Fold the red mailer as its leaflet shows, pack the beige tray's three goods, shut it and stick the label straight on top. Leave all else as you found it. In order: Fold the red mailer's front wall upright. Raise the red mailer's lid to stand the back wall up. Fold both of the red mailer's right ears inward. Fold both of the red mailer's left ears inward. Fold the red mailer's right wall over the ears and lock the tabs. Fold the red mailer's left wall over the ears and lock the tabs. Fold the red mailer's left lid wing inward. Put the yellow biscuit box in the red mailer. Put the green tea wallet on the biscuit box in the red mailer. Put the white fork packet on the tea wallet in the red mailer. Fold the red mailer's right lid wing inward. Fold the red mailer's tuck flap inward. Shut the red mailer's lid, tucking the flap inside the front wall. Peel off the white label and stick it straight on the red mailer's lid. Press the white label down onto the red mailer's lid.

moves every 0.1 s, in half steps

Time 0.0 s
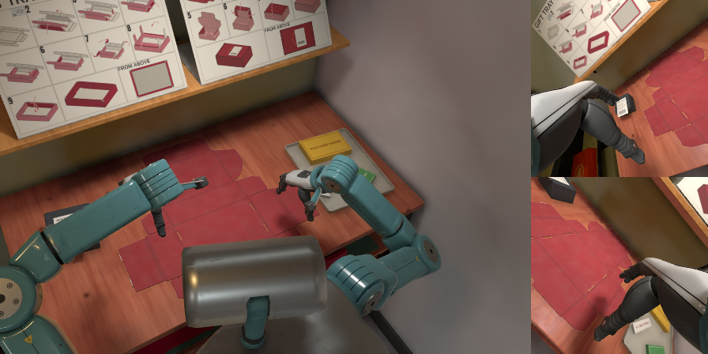C548 R534761462500600500436500577096t515488623i521606624m504606625e603754418 L450714413500600500564500423096t515512623i521394624m504394625e414678344

hold
R500494500 L502492499e499508507
R502478499e505474497 L502476499e497518517
R502460499e510454497 L503462496e501516520
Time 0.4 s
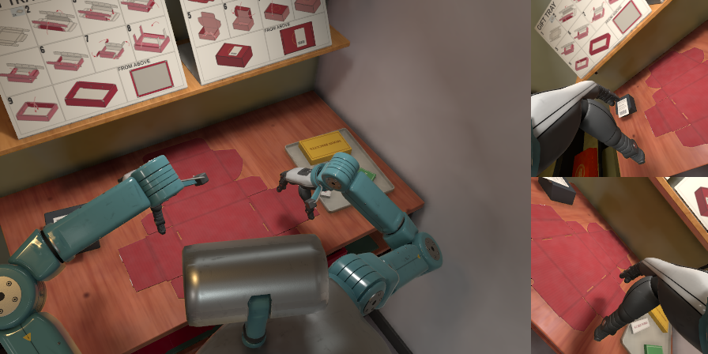C548 R534758462500600500436500577096t515488623i521606624m504606625e603752418 L450710413500600500564500423096t515512623i521394624m504394625e413680345

R502452499e510444497 L501452497501500502500e505510520
R499454498e508444498 L500454500e509508518
R498462501e507448496 L499464503500500500500e511510517
R499478503e507464496 L497480504e509522518
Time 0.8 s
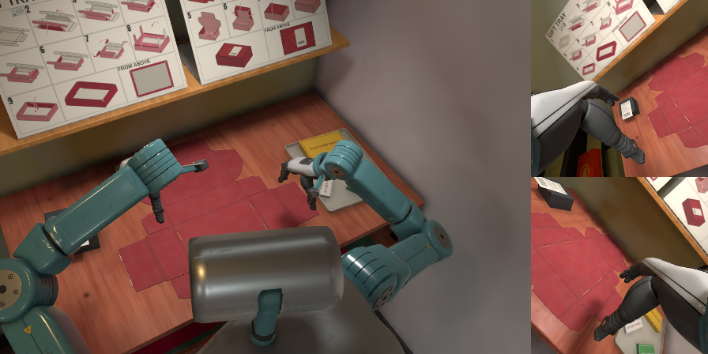C548 R534749462500600500436500577096t515488623i521606624m504606625e605740418 L450701413500600501564501423096t515512623i521394624m504394625e415681349

L497496504e505530515
R498502501 Le503522510
hold
L502498499500500500500
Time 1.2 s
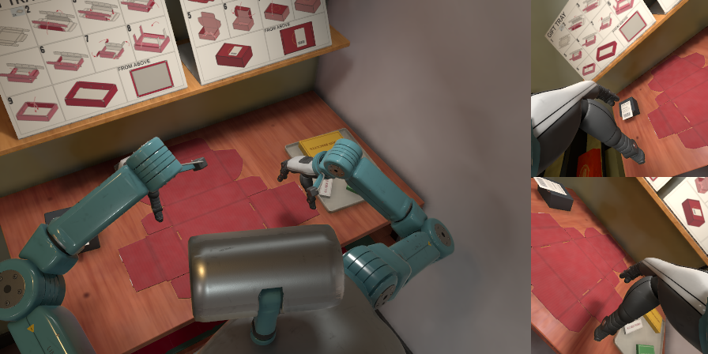C548 R534749463500600500436500577096t515488623i521606624m504606625e606738418 L450701414500600501564501423096t515512623i521394624m504394625e416686351

hold
B501497499
B503488495
L501500502 B506474490
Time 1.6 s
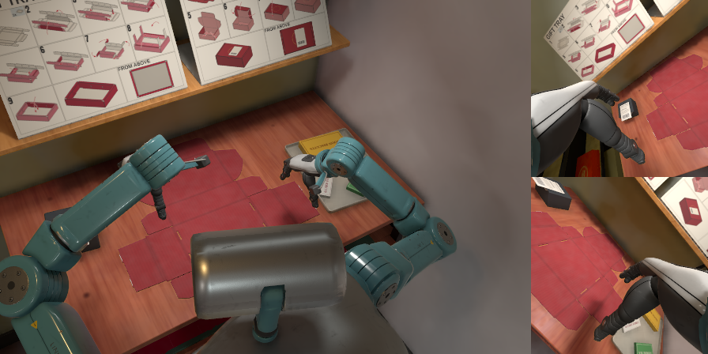C548 R537748465500600500437500578096t515488623i521606624m504606625e607738419 L452701416500600501563500423096t515512623i521394624m504394625e418685354

L504500504498500501500 B509460485
B512450482
B513445480
B513445479
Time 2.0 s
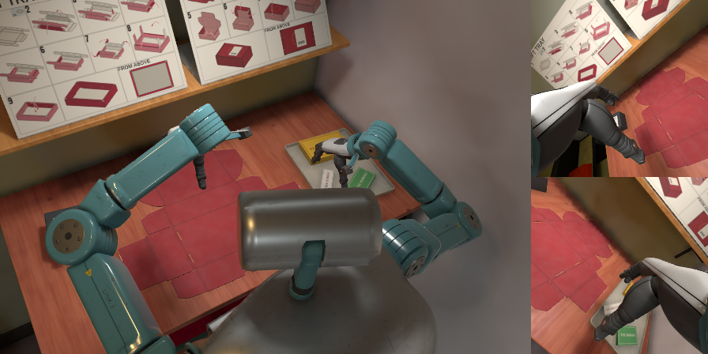C548 R560749482500600500441500581096t515488623i521606624m504606625e625738431 L472701439500600500559500419096t515512623i521394624m504394625e432685376

B512448480
B511455483
B508466487
B505480492
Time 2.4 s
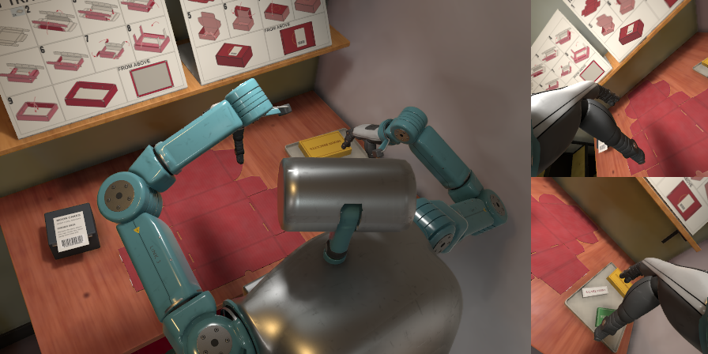C548 R579749495500600500445500584096t515488623i521606624m504606625e644738442 L490701456500600500555500416096t515512623i521394624m504394625e448685397

hold
hold
hold
hold
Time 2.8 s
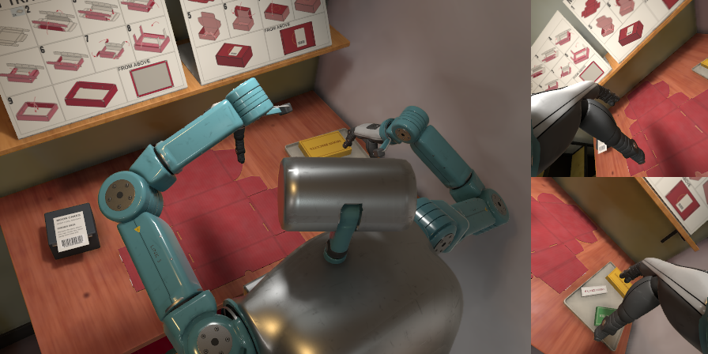C548 R579749495500600500445500584096t515488623i521606624m504606625e645738442 L490701456500600500555500416096t515512623i521394624m504394625e449685398

hold
hold
hold
hold
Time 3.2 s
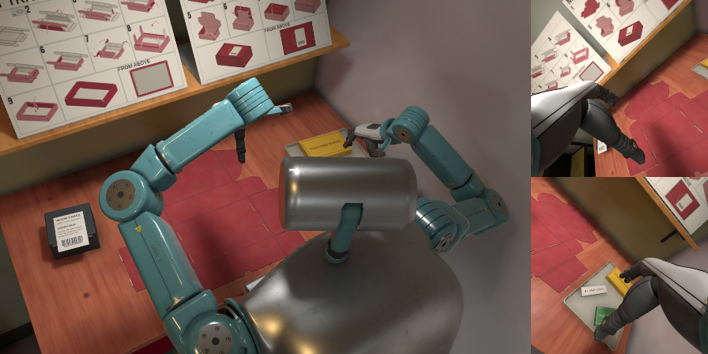C548 R579749495500600500445500584096t515488623i521606624m504606625e645738442 L490701456500600500555500416096t515512623i521394624m504394625e449685398

L502502504
L504508507501504497500
L506518513502506495500
L509524518504508494500e496532504
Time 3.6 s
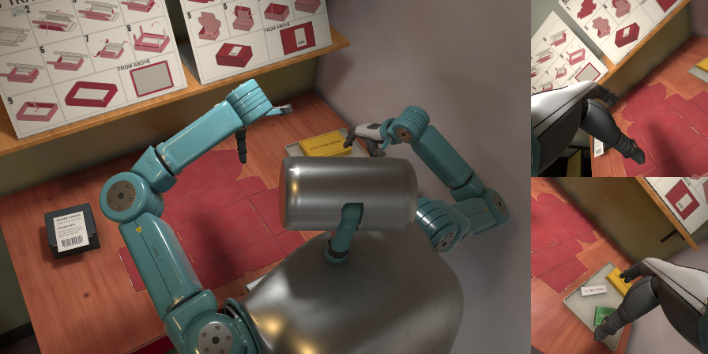C548 R579749495500600500446500584096t515488623i521606624m504606625e645738442 L491704458502600501552500415096t515512623i521394624m504394625e449687399

L513532522505510493500e496542506
L518538527508514489500e496550506
L520544530509516487500e496560504
L522550534511516486500e497570504
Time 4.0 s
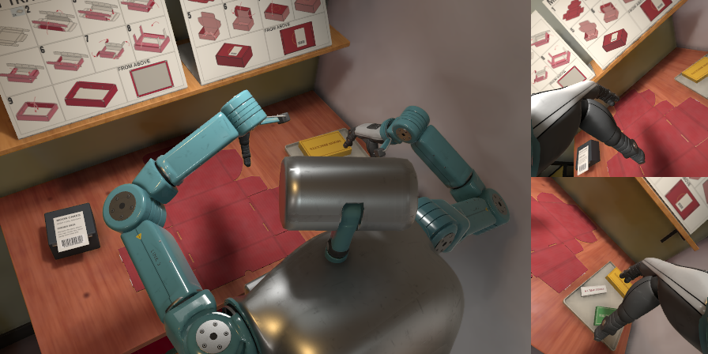C548 R579749495500600500446500584096t515488623i521606624m504606625e645738442 L495712464511599506543501410096t515512623i521394624m504394625e449697400

L526556534512518485500e502578504
L529558535514518484500e504584498
L530560534518518482500e508590494
L531560531520518481500e512596487
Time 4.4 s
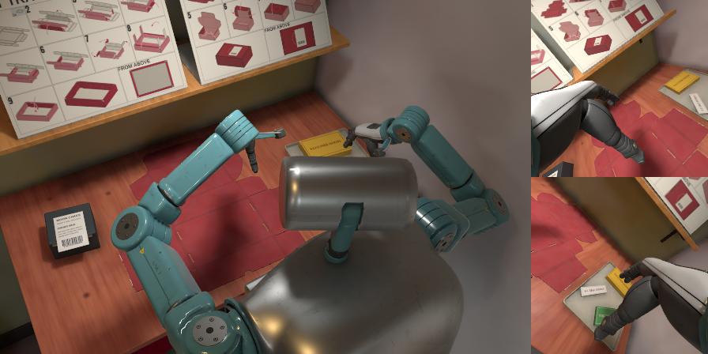C548 R579749495500600500445500584096t515488623i521606624m504606625e645738442 L502724472524596514531507405096t515512623i521394624m504394625e450714400

L530564529522516482500e515602481
L529562526524514481500e521604474
L528562520525512483500e527606464
L525560514528508484500e534606456
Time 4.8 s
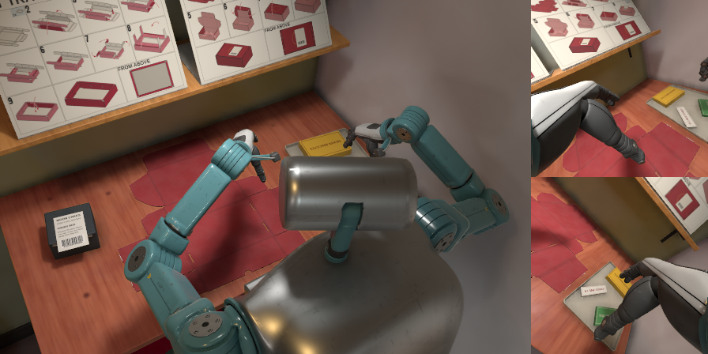C548 R579748495500600500446500584096t515488623i521606624m504606625e645738442 L509737477538588527523520405096t515512623i521394624m504394625e454736395

L521558510529506486500e539604449
L515558504530504489500e542600441
L510558497529500492500e547594434
L505556488529496495500e554586426
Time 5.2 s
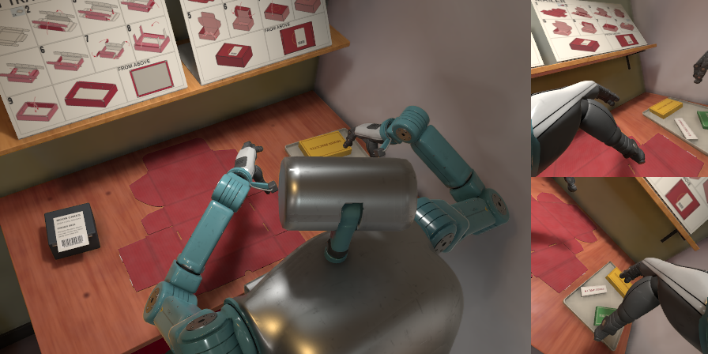C548 R579749495500600500445500584096t515488623i521606624m504606625e645738442 L512749478545577545523538411096t515512623i521394624m504394625e463757383

L500554482528494497500e558576419
L499554476527492500500e561568416
L495554469524488504500e562558413
L495552462521488507500e563548412
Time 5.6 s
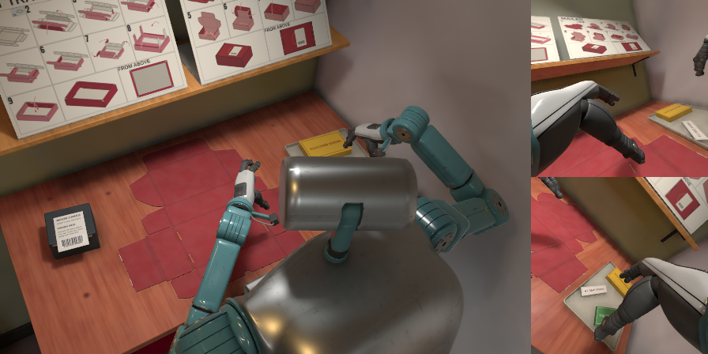C548 R579749495500600500445500584096t515488623i521606624m504606625e645738442 L511760473540568561528554421096t515512623i521394624m504394625e475772365

L492548457519488511500e563538412
L492546453518486513500e563528412
L493544450516486514500e560518414
L496542448513488516500e558510419
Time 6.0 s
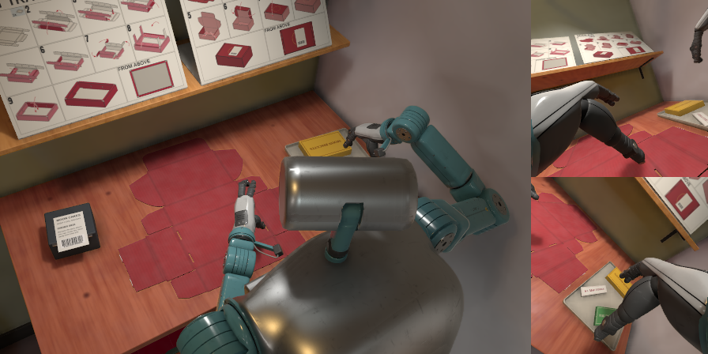C548 R579749495500600500445500584096t515488623i521606624m504606625e645738442 L509769464527563573529567432096t515512623i521394624m504394625e488778346

L498538447509490518500e554504426
L499532449509490518500e551498432
L501528453506492517500e545494437
L503526456504494516500e542490445
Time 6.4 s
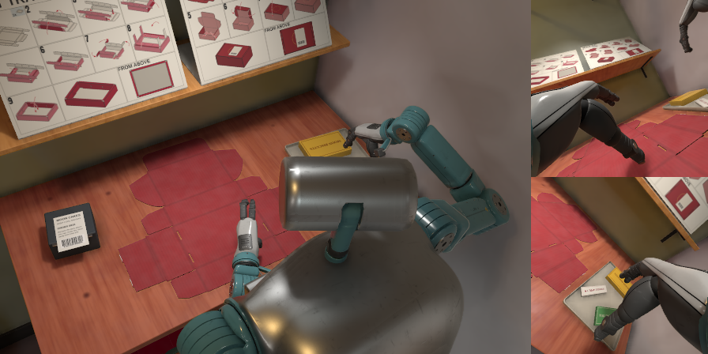C548 R579749495500600500445500584096t515488623i521606624m504606625e645738442 L508776453515561578524574437096t515512623i521394624m504394625e499778331

L502520459503494514500e536488451
L503516465504496512500e529488459
L504514471503496510500e524490468
L502512477500498509500e519492475
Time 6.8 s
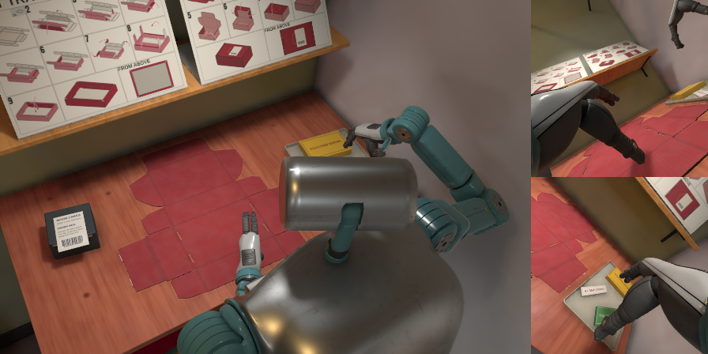C548 R579749495500600500445500584096t515488623i521606624m504606625e645738442 L508779446507561579520577439096t515512623i521394624m504394625e505776322

L503506483501498506500e513494482
L502502490e506496490
Le503498496
hold
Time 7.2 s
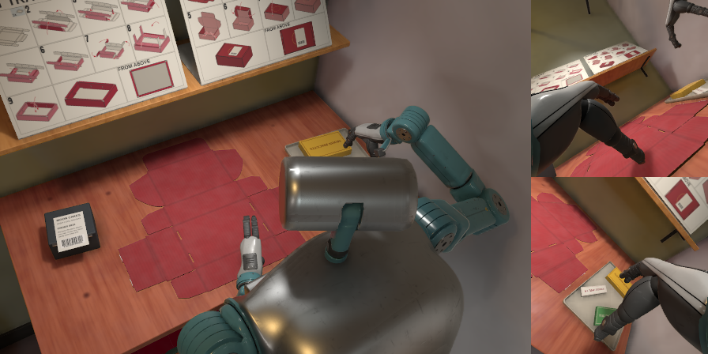C548 R579749495500600500446500584096t515488623i521606624m504606625e645738442 L509779444505560580519578440096t515512623i521394624m504394625e507775320

hold
R460524496496500506500t500502501i500498501m500497500 L501504497498500501500t500498501i500502501m500503500
R422546492494500514500t500505501i500497501m500498500 L502506495t500495501i500503501m500502500
R404554492493500517500t500502501i500498501 L502506495t500498501i500502501m500502500
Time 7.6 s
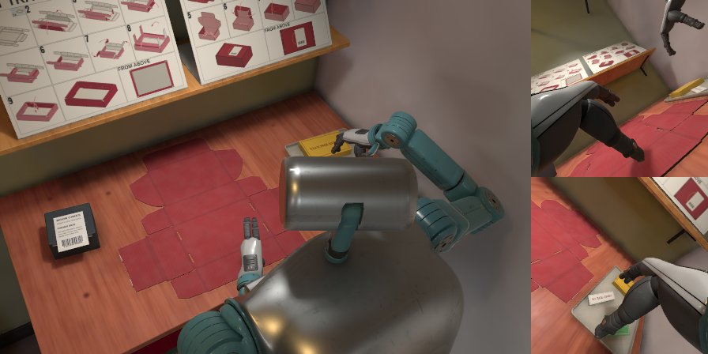C548 R569755494494600497446499584096t515491624i521604625m504604625e643739444 L509780443505561579518577439096t515509624i521396625m504396625e507775319

R403554490494500519500t500505501i500494501m500495500e450546516 L502506495t500495501i500506501m500505500
R402554491494500519500i500495500e440558510 L502506495i500505500
R402554491494502519500t500506500i500498500m500495500 L502506495t500494500i500502500m500505500
R402552491494502519500t500505500m500495500 L504506494m500505500
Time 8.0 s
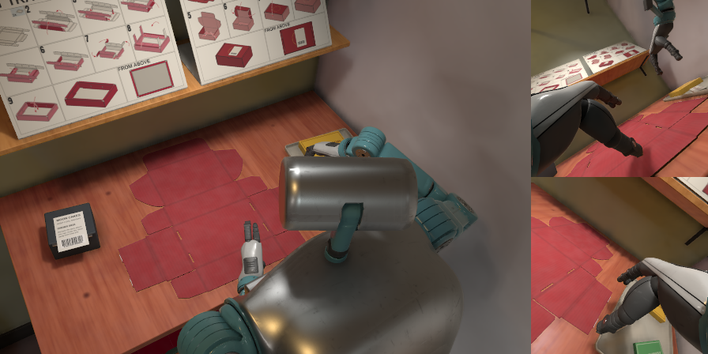C548 R548766492482598492446497584086t515497625i521595627m504599625e631750447 L509781442505561579518577439085t515503625i521405627m504401625e508774318

R403554490494500519500t500504500i500501498m500495500 L503506492t500496500i500499498m500505500
R402552491494500519500t500504500i500497498m500495500 L501506493t500496500i500503498m500505500
R402552491494500519500t500505500i500503499m500499500 L502506495t500493501i500497499m500502500
R402552491492500520500t500516500i500498501m500495500 L502506495t500483500i500503501m500505500
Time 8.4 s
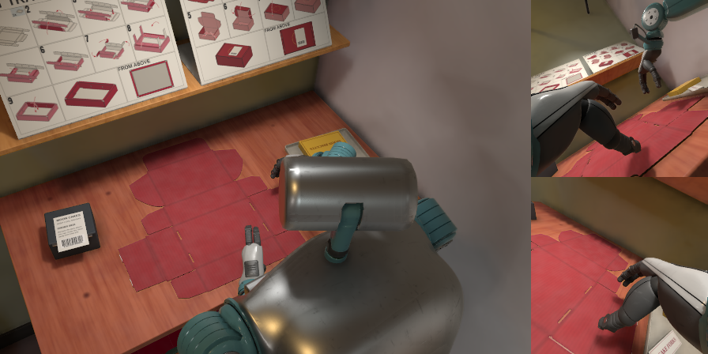C548 R526777490469594487447494584078t515502625i521596626m504595625e616760445 L510783441505561579518577439077t516498625i521404626m504406625e509773316

R402550493492500520500t500503500i500498499 L504506494t500497500i500502499
R402550493494502519500t500502500i500492499m500495500 L503506492t500499499i500508499m500505500
R402550491494502519500t500500499i500494499m500495500 L502506495t500500499i500506498m500505500
R402550491492500520500t500502500i500497500m500495500 L502506495i500503500m500505500
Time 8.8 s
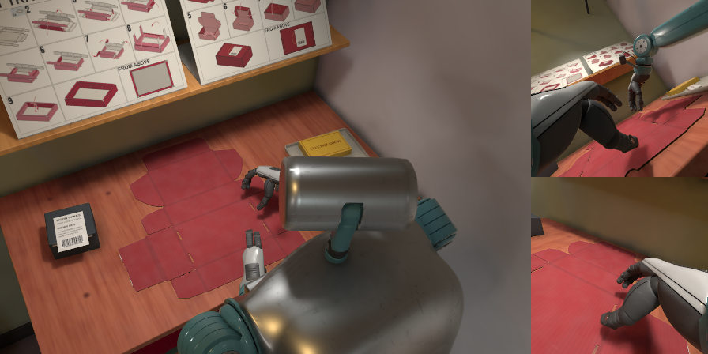C548 R504788488456588482448492585065t515508624i521589626m504588625e601767441 L510784440505561579518577439064t516492624i521412625m504412625e510773315

R410546494493500517500i500496500m500495500 L504506494t500495500i500505500m500505500
R443530497496502511500i500496500 L504506494i500506500m500505500
Rt500501500i500501500m500499500 L502506495t500495500i500505500m500505500
Rt500508500i500498500m500498500 L504506494i500505500m500505500
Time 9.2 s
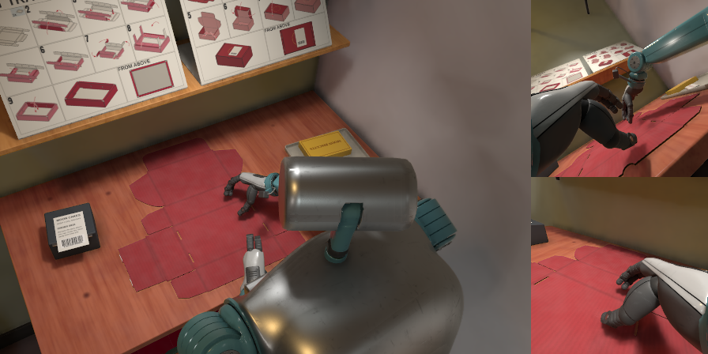C548 R494793487451585480449491586061t515509625i521586626m504585625e591770439 L511785438505561579518577439054t516487624i521418625m504418625e511772314

R503500501t500500499i500499500m500499500 L504506494t500496500m500501500
Rt500503500i500496500m500498500 Lt500487499i500509499m500504499e489502496
Rt500496500i500499500m500501500 L499500498t500498500i500502500m500501500
Lt500490499i500507499m500505499
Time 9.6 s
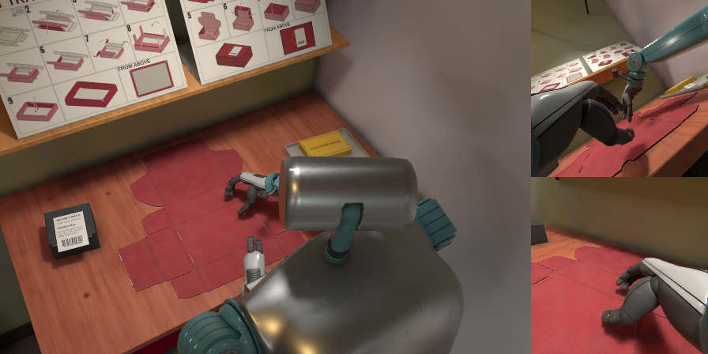C548 R494793487451585480449491586057t515511624i521584626m504584625e592770439 L511786437505561579518577439042t516480624i521424625m504421625e510772313

Lt500506501i500497501m500500501e482506500
hold
Le464508500
L500500500500502500500e445512503
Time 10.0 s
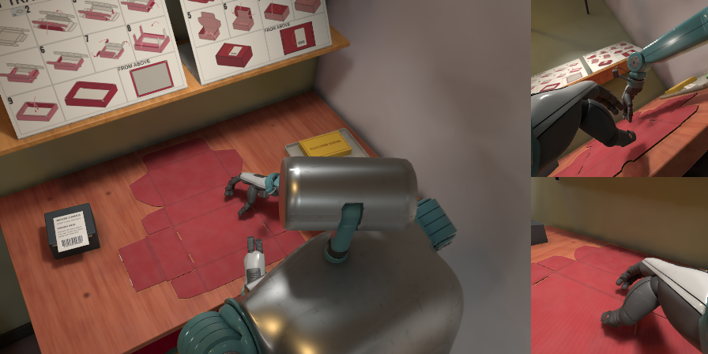C548 R494792487450584480449491586060t515509624i521584626m504584625e592770439 L511786438505561579518577439047t515484625i521422626m504422626e506773313

Le428514507
Lt500498500i500503500m500503500e420512514
L501502497t500495499i500504499m500502499e445506510
L502506495t500497500i500503500m500502500e480500501
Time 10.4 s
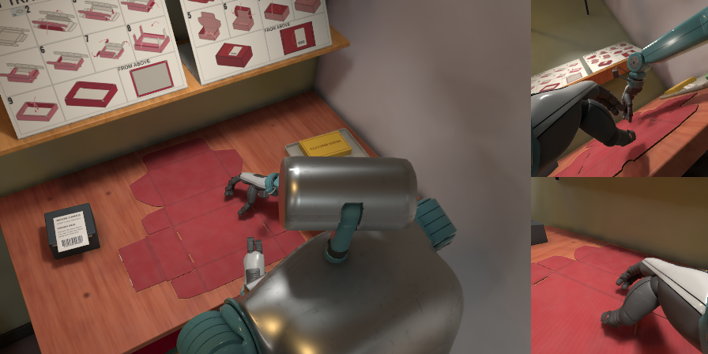C548 R494793487451585480449491586060t515509624i521584626m504584625e592770439 L511786437505561579518577439042t516482624i521425625m504424625e492775315

L504506494t500497499i500503499m500502499e500498496
L504506494t500490498i500507499m500504499
L504506494t500497500i500504500m500504500
L502506495t499498501m500504501
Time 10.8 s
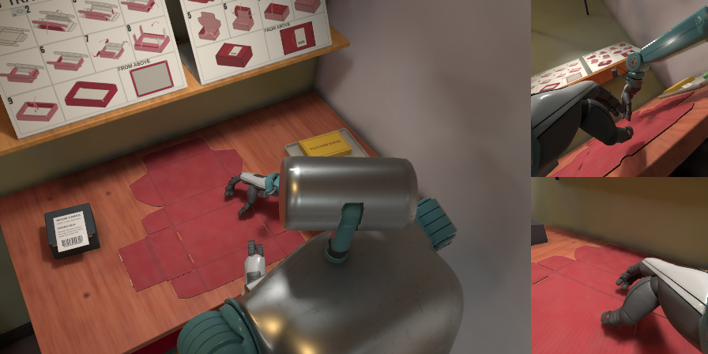C548 R494793487451585480449491586060t515509624i521584626m504584625e592770439 L512787436505561579518577439032t516476624i521430625m504427625e492775314

L501504497t500497500i500502500m500501500
Lt501485497i500510498m500505499
Lt500501500i501500500m500501500
hold
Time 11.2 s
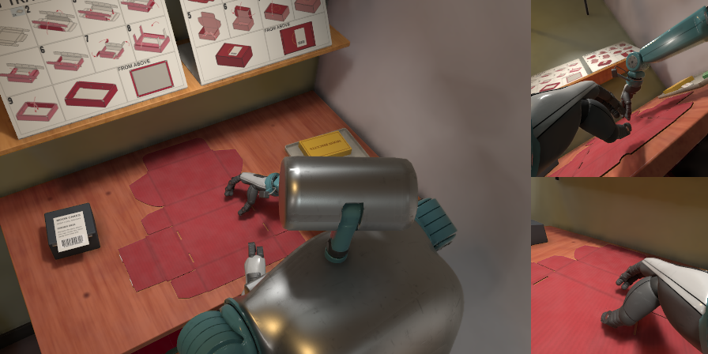C548 R494793487451585480449491586060t515509624i521584626m504584625e592770439 L512788436505561579518577439023t516471623i521433625m504430625e492775313

R500502500 L500502500
R500512500 L499514498
R499526498 L499526498t500501500
R499534498 L499534498
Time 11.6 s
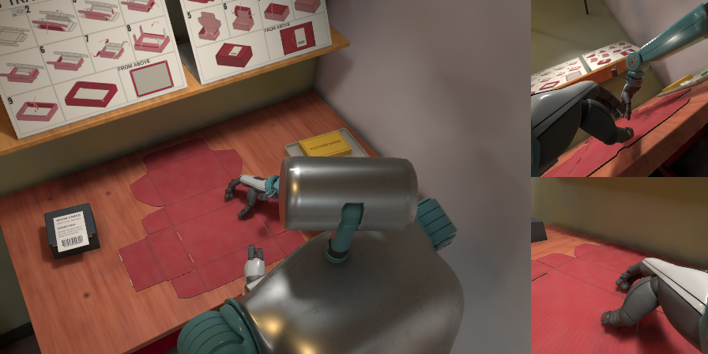C548 R494796487451584480449491586060t515509624i521584626m504584625e592770438 L512791435505561579518577439032t515477624i522430625m504430625e492775314

R499536498 L499534498
R500524500 L499522498
Rt498501500
R498522496t496501500
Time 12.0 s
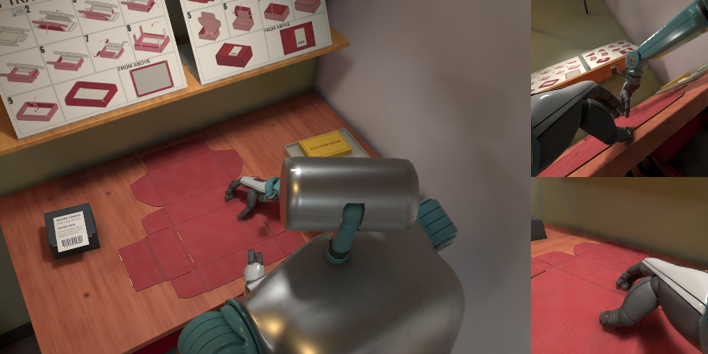C548 R494797487450584479449491586061t518508624i521584626m505584625e592770438 L512795435505561579517578439030t515476624i522430625m504430625e488775315

hold
Rt495502500 L499502503
Rt494502500 L496504509
Rm499500501 L493504517t499502501
Rt493502500 L490504521t499503501
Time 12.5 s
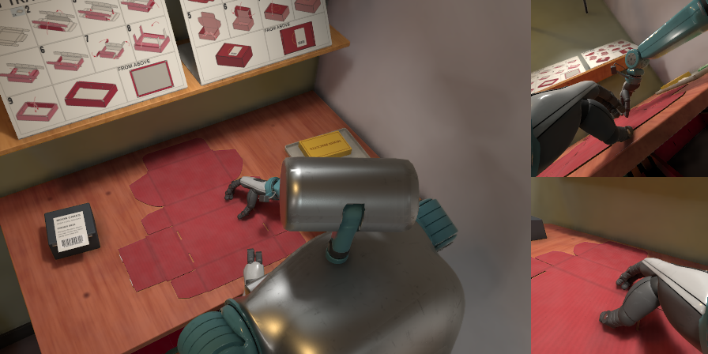C548 R494797487450584479449491586061t518508624i521584626m504585625e592770438 L511795436505561579518577439029t516474624i522430625m504430625e488776316

Rt493502500 L490504521t499504501
Rt493502500 L491506518t499504501
Rt492501500 Lt498504501
Rm499498500 L493498513t497504501
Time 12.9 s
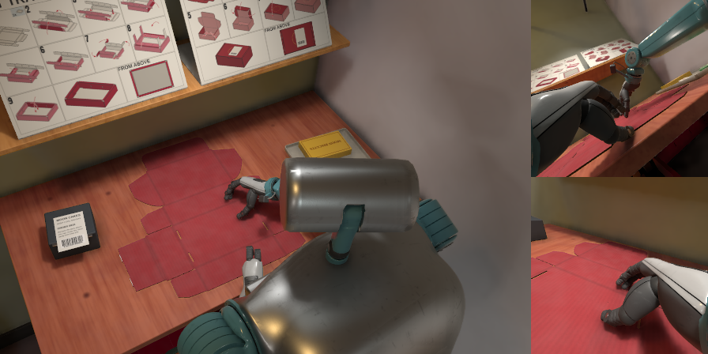C548 R494797487450584480449490586058t517512624i521584626m504586626e591770438 L511795438506561579518577439030t517475624i522430625m504430625e489776317

Rt492499500 L493486513e501502506
Rt492498500m500497500 L494478514t496503500e496502509
Rt491498500 L493472513t496500499e493502508
Rm500497499 L492470511t496496499e495502507
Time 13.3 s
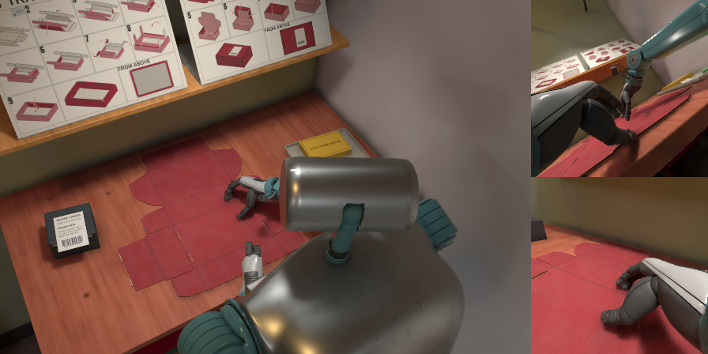C548 R494797487450584479449491586058t517511625i521584626m504585626e591770438 L510792439506561579518577439039t516485625i522430625m504430625e489776318

Rt491497499 L492472511t496493499
Rt490497499 L494482510t497491499
R501524497502500499500t490496499m500501500 Lt501496499
Lt502498500
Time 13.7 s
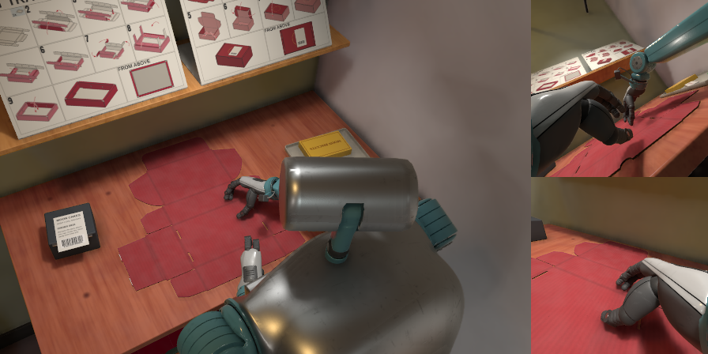C548 R494797487450584479449491586057t516511624i521584626m504583625e591770438 L509788440505561579518577439032t513477624i522430625m504430625e489776319

Rt490496499 Lt502500500
hold
Rt489496499 Lt501500500
Rm500501501 L498500501
Rt489495500
Rm500501501
Rt489495499
Rm500501500
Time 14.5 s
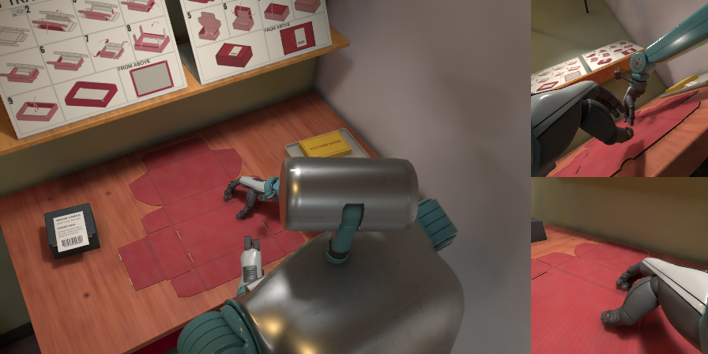C548 R494797487449584479449491586059t516510625i521584626m504584626e591770438 L509788440505561579518577439032t515477624i522430625m504430625e488776319

Rt488494499
L504506494
Rt488494499 L513516478
Rm500500499 L515524472
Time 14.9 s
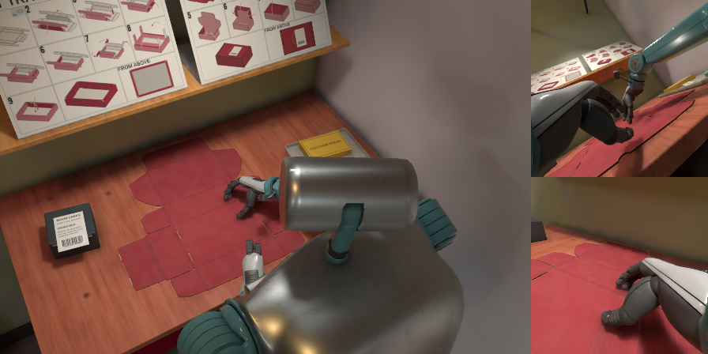C548 R494797487449584479449491586059t516510625i521584626m504585626e591770438 L511790437505561579518577439032t515477624i522430625m504430625e490776316

Rm500499500 L510526484
L501526497
L497528504
Rt488493498 L497524504
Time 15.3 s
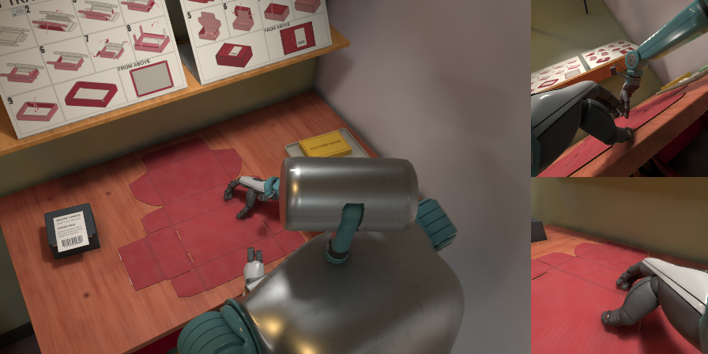C548 R494797487449584479449491586059t516510625i521584626m504584626e591770438 L511795436505561579518578439030t515475624i522430625m504430625e488776316

hold
L498506505
L493504513t499504501
L489504519t499505501
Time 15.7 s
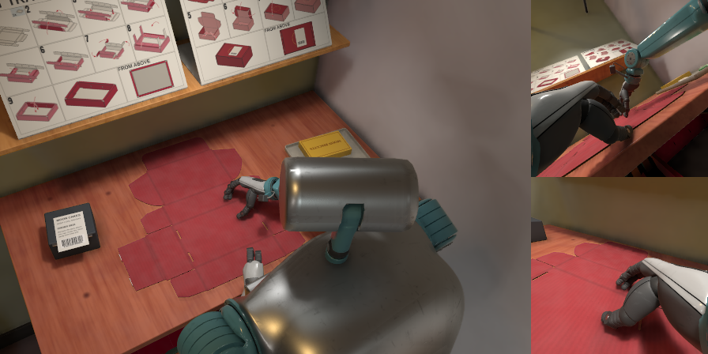C548 R493797487449584479449491586059t515510624i521584626m504584626e591770438 L511795437506561579518578439028t516473624i522430625m504430625e487776317

L488504521t499506501
Rt488493499 L488506521
Rt488492499 Lt497505501
Rt489491499 L493504517501498502500
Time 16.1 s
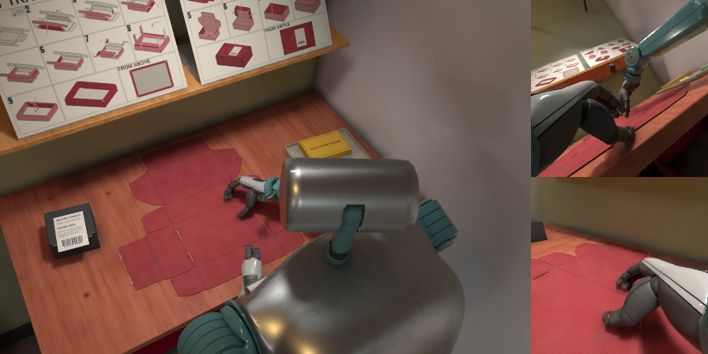C548 R494797487449584479449491586058t514511624i521584626m504584626e591770438 L510795438506561579518577439031t518476624i522430625m504430625e488776318

L492494515t495504501
Rt489490499 L492484515e502502508
L492476515t494501500e494502510
Rt489490499 L491472513e491502509
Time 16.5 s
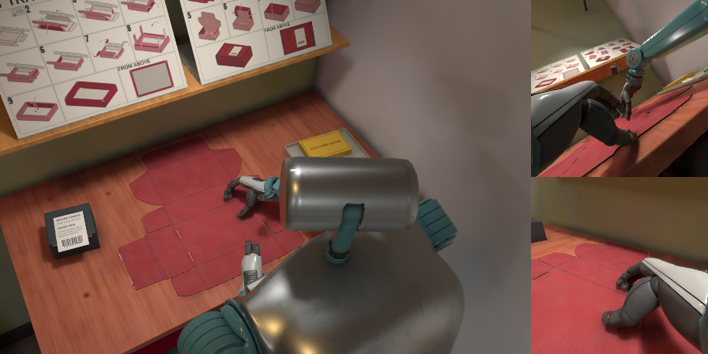C548 R494797488449584479450491586059t514510624i521584626m504584626e591770438 L510792440506561579518577439041t517486626i522430625m504430625e489776318

Rt489490499 L491472513t494493499
L491476513t494489499
L492484511t495486498
Rt490489498 Lt495483498
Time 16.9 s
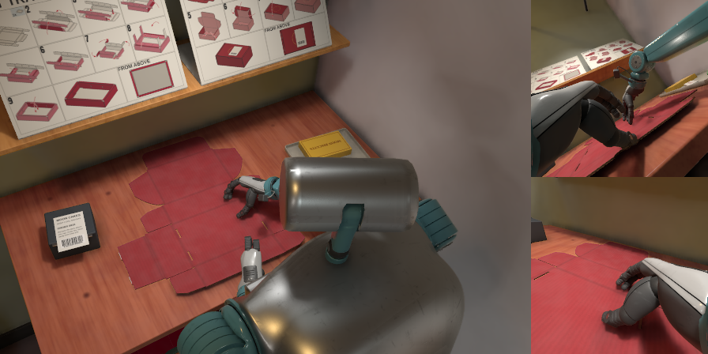C548 R493797488449584479450491586058t515511625i521584626m504584626e591770438 L509788441506562579518577439043t515488625i522430625m504430625e488777319

Rt490488498 Lt496481497
Lt496480497
Lt497480496
Lt498479496
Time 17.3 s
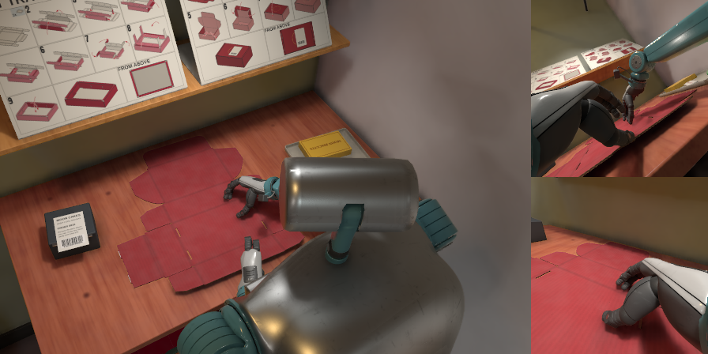C548 R493797488449584479450491586057t515512624i521584626m504584626e591770438 L509788440506562578518577438037t513482625i522430625m504430625e488777319

Rt490486498 Lt498479496
Lt501489498
Rt490487498 L500500500t503506502
L507510483500502500500t503511503
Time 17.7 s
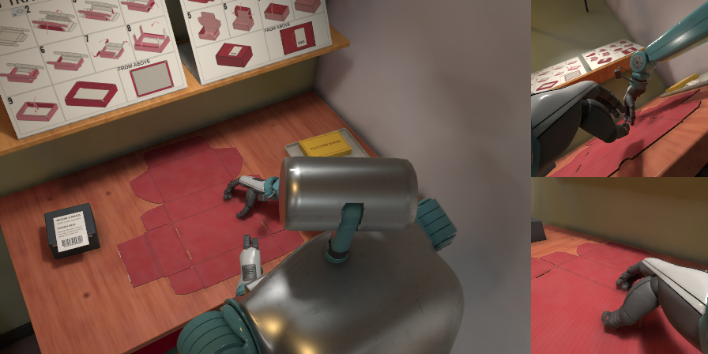C548 R493797488449584479450491586058t515510624i521584626m504584626e591770438 L509788441505561579518578439024t514469623i522430625m504430625e488777320

Rt494491500 L512520470500504500500t502510502
Rt499502501i500495500m500497500 L508524476
Rt500510500i500491499m500495499 L503526492
Rt500513499i500490499 L501528502
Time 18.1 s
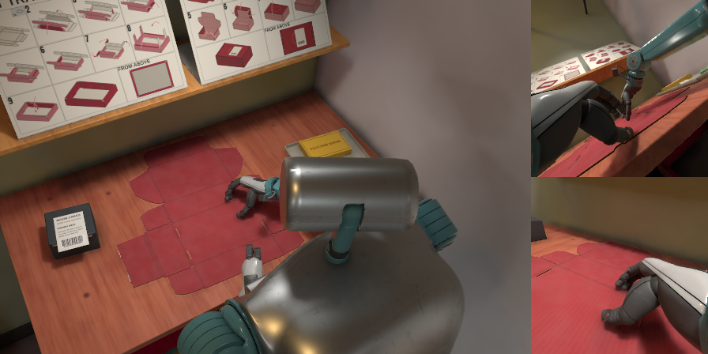C548 R494797487450584479449491586052t517514624i521578625m505583625e591770438 L510793437506561579517578439031t515476624i522430625m504430625e488776316

Rt499509499i500497499m500496499 L497526504e492502506
Rt498503500i500502500m499498500 L496516502
Rt497497501i500505501m499499501 L498508501
Rt497495501i500505501m499500501 L496506506t499503501
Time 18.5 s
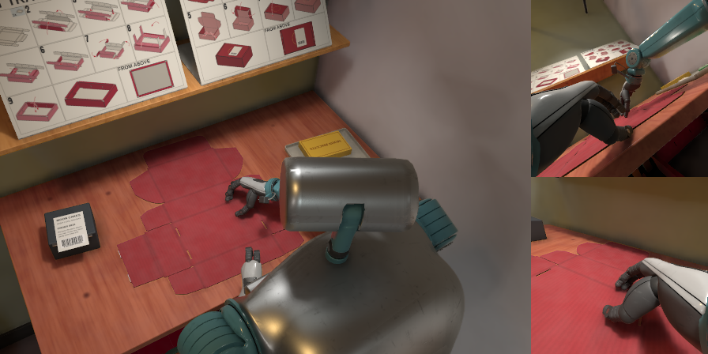C548 R494798487449584480449489586046t518519624i521579625m505583625e592770438 L510795437506561579517578439028t516473624i522430625m504430625e487776317

Rt497494501 L493504513t499504501
Rt497493501i500503500 L493504517t499506501
L492504515
Rt497492500m499501500 L489506519t499506501
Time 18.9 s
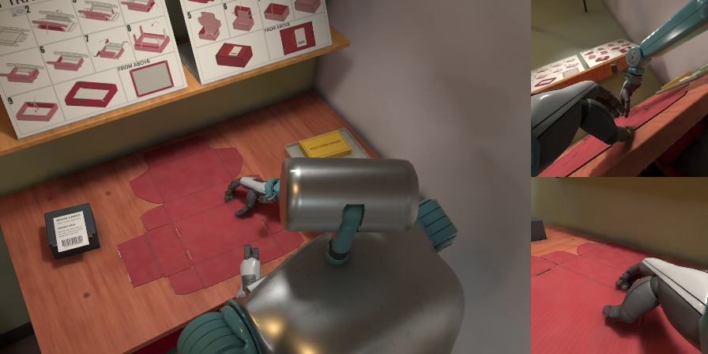C548 R494797487449584480449489586048t518520624i521582626m505583625e592770438 L509795439507561579517577439030t517475624i522430625m504430625e487776318

Ri500502500 L488506521t498506501
Rt497491500
L494506514t495505501
L494498514t494505501
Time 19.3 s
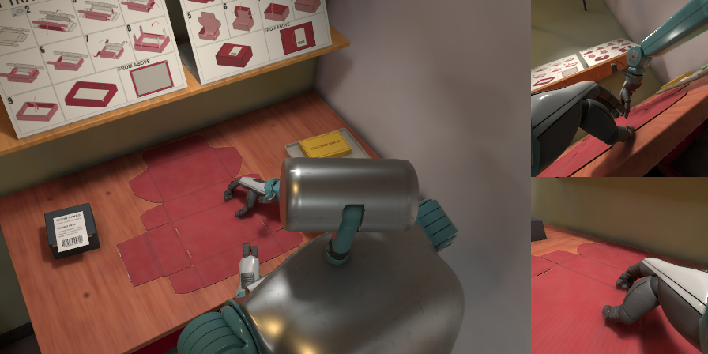C548 R494798487449584481449489586050t519519624i521583626m504585625e591770438 L509795440507561579517577438032t518477624i522430625m504430625e488776319

L492488515e494502510
L492480515t493503501e488502511
Rt496491501 L491474513t493500500e485502510
L490470512t494495499
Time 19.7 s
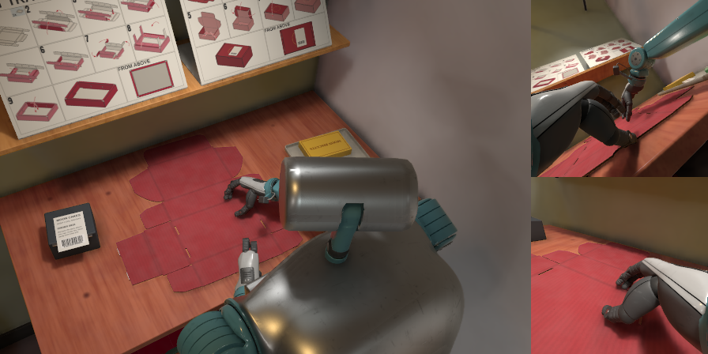C548 R494798488449584481450489586051t520518624i521583626m504585624e591770438 L508791442507562579517577438042t514487626i522430625m504430625e487777320

L493472513t496491499
Lt496488498
Rm500499501 L495490507t497485498
Lt498483497
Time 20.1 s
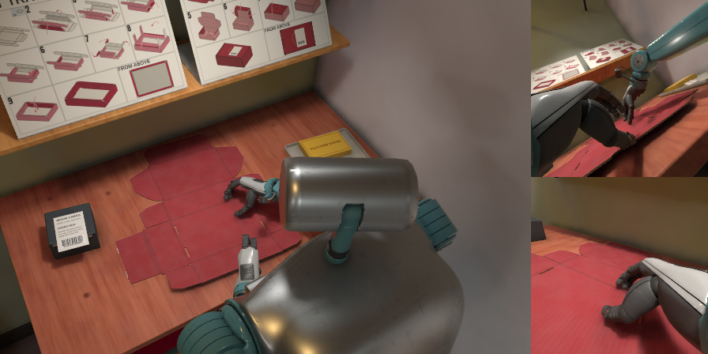C548 R494798488449584481450489586052t520518624i521583626m504586625e591770437 L508788442507562578517577438041t513487625i522430625m504430625e485777320

Lt499482497
Lt500481497
Lt501488498
L500504500t503502501
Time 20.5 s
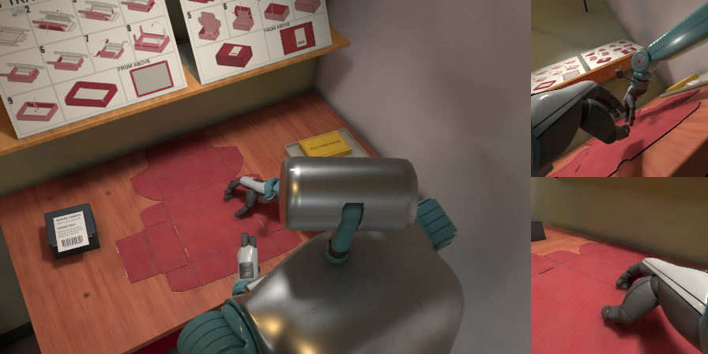C548 R494798488449584481450489586052t520517624i521583626m505586625e591770437 L507788443506561579517577439024t513469622i522430625m504430625e485777321

L501518484500504500500t503507502
L504534471500506500500
L503538479
L501534493t500502500
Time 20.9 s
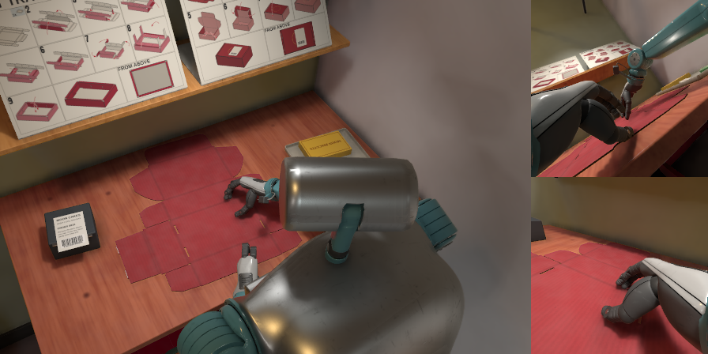C548 R494798488449584481450489586052t520518624i521583626m505586625e591770437 L508794439508561579515578439031t515476624i522430625m504430625e487776317

L500520500
L499508503
L496504509
L492504515t499505501
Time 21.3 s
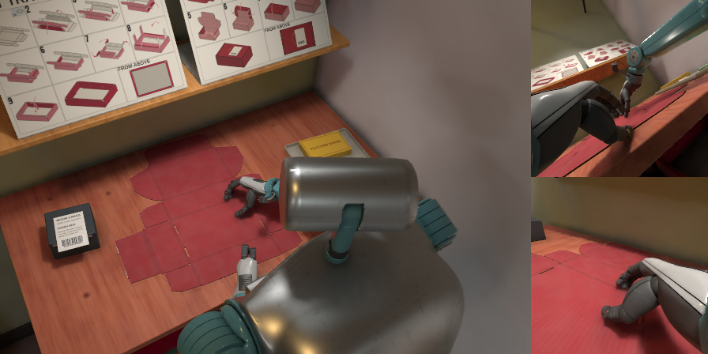C548 R494798488449584481450489586052t520518624i521583626m505586625e591770437 L507795439509561579515578439028t516473624i522430625m504430625e485776318

L492504520t499506501
L490504521
L490506521t498505501
L493504517t496505501
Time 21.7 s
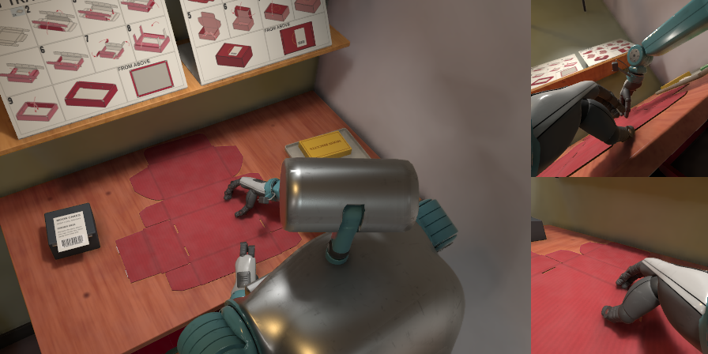C548 R494798487449584481450489586052t520518624i521583626m505587625e591770437 L507795441509561579515577438031t518476624i522430625m504430625e486776319

L494494514504502503500
L494484514504504503500t494504501
L492476515506504504500
L492470515508506503500t494499500
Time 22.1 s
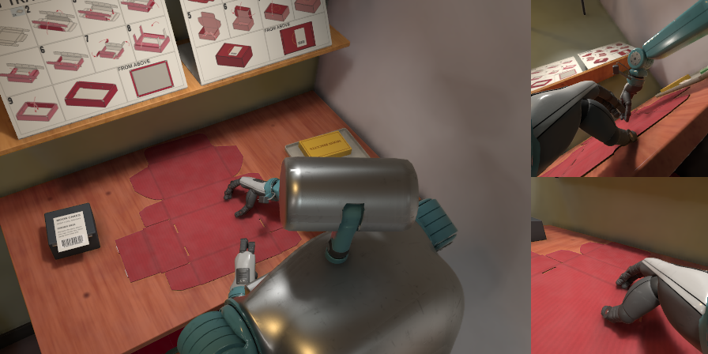C548 R494798488449584481450489586053t520517624i521583626m505586625e591770438 L506792442511560579512578439041t517486626i522430625m504430625e486777320

L490464516509508504500t494494499
L488464520506506504500t494490499
Rt495496500i500494500m499491500 L485462528502502499500t495486499
Rm499489500 L480460535496500491500t496483498
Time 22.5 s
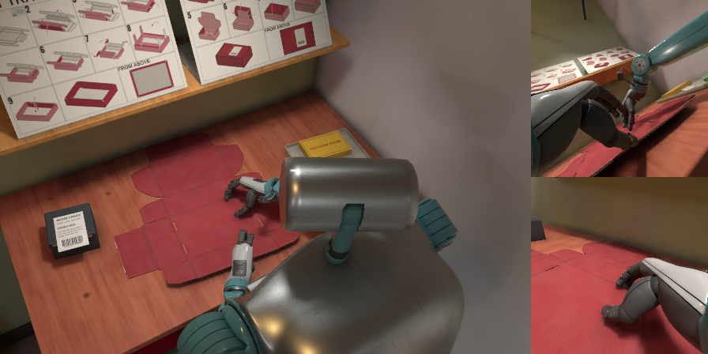C548 R494798488449584481450489586051t520518624i521581626m504589626e591770438 L505786445514559579511579439046t514491626i522430625m504430625e479777322

L475464544486498480500t496479498
L471472548477494471500t497476497
L467482555473492469500t497474496
L467490555474494471500t497473495
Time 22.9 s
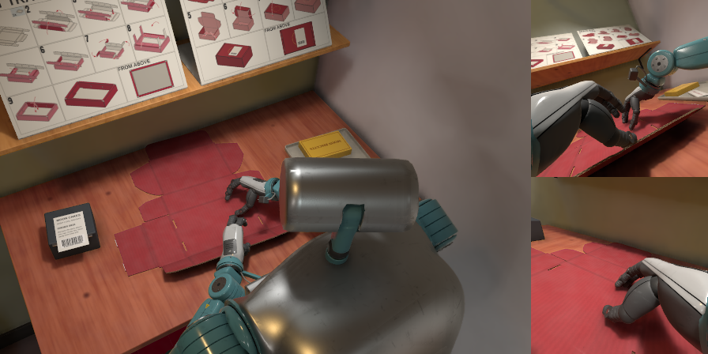C548 R494798488449584482450488586051t519519624i521578626m503593627e591770438 L501780451526569568529562427040t516485625i522430625m504430625e461773336

L475502544483496484500t497472494
L491508527495498494500t498486497
Lt502507502
Lt503513504
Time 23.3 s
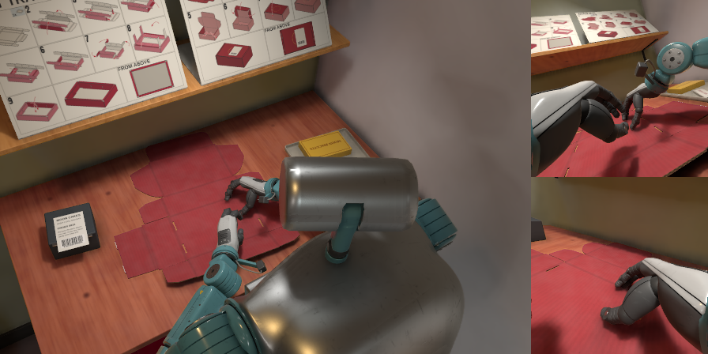C548 R494798488449584481450489586053t520514624i521578626m504588626e591770437 L498781456528571565533556424022t513468622i522430625m504430625e458771343

Lt502512503
hold
L510508479509504509500
L528518444522508527500
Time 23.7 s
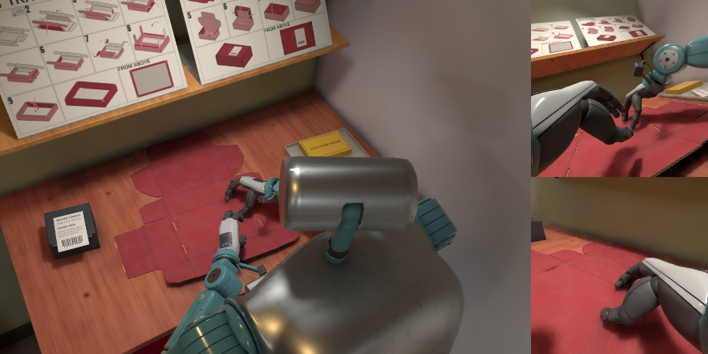C548 R494798488449584481450489586054t520514624i521578626m504588626e591770437 L500782453526569568528561426031t515476624i522430625m504430625e459772341

L537528423530512537500
L537532427529512535500e580514397
L527542451521508523500e596510418
L513550478508504512500e615510449
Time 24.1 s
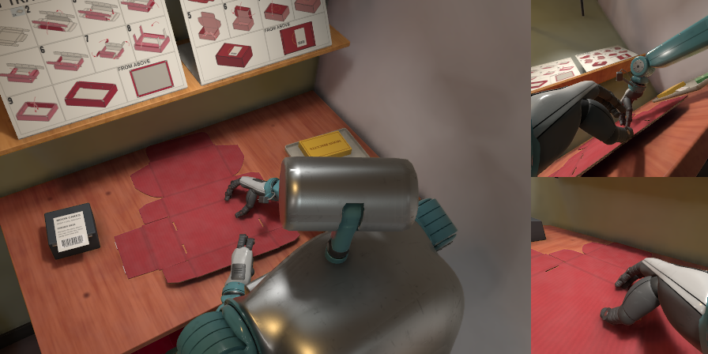C548 R494798488449584481450489586054t520514624i521578626m504587626e591770437 L506789440518561577509577437031t515476624i522430625m504430625e475775320

L500550500e612508477
L493536513
L488520521
L486506530
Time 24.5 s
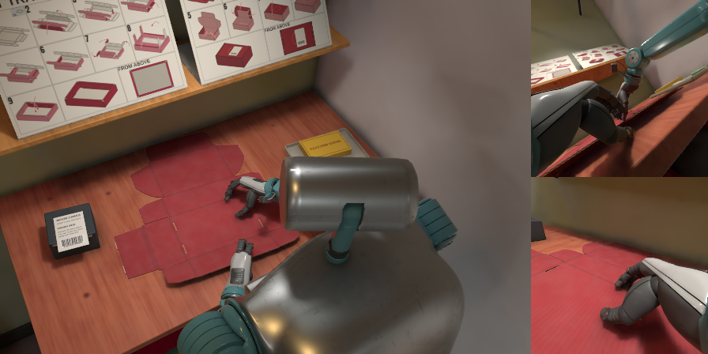C548 R494798488449584481450489586054t520514624i521578626m504588626e591770437 L505795443517561577508577437030t515475624i522430625m504430625e491777319

L486492530t500501500
L490478521t500502500e419500525
L493464517497498495500t500501500e389490533
L488462520489496488500e378480550
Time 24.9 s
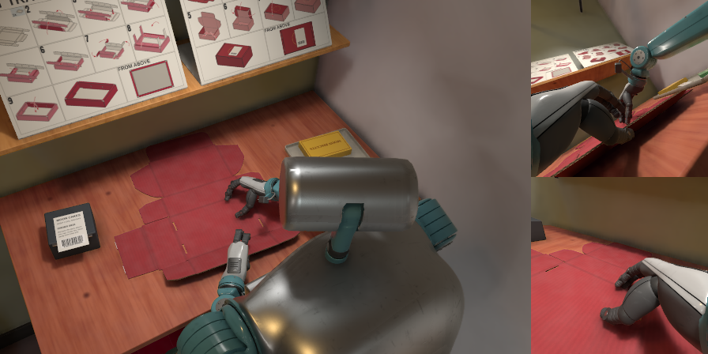C548 R494798488449584481450489586054t520514624i521578626m504587626e591770437 L503790447518562577511576436034t515479625i522430625m504430625e476777326

L480466528479494477500e388474563
L478470536471494470500t500496500
L473474545468494467500t500494499
L470480551467492465500t500492499
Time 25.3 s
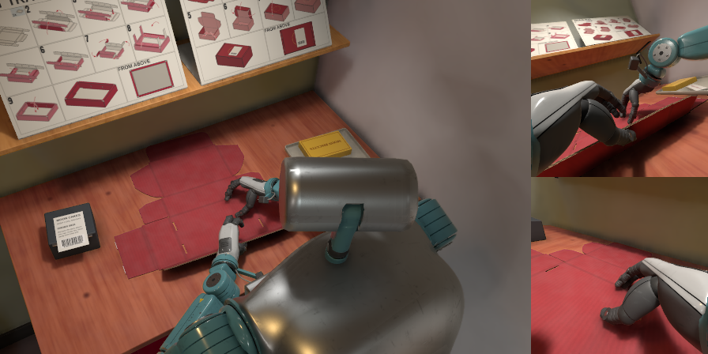C548 R494798488449584481450489586054t520514624i521578626m504587626e591770437 L499785454529571564529557423038t516483625i522430625m504430625e456771340

L469488554467492465500t499490499
L469496554469492464500t499490499
L468506556470492466500t498490498
L470516556470492466500t498490498
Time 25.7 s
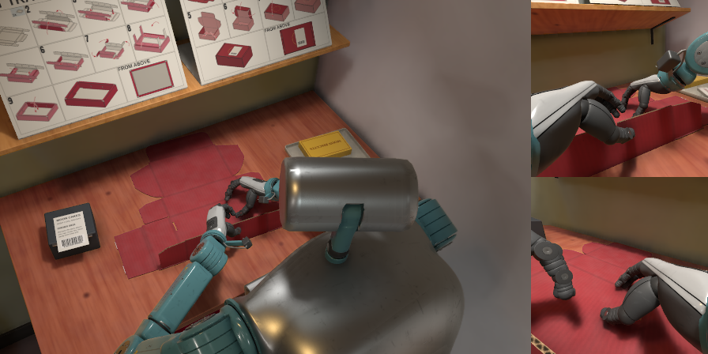C548 R494798488449584481450489586054t520514624i521578626m504587626e591770437 L493785464545575548544528415033t516478624i522430625m504430625e449764354

L471524553474492471500
L471530550482492478500e495476547
L478526540489494488500e497484535
L487514522495498494500e502494517
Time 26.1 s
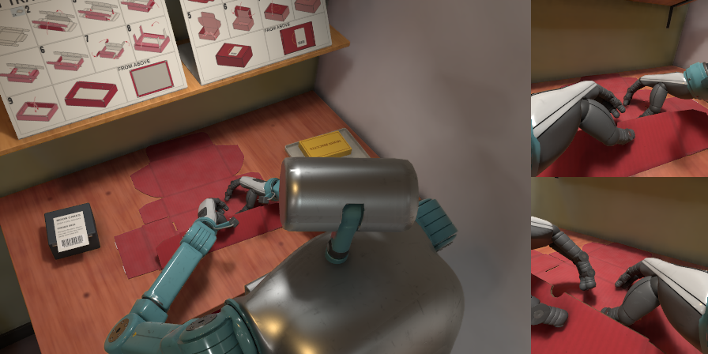C548 R494798488449584481450489586054t520514624i521578626m504588626e591770437 L489789472554574540550510414036t516481625i522430625m504430625e446759364

Lt498489498e504502504
Lt498487498
Lt497486498
Lt497485498
hold
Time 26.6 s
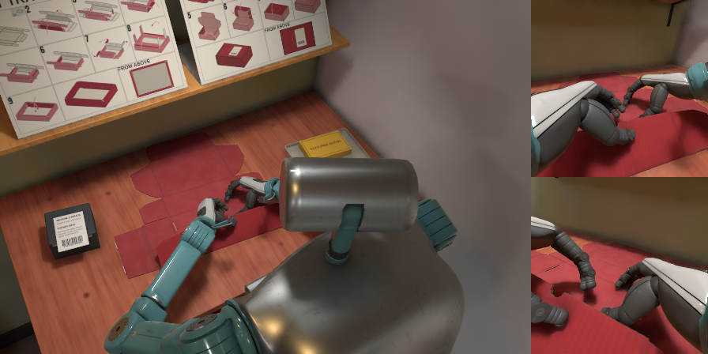C548 R494798488449584481450489586054t520514624i521578626m504588626e591770437 L489789471555574539550509414036t516481625i522430625m504430625e446759364

Lt497484497
Lt497484497
Lt497483497
Lt497482496
hold
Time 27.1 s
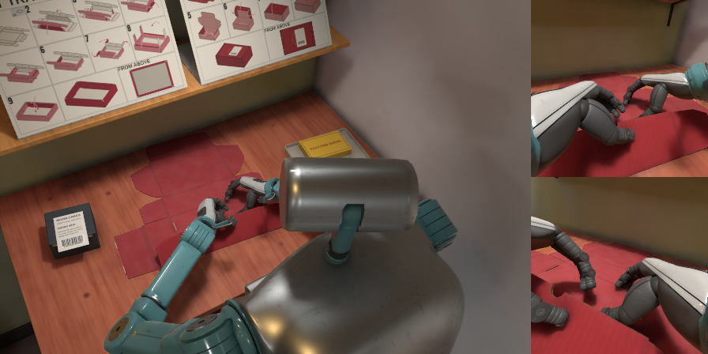C548 R494798488449584481450489586054t520514624i521578626m504588627e591770437 L489789471555574539550508414035t515480625i522430625m504430625e446759364

Lt497481496
Le516514496
Lt497481495e536528491
Lt497480495e549540486
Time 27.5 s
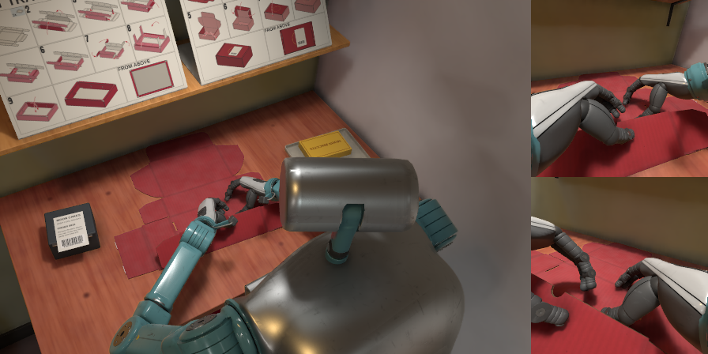C548 R494798488449584481450489586054t520514624i521578626m504588627e591770437 L489789471555574539550508414034t515479625i522430625m504430625e449761364

Lt498480495e558542486
L494508510t498480495e563540488
Le567536491
Lt499480495e562532494
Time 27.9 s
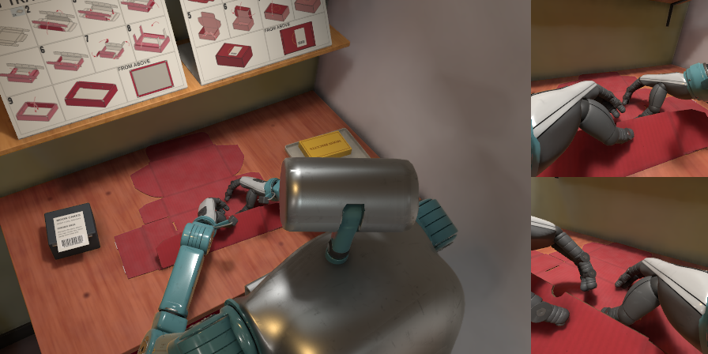C548 R494798488449584481450489586054t520514624i521578626m504588627e591770437 L490789471555574538549508413033t514479625i522430625m504430625e460768361

Lt499479495
hold
hold
Lt500491498
Lt501490498i499503499m500502499
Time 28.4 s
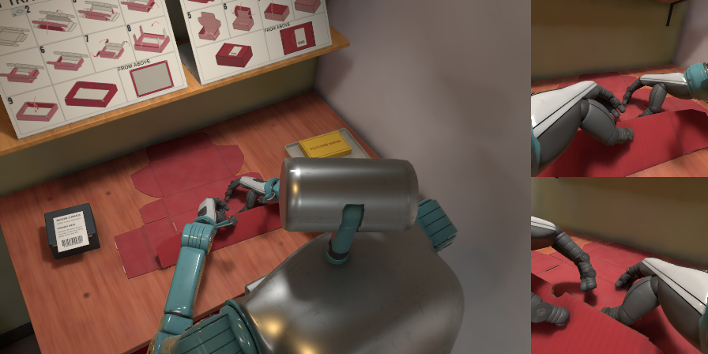C548 R494798488449584481450489586054t520514624i521578626m504588627e591770438 L489789472555574539550508414034t515479625i522430625m504430625e464770361

Li499504499
L495508507
Lt500489498
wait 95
L496508506500498500500
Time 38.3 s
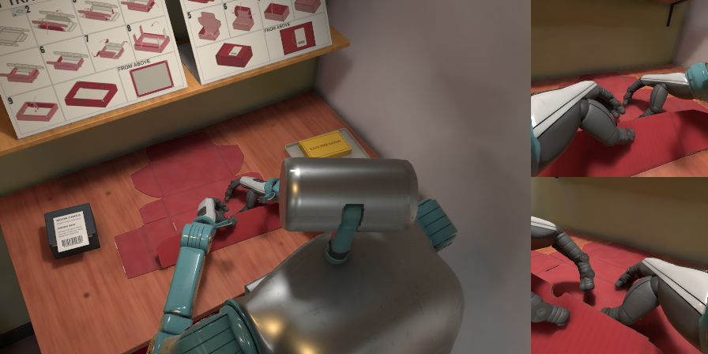C548 R494798488449584481450489586054t520514624i521578626m504588627e591770438 L489789472555574539550509414032t516480625i521434624m504431624e464770361

L498506501494498496500
L503504496487500491500e480486510
L504500491478502484500t499490499e460474518
L504498487472504480500e463474521
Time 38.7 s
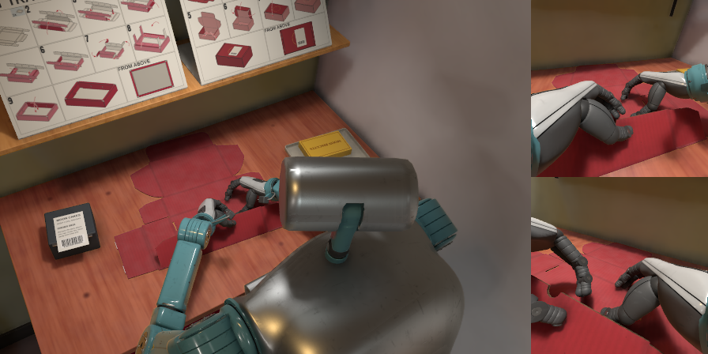C548 R494798488449584481450489586054t520514624i521578626m504587626e591770437 L490789469561574528548493413025t516473624i521434624m504431624e460767363

L505498484470504480500
L507498483470506481500i500501500m500501500
L509498482477506485500t499497499m500502500
L509496482486504489500t500496499i500502500
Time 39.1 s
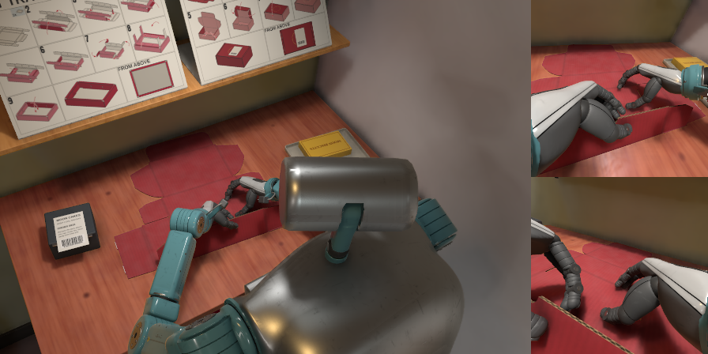C548 R494798488449584481450489586054t520514624i521578626m504587626e591770437 L493788465571569512543471414020t516469623i521434624m505433624e456764367

L511496481495502494500t500495499i500503500m500502500
L508498480506502499500t500495499i500503500m500502500
L508498480516502505500t500494499i500504500m500503500
L510496479523502511500t500494498i500504499
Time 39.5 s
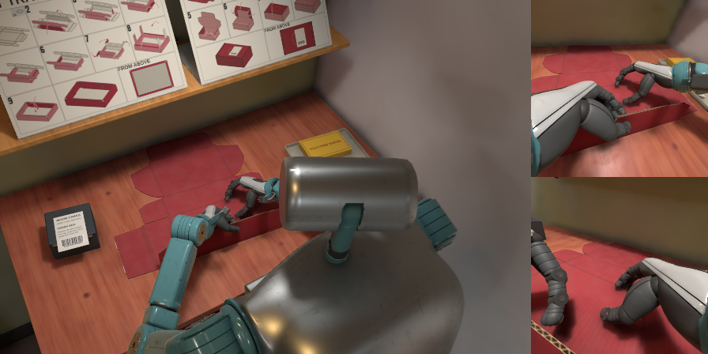C548 R494798488449584481450489586054t520514624i521578626m504587626e591770437 L495787460570569516542478412012t516465623i521438624m505435624e456766363

L512496479530502514500t500493498i500504499m500503499
L510498479535500516500t500493498i500505499m500504499
L510498479535500516500t500494498i500504499
L509498482529500512500t500494499i500504499m500503500
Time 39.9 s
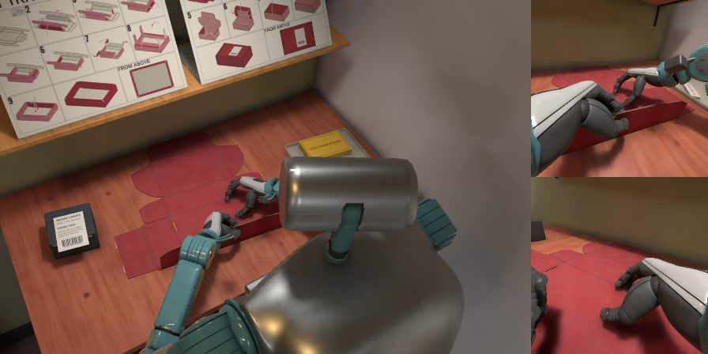C548 R494798488449584481450489586054t520514624i521578626m504587626e592770437 L497786456562571532542504410002t516459621i521443623m505439623e458770351

Lt501494499i500504499m500503500
L500500500505500502500t501493498i500505498
Lt501491497i500507498m500504499
Lt501490496i500508497
Lt502489496i500509497m500503499
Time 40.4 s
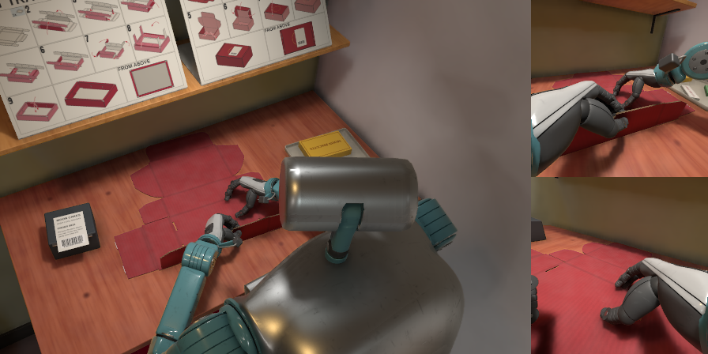C548 R494798488449584481450489586054t520514624i521578626m504587626e591770437 L497786456561571536542509410000t516457621i521444623m505443623e459771348

Lt502488495i499510497m500504499
R506502499488506499500m500489499 Lt502487494i499510496
R513466512468524503500t495498500i500503500m500493499 Lt502485494i499512496m500504499
R516432528453538508500t498495500i500507500m500499499 L500492496499498498500t502484493i499512495m500504498
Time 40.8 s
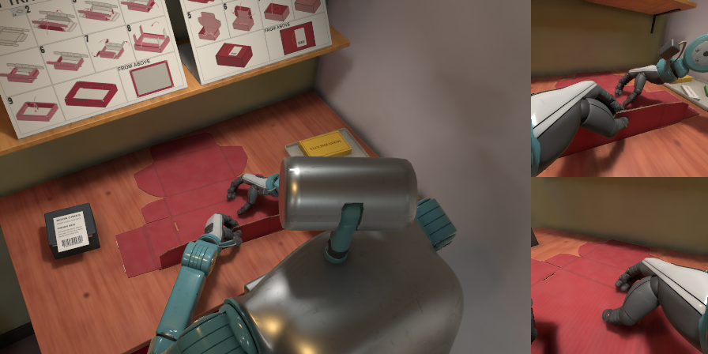C548 R495793489445579475460501591051t516513624i521579626m504580626e591771437 L497786456561571536543509410000t516457621i521444624m504444624e459771348

R515414544449544510500t499494501i500508500m500506500 L502472481499494494500t502483492i499514494m500505498
R518420554449544510500t500497501i500504500m500504500 L504458471500490491500t502482492i499515494m500506498
R521426563449544510500t500496500i500504500m500504500 L504454469500488491500t503481491
R522434570449544510500t500497500i500503500m500503500 L504452469498488492500t503480490i500516493m500507497
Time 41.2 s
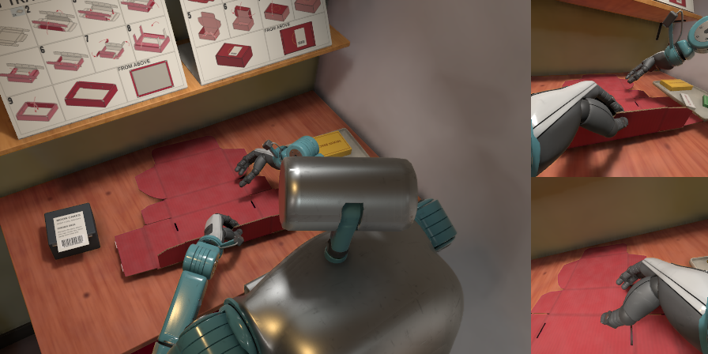C548 R499775501430563468489535593063t515508625i521586626m504586626e583767443 L498777450562567540550506413000t515456621i519444624m504444624e461773344

R519440573449544510500i500503500e477456556 L505452470498490492500
R515456575449544510500t500497500i500503500m500503500e481452556 L504452471500490491500
R509480580449544510500e471454546 L503454470500490491500
R500508580449544510500t500498500i500502500m500502500e469452540 L503454470500488491500
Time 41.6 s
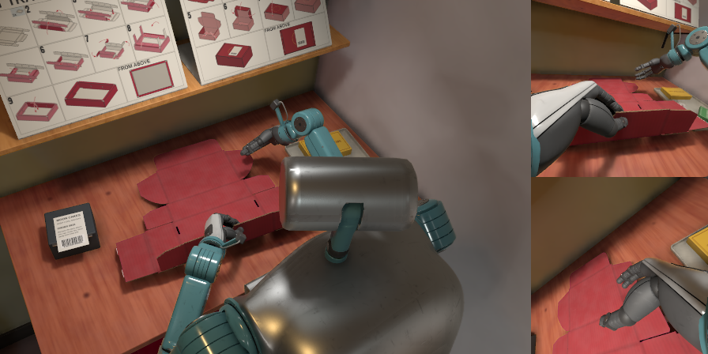C548 R501768518415545472512568573070t515504625i521589626m504589626e577757454 L498767444563563545557502418000t515456621i519445624m504443624e463774341

R493532584449544510500e471444544 L504454469500488491500
R493536571462538508500e473448536 L504462476499490494500
R496522536479522504500e484472517 L503480487500496496500
hold
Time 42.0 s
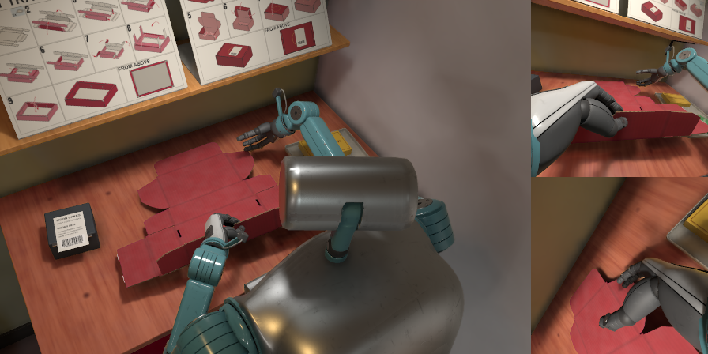C548 R499772529408535481521583551071t515503625i521590626m504590626e572747461 L499760440563561548561500421000t515456621i519444624m504443624e466775340

R500502500
Lt504480490m501509496
R502510504 L500500500498498501500
R508526512 L500500500498492501500
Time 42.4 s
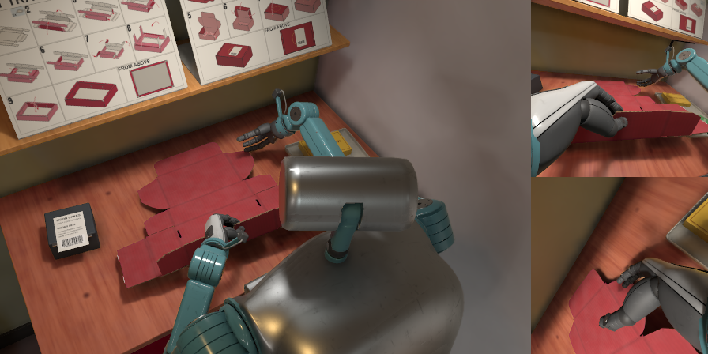C548 R499774530408535481522583551071t515503625i521590626m504590626e572747461 L499760440562561549562500421000t515456621i519445624m504443624e466775340

R510538515 L502500499500486500500
R507544514 L502500499500484500500
R497544508 L502500499500484500500
R487544500 L502500499500484500500e523506497
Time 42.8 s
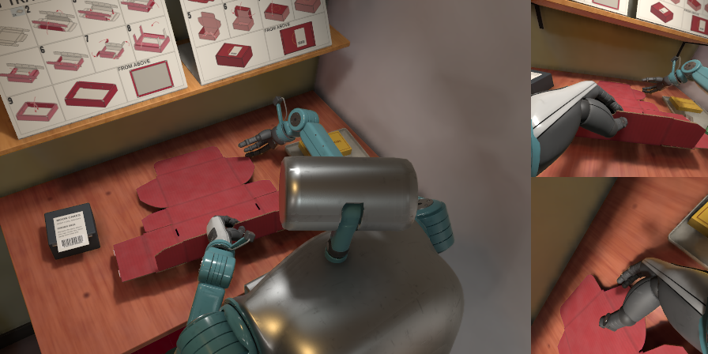C548 R500783532408535481521583551071t515503625i521590626m504590626e571746462 L499760440556561555570500429000t514456621i519445624m504443625e472776340

R485536496 L501500497500488500500
R492520497m500501500
hold
L501500502501498497500
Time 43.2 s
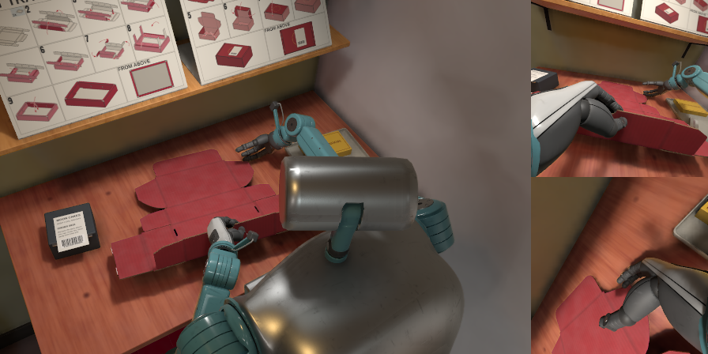C548 R498786532408535481522583551072t515503625i521590626m504590626e569745461 L499760440554561558573500432000t514456621i519445624m504442625e474777340

hold
L500500500t506480491i501516493m500510495
R508502503
R525500510500502500500
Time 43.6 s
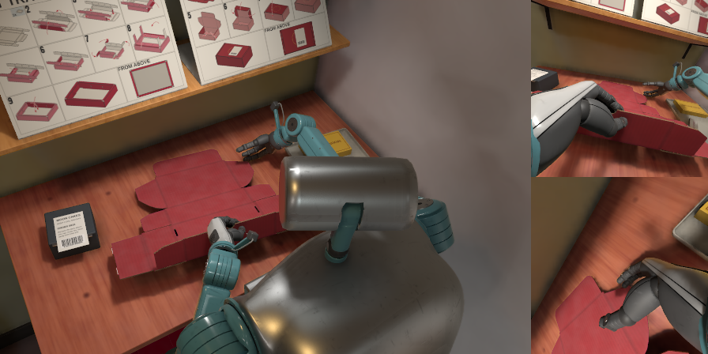C548 R500787532408536482522583551072t515503625i521590626m504590626e570746461 L499760440554561558573499432000t514456621i520445624m504442625e474777340

R536502504500506500500m499501500 L500500500502502499500
R535506480500514500500m499501499 L500502500506504495500
R528510457500520500500 L497504499510506488500
R525512447500524500500 L496502497512506487500
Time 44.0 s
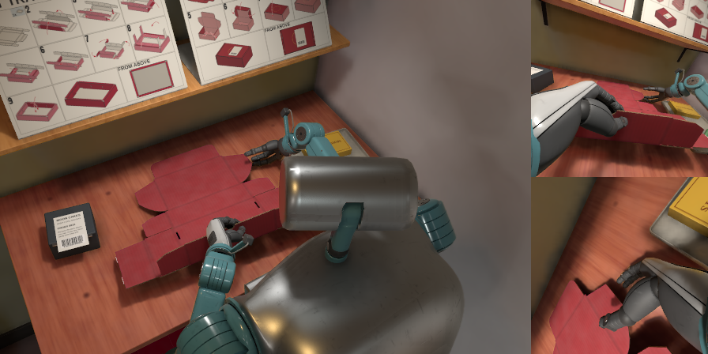C548 R507788527407536492528583549072t515503625i521590626m504591625e576755455 L499761440559555559571499429000t515455621i520444625m504442625e473777336

R520508456501520502500 L497500499511504490500
R511504477m500500501
R502502495498502501500
R498502501m500501501
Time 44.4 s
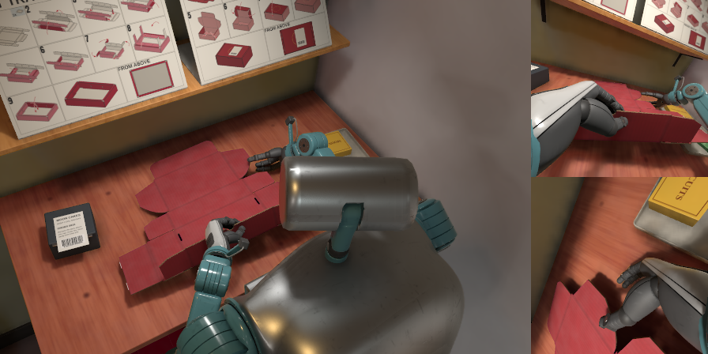C548 R509789523407536499531583547071t515503625i521590626m504589625e580763448 L499761440562551560570500428000t515456622i520444625m504443625e472776333

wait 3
L502500499
Rm500502500
hold
hold
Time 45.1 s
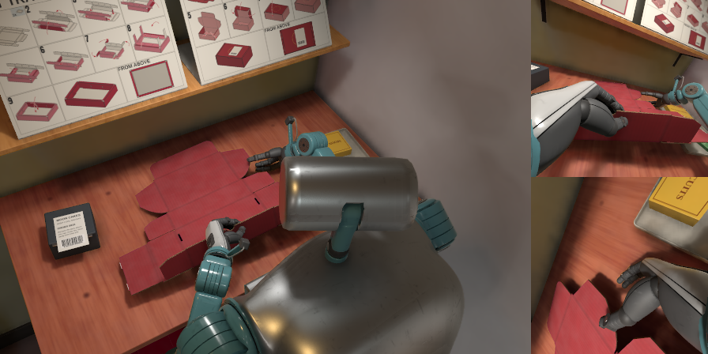C548 R509789523407536498531583547071t515503625i521590626m505589626e580762448 L499761440562551560570500428000t515456622i520444625m504443625e472776333

R470500497500498500500m499503500e497492513
R441500494500496500500e483482520
R429498493500496500500e475476522
R427498492501496502500m499502499e474472524
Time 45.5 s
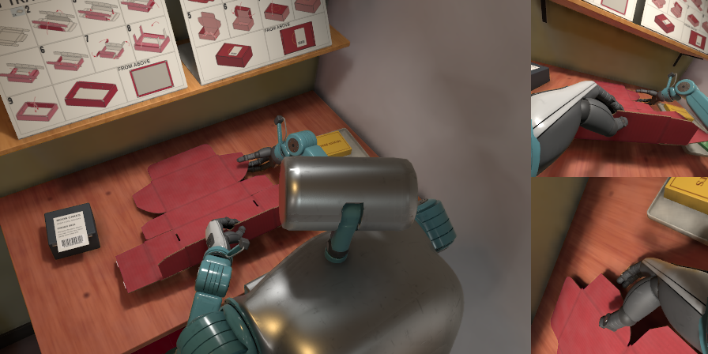C548 R499788522407536497530583547072t515503625i521590626m504591626e577759451 L499761440562551560570500429000t515456622i520444625m504443624e472776333

R429498493501496502500e469470522 L502500499499502498500
R432498494500496500500e459472516
R442498491498492501500 L501498502500504500500
R453500490500490500500m501500500 L501498502500506500500
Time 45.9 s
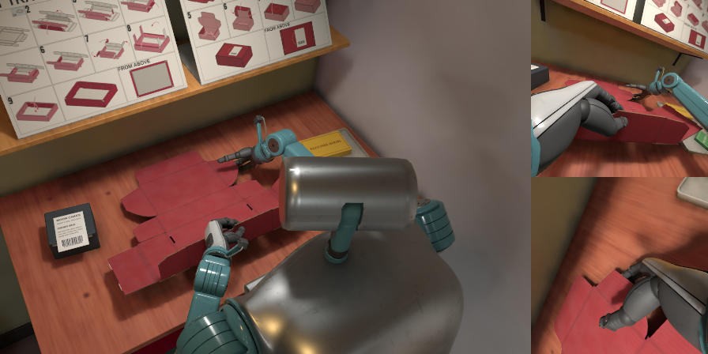C548 R485788521407536493528583548073t515503625i521590626m503592625e569753455 L499760440563551559569499428000t516456622i520444625m504444624e471776334

R459500489500488500500 L501500502500506500500
R461500488500488500500m500499501 L500500500498506501500
R462498490500488500500 L498500501498506501500
R465498493500488500500 L499504503499508503500
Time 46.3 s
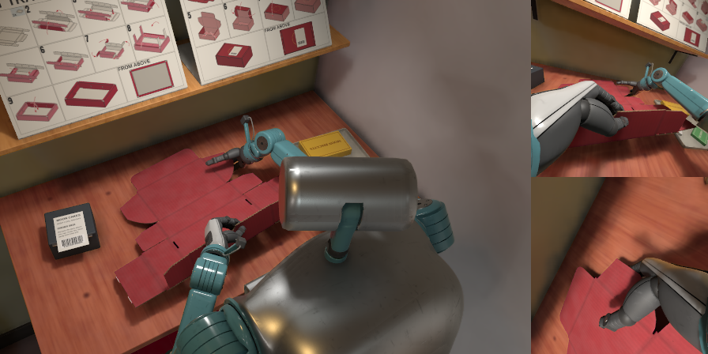C548 R476788518408535484523583551072t515503625i521590626m504591625e562748456 L499760440565552556566499425000t516456622i520444625m504444624e468776335

R491500500500492500500m500499500 L502524499496508506500
R517500507 L504546496495508512500
R531500513 L506556495494506514500
R530500512 L504558496492506515500
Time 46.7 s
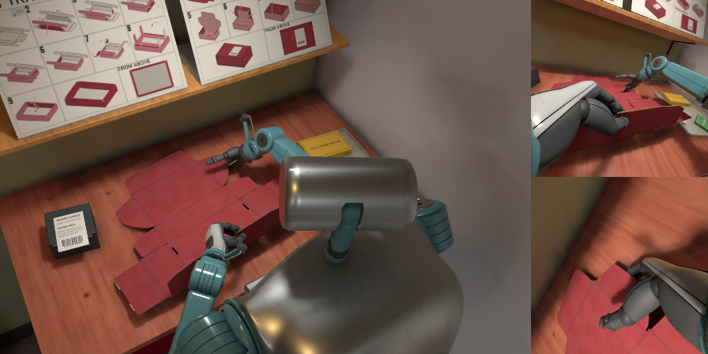C548 R478788519408535481522583551072t515503625i521590626m504590626e562747458 L500768439564558550561501421000t516457622i520444625m504445624e466775332

R519500506 L504560496492506515500
L504558496492508515500
L504558496491508513500
L503554496491506513500t503484493i500513495m501506498e492496497
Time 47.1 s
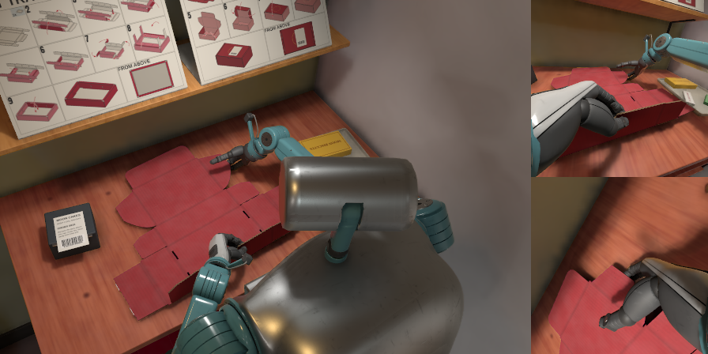C548 R480788520408535481522583551072t515503625i521590626m504590625e564748458 L500781438559568544557503418000t516457622i520445624m504445624e465774330

L503534496t501494498i500504498m500502499
Lt500500499i500499500m500499500
R500500500i501500499 Lt500501499i499498500
L500502500t500501499i499498500m500498499
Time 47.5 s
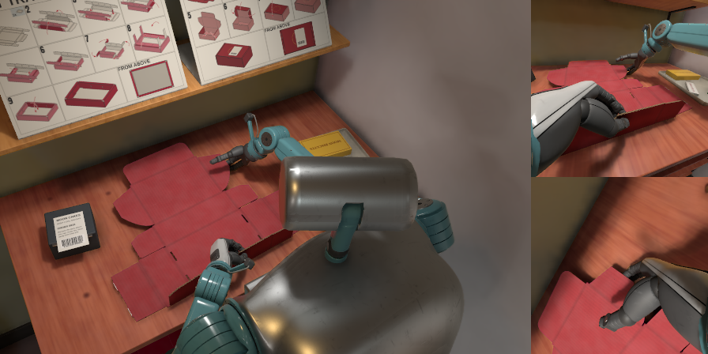C548 R480788520408535481522583551072t515503625i521590625m504590625e564747458 L501786437557571541556503417001t516459622i521443624m504443625e465774330

L500500500501500502500t500501500i500497500m500498500
Lt500507501i500494500m500494500
Lt499515502i500488501m500488501
Lt499520502i500484501m500486501
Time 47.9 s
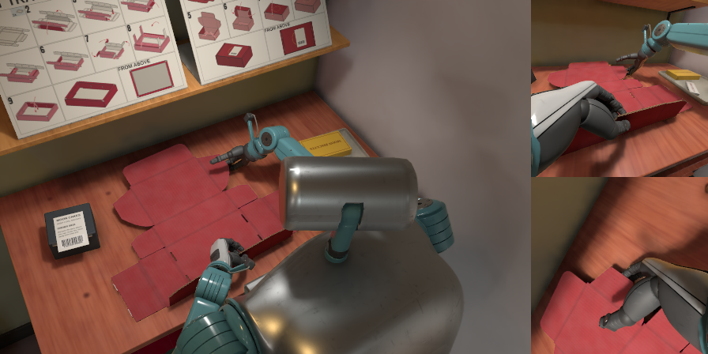C548 R480788520408535481522583551072t515503625i522591625m504590625e564747458 L501786437557571542556504417013t516466623i520437625m504437624e465774330

Ri499499501 Lt499521501i501481501m500482501
Lt500521500i501481500m500481500
Lt500517500i501485500m500484500
hold
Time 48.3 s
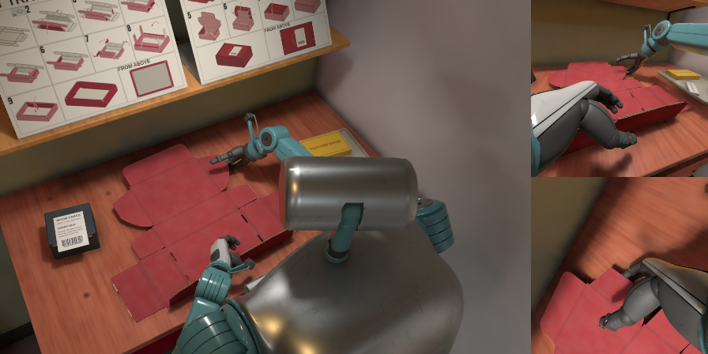C548 R480788520408535481522583551072t515503625i521590625m504590625e564747458 L501786437557571542556504417061t515490624i521414626m504415625e465774330

hold
hold
hold
L497502499498500501500
L483510502491500509500
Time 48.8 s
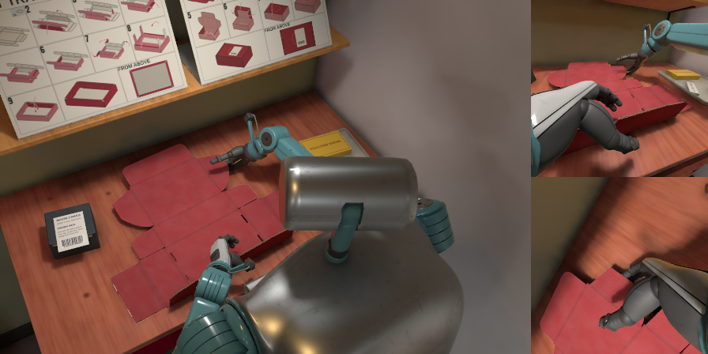C548 R480788520408535481522583551072t515503625i521590626m504590625e564747458 L500786437557571541556503417070t515496624i521411626m504411625e465774330

L468520503485500519500
L462524504481500525500
L462526504481500525500
L472528503487500518500
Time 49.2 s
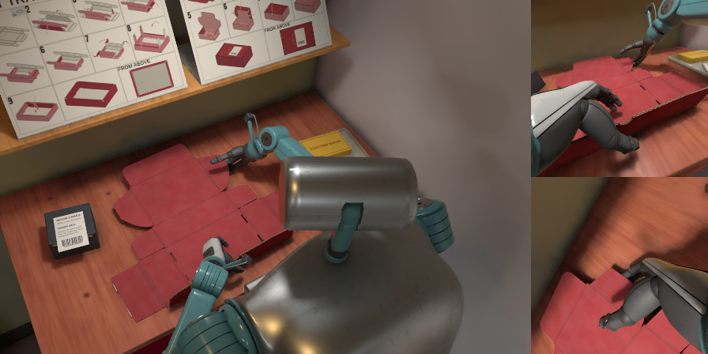C548 R480788520408535481522583551072t515503625i521590626m504590625e564747458 L493791438545584532555502417070t515496624i521411626m504411625e461773335

L485530501492500511500
Ri501500500 L494534501
L498532501
L499524498
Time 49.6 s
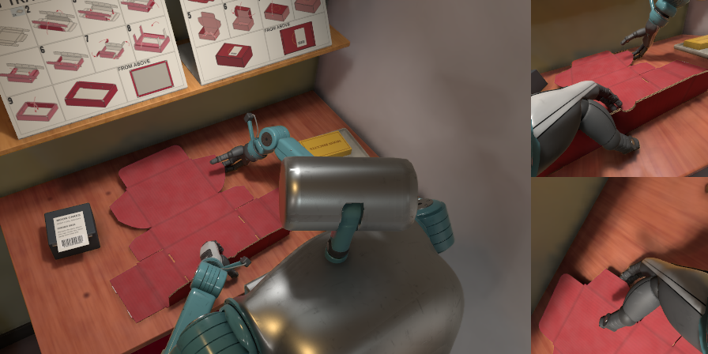C548 R480788520408535481522583551072t515503625i521591625m504590625e564747458 L490797438540587530555503417069t515496624i521411626m504412625e461773335

Ri500499500
hold
Ri500498500 Lm498498502
hold
hold
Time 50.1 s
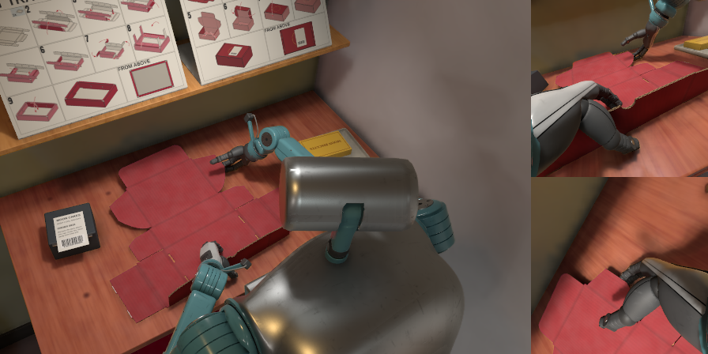C548 R480788519408535481522583551072t515503625i521590625m504590625e564747458 L490797438539587531555504417069t515496624i521411626m505412624e462773335

R484502499500496500500 L502518499m498497502
R468502498500492500500 L502522499m497497502
R461504497500490500500 L504522498494502496500m497496502
R462504497500490500500
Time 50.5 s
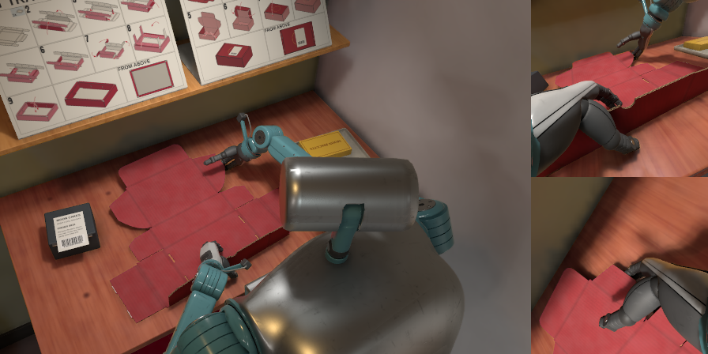C548 R474788519409535476518583552072t515503625i521590625m504590625e558742459 L490797438539587531555505417069t515496624i521411626m505412624e462773335

R477502498
R488502499 Lm497495503
Ri499498500
Lm496495503
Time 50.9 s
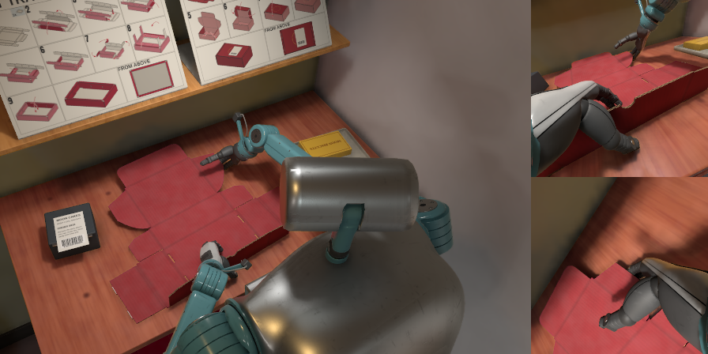C548 R472788519410535475518583553072t515503625i521590625m504590625e554737460 L490797438539587531555505417069t515496624i521411626m505412625e462773335

R497498499501498502500m500501500
R498474492504494509500 Lm496494503
R501450484509490518500 L503524496
R507438479512486523500 L503524496
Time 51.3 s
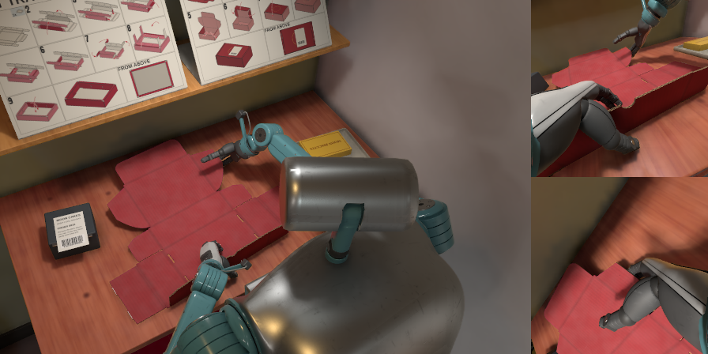C548 R473781516408529472508581557072t515503625i521591625m504590625e559743458 L490797438539587532555506417070t515496624i521411626m504411625e461773335

R512436474513484527500 Lm497494502
R520438472516482528500i501498501e557546489
R528446470516482528500i501497501e567538495
R533452468516482528500m500499500
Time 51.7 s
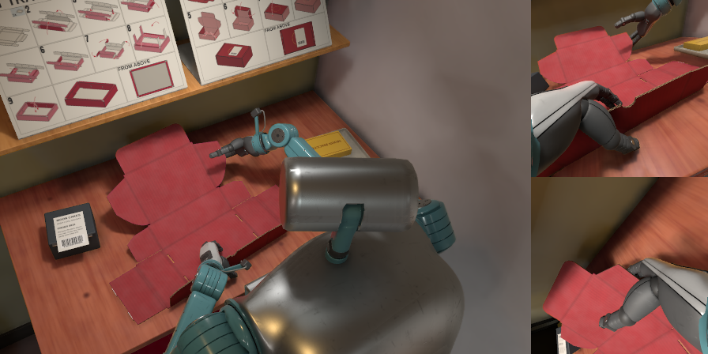C548 R478768510408515463486574566073t515503625i521591625m504592625e571753456 L490797438539587532555506417070t515496624i521411626m504410625e461773334

R535456467516482528500
R537460463517480525500i500497500m500498500
R540466460519480524500i500497500
R543470456521482523500m501497500
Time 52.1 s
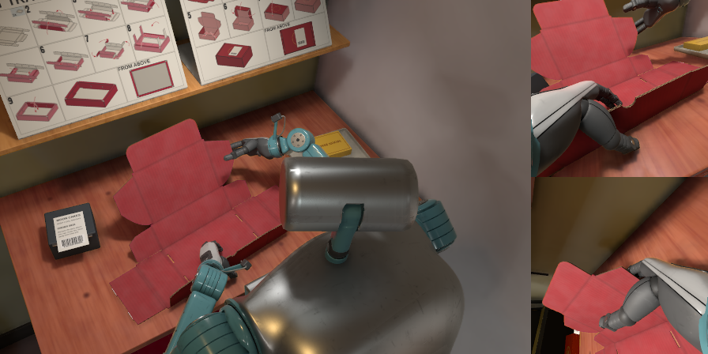C548 R486760501412505452464559572072t515503625i521589626m504592625e581760452 L490797438539587532555506417070t515496624i521411626m504410625e461773334

R546472450522484522500
R549476442523486520500
R556482434527490518500i500499500 Lm497496502
R559490426523494515500i500501500m500496500
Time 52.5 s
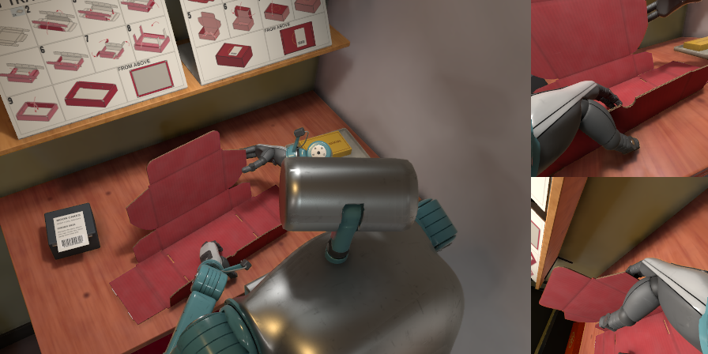C548 R498755487416503446451539578072t515503625i521588626m505592625e593767443 L490797438539587532555506417070t515496624i521411626m504410625e461773334

R562498422515496508500i500502500m500496499
R562508422506498504500
R562518422 Lm498497501
R560528423m500497500
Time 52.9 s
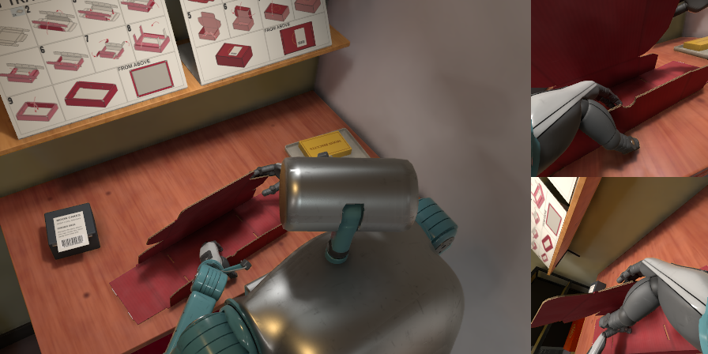C548 R511757470416503446450534580072t515503625i521590626m505590625e608772428 L490797438539587532555506417070t515496624i521411626m504410625e461773334

R557538427m499497500
R544534444
R520518472
Rm500499501 Lm497498502
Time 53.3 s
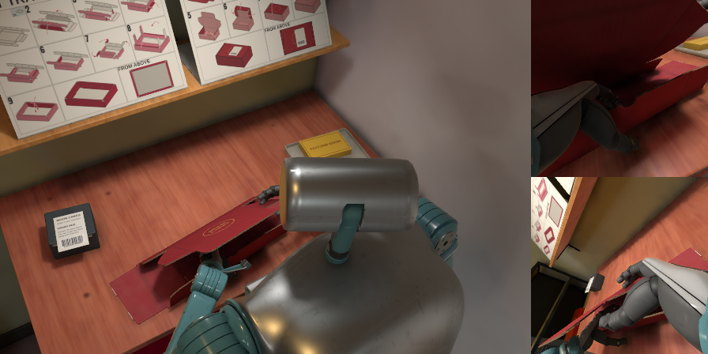C548 R518762460416503446450534580071t515503625i521590626m504588625e619772415 L490797438539587532555506417070t515496624i521411626m504409625e461773334

hold
R499502503m500500501 Lm497498503
hold
Rm499501500 Lm497499503
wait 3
R499502503500500500500m500501499
R495500507
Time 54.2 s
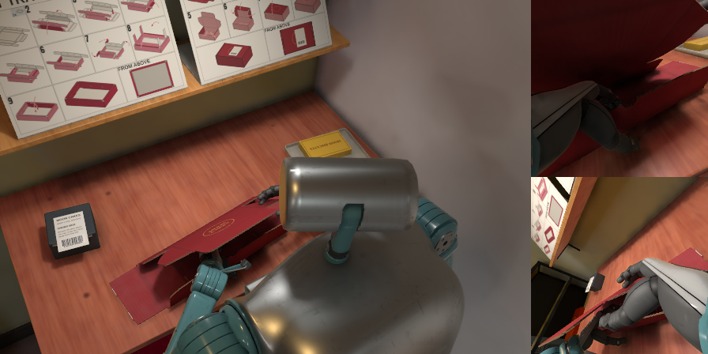C548 R518762460416503445449534579071t515503625i521590626m504589625e619772415 L490797438539587532555506417070t515496624i521411626m504410625e461773334

R472486534500498500500
R449472564m500501500
R438468581499496498500 Lm497499501
R436470582497498499500
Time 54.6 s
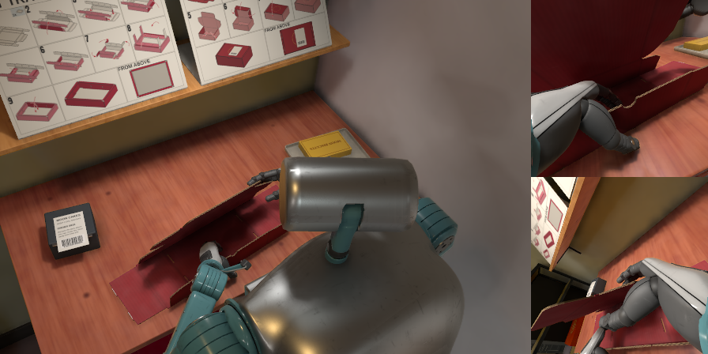C548 R510757471418503443448534578072t515503625i521590626m504591625e609772429 L490797438538587532555506417070t515496624i521411626m504410626e461773334

R433482581495500498500
R433494581491502496500
R436504577487504491500
R441510570483506488500
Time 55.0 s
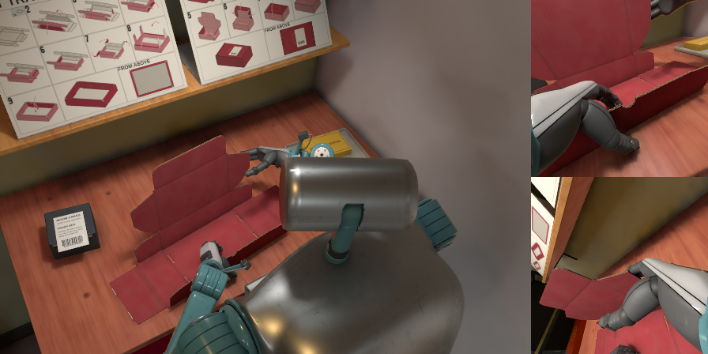C548 R496755488418502443449540576072t515503625i521590626m504591625e594767444 L490797438539587532555506417070t515496624i521411626m504410625e461773334

R446518563479508486500 Lm497499502
R453522557478510484500
R473520558481510485500
R498514559485508488500m500499500
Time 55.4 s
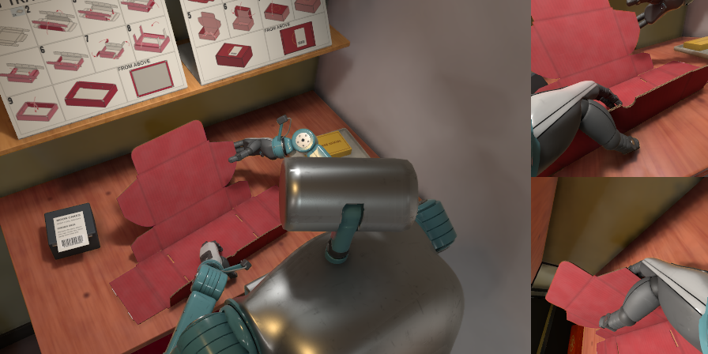C548 R487758500415503448458556571072t515503625i521590626m504591625e583760452 L490797438539587532555506417070t515496624i521411626m504410625e461773335

R534510563 Lm497500502
R564508564498500496500t500498500i500503500m500502500
R574522550513490495500
R568538528530480494500t500497500i500503500m500503500
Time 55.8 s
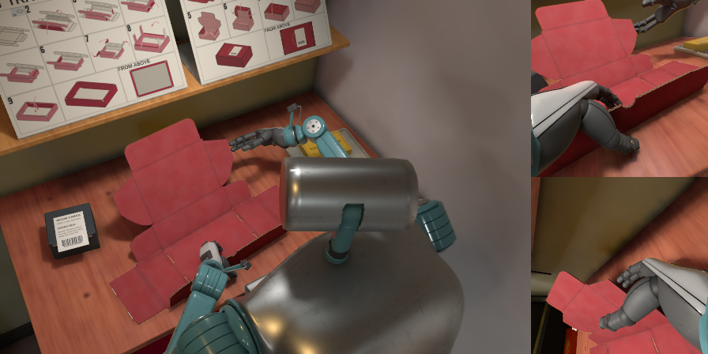C548 R498761512416506447459558571075t515502625i521592626m504592625e586754458 L490797438539587532555506417070t515496624i521411626m504410625e461773334

R561554510546472493500t500496500i500504500m500504501
R557564498552468492500 Lm497500503
R552566487554464491500t500494500i500506500m500506500
R544566476555464488500t500496500i500503500m500503500
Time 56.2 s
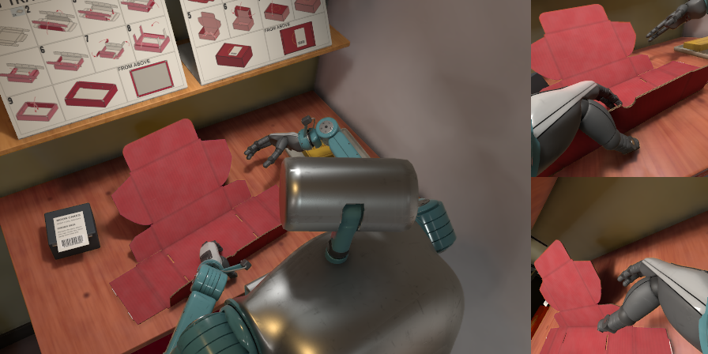C548 R511774512430532436445534576084t515497625i522597626m504596626e590753460 L490797438539587532555506417070t515496624i521411626m504410626e461773334

R535564462555464490500t500494499i500505500m500507499 Lm497500502
R527562451554464491500m500504500
R522560442554464491500t500494499i500506499m500507500
R519556439551466490500
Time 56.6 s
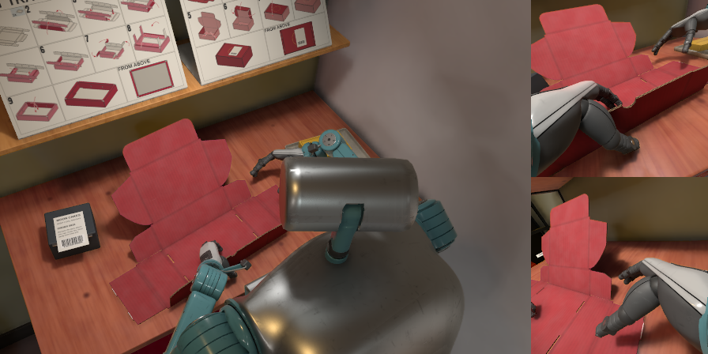C548 R518788502450562439427509568096t515491624i522603625m504603626e597758454 L490797438539587532555506417070t515496624i521411626m504411626e461773334

R512536461532478493500
hold
hold
R499502503498500501500
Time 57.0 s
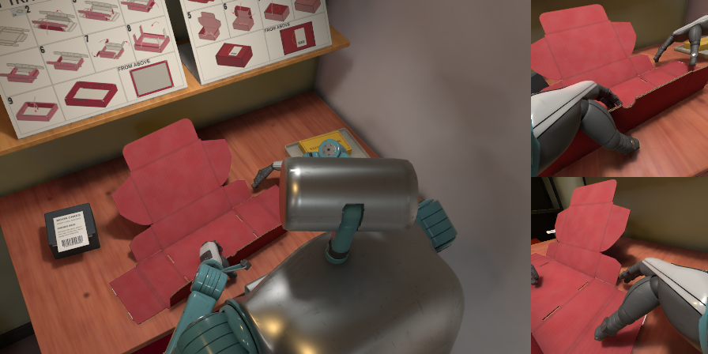C548 R520793497458572444421502562096t515488623i522604625m504606626e601760451 L490797438539587532555506417070t515496624i521411626m504411626e461773334

R498502501 Lm497499501
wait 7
Lm498500502
hold
hold
hold
hold
hold
Lt500500501m497501502
hold
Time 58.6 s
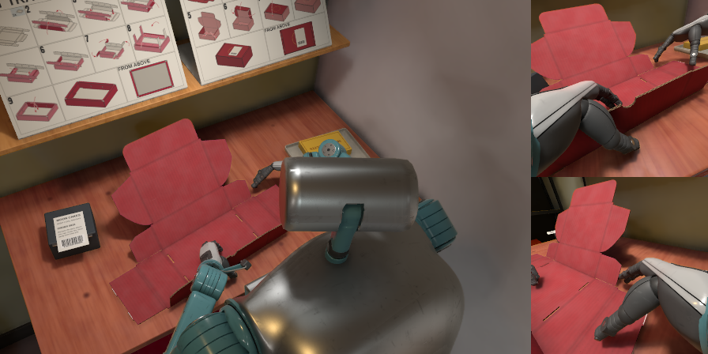C548 R520793496458571444421502562096t515488623i522604625m504606626e601760451 L490797438539587532555506417070t515496625i521411626m504410625e461773335

hold
Li500501500m499501501
Lt500495500i500504500m500502500
hold
hold
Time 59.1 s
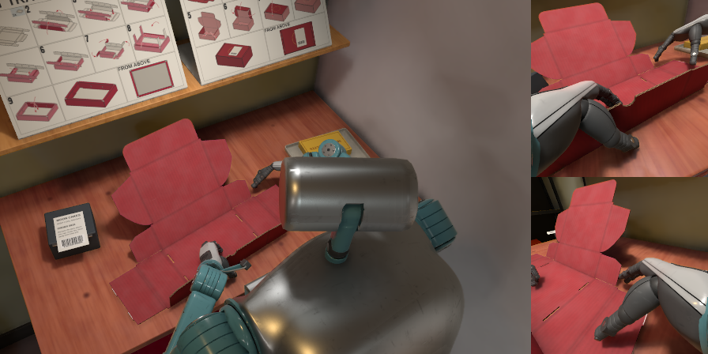C548 R520793497458571444421502562096t515488623i522604625m504606626e601760451 L490797438539587531555506417066t515493625i521414626m506410624e461773335

Lt500497499i500502500m499504501
Lt500497500i500502500
Lt500497500i500503500m498506502
Lt500496500i500504500m498507502
Lt500498500i500502500
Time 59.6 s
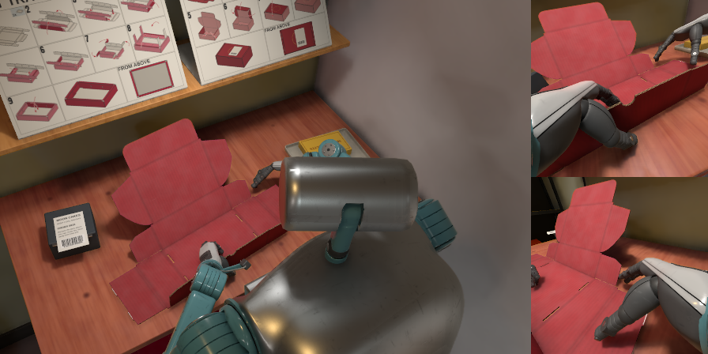C548 R520793497458571444421502562096t515488623i522604625m504606626e601760451 L489797438539587531555505417058t515488625i521418626m506411624e461773335

hold
hold
Lt500501500
Lt500502500
hold
Li500499500
hold
Lt500501500
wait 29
Rt501499500i500503499
Rt501495498i500508496m500503498
Rt498487494i499514493m500510494
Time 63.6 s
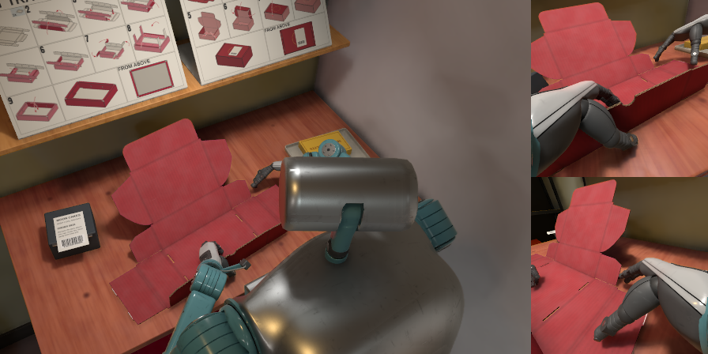C548 R520793497458571444421502562096t515487623i522606624m504607625e601760451 L489797438539587531555506417060t515490625i521417626m506411624e461773335

Rt501481488i500519487m500518488
Rt502481487i500520486m500518487
Rt500487489
Rt502494494i500508492m500508493
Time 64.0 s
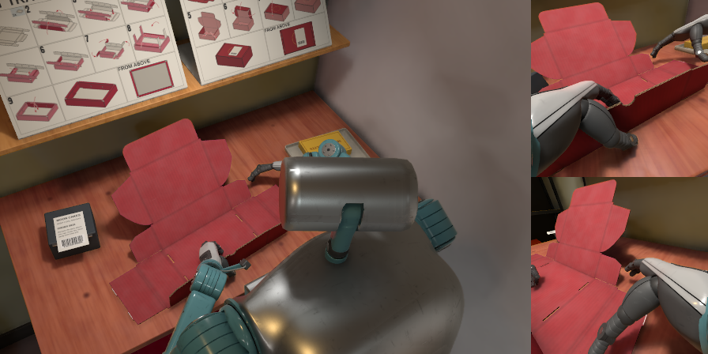C548 R520793497458571444421502562096t516466610i521626611m504626612e601760451 L489797438539587531555506417060t515490625i521417626m506411624e461773335

Rt499498497
Rt498499499
R495504498t499500500
R484518490
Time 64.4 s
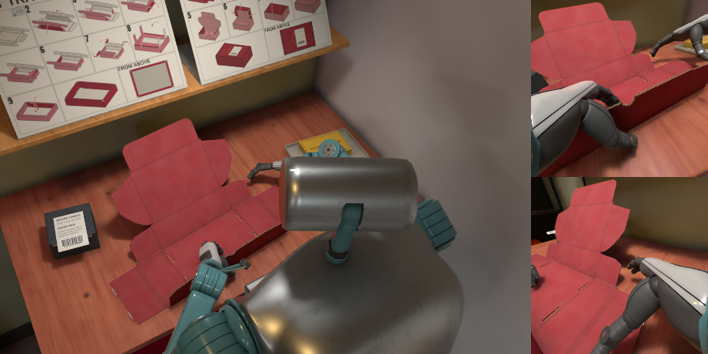C548 R520793496458571444421502562096t514464607i521630607m504630608e600761451 L489797438539587531555506417060t515490625i521417626m506411624e461773335

R474528479t501500499
R467526470t500500499
R468516471
R480508483
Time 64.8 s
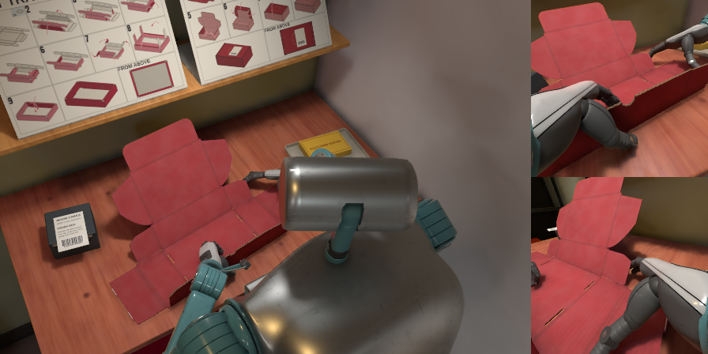C548 R514798491458571444421502562096t515464606i521630607m504630608e598763448 L489797438539587531555506417060t515490625i521417626m506411624e461773335

R495500487503498501500i500499501
R512494470508496507500i501499501
R521488449513494513500
R525484438515492517500i501499501
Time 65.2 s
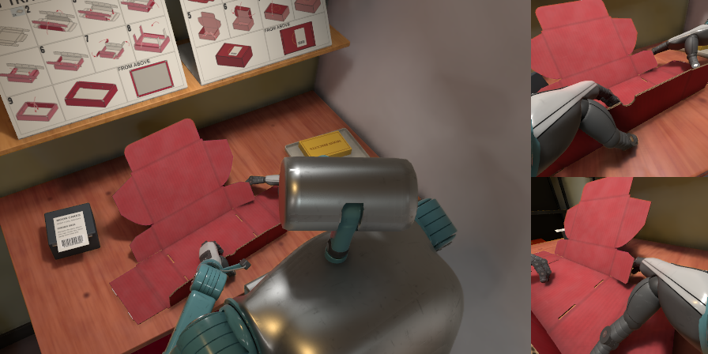C548 R515797485455572447420495560096t515464606i521630607m504630608e603766443 L489797438539587531555506417060t515490625i521417626m506412624e461773335

R522484446514492515500
R511492468507500510500t500503503i500498502m500499501
R500498487499508507500t500506504i500495503m500498501
R494500496496512504500t500510507i500492504m500496502
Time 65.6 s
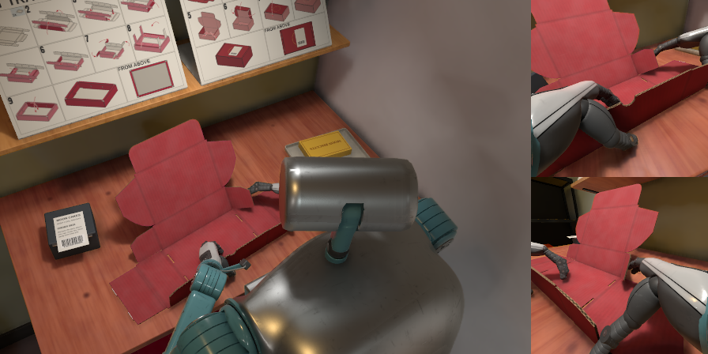C548 R517794477449571452421484560096t515466608i520628608m504629609e610769435 L489797438539587531555506417060t515490625i521417626m506412624e461773335

R494498496497510504500t500511507i500491505m500495502
R491500496497506504500t502519511i500488506m500493503
R489500496i500490505
R488500499498502501500t504511506i501494503m500496502
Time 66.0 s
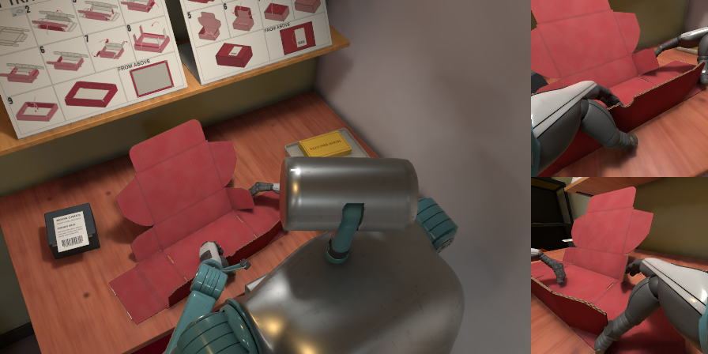C548 R517794477446570453424484563096t511480617i520616614m504622612e610770433 L489797438539587531555506417059t515490625i521417626m505413624e461773335

R488500499498502501500t504502502i501500501m500499502
R488500499499502503500t504495498i501504499m500501501
R488498499t504491496i501506498m500503500
R491498500t502493497i501504499m500501501
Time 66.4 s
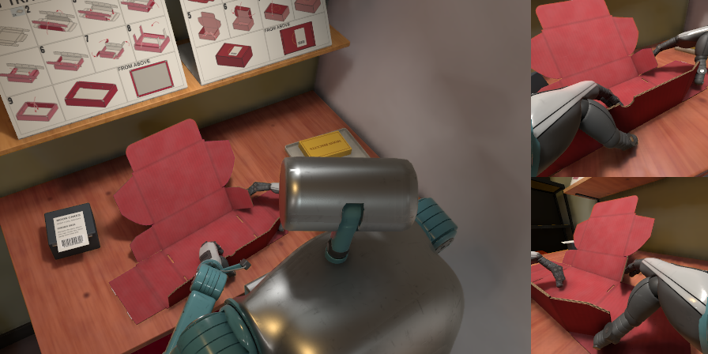C548 R515793477445569453425483564096t514479617i520619614m504622613e609770433 L489797438539587531555505417059t515490625i521417626m506413624e461773335

R492498502501502502500t501498499i501500501m500499502
R492498502499502503500t501501501
R492498502t501503501i501498502m500497502
R493498504i501498502
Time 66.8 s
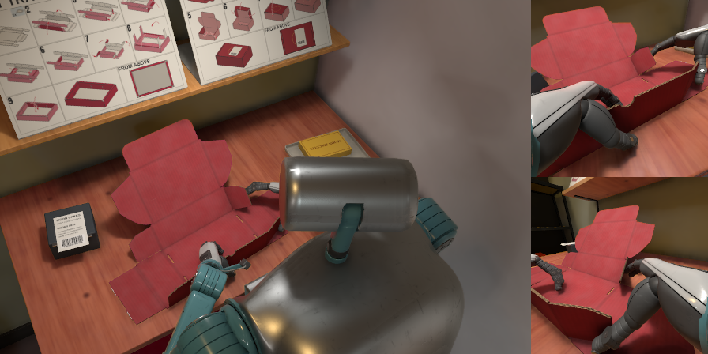C548 R514792477443568454426482565096t514476616i520619615m504621615e608770433 L489797438539587531555505417059t515490625i521417626m505413624e461773335

R493500504500502500500t501503501
R492500502501502502500i501498501m500498501
R494498501t501502502
R494498501i501499501
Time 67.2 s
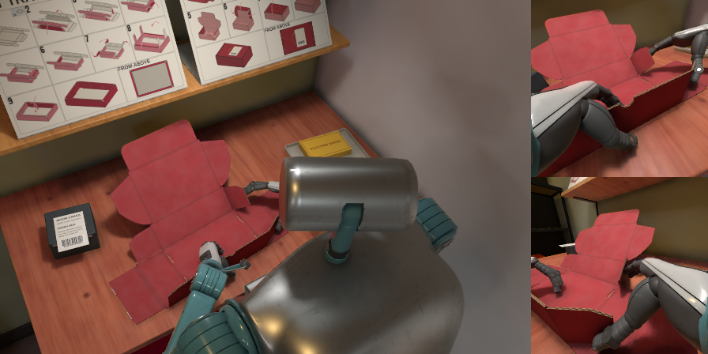C548 R512792478442568454427481565096t514478616i520616617m504619616e607771433 L489797438539587531555505417059t515490625i521417626m506413624e461773335

R493498504498502501500t501502502m500499501
R493498504499502503500t501502501i501499501
R489498501499502503500t501503501m500498502
R483498493498506501500t501503501i501498501
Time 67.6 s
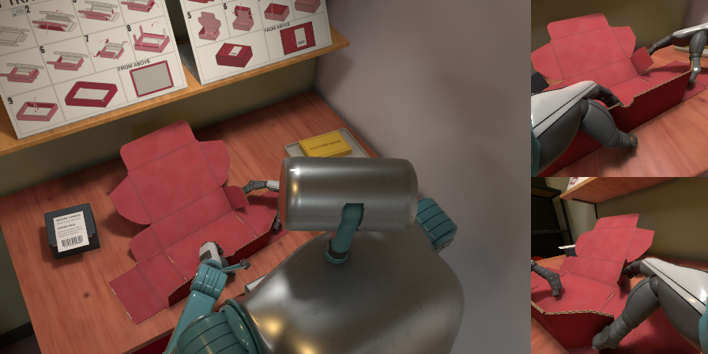C548 R511791478441566455428481567096t514479618i520615618m504618618e606771433 L489797438539587531555505417059t515490625i521417626m505413624e461773335

R471498483497512499500t501503501
R453500470497518495500t501503501m500499501
R441502458497518490500
R439504455498514483500t502503502i500499501m500499501
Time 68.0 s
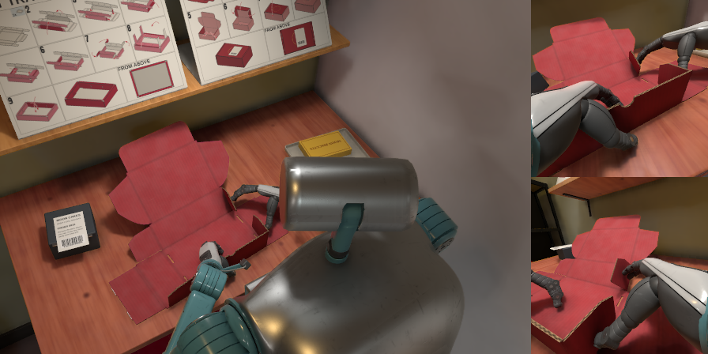C548 R503791473438568460435484574096t512481618i521614618m504616619e602773428 L489797438539587531555505417059t515490625i521417626m506413624e461773335

R444506456498508479500e445514476
R453508463498504479500t500500501i501500500m500500499e448508486
R463510471500502482500t501495498i500503499m501502499e464502500
R479508486499502489500t505492496i500505497m500503498e485500505
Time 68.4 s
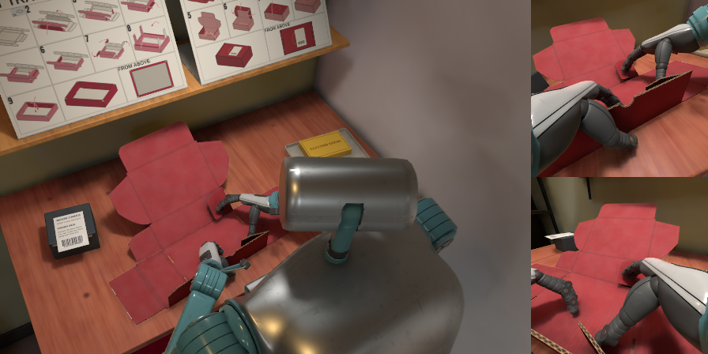C548 R493793465447576462436494577096t513482619i521614619m504616619e593775426 L489797438539587531555505417059t515490625i521417626m506413624e461773335

Rt505492496i500504498m500503499
R498500501500500500500t503494496m500503499
Rt498496497
hold
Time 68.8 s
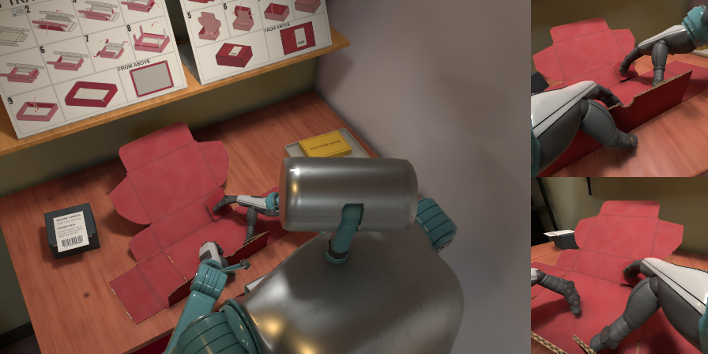C548 R492793465448576462437495577096t517475615i521618617m504618618e592775426 L489797438539587531555505417059t515490625i521417626m506413624e461773335

Rt499498498m500502500
Rt499498499
hold
Rt501499500
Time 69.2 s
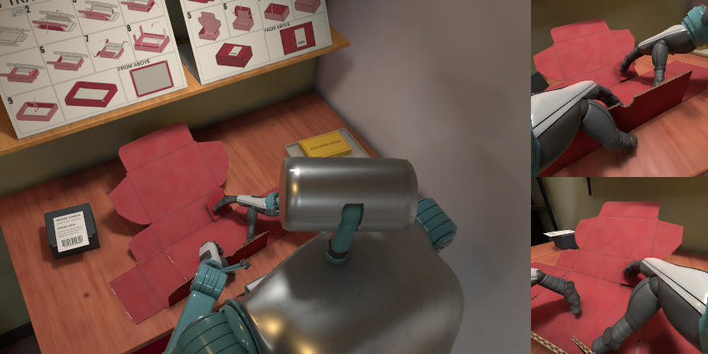C548 R492793465448576462437495577096t514474615i521618617m504619618e592775426 L489797438539587531555505417059t515490625i521417626m506413624e461773335

Ri500499501m500499500
Rt501504502i500496501m500497500
Rt501508504i500494503m500496501
R500502500t501506503i500496502
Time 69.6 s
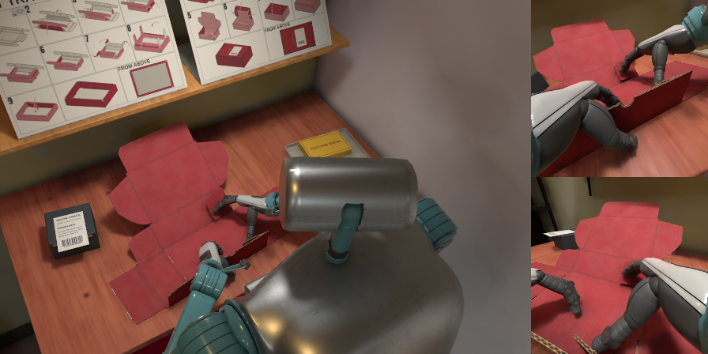C548 R492793465448576462437495577096t515477617i521615618m504617618e592775426 L489797438539587531555505417059t515490625i521417626m506413624e461773335

hold
R500504500i500501499m500501500
Rt500498500i500502499
Rt500497499i500503499
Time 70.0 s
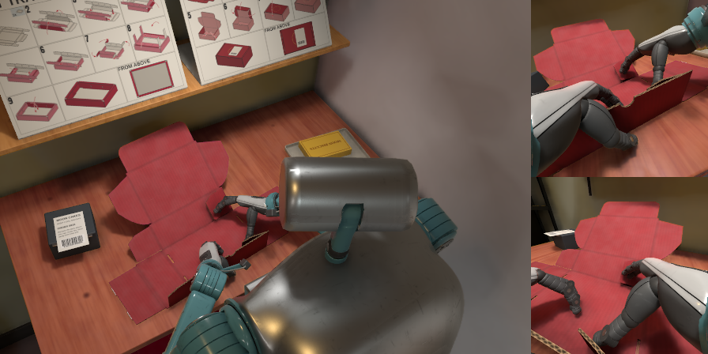C548 R492793464448576462437495577096t515481619i521614618m504616619e592775426 L489797438539587531555505417059t515490625i521417626m506413624e461773335

Rt500497498i500502499m500501499
Rt500497498i500502499m500502499
hold
hold
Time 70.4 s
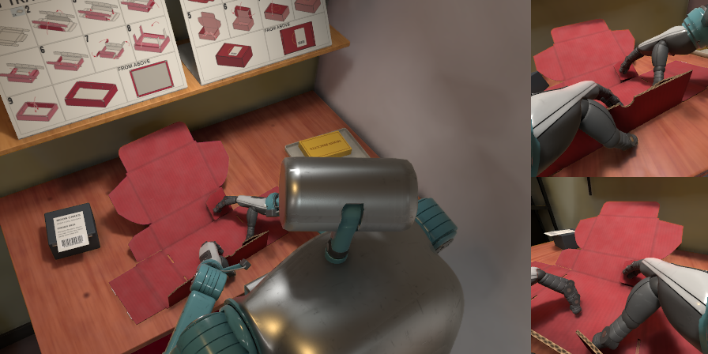C548 R492793464448577462437495577096t515479617i521617617m504617618e592775426 L489797438539587531555505417059t515490625i521417626m506413624e461773335

Rt500498499
Ri500498502m500498502
R500482504498498496500t500503502i500495503m500497503
R501456506497496490500t500510504i500490504m500494503
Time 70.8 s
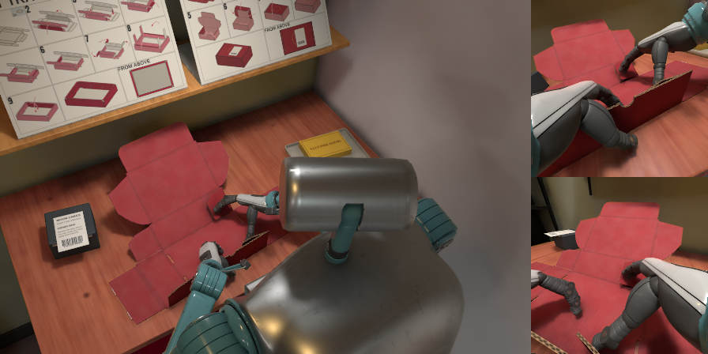C548 R492791465450577461436497577096t515480618i521614620m504615620e592775427 L489797438539587531555505417059t515490625i521417626m506413624e461773335

R504442507495494487500t501519506i500485504m500491502
R506442504495494485500t501525506i499483505m500490502
R511454490495494485500t501520504i499487504m500492502
R517472471495494487500t500514502i500489504m500491504
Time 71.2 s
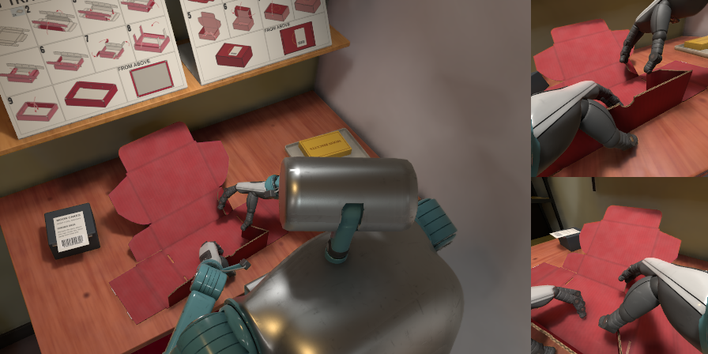C548 R495780463460581457433506574080t516505625i520596625m504604623e588772435 L489797438539587531555505417059t515490625i521417626m506413624e461773335

R523488457495494487500t500483498i501511499m500504502
R524494450495494487500t499481498i501511499m500503502
R523500448495494487500t500486498
R520506450496496488500i500499500m500497500
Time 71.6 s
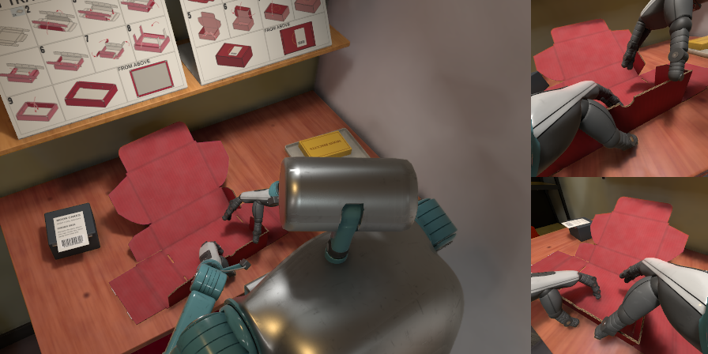C548 R500779453469583453431514571096t515490623i521605624m504606625e590772434 L489797438539587531555505417059t515490625i521417626m506413624e461773335

R509522460502500495500
R496542470508506503500t500503501i500501500m500499500
R487554479511508508500i500498500m500497500
R485558483512510510500i500497501
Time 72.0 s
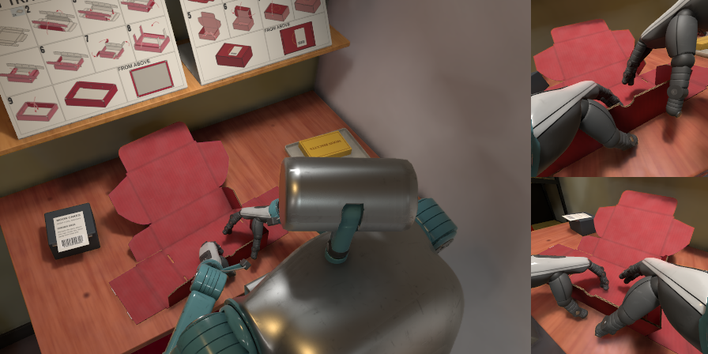C548 R499788447465585459434509575095t516492624i521603625m504603625e594775426 L489797438539587531555505417059t515490625i521417626m506413624e461773335

R487554487512508510500
R491544491509506509500 Lt500501500
R494538496507506505500i500499500 L504506489494502492500t500502500i500498500m499503502
R492536497507506505500 L498488479495504489500m499502502
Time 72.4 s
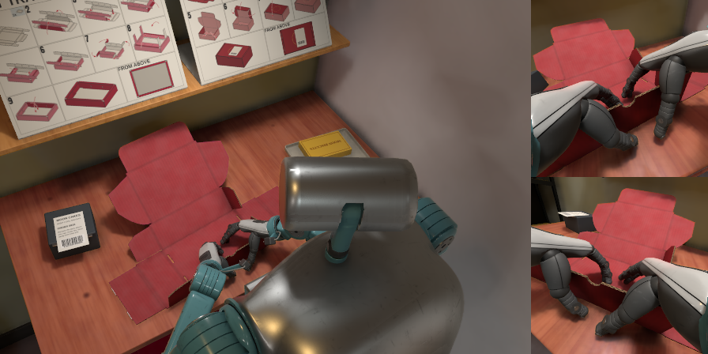C548 R497797445459585467437500578092t516493624i521600626m505601625e597777418 L490797437541586530555504416061t515491625i521417626m505412625e461773334

R495524498 L473480464496506488500t500507500i500492500m499497501e453474468
R498518496500502500500 L440478452501504488500t500503500i500497500m499499500e431456443
Rm498501501 L418486443502504490500t500506500i500493500m499493500
Rt499501500 L411492439502506490500t500503500i500497500m500497500
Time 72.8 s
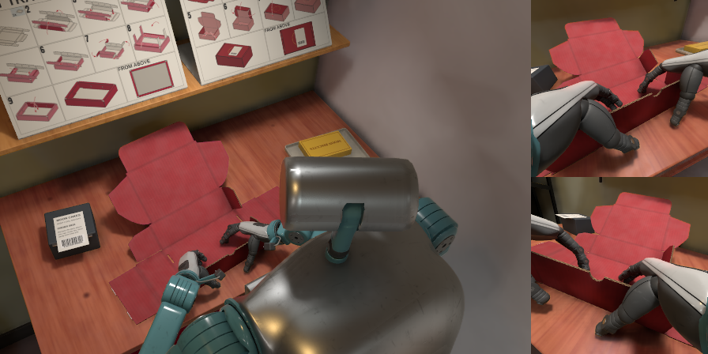C548 R496797445456585471439496579092t516493624i521600625m506599624e598777415 L477793426547583529552500414071t515496625i521410626m504410626e449765323

Rm497502502 L410494442502506490500t500508500i500492500m500492500
L410494442503504492500t500503500i500497500m500498500
Rm497502502 L411496439503504492500t500507500i500493500m500493500
Rt500499500 L412496441503506492500t500503500i500497500m500497500
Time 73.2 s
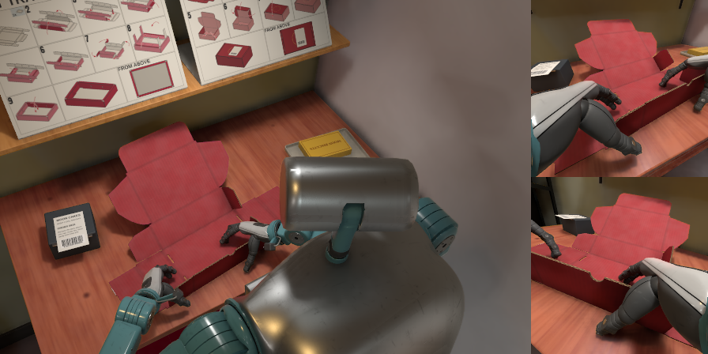C548 R496797445455585471439495579091t515494624i521600625m505599625e598777415 L459792413554579529548499413085t515503625i522403626m504404626e435746308

Rm497503502 L418498452503504492500t500507499i500494500m500493499
L427500465503504492500t500504499
L431502483503502492500t500505499i500496499m500495499
Rm497504501 L431506523503502492500t500503499i499498499m500496500
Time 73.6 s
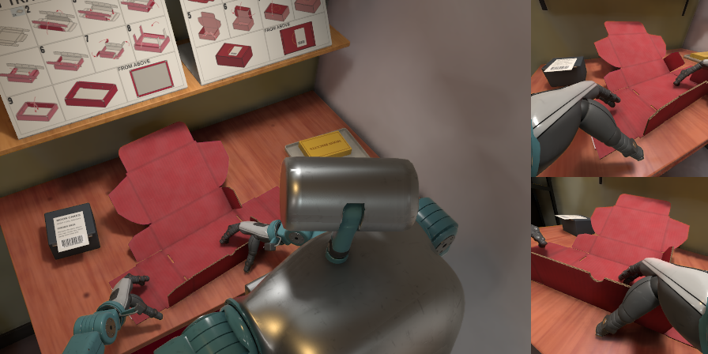C548 R496797445455585471439495579092t515493624i521600625m505599626e599777415 L443791407558576529547499412095t515509624i522399626m504398625e426728305

L434510560503504492500t500503499i500497499m500497500
L436512582503506492500t500503499i500494498m500497500
R499516498m497505500 L443512578503504492500
L466508548m500498500
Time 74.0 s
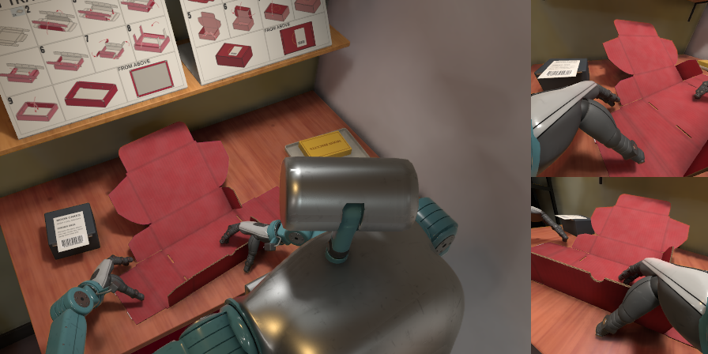C548 R496797445455585471439495579092t515493624i521600625m504599626e599777414 L431793423564571529543498410096t515512623i521396625m504394625e427741318

L488504517
hold
hold
Rm497504500
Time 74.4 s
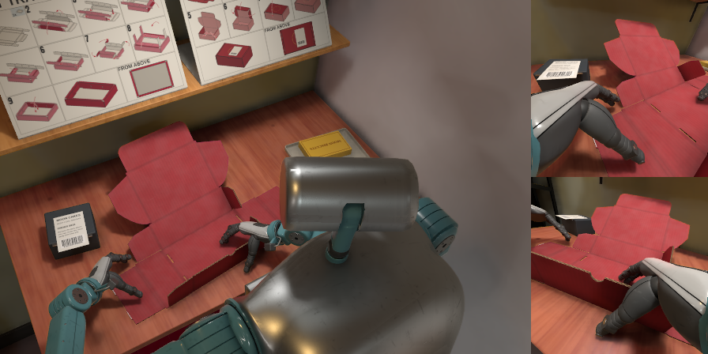C548 R496797445455585471439495579092t515493624i521600625m504601625e599777414 L430793423563572529544498410096t515512623i521396625m504394625e428742320

hold
hold
L498504501
hold
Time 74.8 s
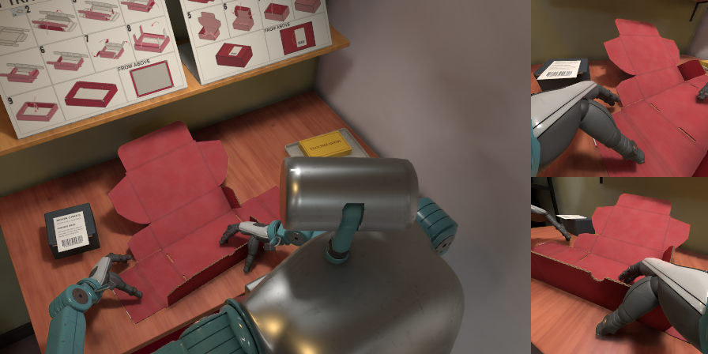C548 R496797445455585471439495579093t515493624i521600625m504602625e599777415 L430794423563572529544498410096t515512623i521396625m504394625e428742320

Rm496501501
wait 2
Rm496499502
hold
Rm497498502
Rm497500501
Rt500504501i500497501m499499500
Rt500509502i500494501m500497500
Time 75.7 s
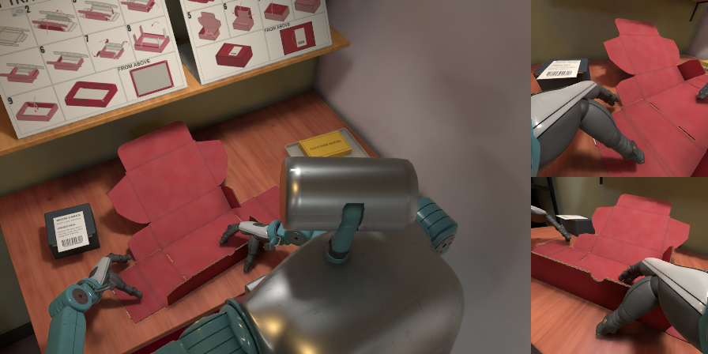C548 R496797445455585471439495579091t515494625i521599626m505603625e599777415 L430794423563572529544498410096t515512623i521396625m504394625e428742320

Rt500511502i500493501m500496500
Rt500505501i500498501m499498501
Ri500499500m499497501
hold
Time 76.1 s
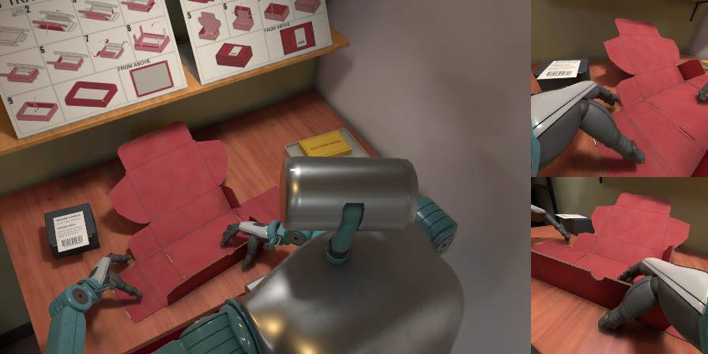C548 R496798445456585471439495579082t515501626i521594627m506602625e598777415 L430794423563572529544498410096t515512623i521396625m504394625e428742320

Ri500500499
Rt500499500m498497501
Rt500498499i500502500
Rt500497499i500502500m498498501
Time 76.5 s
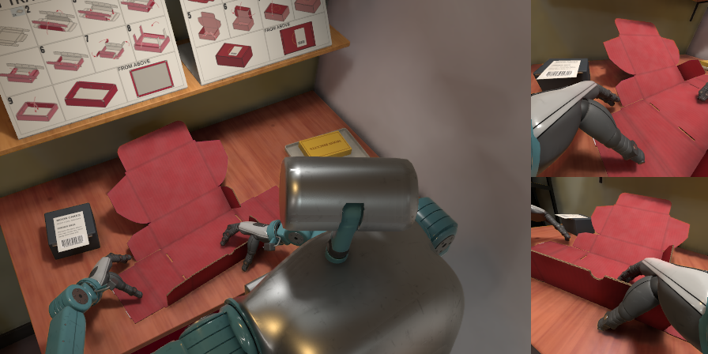C548 R496798445456585471439495579084t515500626i521596626m506603624e598777415 L430794423563572529544498410096t515512623i521396625m504394625e428742320

Rt500497499i500502500
Rt500496499i500503499
hold
hold
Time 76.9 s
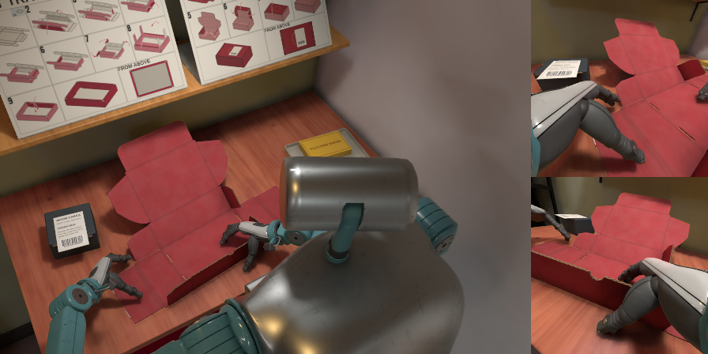C548 R496798445456585471439495579090t515496625i521599625m506603624e598777415 L430794423563572529544498410096t515512623i521396625m504394625e428742320

Rt500498500i500501500
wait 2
Rt500502500i500498500
Rt500504500i500497500m498497501
Rt500505500i500496500
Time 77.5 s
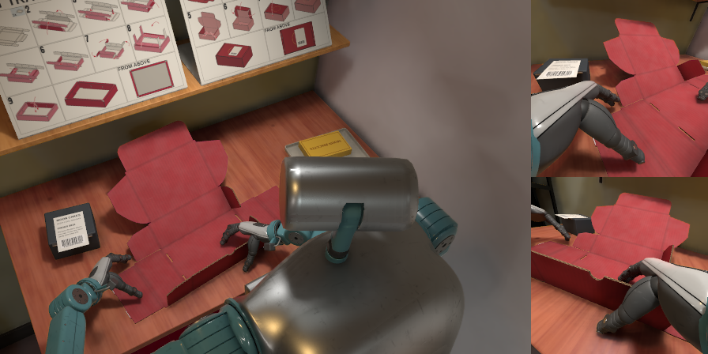C548 R496798445456585471439495579088t515497625i521597626m506603624e598777415 L430794423563572529544498410096t515512623i521396625m504394625e428742320

Rt500501500i500500501
Rt500499500i500502500 L501500502e515524499
Rt500497500i500503500 Le530542501
Rt500499500i500500499m498496501 Le535548503
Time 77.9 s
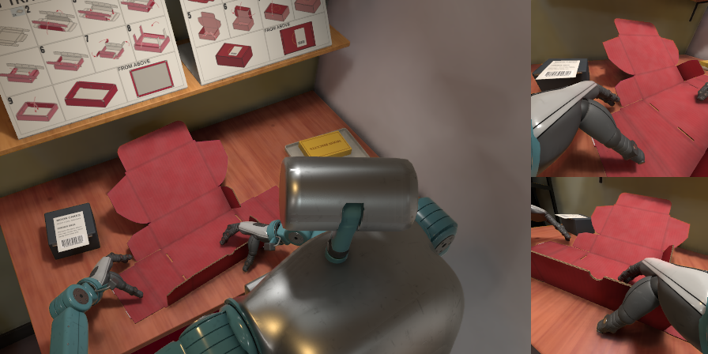C548 R496798445456585471439495579089t515496625i521598626m506602624e598777415 L430793424563572529544498410096t515512623i521396625m504394625e431747320

Rt500501500i500498500 Le537546506
Rt500501500m498497501 Le538548510
Le541548515
Le544548520
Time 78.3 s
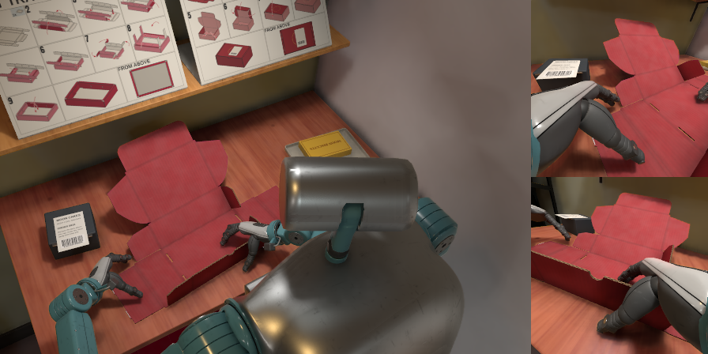C548 R496798445456585471439495579087t515497625i521596626m506603624e598778415 L430794424563572529544498410096t515512623i521396625m504394625e439757322

Le536536518
Ri500501500 L500502500
hold
L498500501
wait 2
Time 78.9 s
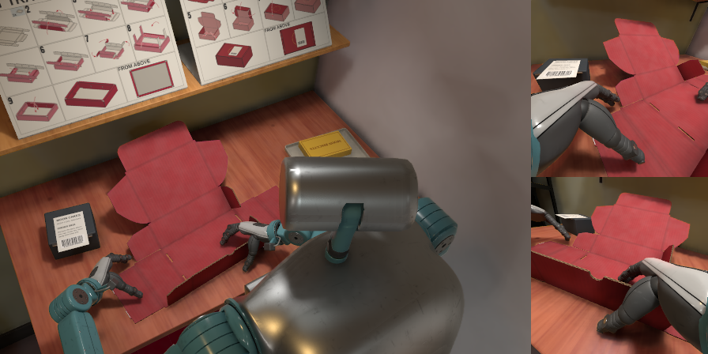C548 R496798445456585471439495579088t515497625i521597626m506603624e598778415 L430794424563572529544498410096t515512623i521396625m504394625e443761324

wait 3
Li500497499
Lt501506498i500491496m500496498
Lt500514493i500483491m500488493
Lt501520488i500481488m500485490
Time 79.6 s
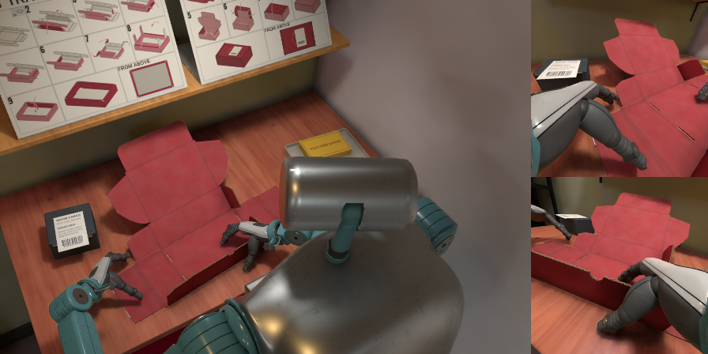C548 R496798445456585471439495579088t515497625i521597626m506603624e598778415 L430794424563572529544498410096t515522619i521387621m504386621e443761324

Lt501518487i500481486m500484488
Lt499511490i500488489
Li500493492m500491492
Lt499502497
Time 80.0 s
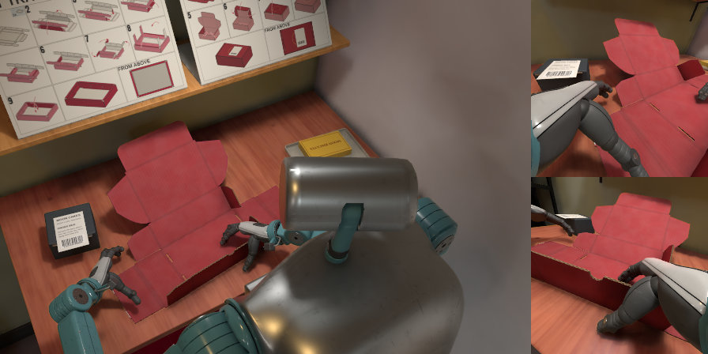C548 R496798445456585471439495579088t515497625i521597626m506603624e598778415 L430794424563572529544498410096t515536608i521371608m504372610e443761324

Lt498501498m500496497
L498506510t501500499i500500501m500499500
R501514497 L499518530500502500500i500500501
Rt500497500i500503500 L508526543
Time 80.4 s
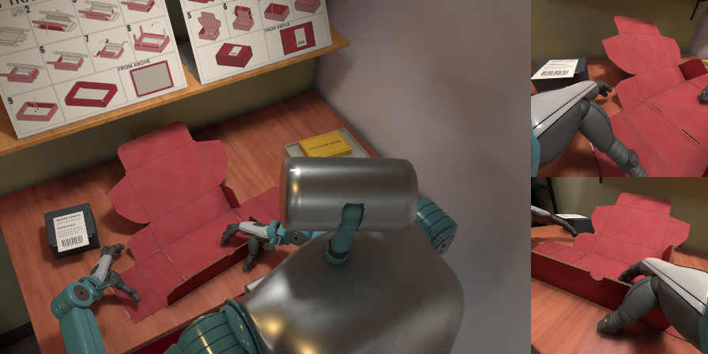C548 R496798445455585471439495579088t515497625i521597626m506602624e598778415 L430796427564572528543498410096t515536606i521370608m504370608e443762327

R499516498t500499500i500500499 L528524542
Ri500499500 L533516530
R500516496t500503500i500497500 L521508514
Ri500499500 L518500495504502503500
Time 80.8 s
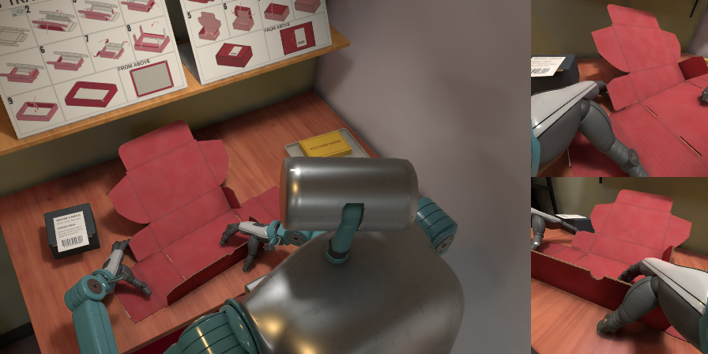C548 R496798446455585471439495579087t515497625i521596626m507602624e598778415 L436798432563572529543498410096t515536606i521370607m504370609e446764332

Rt500498500i500503500 L538490474513508507500
L558484460517514512500t500501500i501501500
Rt500500499i500499500 L567482455521516514500
Rt500502500i500497500 L556484465517512512500t499500500
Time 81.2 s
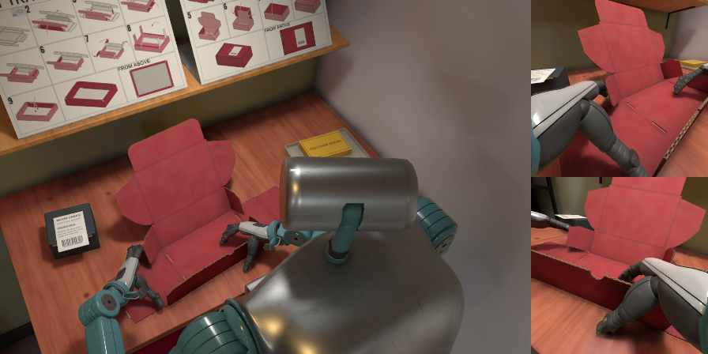C548 R496798446455585471439495579089t515496625i521597626m507602624e599778414 L447795424560573532534513407096t515536607i521370607m504370609e450765321

Rt500505500i500496500m498496501 L533490486511502504500t500499500
Rt500499500i500502500m498497501 L514494502508494498500t500499501i501501501
L508498507505492497500
Rt500499500i500499500 L506498508504494498500t500498502i501501501m500501501
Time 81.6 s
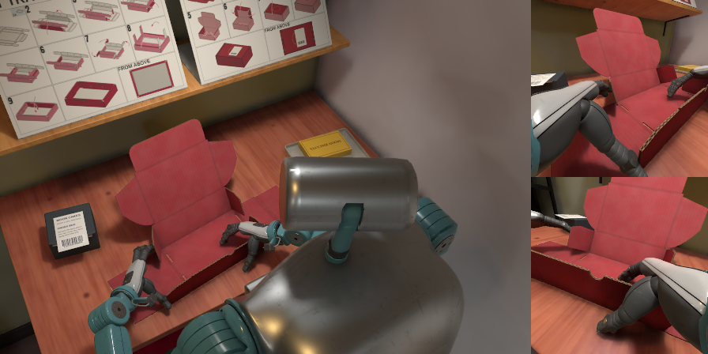C548 R496798446455585471439495579089t515496625i521598626m507602624e599778414 L450794424558572538538518409096t514536607i521371608m504370609e454767316

Ri500498500 L503498510504496498500t501493505i500505503m500503502
L501498511503496496500t502485510i500510506m500507503
L501498511503494496500t503478513i500515507m500509503
Rt500498500i500502500m498498502 L501500511t504479512i500513506m500508503
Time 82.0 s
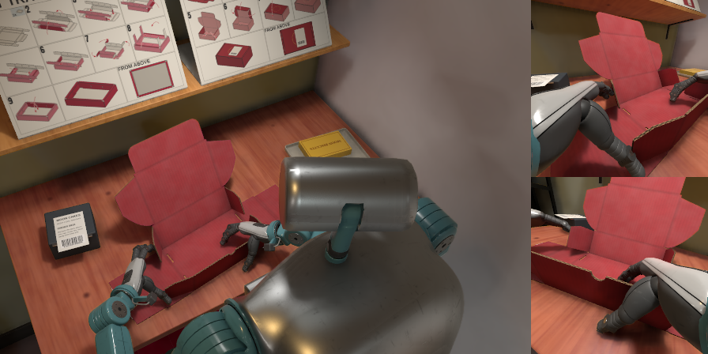C548 R496798446455585472439495579087t515497625i521596626m506602623e599778414 L450793425558570541540519410096t511523615i520382614m504378612e455767317

Rt500497500i500504500 L501500511502494499500i500508504
Rt500500499i500500499m498497502 L501500511501494497500t504496502i501501501m500500501
Rt500502500i500498500 L503500510501494497500t504503499i501496499
Rt500504500i500497500 L500500509t502506498i501496499m500498501
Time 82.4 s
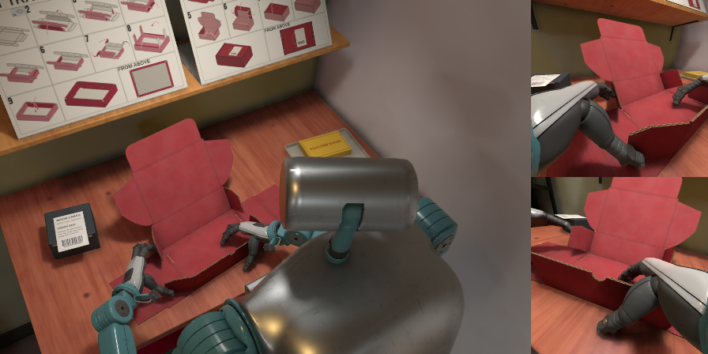C548 R496798446455585472440495579088t515497625i521597626m506602624e599778414 L450792427558569544543519412096t514517619i520384615m504379613e456768317

Rt500499500i500502500 L497500508502496499500t501506498i501497501m500501503
Rt500498500i500503500m498498501 L496498509502496499500t501501500i501501502m500503503
L496498509502496499500t501497501i501503503m500504503
L496498509501496497500t501494502i501505503m500504503
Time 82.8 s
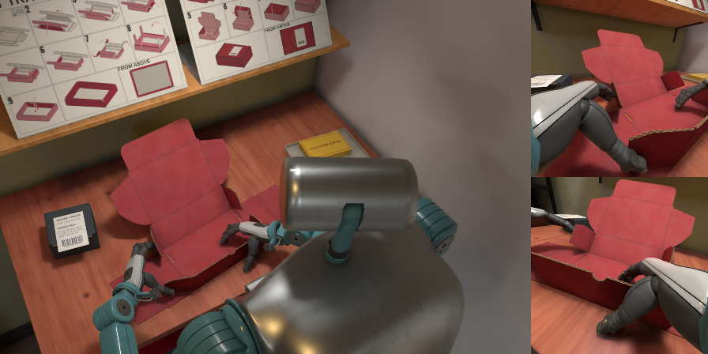C548 R496798446455585472439495579091t515495625i521599626m506602624e599778414 L449792429557568546546520413096t515521618i520384617m504382617e457769318

Rt500502500i500497500m498497502 L496498509501496497500m500503502
L497498508502496499500t501494503i501504502m500503502
Rt500499500i500501500m498498502 L497498508502496499500t501494502m500503501
L501498511501494497500t501494502i501503501m500502501
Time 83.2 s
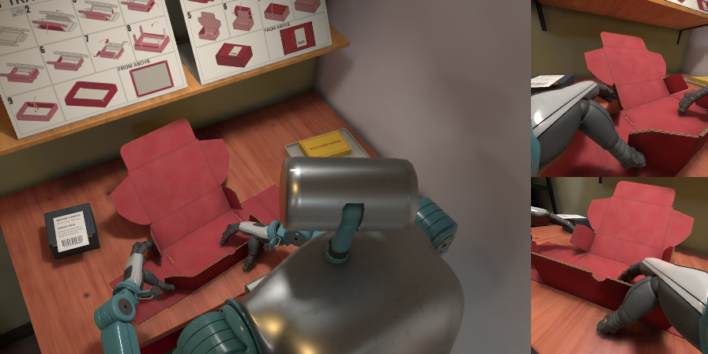C548 R496798446455585472439495579090t515495625i521598626m506602624e599778414 L449791430556567549549520415096t515515620i520389619m504386619e458769319

L510498520501490497500t501497501i501501501
L526500529497486499500t501502500i501498500m500500501
Rt500503500i500496500m498497501 L544502543493484499500i501498500e557530538
Rt500504500m498496501 L554504549486484498500t501501500i501500500m500501501
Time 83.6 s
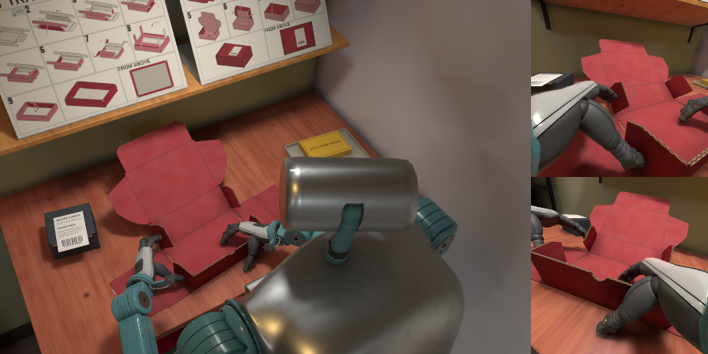C548 R496798446455585472440495579089t515496625i521597626m506603624e599778414 L455791437552568552558517420096t513516620i521388620m504386620e465773323

Rt500501500i499500500m498497501 L557508547480488501500t501498500i500502501m500502501
Ri500503500 L553510543479492502500t502498501i500502501m500501501
Rt500501500i500499500 L547514537477496503500t502504499i500497499m500497499e514506551
Rt500501500i500498500 L534514528480498501500t504511496i500491495m500492496e494500537
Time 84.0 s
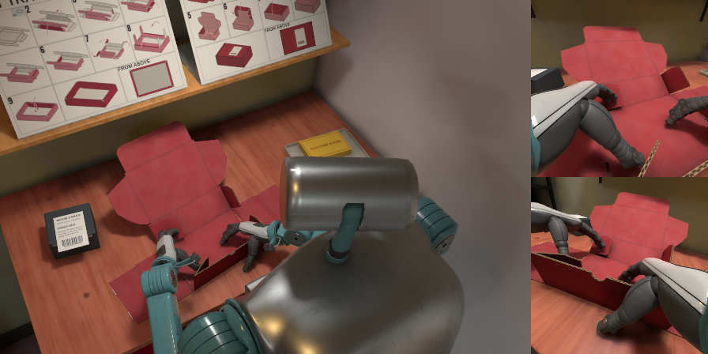C548 R496798446455585471439495579088t515497625i521597626m506603624e598777414 L465793445548576544562506422096t514516620i521388620m504386620e473777335

L516508514489500501500t506513494i500490494m500491495
L504504504t500510494m500493495
Lt497508495m500494497
Lt495505495m500496497
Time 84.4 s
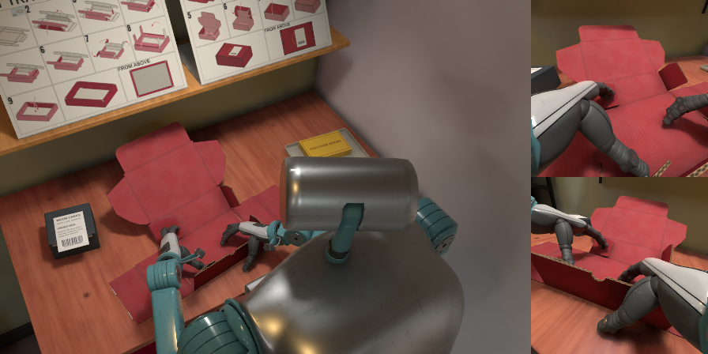C548 R496798446455585471439495579087t515497625i521596626m506603624e599778414 L466794446548577542562504421096t515528614i521379614m504378615e473777337

Rt500499500 Lt497504496
Lt499503497m500498499
Lt501496503i500503502m500502502
Lt502488507i500508504m500506503
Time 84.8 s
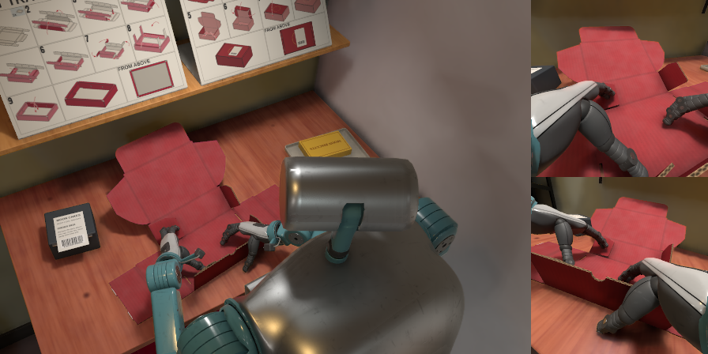C548 R496798446455585471439495579088t515496625i521596626m506603624e599778414 L466794446548577542562504421096t514529613i521380615m504377615e472777337

Lt502480510i500514505m500509503
Li500511504
Lt501492503i500503501m500503501
Lt500502499i500496499m500498500
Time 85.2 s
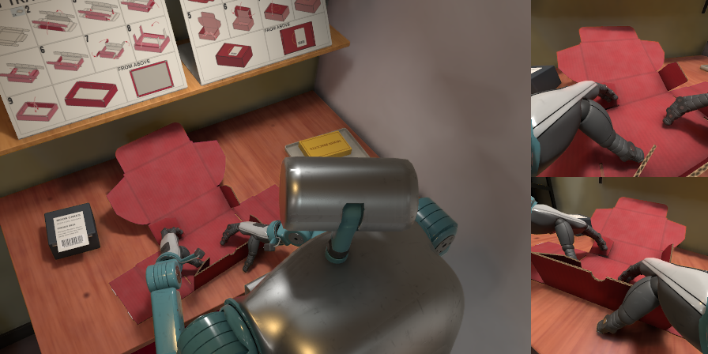C548 R496798446455585471439495579088t515496625i521596626m506603624e599778414 L466794446548577542562504421096t516511622i521391619m504385617e472777337

Lt500507497i500493498m500497500
Lt500510496i500493497m500496499
Lt500509496i500494497m500496499
Lt500508496
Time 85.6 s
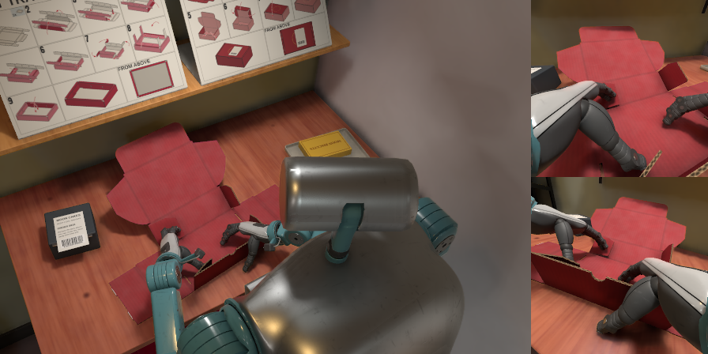C548 R496798446455585471439495579088t515496625i521596626m506603624e599778414 L466794446548577542562504421096t515520618i521383616m504382617e472777337

Lt500506497i500497499m500497499
Lt500505497i500498499
hold
Lt500503498i500499499
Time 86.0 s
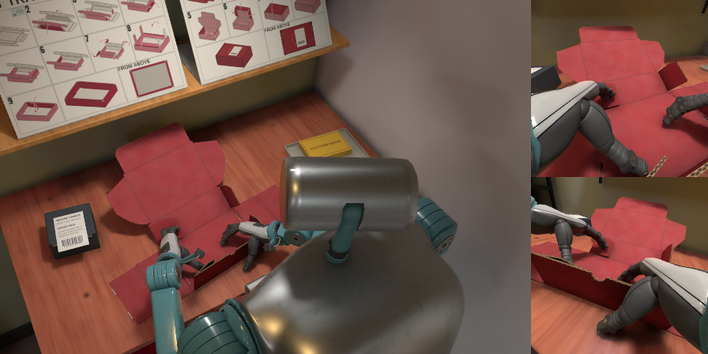C548 R496798446455585471439495579088t515496625i521596626m506603624e599778414 L466794446548577542562504421096t515524615i521380615m504380616e472777337

hold
Lt500502499m500498500
Lt500500501i500502502m500501502
L498496501499508503500t500494503i500505503m500503502
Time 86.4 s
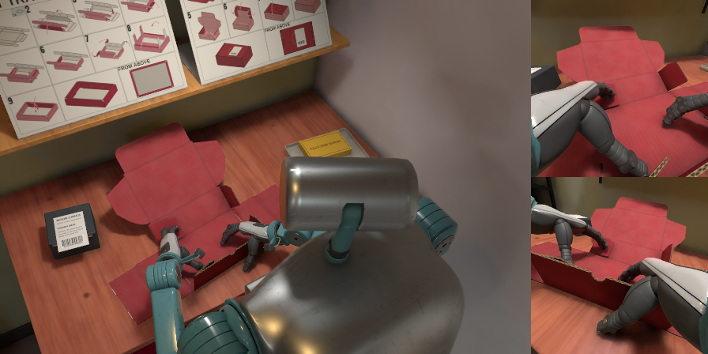C548 R496798446455585471439495579088t515496625i521596626m506603624e599778414 L466794446548577541561504421096t515525615i521381615m504380617e472777337

L496488502499518507500t500488505i500511506m500507503
L494484501499524512500t501480507i500515506m500509503
L494482501499526512500t501476507i500518506m500510503
L496482500499526512500t501480505i500514504
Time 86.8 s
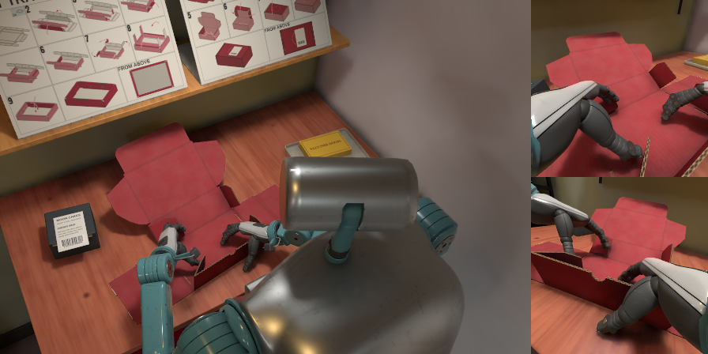C548 R496798446455585471439495579088t515496625i521596626m506603624e599778414 L465791445548581533546508412092t515502624i521399623m505391621e464774339

L496482502498526510500t501487502i500510503m500507502
L495482503496526511500t500494501i500504503m500506504
L495482503497526513500t500503500i500498501m500502503
L496482500499526512500t500507500i500496500
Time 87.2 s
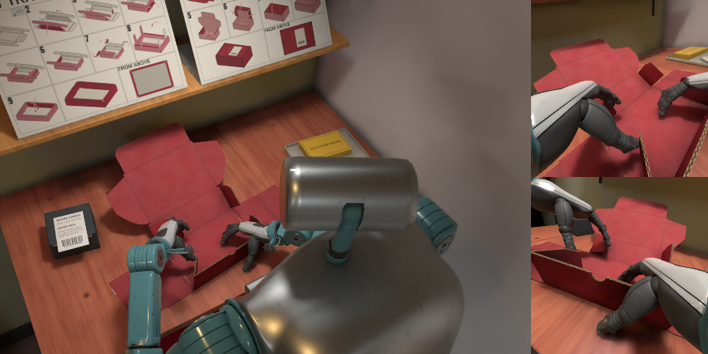C548 R496798446455585471439495579088t515496625i521596626m506603624e599778414 L465787445546586522528510404080t515495625i521403626m505396624e455770342

L496482500499526512500t500507500i500498500m500503501
L496484500498526510500t500512499i500496500m500501501
L495484503498526510500t500508499i500499500m500505501
L495484503499526512500t500507499i500497500m500500501
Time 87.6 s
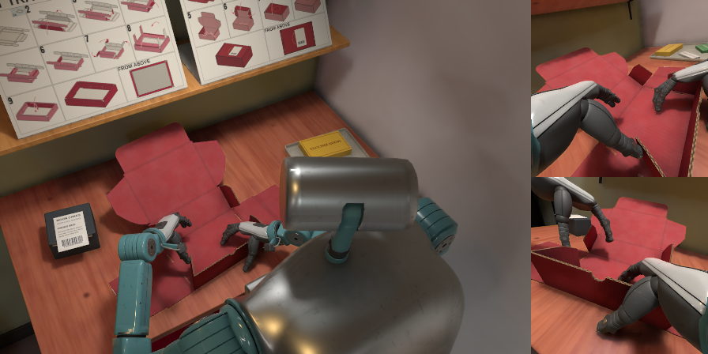C548 R496798446455585471439495579088t515496625i521596626m506603624e599778414 L464783445542590513508510401092t515507624i521400625m505399625e449766346

L496482502499526512500t500501500i500501500m500502500
L494486501499524512500t500499500
L492488502499524512500i500501500m500501500
L492488502496526511500t500497500i500501500
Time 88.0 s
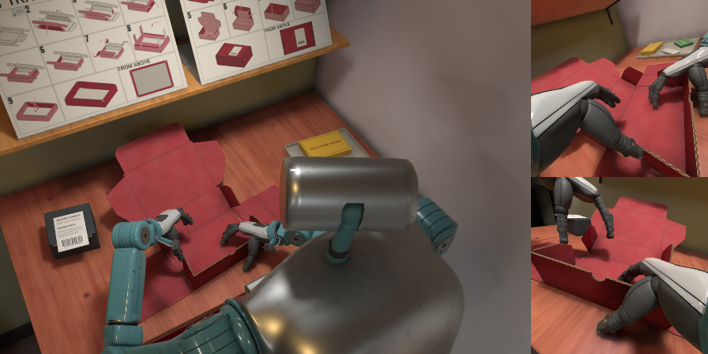C548 R496798446455585471439495579088t515496625i521596626m506603624e599778414 L462780445536593505489510401091t515506624i521400625m505400625e444762350

L489490501496526511500t500491502i500506501m500504500
L489492501499526512500t500497500i500503500m500503500
L487494502499526512500t500497500i500504500m500505500
L486496503499526512500i500502499m500505500
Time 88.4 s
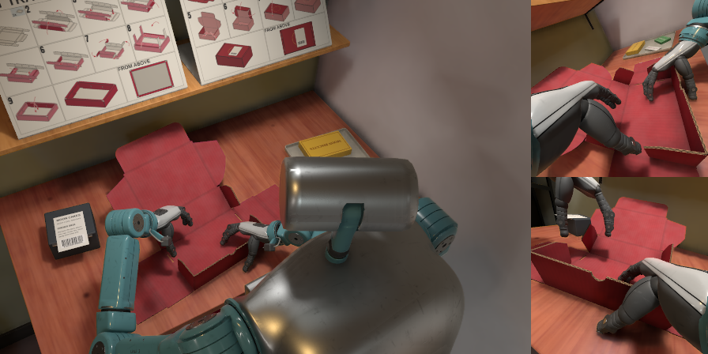C548 R496798446455585471439495579088t515496625i521596626m506603624e599778414 L460778444528596498469506405081t515501625i521405626m505404625e440757355

L484496504499524512500t500498500i500503500
L484496504499524512500t500497500i500504500m500505500
L485500501496526511500t500496500i500505500m500505500
L483500502496526511500t500492500m499505500
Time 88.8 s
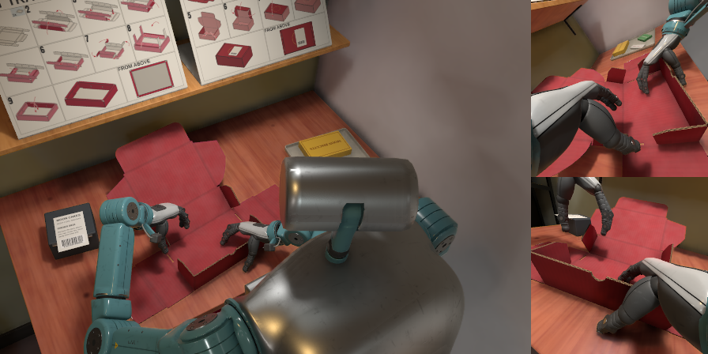C548 R496798446455585471439495579088t515496625i521596626m506603624e599778414 L456778444519598492452502413072t515498625i521410625m505410625e438753360

L484500504499526512500t500497500i500504500m499505500
L484500504499526512500t500493500i500505500m500505500
L483498502499526512500t500497500m500505500
L483498502499526512500t500493500i500504500m500505500
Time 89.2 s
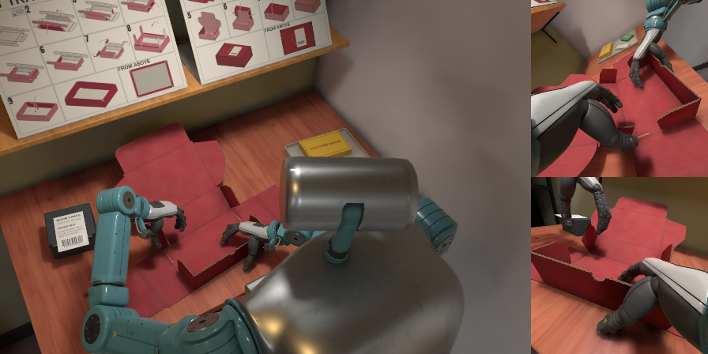C548 R496798446455585471439495579088t515496625i521596626m506603624e599778414 L452778445508599489436497424060t515491625i521415625m504416625e436748365

L483500502497524513500t500497500i500505500m500505500
L483500502497524513500t500493500m500505500
L485500501499526512500t500498500i500505500m500504500
L489500501499518507500t500497500i500504500
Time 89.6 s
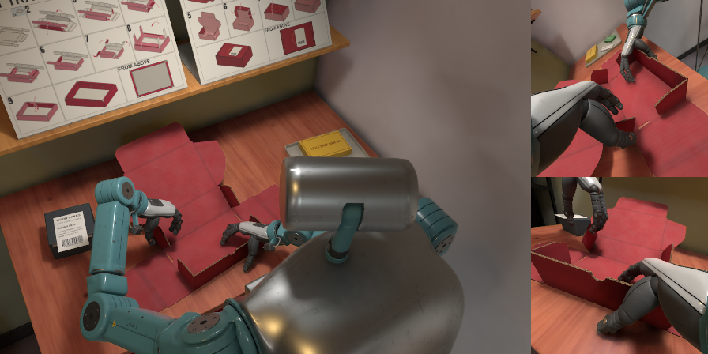C548 R496798446455585471439495579088t515496625i521596626m506603624e599778414 L449777445497599487423490436050t515486625i521420625m504422625e436744370

L495500503499508503500i500501500
Lt501491498i500505499m500503499
Lt500498500i500501500m500501500
L498502501m500501500
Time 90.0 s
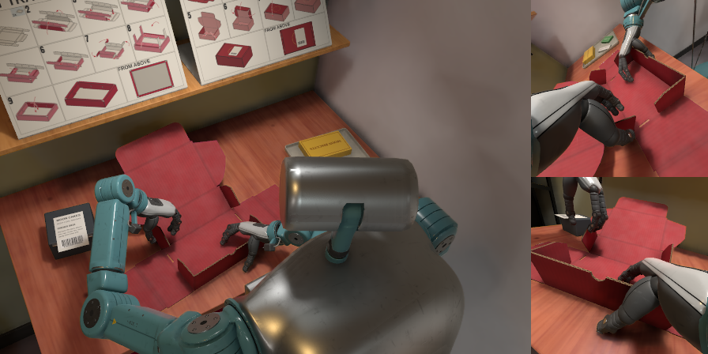C548 R496798446455585471439495579088t515496625i521596626m506603624e599778414 L448777445497599487422489438043t515482624i521424625m504424625e436744371

L498508501t499500500i501500500
L499518503497498499500t500493499i500505500m500502500
L499524503495498498500t500497500i500503500m500503500
L497526504493498499500t501495500i500503500m500502500
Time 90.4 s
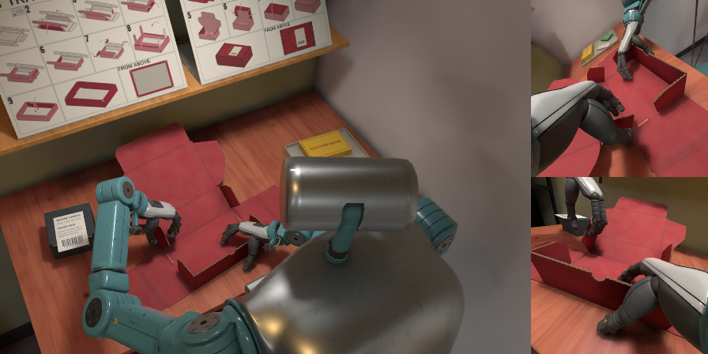C548 R496798446455585471439495579088t515496625i521596626m506603624e599778414 L448781445498599484423488437037t515479624i521426625m504426625e436744371

L497526504495498498500t500501500i500501500
L498524505495498498500t500496500i500505500m500505500
L498524505494500496500t500496500
L498524505494500496500t500496500i500505500m500505500
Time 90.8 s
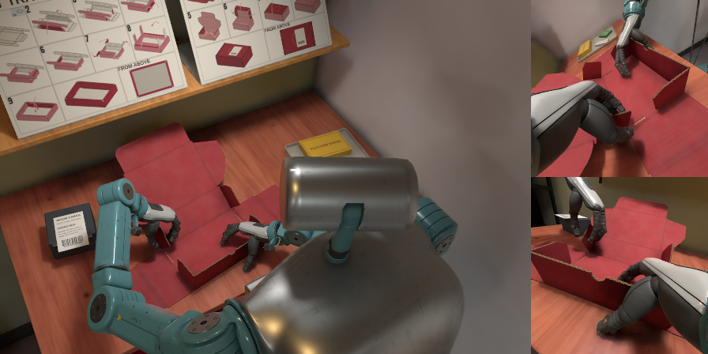C548 R496798446455585471439495579088t515496625i521596626m506603624e599778414 L448786446500598480423487437029t515475624i521431625m504430625e438744373

L497524504495498498500t500496500i500505500m500505500
L497524504495498498500t500496500i500505500m500505500
L497518504i500505500m500505500
Lt500496500i500505500m500505500
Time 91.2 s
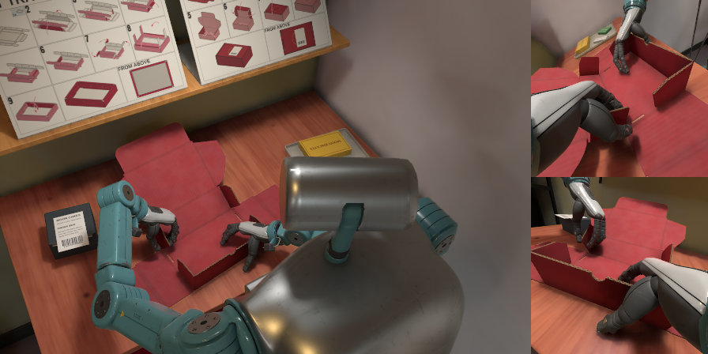C548 R496798446455585471439495579088t515496625i521596626m506603624e599778414 L448790446501597477424486437020t515471624i521437625m504436625e440744376

L500502500t500496500i500505500m500505500
Lt500496500i500505500m500505500
Lt500496500i500505500m500505500
Lt499496500i500505500m500505500
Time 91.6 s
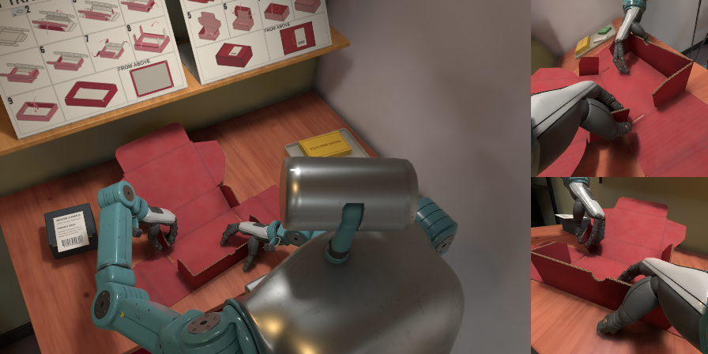C548 R496798446455585471439495579088t515496625i521596626m506603624e599778414 L448790446501597477424486437009t516466624i521442626m504442625e440745375

Lt499496500i500505500m500505500
Lt500496500i500506500m500505500
Lt500495500i500505500m500505500
Lt500495500m500502500
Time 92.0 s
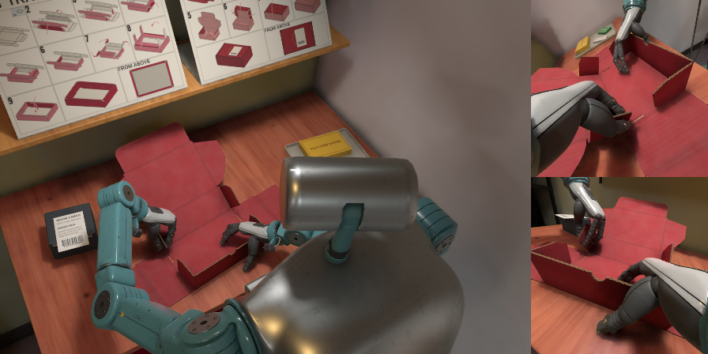C548 R496798446455585471439495579088t515496625i521596626m506603624e599778414 L448790446501597477424486437001t515463625i521448626m504447626e440745375

Lt501490497i499507497m500503498
Lt502480491i499513493m500506496
Lt504471485i498519490m501510494
Lt504472486
Li498519491m501510495
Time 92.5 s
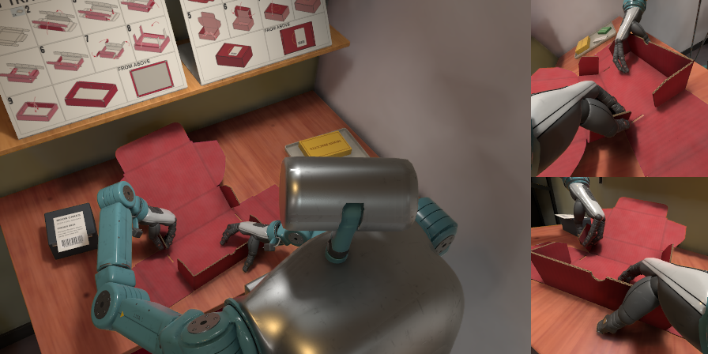C548 R496798446455585471439495579088t515496625i521596626m506603624e599778414 L448790446501597477424486437000t515461624i522449625m505447625e440745375

Li497519491
L501502497507500505500
L504506491520502512500
L506508486527504518500
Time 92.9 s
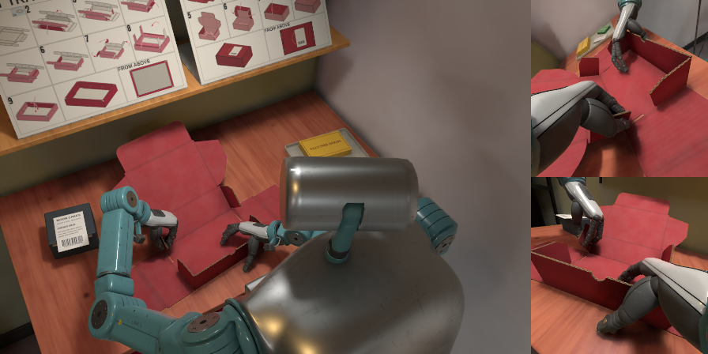C548 R496798446455585471439495579088t515496625i521596626m506603624e599777414 L449791445495599486424487437000t515461624i521449625m505448625e439747371

L507510483529504521500
L508510485529502521500
L509512487528502520500
L507512487526502521500
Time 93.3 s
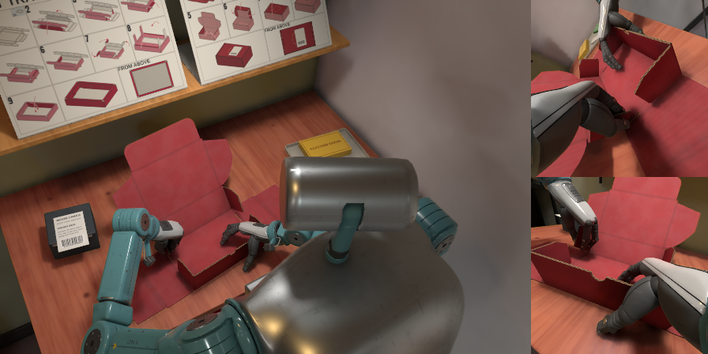C548 R496798446455585471439495579088t515496625i521596626m507603624e599778414 L450792443480598508424489435000t515461624i521449625m505448625e437753358

L507514487526500521500
L508516489527500522500
L508516489527500522500
L506518490525500523500
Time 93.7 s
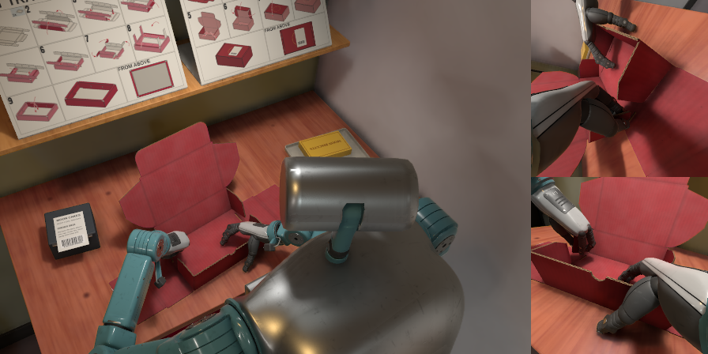C548 R496798446455585471439495579088t515496625i521596626m507603624e599777414 L451795441464590526426490433000t515461624i521449625m505448625e438757346

L506518490524500521500
L504518491524500521500
R501514497t500501500 L504520494522500518500
R510494502t500505500i500497500m498495502 L503522496515500512500
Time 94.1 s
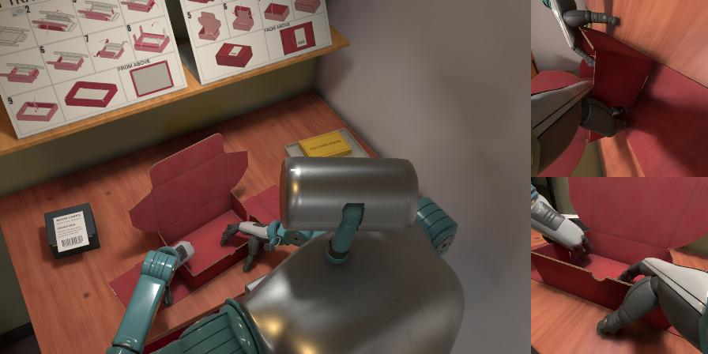C548 R496798445455585471439495579088t515497625i521596626m507603624e599777414 L452797440453578541427492432000t515461624i521449625m505448625e441761337

R525462510t500509501i500494501m498493502 L501524497508500507500
R532434520496498497500t501518501i500489501m498490501 L499522498
R534426523499496498500t501525499i500484500m499490500
R531430531504486496500t500494499i500505499m499500500
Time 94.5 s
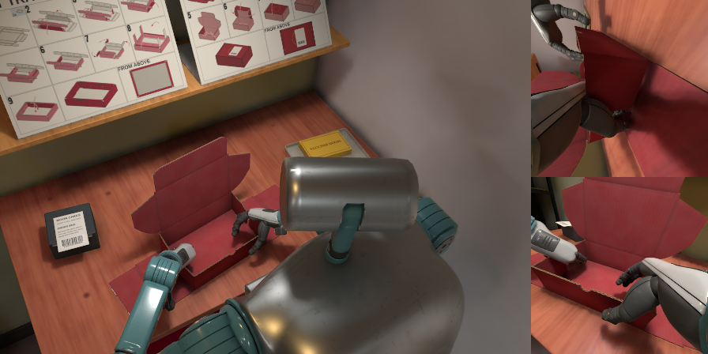C548 R503785449458585469437497578054t516517625i521582626m504592625e601776420 L453798440451575544427493432000t515462624i521451625m505449624e442762335

R527436545513474494500t499492499i500505499m500498500 L496520497496500500500
R526446556519466493500t499489499i500504499m500496500
R528456560523462493500t500496499i500502499m500499500
R532472564523460493500t500501500i500497500m500496500
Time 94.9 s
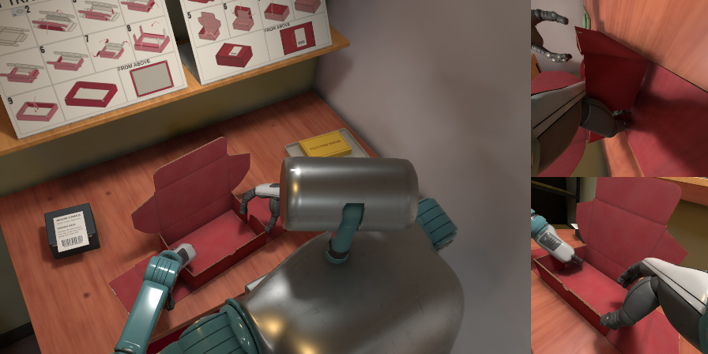C548 R510774461470592473419491559070t515505625i521590625m504590625e604769438 L453798440451575544427493432000t515462624i521451625m505449624e442762335

R540486570523460493500t500504500m500498500
R542496571523460493500t501500500i500499500m500499500
R542500571523460493500t500503500i500496500m500496500
R543504568523460493500t500503500m500495500
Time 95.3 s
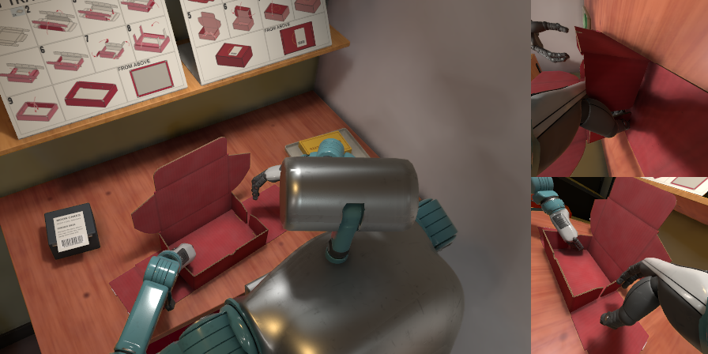C548 R520773476482597482406488531064t515508625i521586626m504587625e611759450 L453798440451575544427493432000t515462624i521451625m505449624e442762335

R547510566524460495500i500496500
R548516563524460495500t500503500i500496500m500495500
R548520559524460495500t500503500i500496500m500495500
R541524551518464504500t500503500i500495500m500495500
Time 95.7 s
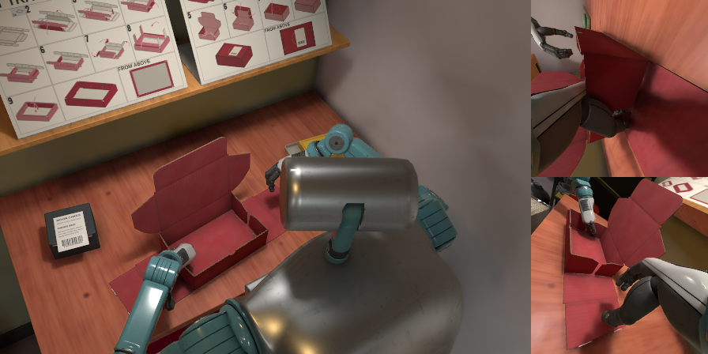C548 R530777489488599495401488500054t515511625i521581626m504581625e615752455 L453798440451575544427493432000t515462624i521451625m505449624e442762335

R532526542510466515500t500505500i500495500m500495500
R522530531502470526500i500495500m500495500
R514530524494472537500t500505500i500495500m500495500
R510532520489474541500t500504500i500495500m500495500
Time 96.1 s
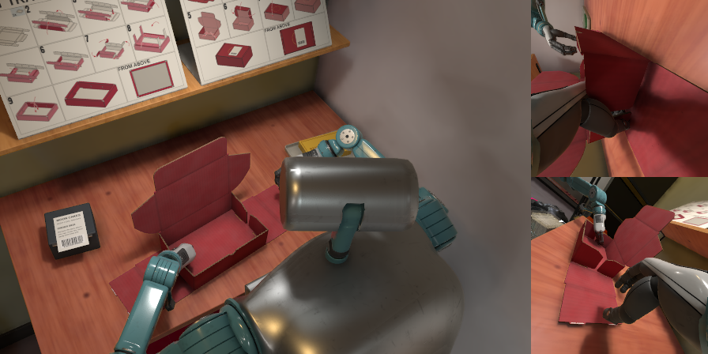C548 R534782495468594489408466480043t515516625i521575626m504575625e615753454 L453798440451575544427493432000t515462624i521451625m505449624e442762335

R508532521490474543500t500505500i500494500m500495500
R507532519490474543500t500504500i500494500m500495500
R505532520489474541500t500505500m500496500
R503524514493482530500t500505500
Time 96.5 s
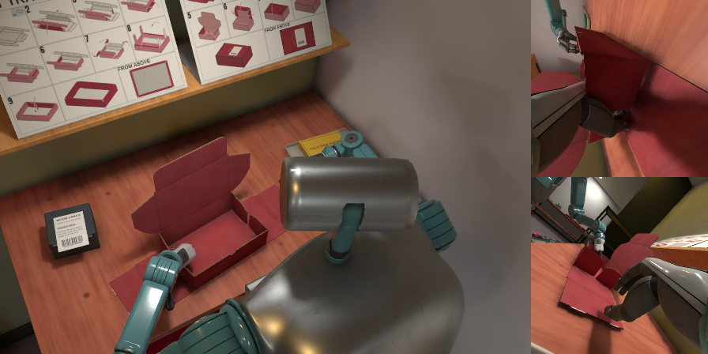C548 R535788498444578474428438468032t515522625i521569626m504569625e604755457 L453798440451575544427492432000t515462624i521451625m505449624e442762335

R501512506496492515500t500505499i500497499m500498499
Rt500510498i500493499m500496499
Rt500501500i501500500m499500500
R498502501501500497500m500501500
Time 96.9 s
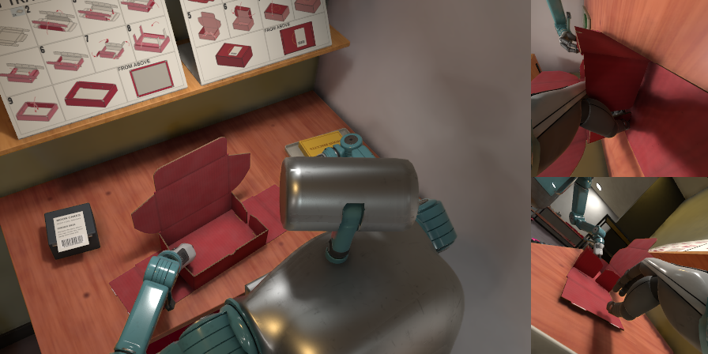C548 R535788498441576472431435467023t516528624i521565625m504567625e600753459 L453798440451575544427493432000t515462624i521451625m505449624e442762335

hold
Ri500502500
hold
hold
R499500503
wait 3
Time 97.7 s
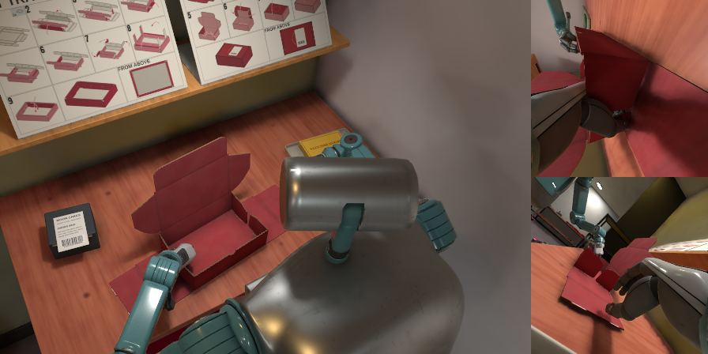C548 R535788498442577473431436467028t515525625i521568625m504568625e600753459 L453798440451575544427493432000t515462624i521451625m505449624e442762335

R498516501
R496530500
R496538500
R496536497
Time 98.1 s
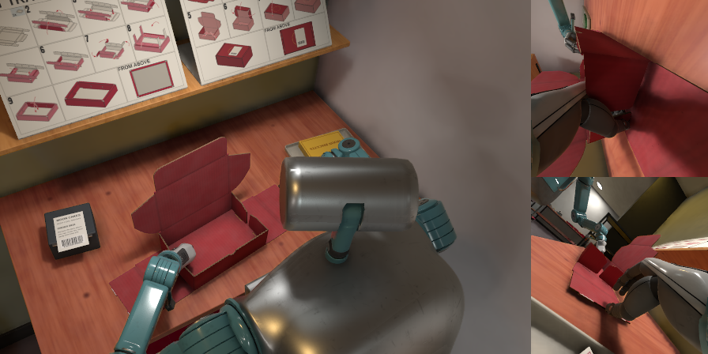C548 R535794498442576472431435467028t515525625i521568625m504568625e597753459 L453798440451575544427493432000t515462624i521451625m505449624e442762335

R494522496
R490508494
R486506489
R483504488t500499500
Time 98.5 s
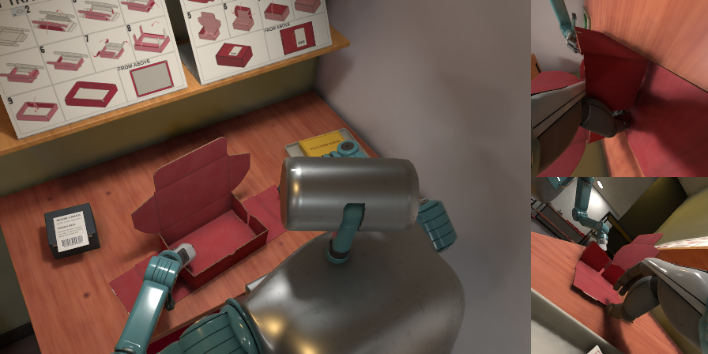C548 R534795497442577473431436467029t515524624i521568625m504568625e597754459 L453798440451575544427492432000t515462624i521451625m505449624e442762335

R483490488
R487474491
R484458490t502505499
R479448486t502509499
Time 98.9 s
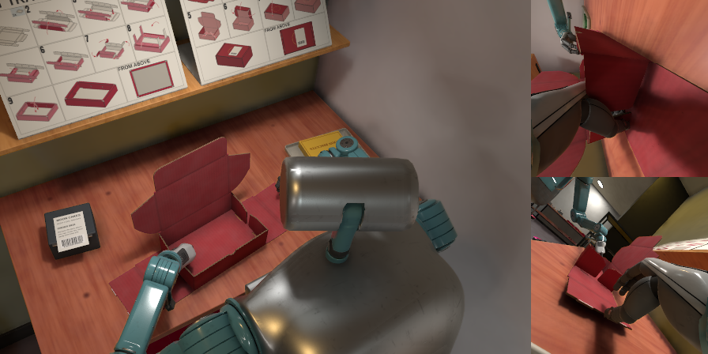C548 R532789496442577473430437467036t513517625i521568625m504568625e600755457 L453798440451575544427492432000t515463624i521451625m505449624e442762335

R474448479t502511499
R466454472t503513499
R459462467t503514498
R456472466t504513498
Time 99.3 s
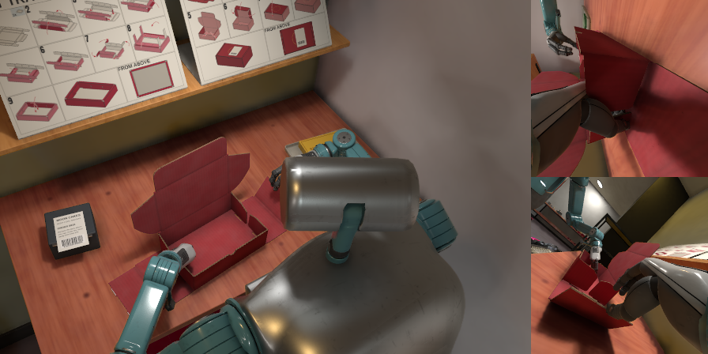C548 R526779491442577473430437466026t514527624i521568625m504568625e603757454 L453798440451575544427492432000t515463624i521451625m505449624e442762335

R470488477t503509499 L497520499
R486498489
Rt502502500
R497500499t502499500
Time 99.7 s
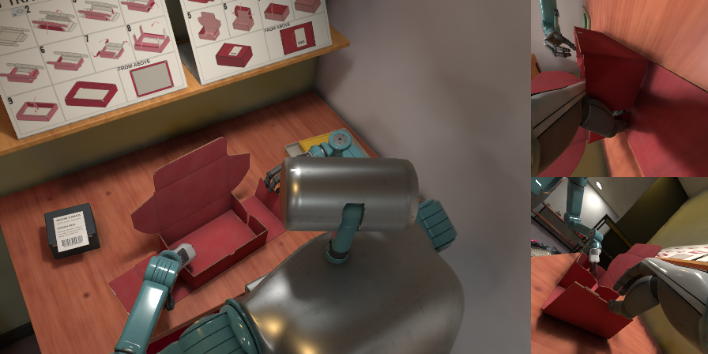C548 R523778489442577473431436467021t516532623i521568625m504568625e602758453 L453798440451575544427492432000t515463624i521451625m505449624e442762335

Rt502497501
Rt501496501
Rt501496501
Rt502496501
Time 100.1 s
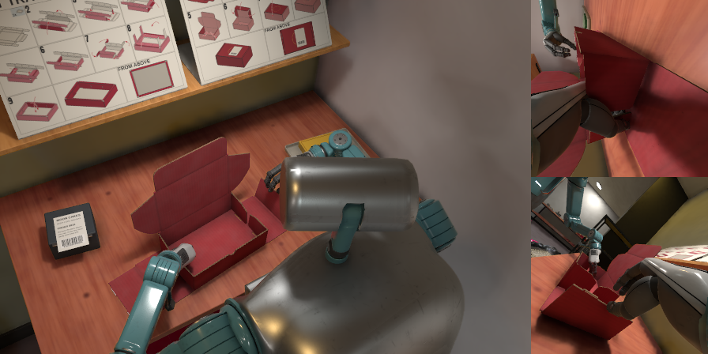C548 R523777488442577473431436467025t515529624i521568625m504568625e602758453 L453798440451575544427492432000t515463624i521451625m505449624e442762335

Rt502496501
hold
Rt502496500
hold
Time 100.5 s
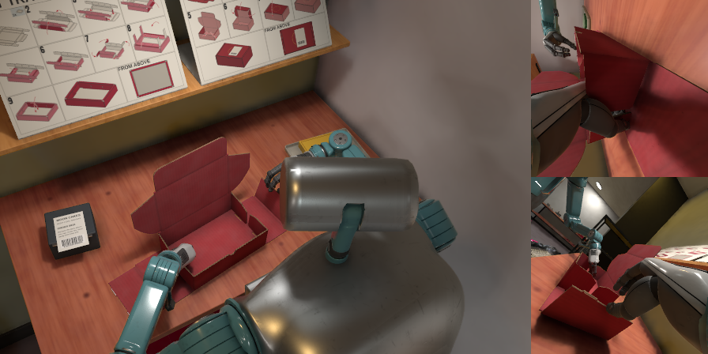C548 R523777489442577473431436467027t515526624i521568625m504568625e602758453 L453798440451575544427492432000t515463624i521451625m505449624e442762335

R506510508
R522520522t502497501
R536526531490508494500t501499500m500501500
R539528532477520485500t501506499i500496499m500498500
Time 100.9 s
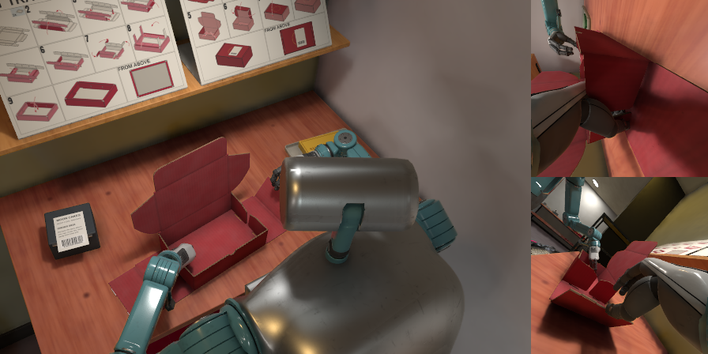C548 R529781493443577471428436473029t515524624i521568625m504569625e603757454 L453798440451575544427492432000t515463624i521451625m505449624e442762335

R538528530469528478500t501516496i499491498m500496499
R538526530465532475500t502524493i499485496m500492498
R536524531465532475500
R536524531466532477500t502516494i500489496m500493498
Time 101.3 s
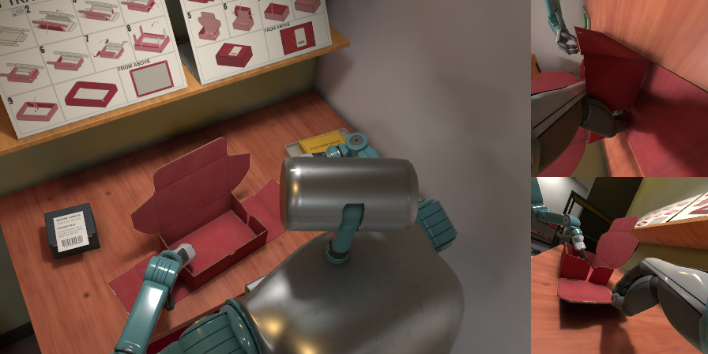C548 R537786499449578464415447505000t517545619i520556622m504561623e608756454 L453798440451575544427492432000t515463624i521451625m505449624e442762335

R528530524465532480500t498488505i501505503m500500502
R516538514466532486500t499489506i501504504m500500503
R504542507466532490500t499491505i500503503m500499502
R496548500465532493500t500500502i500497501m500496501
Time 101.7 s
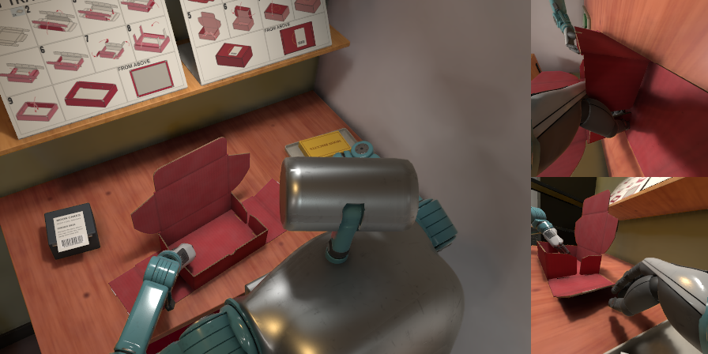C548 R540793501447573456416461537009t515536624i521560626m504560625e610758451 L453798440451575544427492432000t515463624i521451625m505449624e442762335

R483538488473524496500t500504501i500494500m500495500
R463520471488512499500t500505500i500494500m500495500e506518477
R445506458t500505500i500493500m500494500
R437502451500500500500i500496499m500497499
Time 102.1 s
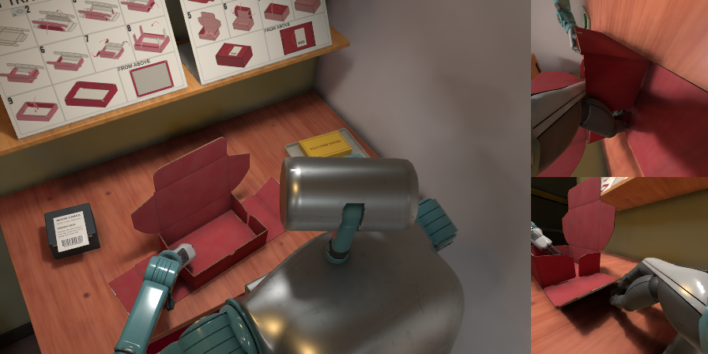C548 R531797494444569454419466547000t515541625i521553626m504553626e611762446 L453798440451575544427492432000t515463624i521451625m505449624e442762335

R444500456t501509497i499493497m500497498
R467498474t502519492i499487494m500495497
R478486482502498499500t501513495i499492497m500497499
R475468481506496499500t501503499i499497499m500501501
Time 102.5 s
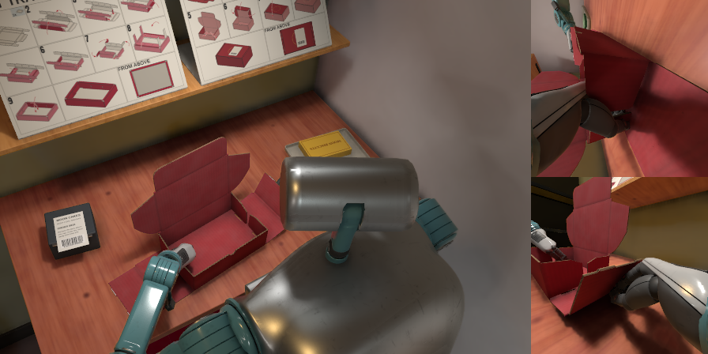C548 R525795488445570455418466547000t514544624i522551625m504551624e611764443 L453798440451575544427492432000t515463624i521451625m505449624e442762335

R468454476512490501500m500501501
R461450471514484506500t501503499i500499499
R460454469520478512500t501502499i501500500m500501500
R462464470525472519500t501498499i501504500m500504500
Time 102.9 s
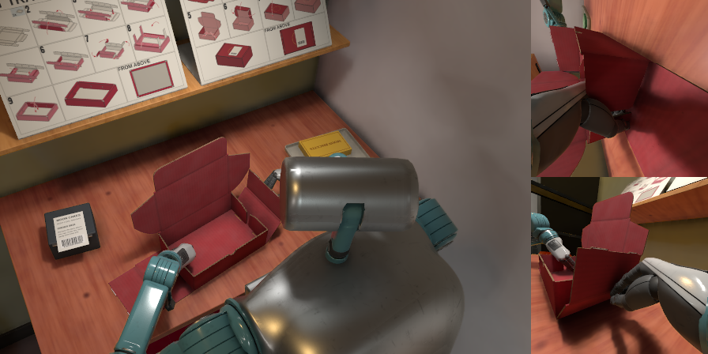C548 R517785482446572457416456531000t514542624i522552625m504552625e610763444 L453798440451575544427492432000t515463624i521451625m505449624e442762335

R469476473530474525500t500494500i500506501m500505501
R477486480536482527500t500487500i500513501m500511500
R482494482539490528500t500493501i500508501m500504501
R484496486539494529500t500491500i500512500m500508500
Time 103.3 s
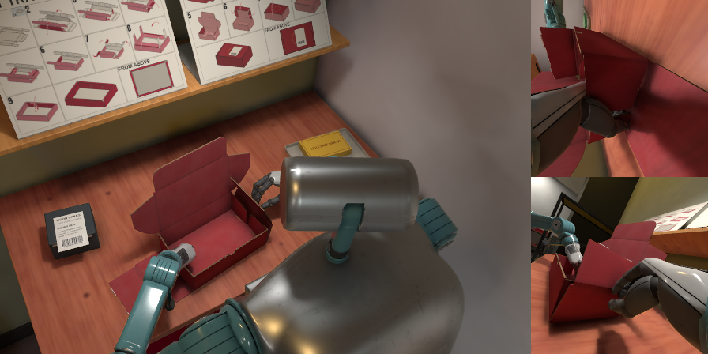C548 R512782478437571469424435507012t514533624i521560625m504561625e606766441 L453798440451575544427492432000t515463624i521451625m505449624e442762335

R484498486539494529500t501497500i500507500m500503500
R481498485539492529500t501493500i499513499m500508499
R478500482537486524500t501497500i499508500m500503500
R470496481534476514500t500492500i499513500m500508500
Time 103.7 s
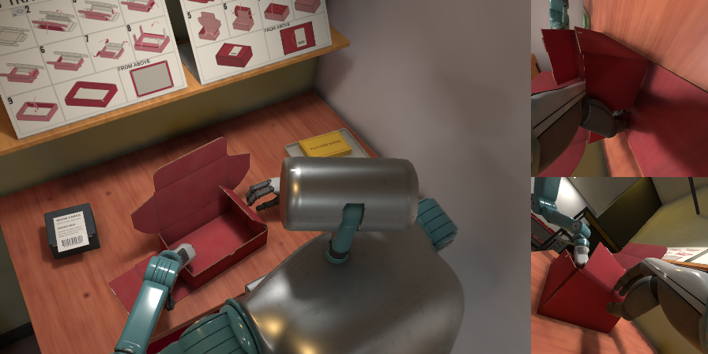C548 R508781476425564483439423481025t515527624i520568624m504567625e602770436 L453798440451575544427492432000t515463624i521451625m505449624e442762335

R468496480534470501500t500495501i500509501m500504501
R467500479534472487500t500491500i501515500m500509500
R473504482535478476500t500495500i501508500m500505500
R475506486537482470500t500491500i501510500m500510500
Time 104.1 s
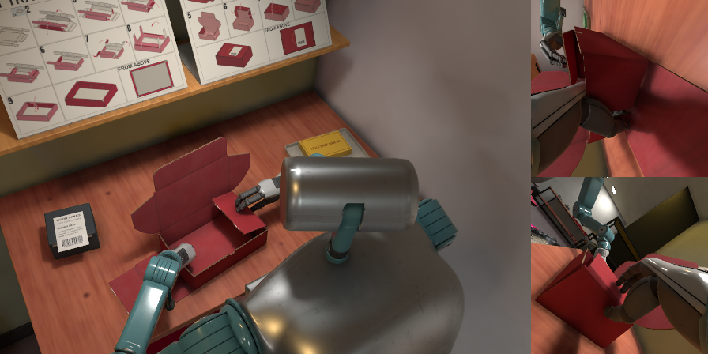C548 R503781472435575487438438451044t515519624i521582624m504575625e597767443 L453798440451575544427492432000t515463624i521451625m505449624e442762335

R481506489530488476500t500493500i500502501m500510501
R489506496513494487500i500499501m501509500
R496504500i500495501
Rm500499500
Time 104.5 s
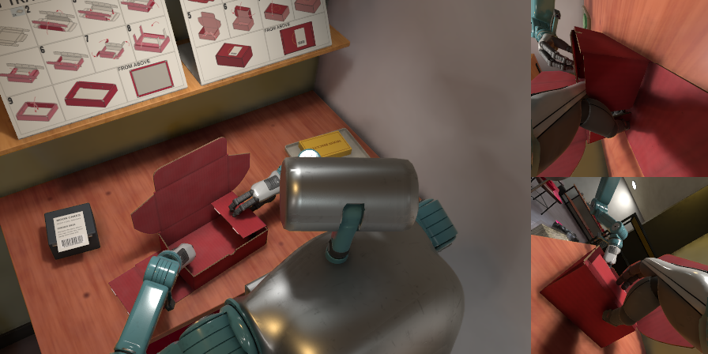C548 R501781471442581492435449443056t515513624i521584626m505584625e596764447 L453798440451575544427492432000t515463624i521451625m505449624e442762335

Ri501495500
Ri501495500m500497500
R498504501509500496500t500499500i501496500m500499500
R494508496521502489500
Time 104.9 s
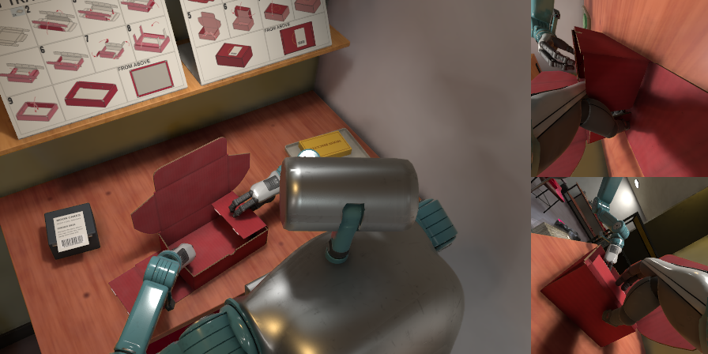C548 R501782470444583496434453441054t515512624i521582626m504582625e596764447 L453798440451575544427492432000t515463624i521451625m505449624e442762335

R493512495530502485500t501500500i500498500
R494516496532502484500t501500500
R493516499530504485500t500501500
R494516501529504486500t500507500i500495500m500498500
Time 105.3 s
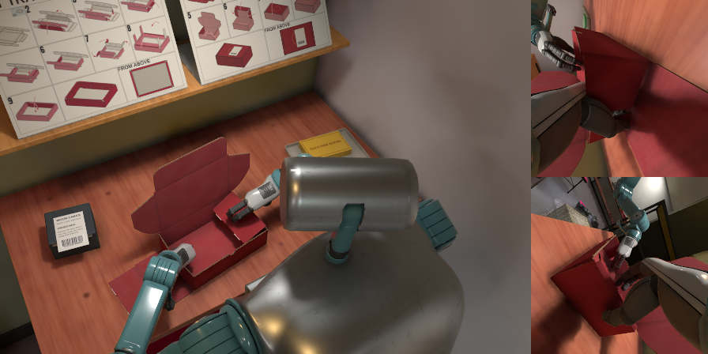C548 R500785470454587516429474435054t515513624i521581626m504582625e597763448 L453798440451575544427492432000t515463624i521451625m505449624e442762335

R497518504528504488500
R497518504526504489500t500507500m500497500
R497516504523504488500t500505499i500495499m500496499
R498514505518506491500t500505499i500495499
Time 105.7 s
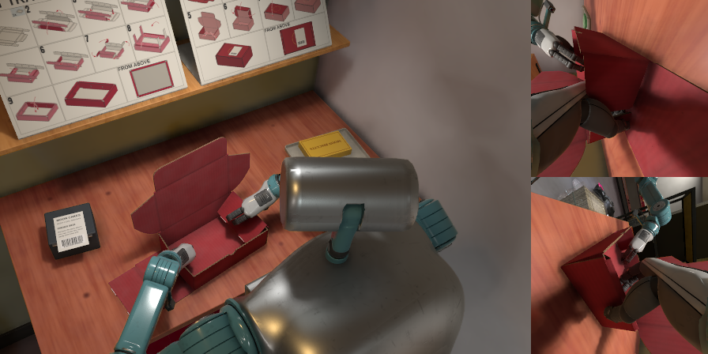C548 R500788471462586533425493434042t515520624i521576625m504578625e598763448 L453798440451575544427492432000t515463624i521451625m505449624e442762335

R500514504515506495500m500496500
R500512504513504498500t500504500i500496500
R499512507511504499500t500505500i500496500m500497500
R499512507508504498500t500505500i500495500m500497500
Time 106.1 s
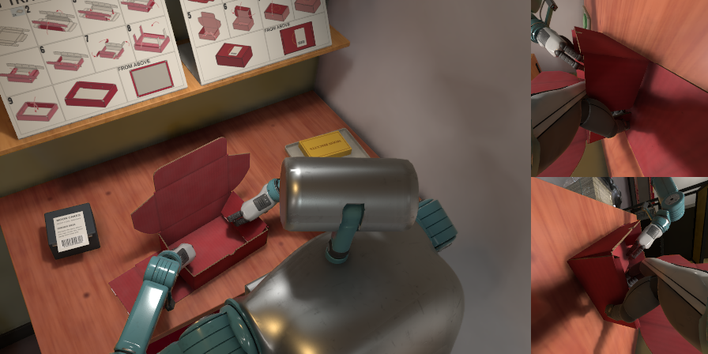C548 R500790473465583542423499436034t515524624i521573625m504574625e599764447 L453798440451575544427492432000t515463624i521451625m505449624e442762335

R499510507507504501500t500505500m500497500
R500510509505502502500t500504499i500495499m500497500
R503512510503498505500t500505499i500494499m500497500
R503512510499494507500t500506499i499493499m500496500
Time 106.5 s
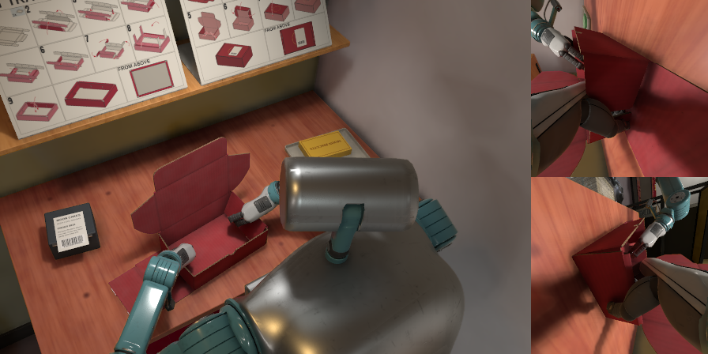C548 R501791474462581544423499436026t516529623i521569625m504571625e600765446 L453798440451575544427492432000t515463624i521451625m505449624e442762335

R503512510498492510500t500505499
R502512513498492510500t501506499i500493499m500497499
R502512513496492511500t501507498i500491498m500496499
R503514514496492511500i500490498
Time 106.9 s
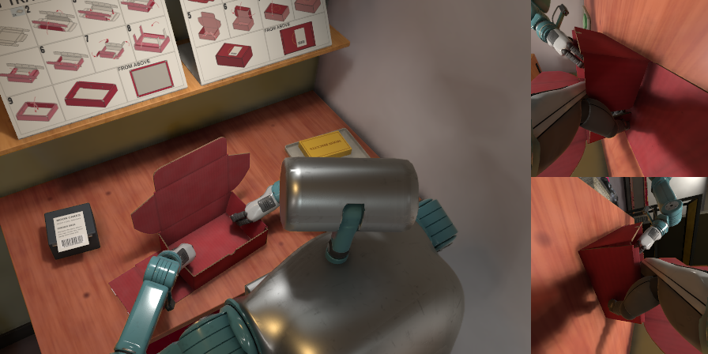C548 R501793475453579540428492431019t516533622i521568625m504566624e602764446 L453798440451575544427492432000t515463624i521451625m505449624e442762335

R502518513497494508500t500507499i499489498m500497500
R502522508t500507499i499489498m500497500
R500524504t500508498i500488497m500496499
R499524503502504495500t501510497i500488497m500495499
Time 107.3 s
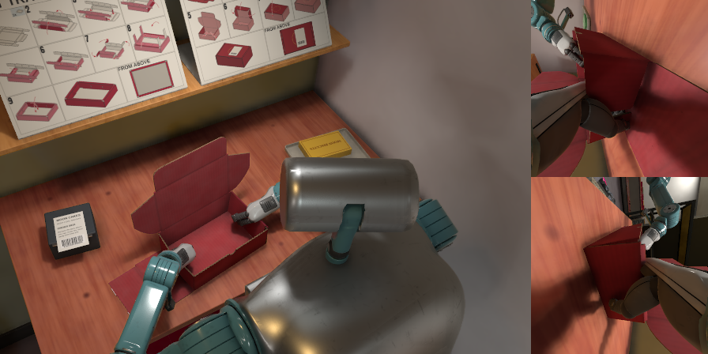C548 R501794476450578539429489431013t515535622i521563624m504563624e603765445 L453798440451575544427493432000t515463624i521451625m505449624e442762335

R499526503504506494500t502511497i500488497
R498528501505506493500t503513496m500497499
R496528502507506492500t503514495i500491497m500497499
R496528500507506492500t503514495i500491497m500497499
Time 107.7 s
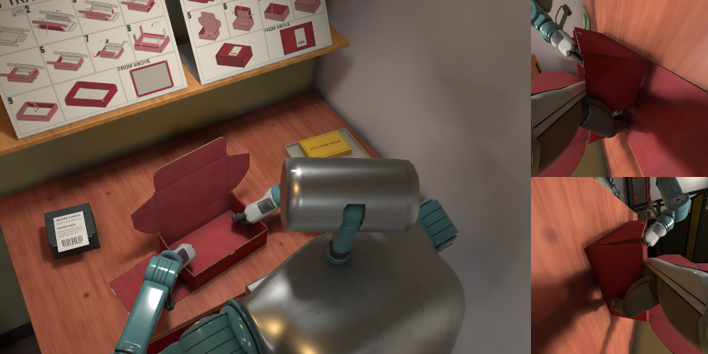C548 R501795476457579544424496435005t514538622i521557623m504559623e602765445 L453798440451575544427492432000t515463624i521451625m505449624e442762335

R497528499506504495500t503515495m500497500
R497526499t503516494i499491497
R498518501500496500500t504517493i499489496m500496499
R501502502496490506500t504519493i499488496
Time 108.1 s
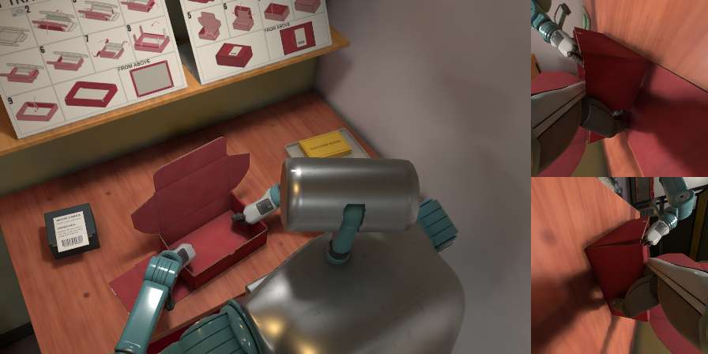C548 R501795476459579545424497435004t514538622i520557623m504558623e602765444 L453798440451575544427492432000t515463624i521451625m505449624e442762335

R499496503496490509500t504520492m500495498
R499496503t504522491i500486495
Rt504523490i500485494m500494498
Rt503524490i499484493
hold
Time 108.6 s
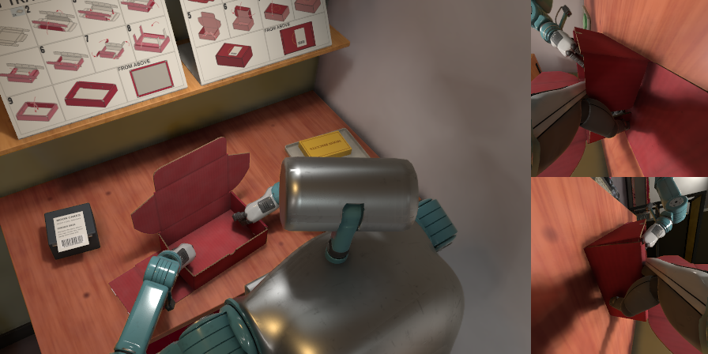C548 R501795476455579542426494433004t515538623i521557624m504558624e602765445 L453798440451575544427492432000t515463624i521451625m505449624e442762335

hold
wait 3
R497510499499496503500t502519492i499487495m501495498
R496520500498496505500t501515494i499490496m501497499
R496530502498494505500t501512495i500492497m500498499
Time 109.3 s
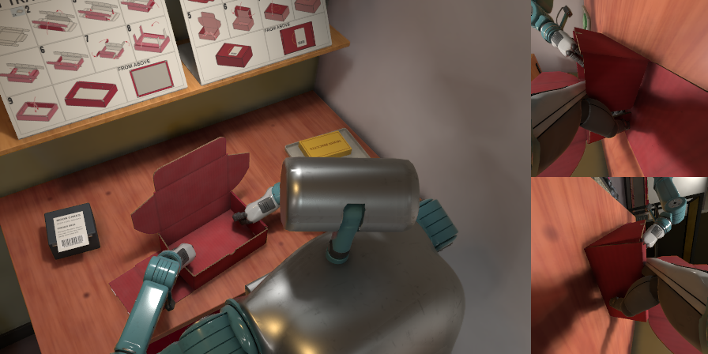C548 R501795476454578541426492433004t514537623i520556624m505557624e602765445 L453798440451575544427492432000t515463624i521451625m505449624e442762335

R496538502497494504500t500511496i500494498m500499500
R499538503t502510497i500496499
R499538503t502508498i500497499
Rt501503500i500499500
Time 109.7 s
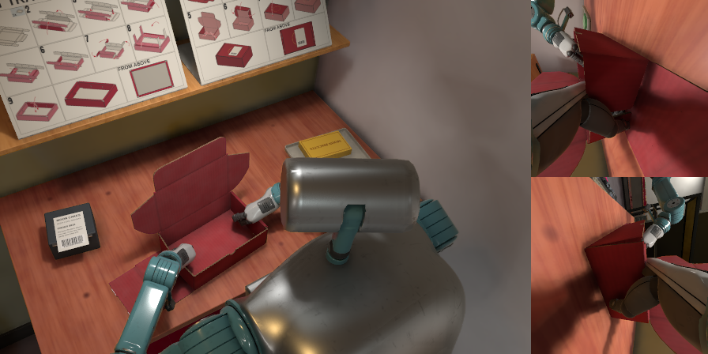C548 R500796476454579540427491432006t513535623i521555624m504556624e602764445 L453798440451575544427493432000t515463624i521451625m505449624e442762335

Rt501501500i500501500m500501500
Rt501500499i500502500m500502500
Rt501500499i500503500m500503500
Rt501500499i500504500m500503500
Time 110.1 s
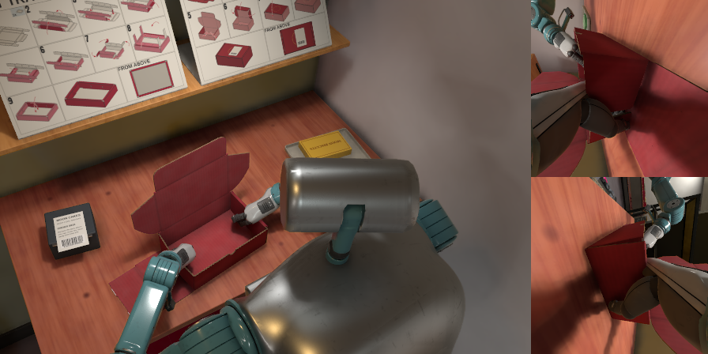C548 R500796476453579539427491432011t513532623i521557624m504558624e602765445 L453798440451575544427493432000t515463624i521451625m505449624e442762335

Rt501498500i500506501m500505501
Rt502496500i500507501m500506501
Rt502496501i500506501m500505501
Rm500504501
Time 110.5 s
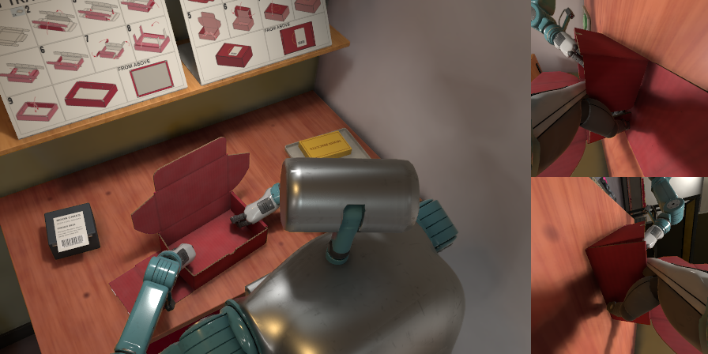C548 R500796475453580538428490432022t515528624i521564625m504565625e601765445 L453798440451575544427493432000t515463624i521451625m505449624e442762335

hold
Ri500501500
hold
hold
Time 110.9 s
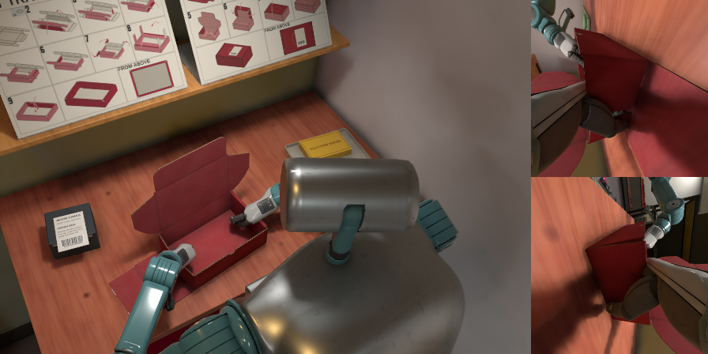C548 R500796475453580538428490432024t515527624i521566625m504566625e601765445 L453798440451575544427493432000t515463624i521451625m505449624e442762335

R500530504508512498500 L497514499t502484495i499509496m500504498
R499532503512526492500 L497508499t500501500i500501500m500501500
R498532501514534488500 L497502499i500499500m500499500
R498528501514534488500t500503500i500499500m500497500 L497490499496498496500t500499500i500500499m500500499
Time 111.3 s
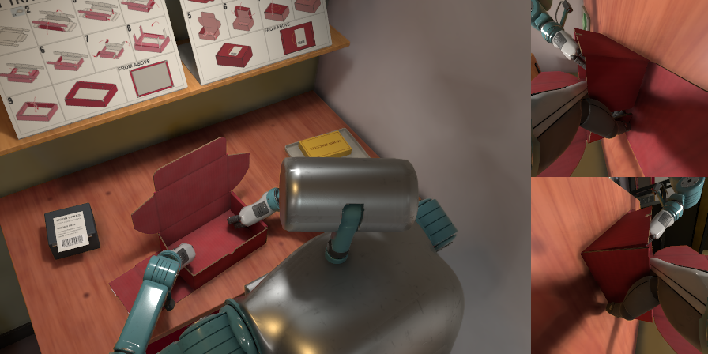C548 R500798476467580551416499446023t515527624i520565624m504566625e600767442 L453798440451576543427492432001t515465625i521450625m505448625e442762335

R502526504510522493500t500506500i501498501m500495500 L505454493490488480500t500499499i500500499m500499499
Rt500501500i501499501 L511418486486478464500
Ri501498501m500495500 L505410470488476454500t500504499i500492500m500493500
Ri501498501m500495500 L490420458492482453500t501511500i500485501m500489500
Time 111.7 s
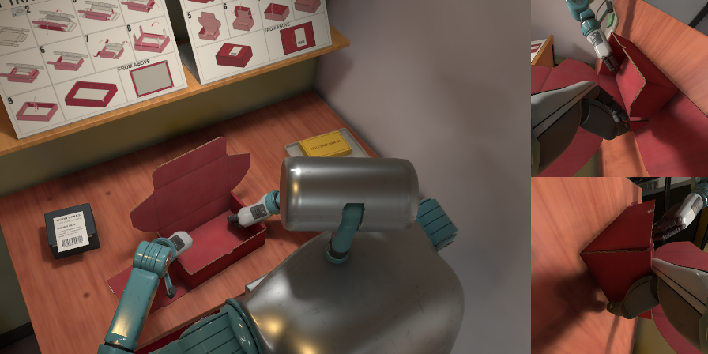C548 R500797476469578554413500451018t515528624i520563625m504560625e599769439 L454782434468590531437504423006t515467624i521446624m504444624e439759336

Ri501497501m500495500 L469446437501496453500t501513500i500483501m500483500e471462425
Ri501496501m500495500 L447470421511506454500t500507500m500489501e474450386
Ri501495500m500500499 L429488421518508455500t500501500m500495501e483446381
Ri501494500 L418502430518508455500e500462411
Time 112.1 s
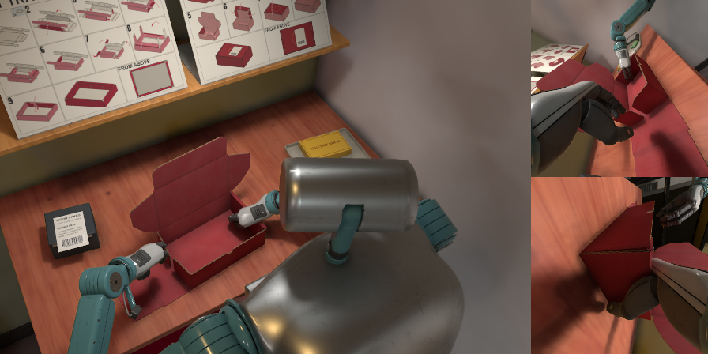C548 R499797476469578554413499450017t515527624i520561626m504558625e599769439 L444776419500592538440531426029t515476624i521432625m504431625e433749317

Ri501493499m500501499 L410516440518506455500e517494449
L409532447518506455500
Ri501495500 L419560464519508457500
Rt501508499i501497499m500499500 L439576481518508460500
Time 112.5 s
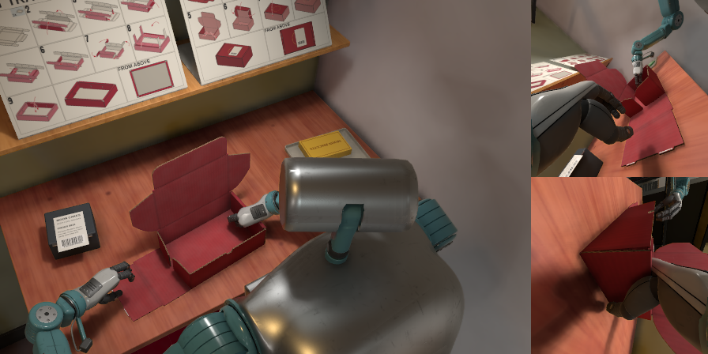C548 R499797476469578555413500451014t515528624i520555626m504558625e599769439 L428783409531581550450558435028t515475624i521432625m504431625e438752313

Rt502519495i500490496m500495498 L470556495512504474500
Rt503528490i500484492m500492496 L494526501504502489500
Rt503526489i500483491m500492496
Rt503525489i499482491m500491496
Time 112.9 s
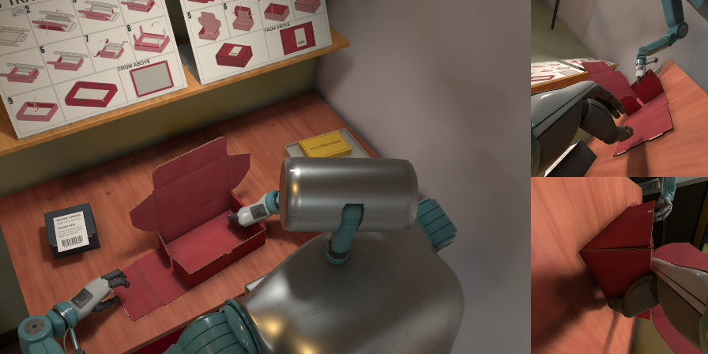C548 R499797477468577555413500451004t518535623i524552624m504556624e599769439 L426788409538576552455564438028t515475624i521432625m504431625e439756319

Ri497483492 L499504503
Ri495486494
L496510504
L491524509498504501500
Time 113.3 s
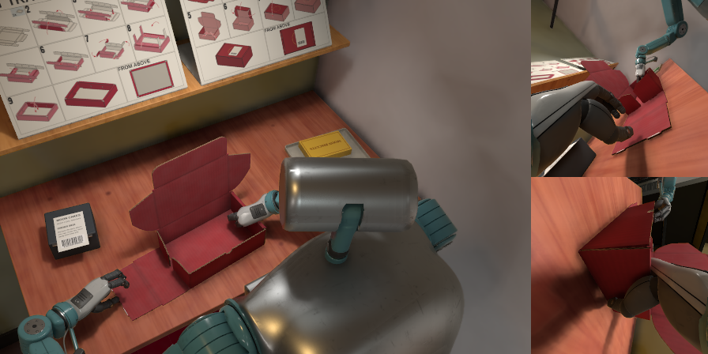C548 R499797477469577555413500451004t517534623i524551624m503555624e599769439 L426790409538577552454564438028t515475624i521432625m504431625e439757319

L489534514
L486538516500506500500
L492530515
L503514514
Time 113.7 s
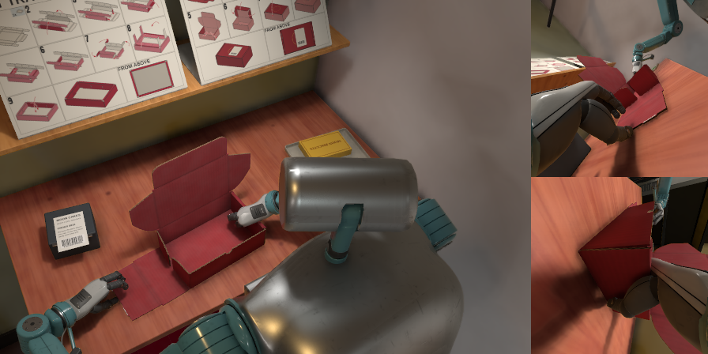C548 R499797477468577555413499451004t517534623i524551624m504555624e599769439 L424796412540577550452564440027t515474624i521432625m504431625e438758328

L513506512
L514504511
L514498511
R508530498 L512482510
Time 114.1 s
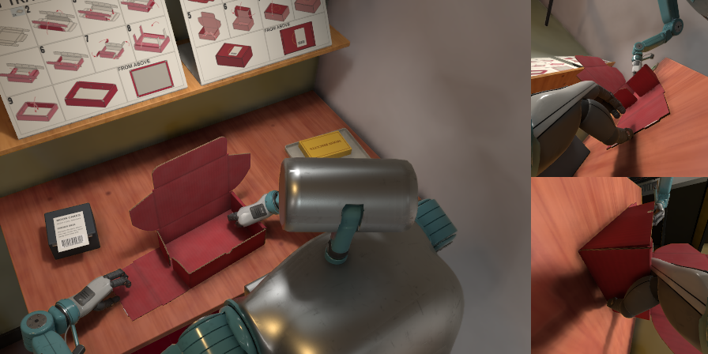C548 R499797477468577555413499451004t517534623i524551624m504555624e599769439 L426795413539577550452563439032t513479625i521432625m504431625e439758327

L513466512
L514452515t503494500
L522448518t503491500e493488486
L530450525t504487499
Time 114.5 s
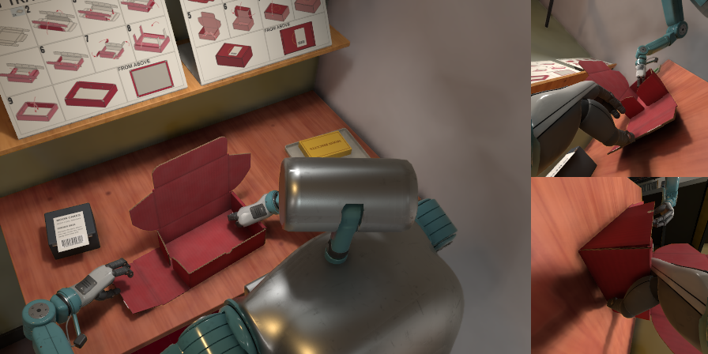C548 R499797477468577555413500451004t517534623i524551624m504555624e599769439 L428785415538578550452563439037t512484625i521432625m504431625e438756324

L538458530t505485498
L544466534t505483498
L542482530t506482497
L525498519t505488498
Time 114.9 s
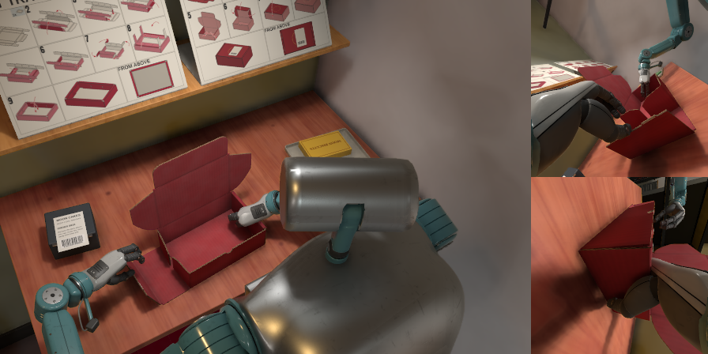C548 R499797477468577555413499451004t517534623i524551624m504554624e599769439 L435778421539578549452563439021t516468623i521432625m504431625e437755324

L508502507t503497500
Lt499506501
Lt497509502
hold
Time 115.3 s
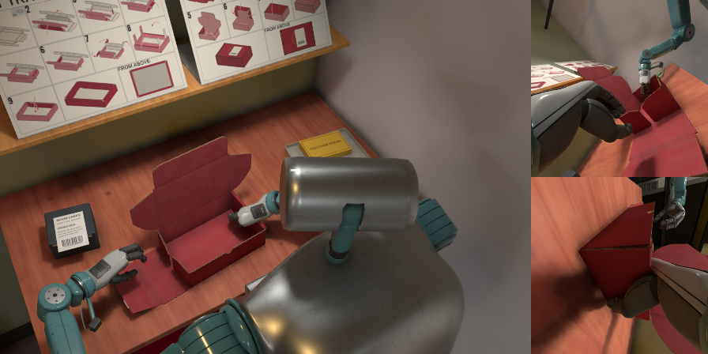C548 R499797477468577555413500451004t517534623i524551624m504554624e599769439 L436778421540577550452564440025t516472624i521432625m504431625e438756324

L496502500
L479510490500502500500
L461520481496500497500t500498500i500502500m500503500
L454524476487488488500t500495499m500501500
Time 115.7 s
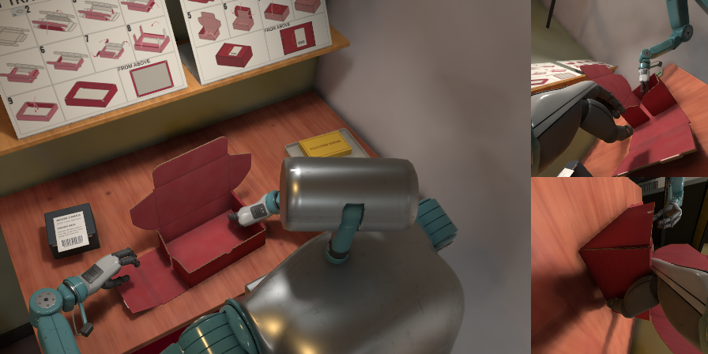C548 R499797477468577555413500451004t517534623i524551624m504554624e599769439 L430780418541577549454564438025t515473625i521433625m504433625e437756324

L459524471476476479500t501490498i500505499m500503499
L462524470469470473500t500497500i500504500m500504500
L463524471468468471500t500497499i500503499m500502499
L461526472470466471500t501489497i500507498m500504499
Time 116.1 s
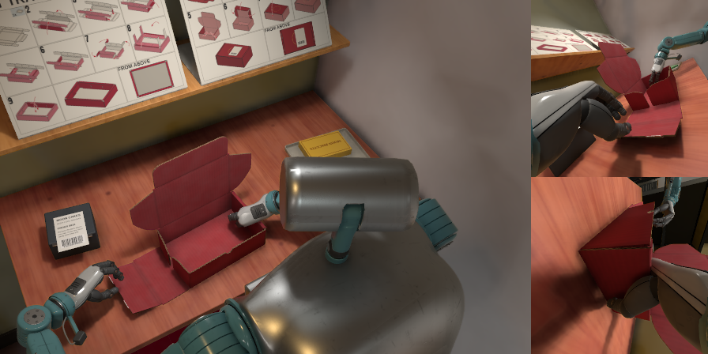C548 R499797477468577555413500451004t517534623i524551624m504554624e599769439 L423785411546578541481554418015t516467624i521437625m504436625e437753319

L465528475470468471500t499498500i500503500m500503500e495482471
L476532483474468471500t499500501i500501501
L487540493480468470500t499503502i500500502m500503501
L498546501485468470500t500500501i500503500m500504500
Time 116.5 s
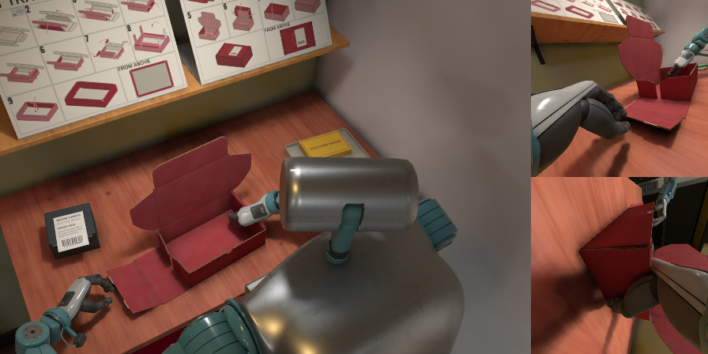C548 R499797477468577555413500451004t517534623i524551624m504554624e599769439 L419792408554574540513540409010t515465624i521440625m505440625e437752314

L506546508487472471500t500497500i500504500m500504500
L527530522493482481500t500496500i500505500m500505500
L545512536t500496500i500504500m500504500
L559502546i500505500m500504500
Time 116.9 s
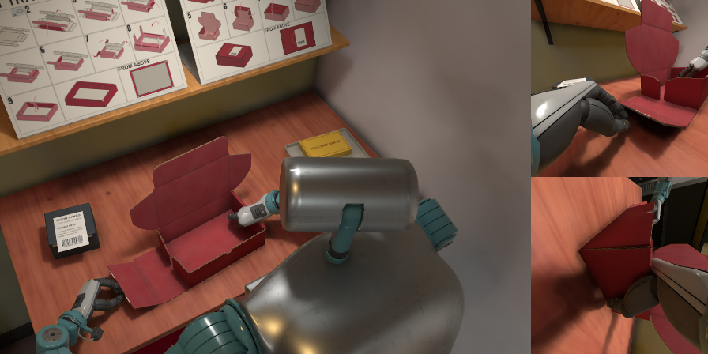C548 R499797477468577555413500451004t517534623i524551624m504554624e599769439 L426797413557570543527533410001t515461624i521446625m505445625e441755314

L563502549t500497500i500505500m500505500e505508506
L545498536t500496500
L524494521t500494498i500504498m500502499
L521478519500504504500t502484494i499511495m500505497
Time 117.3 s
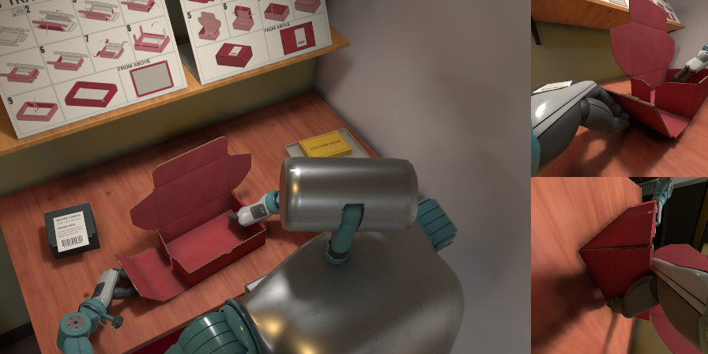C548 R499797477468577555413500451004t517534623i524551624m504554624e599769439 L434796420557570543526534410000t515458624i521449625m505449625e441756315

L528460524500506509500t501490497i500507498m500502499
L534450528506512513500t501497499i500503499m500500501
L538452530513520513500i500502499
L539460529522526516500t501500499i500499499m500498500
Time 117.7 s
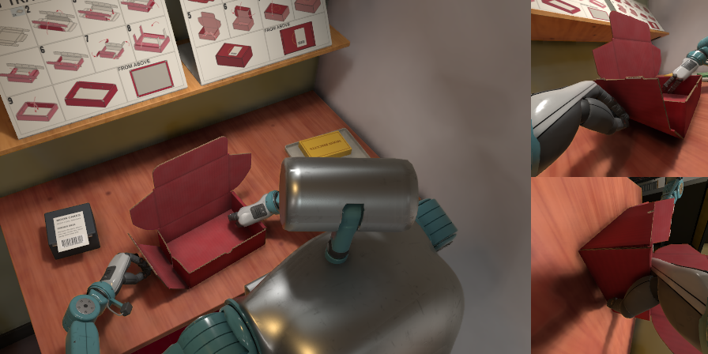C548 R499797477468577555413500451004t517534623i524551624m504554624e599769439 L441786425555572542513542410000t515459624i521449625m504449625e438754316

L536470527526528521500t500501500i500497500m500497500
L530482520531522527500t500508500i501490500m500491500
L522490518536514531500t500504501i500494501m500496501
L520496512539508532500t500508500i500488501m500492500
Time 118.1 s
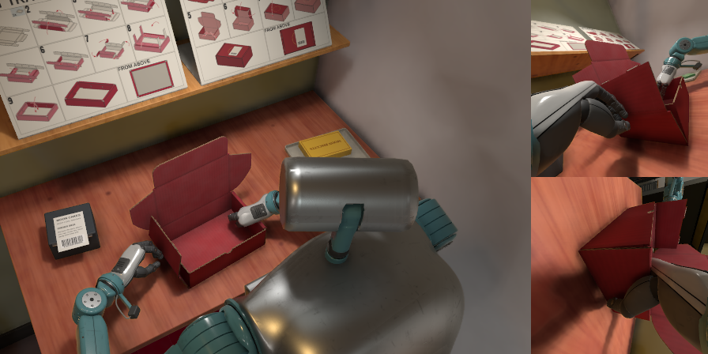C548 R499797477468577555413500451004t517534623i524551624m504554624e599769439 L447782429546572552490562422005t514464624i521444625m504443625e443760320

L518498513539504532500t500503500i500492501m500497500
L518500513536506531500t501507500i500487500m500492500
L520500517533510530500t501502500i500492500m500498500e529524517
L524498521527520531500t501507500i500488500m500493500
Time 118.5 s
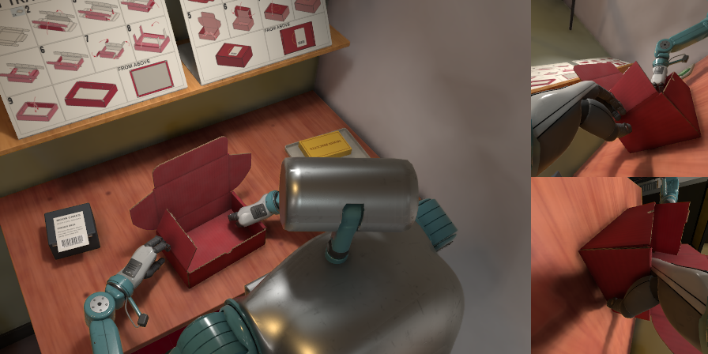C548 R499797477468577555413500451004t517534623i524551624m504554624e599769439 L451781432534565567470576442018t515469624i521436624m504437625e451766322

L528496524518528531500t500503500i500492501m500497500
L531498527503530532500t500508500i500484502m500492500
L534502528489528537500t500503500i501482504m500497500
L536508527480524541500t500508500i501471504m500493500
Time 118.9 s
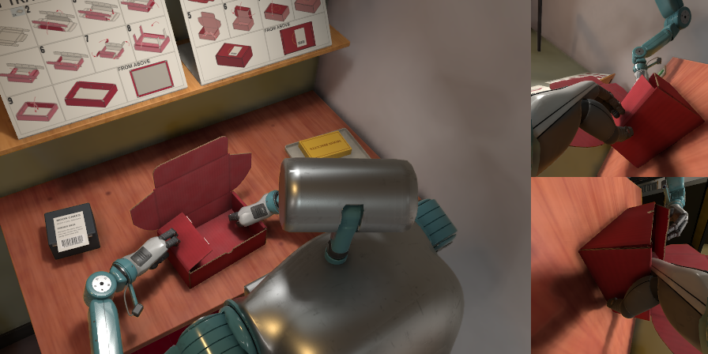C548 R499797477468577555413499450004t517533623i524550624m504554624e600769439 L456780437530573561441565452031t515476624i520427625m504430625e446764330

L528512524478516540500t500511500i502470500m500489500
L511508512487508527500t500512500i501486499m500488500
L503506505t500509500i500501500m500490500
Lt500504500i500510501m500494500
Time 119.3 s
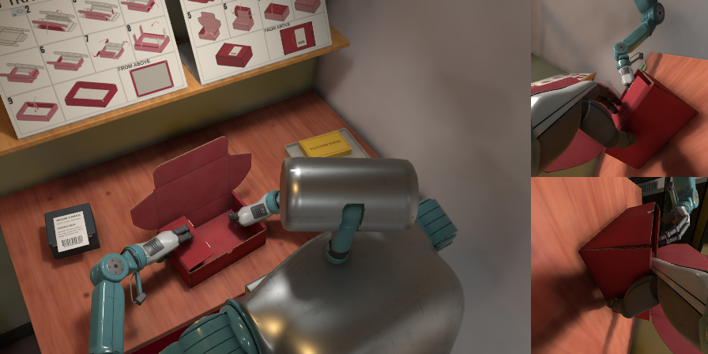C548 R499797477468577555413499450004t517533623i524551624m504554624e599769439 L458781439521581554429551451058t515488624i521412625m504418625e441761334

Lt500501500m500496500
Lt500499500i500507501m500500501
Li500506501m500502501
Li500506500m500503500
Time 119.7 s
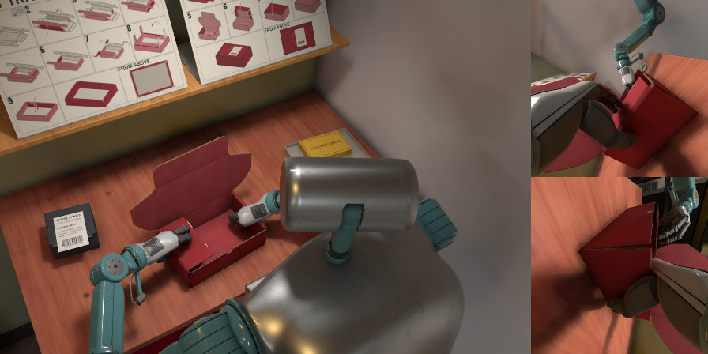C548 R499797477468577555413499450004t517533623i524551624m504554624e599769439 L458781439521581554429551451056t515488624i521416626m504417626e441761334

Li500506500
Li500506500
hold
hold
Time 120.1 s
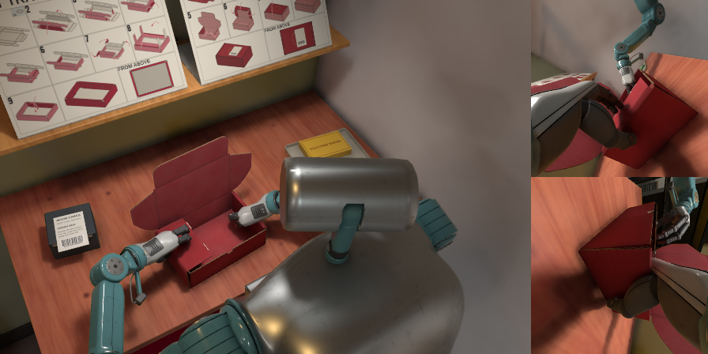C548 R499797477468577555413499450004t517533623i524551624m504554624e599769439 L458781439521581554429551451054t515488624i521419626m504419625e441761334

hold
L504508504495500516500t500501500i500503499m500499500
L508512507490498530500t501500500m500500501
L508514507490498534500m500501500
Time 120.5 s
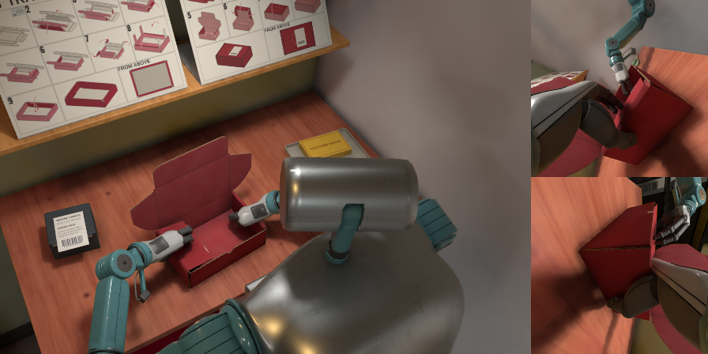C548 R499797477468577555413499450004t517533623i524551624m504554624e599769439 L459783439509586551424539448053t515488624i521421625m504418626e439759334

L505514506493496535500t500497500m500503500
L503516505494496532500t500496500i500502501m500501500
L500516504493496530500t500493499i500504500m500501499
L497518504495496530500
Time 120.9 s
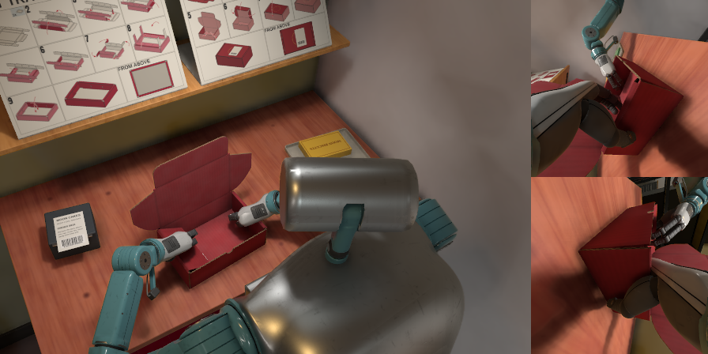C548 R499797477468577555413499450004t517533623i524551624m504554624e599769439 L459786440487588546419517445046t515483624i521422625m504420625e437758336

L496518504496496527500t500494500i500505500m500503500
L495516503496496522500t500496500i500505500m500503500
L495514503497496517500t500496500m500503500
L495514503498494514500t500496500i500505500m500503500
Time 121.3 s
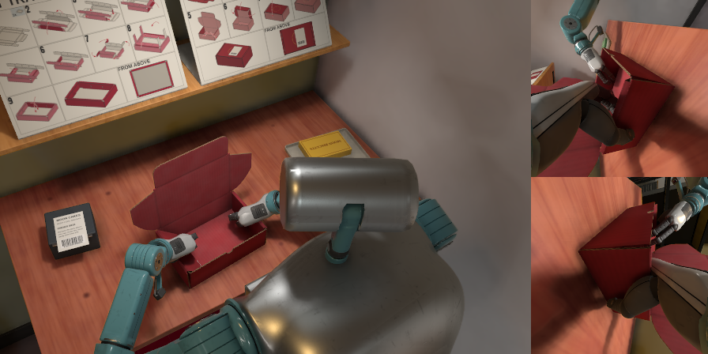C548 R499797477468577555413499450004t517533623i524551624m504554624e599769439 L457789440472585544419504442039t516479624i521426625m504423625e438758337

L495512503499494512500t500496500m500503500
L494510501501496511500t500496499i500504499m500503500
L494510501502496508500t500496499i500505499m500503500
L492512502503498505500m500503500
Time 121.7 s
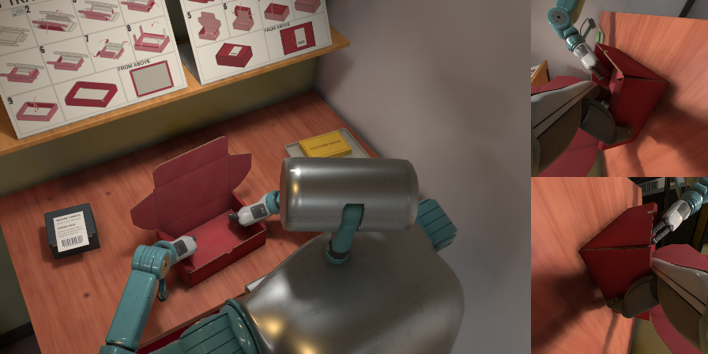C548 R499797477468577555413500451004t517533623i524551624m504554624e599769439 L456790440465583544421499439031t516474623i521429625m504427625e440760337

L489512501504502503500t500498500
L489512501507504501500t500497500i500504500m500502500
L489512501508506498500t500497500i500505500m500502500
L491512500508508494500t500496499i500506499m500503499
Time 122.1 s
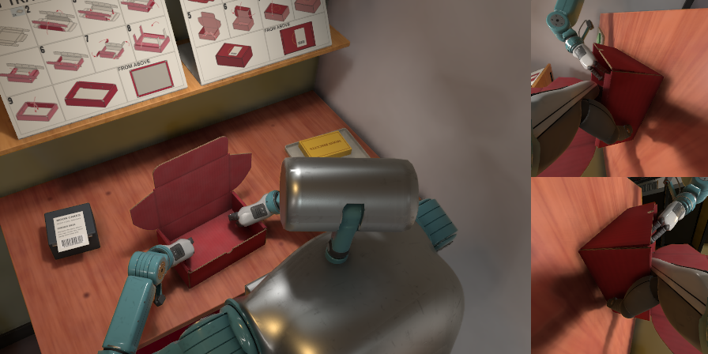C548 R499797477468577555413499451004t517533623i524551624m504554624e599769439 L454792440467581549419502442025t516472623i521432625m504430625e439759335

L488512499510508493500t500495499i500506499m500503500
L489512501510508493500t500494499i500506499m500503500
L488512499508506494500t500494499i500507499m500503500
L491516500505504497500t500494499i499508498m500503499
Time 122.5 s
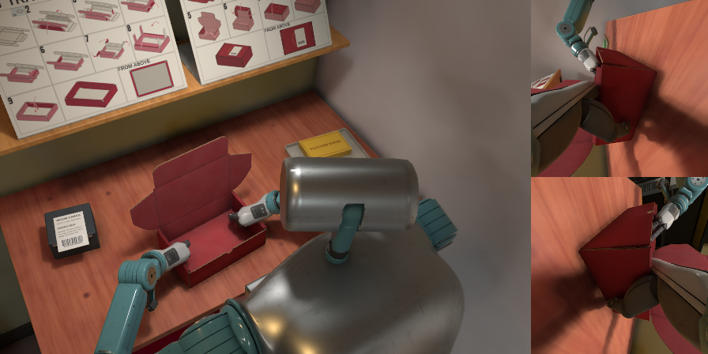C548 R499797477468577555413499451004t517533623i524551624m504554624e599769439 L453794440474578556416510447016t516465622i521434625m504433624e438758332

L494522501t500494499i499510498m500504499
L496524502498498501500t501494498m500504499
L496526502496496504500t501492498i500510498
L496528502495496507500t501491498i500510498m500503500
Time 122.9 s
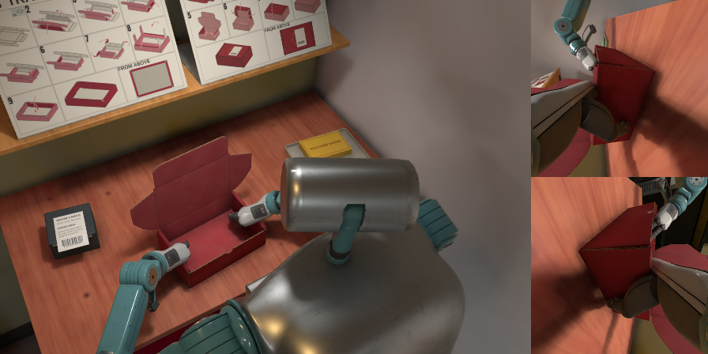C548 R499797477468577555413500451004t517533623i524551624m504554624e599769439 L453795440472579555417509445010t515464622i521440624m504437623e438758332

L498528501494496510500t502490497i500509497m500503500
L499528503494494510500t502488497i500508498m500503500
L499528503496494509500t502487496i500508497m500504499
L501526502497496508500t503486495
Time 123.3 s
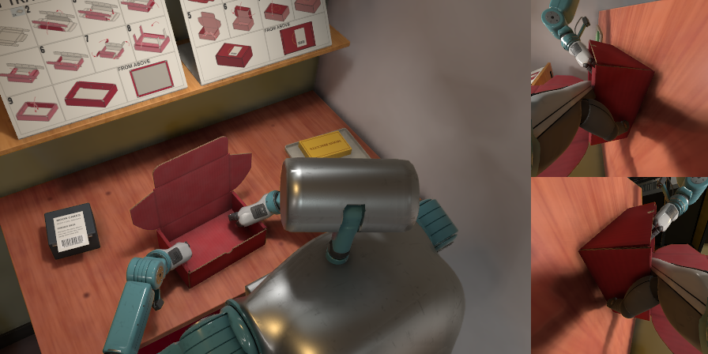C548 R499797477468577555413500451004t517533623i524551624m504554624e599769439 L453796440465580550420502440005t514462622i521443623m504441623e440760333

L498522501500500504500t503485494i499510497m500504499
L497510499505506497500t503484494
L496498500508510494500t503483493i499511496
L496496500507508496500t504481493i499513495m500504499
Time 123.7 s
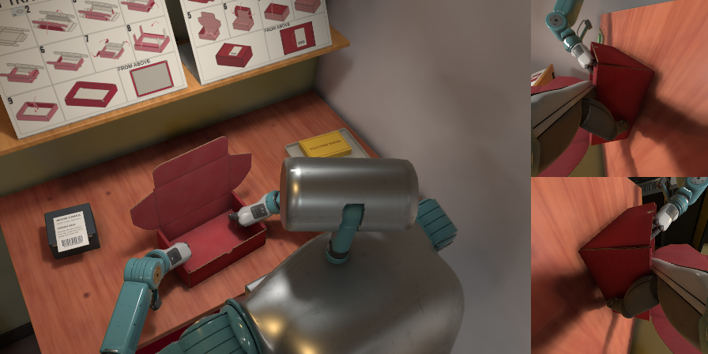C548 R499797477468577555413499451004t517533623i524551624m504554624e599769439 L453795440469580552418505443004t515462622i521443624m504442623e439759333

Lt503479492i499514495m500505499
Lt503478491i499515494m500506498
Lt503477490i500517493m500507497
Lt502478491i500516493
L496510502505504497500t502482493i500513495m500505498
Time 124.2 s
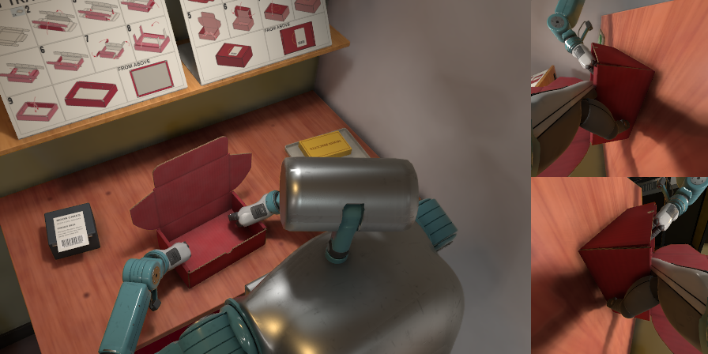C548 R499797477468577555413500451004t517533623i524551624m504554624e599769439 L453795440469579553418506443003t515462623i522444625m504443624e439759333

L496520502505506497500t501486495i498510496m500504499
L496530502504506498500t501488496i499508497m501502499
L496538502504506498500t502489497i499507498
L496540502504506498500t502490497i500506498m500501500
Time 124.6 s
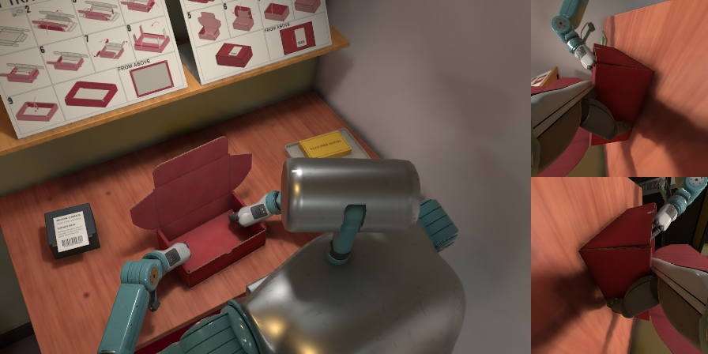C548 R499797477469577555413500451004t517533623i524551624m504554624e599769439 L453796440472579554417509444005t514465624i521445624m505444623e438758333

Lt501492498i500504499
Lt501496499i500501500
Lt501499500i500499500m500499500
Lt501500500i500498500m500498500
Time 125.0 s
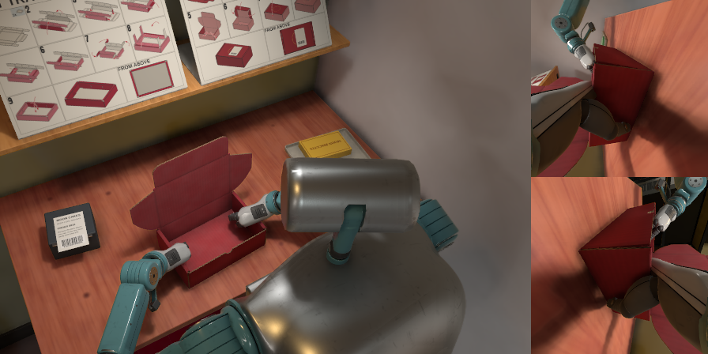C548 R499797477469577555413500451004t517533623i524551624m504554624e599769439 L454796440473580554417509444007t514467624i521445624m504444624e438758333

Lt501500499i500497500m500497500
L493534499t501500499i500496500m500497500
Lt501504499i500493500m500494500
Lt502505500i500493501m500494501
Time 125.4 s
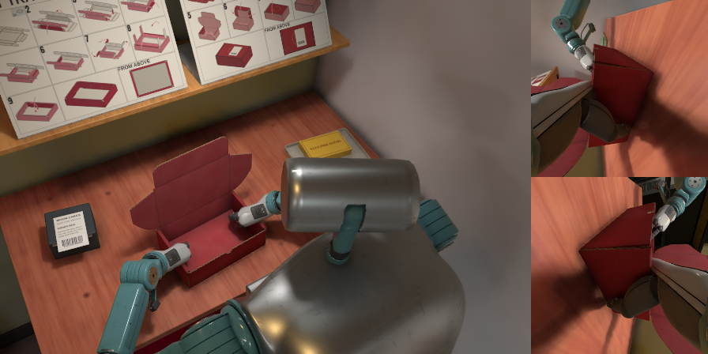C548 R499797477469577555413500451004t517533623i524551624m504554624e599769439 L454796441473580554417509445015t514470624i521439624m504439624e438758333

Lt502505500i500494501m500494501
Lt501502501i500496501
hold
hold
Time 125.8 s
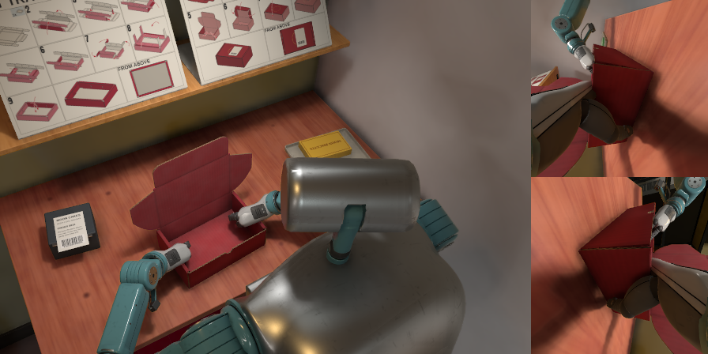C548 R499797477469577555413500451004t517533623i524551624m504554624e599769439 L454797441473580554417509445024t515473624i521434626m504434625e438758333

hold
hold
R505530497498510492500 L492522497t500501500i500498500m500498500
R507530496498514492500 L492514497t500502500
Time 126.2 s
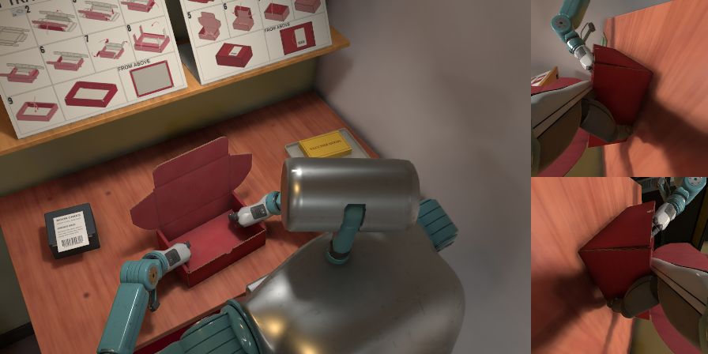C548 R500797476470577556412499453004t517534623i524551624m504555624e599770438 L454796440473580553417509445025t515473625i521433626m504433625e438758333

R507530496497512490500 L493506499i500498500m500498500
L495494498504504503500t500501500
L504462487496504496500
R507530501501506488500 L513426473488502486500
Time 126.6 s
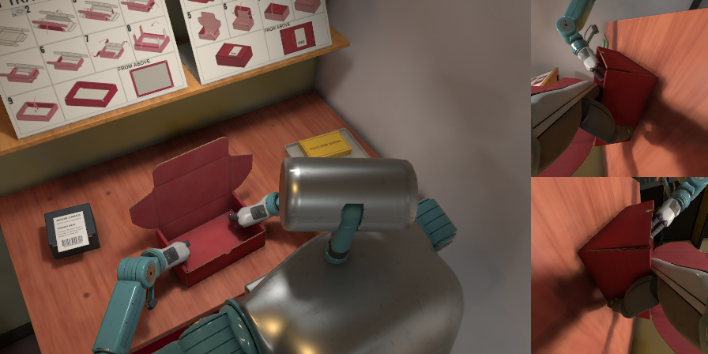C548 R500797476470577556411498455004t517534623i524551624m504555624e599770437 L454791438475582551417509446027t515474624i521432626m504432625e436757332

L518408469488496477500i500501500m500501500
L512412470494490470500t500499500m500499500
L477432471499486467500m500501500
L439454472501484466500
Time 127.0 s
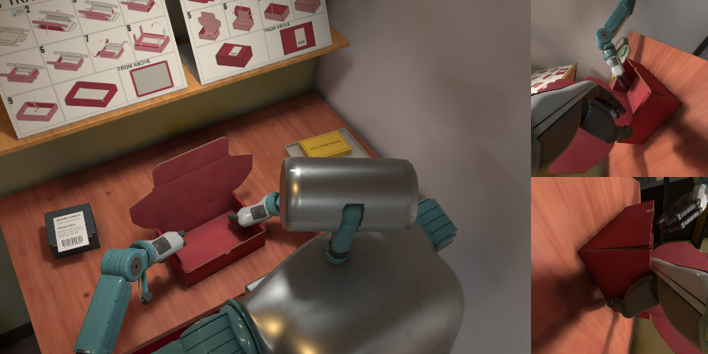C548 R500797476470577556411498455004t517534623i524551624m504555624e599770437 L453774431490588547425524439026t515474624i521433626m504432625e431750328

L415468473503484467500
L405474476505484466500i500501500m500499500
L407480489504482464500m500501500
L414486507503482465500
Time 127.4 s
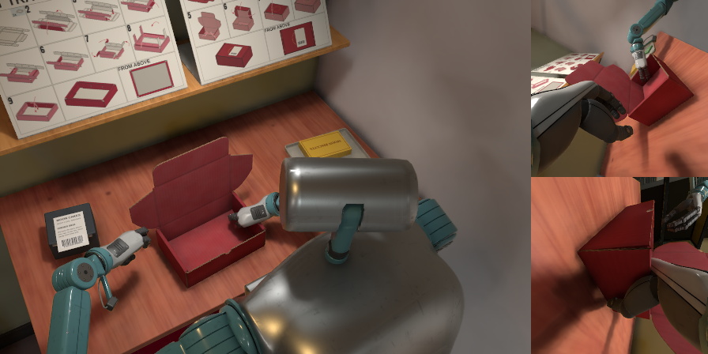C548 R500797476470577556411499455004t517534623i524551624m504555624e599770437 L434769427506587549441543431025t515474624i521434626m504433625e429744320

L423492539503482467500
L430498562503482467500
L442502576502484468500
R507530501 L459506579502486472500
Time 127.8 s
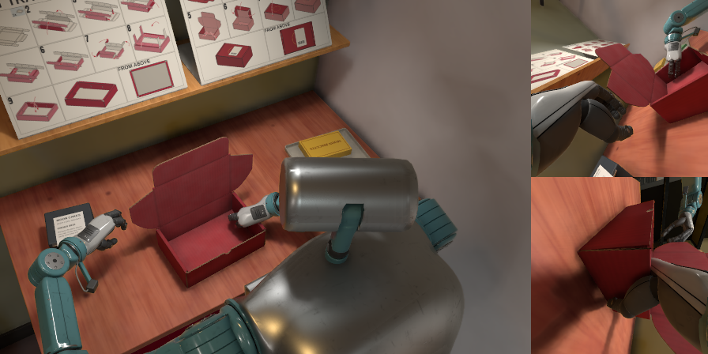C548 R500797476471577556411499455004t517534623i524551624m504555624e599770437 L421767440521582552462556427025t515474624i521434626m504434625e430749333

L505510572501490484500
L549514554502496495500
L564512506508502498500
L556508461515506499500
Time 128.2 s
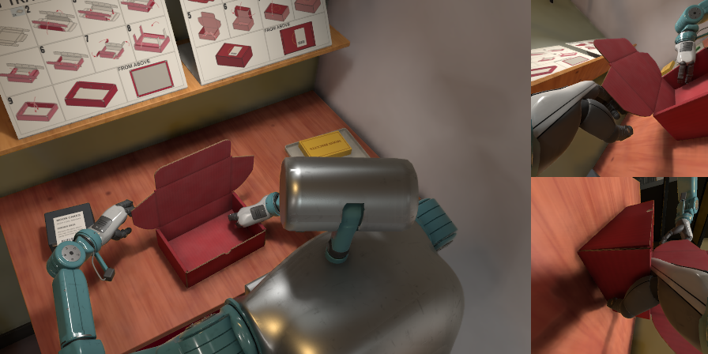C548 R500797476471577556411499455004t517534623i524551624m504555624e599770437 L430769446525579556466561429024t515474624i521434626m504434625e433753340

L555506445521512498500
L560506454524516499500
L566504480526518498500
L571502507526518498500i501499500e538532508
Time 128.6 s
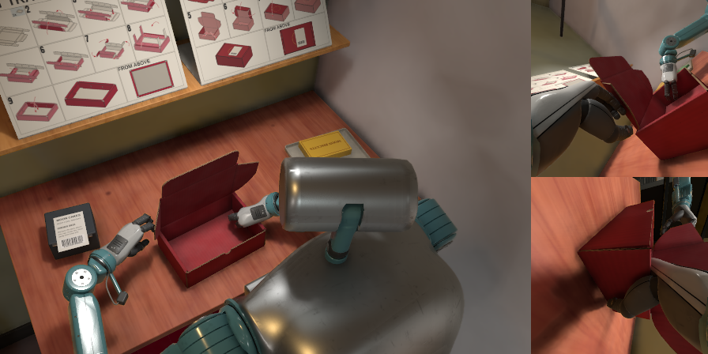C548 R500797476471577556411499455004t517534623i524551624m504555624e599770437 L443769439532568566460573445023t515474624i520436625m504434625e441760330

L565500537523520502500
L556500557516520505500i501496500
L535502574512520510500
L520506580510518511500i500499500m500497501
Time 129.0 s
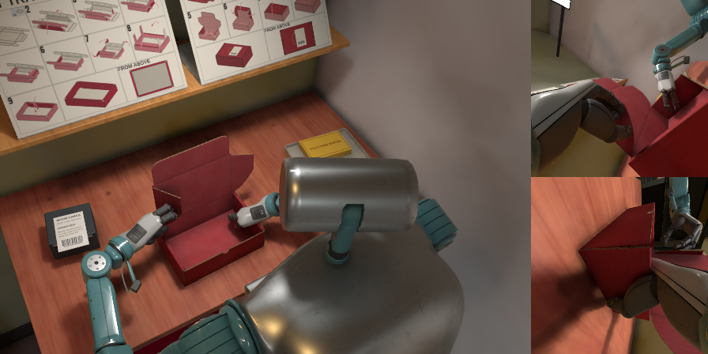C548 R500797476472577557410499456004t518533623i524551624m504554624e599770437 L453769450539561569450577460024t515474625i521433625m504436624e445764342

L507506555505512506500
R507530501 L503504523i500501500m500496502
Lm500496502
Lm500496502
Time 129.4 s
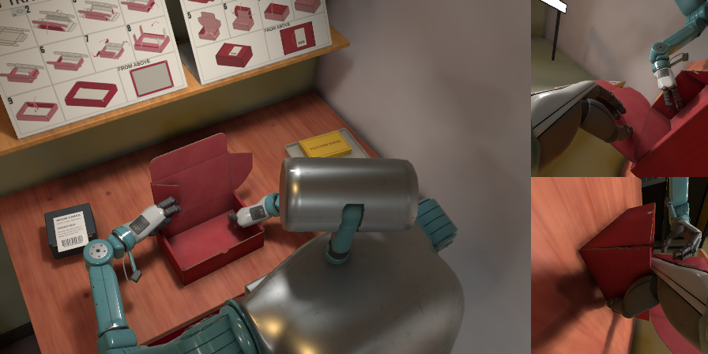C548 R499797476472577557410500456004t518533623i524551624m504554624e599770436 L454769455540560569447577464024t515474624i521433625m504434625e445763350

Lm500496501
hold
hold
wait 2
L494498465498498505500
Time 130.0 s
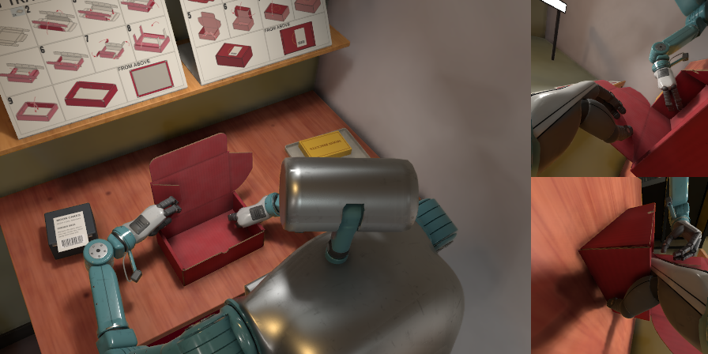C548 R499797476472577557410500456004t518533623i524551624m504554624e599770436 L454769454540561569447577463026t515474624i521433625m504432626e445763350

L486494431496496513500
L479494428488490529500
Rt501520493i496489495m501495498 L478494448480486546500m500501500
Rt500507498i498497499m500498499 L487500462479484556500m500502500
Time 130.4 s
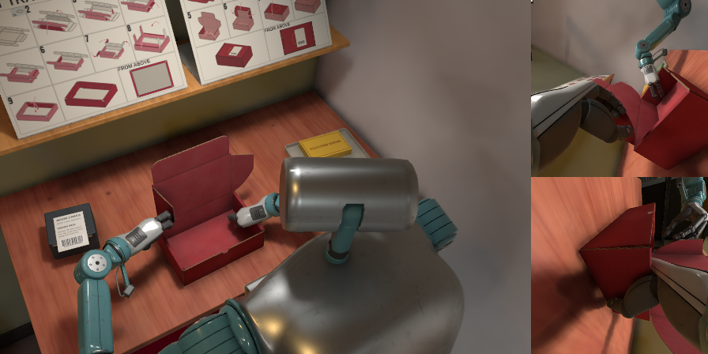C548 R500797476472577557410500456004t517533624i524551624m504554624e599770436 L449768440516575564433557451026t515473624i521433625m504431626e439759334

R507528501t500499500i500501500m500501500 L499506467477484556500
R508518503t501499500i501502500m500501500 L521516474477484556500
R508508503t501498500i501502500m500502500 L538524483479484556500m500500499
R507500501t500498500i502503501m500502500 L547532487480482555500
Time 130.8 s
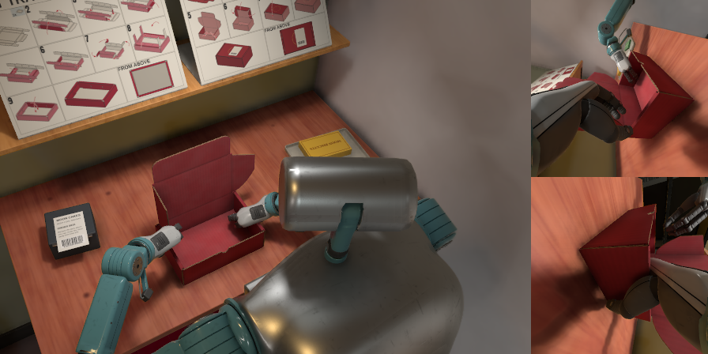C548 R500797476474578556410502456009t518531624i524553623m504556624e598770437 L453772435477583551424517437025t515474624i521433625m504433625e432751328

R506486499497502495500t500497500i502503501m500503500 L541536493481482552500
R512452485489502492500t499492500i501513501m500509501 L516552510488488535500
R521420471480504488500t498496501i499510501m500506501 L489568528495494516500
R527408469478514491500t498493501i498512501m500510501 L478572531
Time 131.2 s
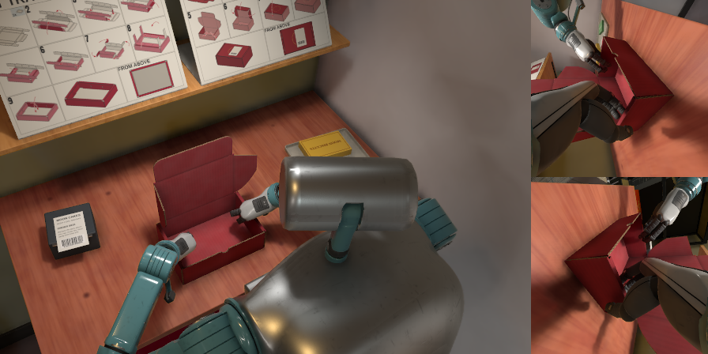C548 R504785472480585549409503459024t516525624i525564625m504564625e597769440 L454784437456579542428497431025t515474624i521433625m504433625e438758334

R531412473480528496500t499499500i497505500m500505500 L479566529
R552438496483538502500t499494500i497508500m500509500 L479560526
R573466524485542505500t499499500i498502500m500502500e534506483 L483552524
R584488543483542506500t499494500i499506500m500506500e549506478 L490532516
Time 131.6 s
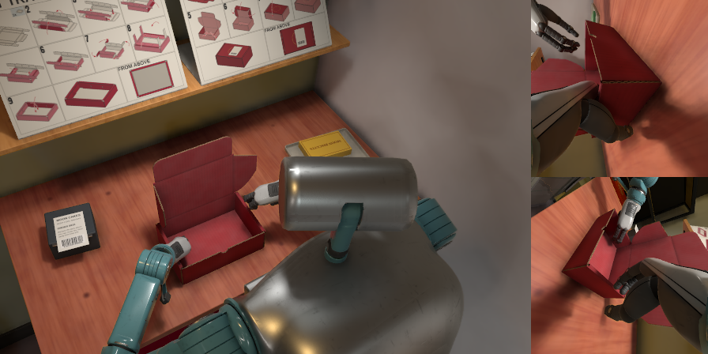C548 R516774473490590542401497485035t515521624i522571625m504571625e599768440 L450796443456579542428497431025t515474624i521433625m504432625e440760337

R584494552483544506500t500498500i499503500m500503500e549502482
R577498564485544505500t500492500i499508500m500508500e539498489
R567500576487544506500t500498500i500502500m500502500e525498496
R557502588487544506500t500493500i500506500m500506500e510496506
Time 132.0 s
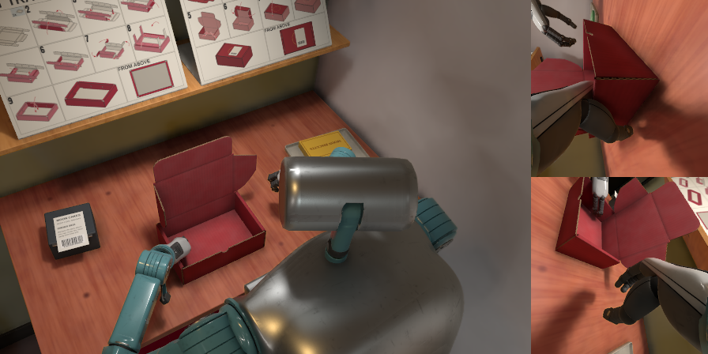C548 R532774487498594534402492517046t515516624i521577625m504577625e608768437 L450796443456579543428497431025t515474624i521433625m504432625e440760337

R551504593485544505500t500498500i500502500m501502500e497494513
R548504595485544505500t500493500i500507500m501507500
R546504596487542506500t500498500i500502500m500502500
R546504596487542506500t500493500i500507500m500507500 L500502500
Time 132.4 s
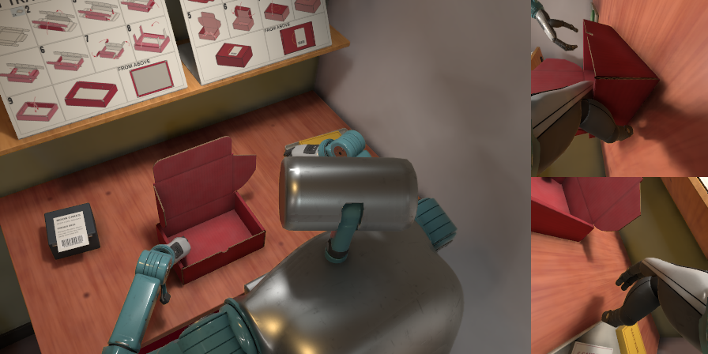C548 R543775507502597523413491548056t515511624i521582625m504582625e606766441 L450796443456579543428497431025t515474624i521433625m504432625e440760337

R549502596486544507500t500498500i500502500m500502500
R549502596486544507500t500493500i500507500m500507500
R549502596487544506500t500497500i500502500m500502500
R549504596487544505500t500492500i500507500m500507500
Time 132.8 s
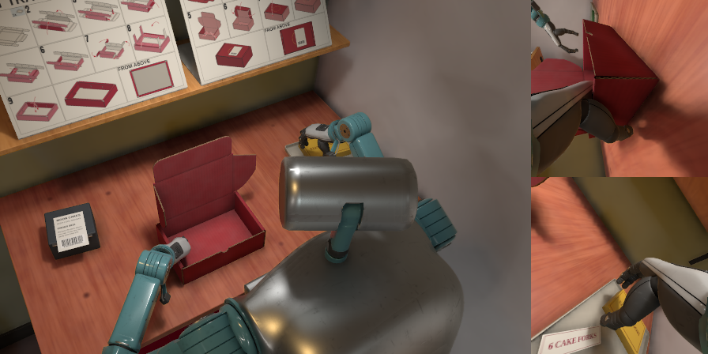C548 R553775527503599511433494574067t515505625i521587625m504588625e602762449 L450796443456579543428497431025t515474624i521433625m504432625e440760337

R548504595487542505500t500497500i500502500m500502500
R547508593487540506500t500493500i500507500m500507500
R546516591489538505500t500497500i500503500m500503500
R538540580495526503500t500492500i500508500m500508500
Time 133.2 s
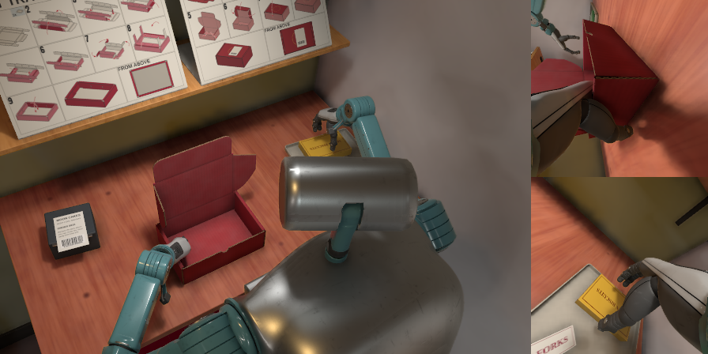C548 R563778546500600500457500590080t515499625i521594625m504593625e597753459 L450796443456579543428497431025t515474624i521433625m504432625e440760337

R527558563498512501500t501489499i500508500m500512500
R515546535t501488497i500511498m500514499
Rt501493498i500509498m500509499
Rt500497499
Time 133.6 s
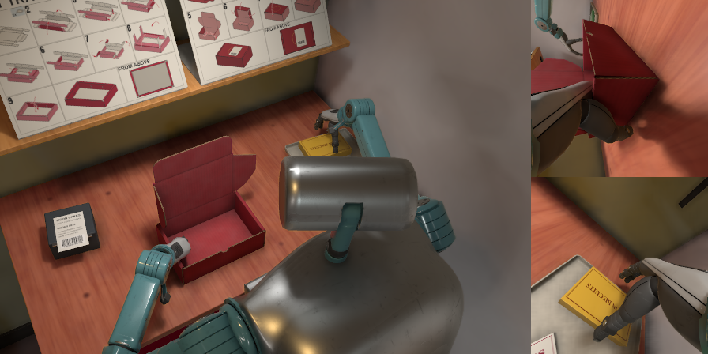C548 R566785552499600499459500591096t516487623i521607624m504607625e595749463 L450796443456579543428497431025t515474624i521433625m504432625e440760337

hold
R500502500
hold
hold
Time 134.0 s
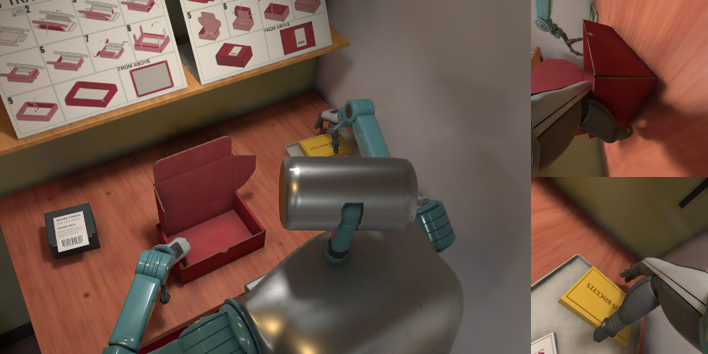C548 R566786552500600500459500591096t515486622i521608623m504607624e595749462 L450796443456579543428497431025t515474624i521433625m504432625e440760337

R501502502 L500498500
hold
hold
hold
R498522501t500499499i500501499m500501499
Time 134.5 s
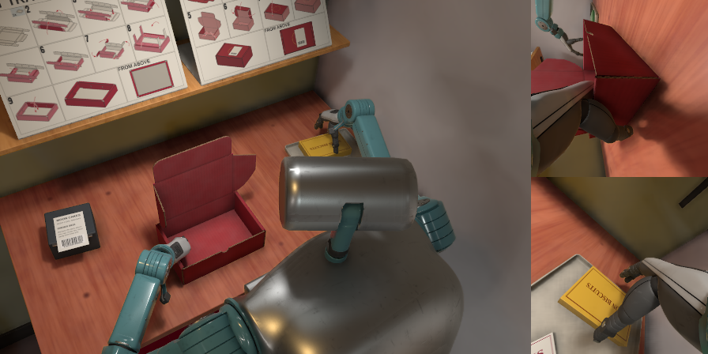C548 R566786552500600500459500591096t515486622i521608623m504607624e595749463 L450796443456579543428497431025t515474624i521433625m504432625e440760337

R499542503
R498542501i500501499
R500526500m500501500
R502512495
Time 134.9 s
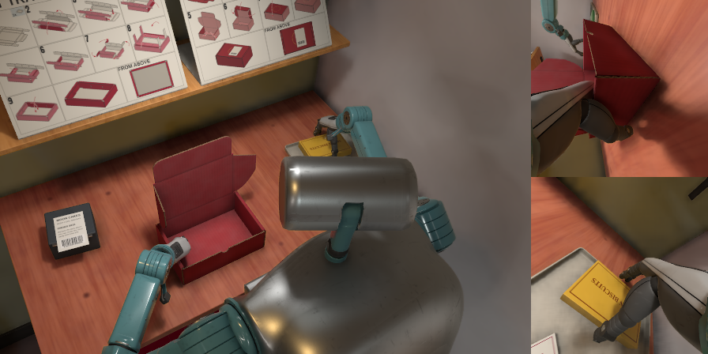C548 R566793552500600500459500591096t515486622i521605625m504608624e594750462 L450796443456579543428497431025t515474624i521433625m504432625e440760337

R504504491
R505502488
R505502488i500505497
R505500488i500505497
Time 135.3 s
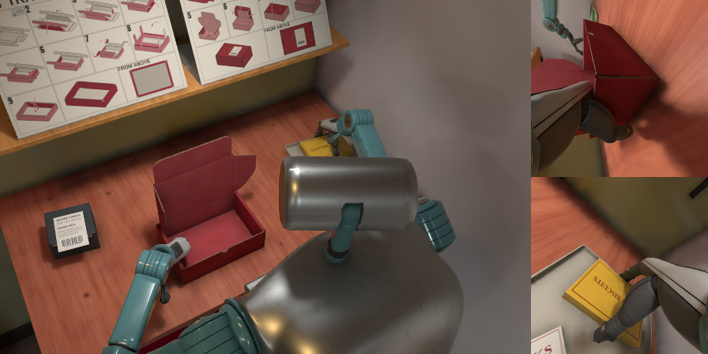C548 R567794550500600500459500591096t515486622i521606624m504609624e596752460 L450796443456579543428497431025t515474624i521433625m504432625e440760337

R505502488i500505497
R504504491i500505496
R504510494
R503512496
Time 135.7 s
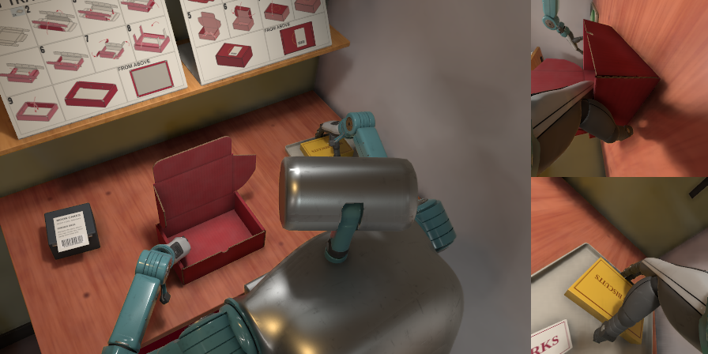C548 R568795548500600500459500591096t515485622i521610622m504609624e597754458 L450796443456579543428497431025t515474624i521433625m504432625e440760337

R499510498t500502501i500498502m500498501
R497506504t500507503i500493505m500492502
R496504509t500511503i500490505m500488502
R496502509t500510502i500499500m500489501
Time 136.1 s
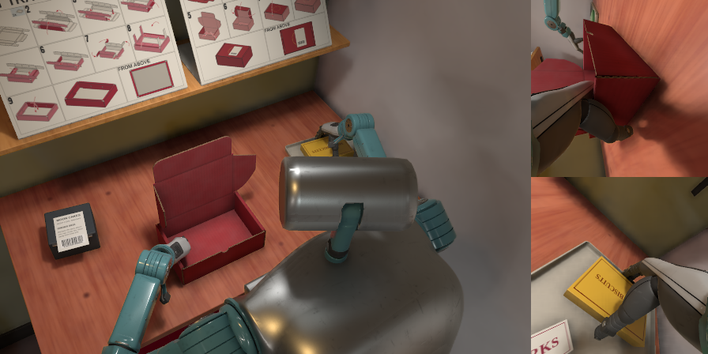C548 R567796549500600500459500591096t515491624i521606624m504603625e597754459 L450796443456579543428497431025t515474624i521433625m504432625e440760337

Rt500505500i500501499m500501500
Rt500498500i500498501m500501500
Rt500502501i500495502m500500501
Rt500506502i500494502m500497500
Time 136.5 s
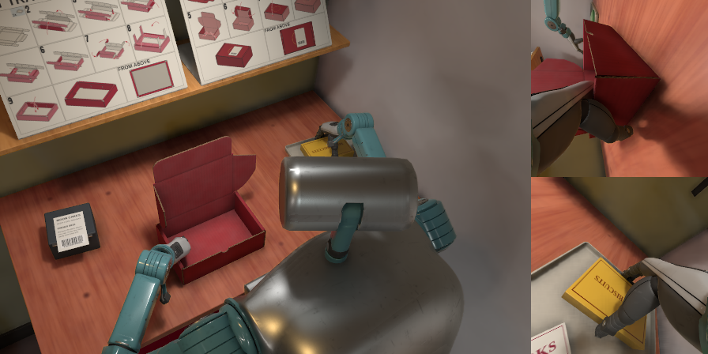C548 R567796549500600500459500591096t515491624i521604625m504602626e596753459 L450796443456579543428497431025t515474624i521433625m504432625e440760337

Rt500504501i500498500m500499500
Rt500507502i500496501m500496499
Rm500496500
Rm500497500
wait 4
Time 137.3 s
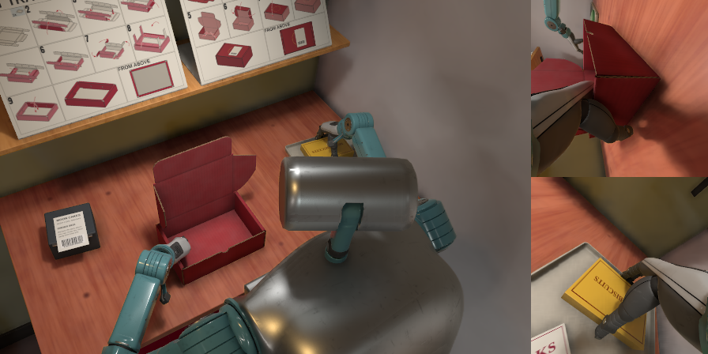C548 R567796550499600500459500591096t515490624i521603625m504599625e596753459 L450796443456579543428497431025t515474624i521433625m504432625e440760337

R502488499
R502474499
R500464500t501509502
R500464500t501509502m500497500
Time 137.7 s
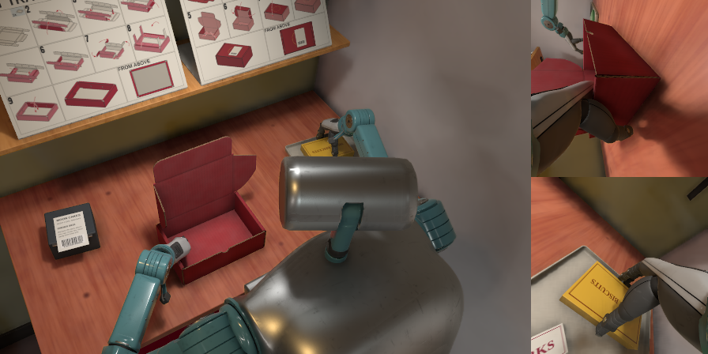C548 R567792549500600500459500591088t515495625i521598627m504598625e597753460 L450796443456579543428497431025t515474624i521433625m504432625e440760337

R500478500t500504501i500499500
Rt500502500i500499500m500497500
Rt499495498i500506498m500499500
Rt500497498i500506498
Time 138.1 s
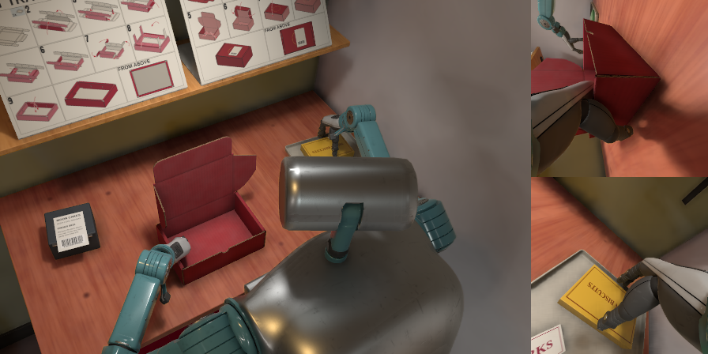C548 R567789549500600500459500591079t516500626i521593628m504595625e597752460 L450796443456579543428497431025t515474624i521433625m504432625e440760337

Rt500498499
hold
Rt500495500i501506498m500506500
R502500499t500490498i501512497m500512500
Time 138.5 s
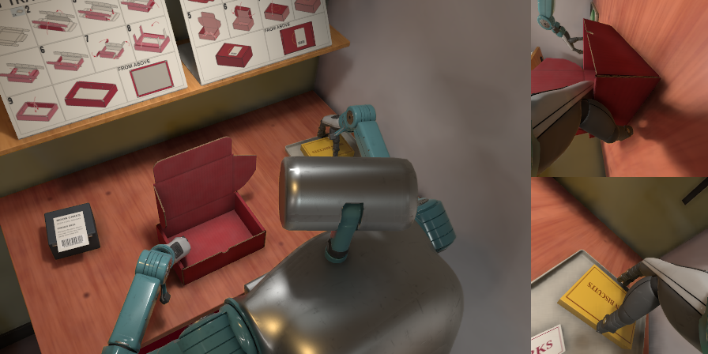C548 R567789549500600500459500591088t515494625i521596627m504598626e597752460 L450796443456579543428497431025t515474624i521433625m504432625e440760337

R501500497500498500500t500490497m500511499
R503502496t500494498i500510497m500507499
R503502496
R501504497
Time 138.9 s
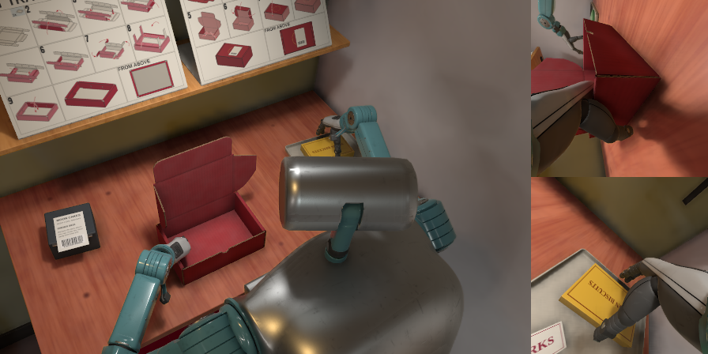C548 R568789549500600500458500591096t515487622i521607624m504608625e598753460 L450796443456579543428497431025t515474624i521433625m504432625e440760337

R500510500
R500520500
R500528500
R500532500
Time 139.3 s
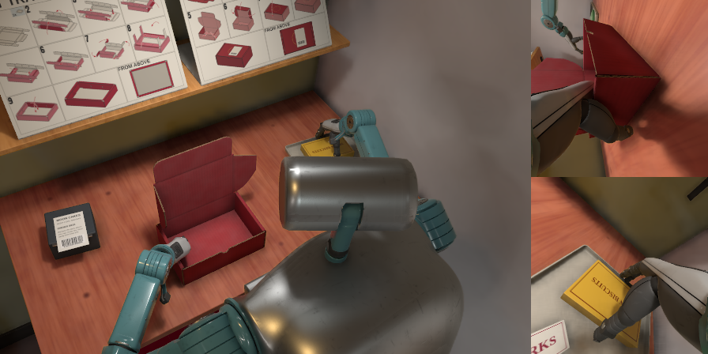C548 R568794549500600500458500591096t515486622i521607624m504608625e597753459 L450796443456579543428497431025t515474624i521433625m504432625e440760337

R500528500t500503501i500496501m500497500
R500516500t500508502i500491502m500492501
R499506503t500504501i500494501m501500500
Rt500503501i500499501m500501500
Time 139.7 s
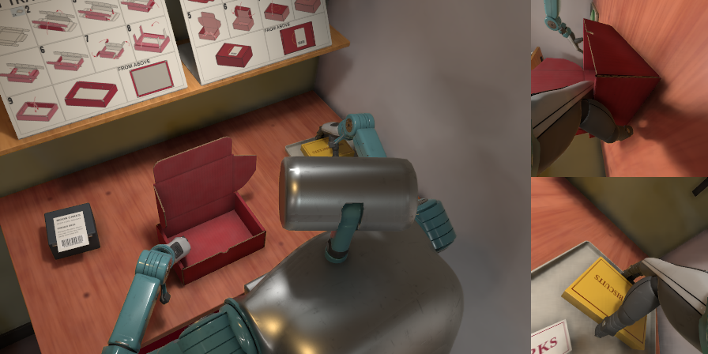C548 R567796549500600500458500591096t515491624i521601625m504604625e597754459 L450796443456579543428497431025t515474624i521433625m504432625e440760337

Rt500503501i500500501m500502500
Rt500511503i500493502m500493501
Rt500512503i500489502m500492501
Ri500488502
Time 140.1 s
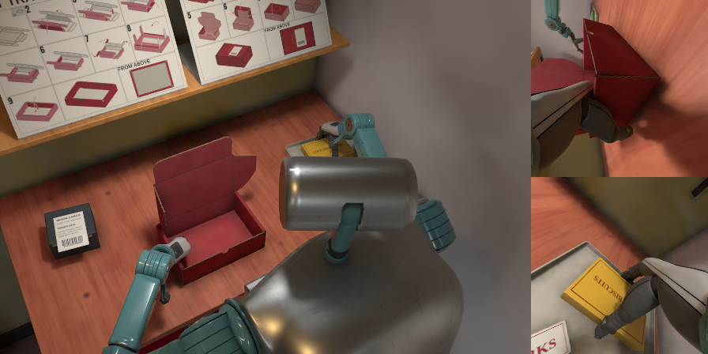C548 R567796549499600500458499591096t515490624i521602625m504599626e597753459 L450796443456579543428497431025t515474624i521433625m504432625e440760337

Rt500510502i500493501m500498500
Ri500494501
Ri500495501
hold
R501500497
R501496497
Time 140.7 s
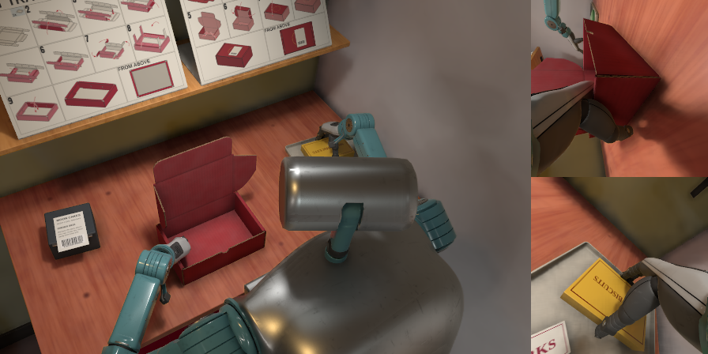C548 R567796549499600501459499591094t515491624i521601626m504598626e597754459 L450796443456579543428497431025t515474624i521433625m504432625e440760337

R500490500
R500484500
R500478500t501511503i499495501
R500478500
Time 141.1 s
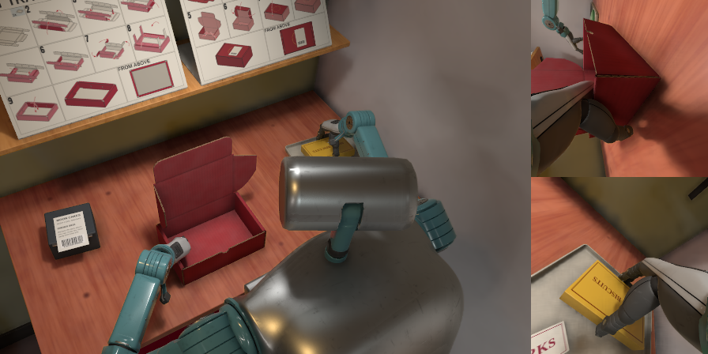C548 R567793549500600500458500591091t515492624i521598626m504599626e597753459 L450796443456579543428497431025t515474624i521433625m504432625e440760337

R500484500t501512502i500496500m500497500
R500494500
Rt500507501i500498499
Rt499504500i500499499
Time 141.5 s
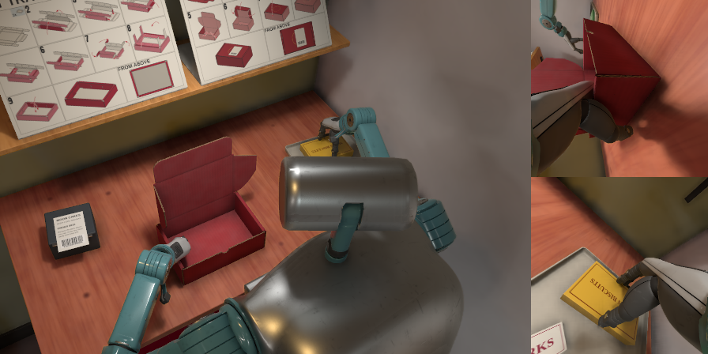C548 R567791549500600500458500591074t516504626i521590628m504596626e597753459 L450796443456579543428497431025t515474624i521433625m504432625e440760337

R500500500i500502499
R502496499499500498500t500492499i500511496m500508498
R503492496496500497500t500473492i501529489m500521492
R502488495495500498500t501463484i501537482m500530486
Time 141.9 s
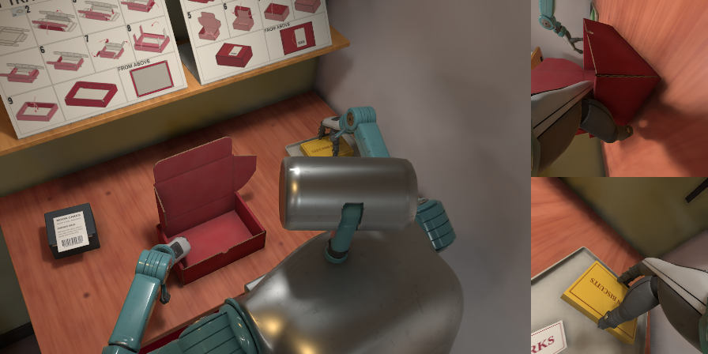C548 R568790549501600499458501591090t515497625i521599625m504604623e597752460 L450796443456579543428497431025t515474624i521433625m504432625e440760337

R502490495495500498500t500469484i500524487
R503492496495500498500t498483489i500515489m500513491
R504496496495500498500t499494495
R504498496495500498500t500498497m500502498
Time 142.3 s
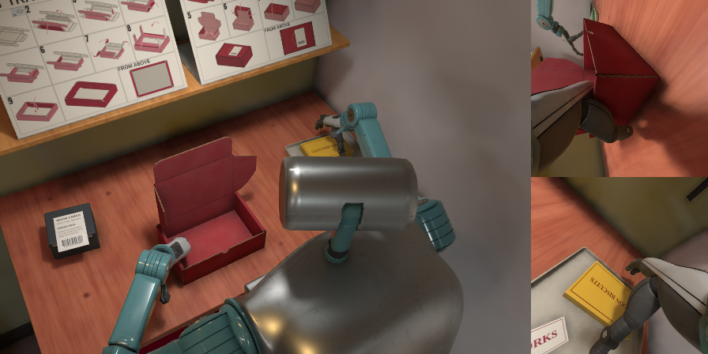C548 R568788547502600495458505591096t515467610i521627610m504628611e598751461 L450796443456579543428497431025t515474624i521433625m504432625e440760337

R502498495496500497500
R502498495496500497500
R504500496495500498500
R504502496495500498500
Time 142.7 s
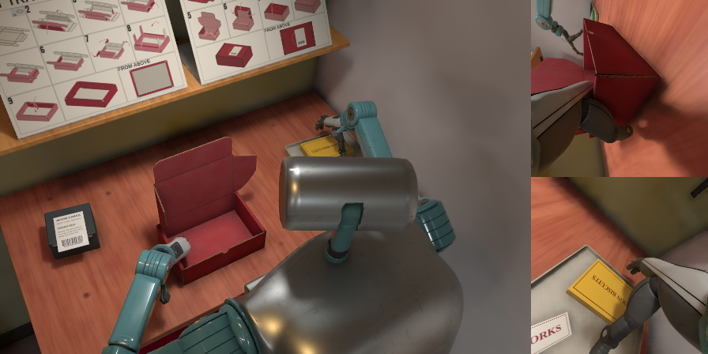C548 R569788546504600492459509591096t515466608i521628609m504628610e598750461 L450796443456579543428497431025t515474624i521433625m504432625e440760337

R502504495495500498500
R502506495495500498500
R503506496496500497500
R504506496496500496500
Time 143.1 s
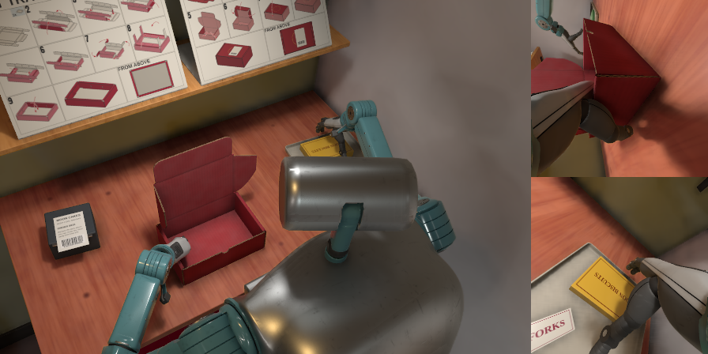C548 R570789545505599488459513590096t515466608i521628609m504628610e597750462 L450796443456579543428497431025t515474624i521433625m504432625e440760337

R504504496
R503502496497500499500
hold
hold
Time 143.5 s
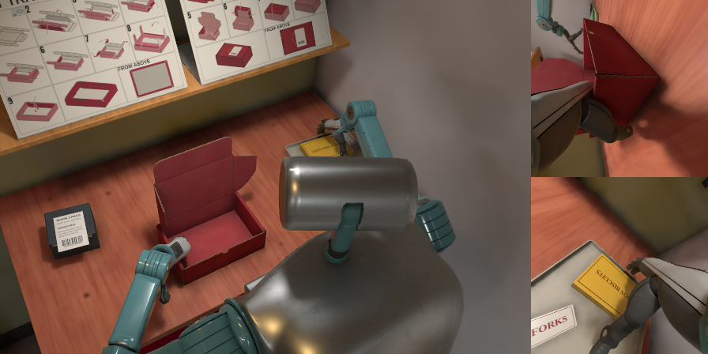C548 R570790544506599486459515590096t515466608i521628609m504628610e597750462 L450796443456579543428497431025t515474624i521433625m504432625e440760337

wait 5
R498506501497498499500
R497512504495496498500
R497520504495498498500
R500524500496500497500
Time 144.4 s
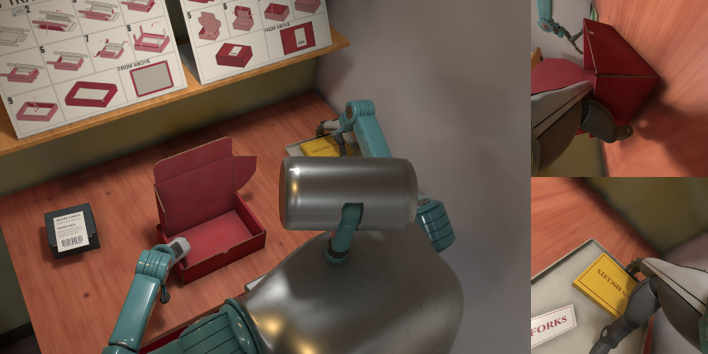C548 R570792545507598483458518589096t515466608i521628609m504628610e596748463 L450796443456579543428497431025t515474624i521433625m504432625e440760337

R499526498
R500522500
R500514500
hold
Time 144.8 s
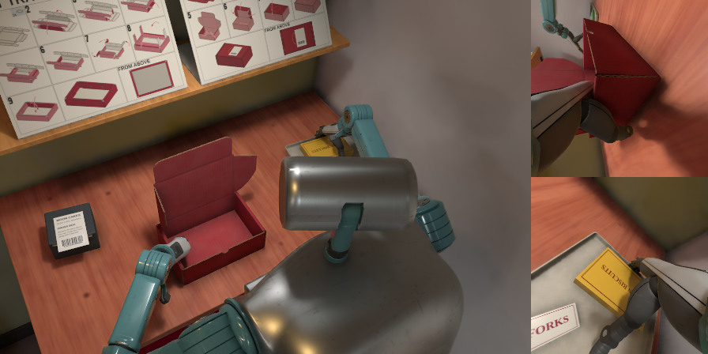C548 R570796545508598483458519589096t515466608i521628609m504628610e595748463 L450796443456579543428497431025t515474624i521433625m504432625e440760337

hold
Rt500502502i500497502m500497502
Rt500508507i500492507m500492507
Rt500512509i500488509m500488509
Rt500511507i500501499m500488509
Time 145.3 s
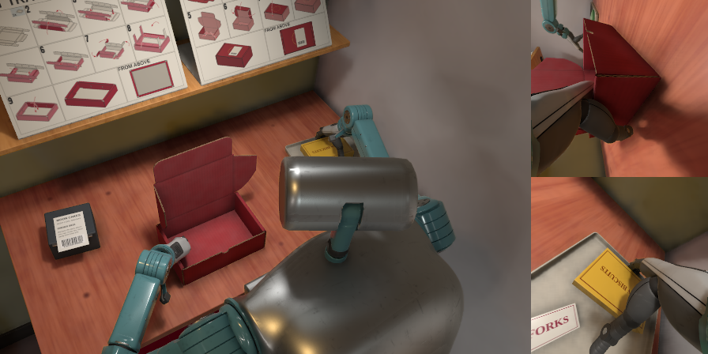C548 R570796545508598483458519589096t515472614i521622614m504622616e595748463 L450796443456579543428497431025t515474624i521433625m504432625e440760337

Rt500507504m500488508
Rm500494503
R503506496t500502502m500493504
Rt500503502m500498500
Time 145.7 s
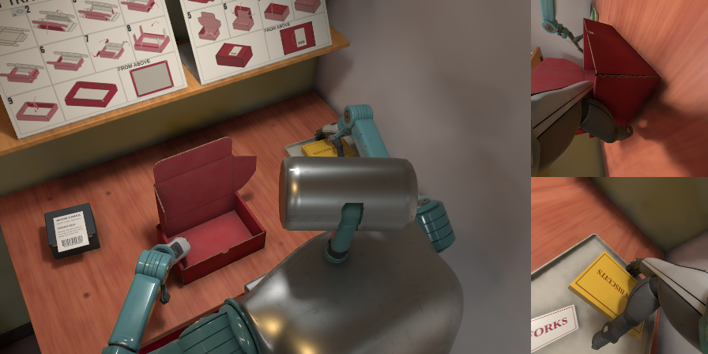C548 R570796545508598484458518589096t515480618i521627610m504616621e595749463 L450796443456579543428497431025t515474624i521433625m504432625e440760337

Rt500505503
Rt500499499i500497502m500495501
Rt500502499i500494503m500493502
Rt500506501i500491505m500491503
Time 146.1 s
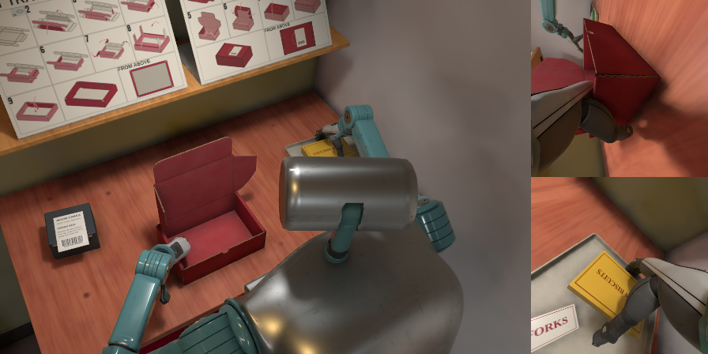C548 R570796545508598484458518589096t515482619i521624611m504616620e596749463 L450796443456579543428497431025t515474624i521433625m504432625e440760337

Rt500508502m500491503
Ri500496503
Rt500504501i500497502m500493502
Rt500503501m500493502
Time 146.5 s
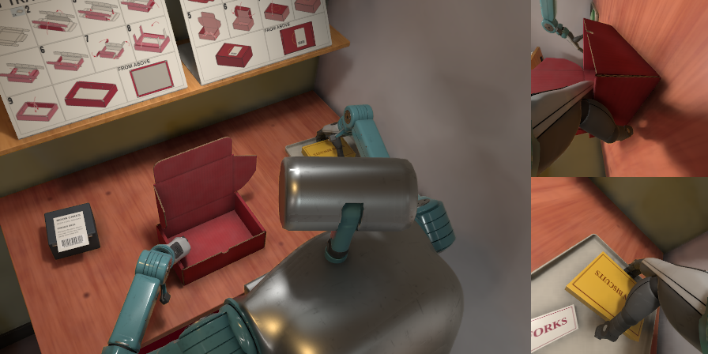C548 R570796545508598484458517589096t515490621i521617615m504611622e596749463 L450796443456579543428497431025t515474624i521433625m504432625e440760337

Rt500503501i500497501
Rt500503501i500497502m500493503
Rt500503501i500497502m500493503
Rt500503501i500497502m500494502
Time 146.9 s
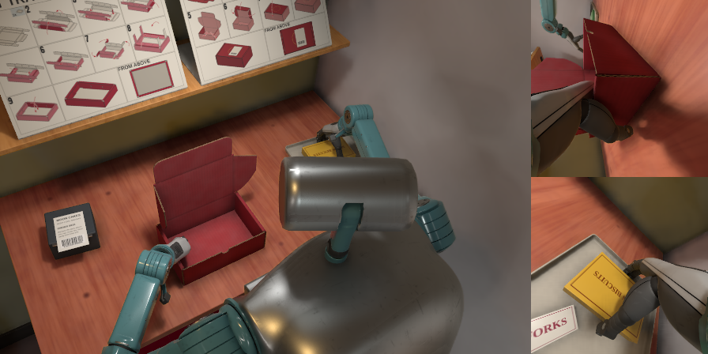C548 R570795545508599485458517589096t515494623i521614617m504609623e596749463 L450796443456579543428497431025t515474624i521433625m504432625e440760337

Rt500503501i500497502
Rt500503501i500497502
hold
Rt500502500i500498501
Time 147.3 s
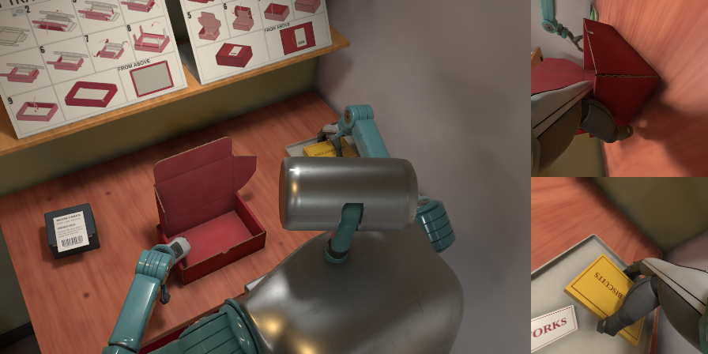C548 R570795545508599485458517589096t515497624i521610620m504607624e596749463 L450796443456579543428497431025t515474624i521433625m504432625e440760337

Rt500502500i500498501
Rm500492503
Rt500505503i500493504m500486502
Rt500502502i500496503
Rt500503502i500496503m500488501
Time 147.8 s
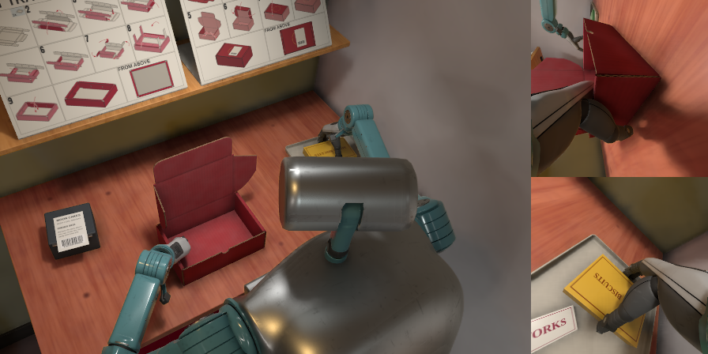C548 R570795545508599485458517589093t515496625i521605623m504603624e596749463 L450796443456579543428497431025t515474624i521433625m504432625e440760337

Rt500503501i500499501m500491501
Rt500501501i500501500m500493501
Rt500501500m500495500
R501504497497500499500t500501500i500501500m500499500
R501498497501500497500t500501500m500501500
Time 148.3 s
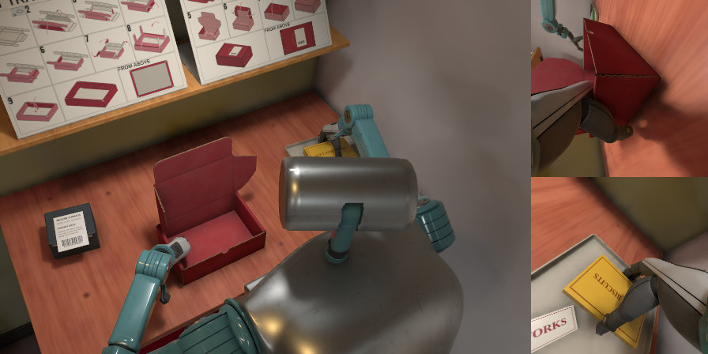C548 R570795545508598484458518589095t515494625i521606623m504603624e596749463 L450796443456579543428497431025t515474624i521433625m504432625e440760337

R499498498504500496500t500499500i500501499m500502500
R498498501509502496500t500501500i500498500m500499500
R495502503515502495500t500501500i500499500m500499500
R496506502517502494500t500499500i500502499m500502500
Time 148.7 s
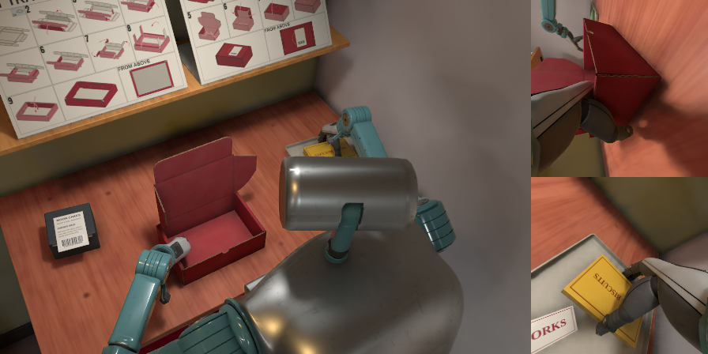C548 R570795545511599491459513590095t515494625i521605623m504603624e597752461 L450796443456579543428497431025t515474624i521433625m504432625e440760337

R496506502513502495500t500495499i500505498m500505500
R499504503t500499500i500502500m500494501
Ri500495503m500493501
R501502502t500501500i500491503
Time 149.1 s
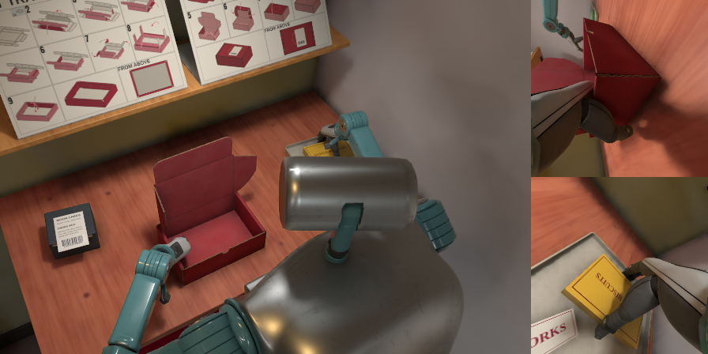C548 R569796546513599497460508591096t515490624i521608623m504601625e597754459 L450796443456579543428497431025t515474624i521433625m504432625e440760337

Ri500489502m500499500
Rt500505501i500501499m500498500
R502500499t500515503i500501500m500495500
Rt500523504i500496502m500493500
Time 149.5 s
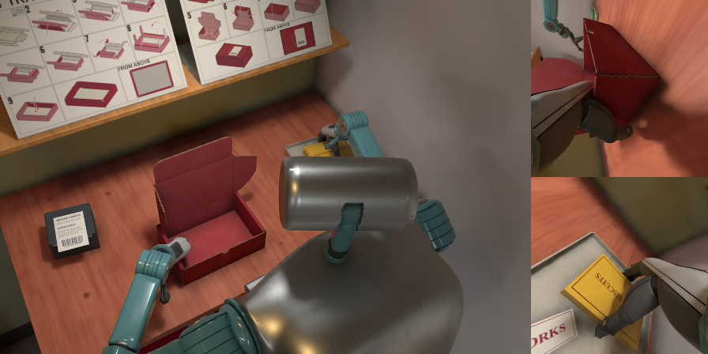C548 R569796546513599497460508591095t515492624i521603624m504600625e597754459 L450796443456579543428497431025t515474624i521433625m504432625e440760337

Rt500523504i500489504
Rt500522502i500485504m500488500
R500502500
hold
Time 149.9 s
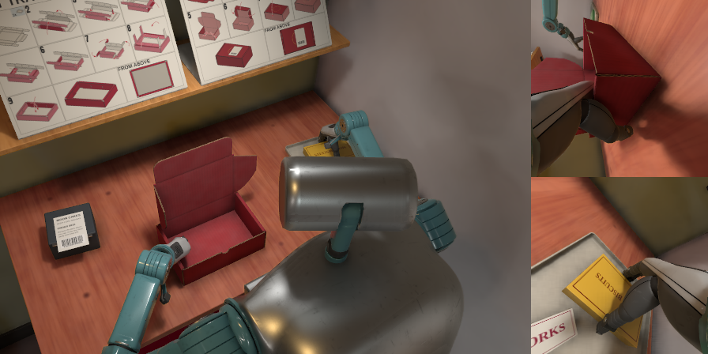C548 R569796546513599496460508591090t515495625i521603625m504599625e597754459 L450796443456579543428497431025t515474624i521433625m504432625e440760337

hold
hold
R500496500
R500492500
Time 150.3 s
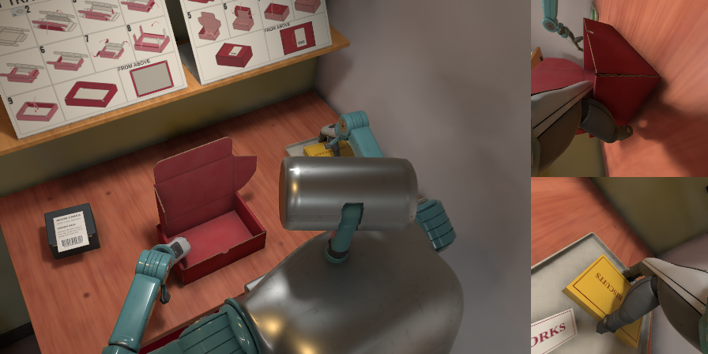C548 R570796546513599496460508591089t515496625i521602625m504598625e597754459 L450796443456579543428497431025t515474624i521433625m504432625e440760337

R500484500
R500476500
R500472500
R500470500
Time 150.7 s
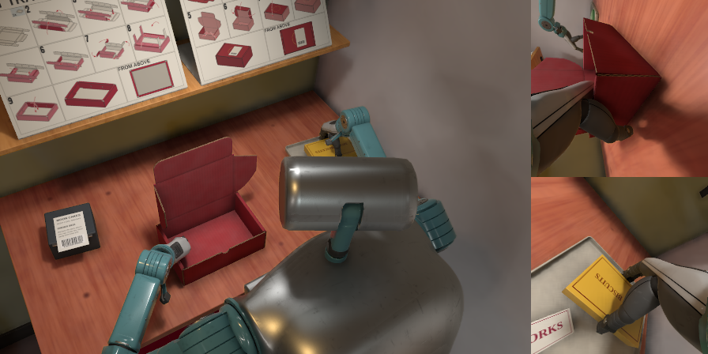C548 R570791546513599497460508591089t515496625i521602626m504598625e598753459 L450796443456579543428497431025t515474624i521433625m504432625e440760337

R498478501
hold
hold
hold
R491456482500498500500e498504496
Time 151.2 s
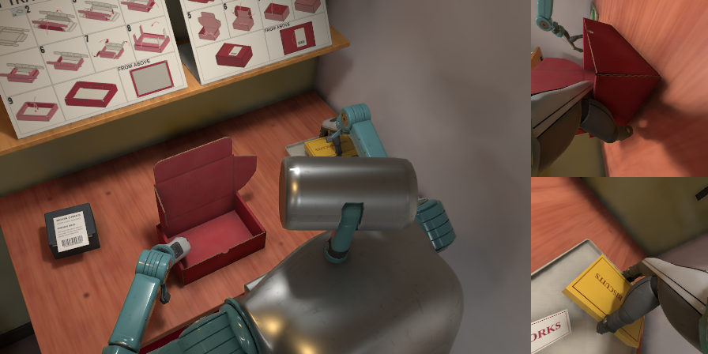C548 R569789546513599496460509591089t515496625i521601626m504598625e598752460 L450796443456579543428497431025t515474624i521433625m504432625e440760337

R483416462500496500500
R470416441500496500500
R460444426
R451472411498496501500
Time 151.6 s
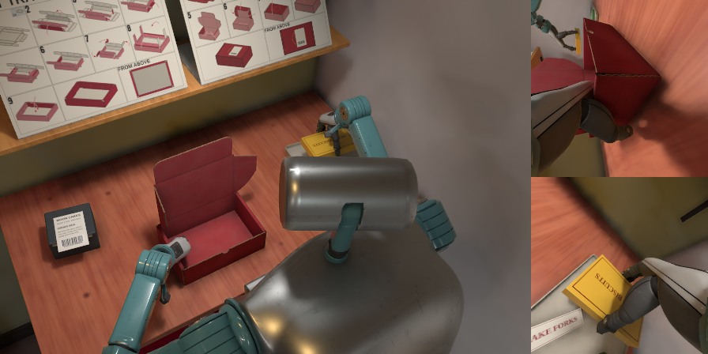C548 R564775535513599497458508591089t515496625i521601626m504598625e598755457 L450796443456579543428497431025t515474624i521433625m504432625e440760337

R444488403
R439498396499496498500
R441498395499496498500
R441498395
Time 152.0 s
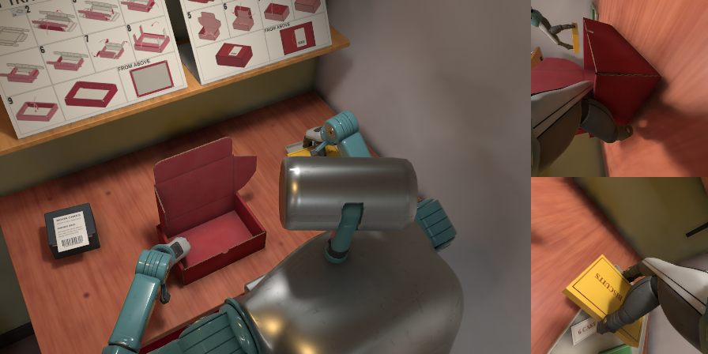C548 R552773514513599498456508589089t515496625i521601626m504598625e596763449 L450796443456579543428497431025t515474624i521433625m504432625e440760337

R439498396498496501500
R438500395t501521502i498488503m501491501
R437498397498496501500
R432498404498496501500
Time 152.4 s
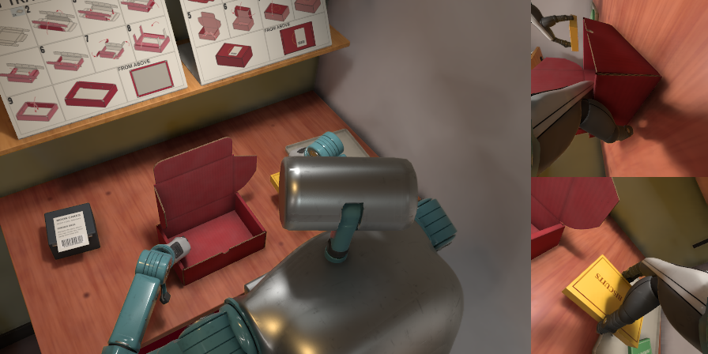C548 R539773492513599498454508588089t515495625i521602626m504597626e590769441 L450796443456579543428497431025t515474624i521433625m504432625e440760337

R426498414499496498500e458506483
R415498424499496498500e463492507
R408498432498496501500e465480529
R402500439498496501500e458470541
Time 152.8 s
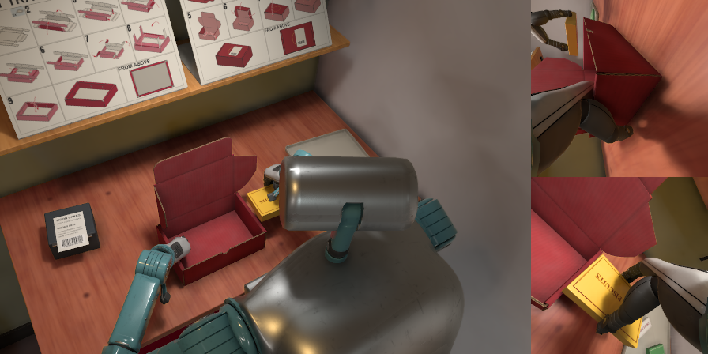C548 R521773475514599498451508587088t515495625i520601626m505596626e582768441 L450796443456579543428497431025t515474624i521433625m504432625e440760337

R397500442e449460546
R396500445498496501500e439452544
R396500445e432448539
R397502447498496501500e427446528
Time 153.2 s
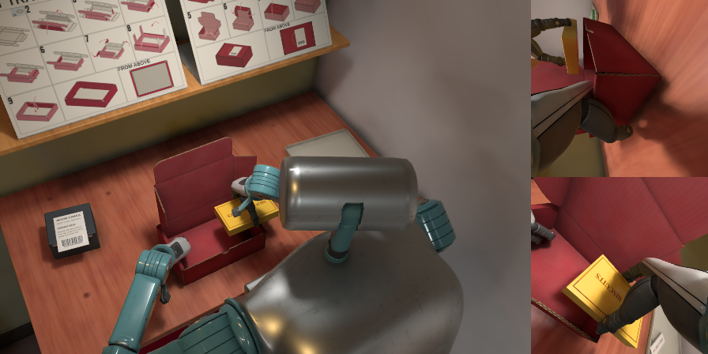C548 R500773463514599498449508586088t515495625i520601626m505596626e569758450 L450796443456579542428497431025t515474624i521433625m504432625e440760337

R402508453e430448517
R431534474499498503500e460468509
R463564494e492498497
R487582505
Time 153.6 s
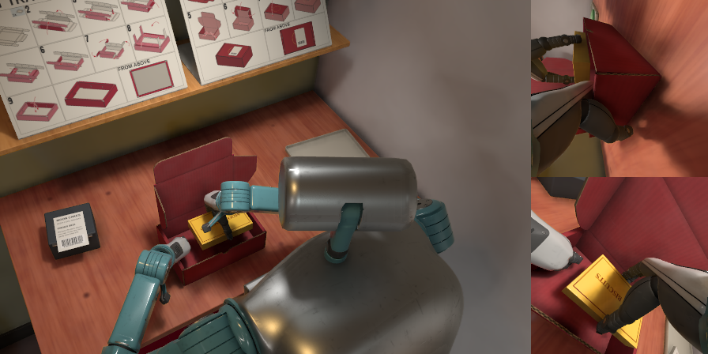C548 R485780457514599499448508585088t515495625i520601626m505596626e560752452 L450796443456579543428497431025t515474624i521433625m504432625e440760337

R495584503
R500568500t500522502i500490502m500494500
R501548502t500517502i500492502m500495500
R501524502t500506501i500497501m500498500
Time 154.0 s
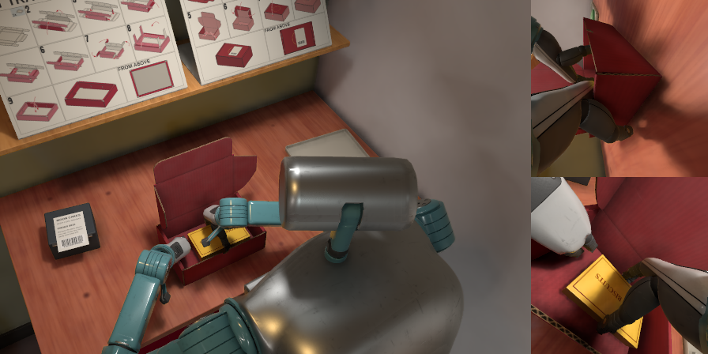C548 R484795457513599498448508585088t515495625i521601626m504596626e562756448 L450796443456579543428497431025t515474624i521433625m504432625e440760337

Rt500499500i499500500m500501500
Rt500499500i500501499m500501500
Rt500499500i500502499m500502500
Rt500499500i500503499m500502500
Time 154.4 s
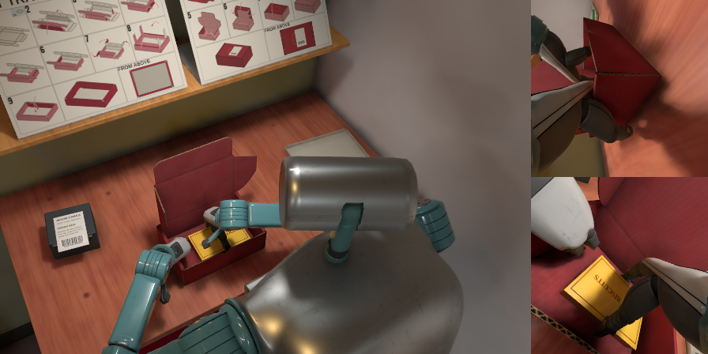C548 R484796458513599498448508585094t515491624i521601626m504597626e563757448 L450796443456579543428497431025t515474624i521433625m504432625e440760337

Rt500497500i500508497m500507500
Rt501497499i500512494m500508499
Ri501508496
Ri501502498
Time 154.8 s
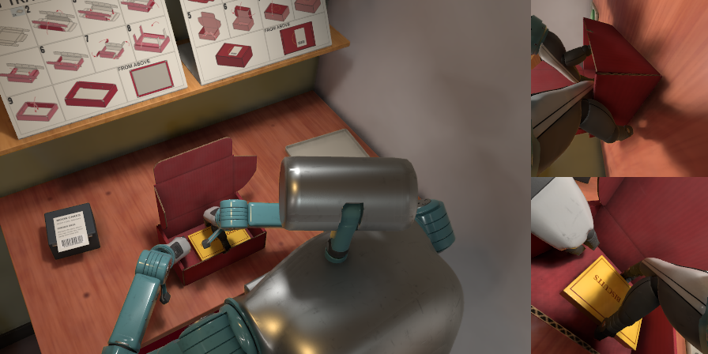C548 R484796457513599498448508585096t515488623i521608623m504605625e563757448 L450796443456579543428497431025t515474624i521433625m504432625e440760337

Ri501499500
Ri500499500m500501500
hold
hold
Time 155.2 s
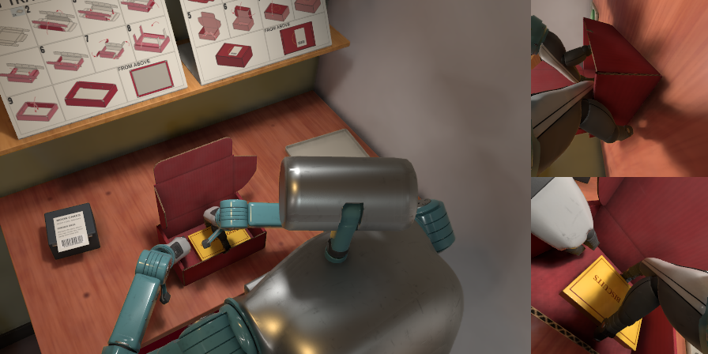C548 R484796458513599498448508585096t516487623i521603625m504607625e563757448 L450796443456579543428497431025t515474624i521433625m504432625e440760337

Ri500504499
Ri500505498
Ri500504499
hold
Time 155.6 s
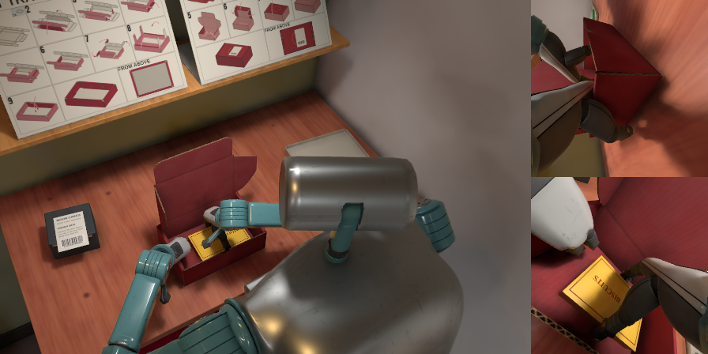C548 R484796458513599498448508585096t516487623i521607624m504607625e563757448 L450796443456579543428497431025t515474624i521433625m504432625e440760337

hold
R502468499501500506500i500499500
R502434499503500514500
R503420501503500519500e511486521
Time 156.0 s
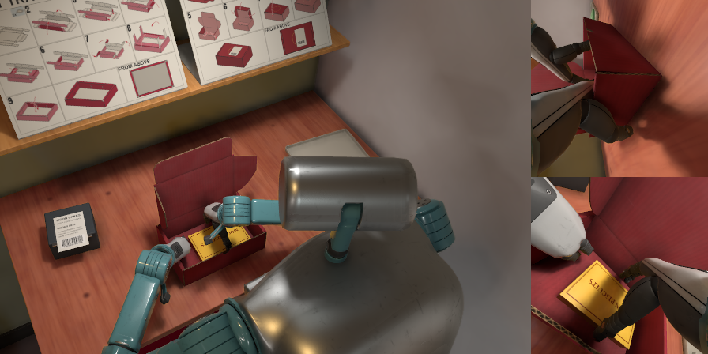C548 R484789457508600499447505585096t516487623i521606624m504607625e564756450 L450796443456579543428497431025t515474624i521433625m504432625e440760337

R510422502500500518500t499502501i500499501m500499500
R546434506493490513500t499503501i501500500
R586448515484480508500t500509502i500496501m500496500
R609472539479474508500t500502501i500498501m500498500
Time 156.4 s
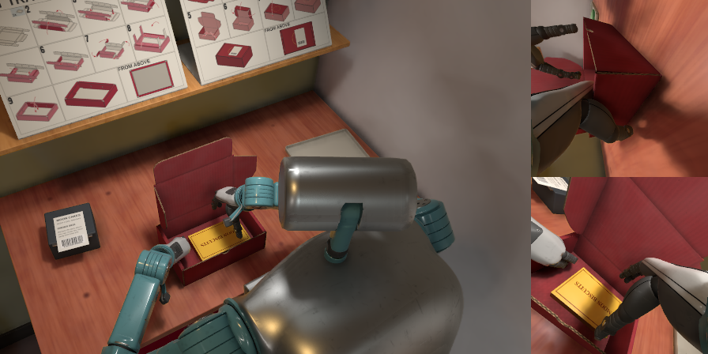C548 R493775459498600495441503581096t515490624i521605624m504605625e575755456 L450796443456579543428497431025t515474624i521433625m504432625e440760337

R616490561479472506500t500506501i500497501m500496500
R616500569479472506500t500499500m500498500e653472524
R615502572480474505500t500501500i500497500m500497500
R610500577485478505500t500499500
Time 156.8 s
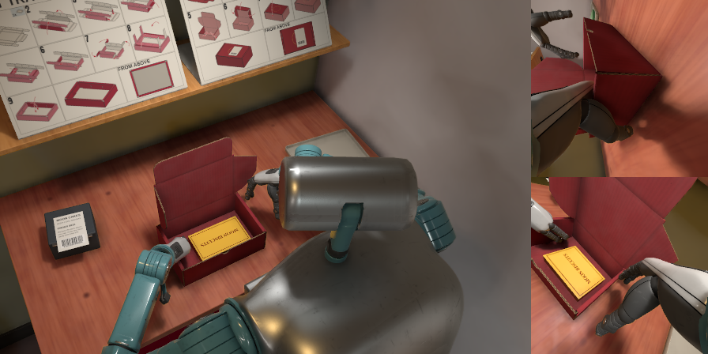C548 R517774472495598479426511567093t515493624i521601625m504602625e606750460 L450796443456579543428497431025t515474624i521433625m504432625e440760337

R602500583492480502500t500502500i500498500m500497500
R591502591504486498500t500504501i500497501
R581504598512490496500t500502500i500497500m500498500
R576502603518492495500t500503500i500497500
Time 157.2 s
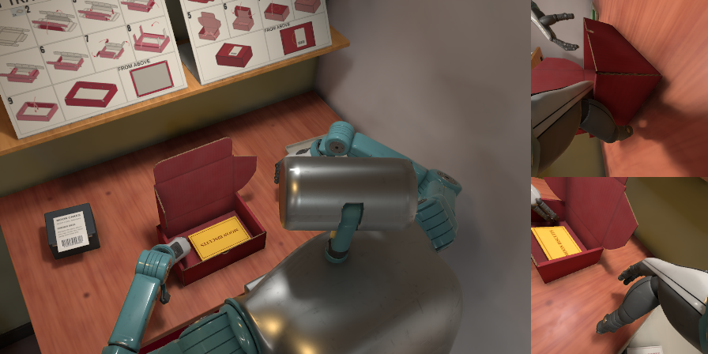C548 R537774491498598479419510558087t515496625i521598626m504599625e623741460 L450796443456579543428497431025t515474624i521433625m504432625e440760337

R576502603521492494500t500508501i500494501m500497500
R583504593521494494500t500501499i500499500
R591506578521494494500t500503500i500496500m500497500
R603508553521494494500t500497499i500501499m500498500
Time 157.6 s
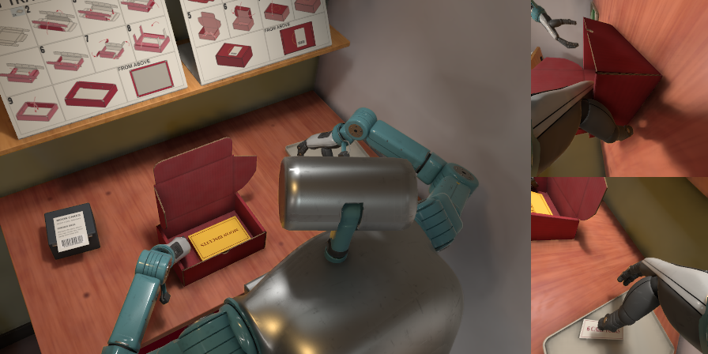C548 R555774511502600494416505555080t515500625i521594626m504596625e631734459 L450796443456579543428497431025t515474624i521433625m504432625e440760337

R615510532521494494500t500502500i500499500m500498500
R624512516521494494500t500509500i500496500m500496500
R626518506519494493500t500501500i500499500m500499500
R609544503513496495500t500505500i500495500m500497500
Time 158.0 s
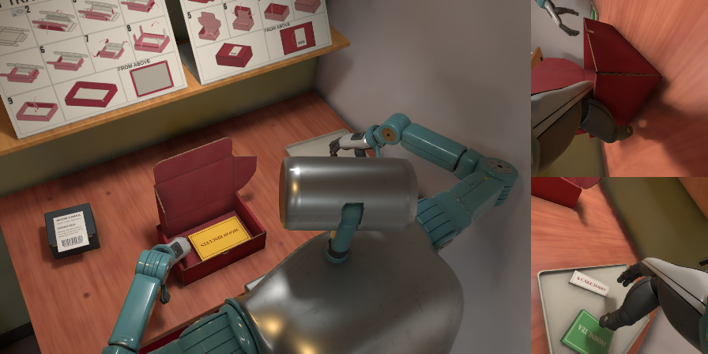C548 R581777516507599510414501551072t515505625i521591626m504593625e648717450 L450796443456579543428497431025t515474624i521433625m504432625e440760337

R585566504508498498500t500497500i500501500m500499500
R551552503504500498500
hold
hold
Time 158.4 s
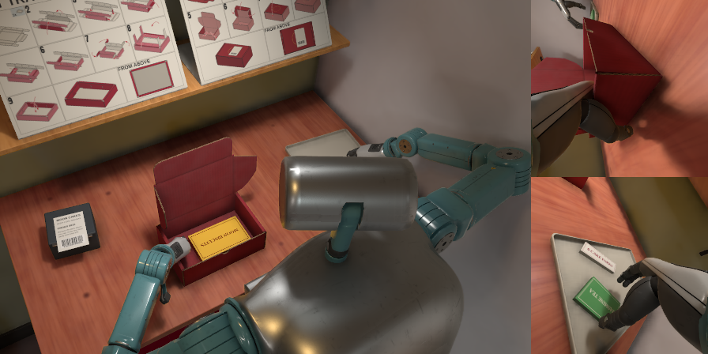C548 R592786517508599514414500551074t515502625i521591626m504592625e651709449 L450796443456579543428497431025t515474624i521433625m504432625e440760337

Ri500501500
hold
hold
Re503510496
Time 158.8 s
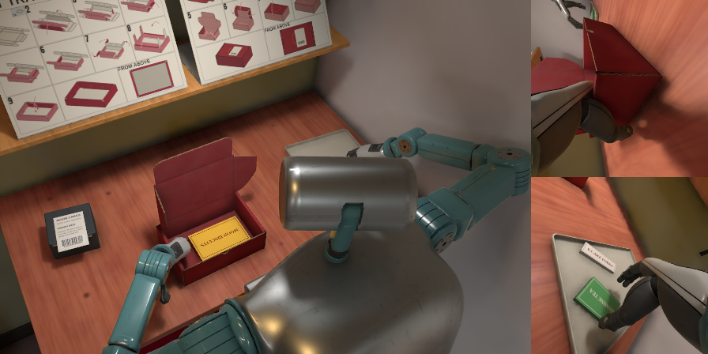C548 R592786517508599513414500551075t515502625i521592626m504592625e651709449 L450796443456579543428497431025t515474624i521433625m504432625e440760337

Re504524491
R500502500e507538483
Re503554483
R500500500e503566474
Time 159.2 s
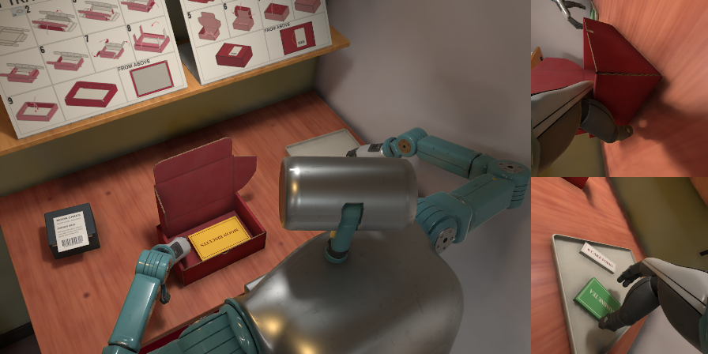C548 R592786517508599513414500551075t515502625i521592626m504592625e651716446 L450796443456579543428497431025t515474624i521433625m504432625e440760337

Re495576473
Re489578474
Re481578476
Re473578478
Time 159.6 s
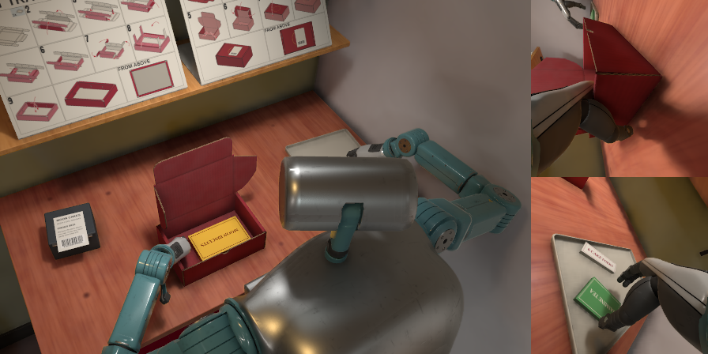C548 R592786517508599513414500551075t515502625i521592626m504592625e649733441 L450796443456579543428497431025t515474624i521433625m504432625e440760337

Re470570481
hold
hold
hold
hold
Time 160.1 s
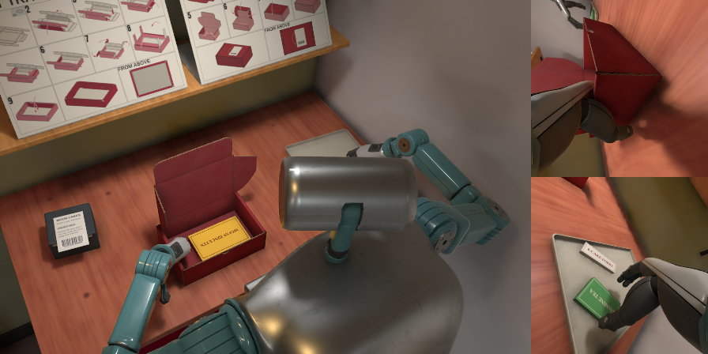C548 R592786517508599513414500551075t515502625i521592626m504592625e646742438 L450796443456579543428497431025t515474624i521433625m504432625e440760337

R500526500505500497500
R500550500509500496500
R499552498
R499540498504500498500
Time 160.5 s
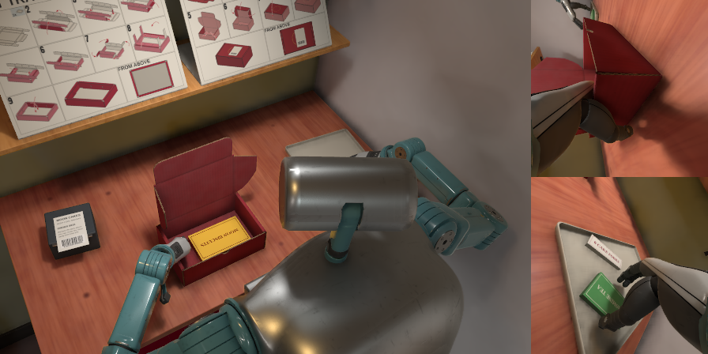C548 R592794517510598517414500551075t515502625i521592626m504592625e644745436 L450796443456579543428497431025t515474624i521433625m504432625e440760337

R500522500
hold
hold
Rt500501500i500498500m500497500
Rt500506500i500493500m500491500
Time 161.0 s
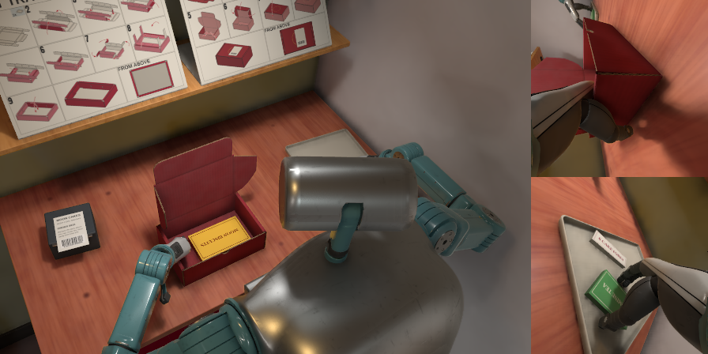C548 R592797517510598518414500551075t515502625i521592626m504592625e644746436 L450796443456579543428497431025t515474624i521433625m504432625e440760337

Rt500510500i500489500m500488500
Rt500510500i500489500m500489500
Rt500509500i500496500m500495500
Rt500498500m499500500
Rt500502500i500499500m500499500
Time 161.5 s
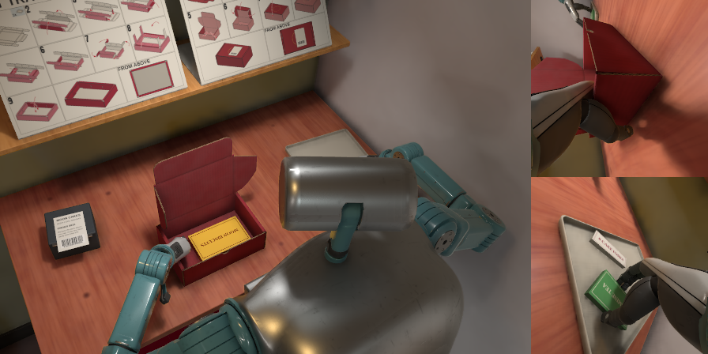C548 R592797517510598518414500551058t515509625i521582626m504582625e644746436 L450796443456579543428497431025t515474624i521433625m504432625e440760337

Rt500506499i500495499m500497499
Rt500510499i500493499m500496499
hold
Rt500511499i500493499m500495499
Rm500494500
Ri500493500
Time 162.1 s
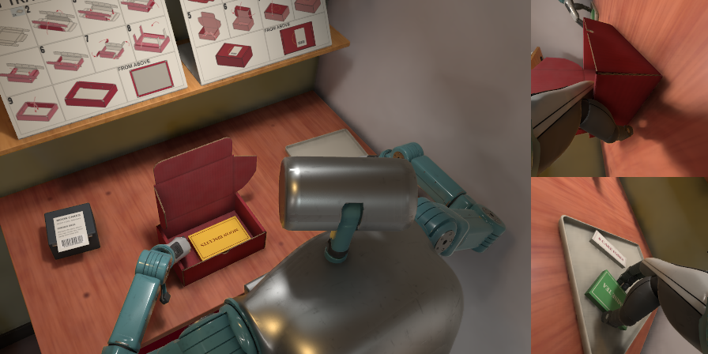C548 R592797517510598518414500551055t515510624i521580625m504580625e644746436 L450796443456579543428497431025t515474624i521433625m504432625e440760337

hold
hold
R499476498
R498450496e510486502
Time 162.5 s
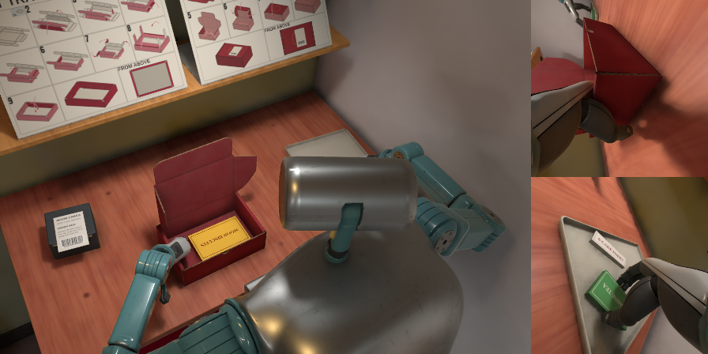C548 R592795517510598518414500551055t515510624i521580626m504580626e644745436 L450796443456579543428497431025t515474624i521433625m504432625e440760337

R492420484500504500500e517478498
R481406467500510500500e520476495
R456418457500514500500e510484502
R430446450499514498500e493500513
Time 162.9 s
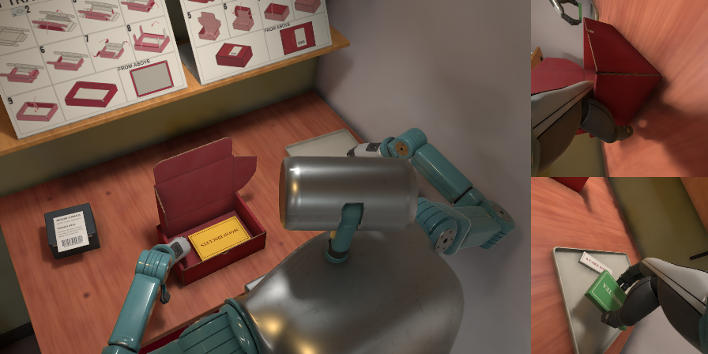C548 R588778511511598518417499556055t515510624i521580626m504580626e647741436 L450796443456579543428497431025t515474624i521433625m504432625e440760337

R406474447499512498500
R392490445498512501500
R384496444499514503500
R383498445499514503500e415556536
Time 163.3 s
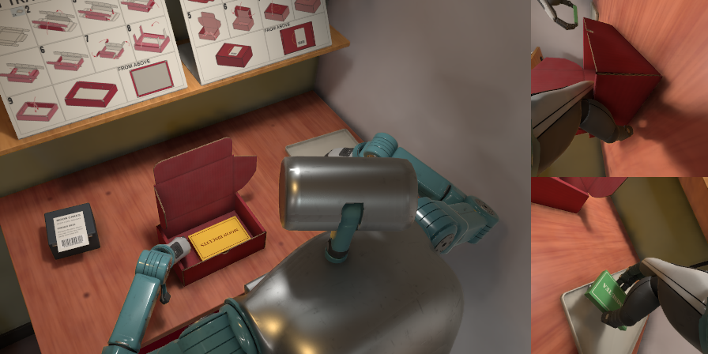C548 R566774499514598516423500564055t515510624i521580626m504580626e639746442 L450796443456579543428497431025t515474624i521433625m504432625e440760337

R384498444500514500500e395562532
R384496444500512500500e385558529
R384496444501512502500
R385498441499512503500
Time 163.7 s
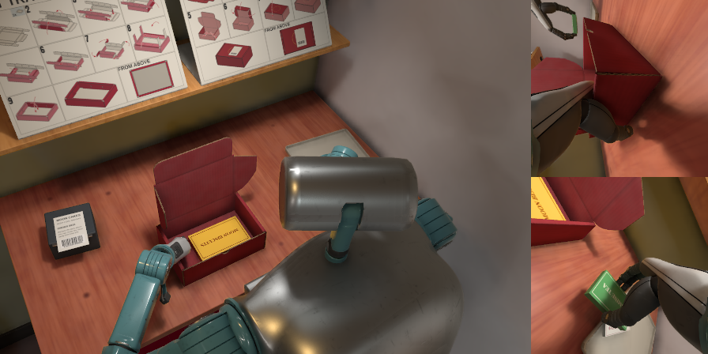C548 R542774487515598515430500571055t515510624i521580626m504580626e615758449 L450796443456579543428497431025t515474624i521433625m504432625e440760337

R386498439498512501500
R388500438500512500500
R390500437500512500500 Lt499500499
R391502434500514500500
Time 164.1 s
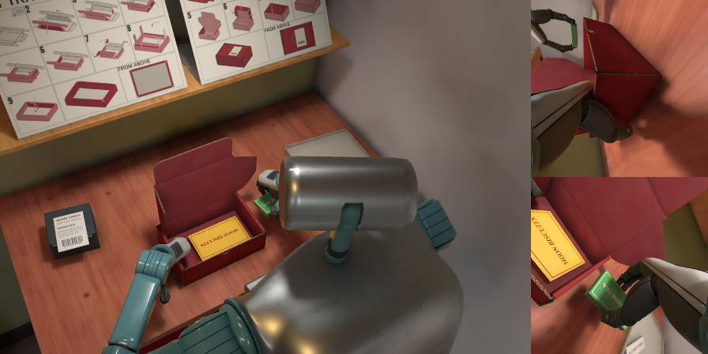C548 R518774474516598513437500577055t515510624i521580626m504580626e588764448 L450796443456579543428497431025t515473624i521433625m504432625e440760337

R391502434500514500500 Lt499500500
R391502434500512500500
R391500434498512501500e391480465 Lt500500501
R397500438499512503500e404466479
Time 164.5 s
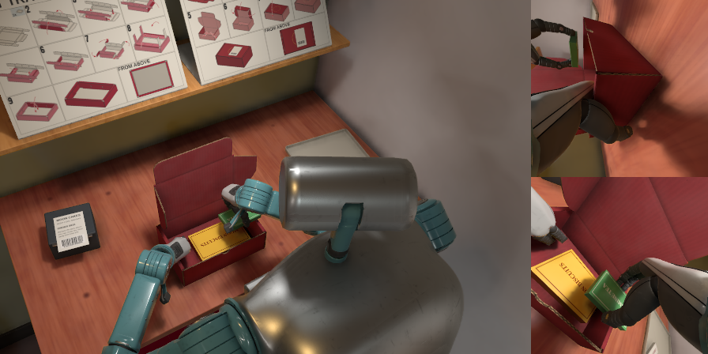C548 R494774460518598511445500583055t515510624i521580626m504580626e563762441 L450796443456579542428497431025t514474624i521433625m504432625e440760337

R436500461e443472493
hold
R500500500500500500500
hold
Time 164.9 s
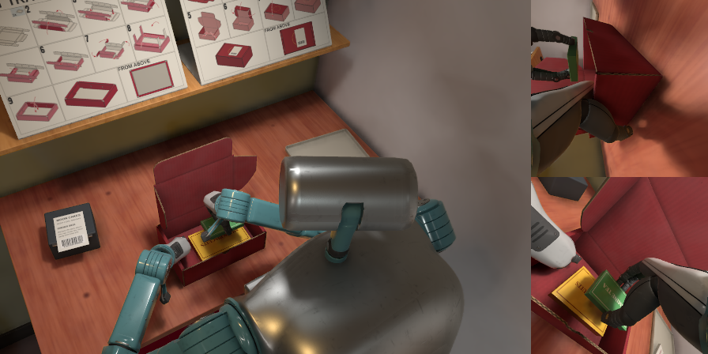C548 R486774455518598511448500585055t515510624i521580626m504580626e555758440 L450796443456579543428497431025t515474625i521433625m504432625e440760337

R500500500
R500506500 Lt501500499
R496532504e510500511
R490558507e514502511
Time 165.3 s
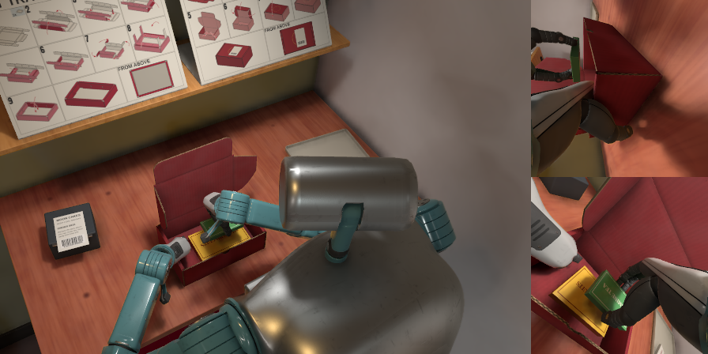C548 R486776455518598511447500585055t515510624i521580626m504580626e556758441 L450796443456579543428497431025t515473624i521433625m504432625e440760337

R492566506e516510501
R497560499e516516492
R500544500
R500530500t500509500i499495500m500496499
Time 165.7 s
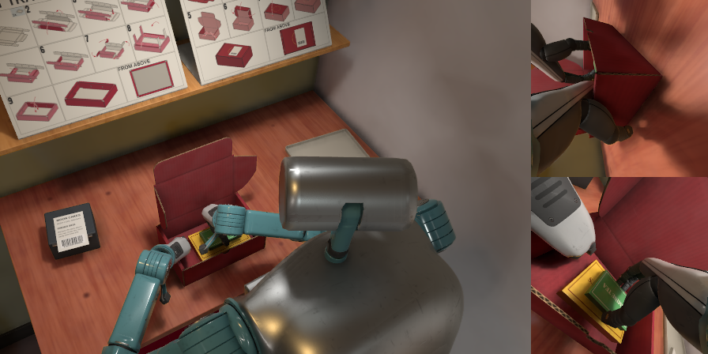C548 R485789456518598511448500585055t515510624i521580626m504580626e559761440 L450796443456579543428497431025t515473624i521433625m504432625e440760337

R500514500t500503500i500498500m500499500
Rt500499500i500501500m500501500
Rt500499500m500502500
Rt500498500i500502500m500502500
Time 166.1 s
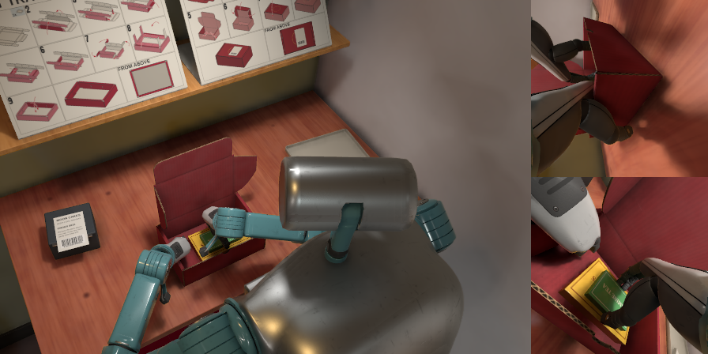C548 R485790456518598511447500585059t515508624i521581626m504582626e559761440 L450796443456579543428497431025t515473624i521433625m504432625e440760337

Rt500498500i500503500m500502500
Rt500495500i500507500m500507500
Rt500497500
Rt500499500
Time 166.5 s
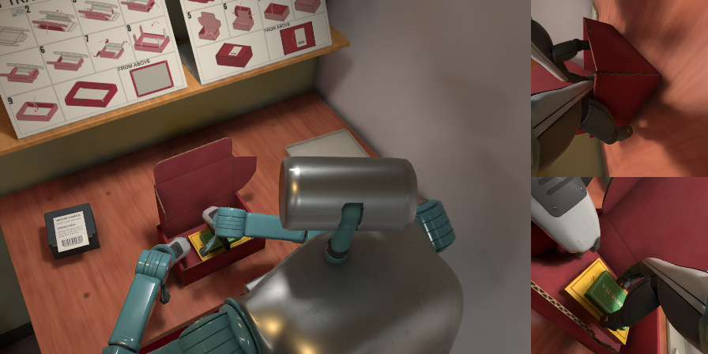C548 R485790456518598511447500585069t515504624i521588626m504588626e559761440 L450796443456579543428497431025t515473624i521433625m504432625e440760337

hold
hold
Rt500501500
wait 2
R500478500494500510500
R503454501488500520500
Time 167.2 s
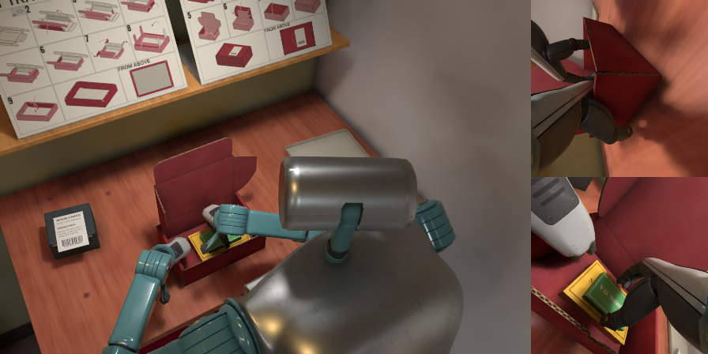C548 R484787456513599508447500585068t515505624i521588626m504589626e560761440 L450796443456579543428497431025t515473624i521433625m504432625e440760337

R506444504485500523500
R512446505487498522500t500501500i500499500m500498500
R541448515491488513500t500504500m500499499e551494539
R577454528496476504500t500502500m500498500e584484565
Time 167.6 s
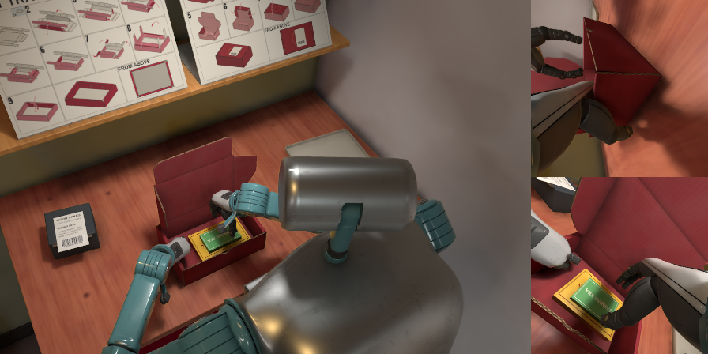C548 R490776458500600500443500582065t515507624i521588626m504587625e567762444 L450796443456579543428497431025t515473624i521433625m504432625e440760337

R600470548498470501500t500502500m500499500e612484562
R606490563500468500500t500506500i500496500m500497500e629486547
R607500570499468498500t500501500i500497500m500498500e636480535
R606500572499468498500t500504500i500499500e637468523
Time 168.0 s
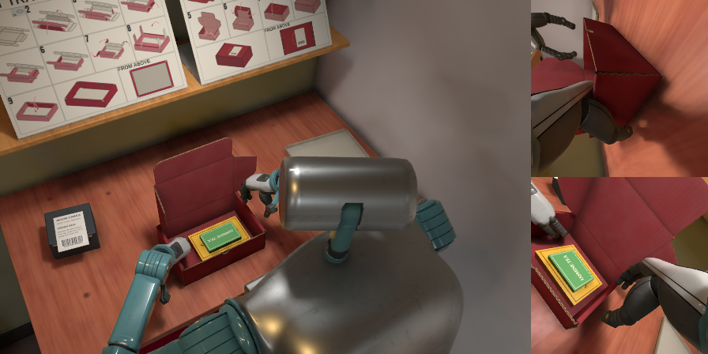C548 R512774471500600500425500566059t515510624i521585626m504585625e593758455 L450796443456579543428497431025t515473624i521433625m504432625e440760337

R607500574500470500500t500499500i500499500m500498500e635458515
R605502575500470500500t500503500m500499500
R602506574500468500500t500507500i500496500m500498500
R601508577500468500500t500502500m500497500
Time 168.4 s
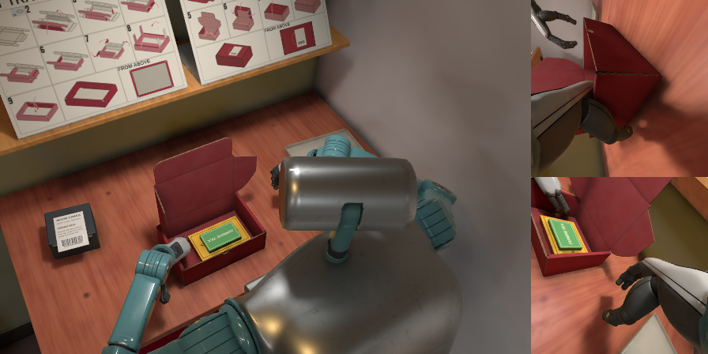C548 R534774486500600500412500547054t515514624i521583626m504583625e620748457 L450796443456579543428497431025t515473624i521433625m504432625e440760337

R601512577499470498500t500502500i500498500m500498500
R599512578499470498500t500499500i500499500m500498500
R599514576500470500500t500502500i500498500
R594520576500470500500t500506499i500496499m500498499
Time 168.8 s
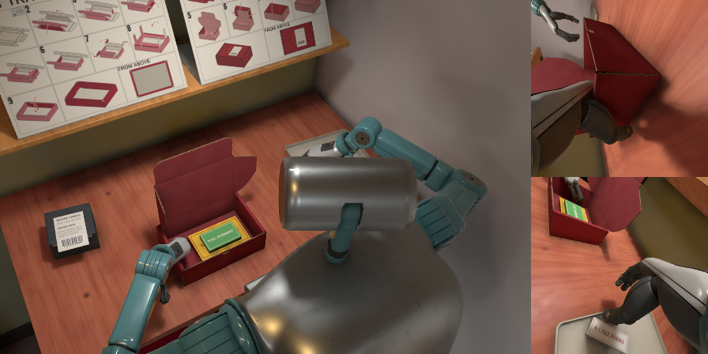C548 R556777503500600500404500527051t515515624i521580626m504581625e635736455 L450796443456579543428497431025t515473624i521433625m504432625e440760337

R574544572500478500500t500501500i500499500m500499500
R548564565502488499500t500498500m500499500
R523552538i500501500
hold
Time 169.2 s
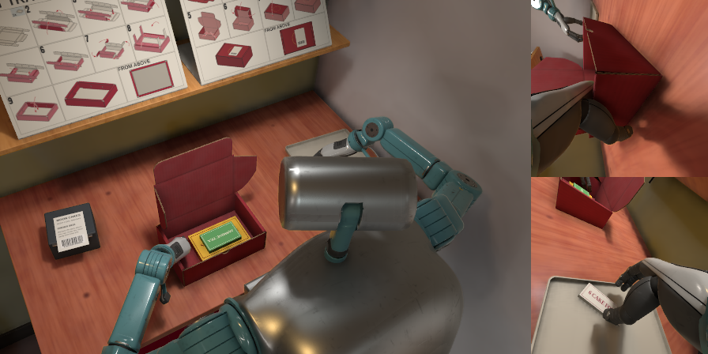C548 R565787514500600500402500519050t515515624i521580625m504580625e632738456 L450796443456579542428497431025t515473624i521433625m504432625e440760337

R500502500
R499500498500500500500
hold
hold
R500526500
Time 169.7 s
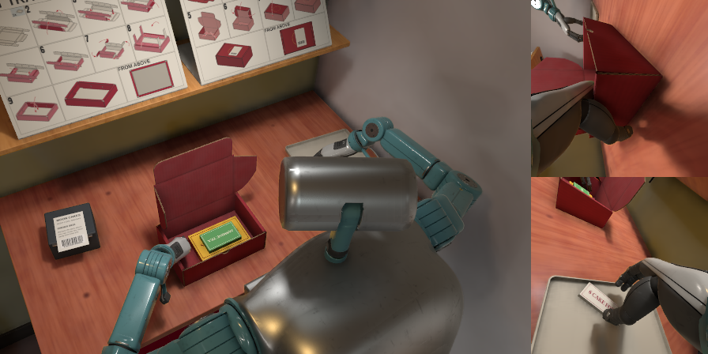C548 R565787514500600500402500519050t515514624i521579625m504580625e632738456 L450796443456579543428497431025t515473624i521433625m504432625e440760337

R500550500
R500554500
R500540500
R500522500
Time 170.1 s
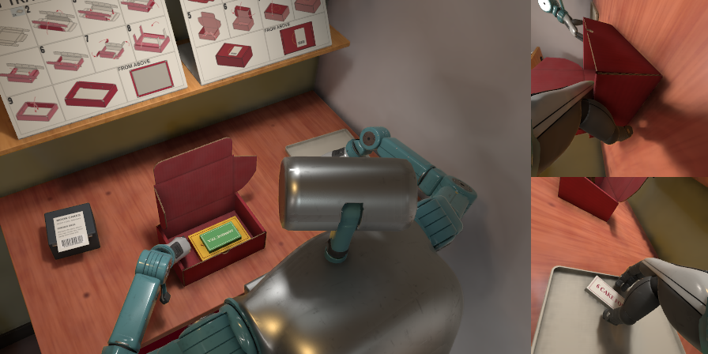C548 R565796514500600500402500519050t515514624i521579625m504580625e630742455 L450796443456579543428497431025t515473624i521433625m504432625e440760337

hold
hold
Rt500503500i500497500m500497500
Rt500509500i500492500m500492500
Rt500512500i500488500m500488500
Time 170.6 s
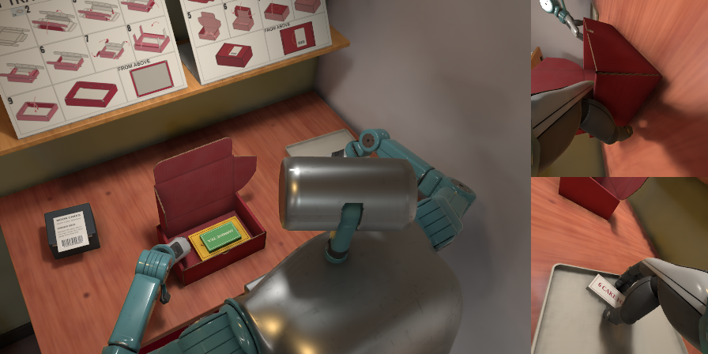C548 R565797514500600500402500519045t515517624i521577625m504577625e630742455 L450796443456579543428497431025t515473624i521433625m504432625e440760337

Rt500511500i500489500m500488500
Rt500503500i500498500m500499500
Rt500506498i500497499m500500499
Rt501510497i500496498
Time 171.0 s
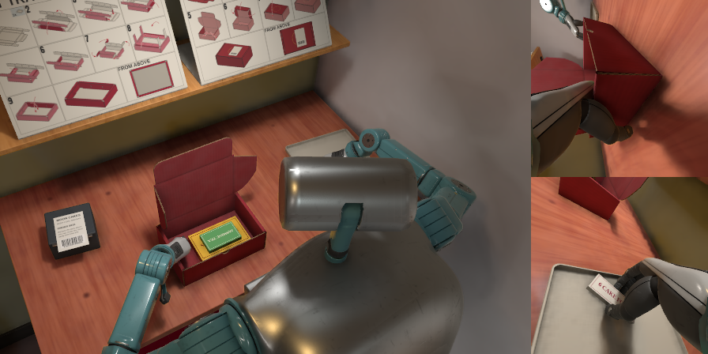C548 R565797514500600500402500519031t515524624i521570625m504571625e630742455 L450796443456579543428497431025t515473624i521433625m504432625e440760337

Rt501509498m500498499
Rt501509498i500493499m500495499
hold
hold
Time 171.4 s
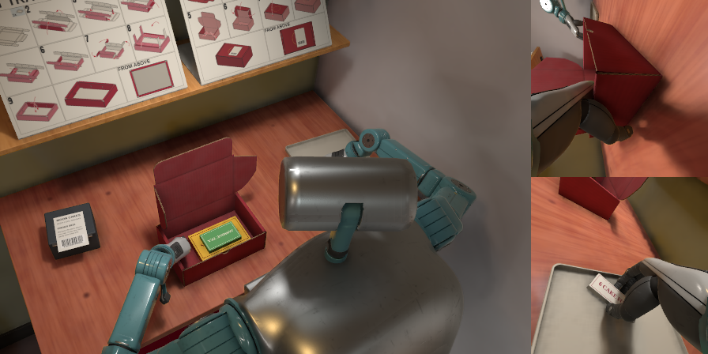C548 R565797514500600500402500519029t515525624i521569625m504570625e630742455 L450796443456579543428497431025t515473624i521433625m504432625e440760337

hold
R500476500
R498448496500502500500
R492418484500512500500
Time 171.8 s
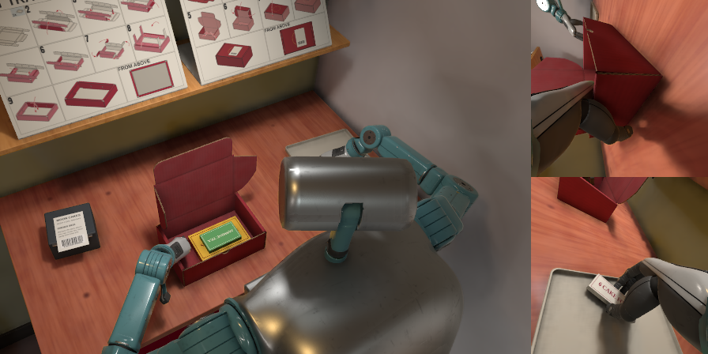C548 R565792514500600500402500520029t515525624i522569625m504570625e631740455 L450796443456579543428497431025t515473624i521433625m504432625e440760337

R482404464500520500500
R458418447500526500500
R432446436500528500500
R411472430498528501500
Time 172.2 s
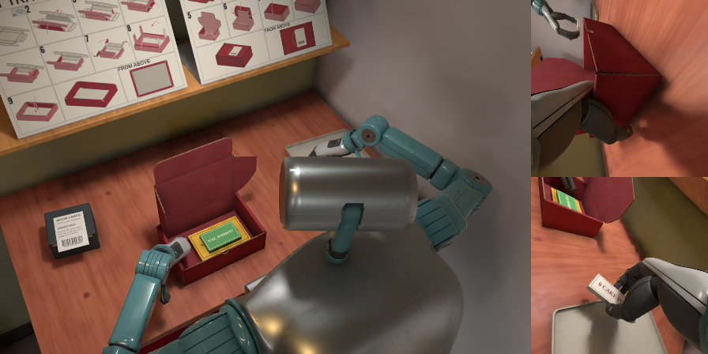C548 R556776504501600501407500537029t515525624i522569625m504570625e637734455 L450796443456579543428497431025t515473624i521433625m504432625e440760337

R400488425498528501500
R394494423498528501500
R394494423499528503500
R393496426499528503500
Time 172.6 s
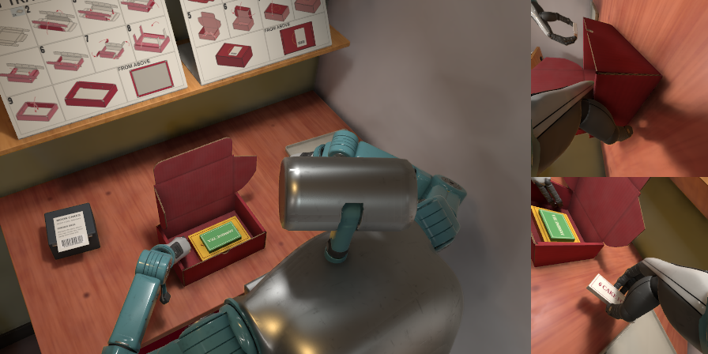C548 R534774488500600500416500555029t515525624i522569625m504570625e623745457 L450796443456579542428497431025t515473624i521433625m504432625e440760337

R393498426500528500500
R392498427500528500500
R392500429500528500500
R392500429500528500500
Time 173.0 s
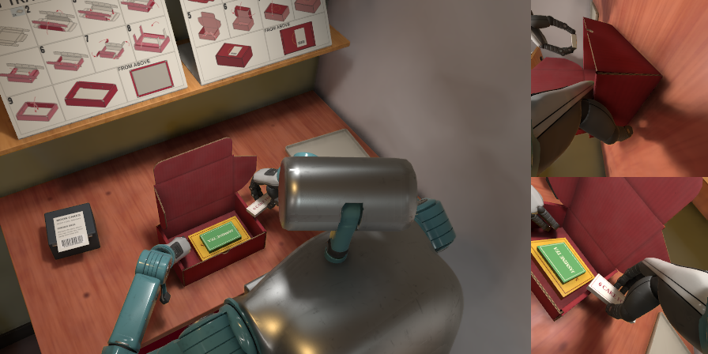C548 R512774472500600500429500571029t515525624i522569625m504570625e595756457 L450796443456579542428497431025t515473624i521433625m504432625e440760337

R392500427500528500500
R392500427501528502500e365504463
R399500432501526502500e382486470
R437500455500516500500e427484483
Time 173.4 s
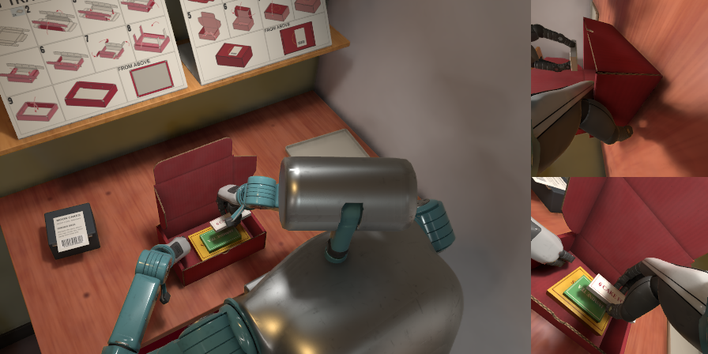C548 R489774457500600500445500584029t515525624i522569625m504570625e567757450 L450796443456579543428497431025t515473624i521433625m504432625e440760337

R478500484500506500500
hold
hold
R493540504 Lt500500501
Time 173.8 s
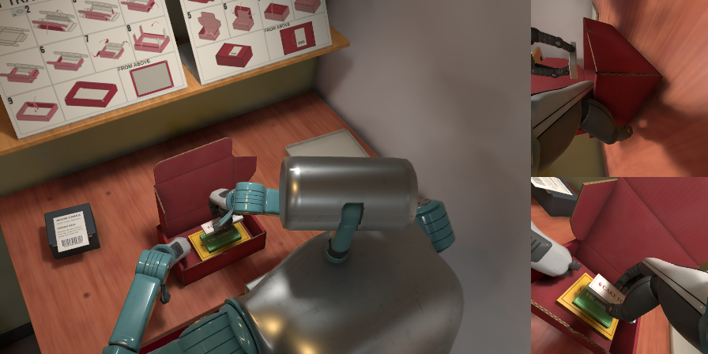C548 R486774455500600500448500585029t515525624i522569625m504570625e564756449 L450796443456579543428497431025t515474624i521433625m504432625e440760337

R487574506
R493572504
R498546501t500507499i499495499m500498499
R500522500t500502500i500498500m500499500
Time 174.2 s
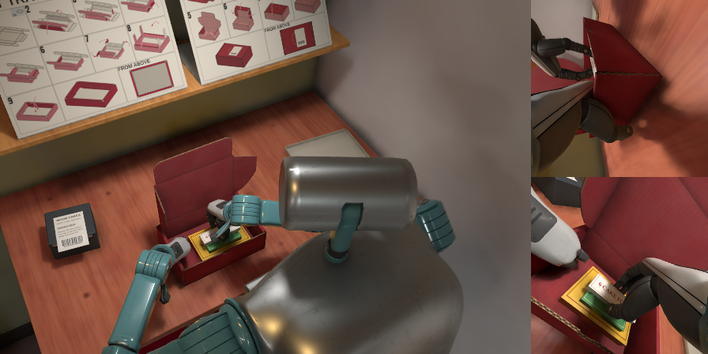C548 R485787456500600500447500585029t515525624i521569625m504570625e567760446 L450796443456579543428497431025t515474625i521433625m504432625e440760337

Rt500499500i500501500m500501500
Rt500499500i500502500
Rt500499500i500502500m500502500
Rt500498500i500503500m500503500 Lt500500499
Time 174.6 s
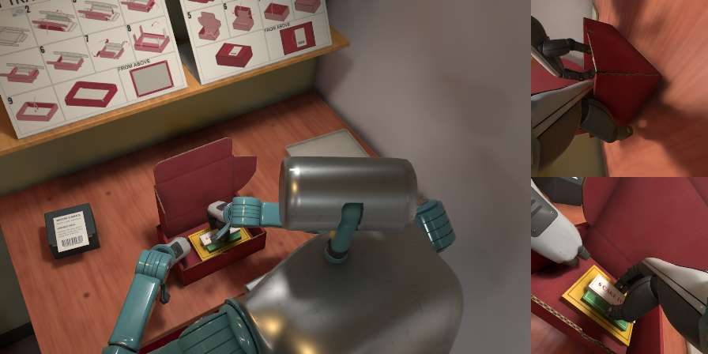C548 R485787456500600500447500585034t515523624i521571626m504571625e567760446 L450796443456579543428497431025t515474625i521433625m504432625e440760337

R500500500t500497500i500503500m500504500
Ri500503500
Rt500497500i500502500
hold
Ri500501500
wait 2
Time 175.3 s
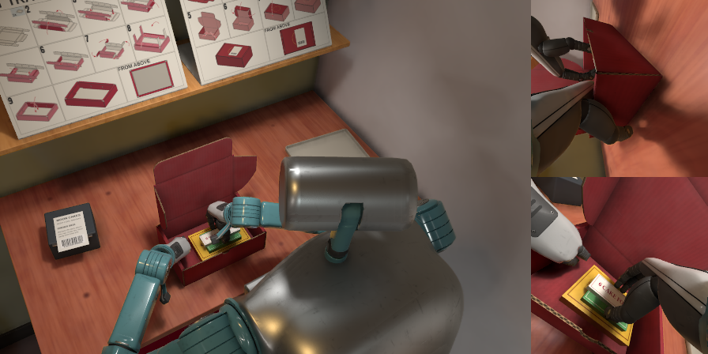C548 R485787456500600500447500585041t515519624i521575626m504575625e567760446 L450796443456579543428497431025t515474624i521433625m504432625e440760337

R503466501 L505518502500502500500
R510432502497500504500t500497500i500502500m500502500e494480519 L510534502500504500500t500494499i499504499m500502499
R536424509491500513500e532480537 L507530501t501485497i499509498m500505499
R567440522484500526500i500502500m500502500e583490545 L504528498t502475492i500513496m500508497
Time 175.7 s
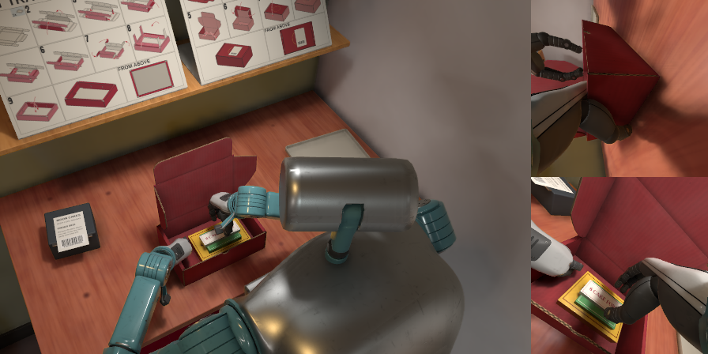C548 R488776456495600498447499585044t515517624i521577626m504576625e569757450 L451798444458578545426499433017t515469623i520437624m504434624e441760337

R583464541480500530500t500497500i500502500m500503500e621502535 Lt503477491i501514495m500507497
R587478557478500531500i500502500 Lt503480492i501513496m500507498
R585486567480500530500t500497500i500503500m500503500
R584488570480500532500
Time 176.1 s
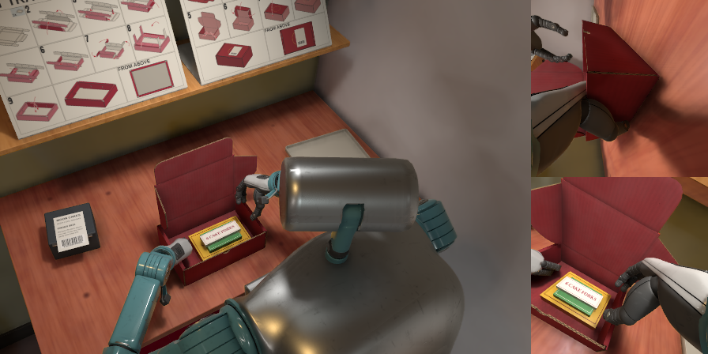C548 R505770466473595483447500585050t515514624i521579626m504579625e597758455 L451798444458579545426499433005t515463622i520444622m504441623e441760338

R584490570480500532500t500496500i500504500m500503500
R582490570480500530500t500498500i500502500
R564490573480500530500t500496500i500504500m500504500
R539488577480500532500t501498500i500502500m500502500
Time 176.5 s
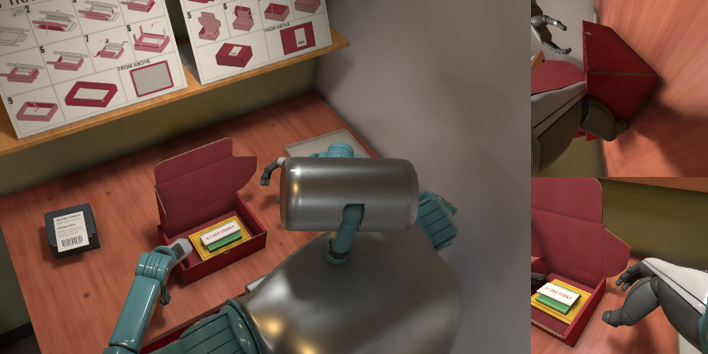C548 R521767480452583470447500585056t515511624i522582626m504582625e622752451 L451798444458579545426499433005t515463622i521444622m504441623e441760337

R499488579480502532500t501496500i500504500m500504500
R463492570483502529500
R434500524489500519500t500498500
R427508476495500507500
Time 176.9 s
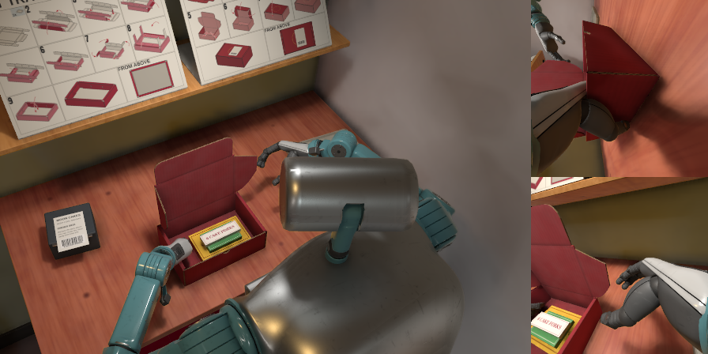C548 R515765492437567461447500585063t515508624i522586626m504586625e617753453 L451798444458579545426499433005t515463622i521444622m504441623e440760337

R460508442
R498504429
R505500426503502501500
R488498428504506503500
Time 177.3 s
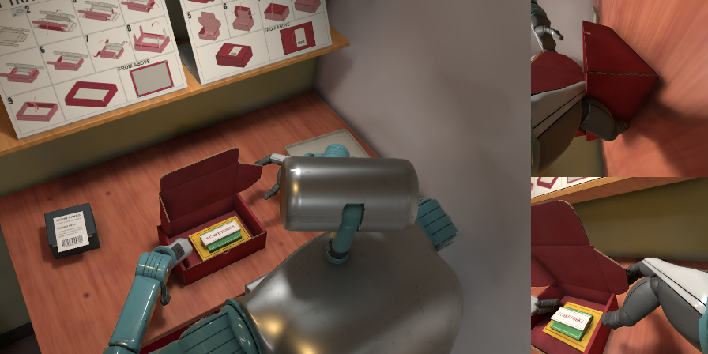C548 R511765479436567462448499586065t515508624i521589625m504587625e618758448 L451798444458579545426499433005t515463622i521444622m504441623e440760337

R463500436510514506500i500497500
R445502445516520510500i500495500
R428504460520522512500i501494500
R419506476521524514500i502493500
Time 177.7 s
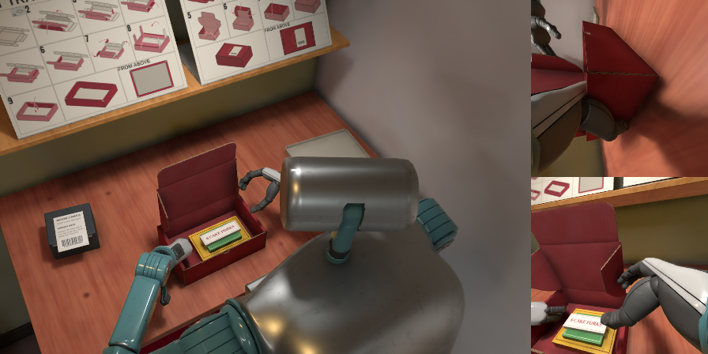C548 R501765468428566479462487591064t515507624i520587625m504587625e609769436 L451798444458579545426499433005t515463622i521444622m504441623e440760337

R419512498520524512500i502495500
R425516511517524512500
R452512511513514507500i501501501
Ri500502500
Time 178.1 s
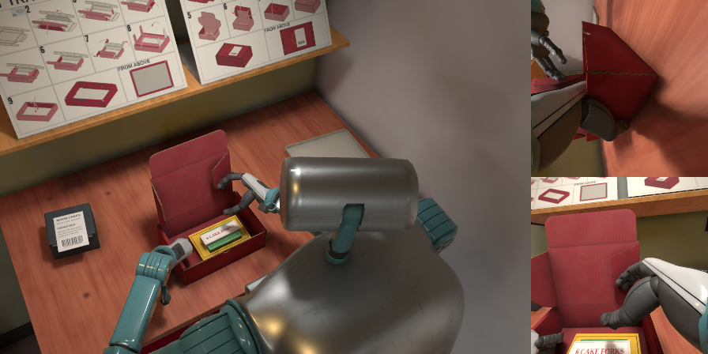C548 R487767469421561499478473594062t515507624i522583625m503586625e593776424 L451798444458579545426499433005t515463622i521444622m504441623e441760338

Ri500503500m501501500
R496502502
hold
Ri500502500
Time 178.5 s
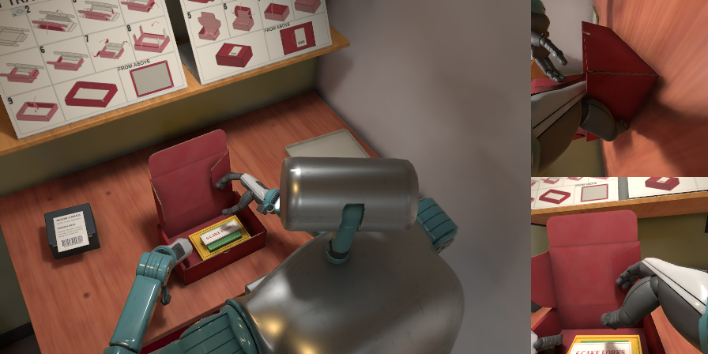C548 R487767470421561499478472593063t515508624i521585625m504586625e593776423 L451798444457579545426499432005t515463622i521444622m504441623e441760338

hold
Ri499502500
hold
hold
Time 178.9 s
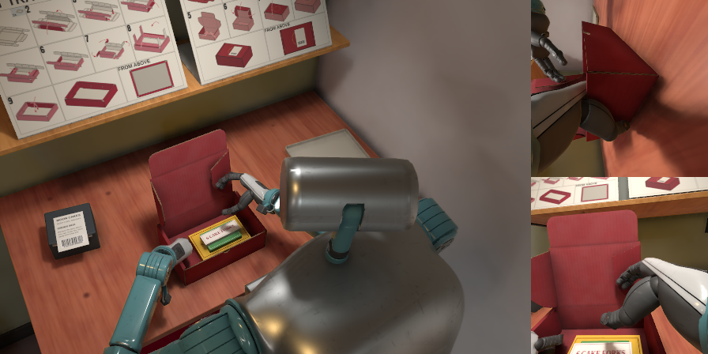C548 R487767469421561499478472593063t515508624i521586625m504586625e593776423 L451798444457579545426499432005t515463622i521444622m504441623e441760338

R538500495497500499500
R577496488495498498500t500503500i500498500m500498500e581492502
R595492502489492496500t500506500i500497500m500498500
R588484523483488493500t500512500i500492500m500496500
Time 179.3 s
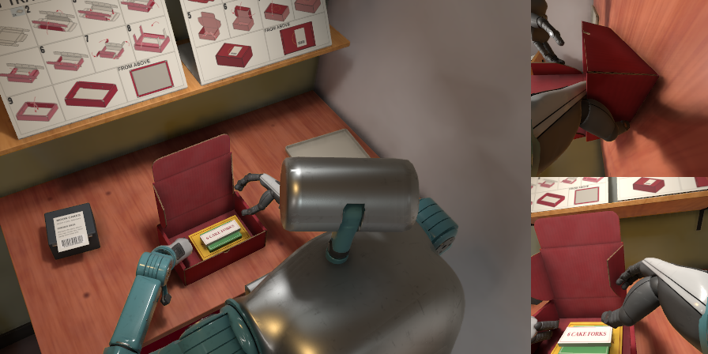C548 R502766469422562493474478594058t515511624i521583625m504585625e606774425 L451798444458579545426499432005t515463622i521444622m504441623e441760338

R572466545479486493500t501521498i500486499m500493499
R552448559478486491500t501522497i500485499m500491499
R527442567479486490500t500496500i501501500m500497500
R501442569480486492500t499491502i501504501m500497501
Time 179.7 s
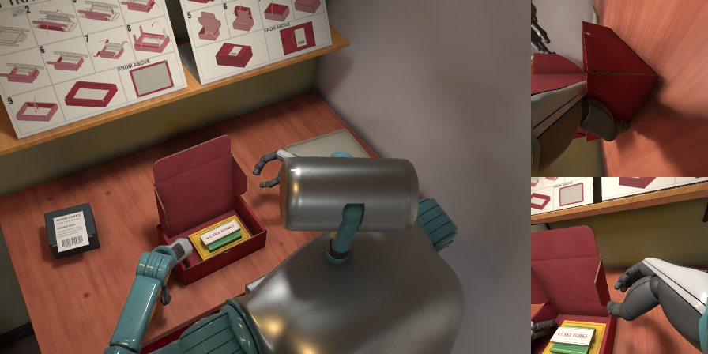C548 R512755480427565476464494593035t516525623i521573625m504577625e617761444 L451798444457579545426499432005t515463622i521444622m504441623e441760338

R475444571479486493500t499489502
R455446572479486493500t500499500i500498500
R444448571479486493500t500503500i500498500
R441448570479486493500t501509499i500495499m500498499
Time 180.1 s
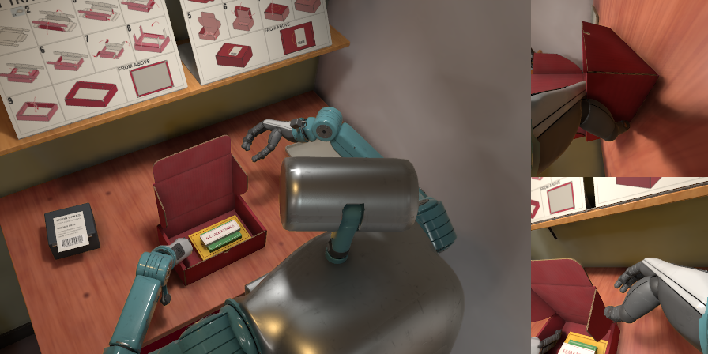C548 R503744494434563458454511588039t515521624i521574625m504576625e604750461 L451798444457579545426499432005t515463622i521444622m504441623e441760338

R441448570480488492500t500503500i500497500m500495500
R442452563480488492500t500507498i500495499m500496499
R436460528487492496500t499499500i500500501m500499500
R429470489494496496500t500501500i500499500m500499500
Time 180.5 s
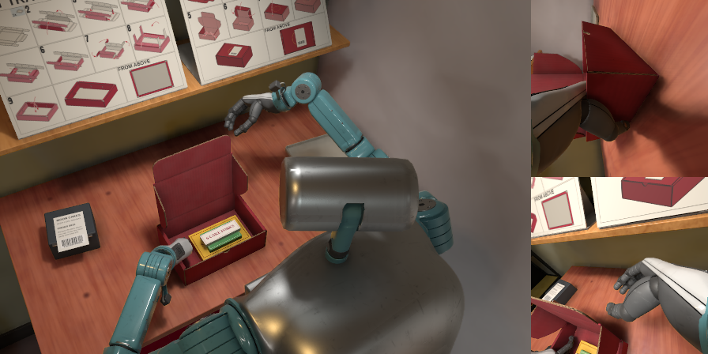C548 R490734502441560446448523582031t515526623i521571625m504572625e584737470 L451798444457579545426499432005t515463622i521444622m504441623e441760338

R424478460t501507499i499495499m500497500
R427484449t500499500i500498499m499500500
R453492465t500496500i500501500m500499500
R483498488t499494501
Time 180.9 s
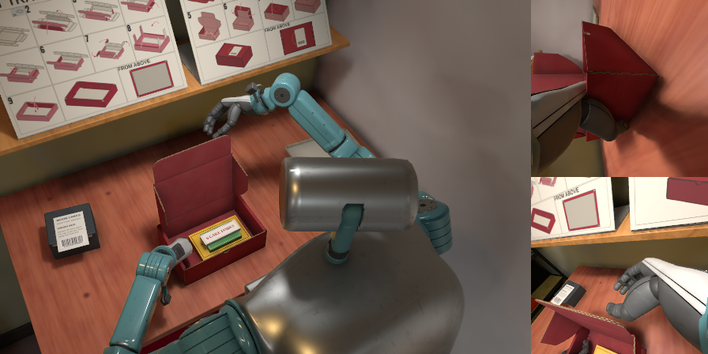C548 R478730494442560446448524582030t515525624i521569625m504571625e574734470 L451798444458579545426499432005t515463622i521444622m504441623e441760338

Ri500502501
R499502503498500501500
hold
R501504497t500497500i500502500m500503500
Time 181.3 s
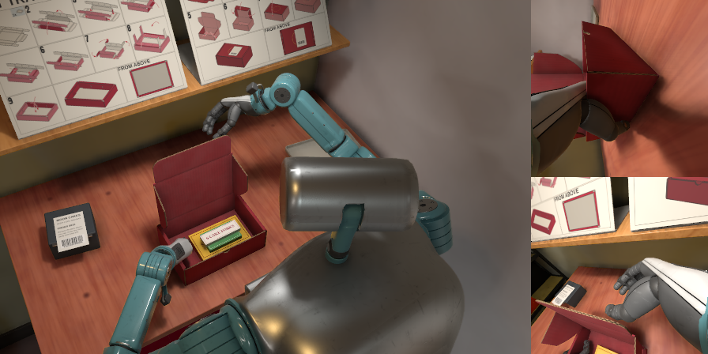C548 R478730494441560445448524582032t515523624i521571625m504570625e574734469 L451798444457579545426499432005t515463622i521444622m504441623e441760338

R515510477
R530516453i500503500
R538520443t500497500i500504500m500503500
R539520440t500497500i500503500
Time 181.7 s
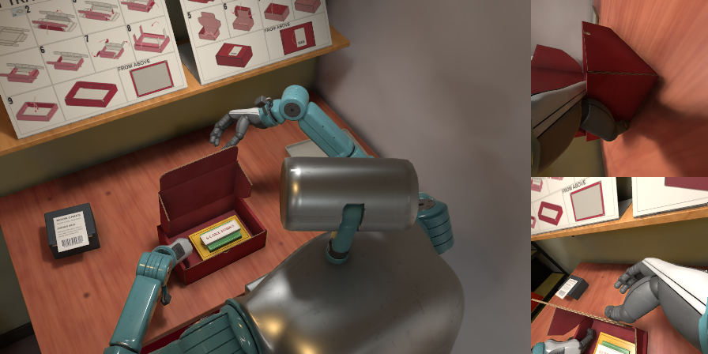C548 R485733484441560446448524582039t515520624i521575625m504574625e581740468 L451798444458579545426499432005t515463622i521444622m504441623e441760338

R537520441t500493500i500504500m500505500
R539520440t500495500i500502500m500502500
R538520438t500491500i500505500m500505500
R537522441t500493500i500502500m500502500
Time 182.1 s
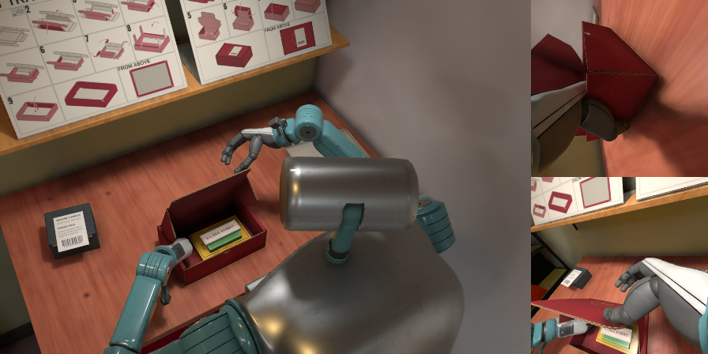C548 R493737471441560446449524582048t516516624i521579625m504579625e590747464 L451798444458579545426499433005t515463622i521444622m504441623e441760338

R532532448500498500500t499491500i500504500m500504500
R527542455504498503500t499491500i500502500
R518540469516498510500t497490501
R508532480531498518500t496489501
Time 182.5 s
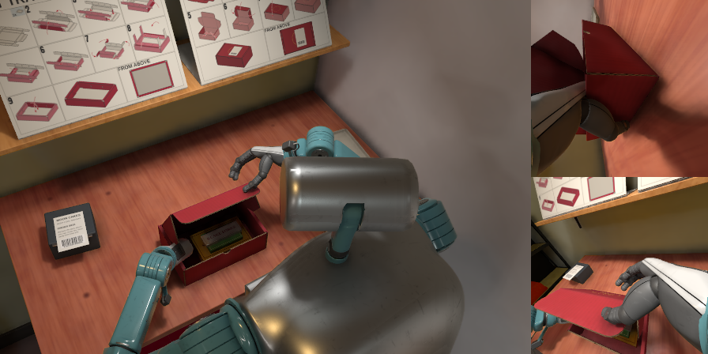C548 R498744463438561451447514584051t519515624i521581625m504581625e600753458 L452798444458578546426499433005t515463622i521444622m504441623e441760337

R504528489539498523500t494489500
R499530494539500525500t494491500e549530455
R496536504536500522500t493492499e539526458
R491540513525500514500t493495500
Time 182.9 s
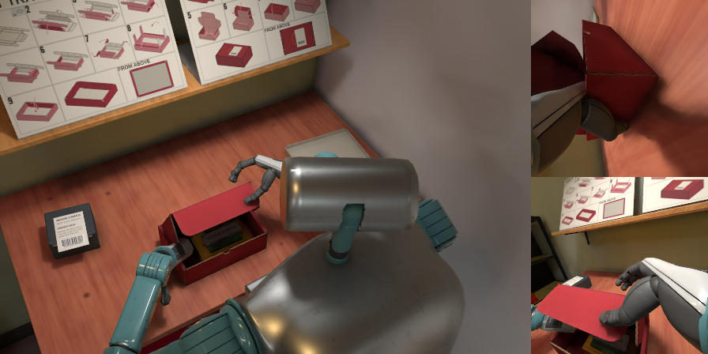C548 R498749463428560466447484583059t518507624i521581625m504582625e609759450 L452798444458578546426499433005t515463622i521444622m504441623e441760337

R484538526502500499500t492497499
R479534533478500484500t492500500
R480528535465500475500t493502500
R482520531460500473500t494505500
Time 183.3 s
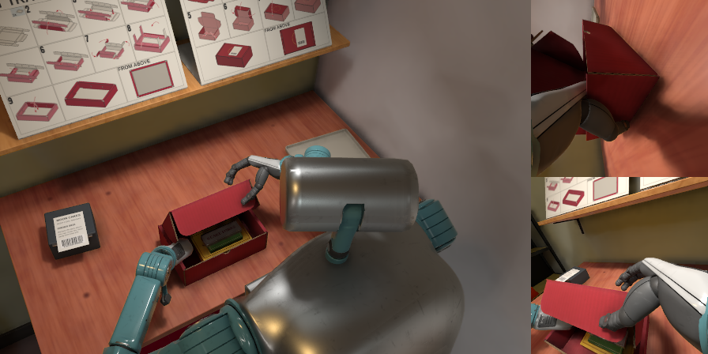C548 R495755467435561455446504584063t515503625i521581625m504582625e605758453 L452798444458579546426499433005t515462622i521444622m504441623e441760338

R486514525460500473500t494508500
R487512522459500471500t495510499
R488510524459500471500t495511499
R485508528459500471500t496511499
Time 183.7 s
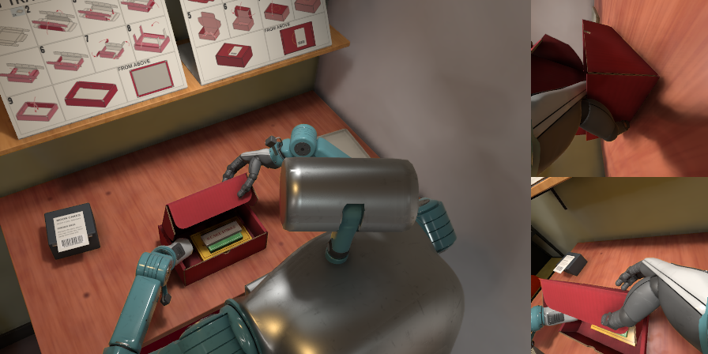C548 R493756471446556437450539577059t513508624i521581625m505583625e595753460 L452798444458579546426499433005t515462622i521444622m504441623e441760338

R480502535459500471500t498506500i500498500m500499500
R477496539462500474500t503512500i500492500m499494500
R485496528476500483500t505520499i499487499m499491499
R493500513t505522498i499488498m499490499
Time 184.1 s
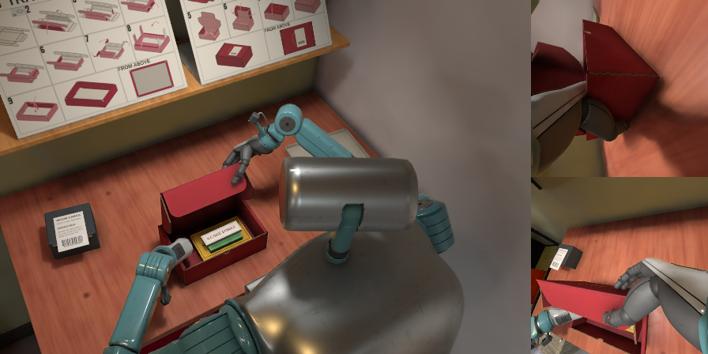C548 R490754476454548426457561566049t514513625i521572625m505584626e583746465 L452798444458579546426499433005t515463622i521444622m504441623e441760338

Rt503517498m499489498
Rt502509499i500497500m499489499
Rt501503500i500501501m499490499
Rt501500500i501503501m499492499
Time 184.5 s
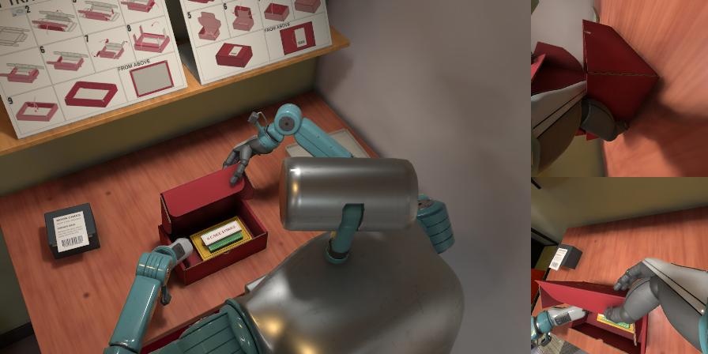C548 R490754476454549426457561567043t514517624i521569625m505582626e583745465 L452798444458579546426499433005t515463622i521444622m504441623e441760337

Rt501498500i501505500m499493499 Lt502486495i500507498m500503499
Ri500504500 Lt501495498i500502499m500501499
Rt501501500m499494499 Lt500501500i500499500m500499500
Rt501502500i500502500 Lt500501500m500499500
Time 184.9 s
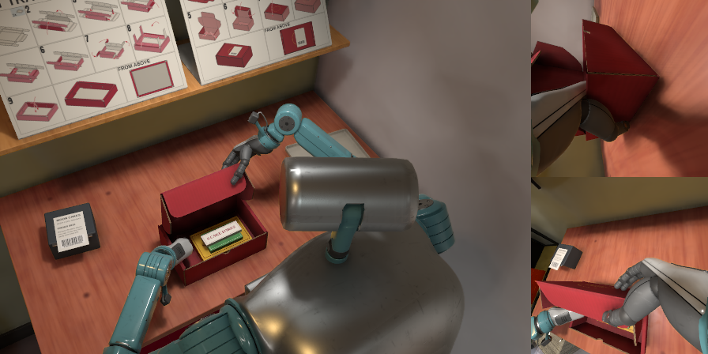C548 R490754476454549426457561567052t514511624i521574625m505582626e583745465 L452798444458579545426499433007t515464622i520444622m504440623e441760338

Lt500502500i500498501m500498500
Rt501503500 Lt500502500i500497501m500497500
Lt500504500i501495501m500496500
Li501494501m500498500
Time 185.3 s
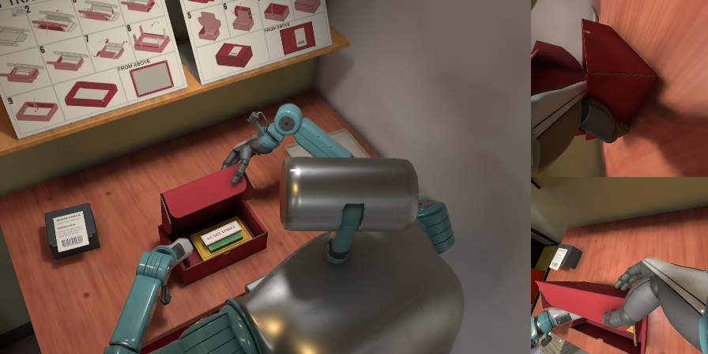C548 R490754476454549426457561567054t514509624i521575625m505582626e583745465 L452798444458579544426498433012t515467622i520442621m504436623e441760338

Rt501504500 Lt501503500i501494502
Rm500495499 Li501494502
L498522496i501494502
L498514496i502493503
L498504496
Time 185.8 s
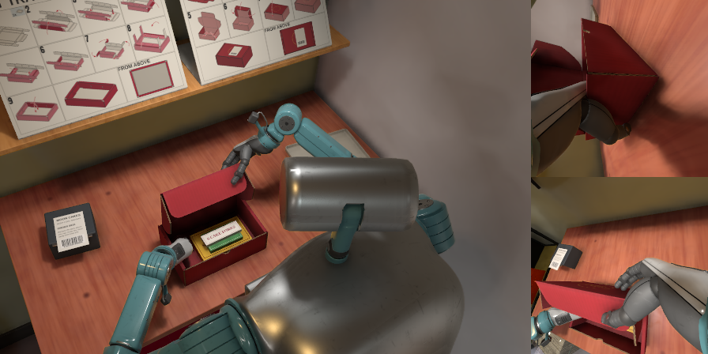C548 R490754476454549426457561566054t514509625i521575625m505582626e583745465 L451798444457579544426498432015t515469622i520441622m504436623e441761338

L501494497499500503500i502493503
L503484496t500504501i501490503m500498501
R500502500 L511464486t500506502i501488503m500496502
L520446472t500508503i500494501m500495502
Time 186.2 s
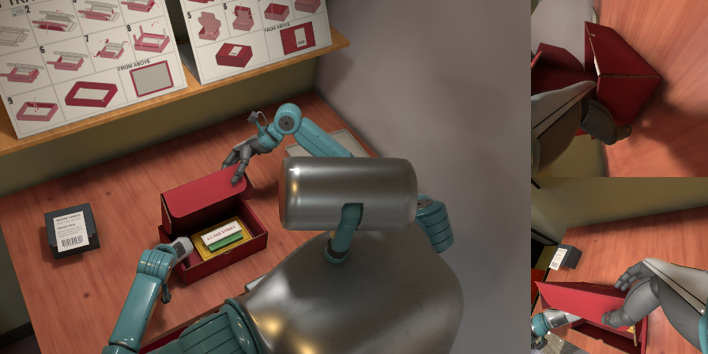C548 R490754476454549426457562566054t514509624i521575625m505581626e583745465 L452794442457579544426497432024t515472623i522430625m504434624e440760337

L525438465t500505502i499500500m500496501
L525438465
L520438465503502496500e490488480
L518442464504506491500
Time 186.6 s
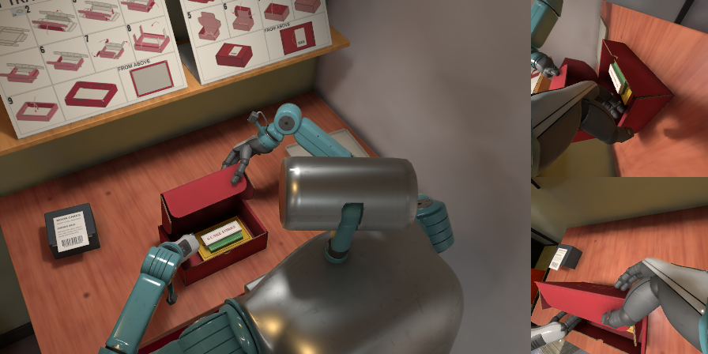C548 R490754476454548426457561566054t514509624i521575625m505581626e583745465 L458780435457579545426498433032t515477625i521430625m504430625e437757333

L515454459514516479500
L512466458523522470500
L506480472520516477500
hold
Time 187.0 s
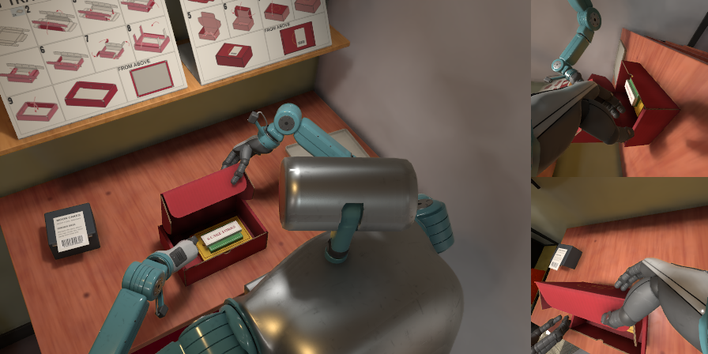C548 R490754476454549426458561567054t514509624i521575625m505581626e583745465 L461772427476578558420518443032t515477625i521430625m504430625e433749320

hold
hold
L517506462506506481500t500497500i500502500m500502501
L537510427513512464500t500493499i500503500m500501500
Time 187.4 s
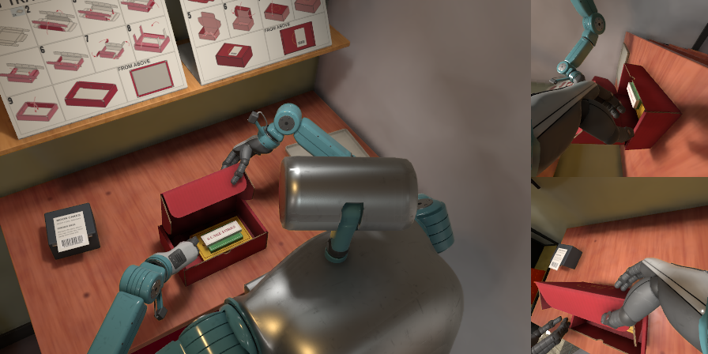C548 R490754476454548426457562566054t515508624i521575625m505581626e583745465 L463773425482578560420524445031t515477625i521430625m504430625e432747316

Rm499496500 L547516429515510459500t500496500i500502500m500501500
L548524453512506461500t500495499i500503499m500502499e505474457
Rt501506500 L553538489504500464500t499500500i500501500m500501500e529534490
L563552522499498467500t500496500i500504500m500504500e546578520
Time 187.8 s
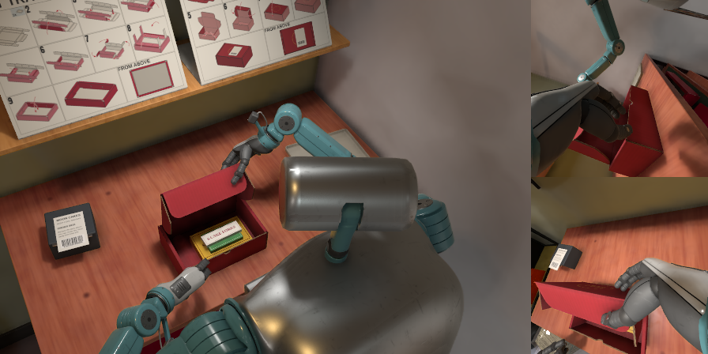C548 R490754476454549426457561567055t514508624i521575625m505581626e583745465 L474778415506574567428550451023t515471624i521434625m504432625e433741305

L569558539497498468500m500504500
L569560544495496469500t500496500i500504500m500504500
R507506487510500506500 L561550545496498475500i500504500m500504500
R517512471526500516500t500505500 L553536552496498484500t500496499i500503499m500501500
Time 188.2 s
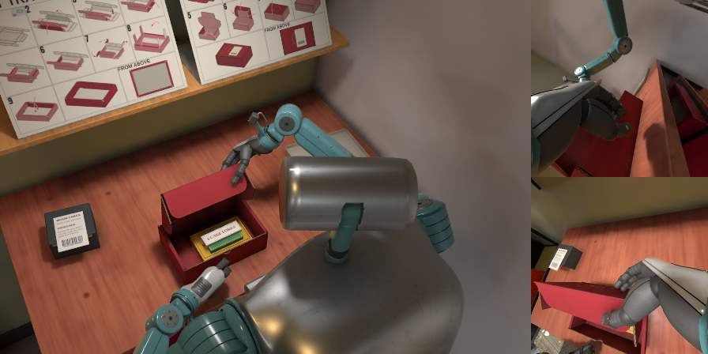C548 R490755476453550427456559568054t514508624i521575625m505580626e584746465 L489790424521573565442563449015t515468624i521438625m504437625e445759313

R523516461536500522500 L544524556498498492500t499500500i500501500
R525520461539500523500t501505500 L538518557t500497499i500502500m500501500
R523524461539500523500 L523510538t501489497i500507498m500504499
R521528462539500523500 L508504516t500501500i500500501m500501500
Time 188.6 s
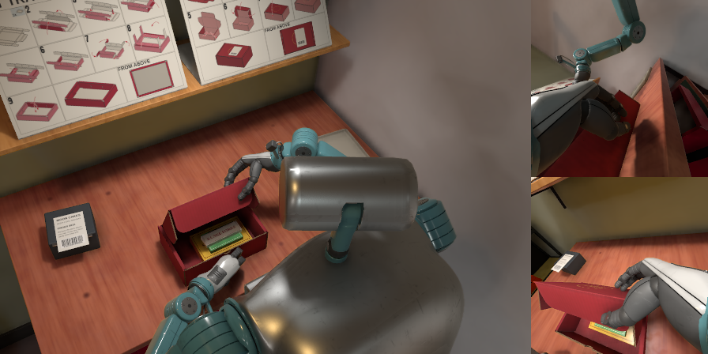C548 R494758468444559443449529581054t515508624i521575625m505580626e598755458 L497794434523572565444565448008t515464623i521441625m504439625e451766324

R520532465539500523500 Lt500499500i500501500
R519534466537500524500 L498500501t499506502i500496501m500500501
R518538469537500524500 Lm500500501
R515540472538500521500 Lt500503501
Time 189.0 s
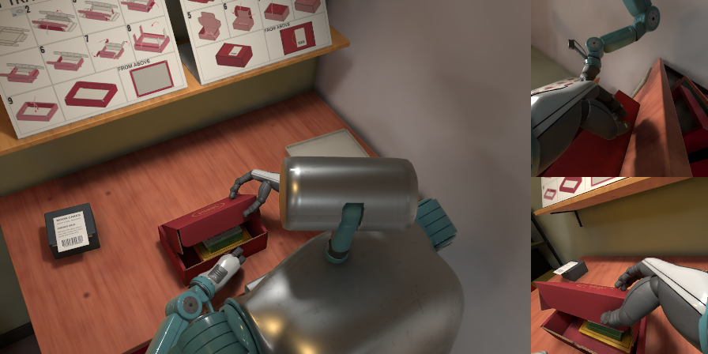C548 R498764462432562460447497585054t515508624i521575625m505580626e611762446 L497794435523573565444565448010t515465624i521440625m504440625e451766324

R511530481525500514500
R504514491510500506500
R499506498
Lm500499501
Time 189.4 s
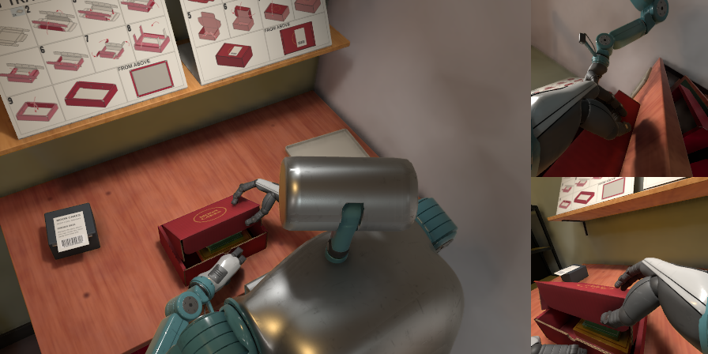C548 R500767460428562468448483583055t515508624i521575625m505581626e615764440 L497794435523572565444565448011t515467624i521439625m504440625e451766324

R498506501500500500500
R500514496509500504500
R504528491520500512500
R507534487527500518500
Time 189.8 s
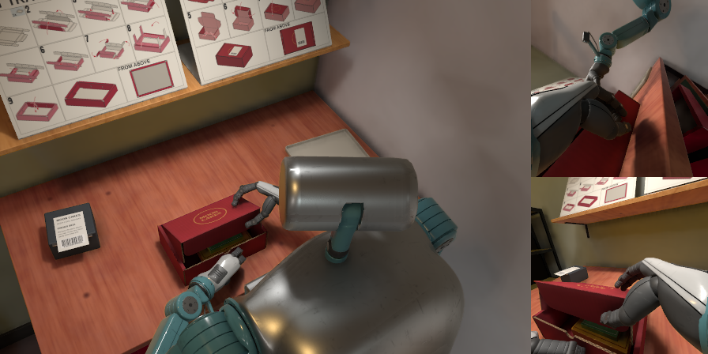C548 R500770459425560472448474582055t516508624i521575625m505581626e617765437 L497794435523573565444564448012t515467624i521439625m504440626e451766324

R509536487529500517500t500504500m500497499
R508526485517502507500t500502500m500499500 Lm500499499
R508514485503502496500t500499500m500499500 Lm500500499
R508506485493502490500i500501500m500499500
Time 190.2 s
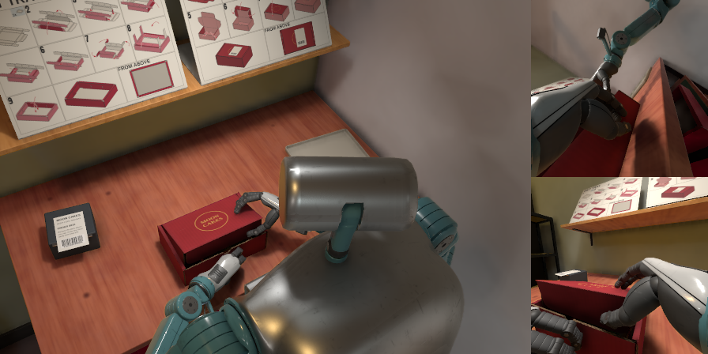C548 R502774457422559480451461578058t516507624i521575625m505585627e620768428 L497794435523573565444564448012t515467624i521439625m504439625e451766324

R508504485490504489500t500499500i500502500
R507502483489504488500t500499500i500503500m499496499
R509504482489502488500t500498500i500504500m499498499
R508510485481502485500t500492500i500515500m499505499
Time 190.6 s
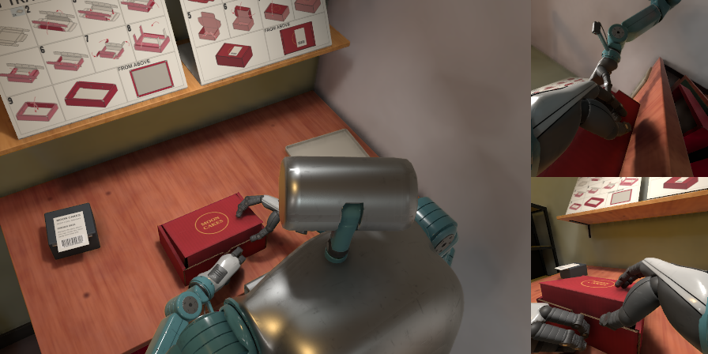C548 R503775453426564478450470581063t516505624i521578625m505588626e620769427 L497794435523573565444564448012t515467624i521439625m504440625e451766324

R507518487473500482500t500487500i500519501m499512499
R504520491477500485500t500485499i500518501m498517498
R503518496487500491500t500491499m498516498
R502516499494500496500t500498499i500506499m498512498
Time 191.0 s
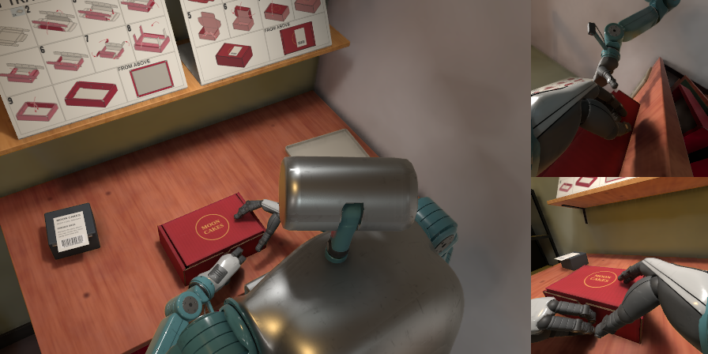C548 R505778451432566469448487585096t516490624i521599626m505605624e619768429 L497794435523573565444564448012t515467624i521439625m504440625e451766324

R502518499496500497500t500501500m497506499 L499498498
R500514500496500497500m497502500 L488474481
Rm497499501 L474444462
R503488501m497498501 L461422457
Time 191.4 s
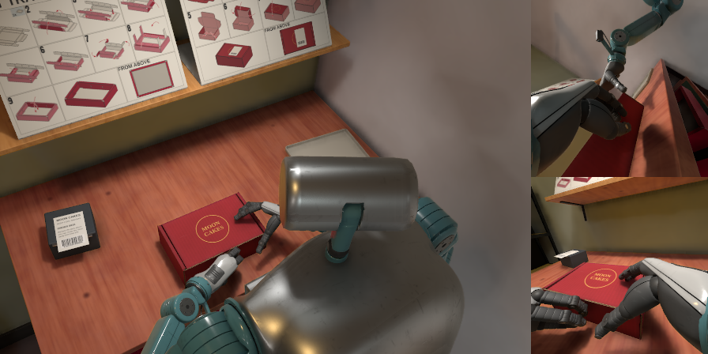C548 R505780451433566467448489585096t516491624i521602625m505609623e619768429 L494788431523573565444564448012t515467624i521439625m504440625e448763320

R506470504m497496501e505492518 L453414468
R509454504m499495501e504488525 L467440483500502500500
R509452504m501495501 L487476493
R505466502m502497501
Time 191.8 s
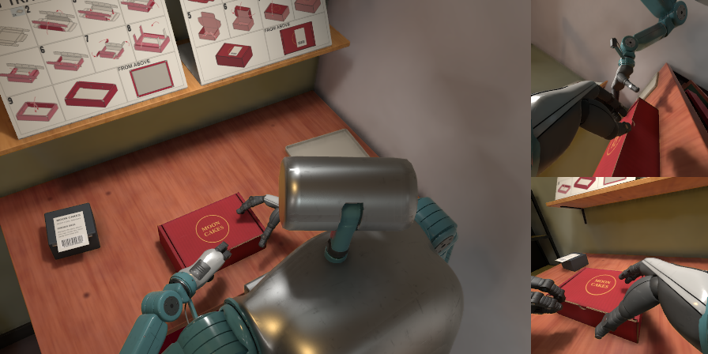C548 R507772451433567467448490585096t515491624i521602625m503605625e620766432 L487776426523573565444564448012t515467624i521439625m504440625e441756315

hold
L501500502
hold
hold
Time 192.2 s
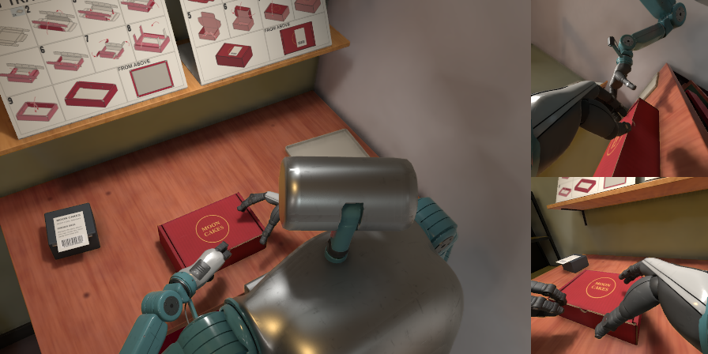C548 R507770451433567467448490585096t516491624i521602625m504603625e620766433 L487776426523573565444564448012t515467624i521439625m504440625e441756315

R496498509510494484500t500502501i500498500m500499500 L458496501504490494500
R488496517520488468500t500504501i500496501 L415492500506482486500t500501500i500499500m500499500
R484494522524486459500t500513503i499491502m500495500 L395492501507478483500
R486496521524486459500t500503500i500495500 L397492500507478483500t500502500i500499500m500498500
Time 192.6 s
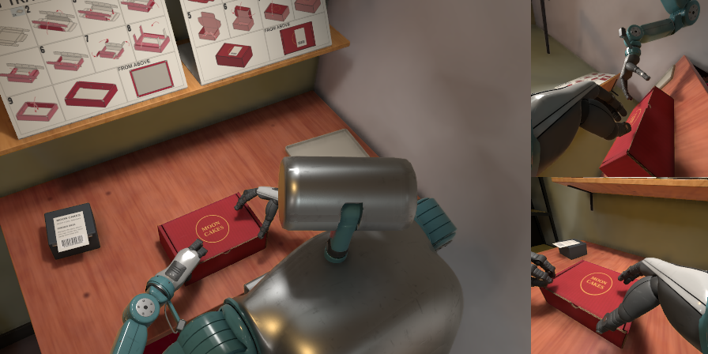C548 R505770455453584473439491579085t515499626i521596626m504600625e612764443 L471774426522568570457571445013t515467624i521439625m504439625e441754310

R488496520523486461500t500501499m500495500 L399492499508478485500t500501500
R487496518522484464500i500500499m500495500 L399492499508478485500t500501500i500499500
R488496520522480469500t500501499i500497500m500495500 L399496499507478483500
R488498520521476474500t500504500i500496500m500495500 L400502497507478483500t500501500i500499500m500499500
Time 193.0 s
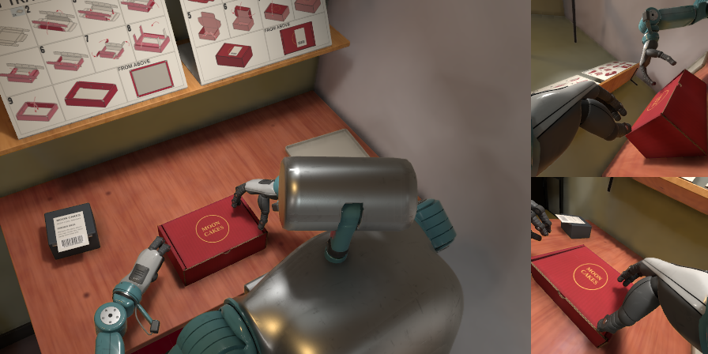C548 R504770460478596483428495569080t516499624i521593626m504594625e599758454 L449772426518561577475579443015t515468624i521438625m504438625e448759308

R490498521517470480500t500505500i500496500m500495500 L402508491508478485500
R490498521514466484500t500505500i500496500m500495500 L401514490508478485500t500501500i500499500e522520513
R490498521512464489500t500504500i500496500m500495500 L401516490507478483500e513516518
R492498520512460492500t499504500i500496500m500495500 L400516488507478483500t500501500i500499500m500499500e509516522
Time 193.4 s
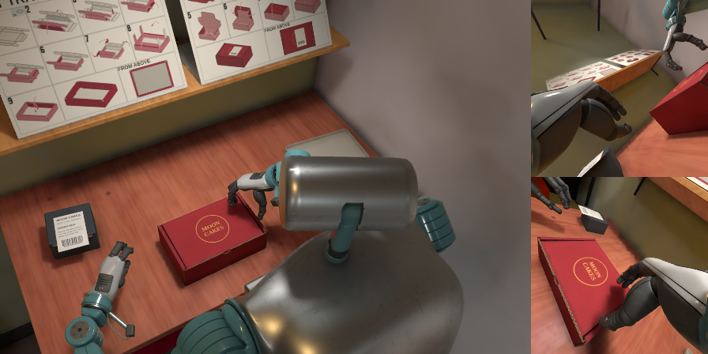C548 R502770464492599490412498548069t516504625i521588626m504588625e595752460 L427775424513555583494584446017t515469624i521437625m504437625e453764311

R493498521510456497500t499504500i500496500m500495500 L402518487508478485500i500499500e505514527
R493498521507454501500t500504500i500496500m500495500 L402518489508478485500t500502500i500499500m500499500
R493498521505452502500t500504500i500496500m500495500 L402516489505478484500i500499500m500499500
R493498521504452500500t500504500i500496500m500495500 L406518496506478486500
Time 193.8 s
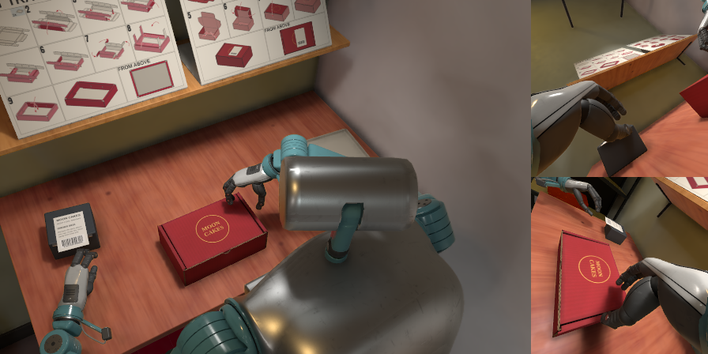C548 R501769469495600493401496516059t515509625i521583626m504582625e595747464 L406778422505549587512586451020t514471624i521436625m504436625e453766318

R494500523506452499500t500504500i500496500m500495500 L421524522504484491500
R493500521507452501500t500506500i500495500m500495500 L445528546502492495500
R493498521507452501500t500504500i500495500m500495500 L471518539
R493498521506452499500t500506500i500495500m500495500
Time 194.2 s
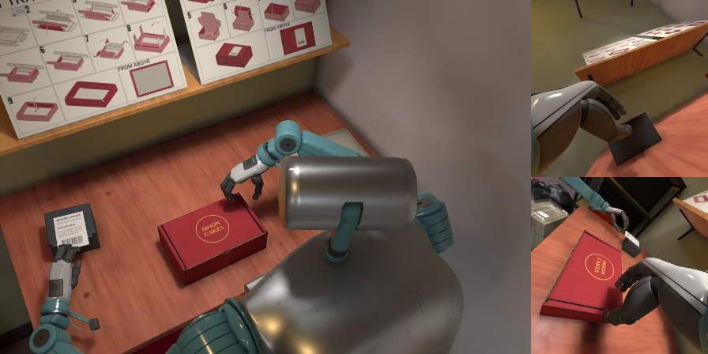C548 R499769474497600496402497481048t515514625i521578626m504576625e591743467 L396782429503547588517587453021t514471624i521436625m504435625e449767331

R495498521506452499500i500494500m500496500
R494498519505456502500t500504500
R496498513503472501500t500504500
R500500504502488499500i500497500m500499500
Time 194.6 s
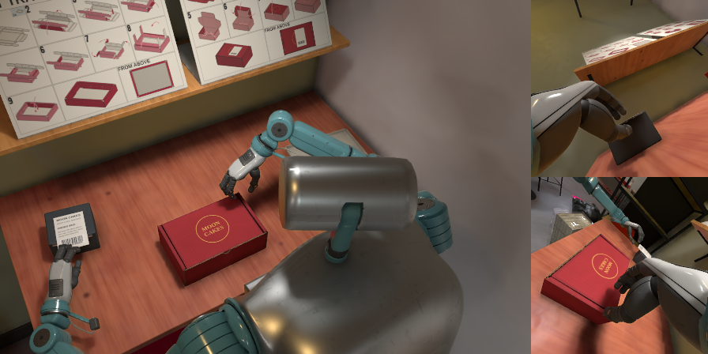C548 R498769477498600498410497456039t515519625i521572626m504573625e585739469 L396782429502548588517586453021t514471624i521436625m504435625e449767331

Rt501510498i500493498m500496499
Rt500502500i500499500m500499500
Ri500502500 L499500503t501499500
L492500520
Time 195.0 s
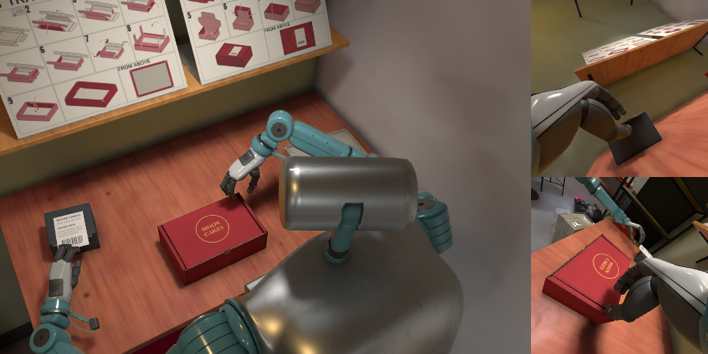C548 R499769477498600499410498455034t515522624i521571625m504571625e585739469 L396782429502548588517586453020t515471624i521436625m504435625e449767331

Rm500501500 L485500537
L482500545i500501500m500501500e478486545
L484500544
L488500526
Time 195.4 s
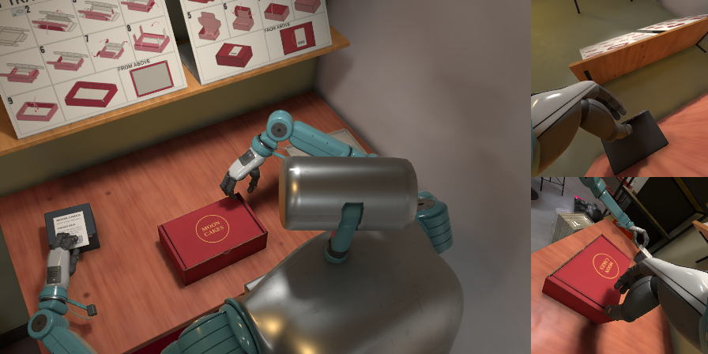C548 R499769477498600499410498456035t515522625i521572625m504572625e585739469 L392782438503547588517587453019t515471624i521436625m504436625e445764340

L496500509
L500500500
Lt500497500i500502500m500502500
Lt500495500i500504500m500504500
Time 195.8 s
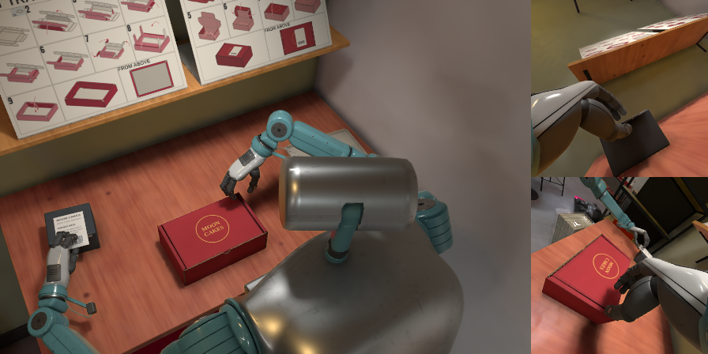C548 R499769477498600499410498456035t515522625i521572625m504572625e585739469 L392782438502548588517586453017t515469624i521437625m504437625e445764341

Lt500495500i500504500m500504500
Lt500495500i500504500m500505500
Lt500495500i500504500m500505500
Lt500495500i500505500m500505500
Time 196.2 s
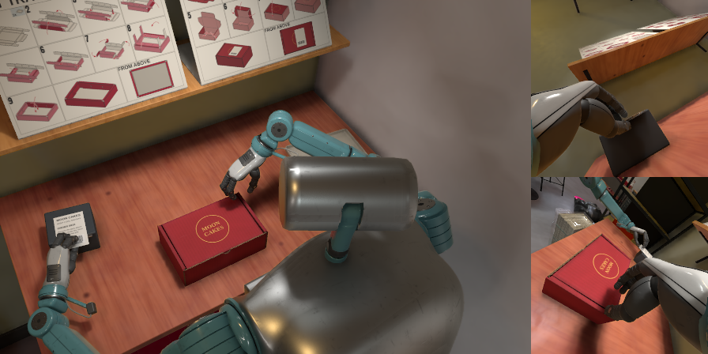C548 R499769477498600499410498456035t515522625i521572625m504572625e585739469 L392782438502548588517586453005t515463625i521442625m504443625e445764341

Lt500495500i500505500m500505500
Li500505500m499500500
Lt500499499i500504500m500501499
R498500501 Lt500495498i500502499m500503498
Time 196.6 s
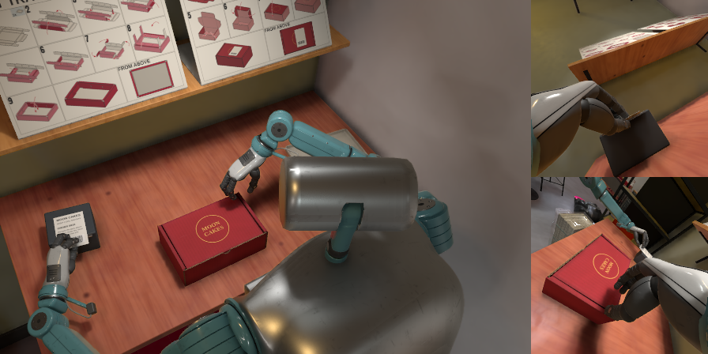C548 R499769477498600499410498456035t515522625i521572625m504572625e585739469 L392782438502547588517586453001t515462625i521447626m504443626e445764341

Lt501491497i499504498m501505498
Lt501487496i499505497m500506498
Lt501489496i499506497
Li500507497
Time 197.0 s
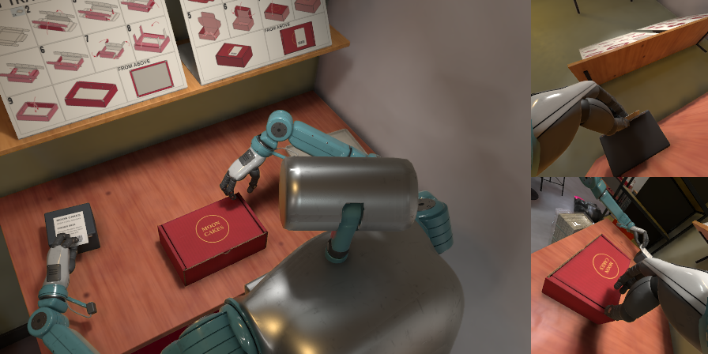C548 R499769477498600499410498456035t515522625i521572625m504572625e585739469 L392782438502547588517587453000t515458624i521446625m504444626e445764341

Lt501491497
R500500500 Lt501492497
hold
hold
L500484496
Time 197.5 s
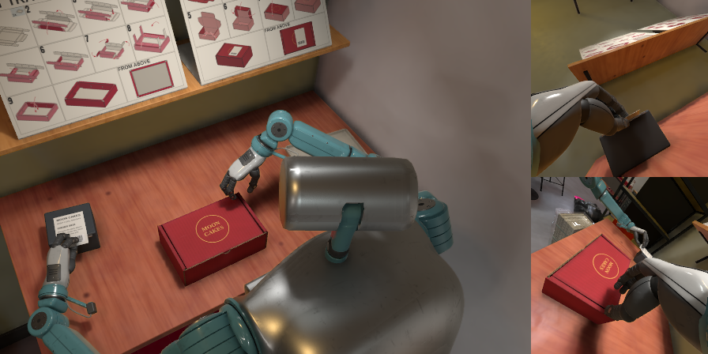C548 R499769477498600499410498456035t515522625i521572625m504572625e585739469 L392782438502547588517587453000t515458624i521447625m504444626e445764341

L503464492
L503450487
L504446487t500495499i499504499m501502499
L505440488
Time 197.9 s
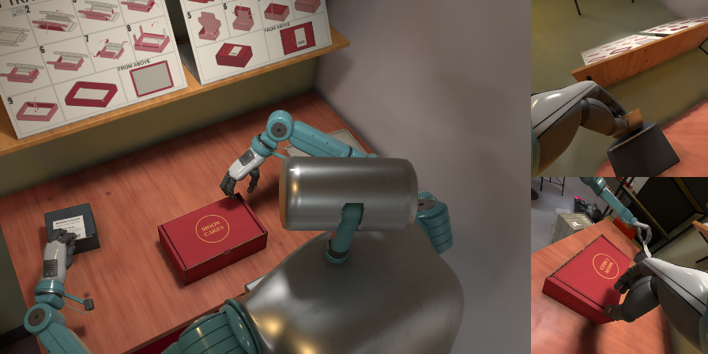C548 R499769477498600499410498456035t515522625i521572625m504572625e585739469 L393773436502548588517586453000t515458624i521447625m504446625e444763335

L506432486e484484454
L507426483e478476451
L515430486502500499500e481476454
L549456500502498499500
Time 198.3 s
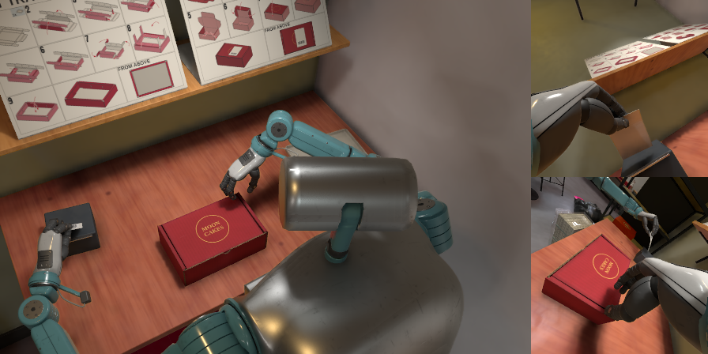C548 R498769477498600499410498456035t515522625i521572625m504572625e585739469 L395758433502548588518586453000t515458624i521447625m505446625e440759325

L589486516500496500500
L608502524500494500500
L610502523500494500500t501494498i500505498
L610502523502494499500t501492497i500506497m500503498
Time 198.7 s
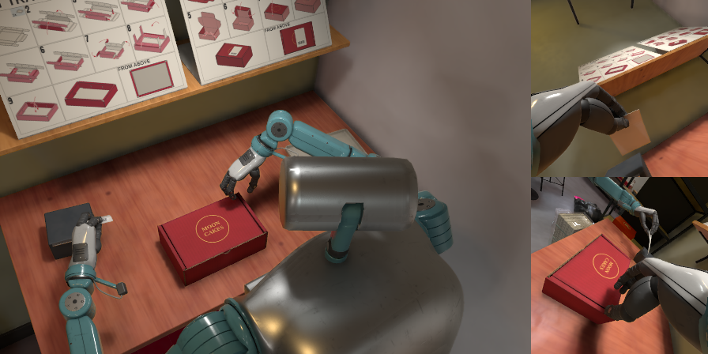C548 R499769477498600499410498456035t515522625i521572625m504572625e585739469 L415757437499548588520586453000t515458624i521447625m505446625e445761318

L608502524502494499500t501491496i500507497
L609504526500494500500e502502499
L608504524m500504499e502504508
L608504524500496500500e510512520
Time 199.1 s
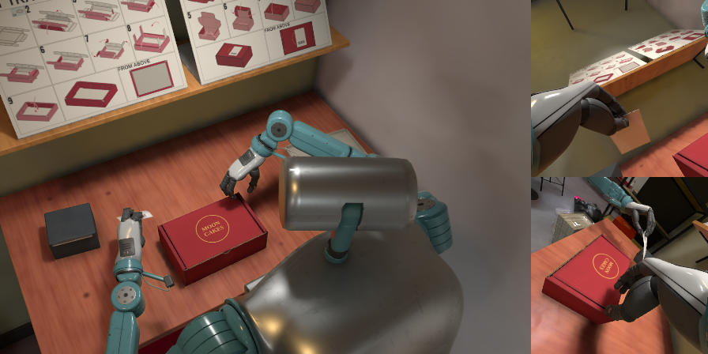C548 R499769477498600499410498456035t515522625i521572625m504572625e585739469 L439757442495548588522586454000t515458623i522448625m504446625e447762317

L610502523501494502500e519522529
L610502523500494500500e532532537
L608502524500494500500e548538541
L608502524500496500500e560540544
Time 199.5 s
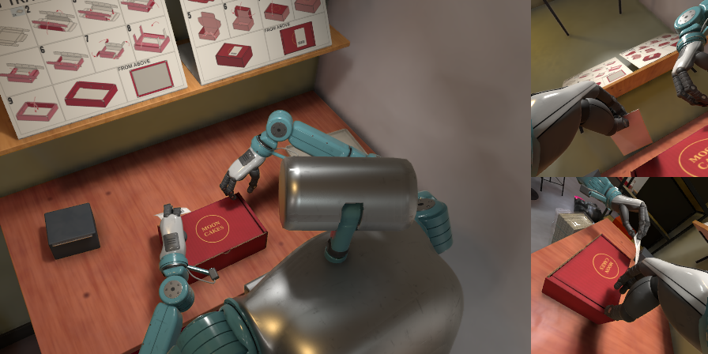C548 R498769477498600499410498456035t515522625i521572625m504572625e585739469 L462758447491547588524586456000t515459623i522448625m504447625e454768325

L610502523500496500500e572540545
L611504525500496500500e581538545
L603504522500496500500e583530541
L565502514
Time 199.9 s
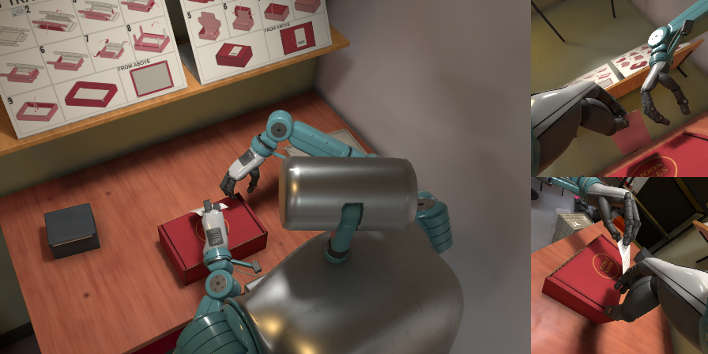C548 R499769477498600499410498456035t515522625i521572625m504572625e585739469 L484758452488547587525587457000t515459623i522448625m504447625e470776334

L522500504500498500500
Lt502490497
hold
hold
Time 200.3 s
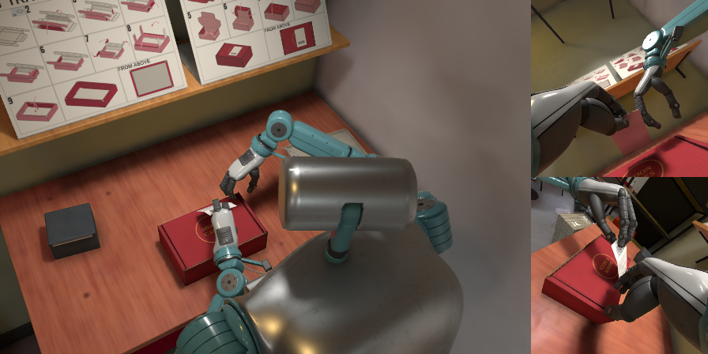C548 R498769477498600499410498456035t515522625i521572625m504572625e585739469 L487758453487547587526587457000t515458624i522448625m504447625e473777335

hold
L502516499503498496500
L504530498503496492500
L506534495497496490500
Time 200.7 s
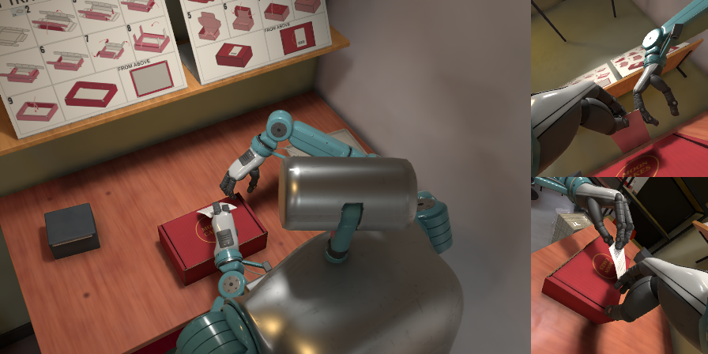C548 R499769477498600499410498456035t515522625i521572625m504572625e585739469 L488762452487547587529586458000t515458624i522448625m504447625e476777333

L505532493490498489500
L506530490482500487500
R494502496 L507528487475500486500
R470512480 L506526490472500485500
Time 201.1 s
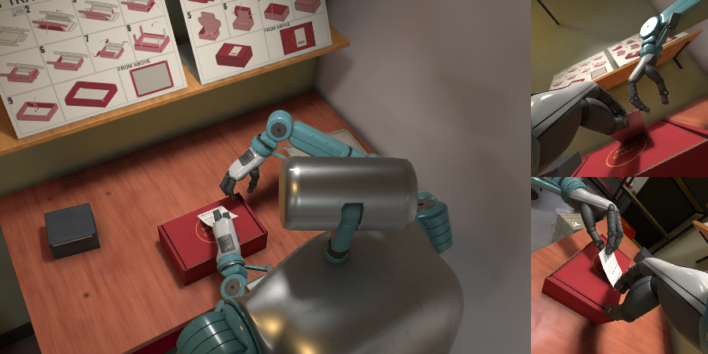C548 R498769477498600499410498456035t515522625i521572625m504572625e584739469 L489768450491558581537578449000t515458624i522448625m504447625e477777332

R440522461 L502528495472500485500
R423526449 L499532498471500483500
R426526450 L498530501474500484500
R445526463 L501520502484500490500
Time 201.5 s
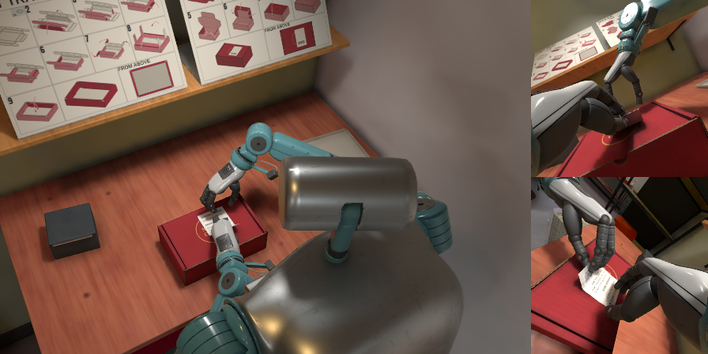C548 R484774467498600499410498456035t515522625i521572625m504572625e573741466 L490775449498573568545561435000t516458624i522448625m504447625e474777335

R469526478
R487526491
R496526497 Lt502493498i499505498m500503498
R500518500 Lt501498499i500502499m500501499
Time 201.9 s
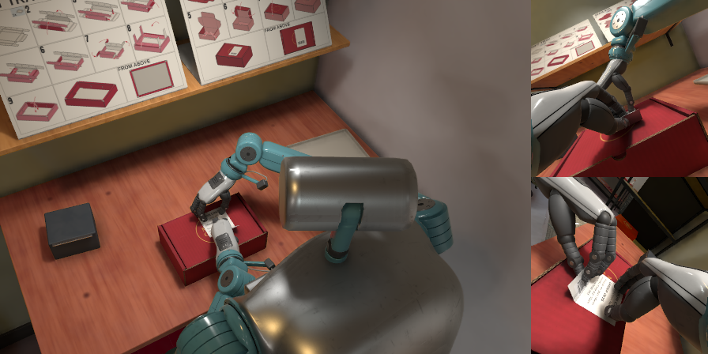C548 R480778464498600499410498456036t515521625i521572625m504572625e569743463 L490776449499575566546559434000t515458624i521448625m504446625e474777336

Lt500501500i500499500m500499500
Lt500501500i500498500m500499500
Lt500502500i500498500m500498500
Lt500503500i500497500m500497500
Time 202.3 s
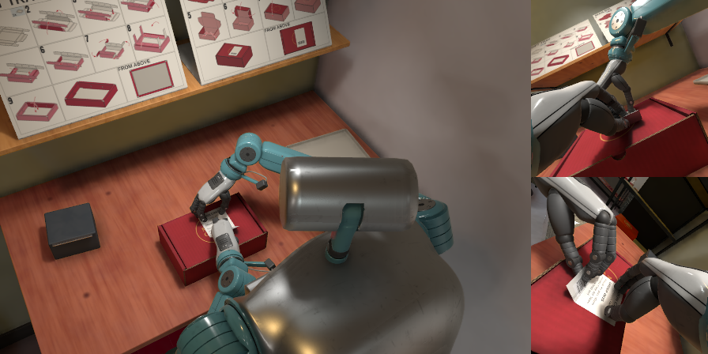C548 R480778464498600499410498456036t516521624i521572625m504572625e569743463 L490776449499575566546559434000t515460624i521446625m504445625e474777336

Rt499501500 Lt501506500i500494500m500494500
Lt501512500i500491500m500491500
Lt501512500i500492501
Rt499502500 Lt501510500
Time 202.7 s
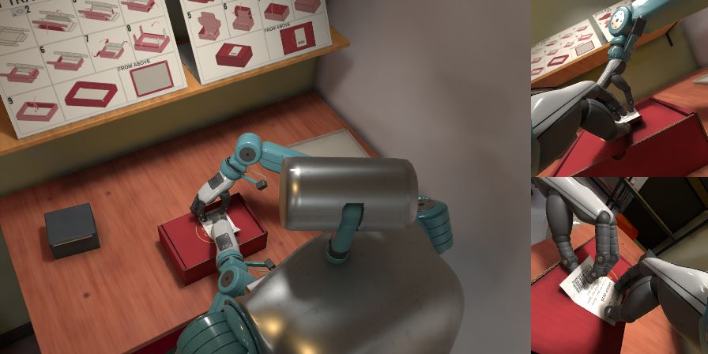C548 R480779464499600499410498456036t516521624i521572625m504572625e569743463 L490777449499575566546559434017t514470624i522438625m504437625e474777336

Lt501507500
L500498500
hold
L498496501t502503501
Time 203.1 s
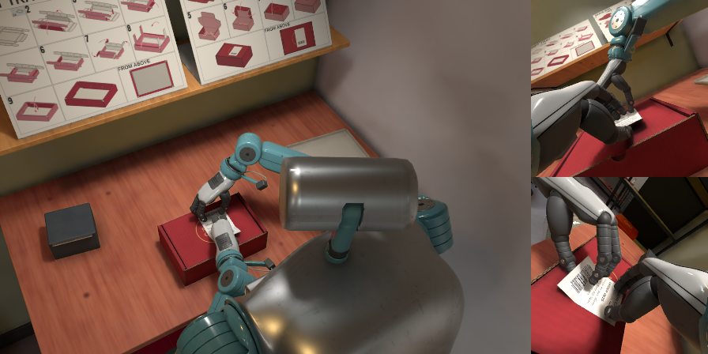C548 R480779464499600499410499456036t516521624i521572625m504572625e569743463 L489776449499575566546559434023t515474624i522436626m504435625e474777336

L497496504t502502501
Rt498503500 L496494506t502500501
L495496507t500496500
L495496507
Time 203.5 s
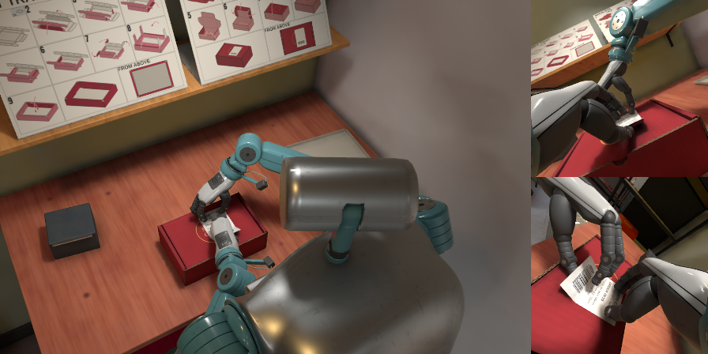C548 R480779464499600500410499456036t515521624i521572625m504572625e569743463 L489775450499575566546559434024t516475625i522436626m504435625e473777338

L496496504t499496500
hold
L501500497
L504500494e510502493
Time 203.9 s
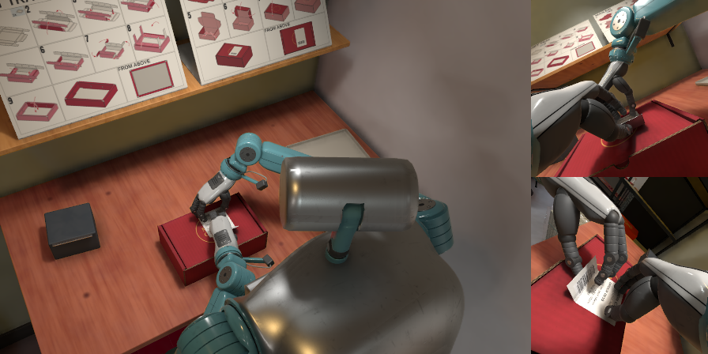C548 R480779464499600499410499456036t515521624i521572625m504572625e569743463 L489775450499575566546559434020t515471625i522436626m504435625e473777338

L504500491501500502500
L507500487513500507500
L511502481525500514500
Rt498503500 L512504476531500518500
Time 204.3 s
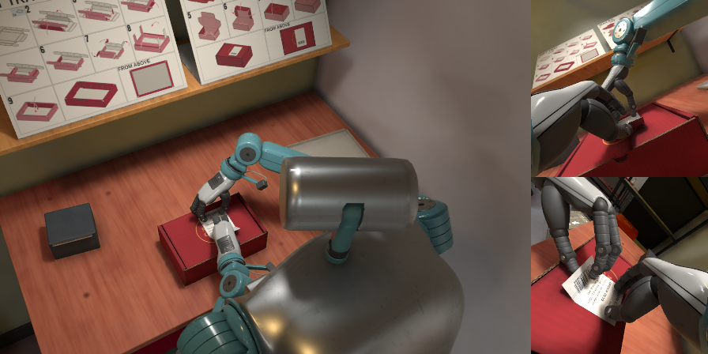C548 R480778464499600499410499456036t515521624i521572625m504572625e569743463 L490774448495568573543567439020t515471625i522436626m504435625e476777332

L514502475532500520500
L514502475532500520500
L513502478530500519500
L509502487520500512500e507498483
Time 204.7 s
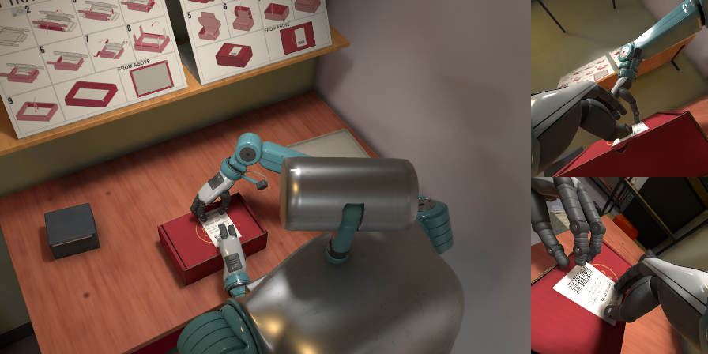C548 R480778464499600499410499456036t515521624i521572625m504572625e569743463 L493774442487549586532584457020t515471625i522436626m504435625e482777322

Rt498503500
hold
hold
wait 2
L497500504
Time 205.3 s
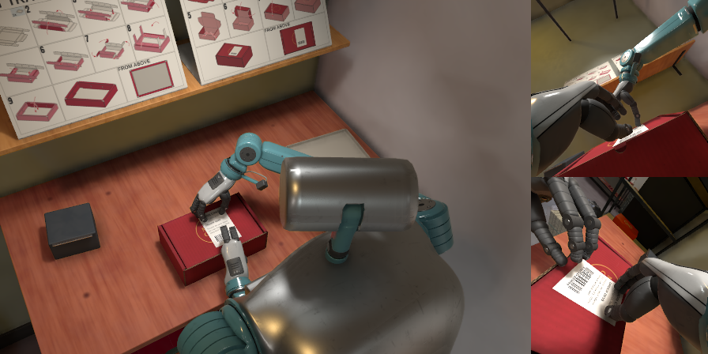C548 R480778464499600499410499456036t515521625i521572625m504572625e569743463 L494774442486546588530587460020t515471625i522436626m504435625e482777322

Rt498504500
hold
L498502501
hold
L499502498500502500500t500499500m500501500
R502510499 L503506487500514500500
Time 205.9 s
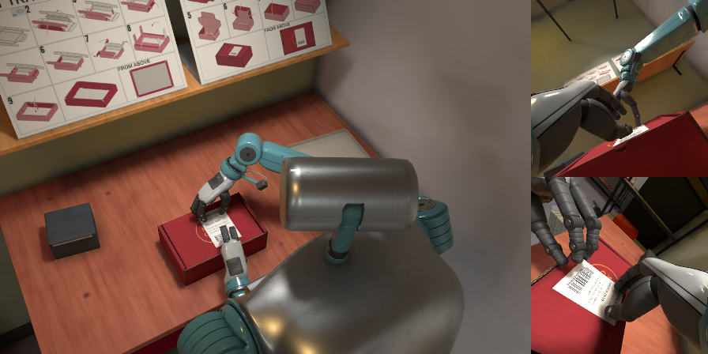C548 R480778464499600499410499456036t515521625i521572625m504572625e569743463 L494774442487545588530587460020t515471625i522436626m504435625e482777322

R502506499t498503499 L504508476499526498500t500498500i500502500m500502500
R500504500 L503510470500532500500t500496499i499503499m500501500
L504510469500534500500t499498500i500502500m500502500
Rt500502499 L507514470500532500500t500497499i500502500m500501500
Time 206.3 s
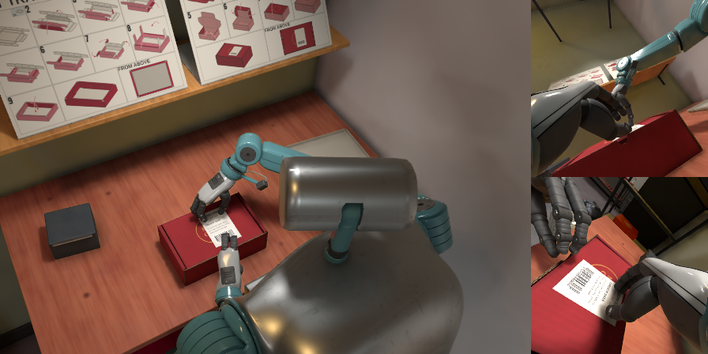C548 R480778464499600499410498456034t514523624i521572625m504572625e569743463 L495776436506546589521586454015t515468624i521438625m504437625e469773316

Rt500501500 L507520474500528500500t500494498i500504499m500502499
L504538485500516500500t500499500i500501500m499500500
Rt501500500 L500552496500506500500t500497499i500502499m500501499
L497554504t500502501i500500501m500501501
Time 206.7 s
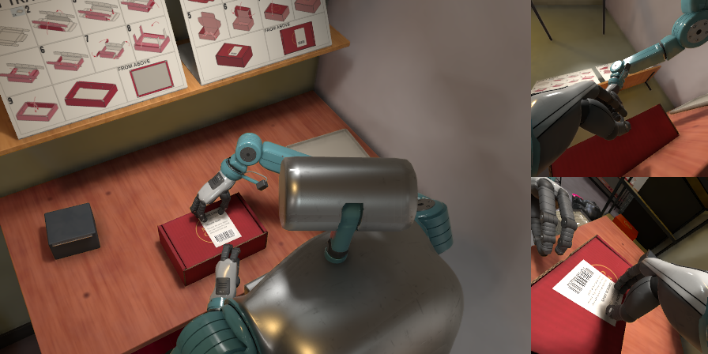C548 R480778464498600499410498456034t514523624i521572625m504572625e569743463 L497783432517546587514586452011t515465624i521440625m504438625e459769316

R502504499 L495546507t500501500i499500500m501500500
R509504487t501499500 L496528506t500497499i500502499m500501500
R518504473 L497510504t500501500i500501500m500499500
R523504466 Lt500497499i500503499m500501500
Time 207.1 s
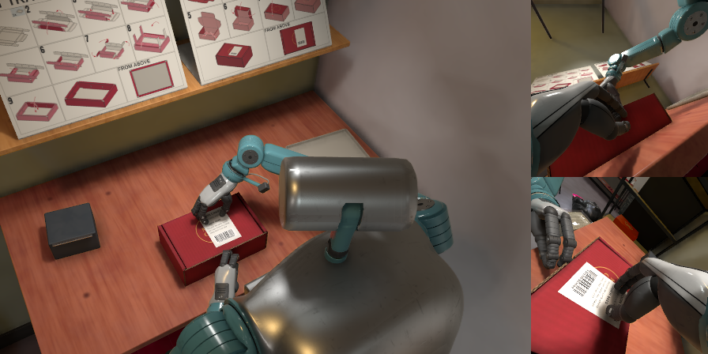C548 R481779462498600499410498456034t514523624i521572625m504572625e571744463 L496789433517545587514587452008t516464623i521442624m504440624e458769319

R523504466t502498501 Lt500494499i500505499m500502500
R523506466 Lt501491498i500506498
R522506464t502498501 Lm500501500
R522506464 Lt499506502i500495502m500499501
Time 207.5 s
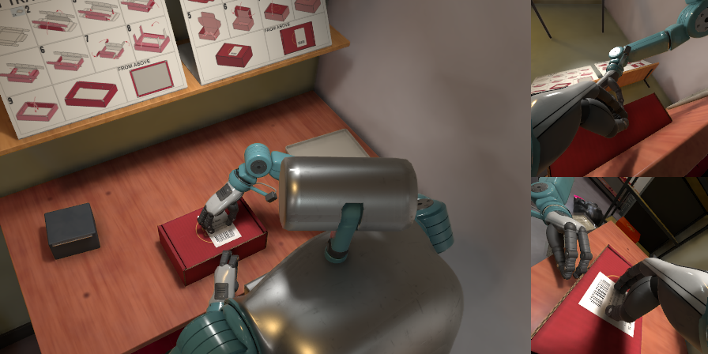C548 R486779454498600499410498456035t514522624i521572625m504572625e576747463 L496789433517546587514587452000t516458622i521446623m504442624e458769319

R523506466 Lm500498502
R525506465
R523506466 Lt500503501
R514506479t503499500 Lm499497501
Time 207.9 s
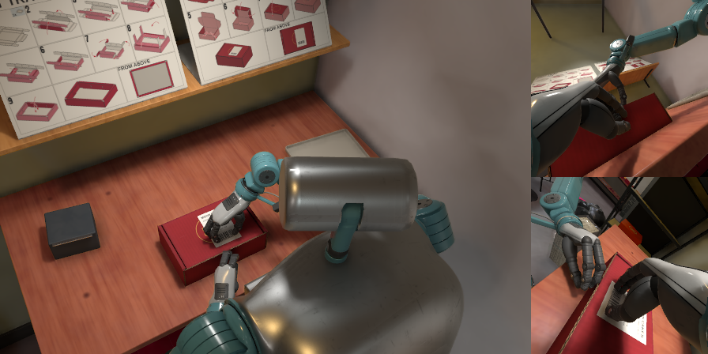C548 R490779447498600500410498456036t514521624i521572625m504572625e580749462 L496789433517546587514586452008t515465624i521441625m504442625e458769319

R505506493
Lm499497501
hold
R503500501t502499501i500501500m500501500 L496498496t500502500i500498500m500495502
R509476504 L482486469500502500500
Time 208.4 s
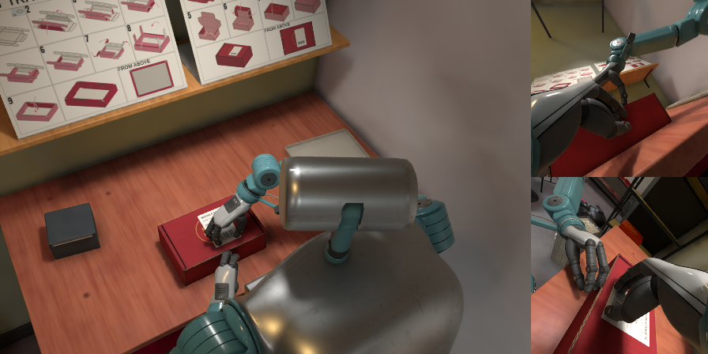C548 R491779446498600499410498456036t516521624i521572625m504572625e581750462 L496789433517546587514586452010t515466625i521441626m504441625e458769319

R519450511t501496500i500503500m500503500 L464474442499504498500i500498500m500494501
R539452523t499498500 L445464436499508498500t500504500i500496500m500496499
R560472535e557478520 L428460447500512500500t500502500i500498500m500500499e413418465
R572484545t498498500i500503500m500503500 L418458461501512502500t500507500i500493500m500496499e411410480
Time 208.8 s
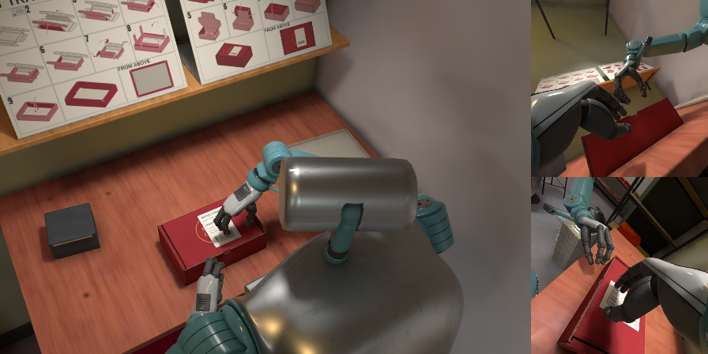C548 R499771451498600499410498456042t516518625i521575625m504575625e587746465 L485782421522546586512586451018t515469625i521437625m504435626e444756309

R573486546 L414460467500512500500t500502500i500498500m500500499
R573486544t499496499i500504500m500504500 L412464477502512499500t500507500i500493500m500494500
R573488544t500498500i500502500m500501500 L407466489502512499500t500502500i500498500m500499500
R574488545t500495500i500504500m500504500 L403468499500512500500t500507500i500493500m500493500
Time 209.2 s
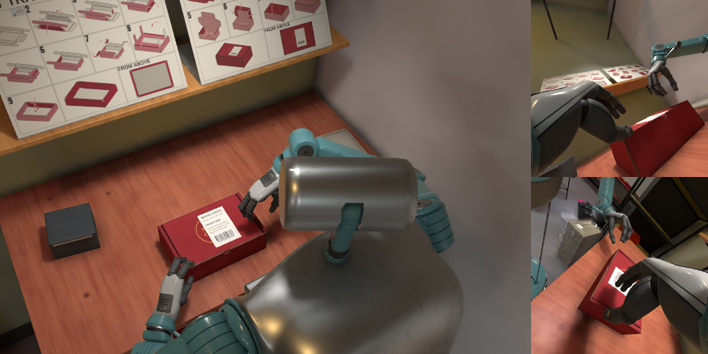C548 R514768460498600499410497456048t515515624i521578625m504579625e603742467 L466774416530546584507586450028t515475625i521431625m504431625e430738307

R573488546t500498500i500502500m500502500 L401470503500512500500t500501500i500499500m500499500
R573488544t500495500i500505500m500506500 L400472506500512500500t501506500i500494500m500494500
R568488542m500504500 L407472506499512498500t501509500i500492500m500492500
R542492526 L442482505
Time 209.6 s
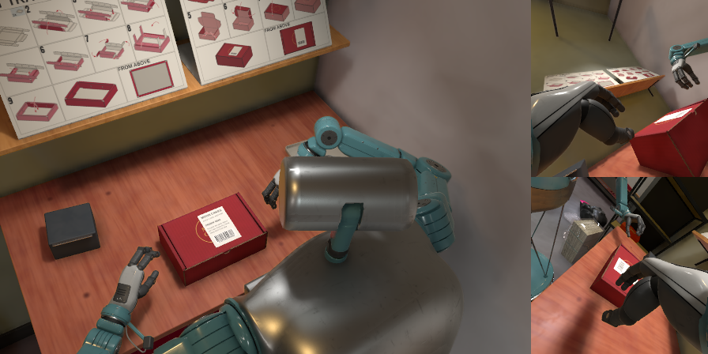C548 R530765469498600499410497456057t515511625i521583625m504583625e617737466 L446768417537546580502586449039t515480625i521426626m504426625e424727309

R514496511
Lt500502500
L500500500
hold
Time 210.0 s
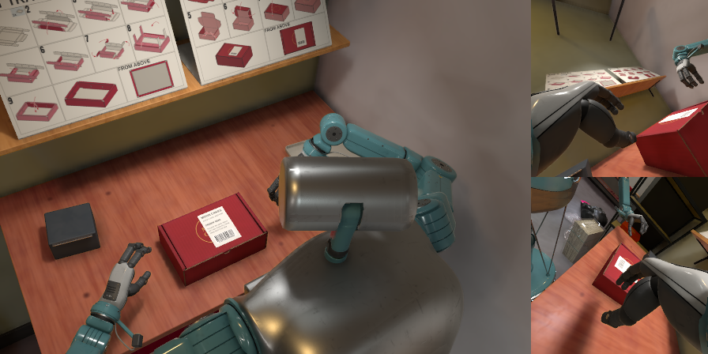C548 R531765471498600499410498456059t515510625i521584625m504584625e618736465 L443767417538546580503586449049t515486625i521421626m504421625e424727309

hold
hold
hold
hold
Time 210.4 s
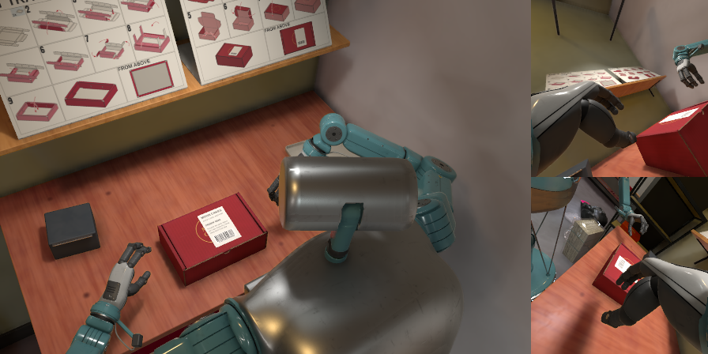C548 R531765471498600499410498456059t515510625i521584625m504584625e618736465 L443767417538546580503586449050t515486625i521421626m504421625e424727309

hold
hold
hold
hold
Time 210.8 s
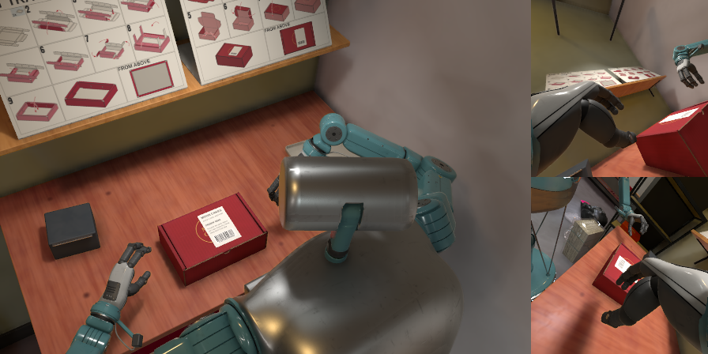C548 R531765471498600499410498456059t515510625i521584625m504584625e618736465 L443767417538546580503586449050t515486625i521421626m504421625e424727309

done
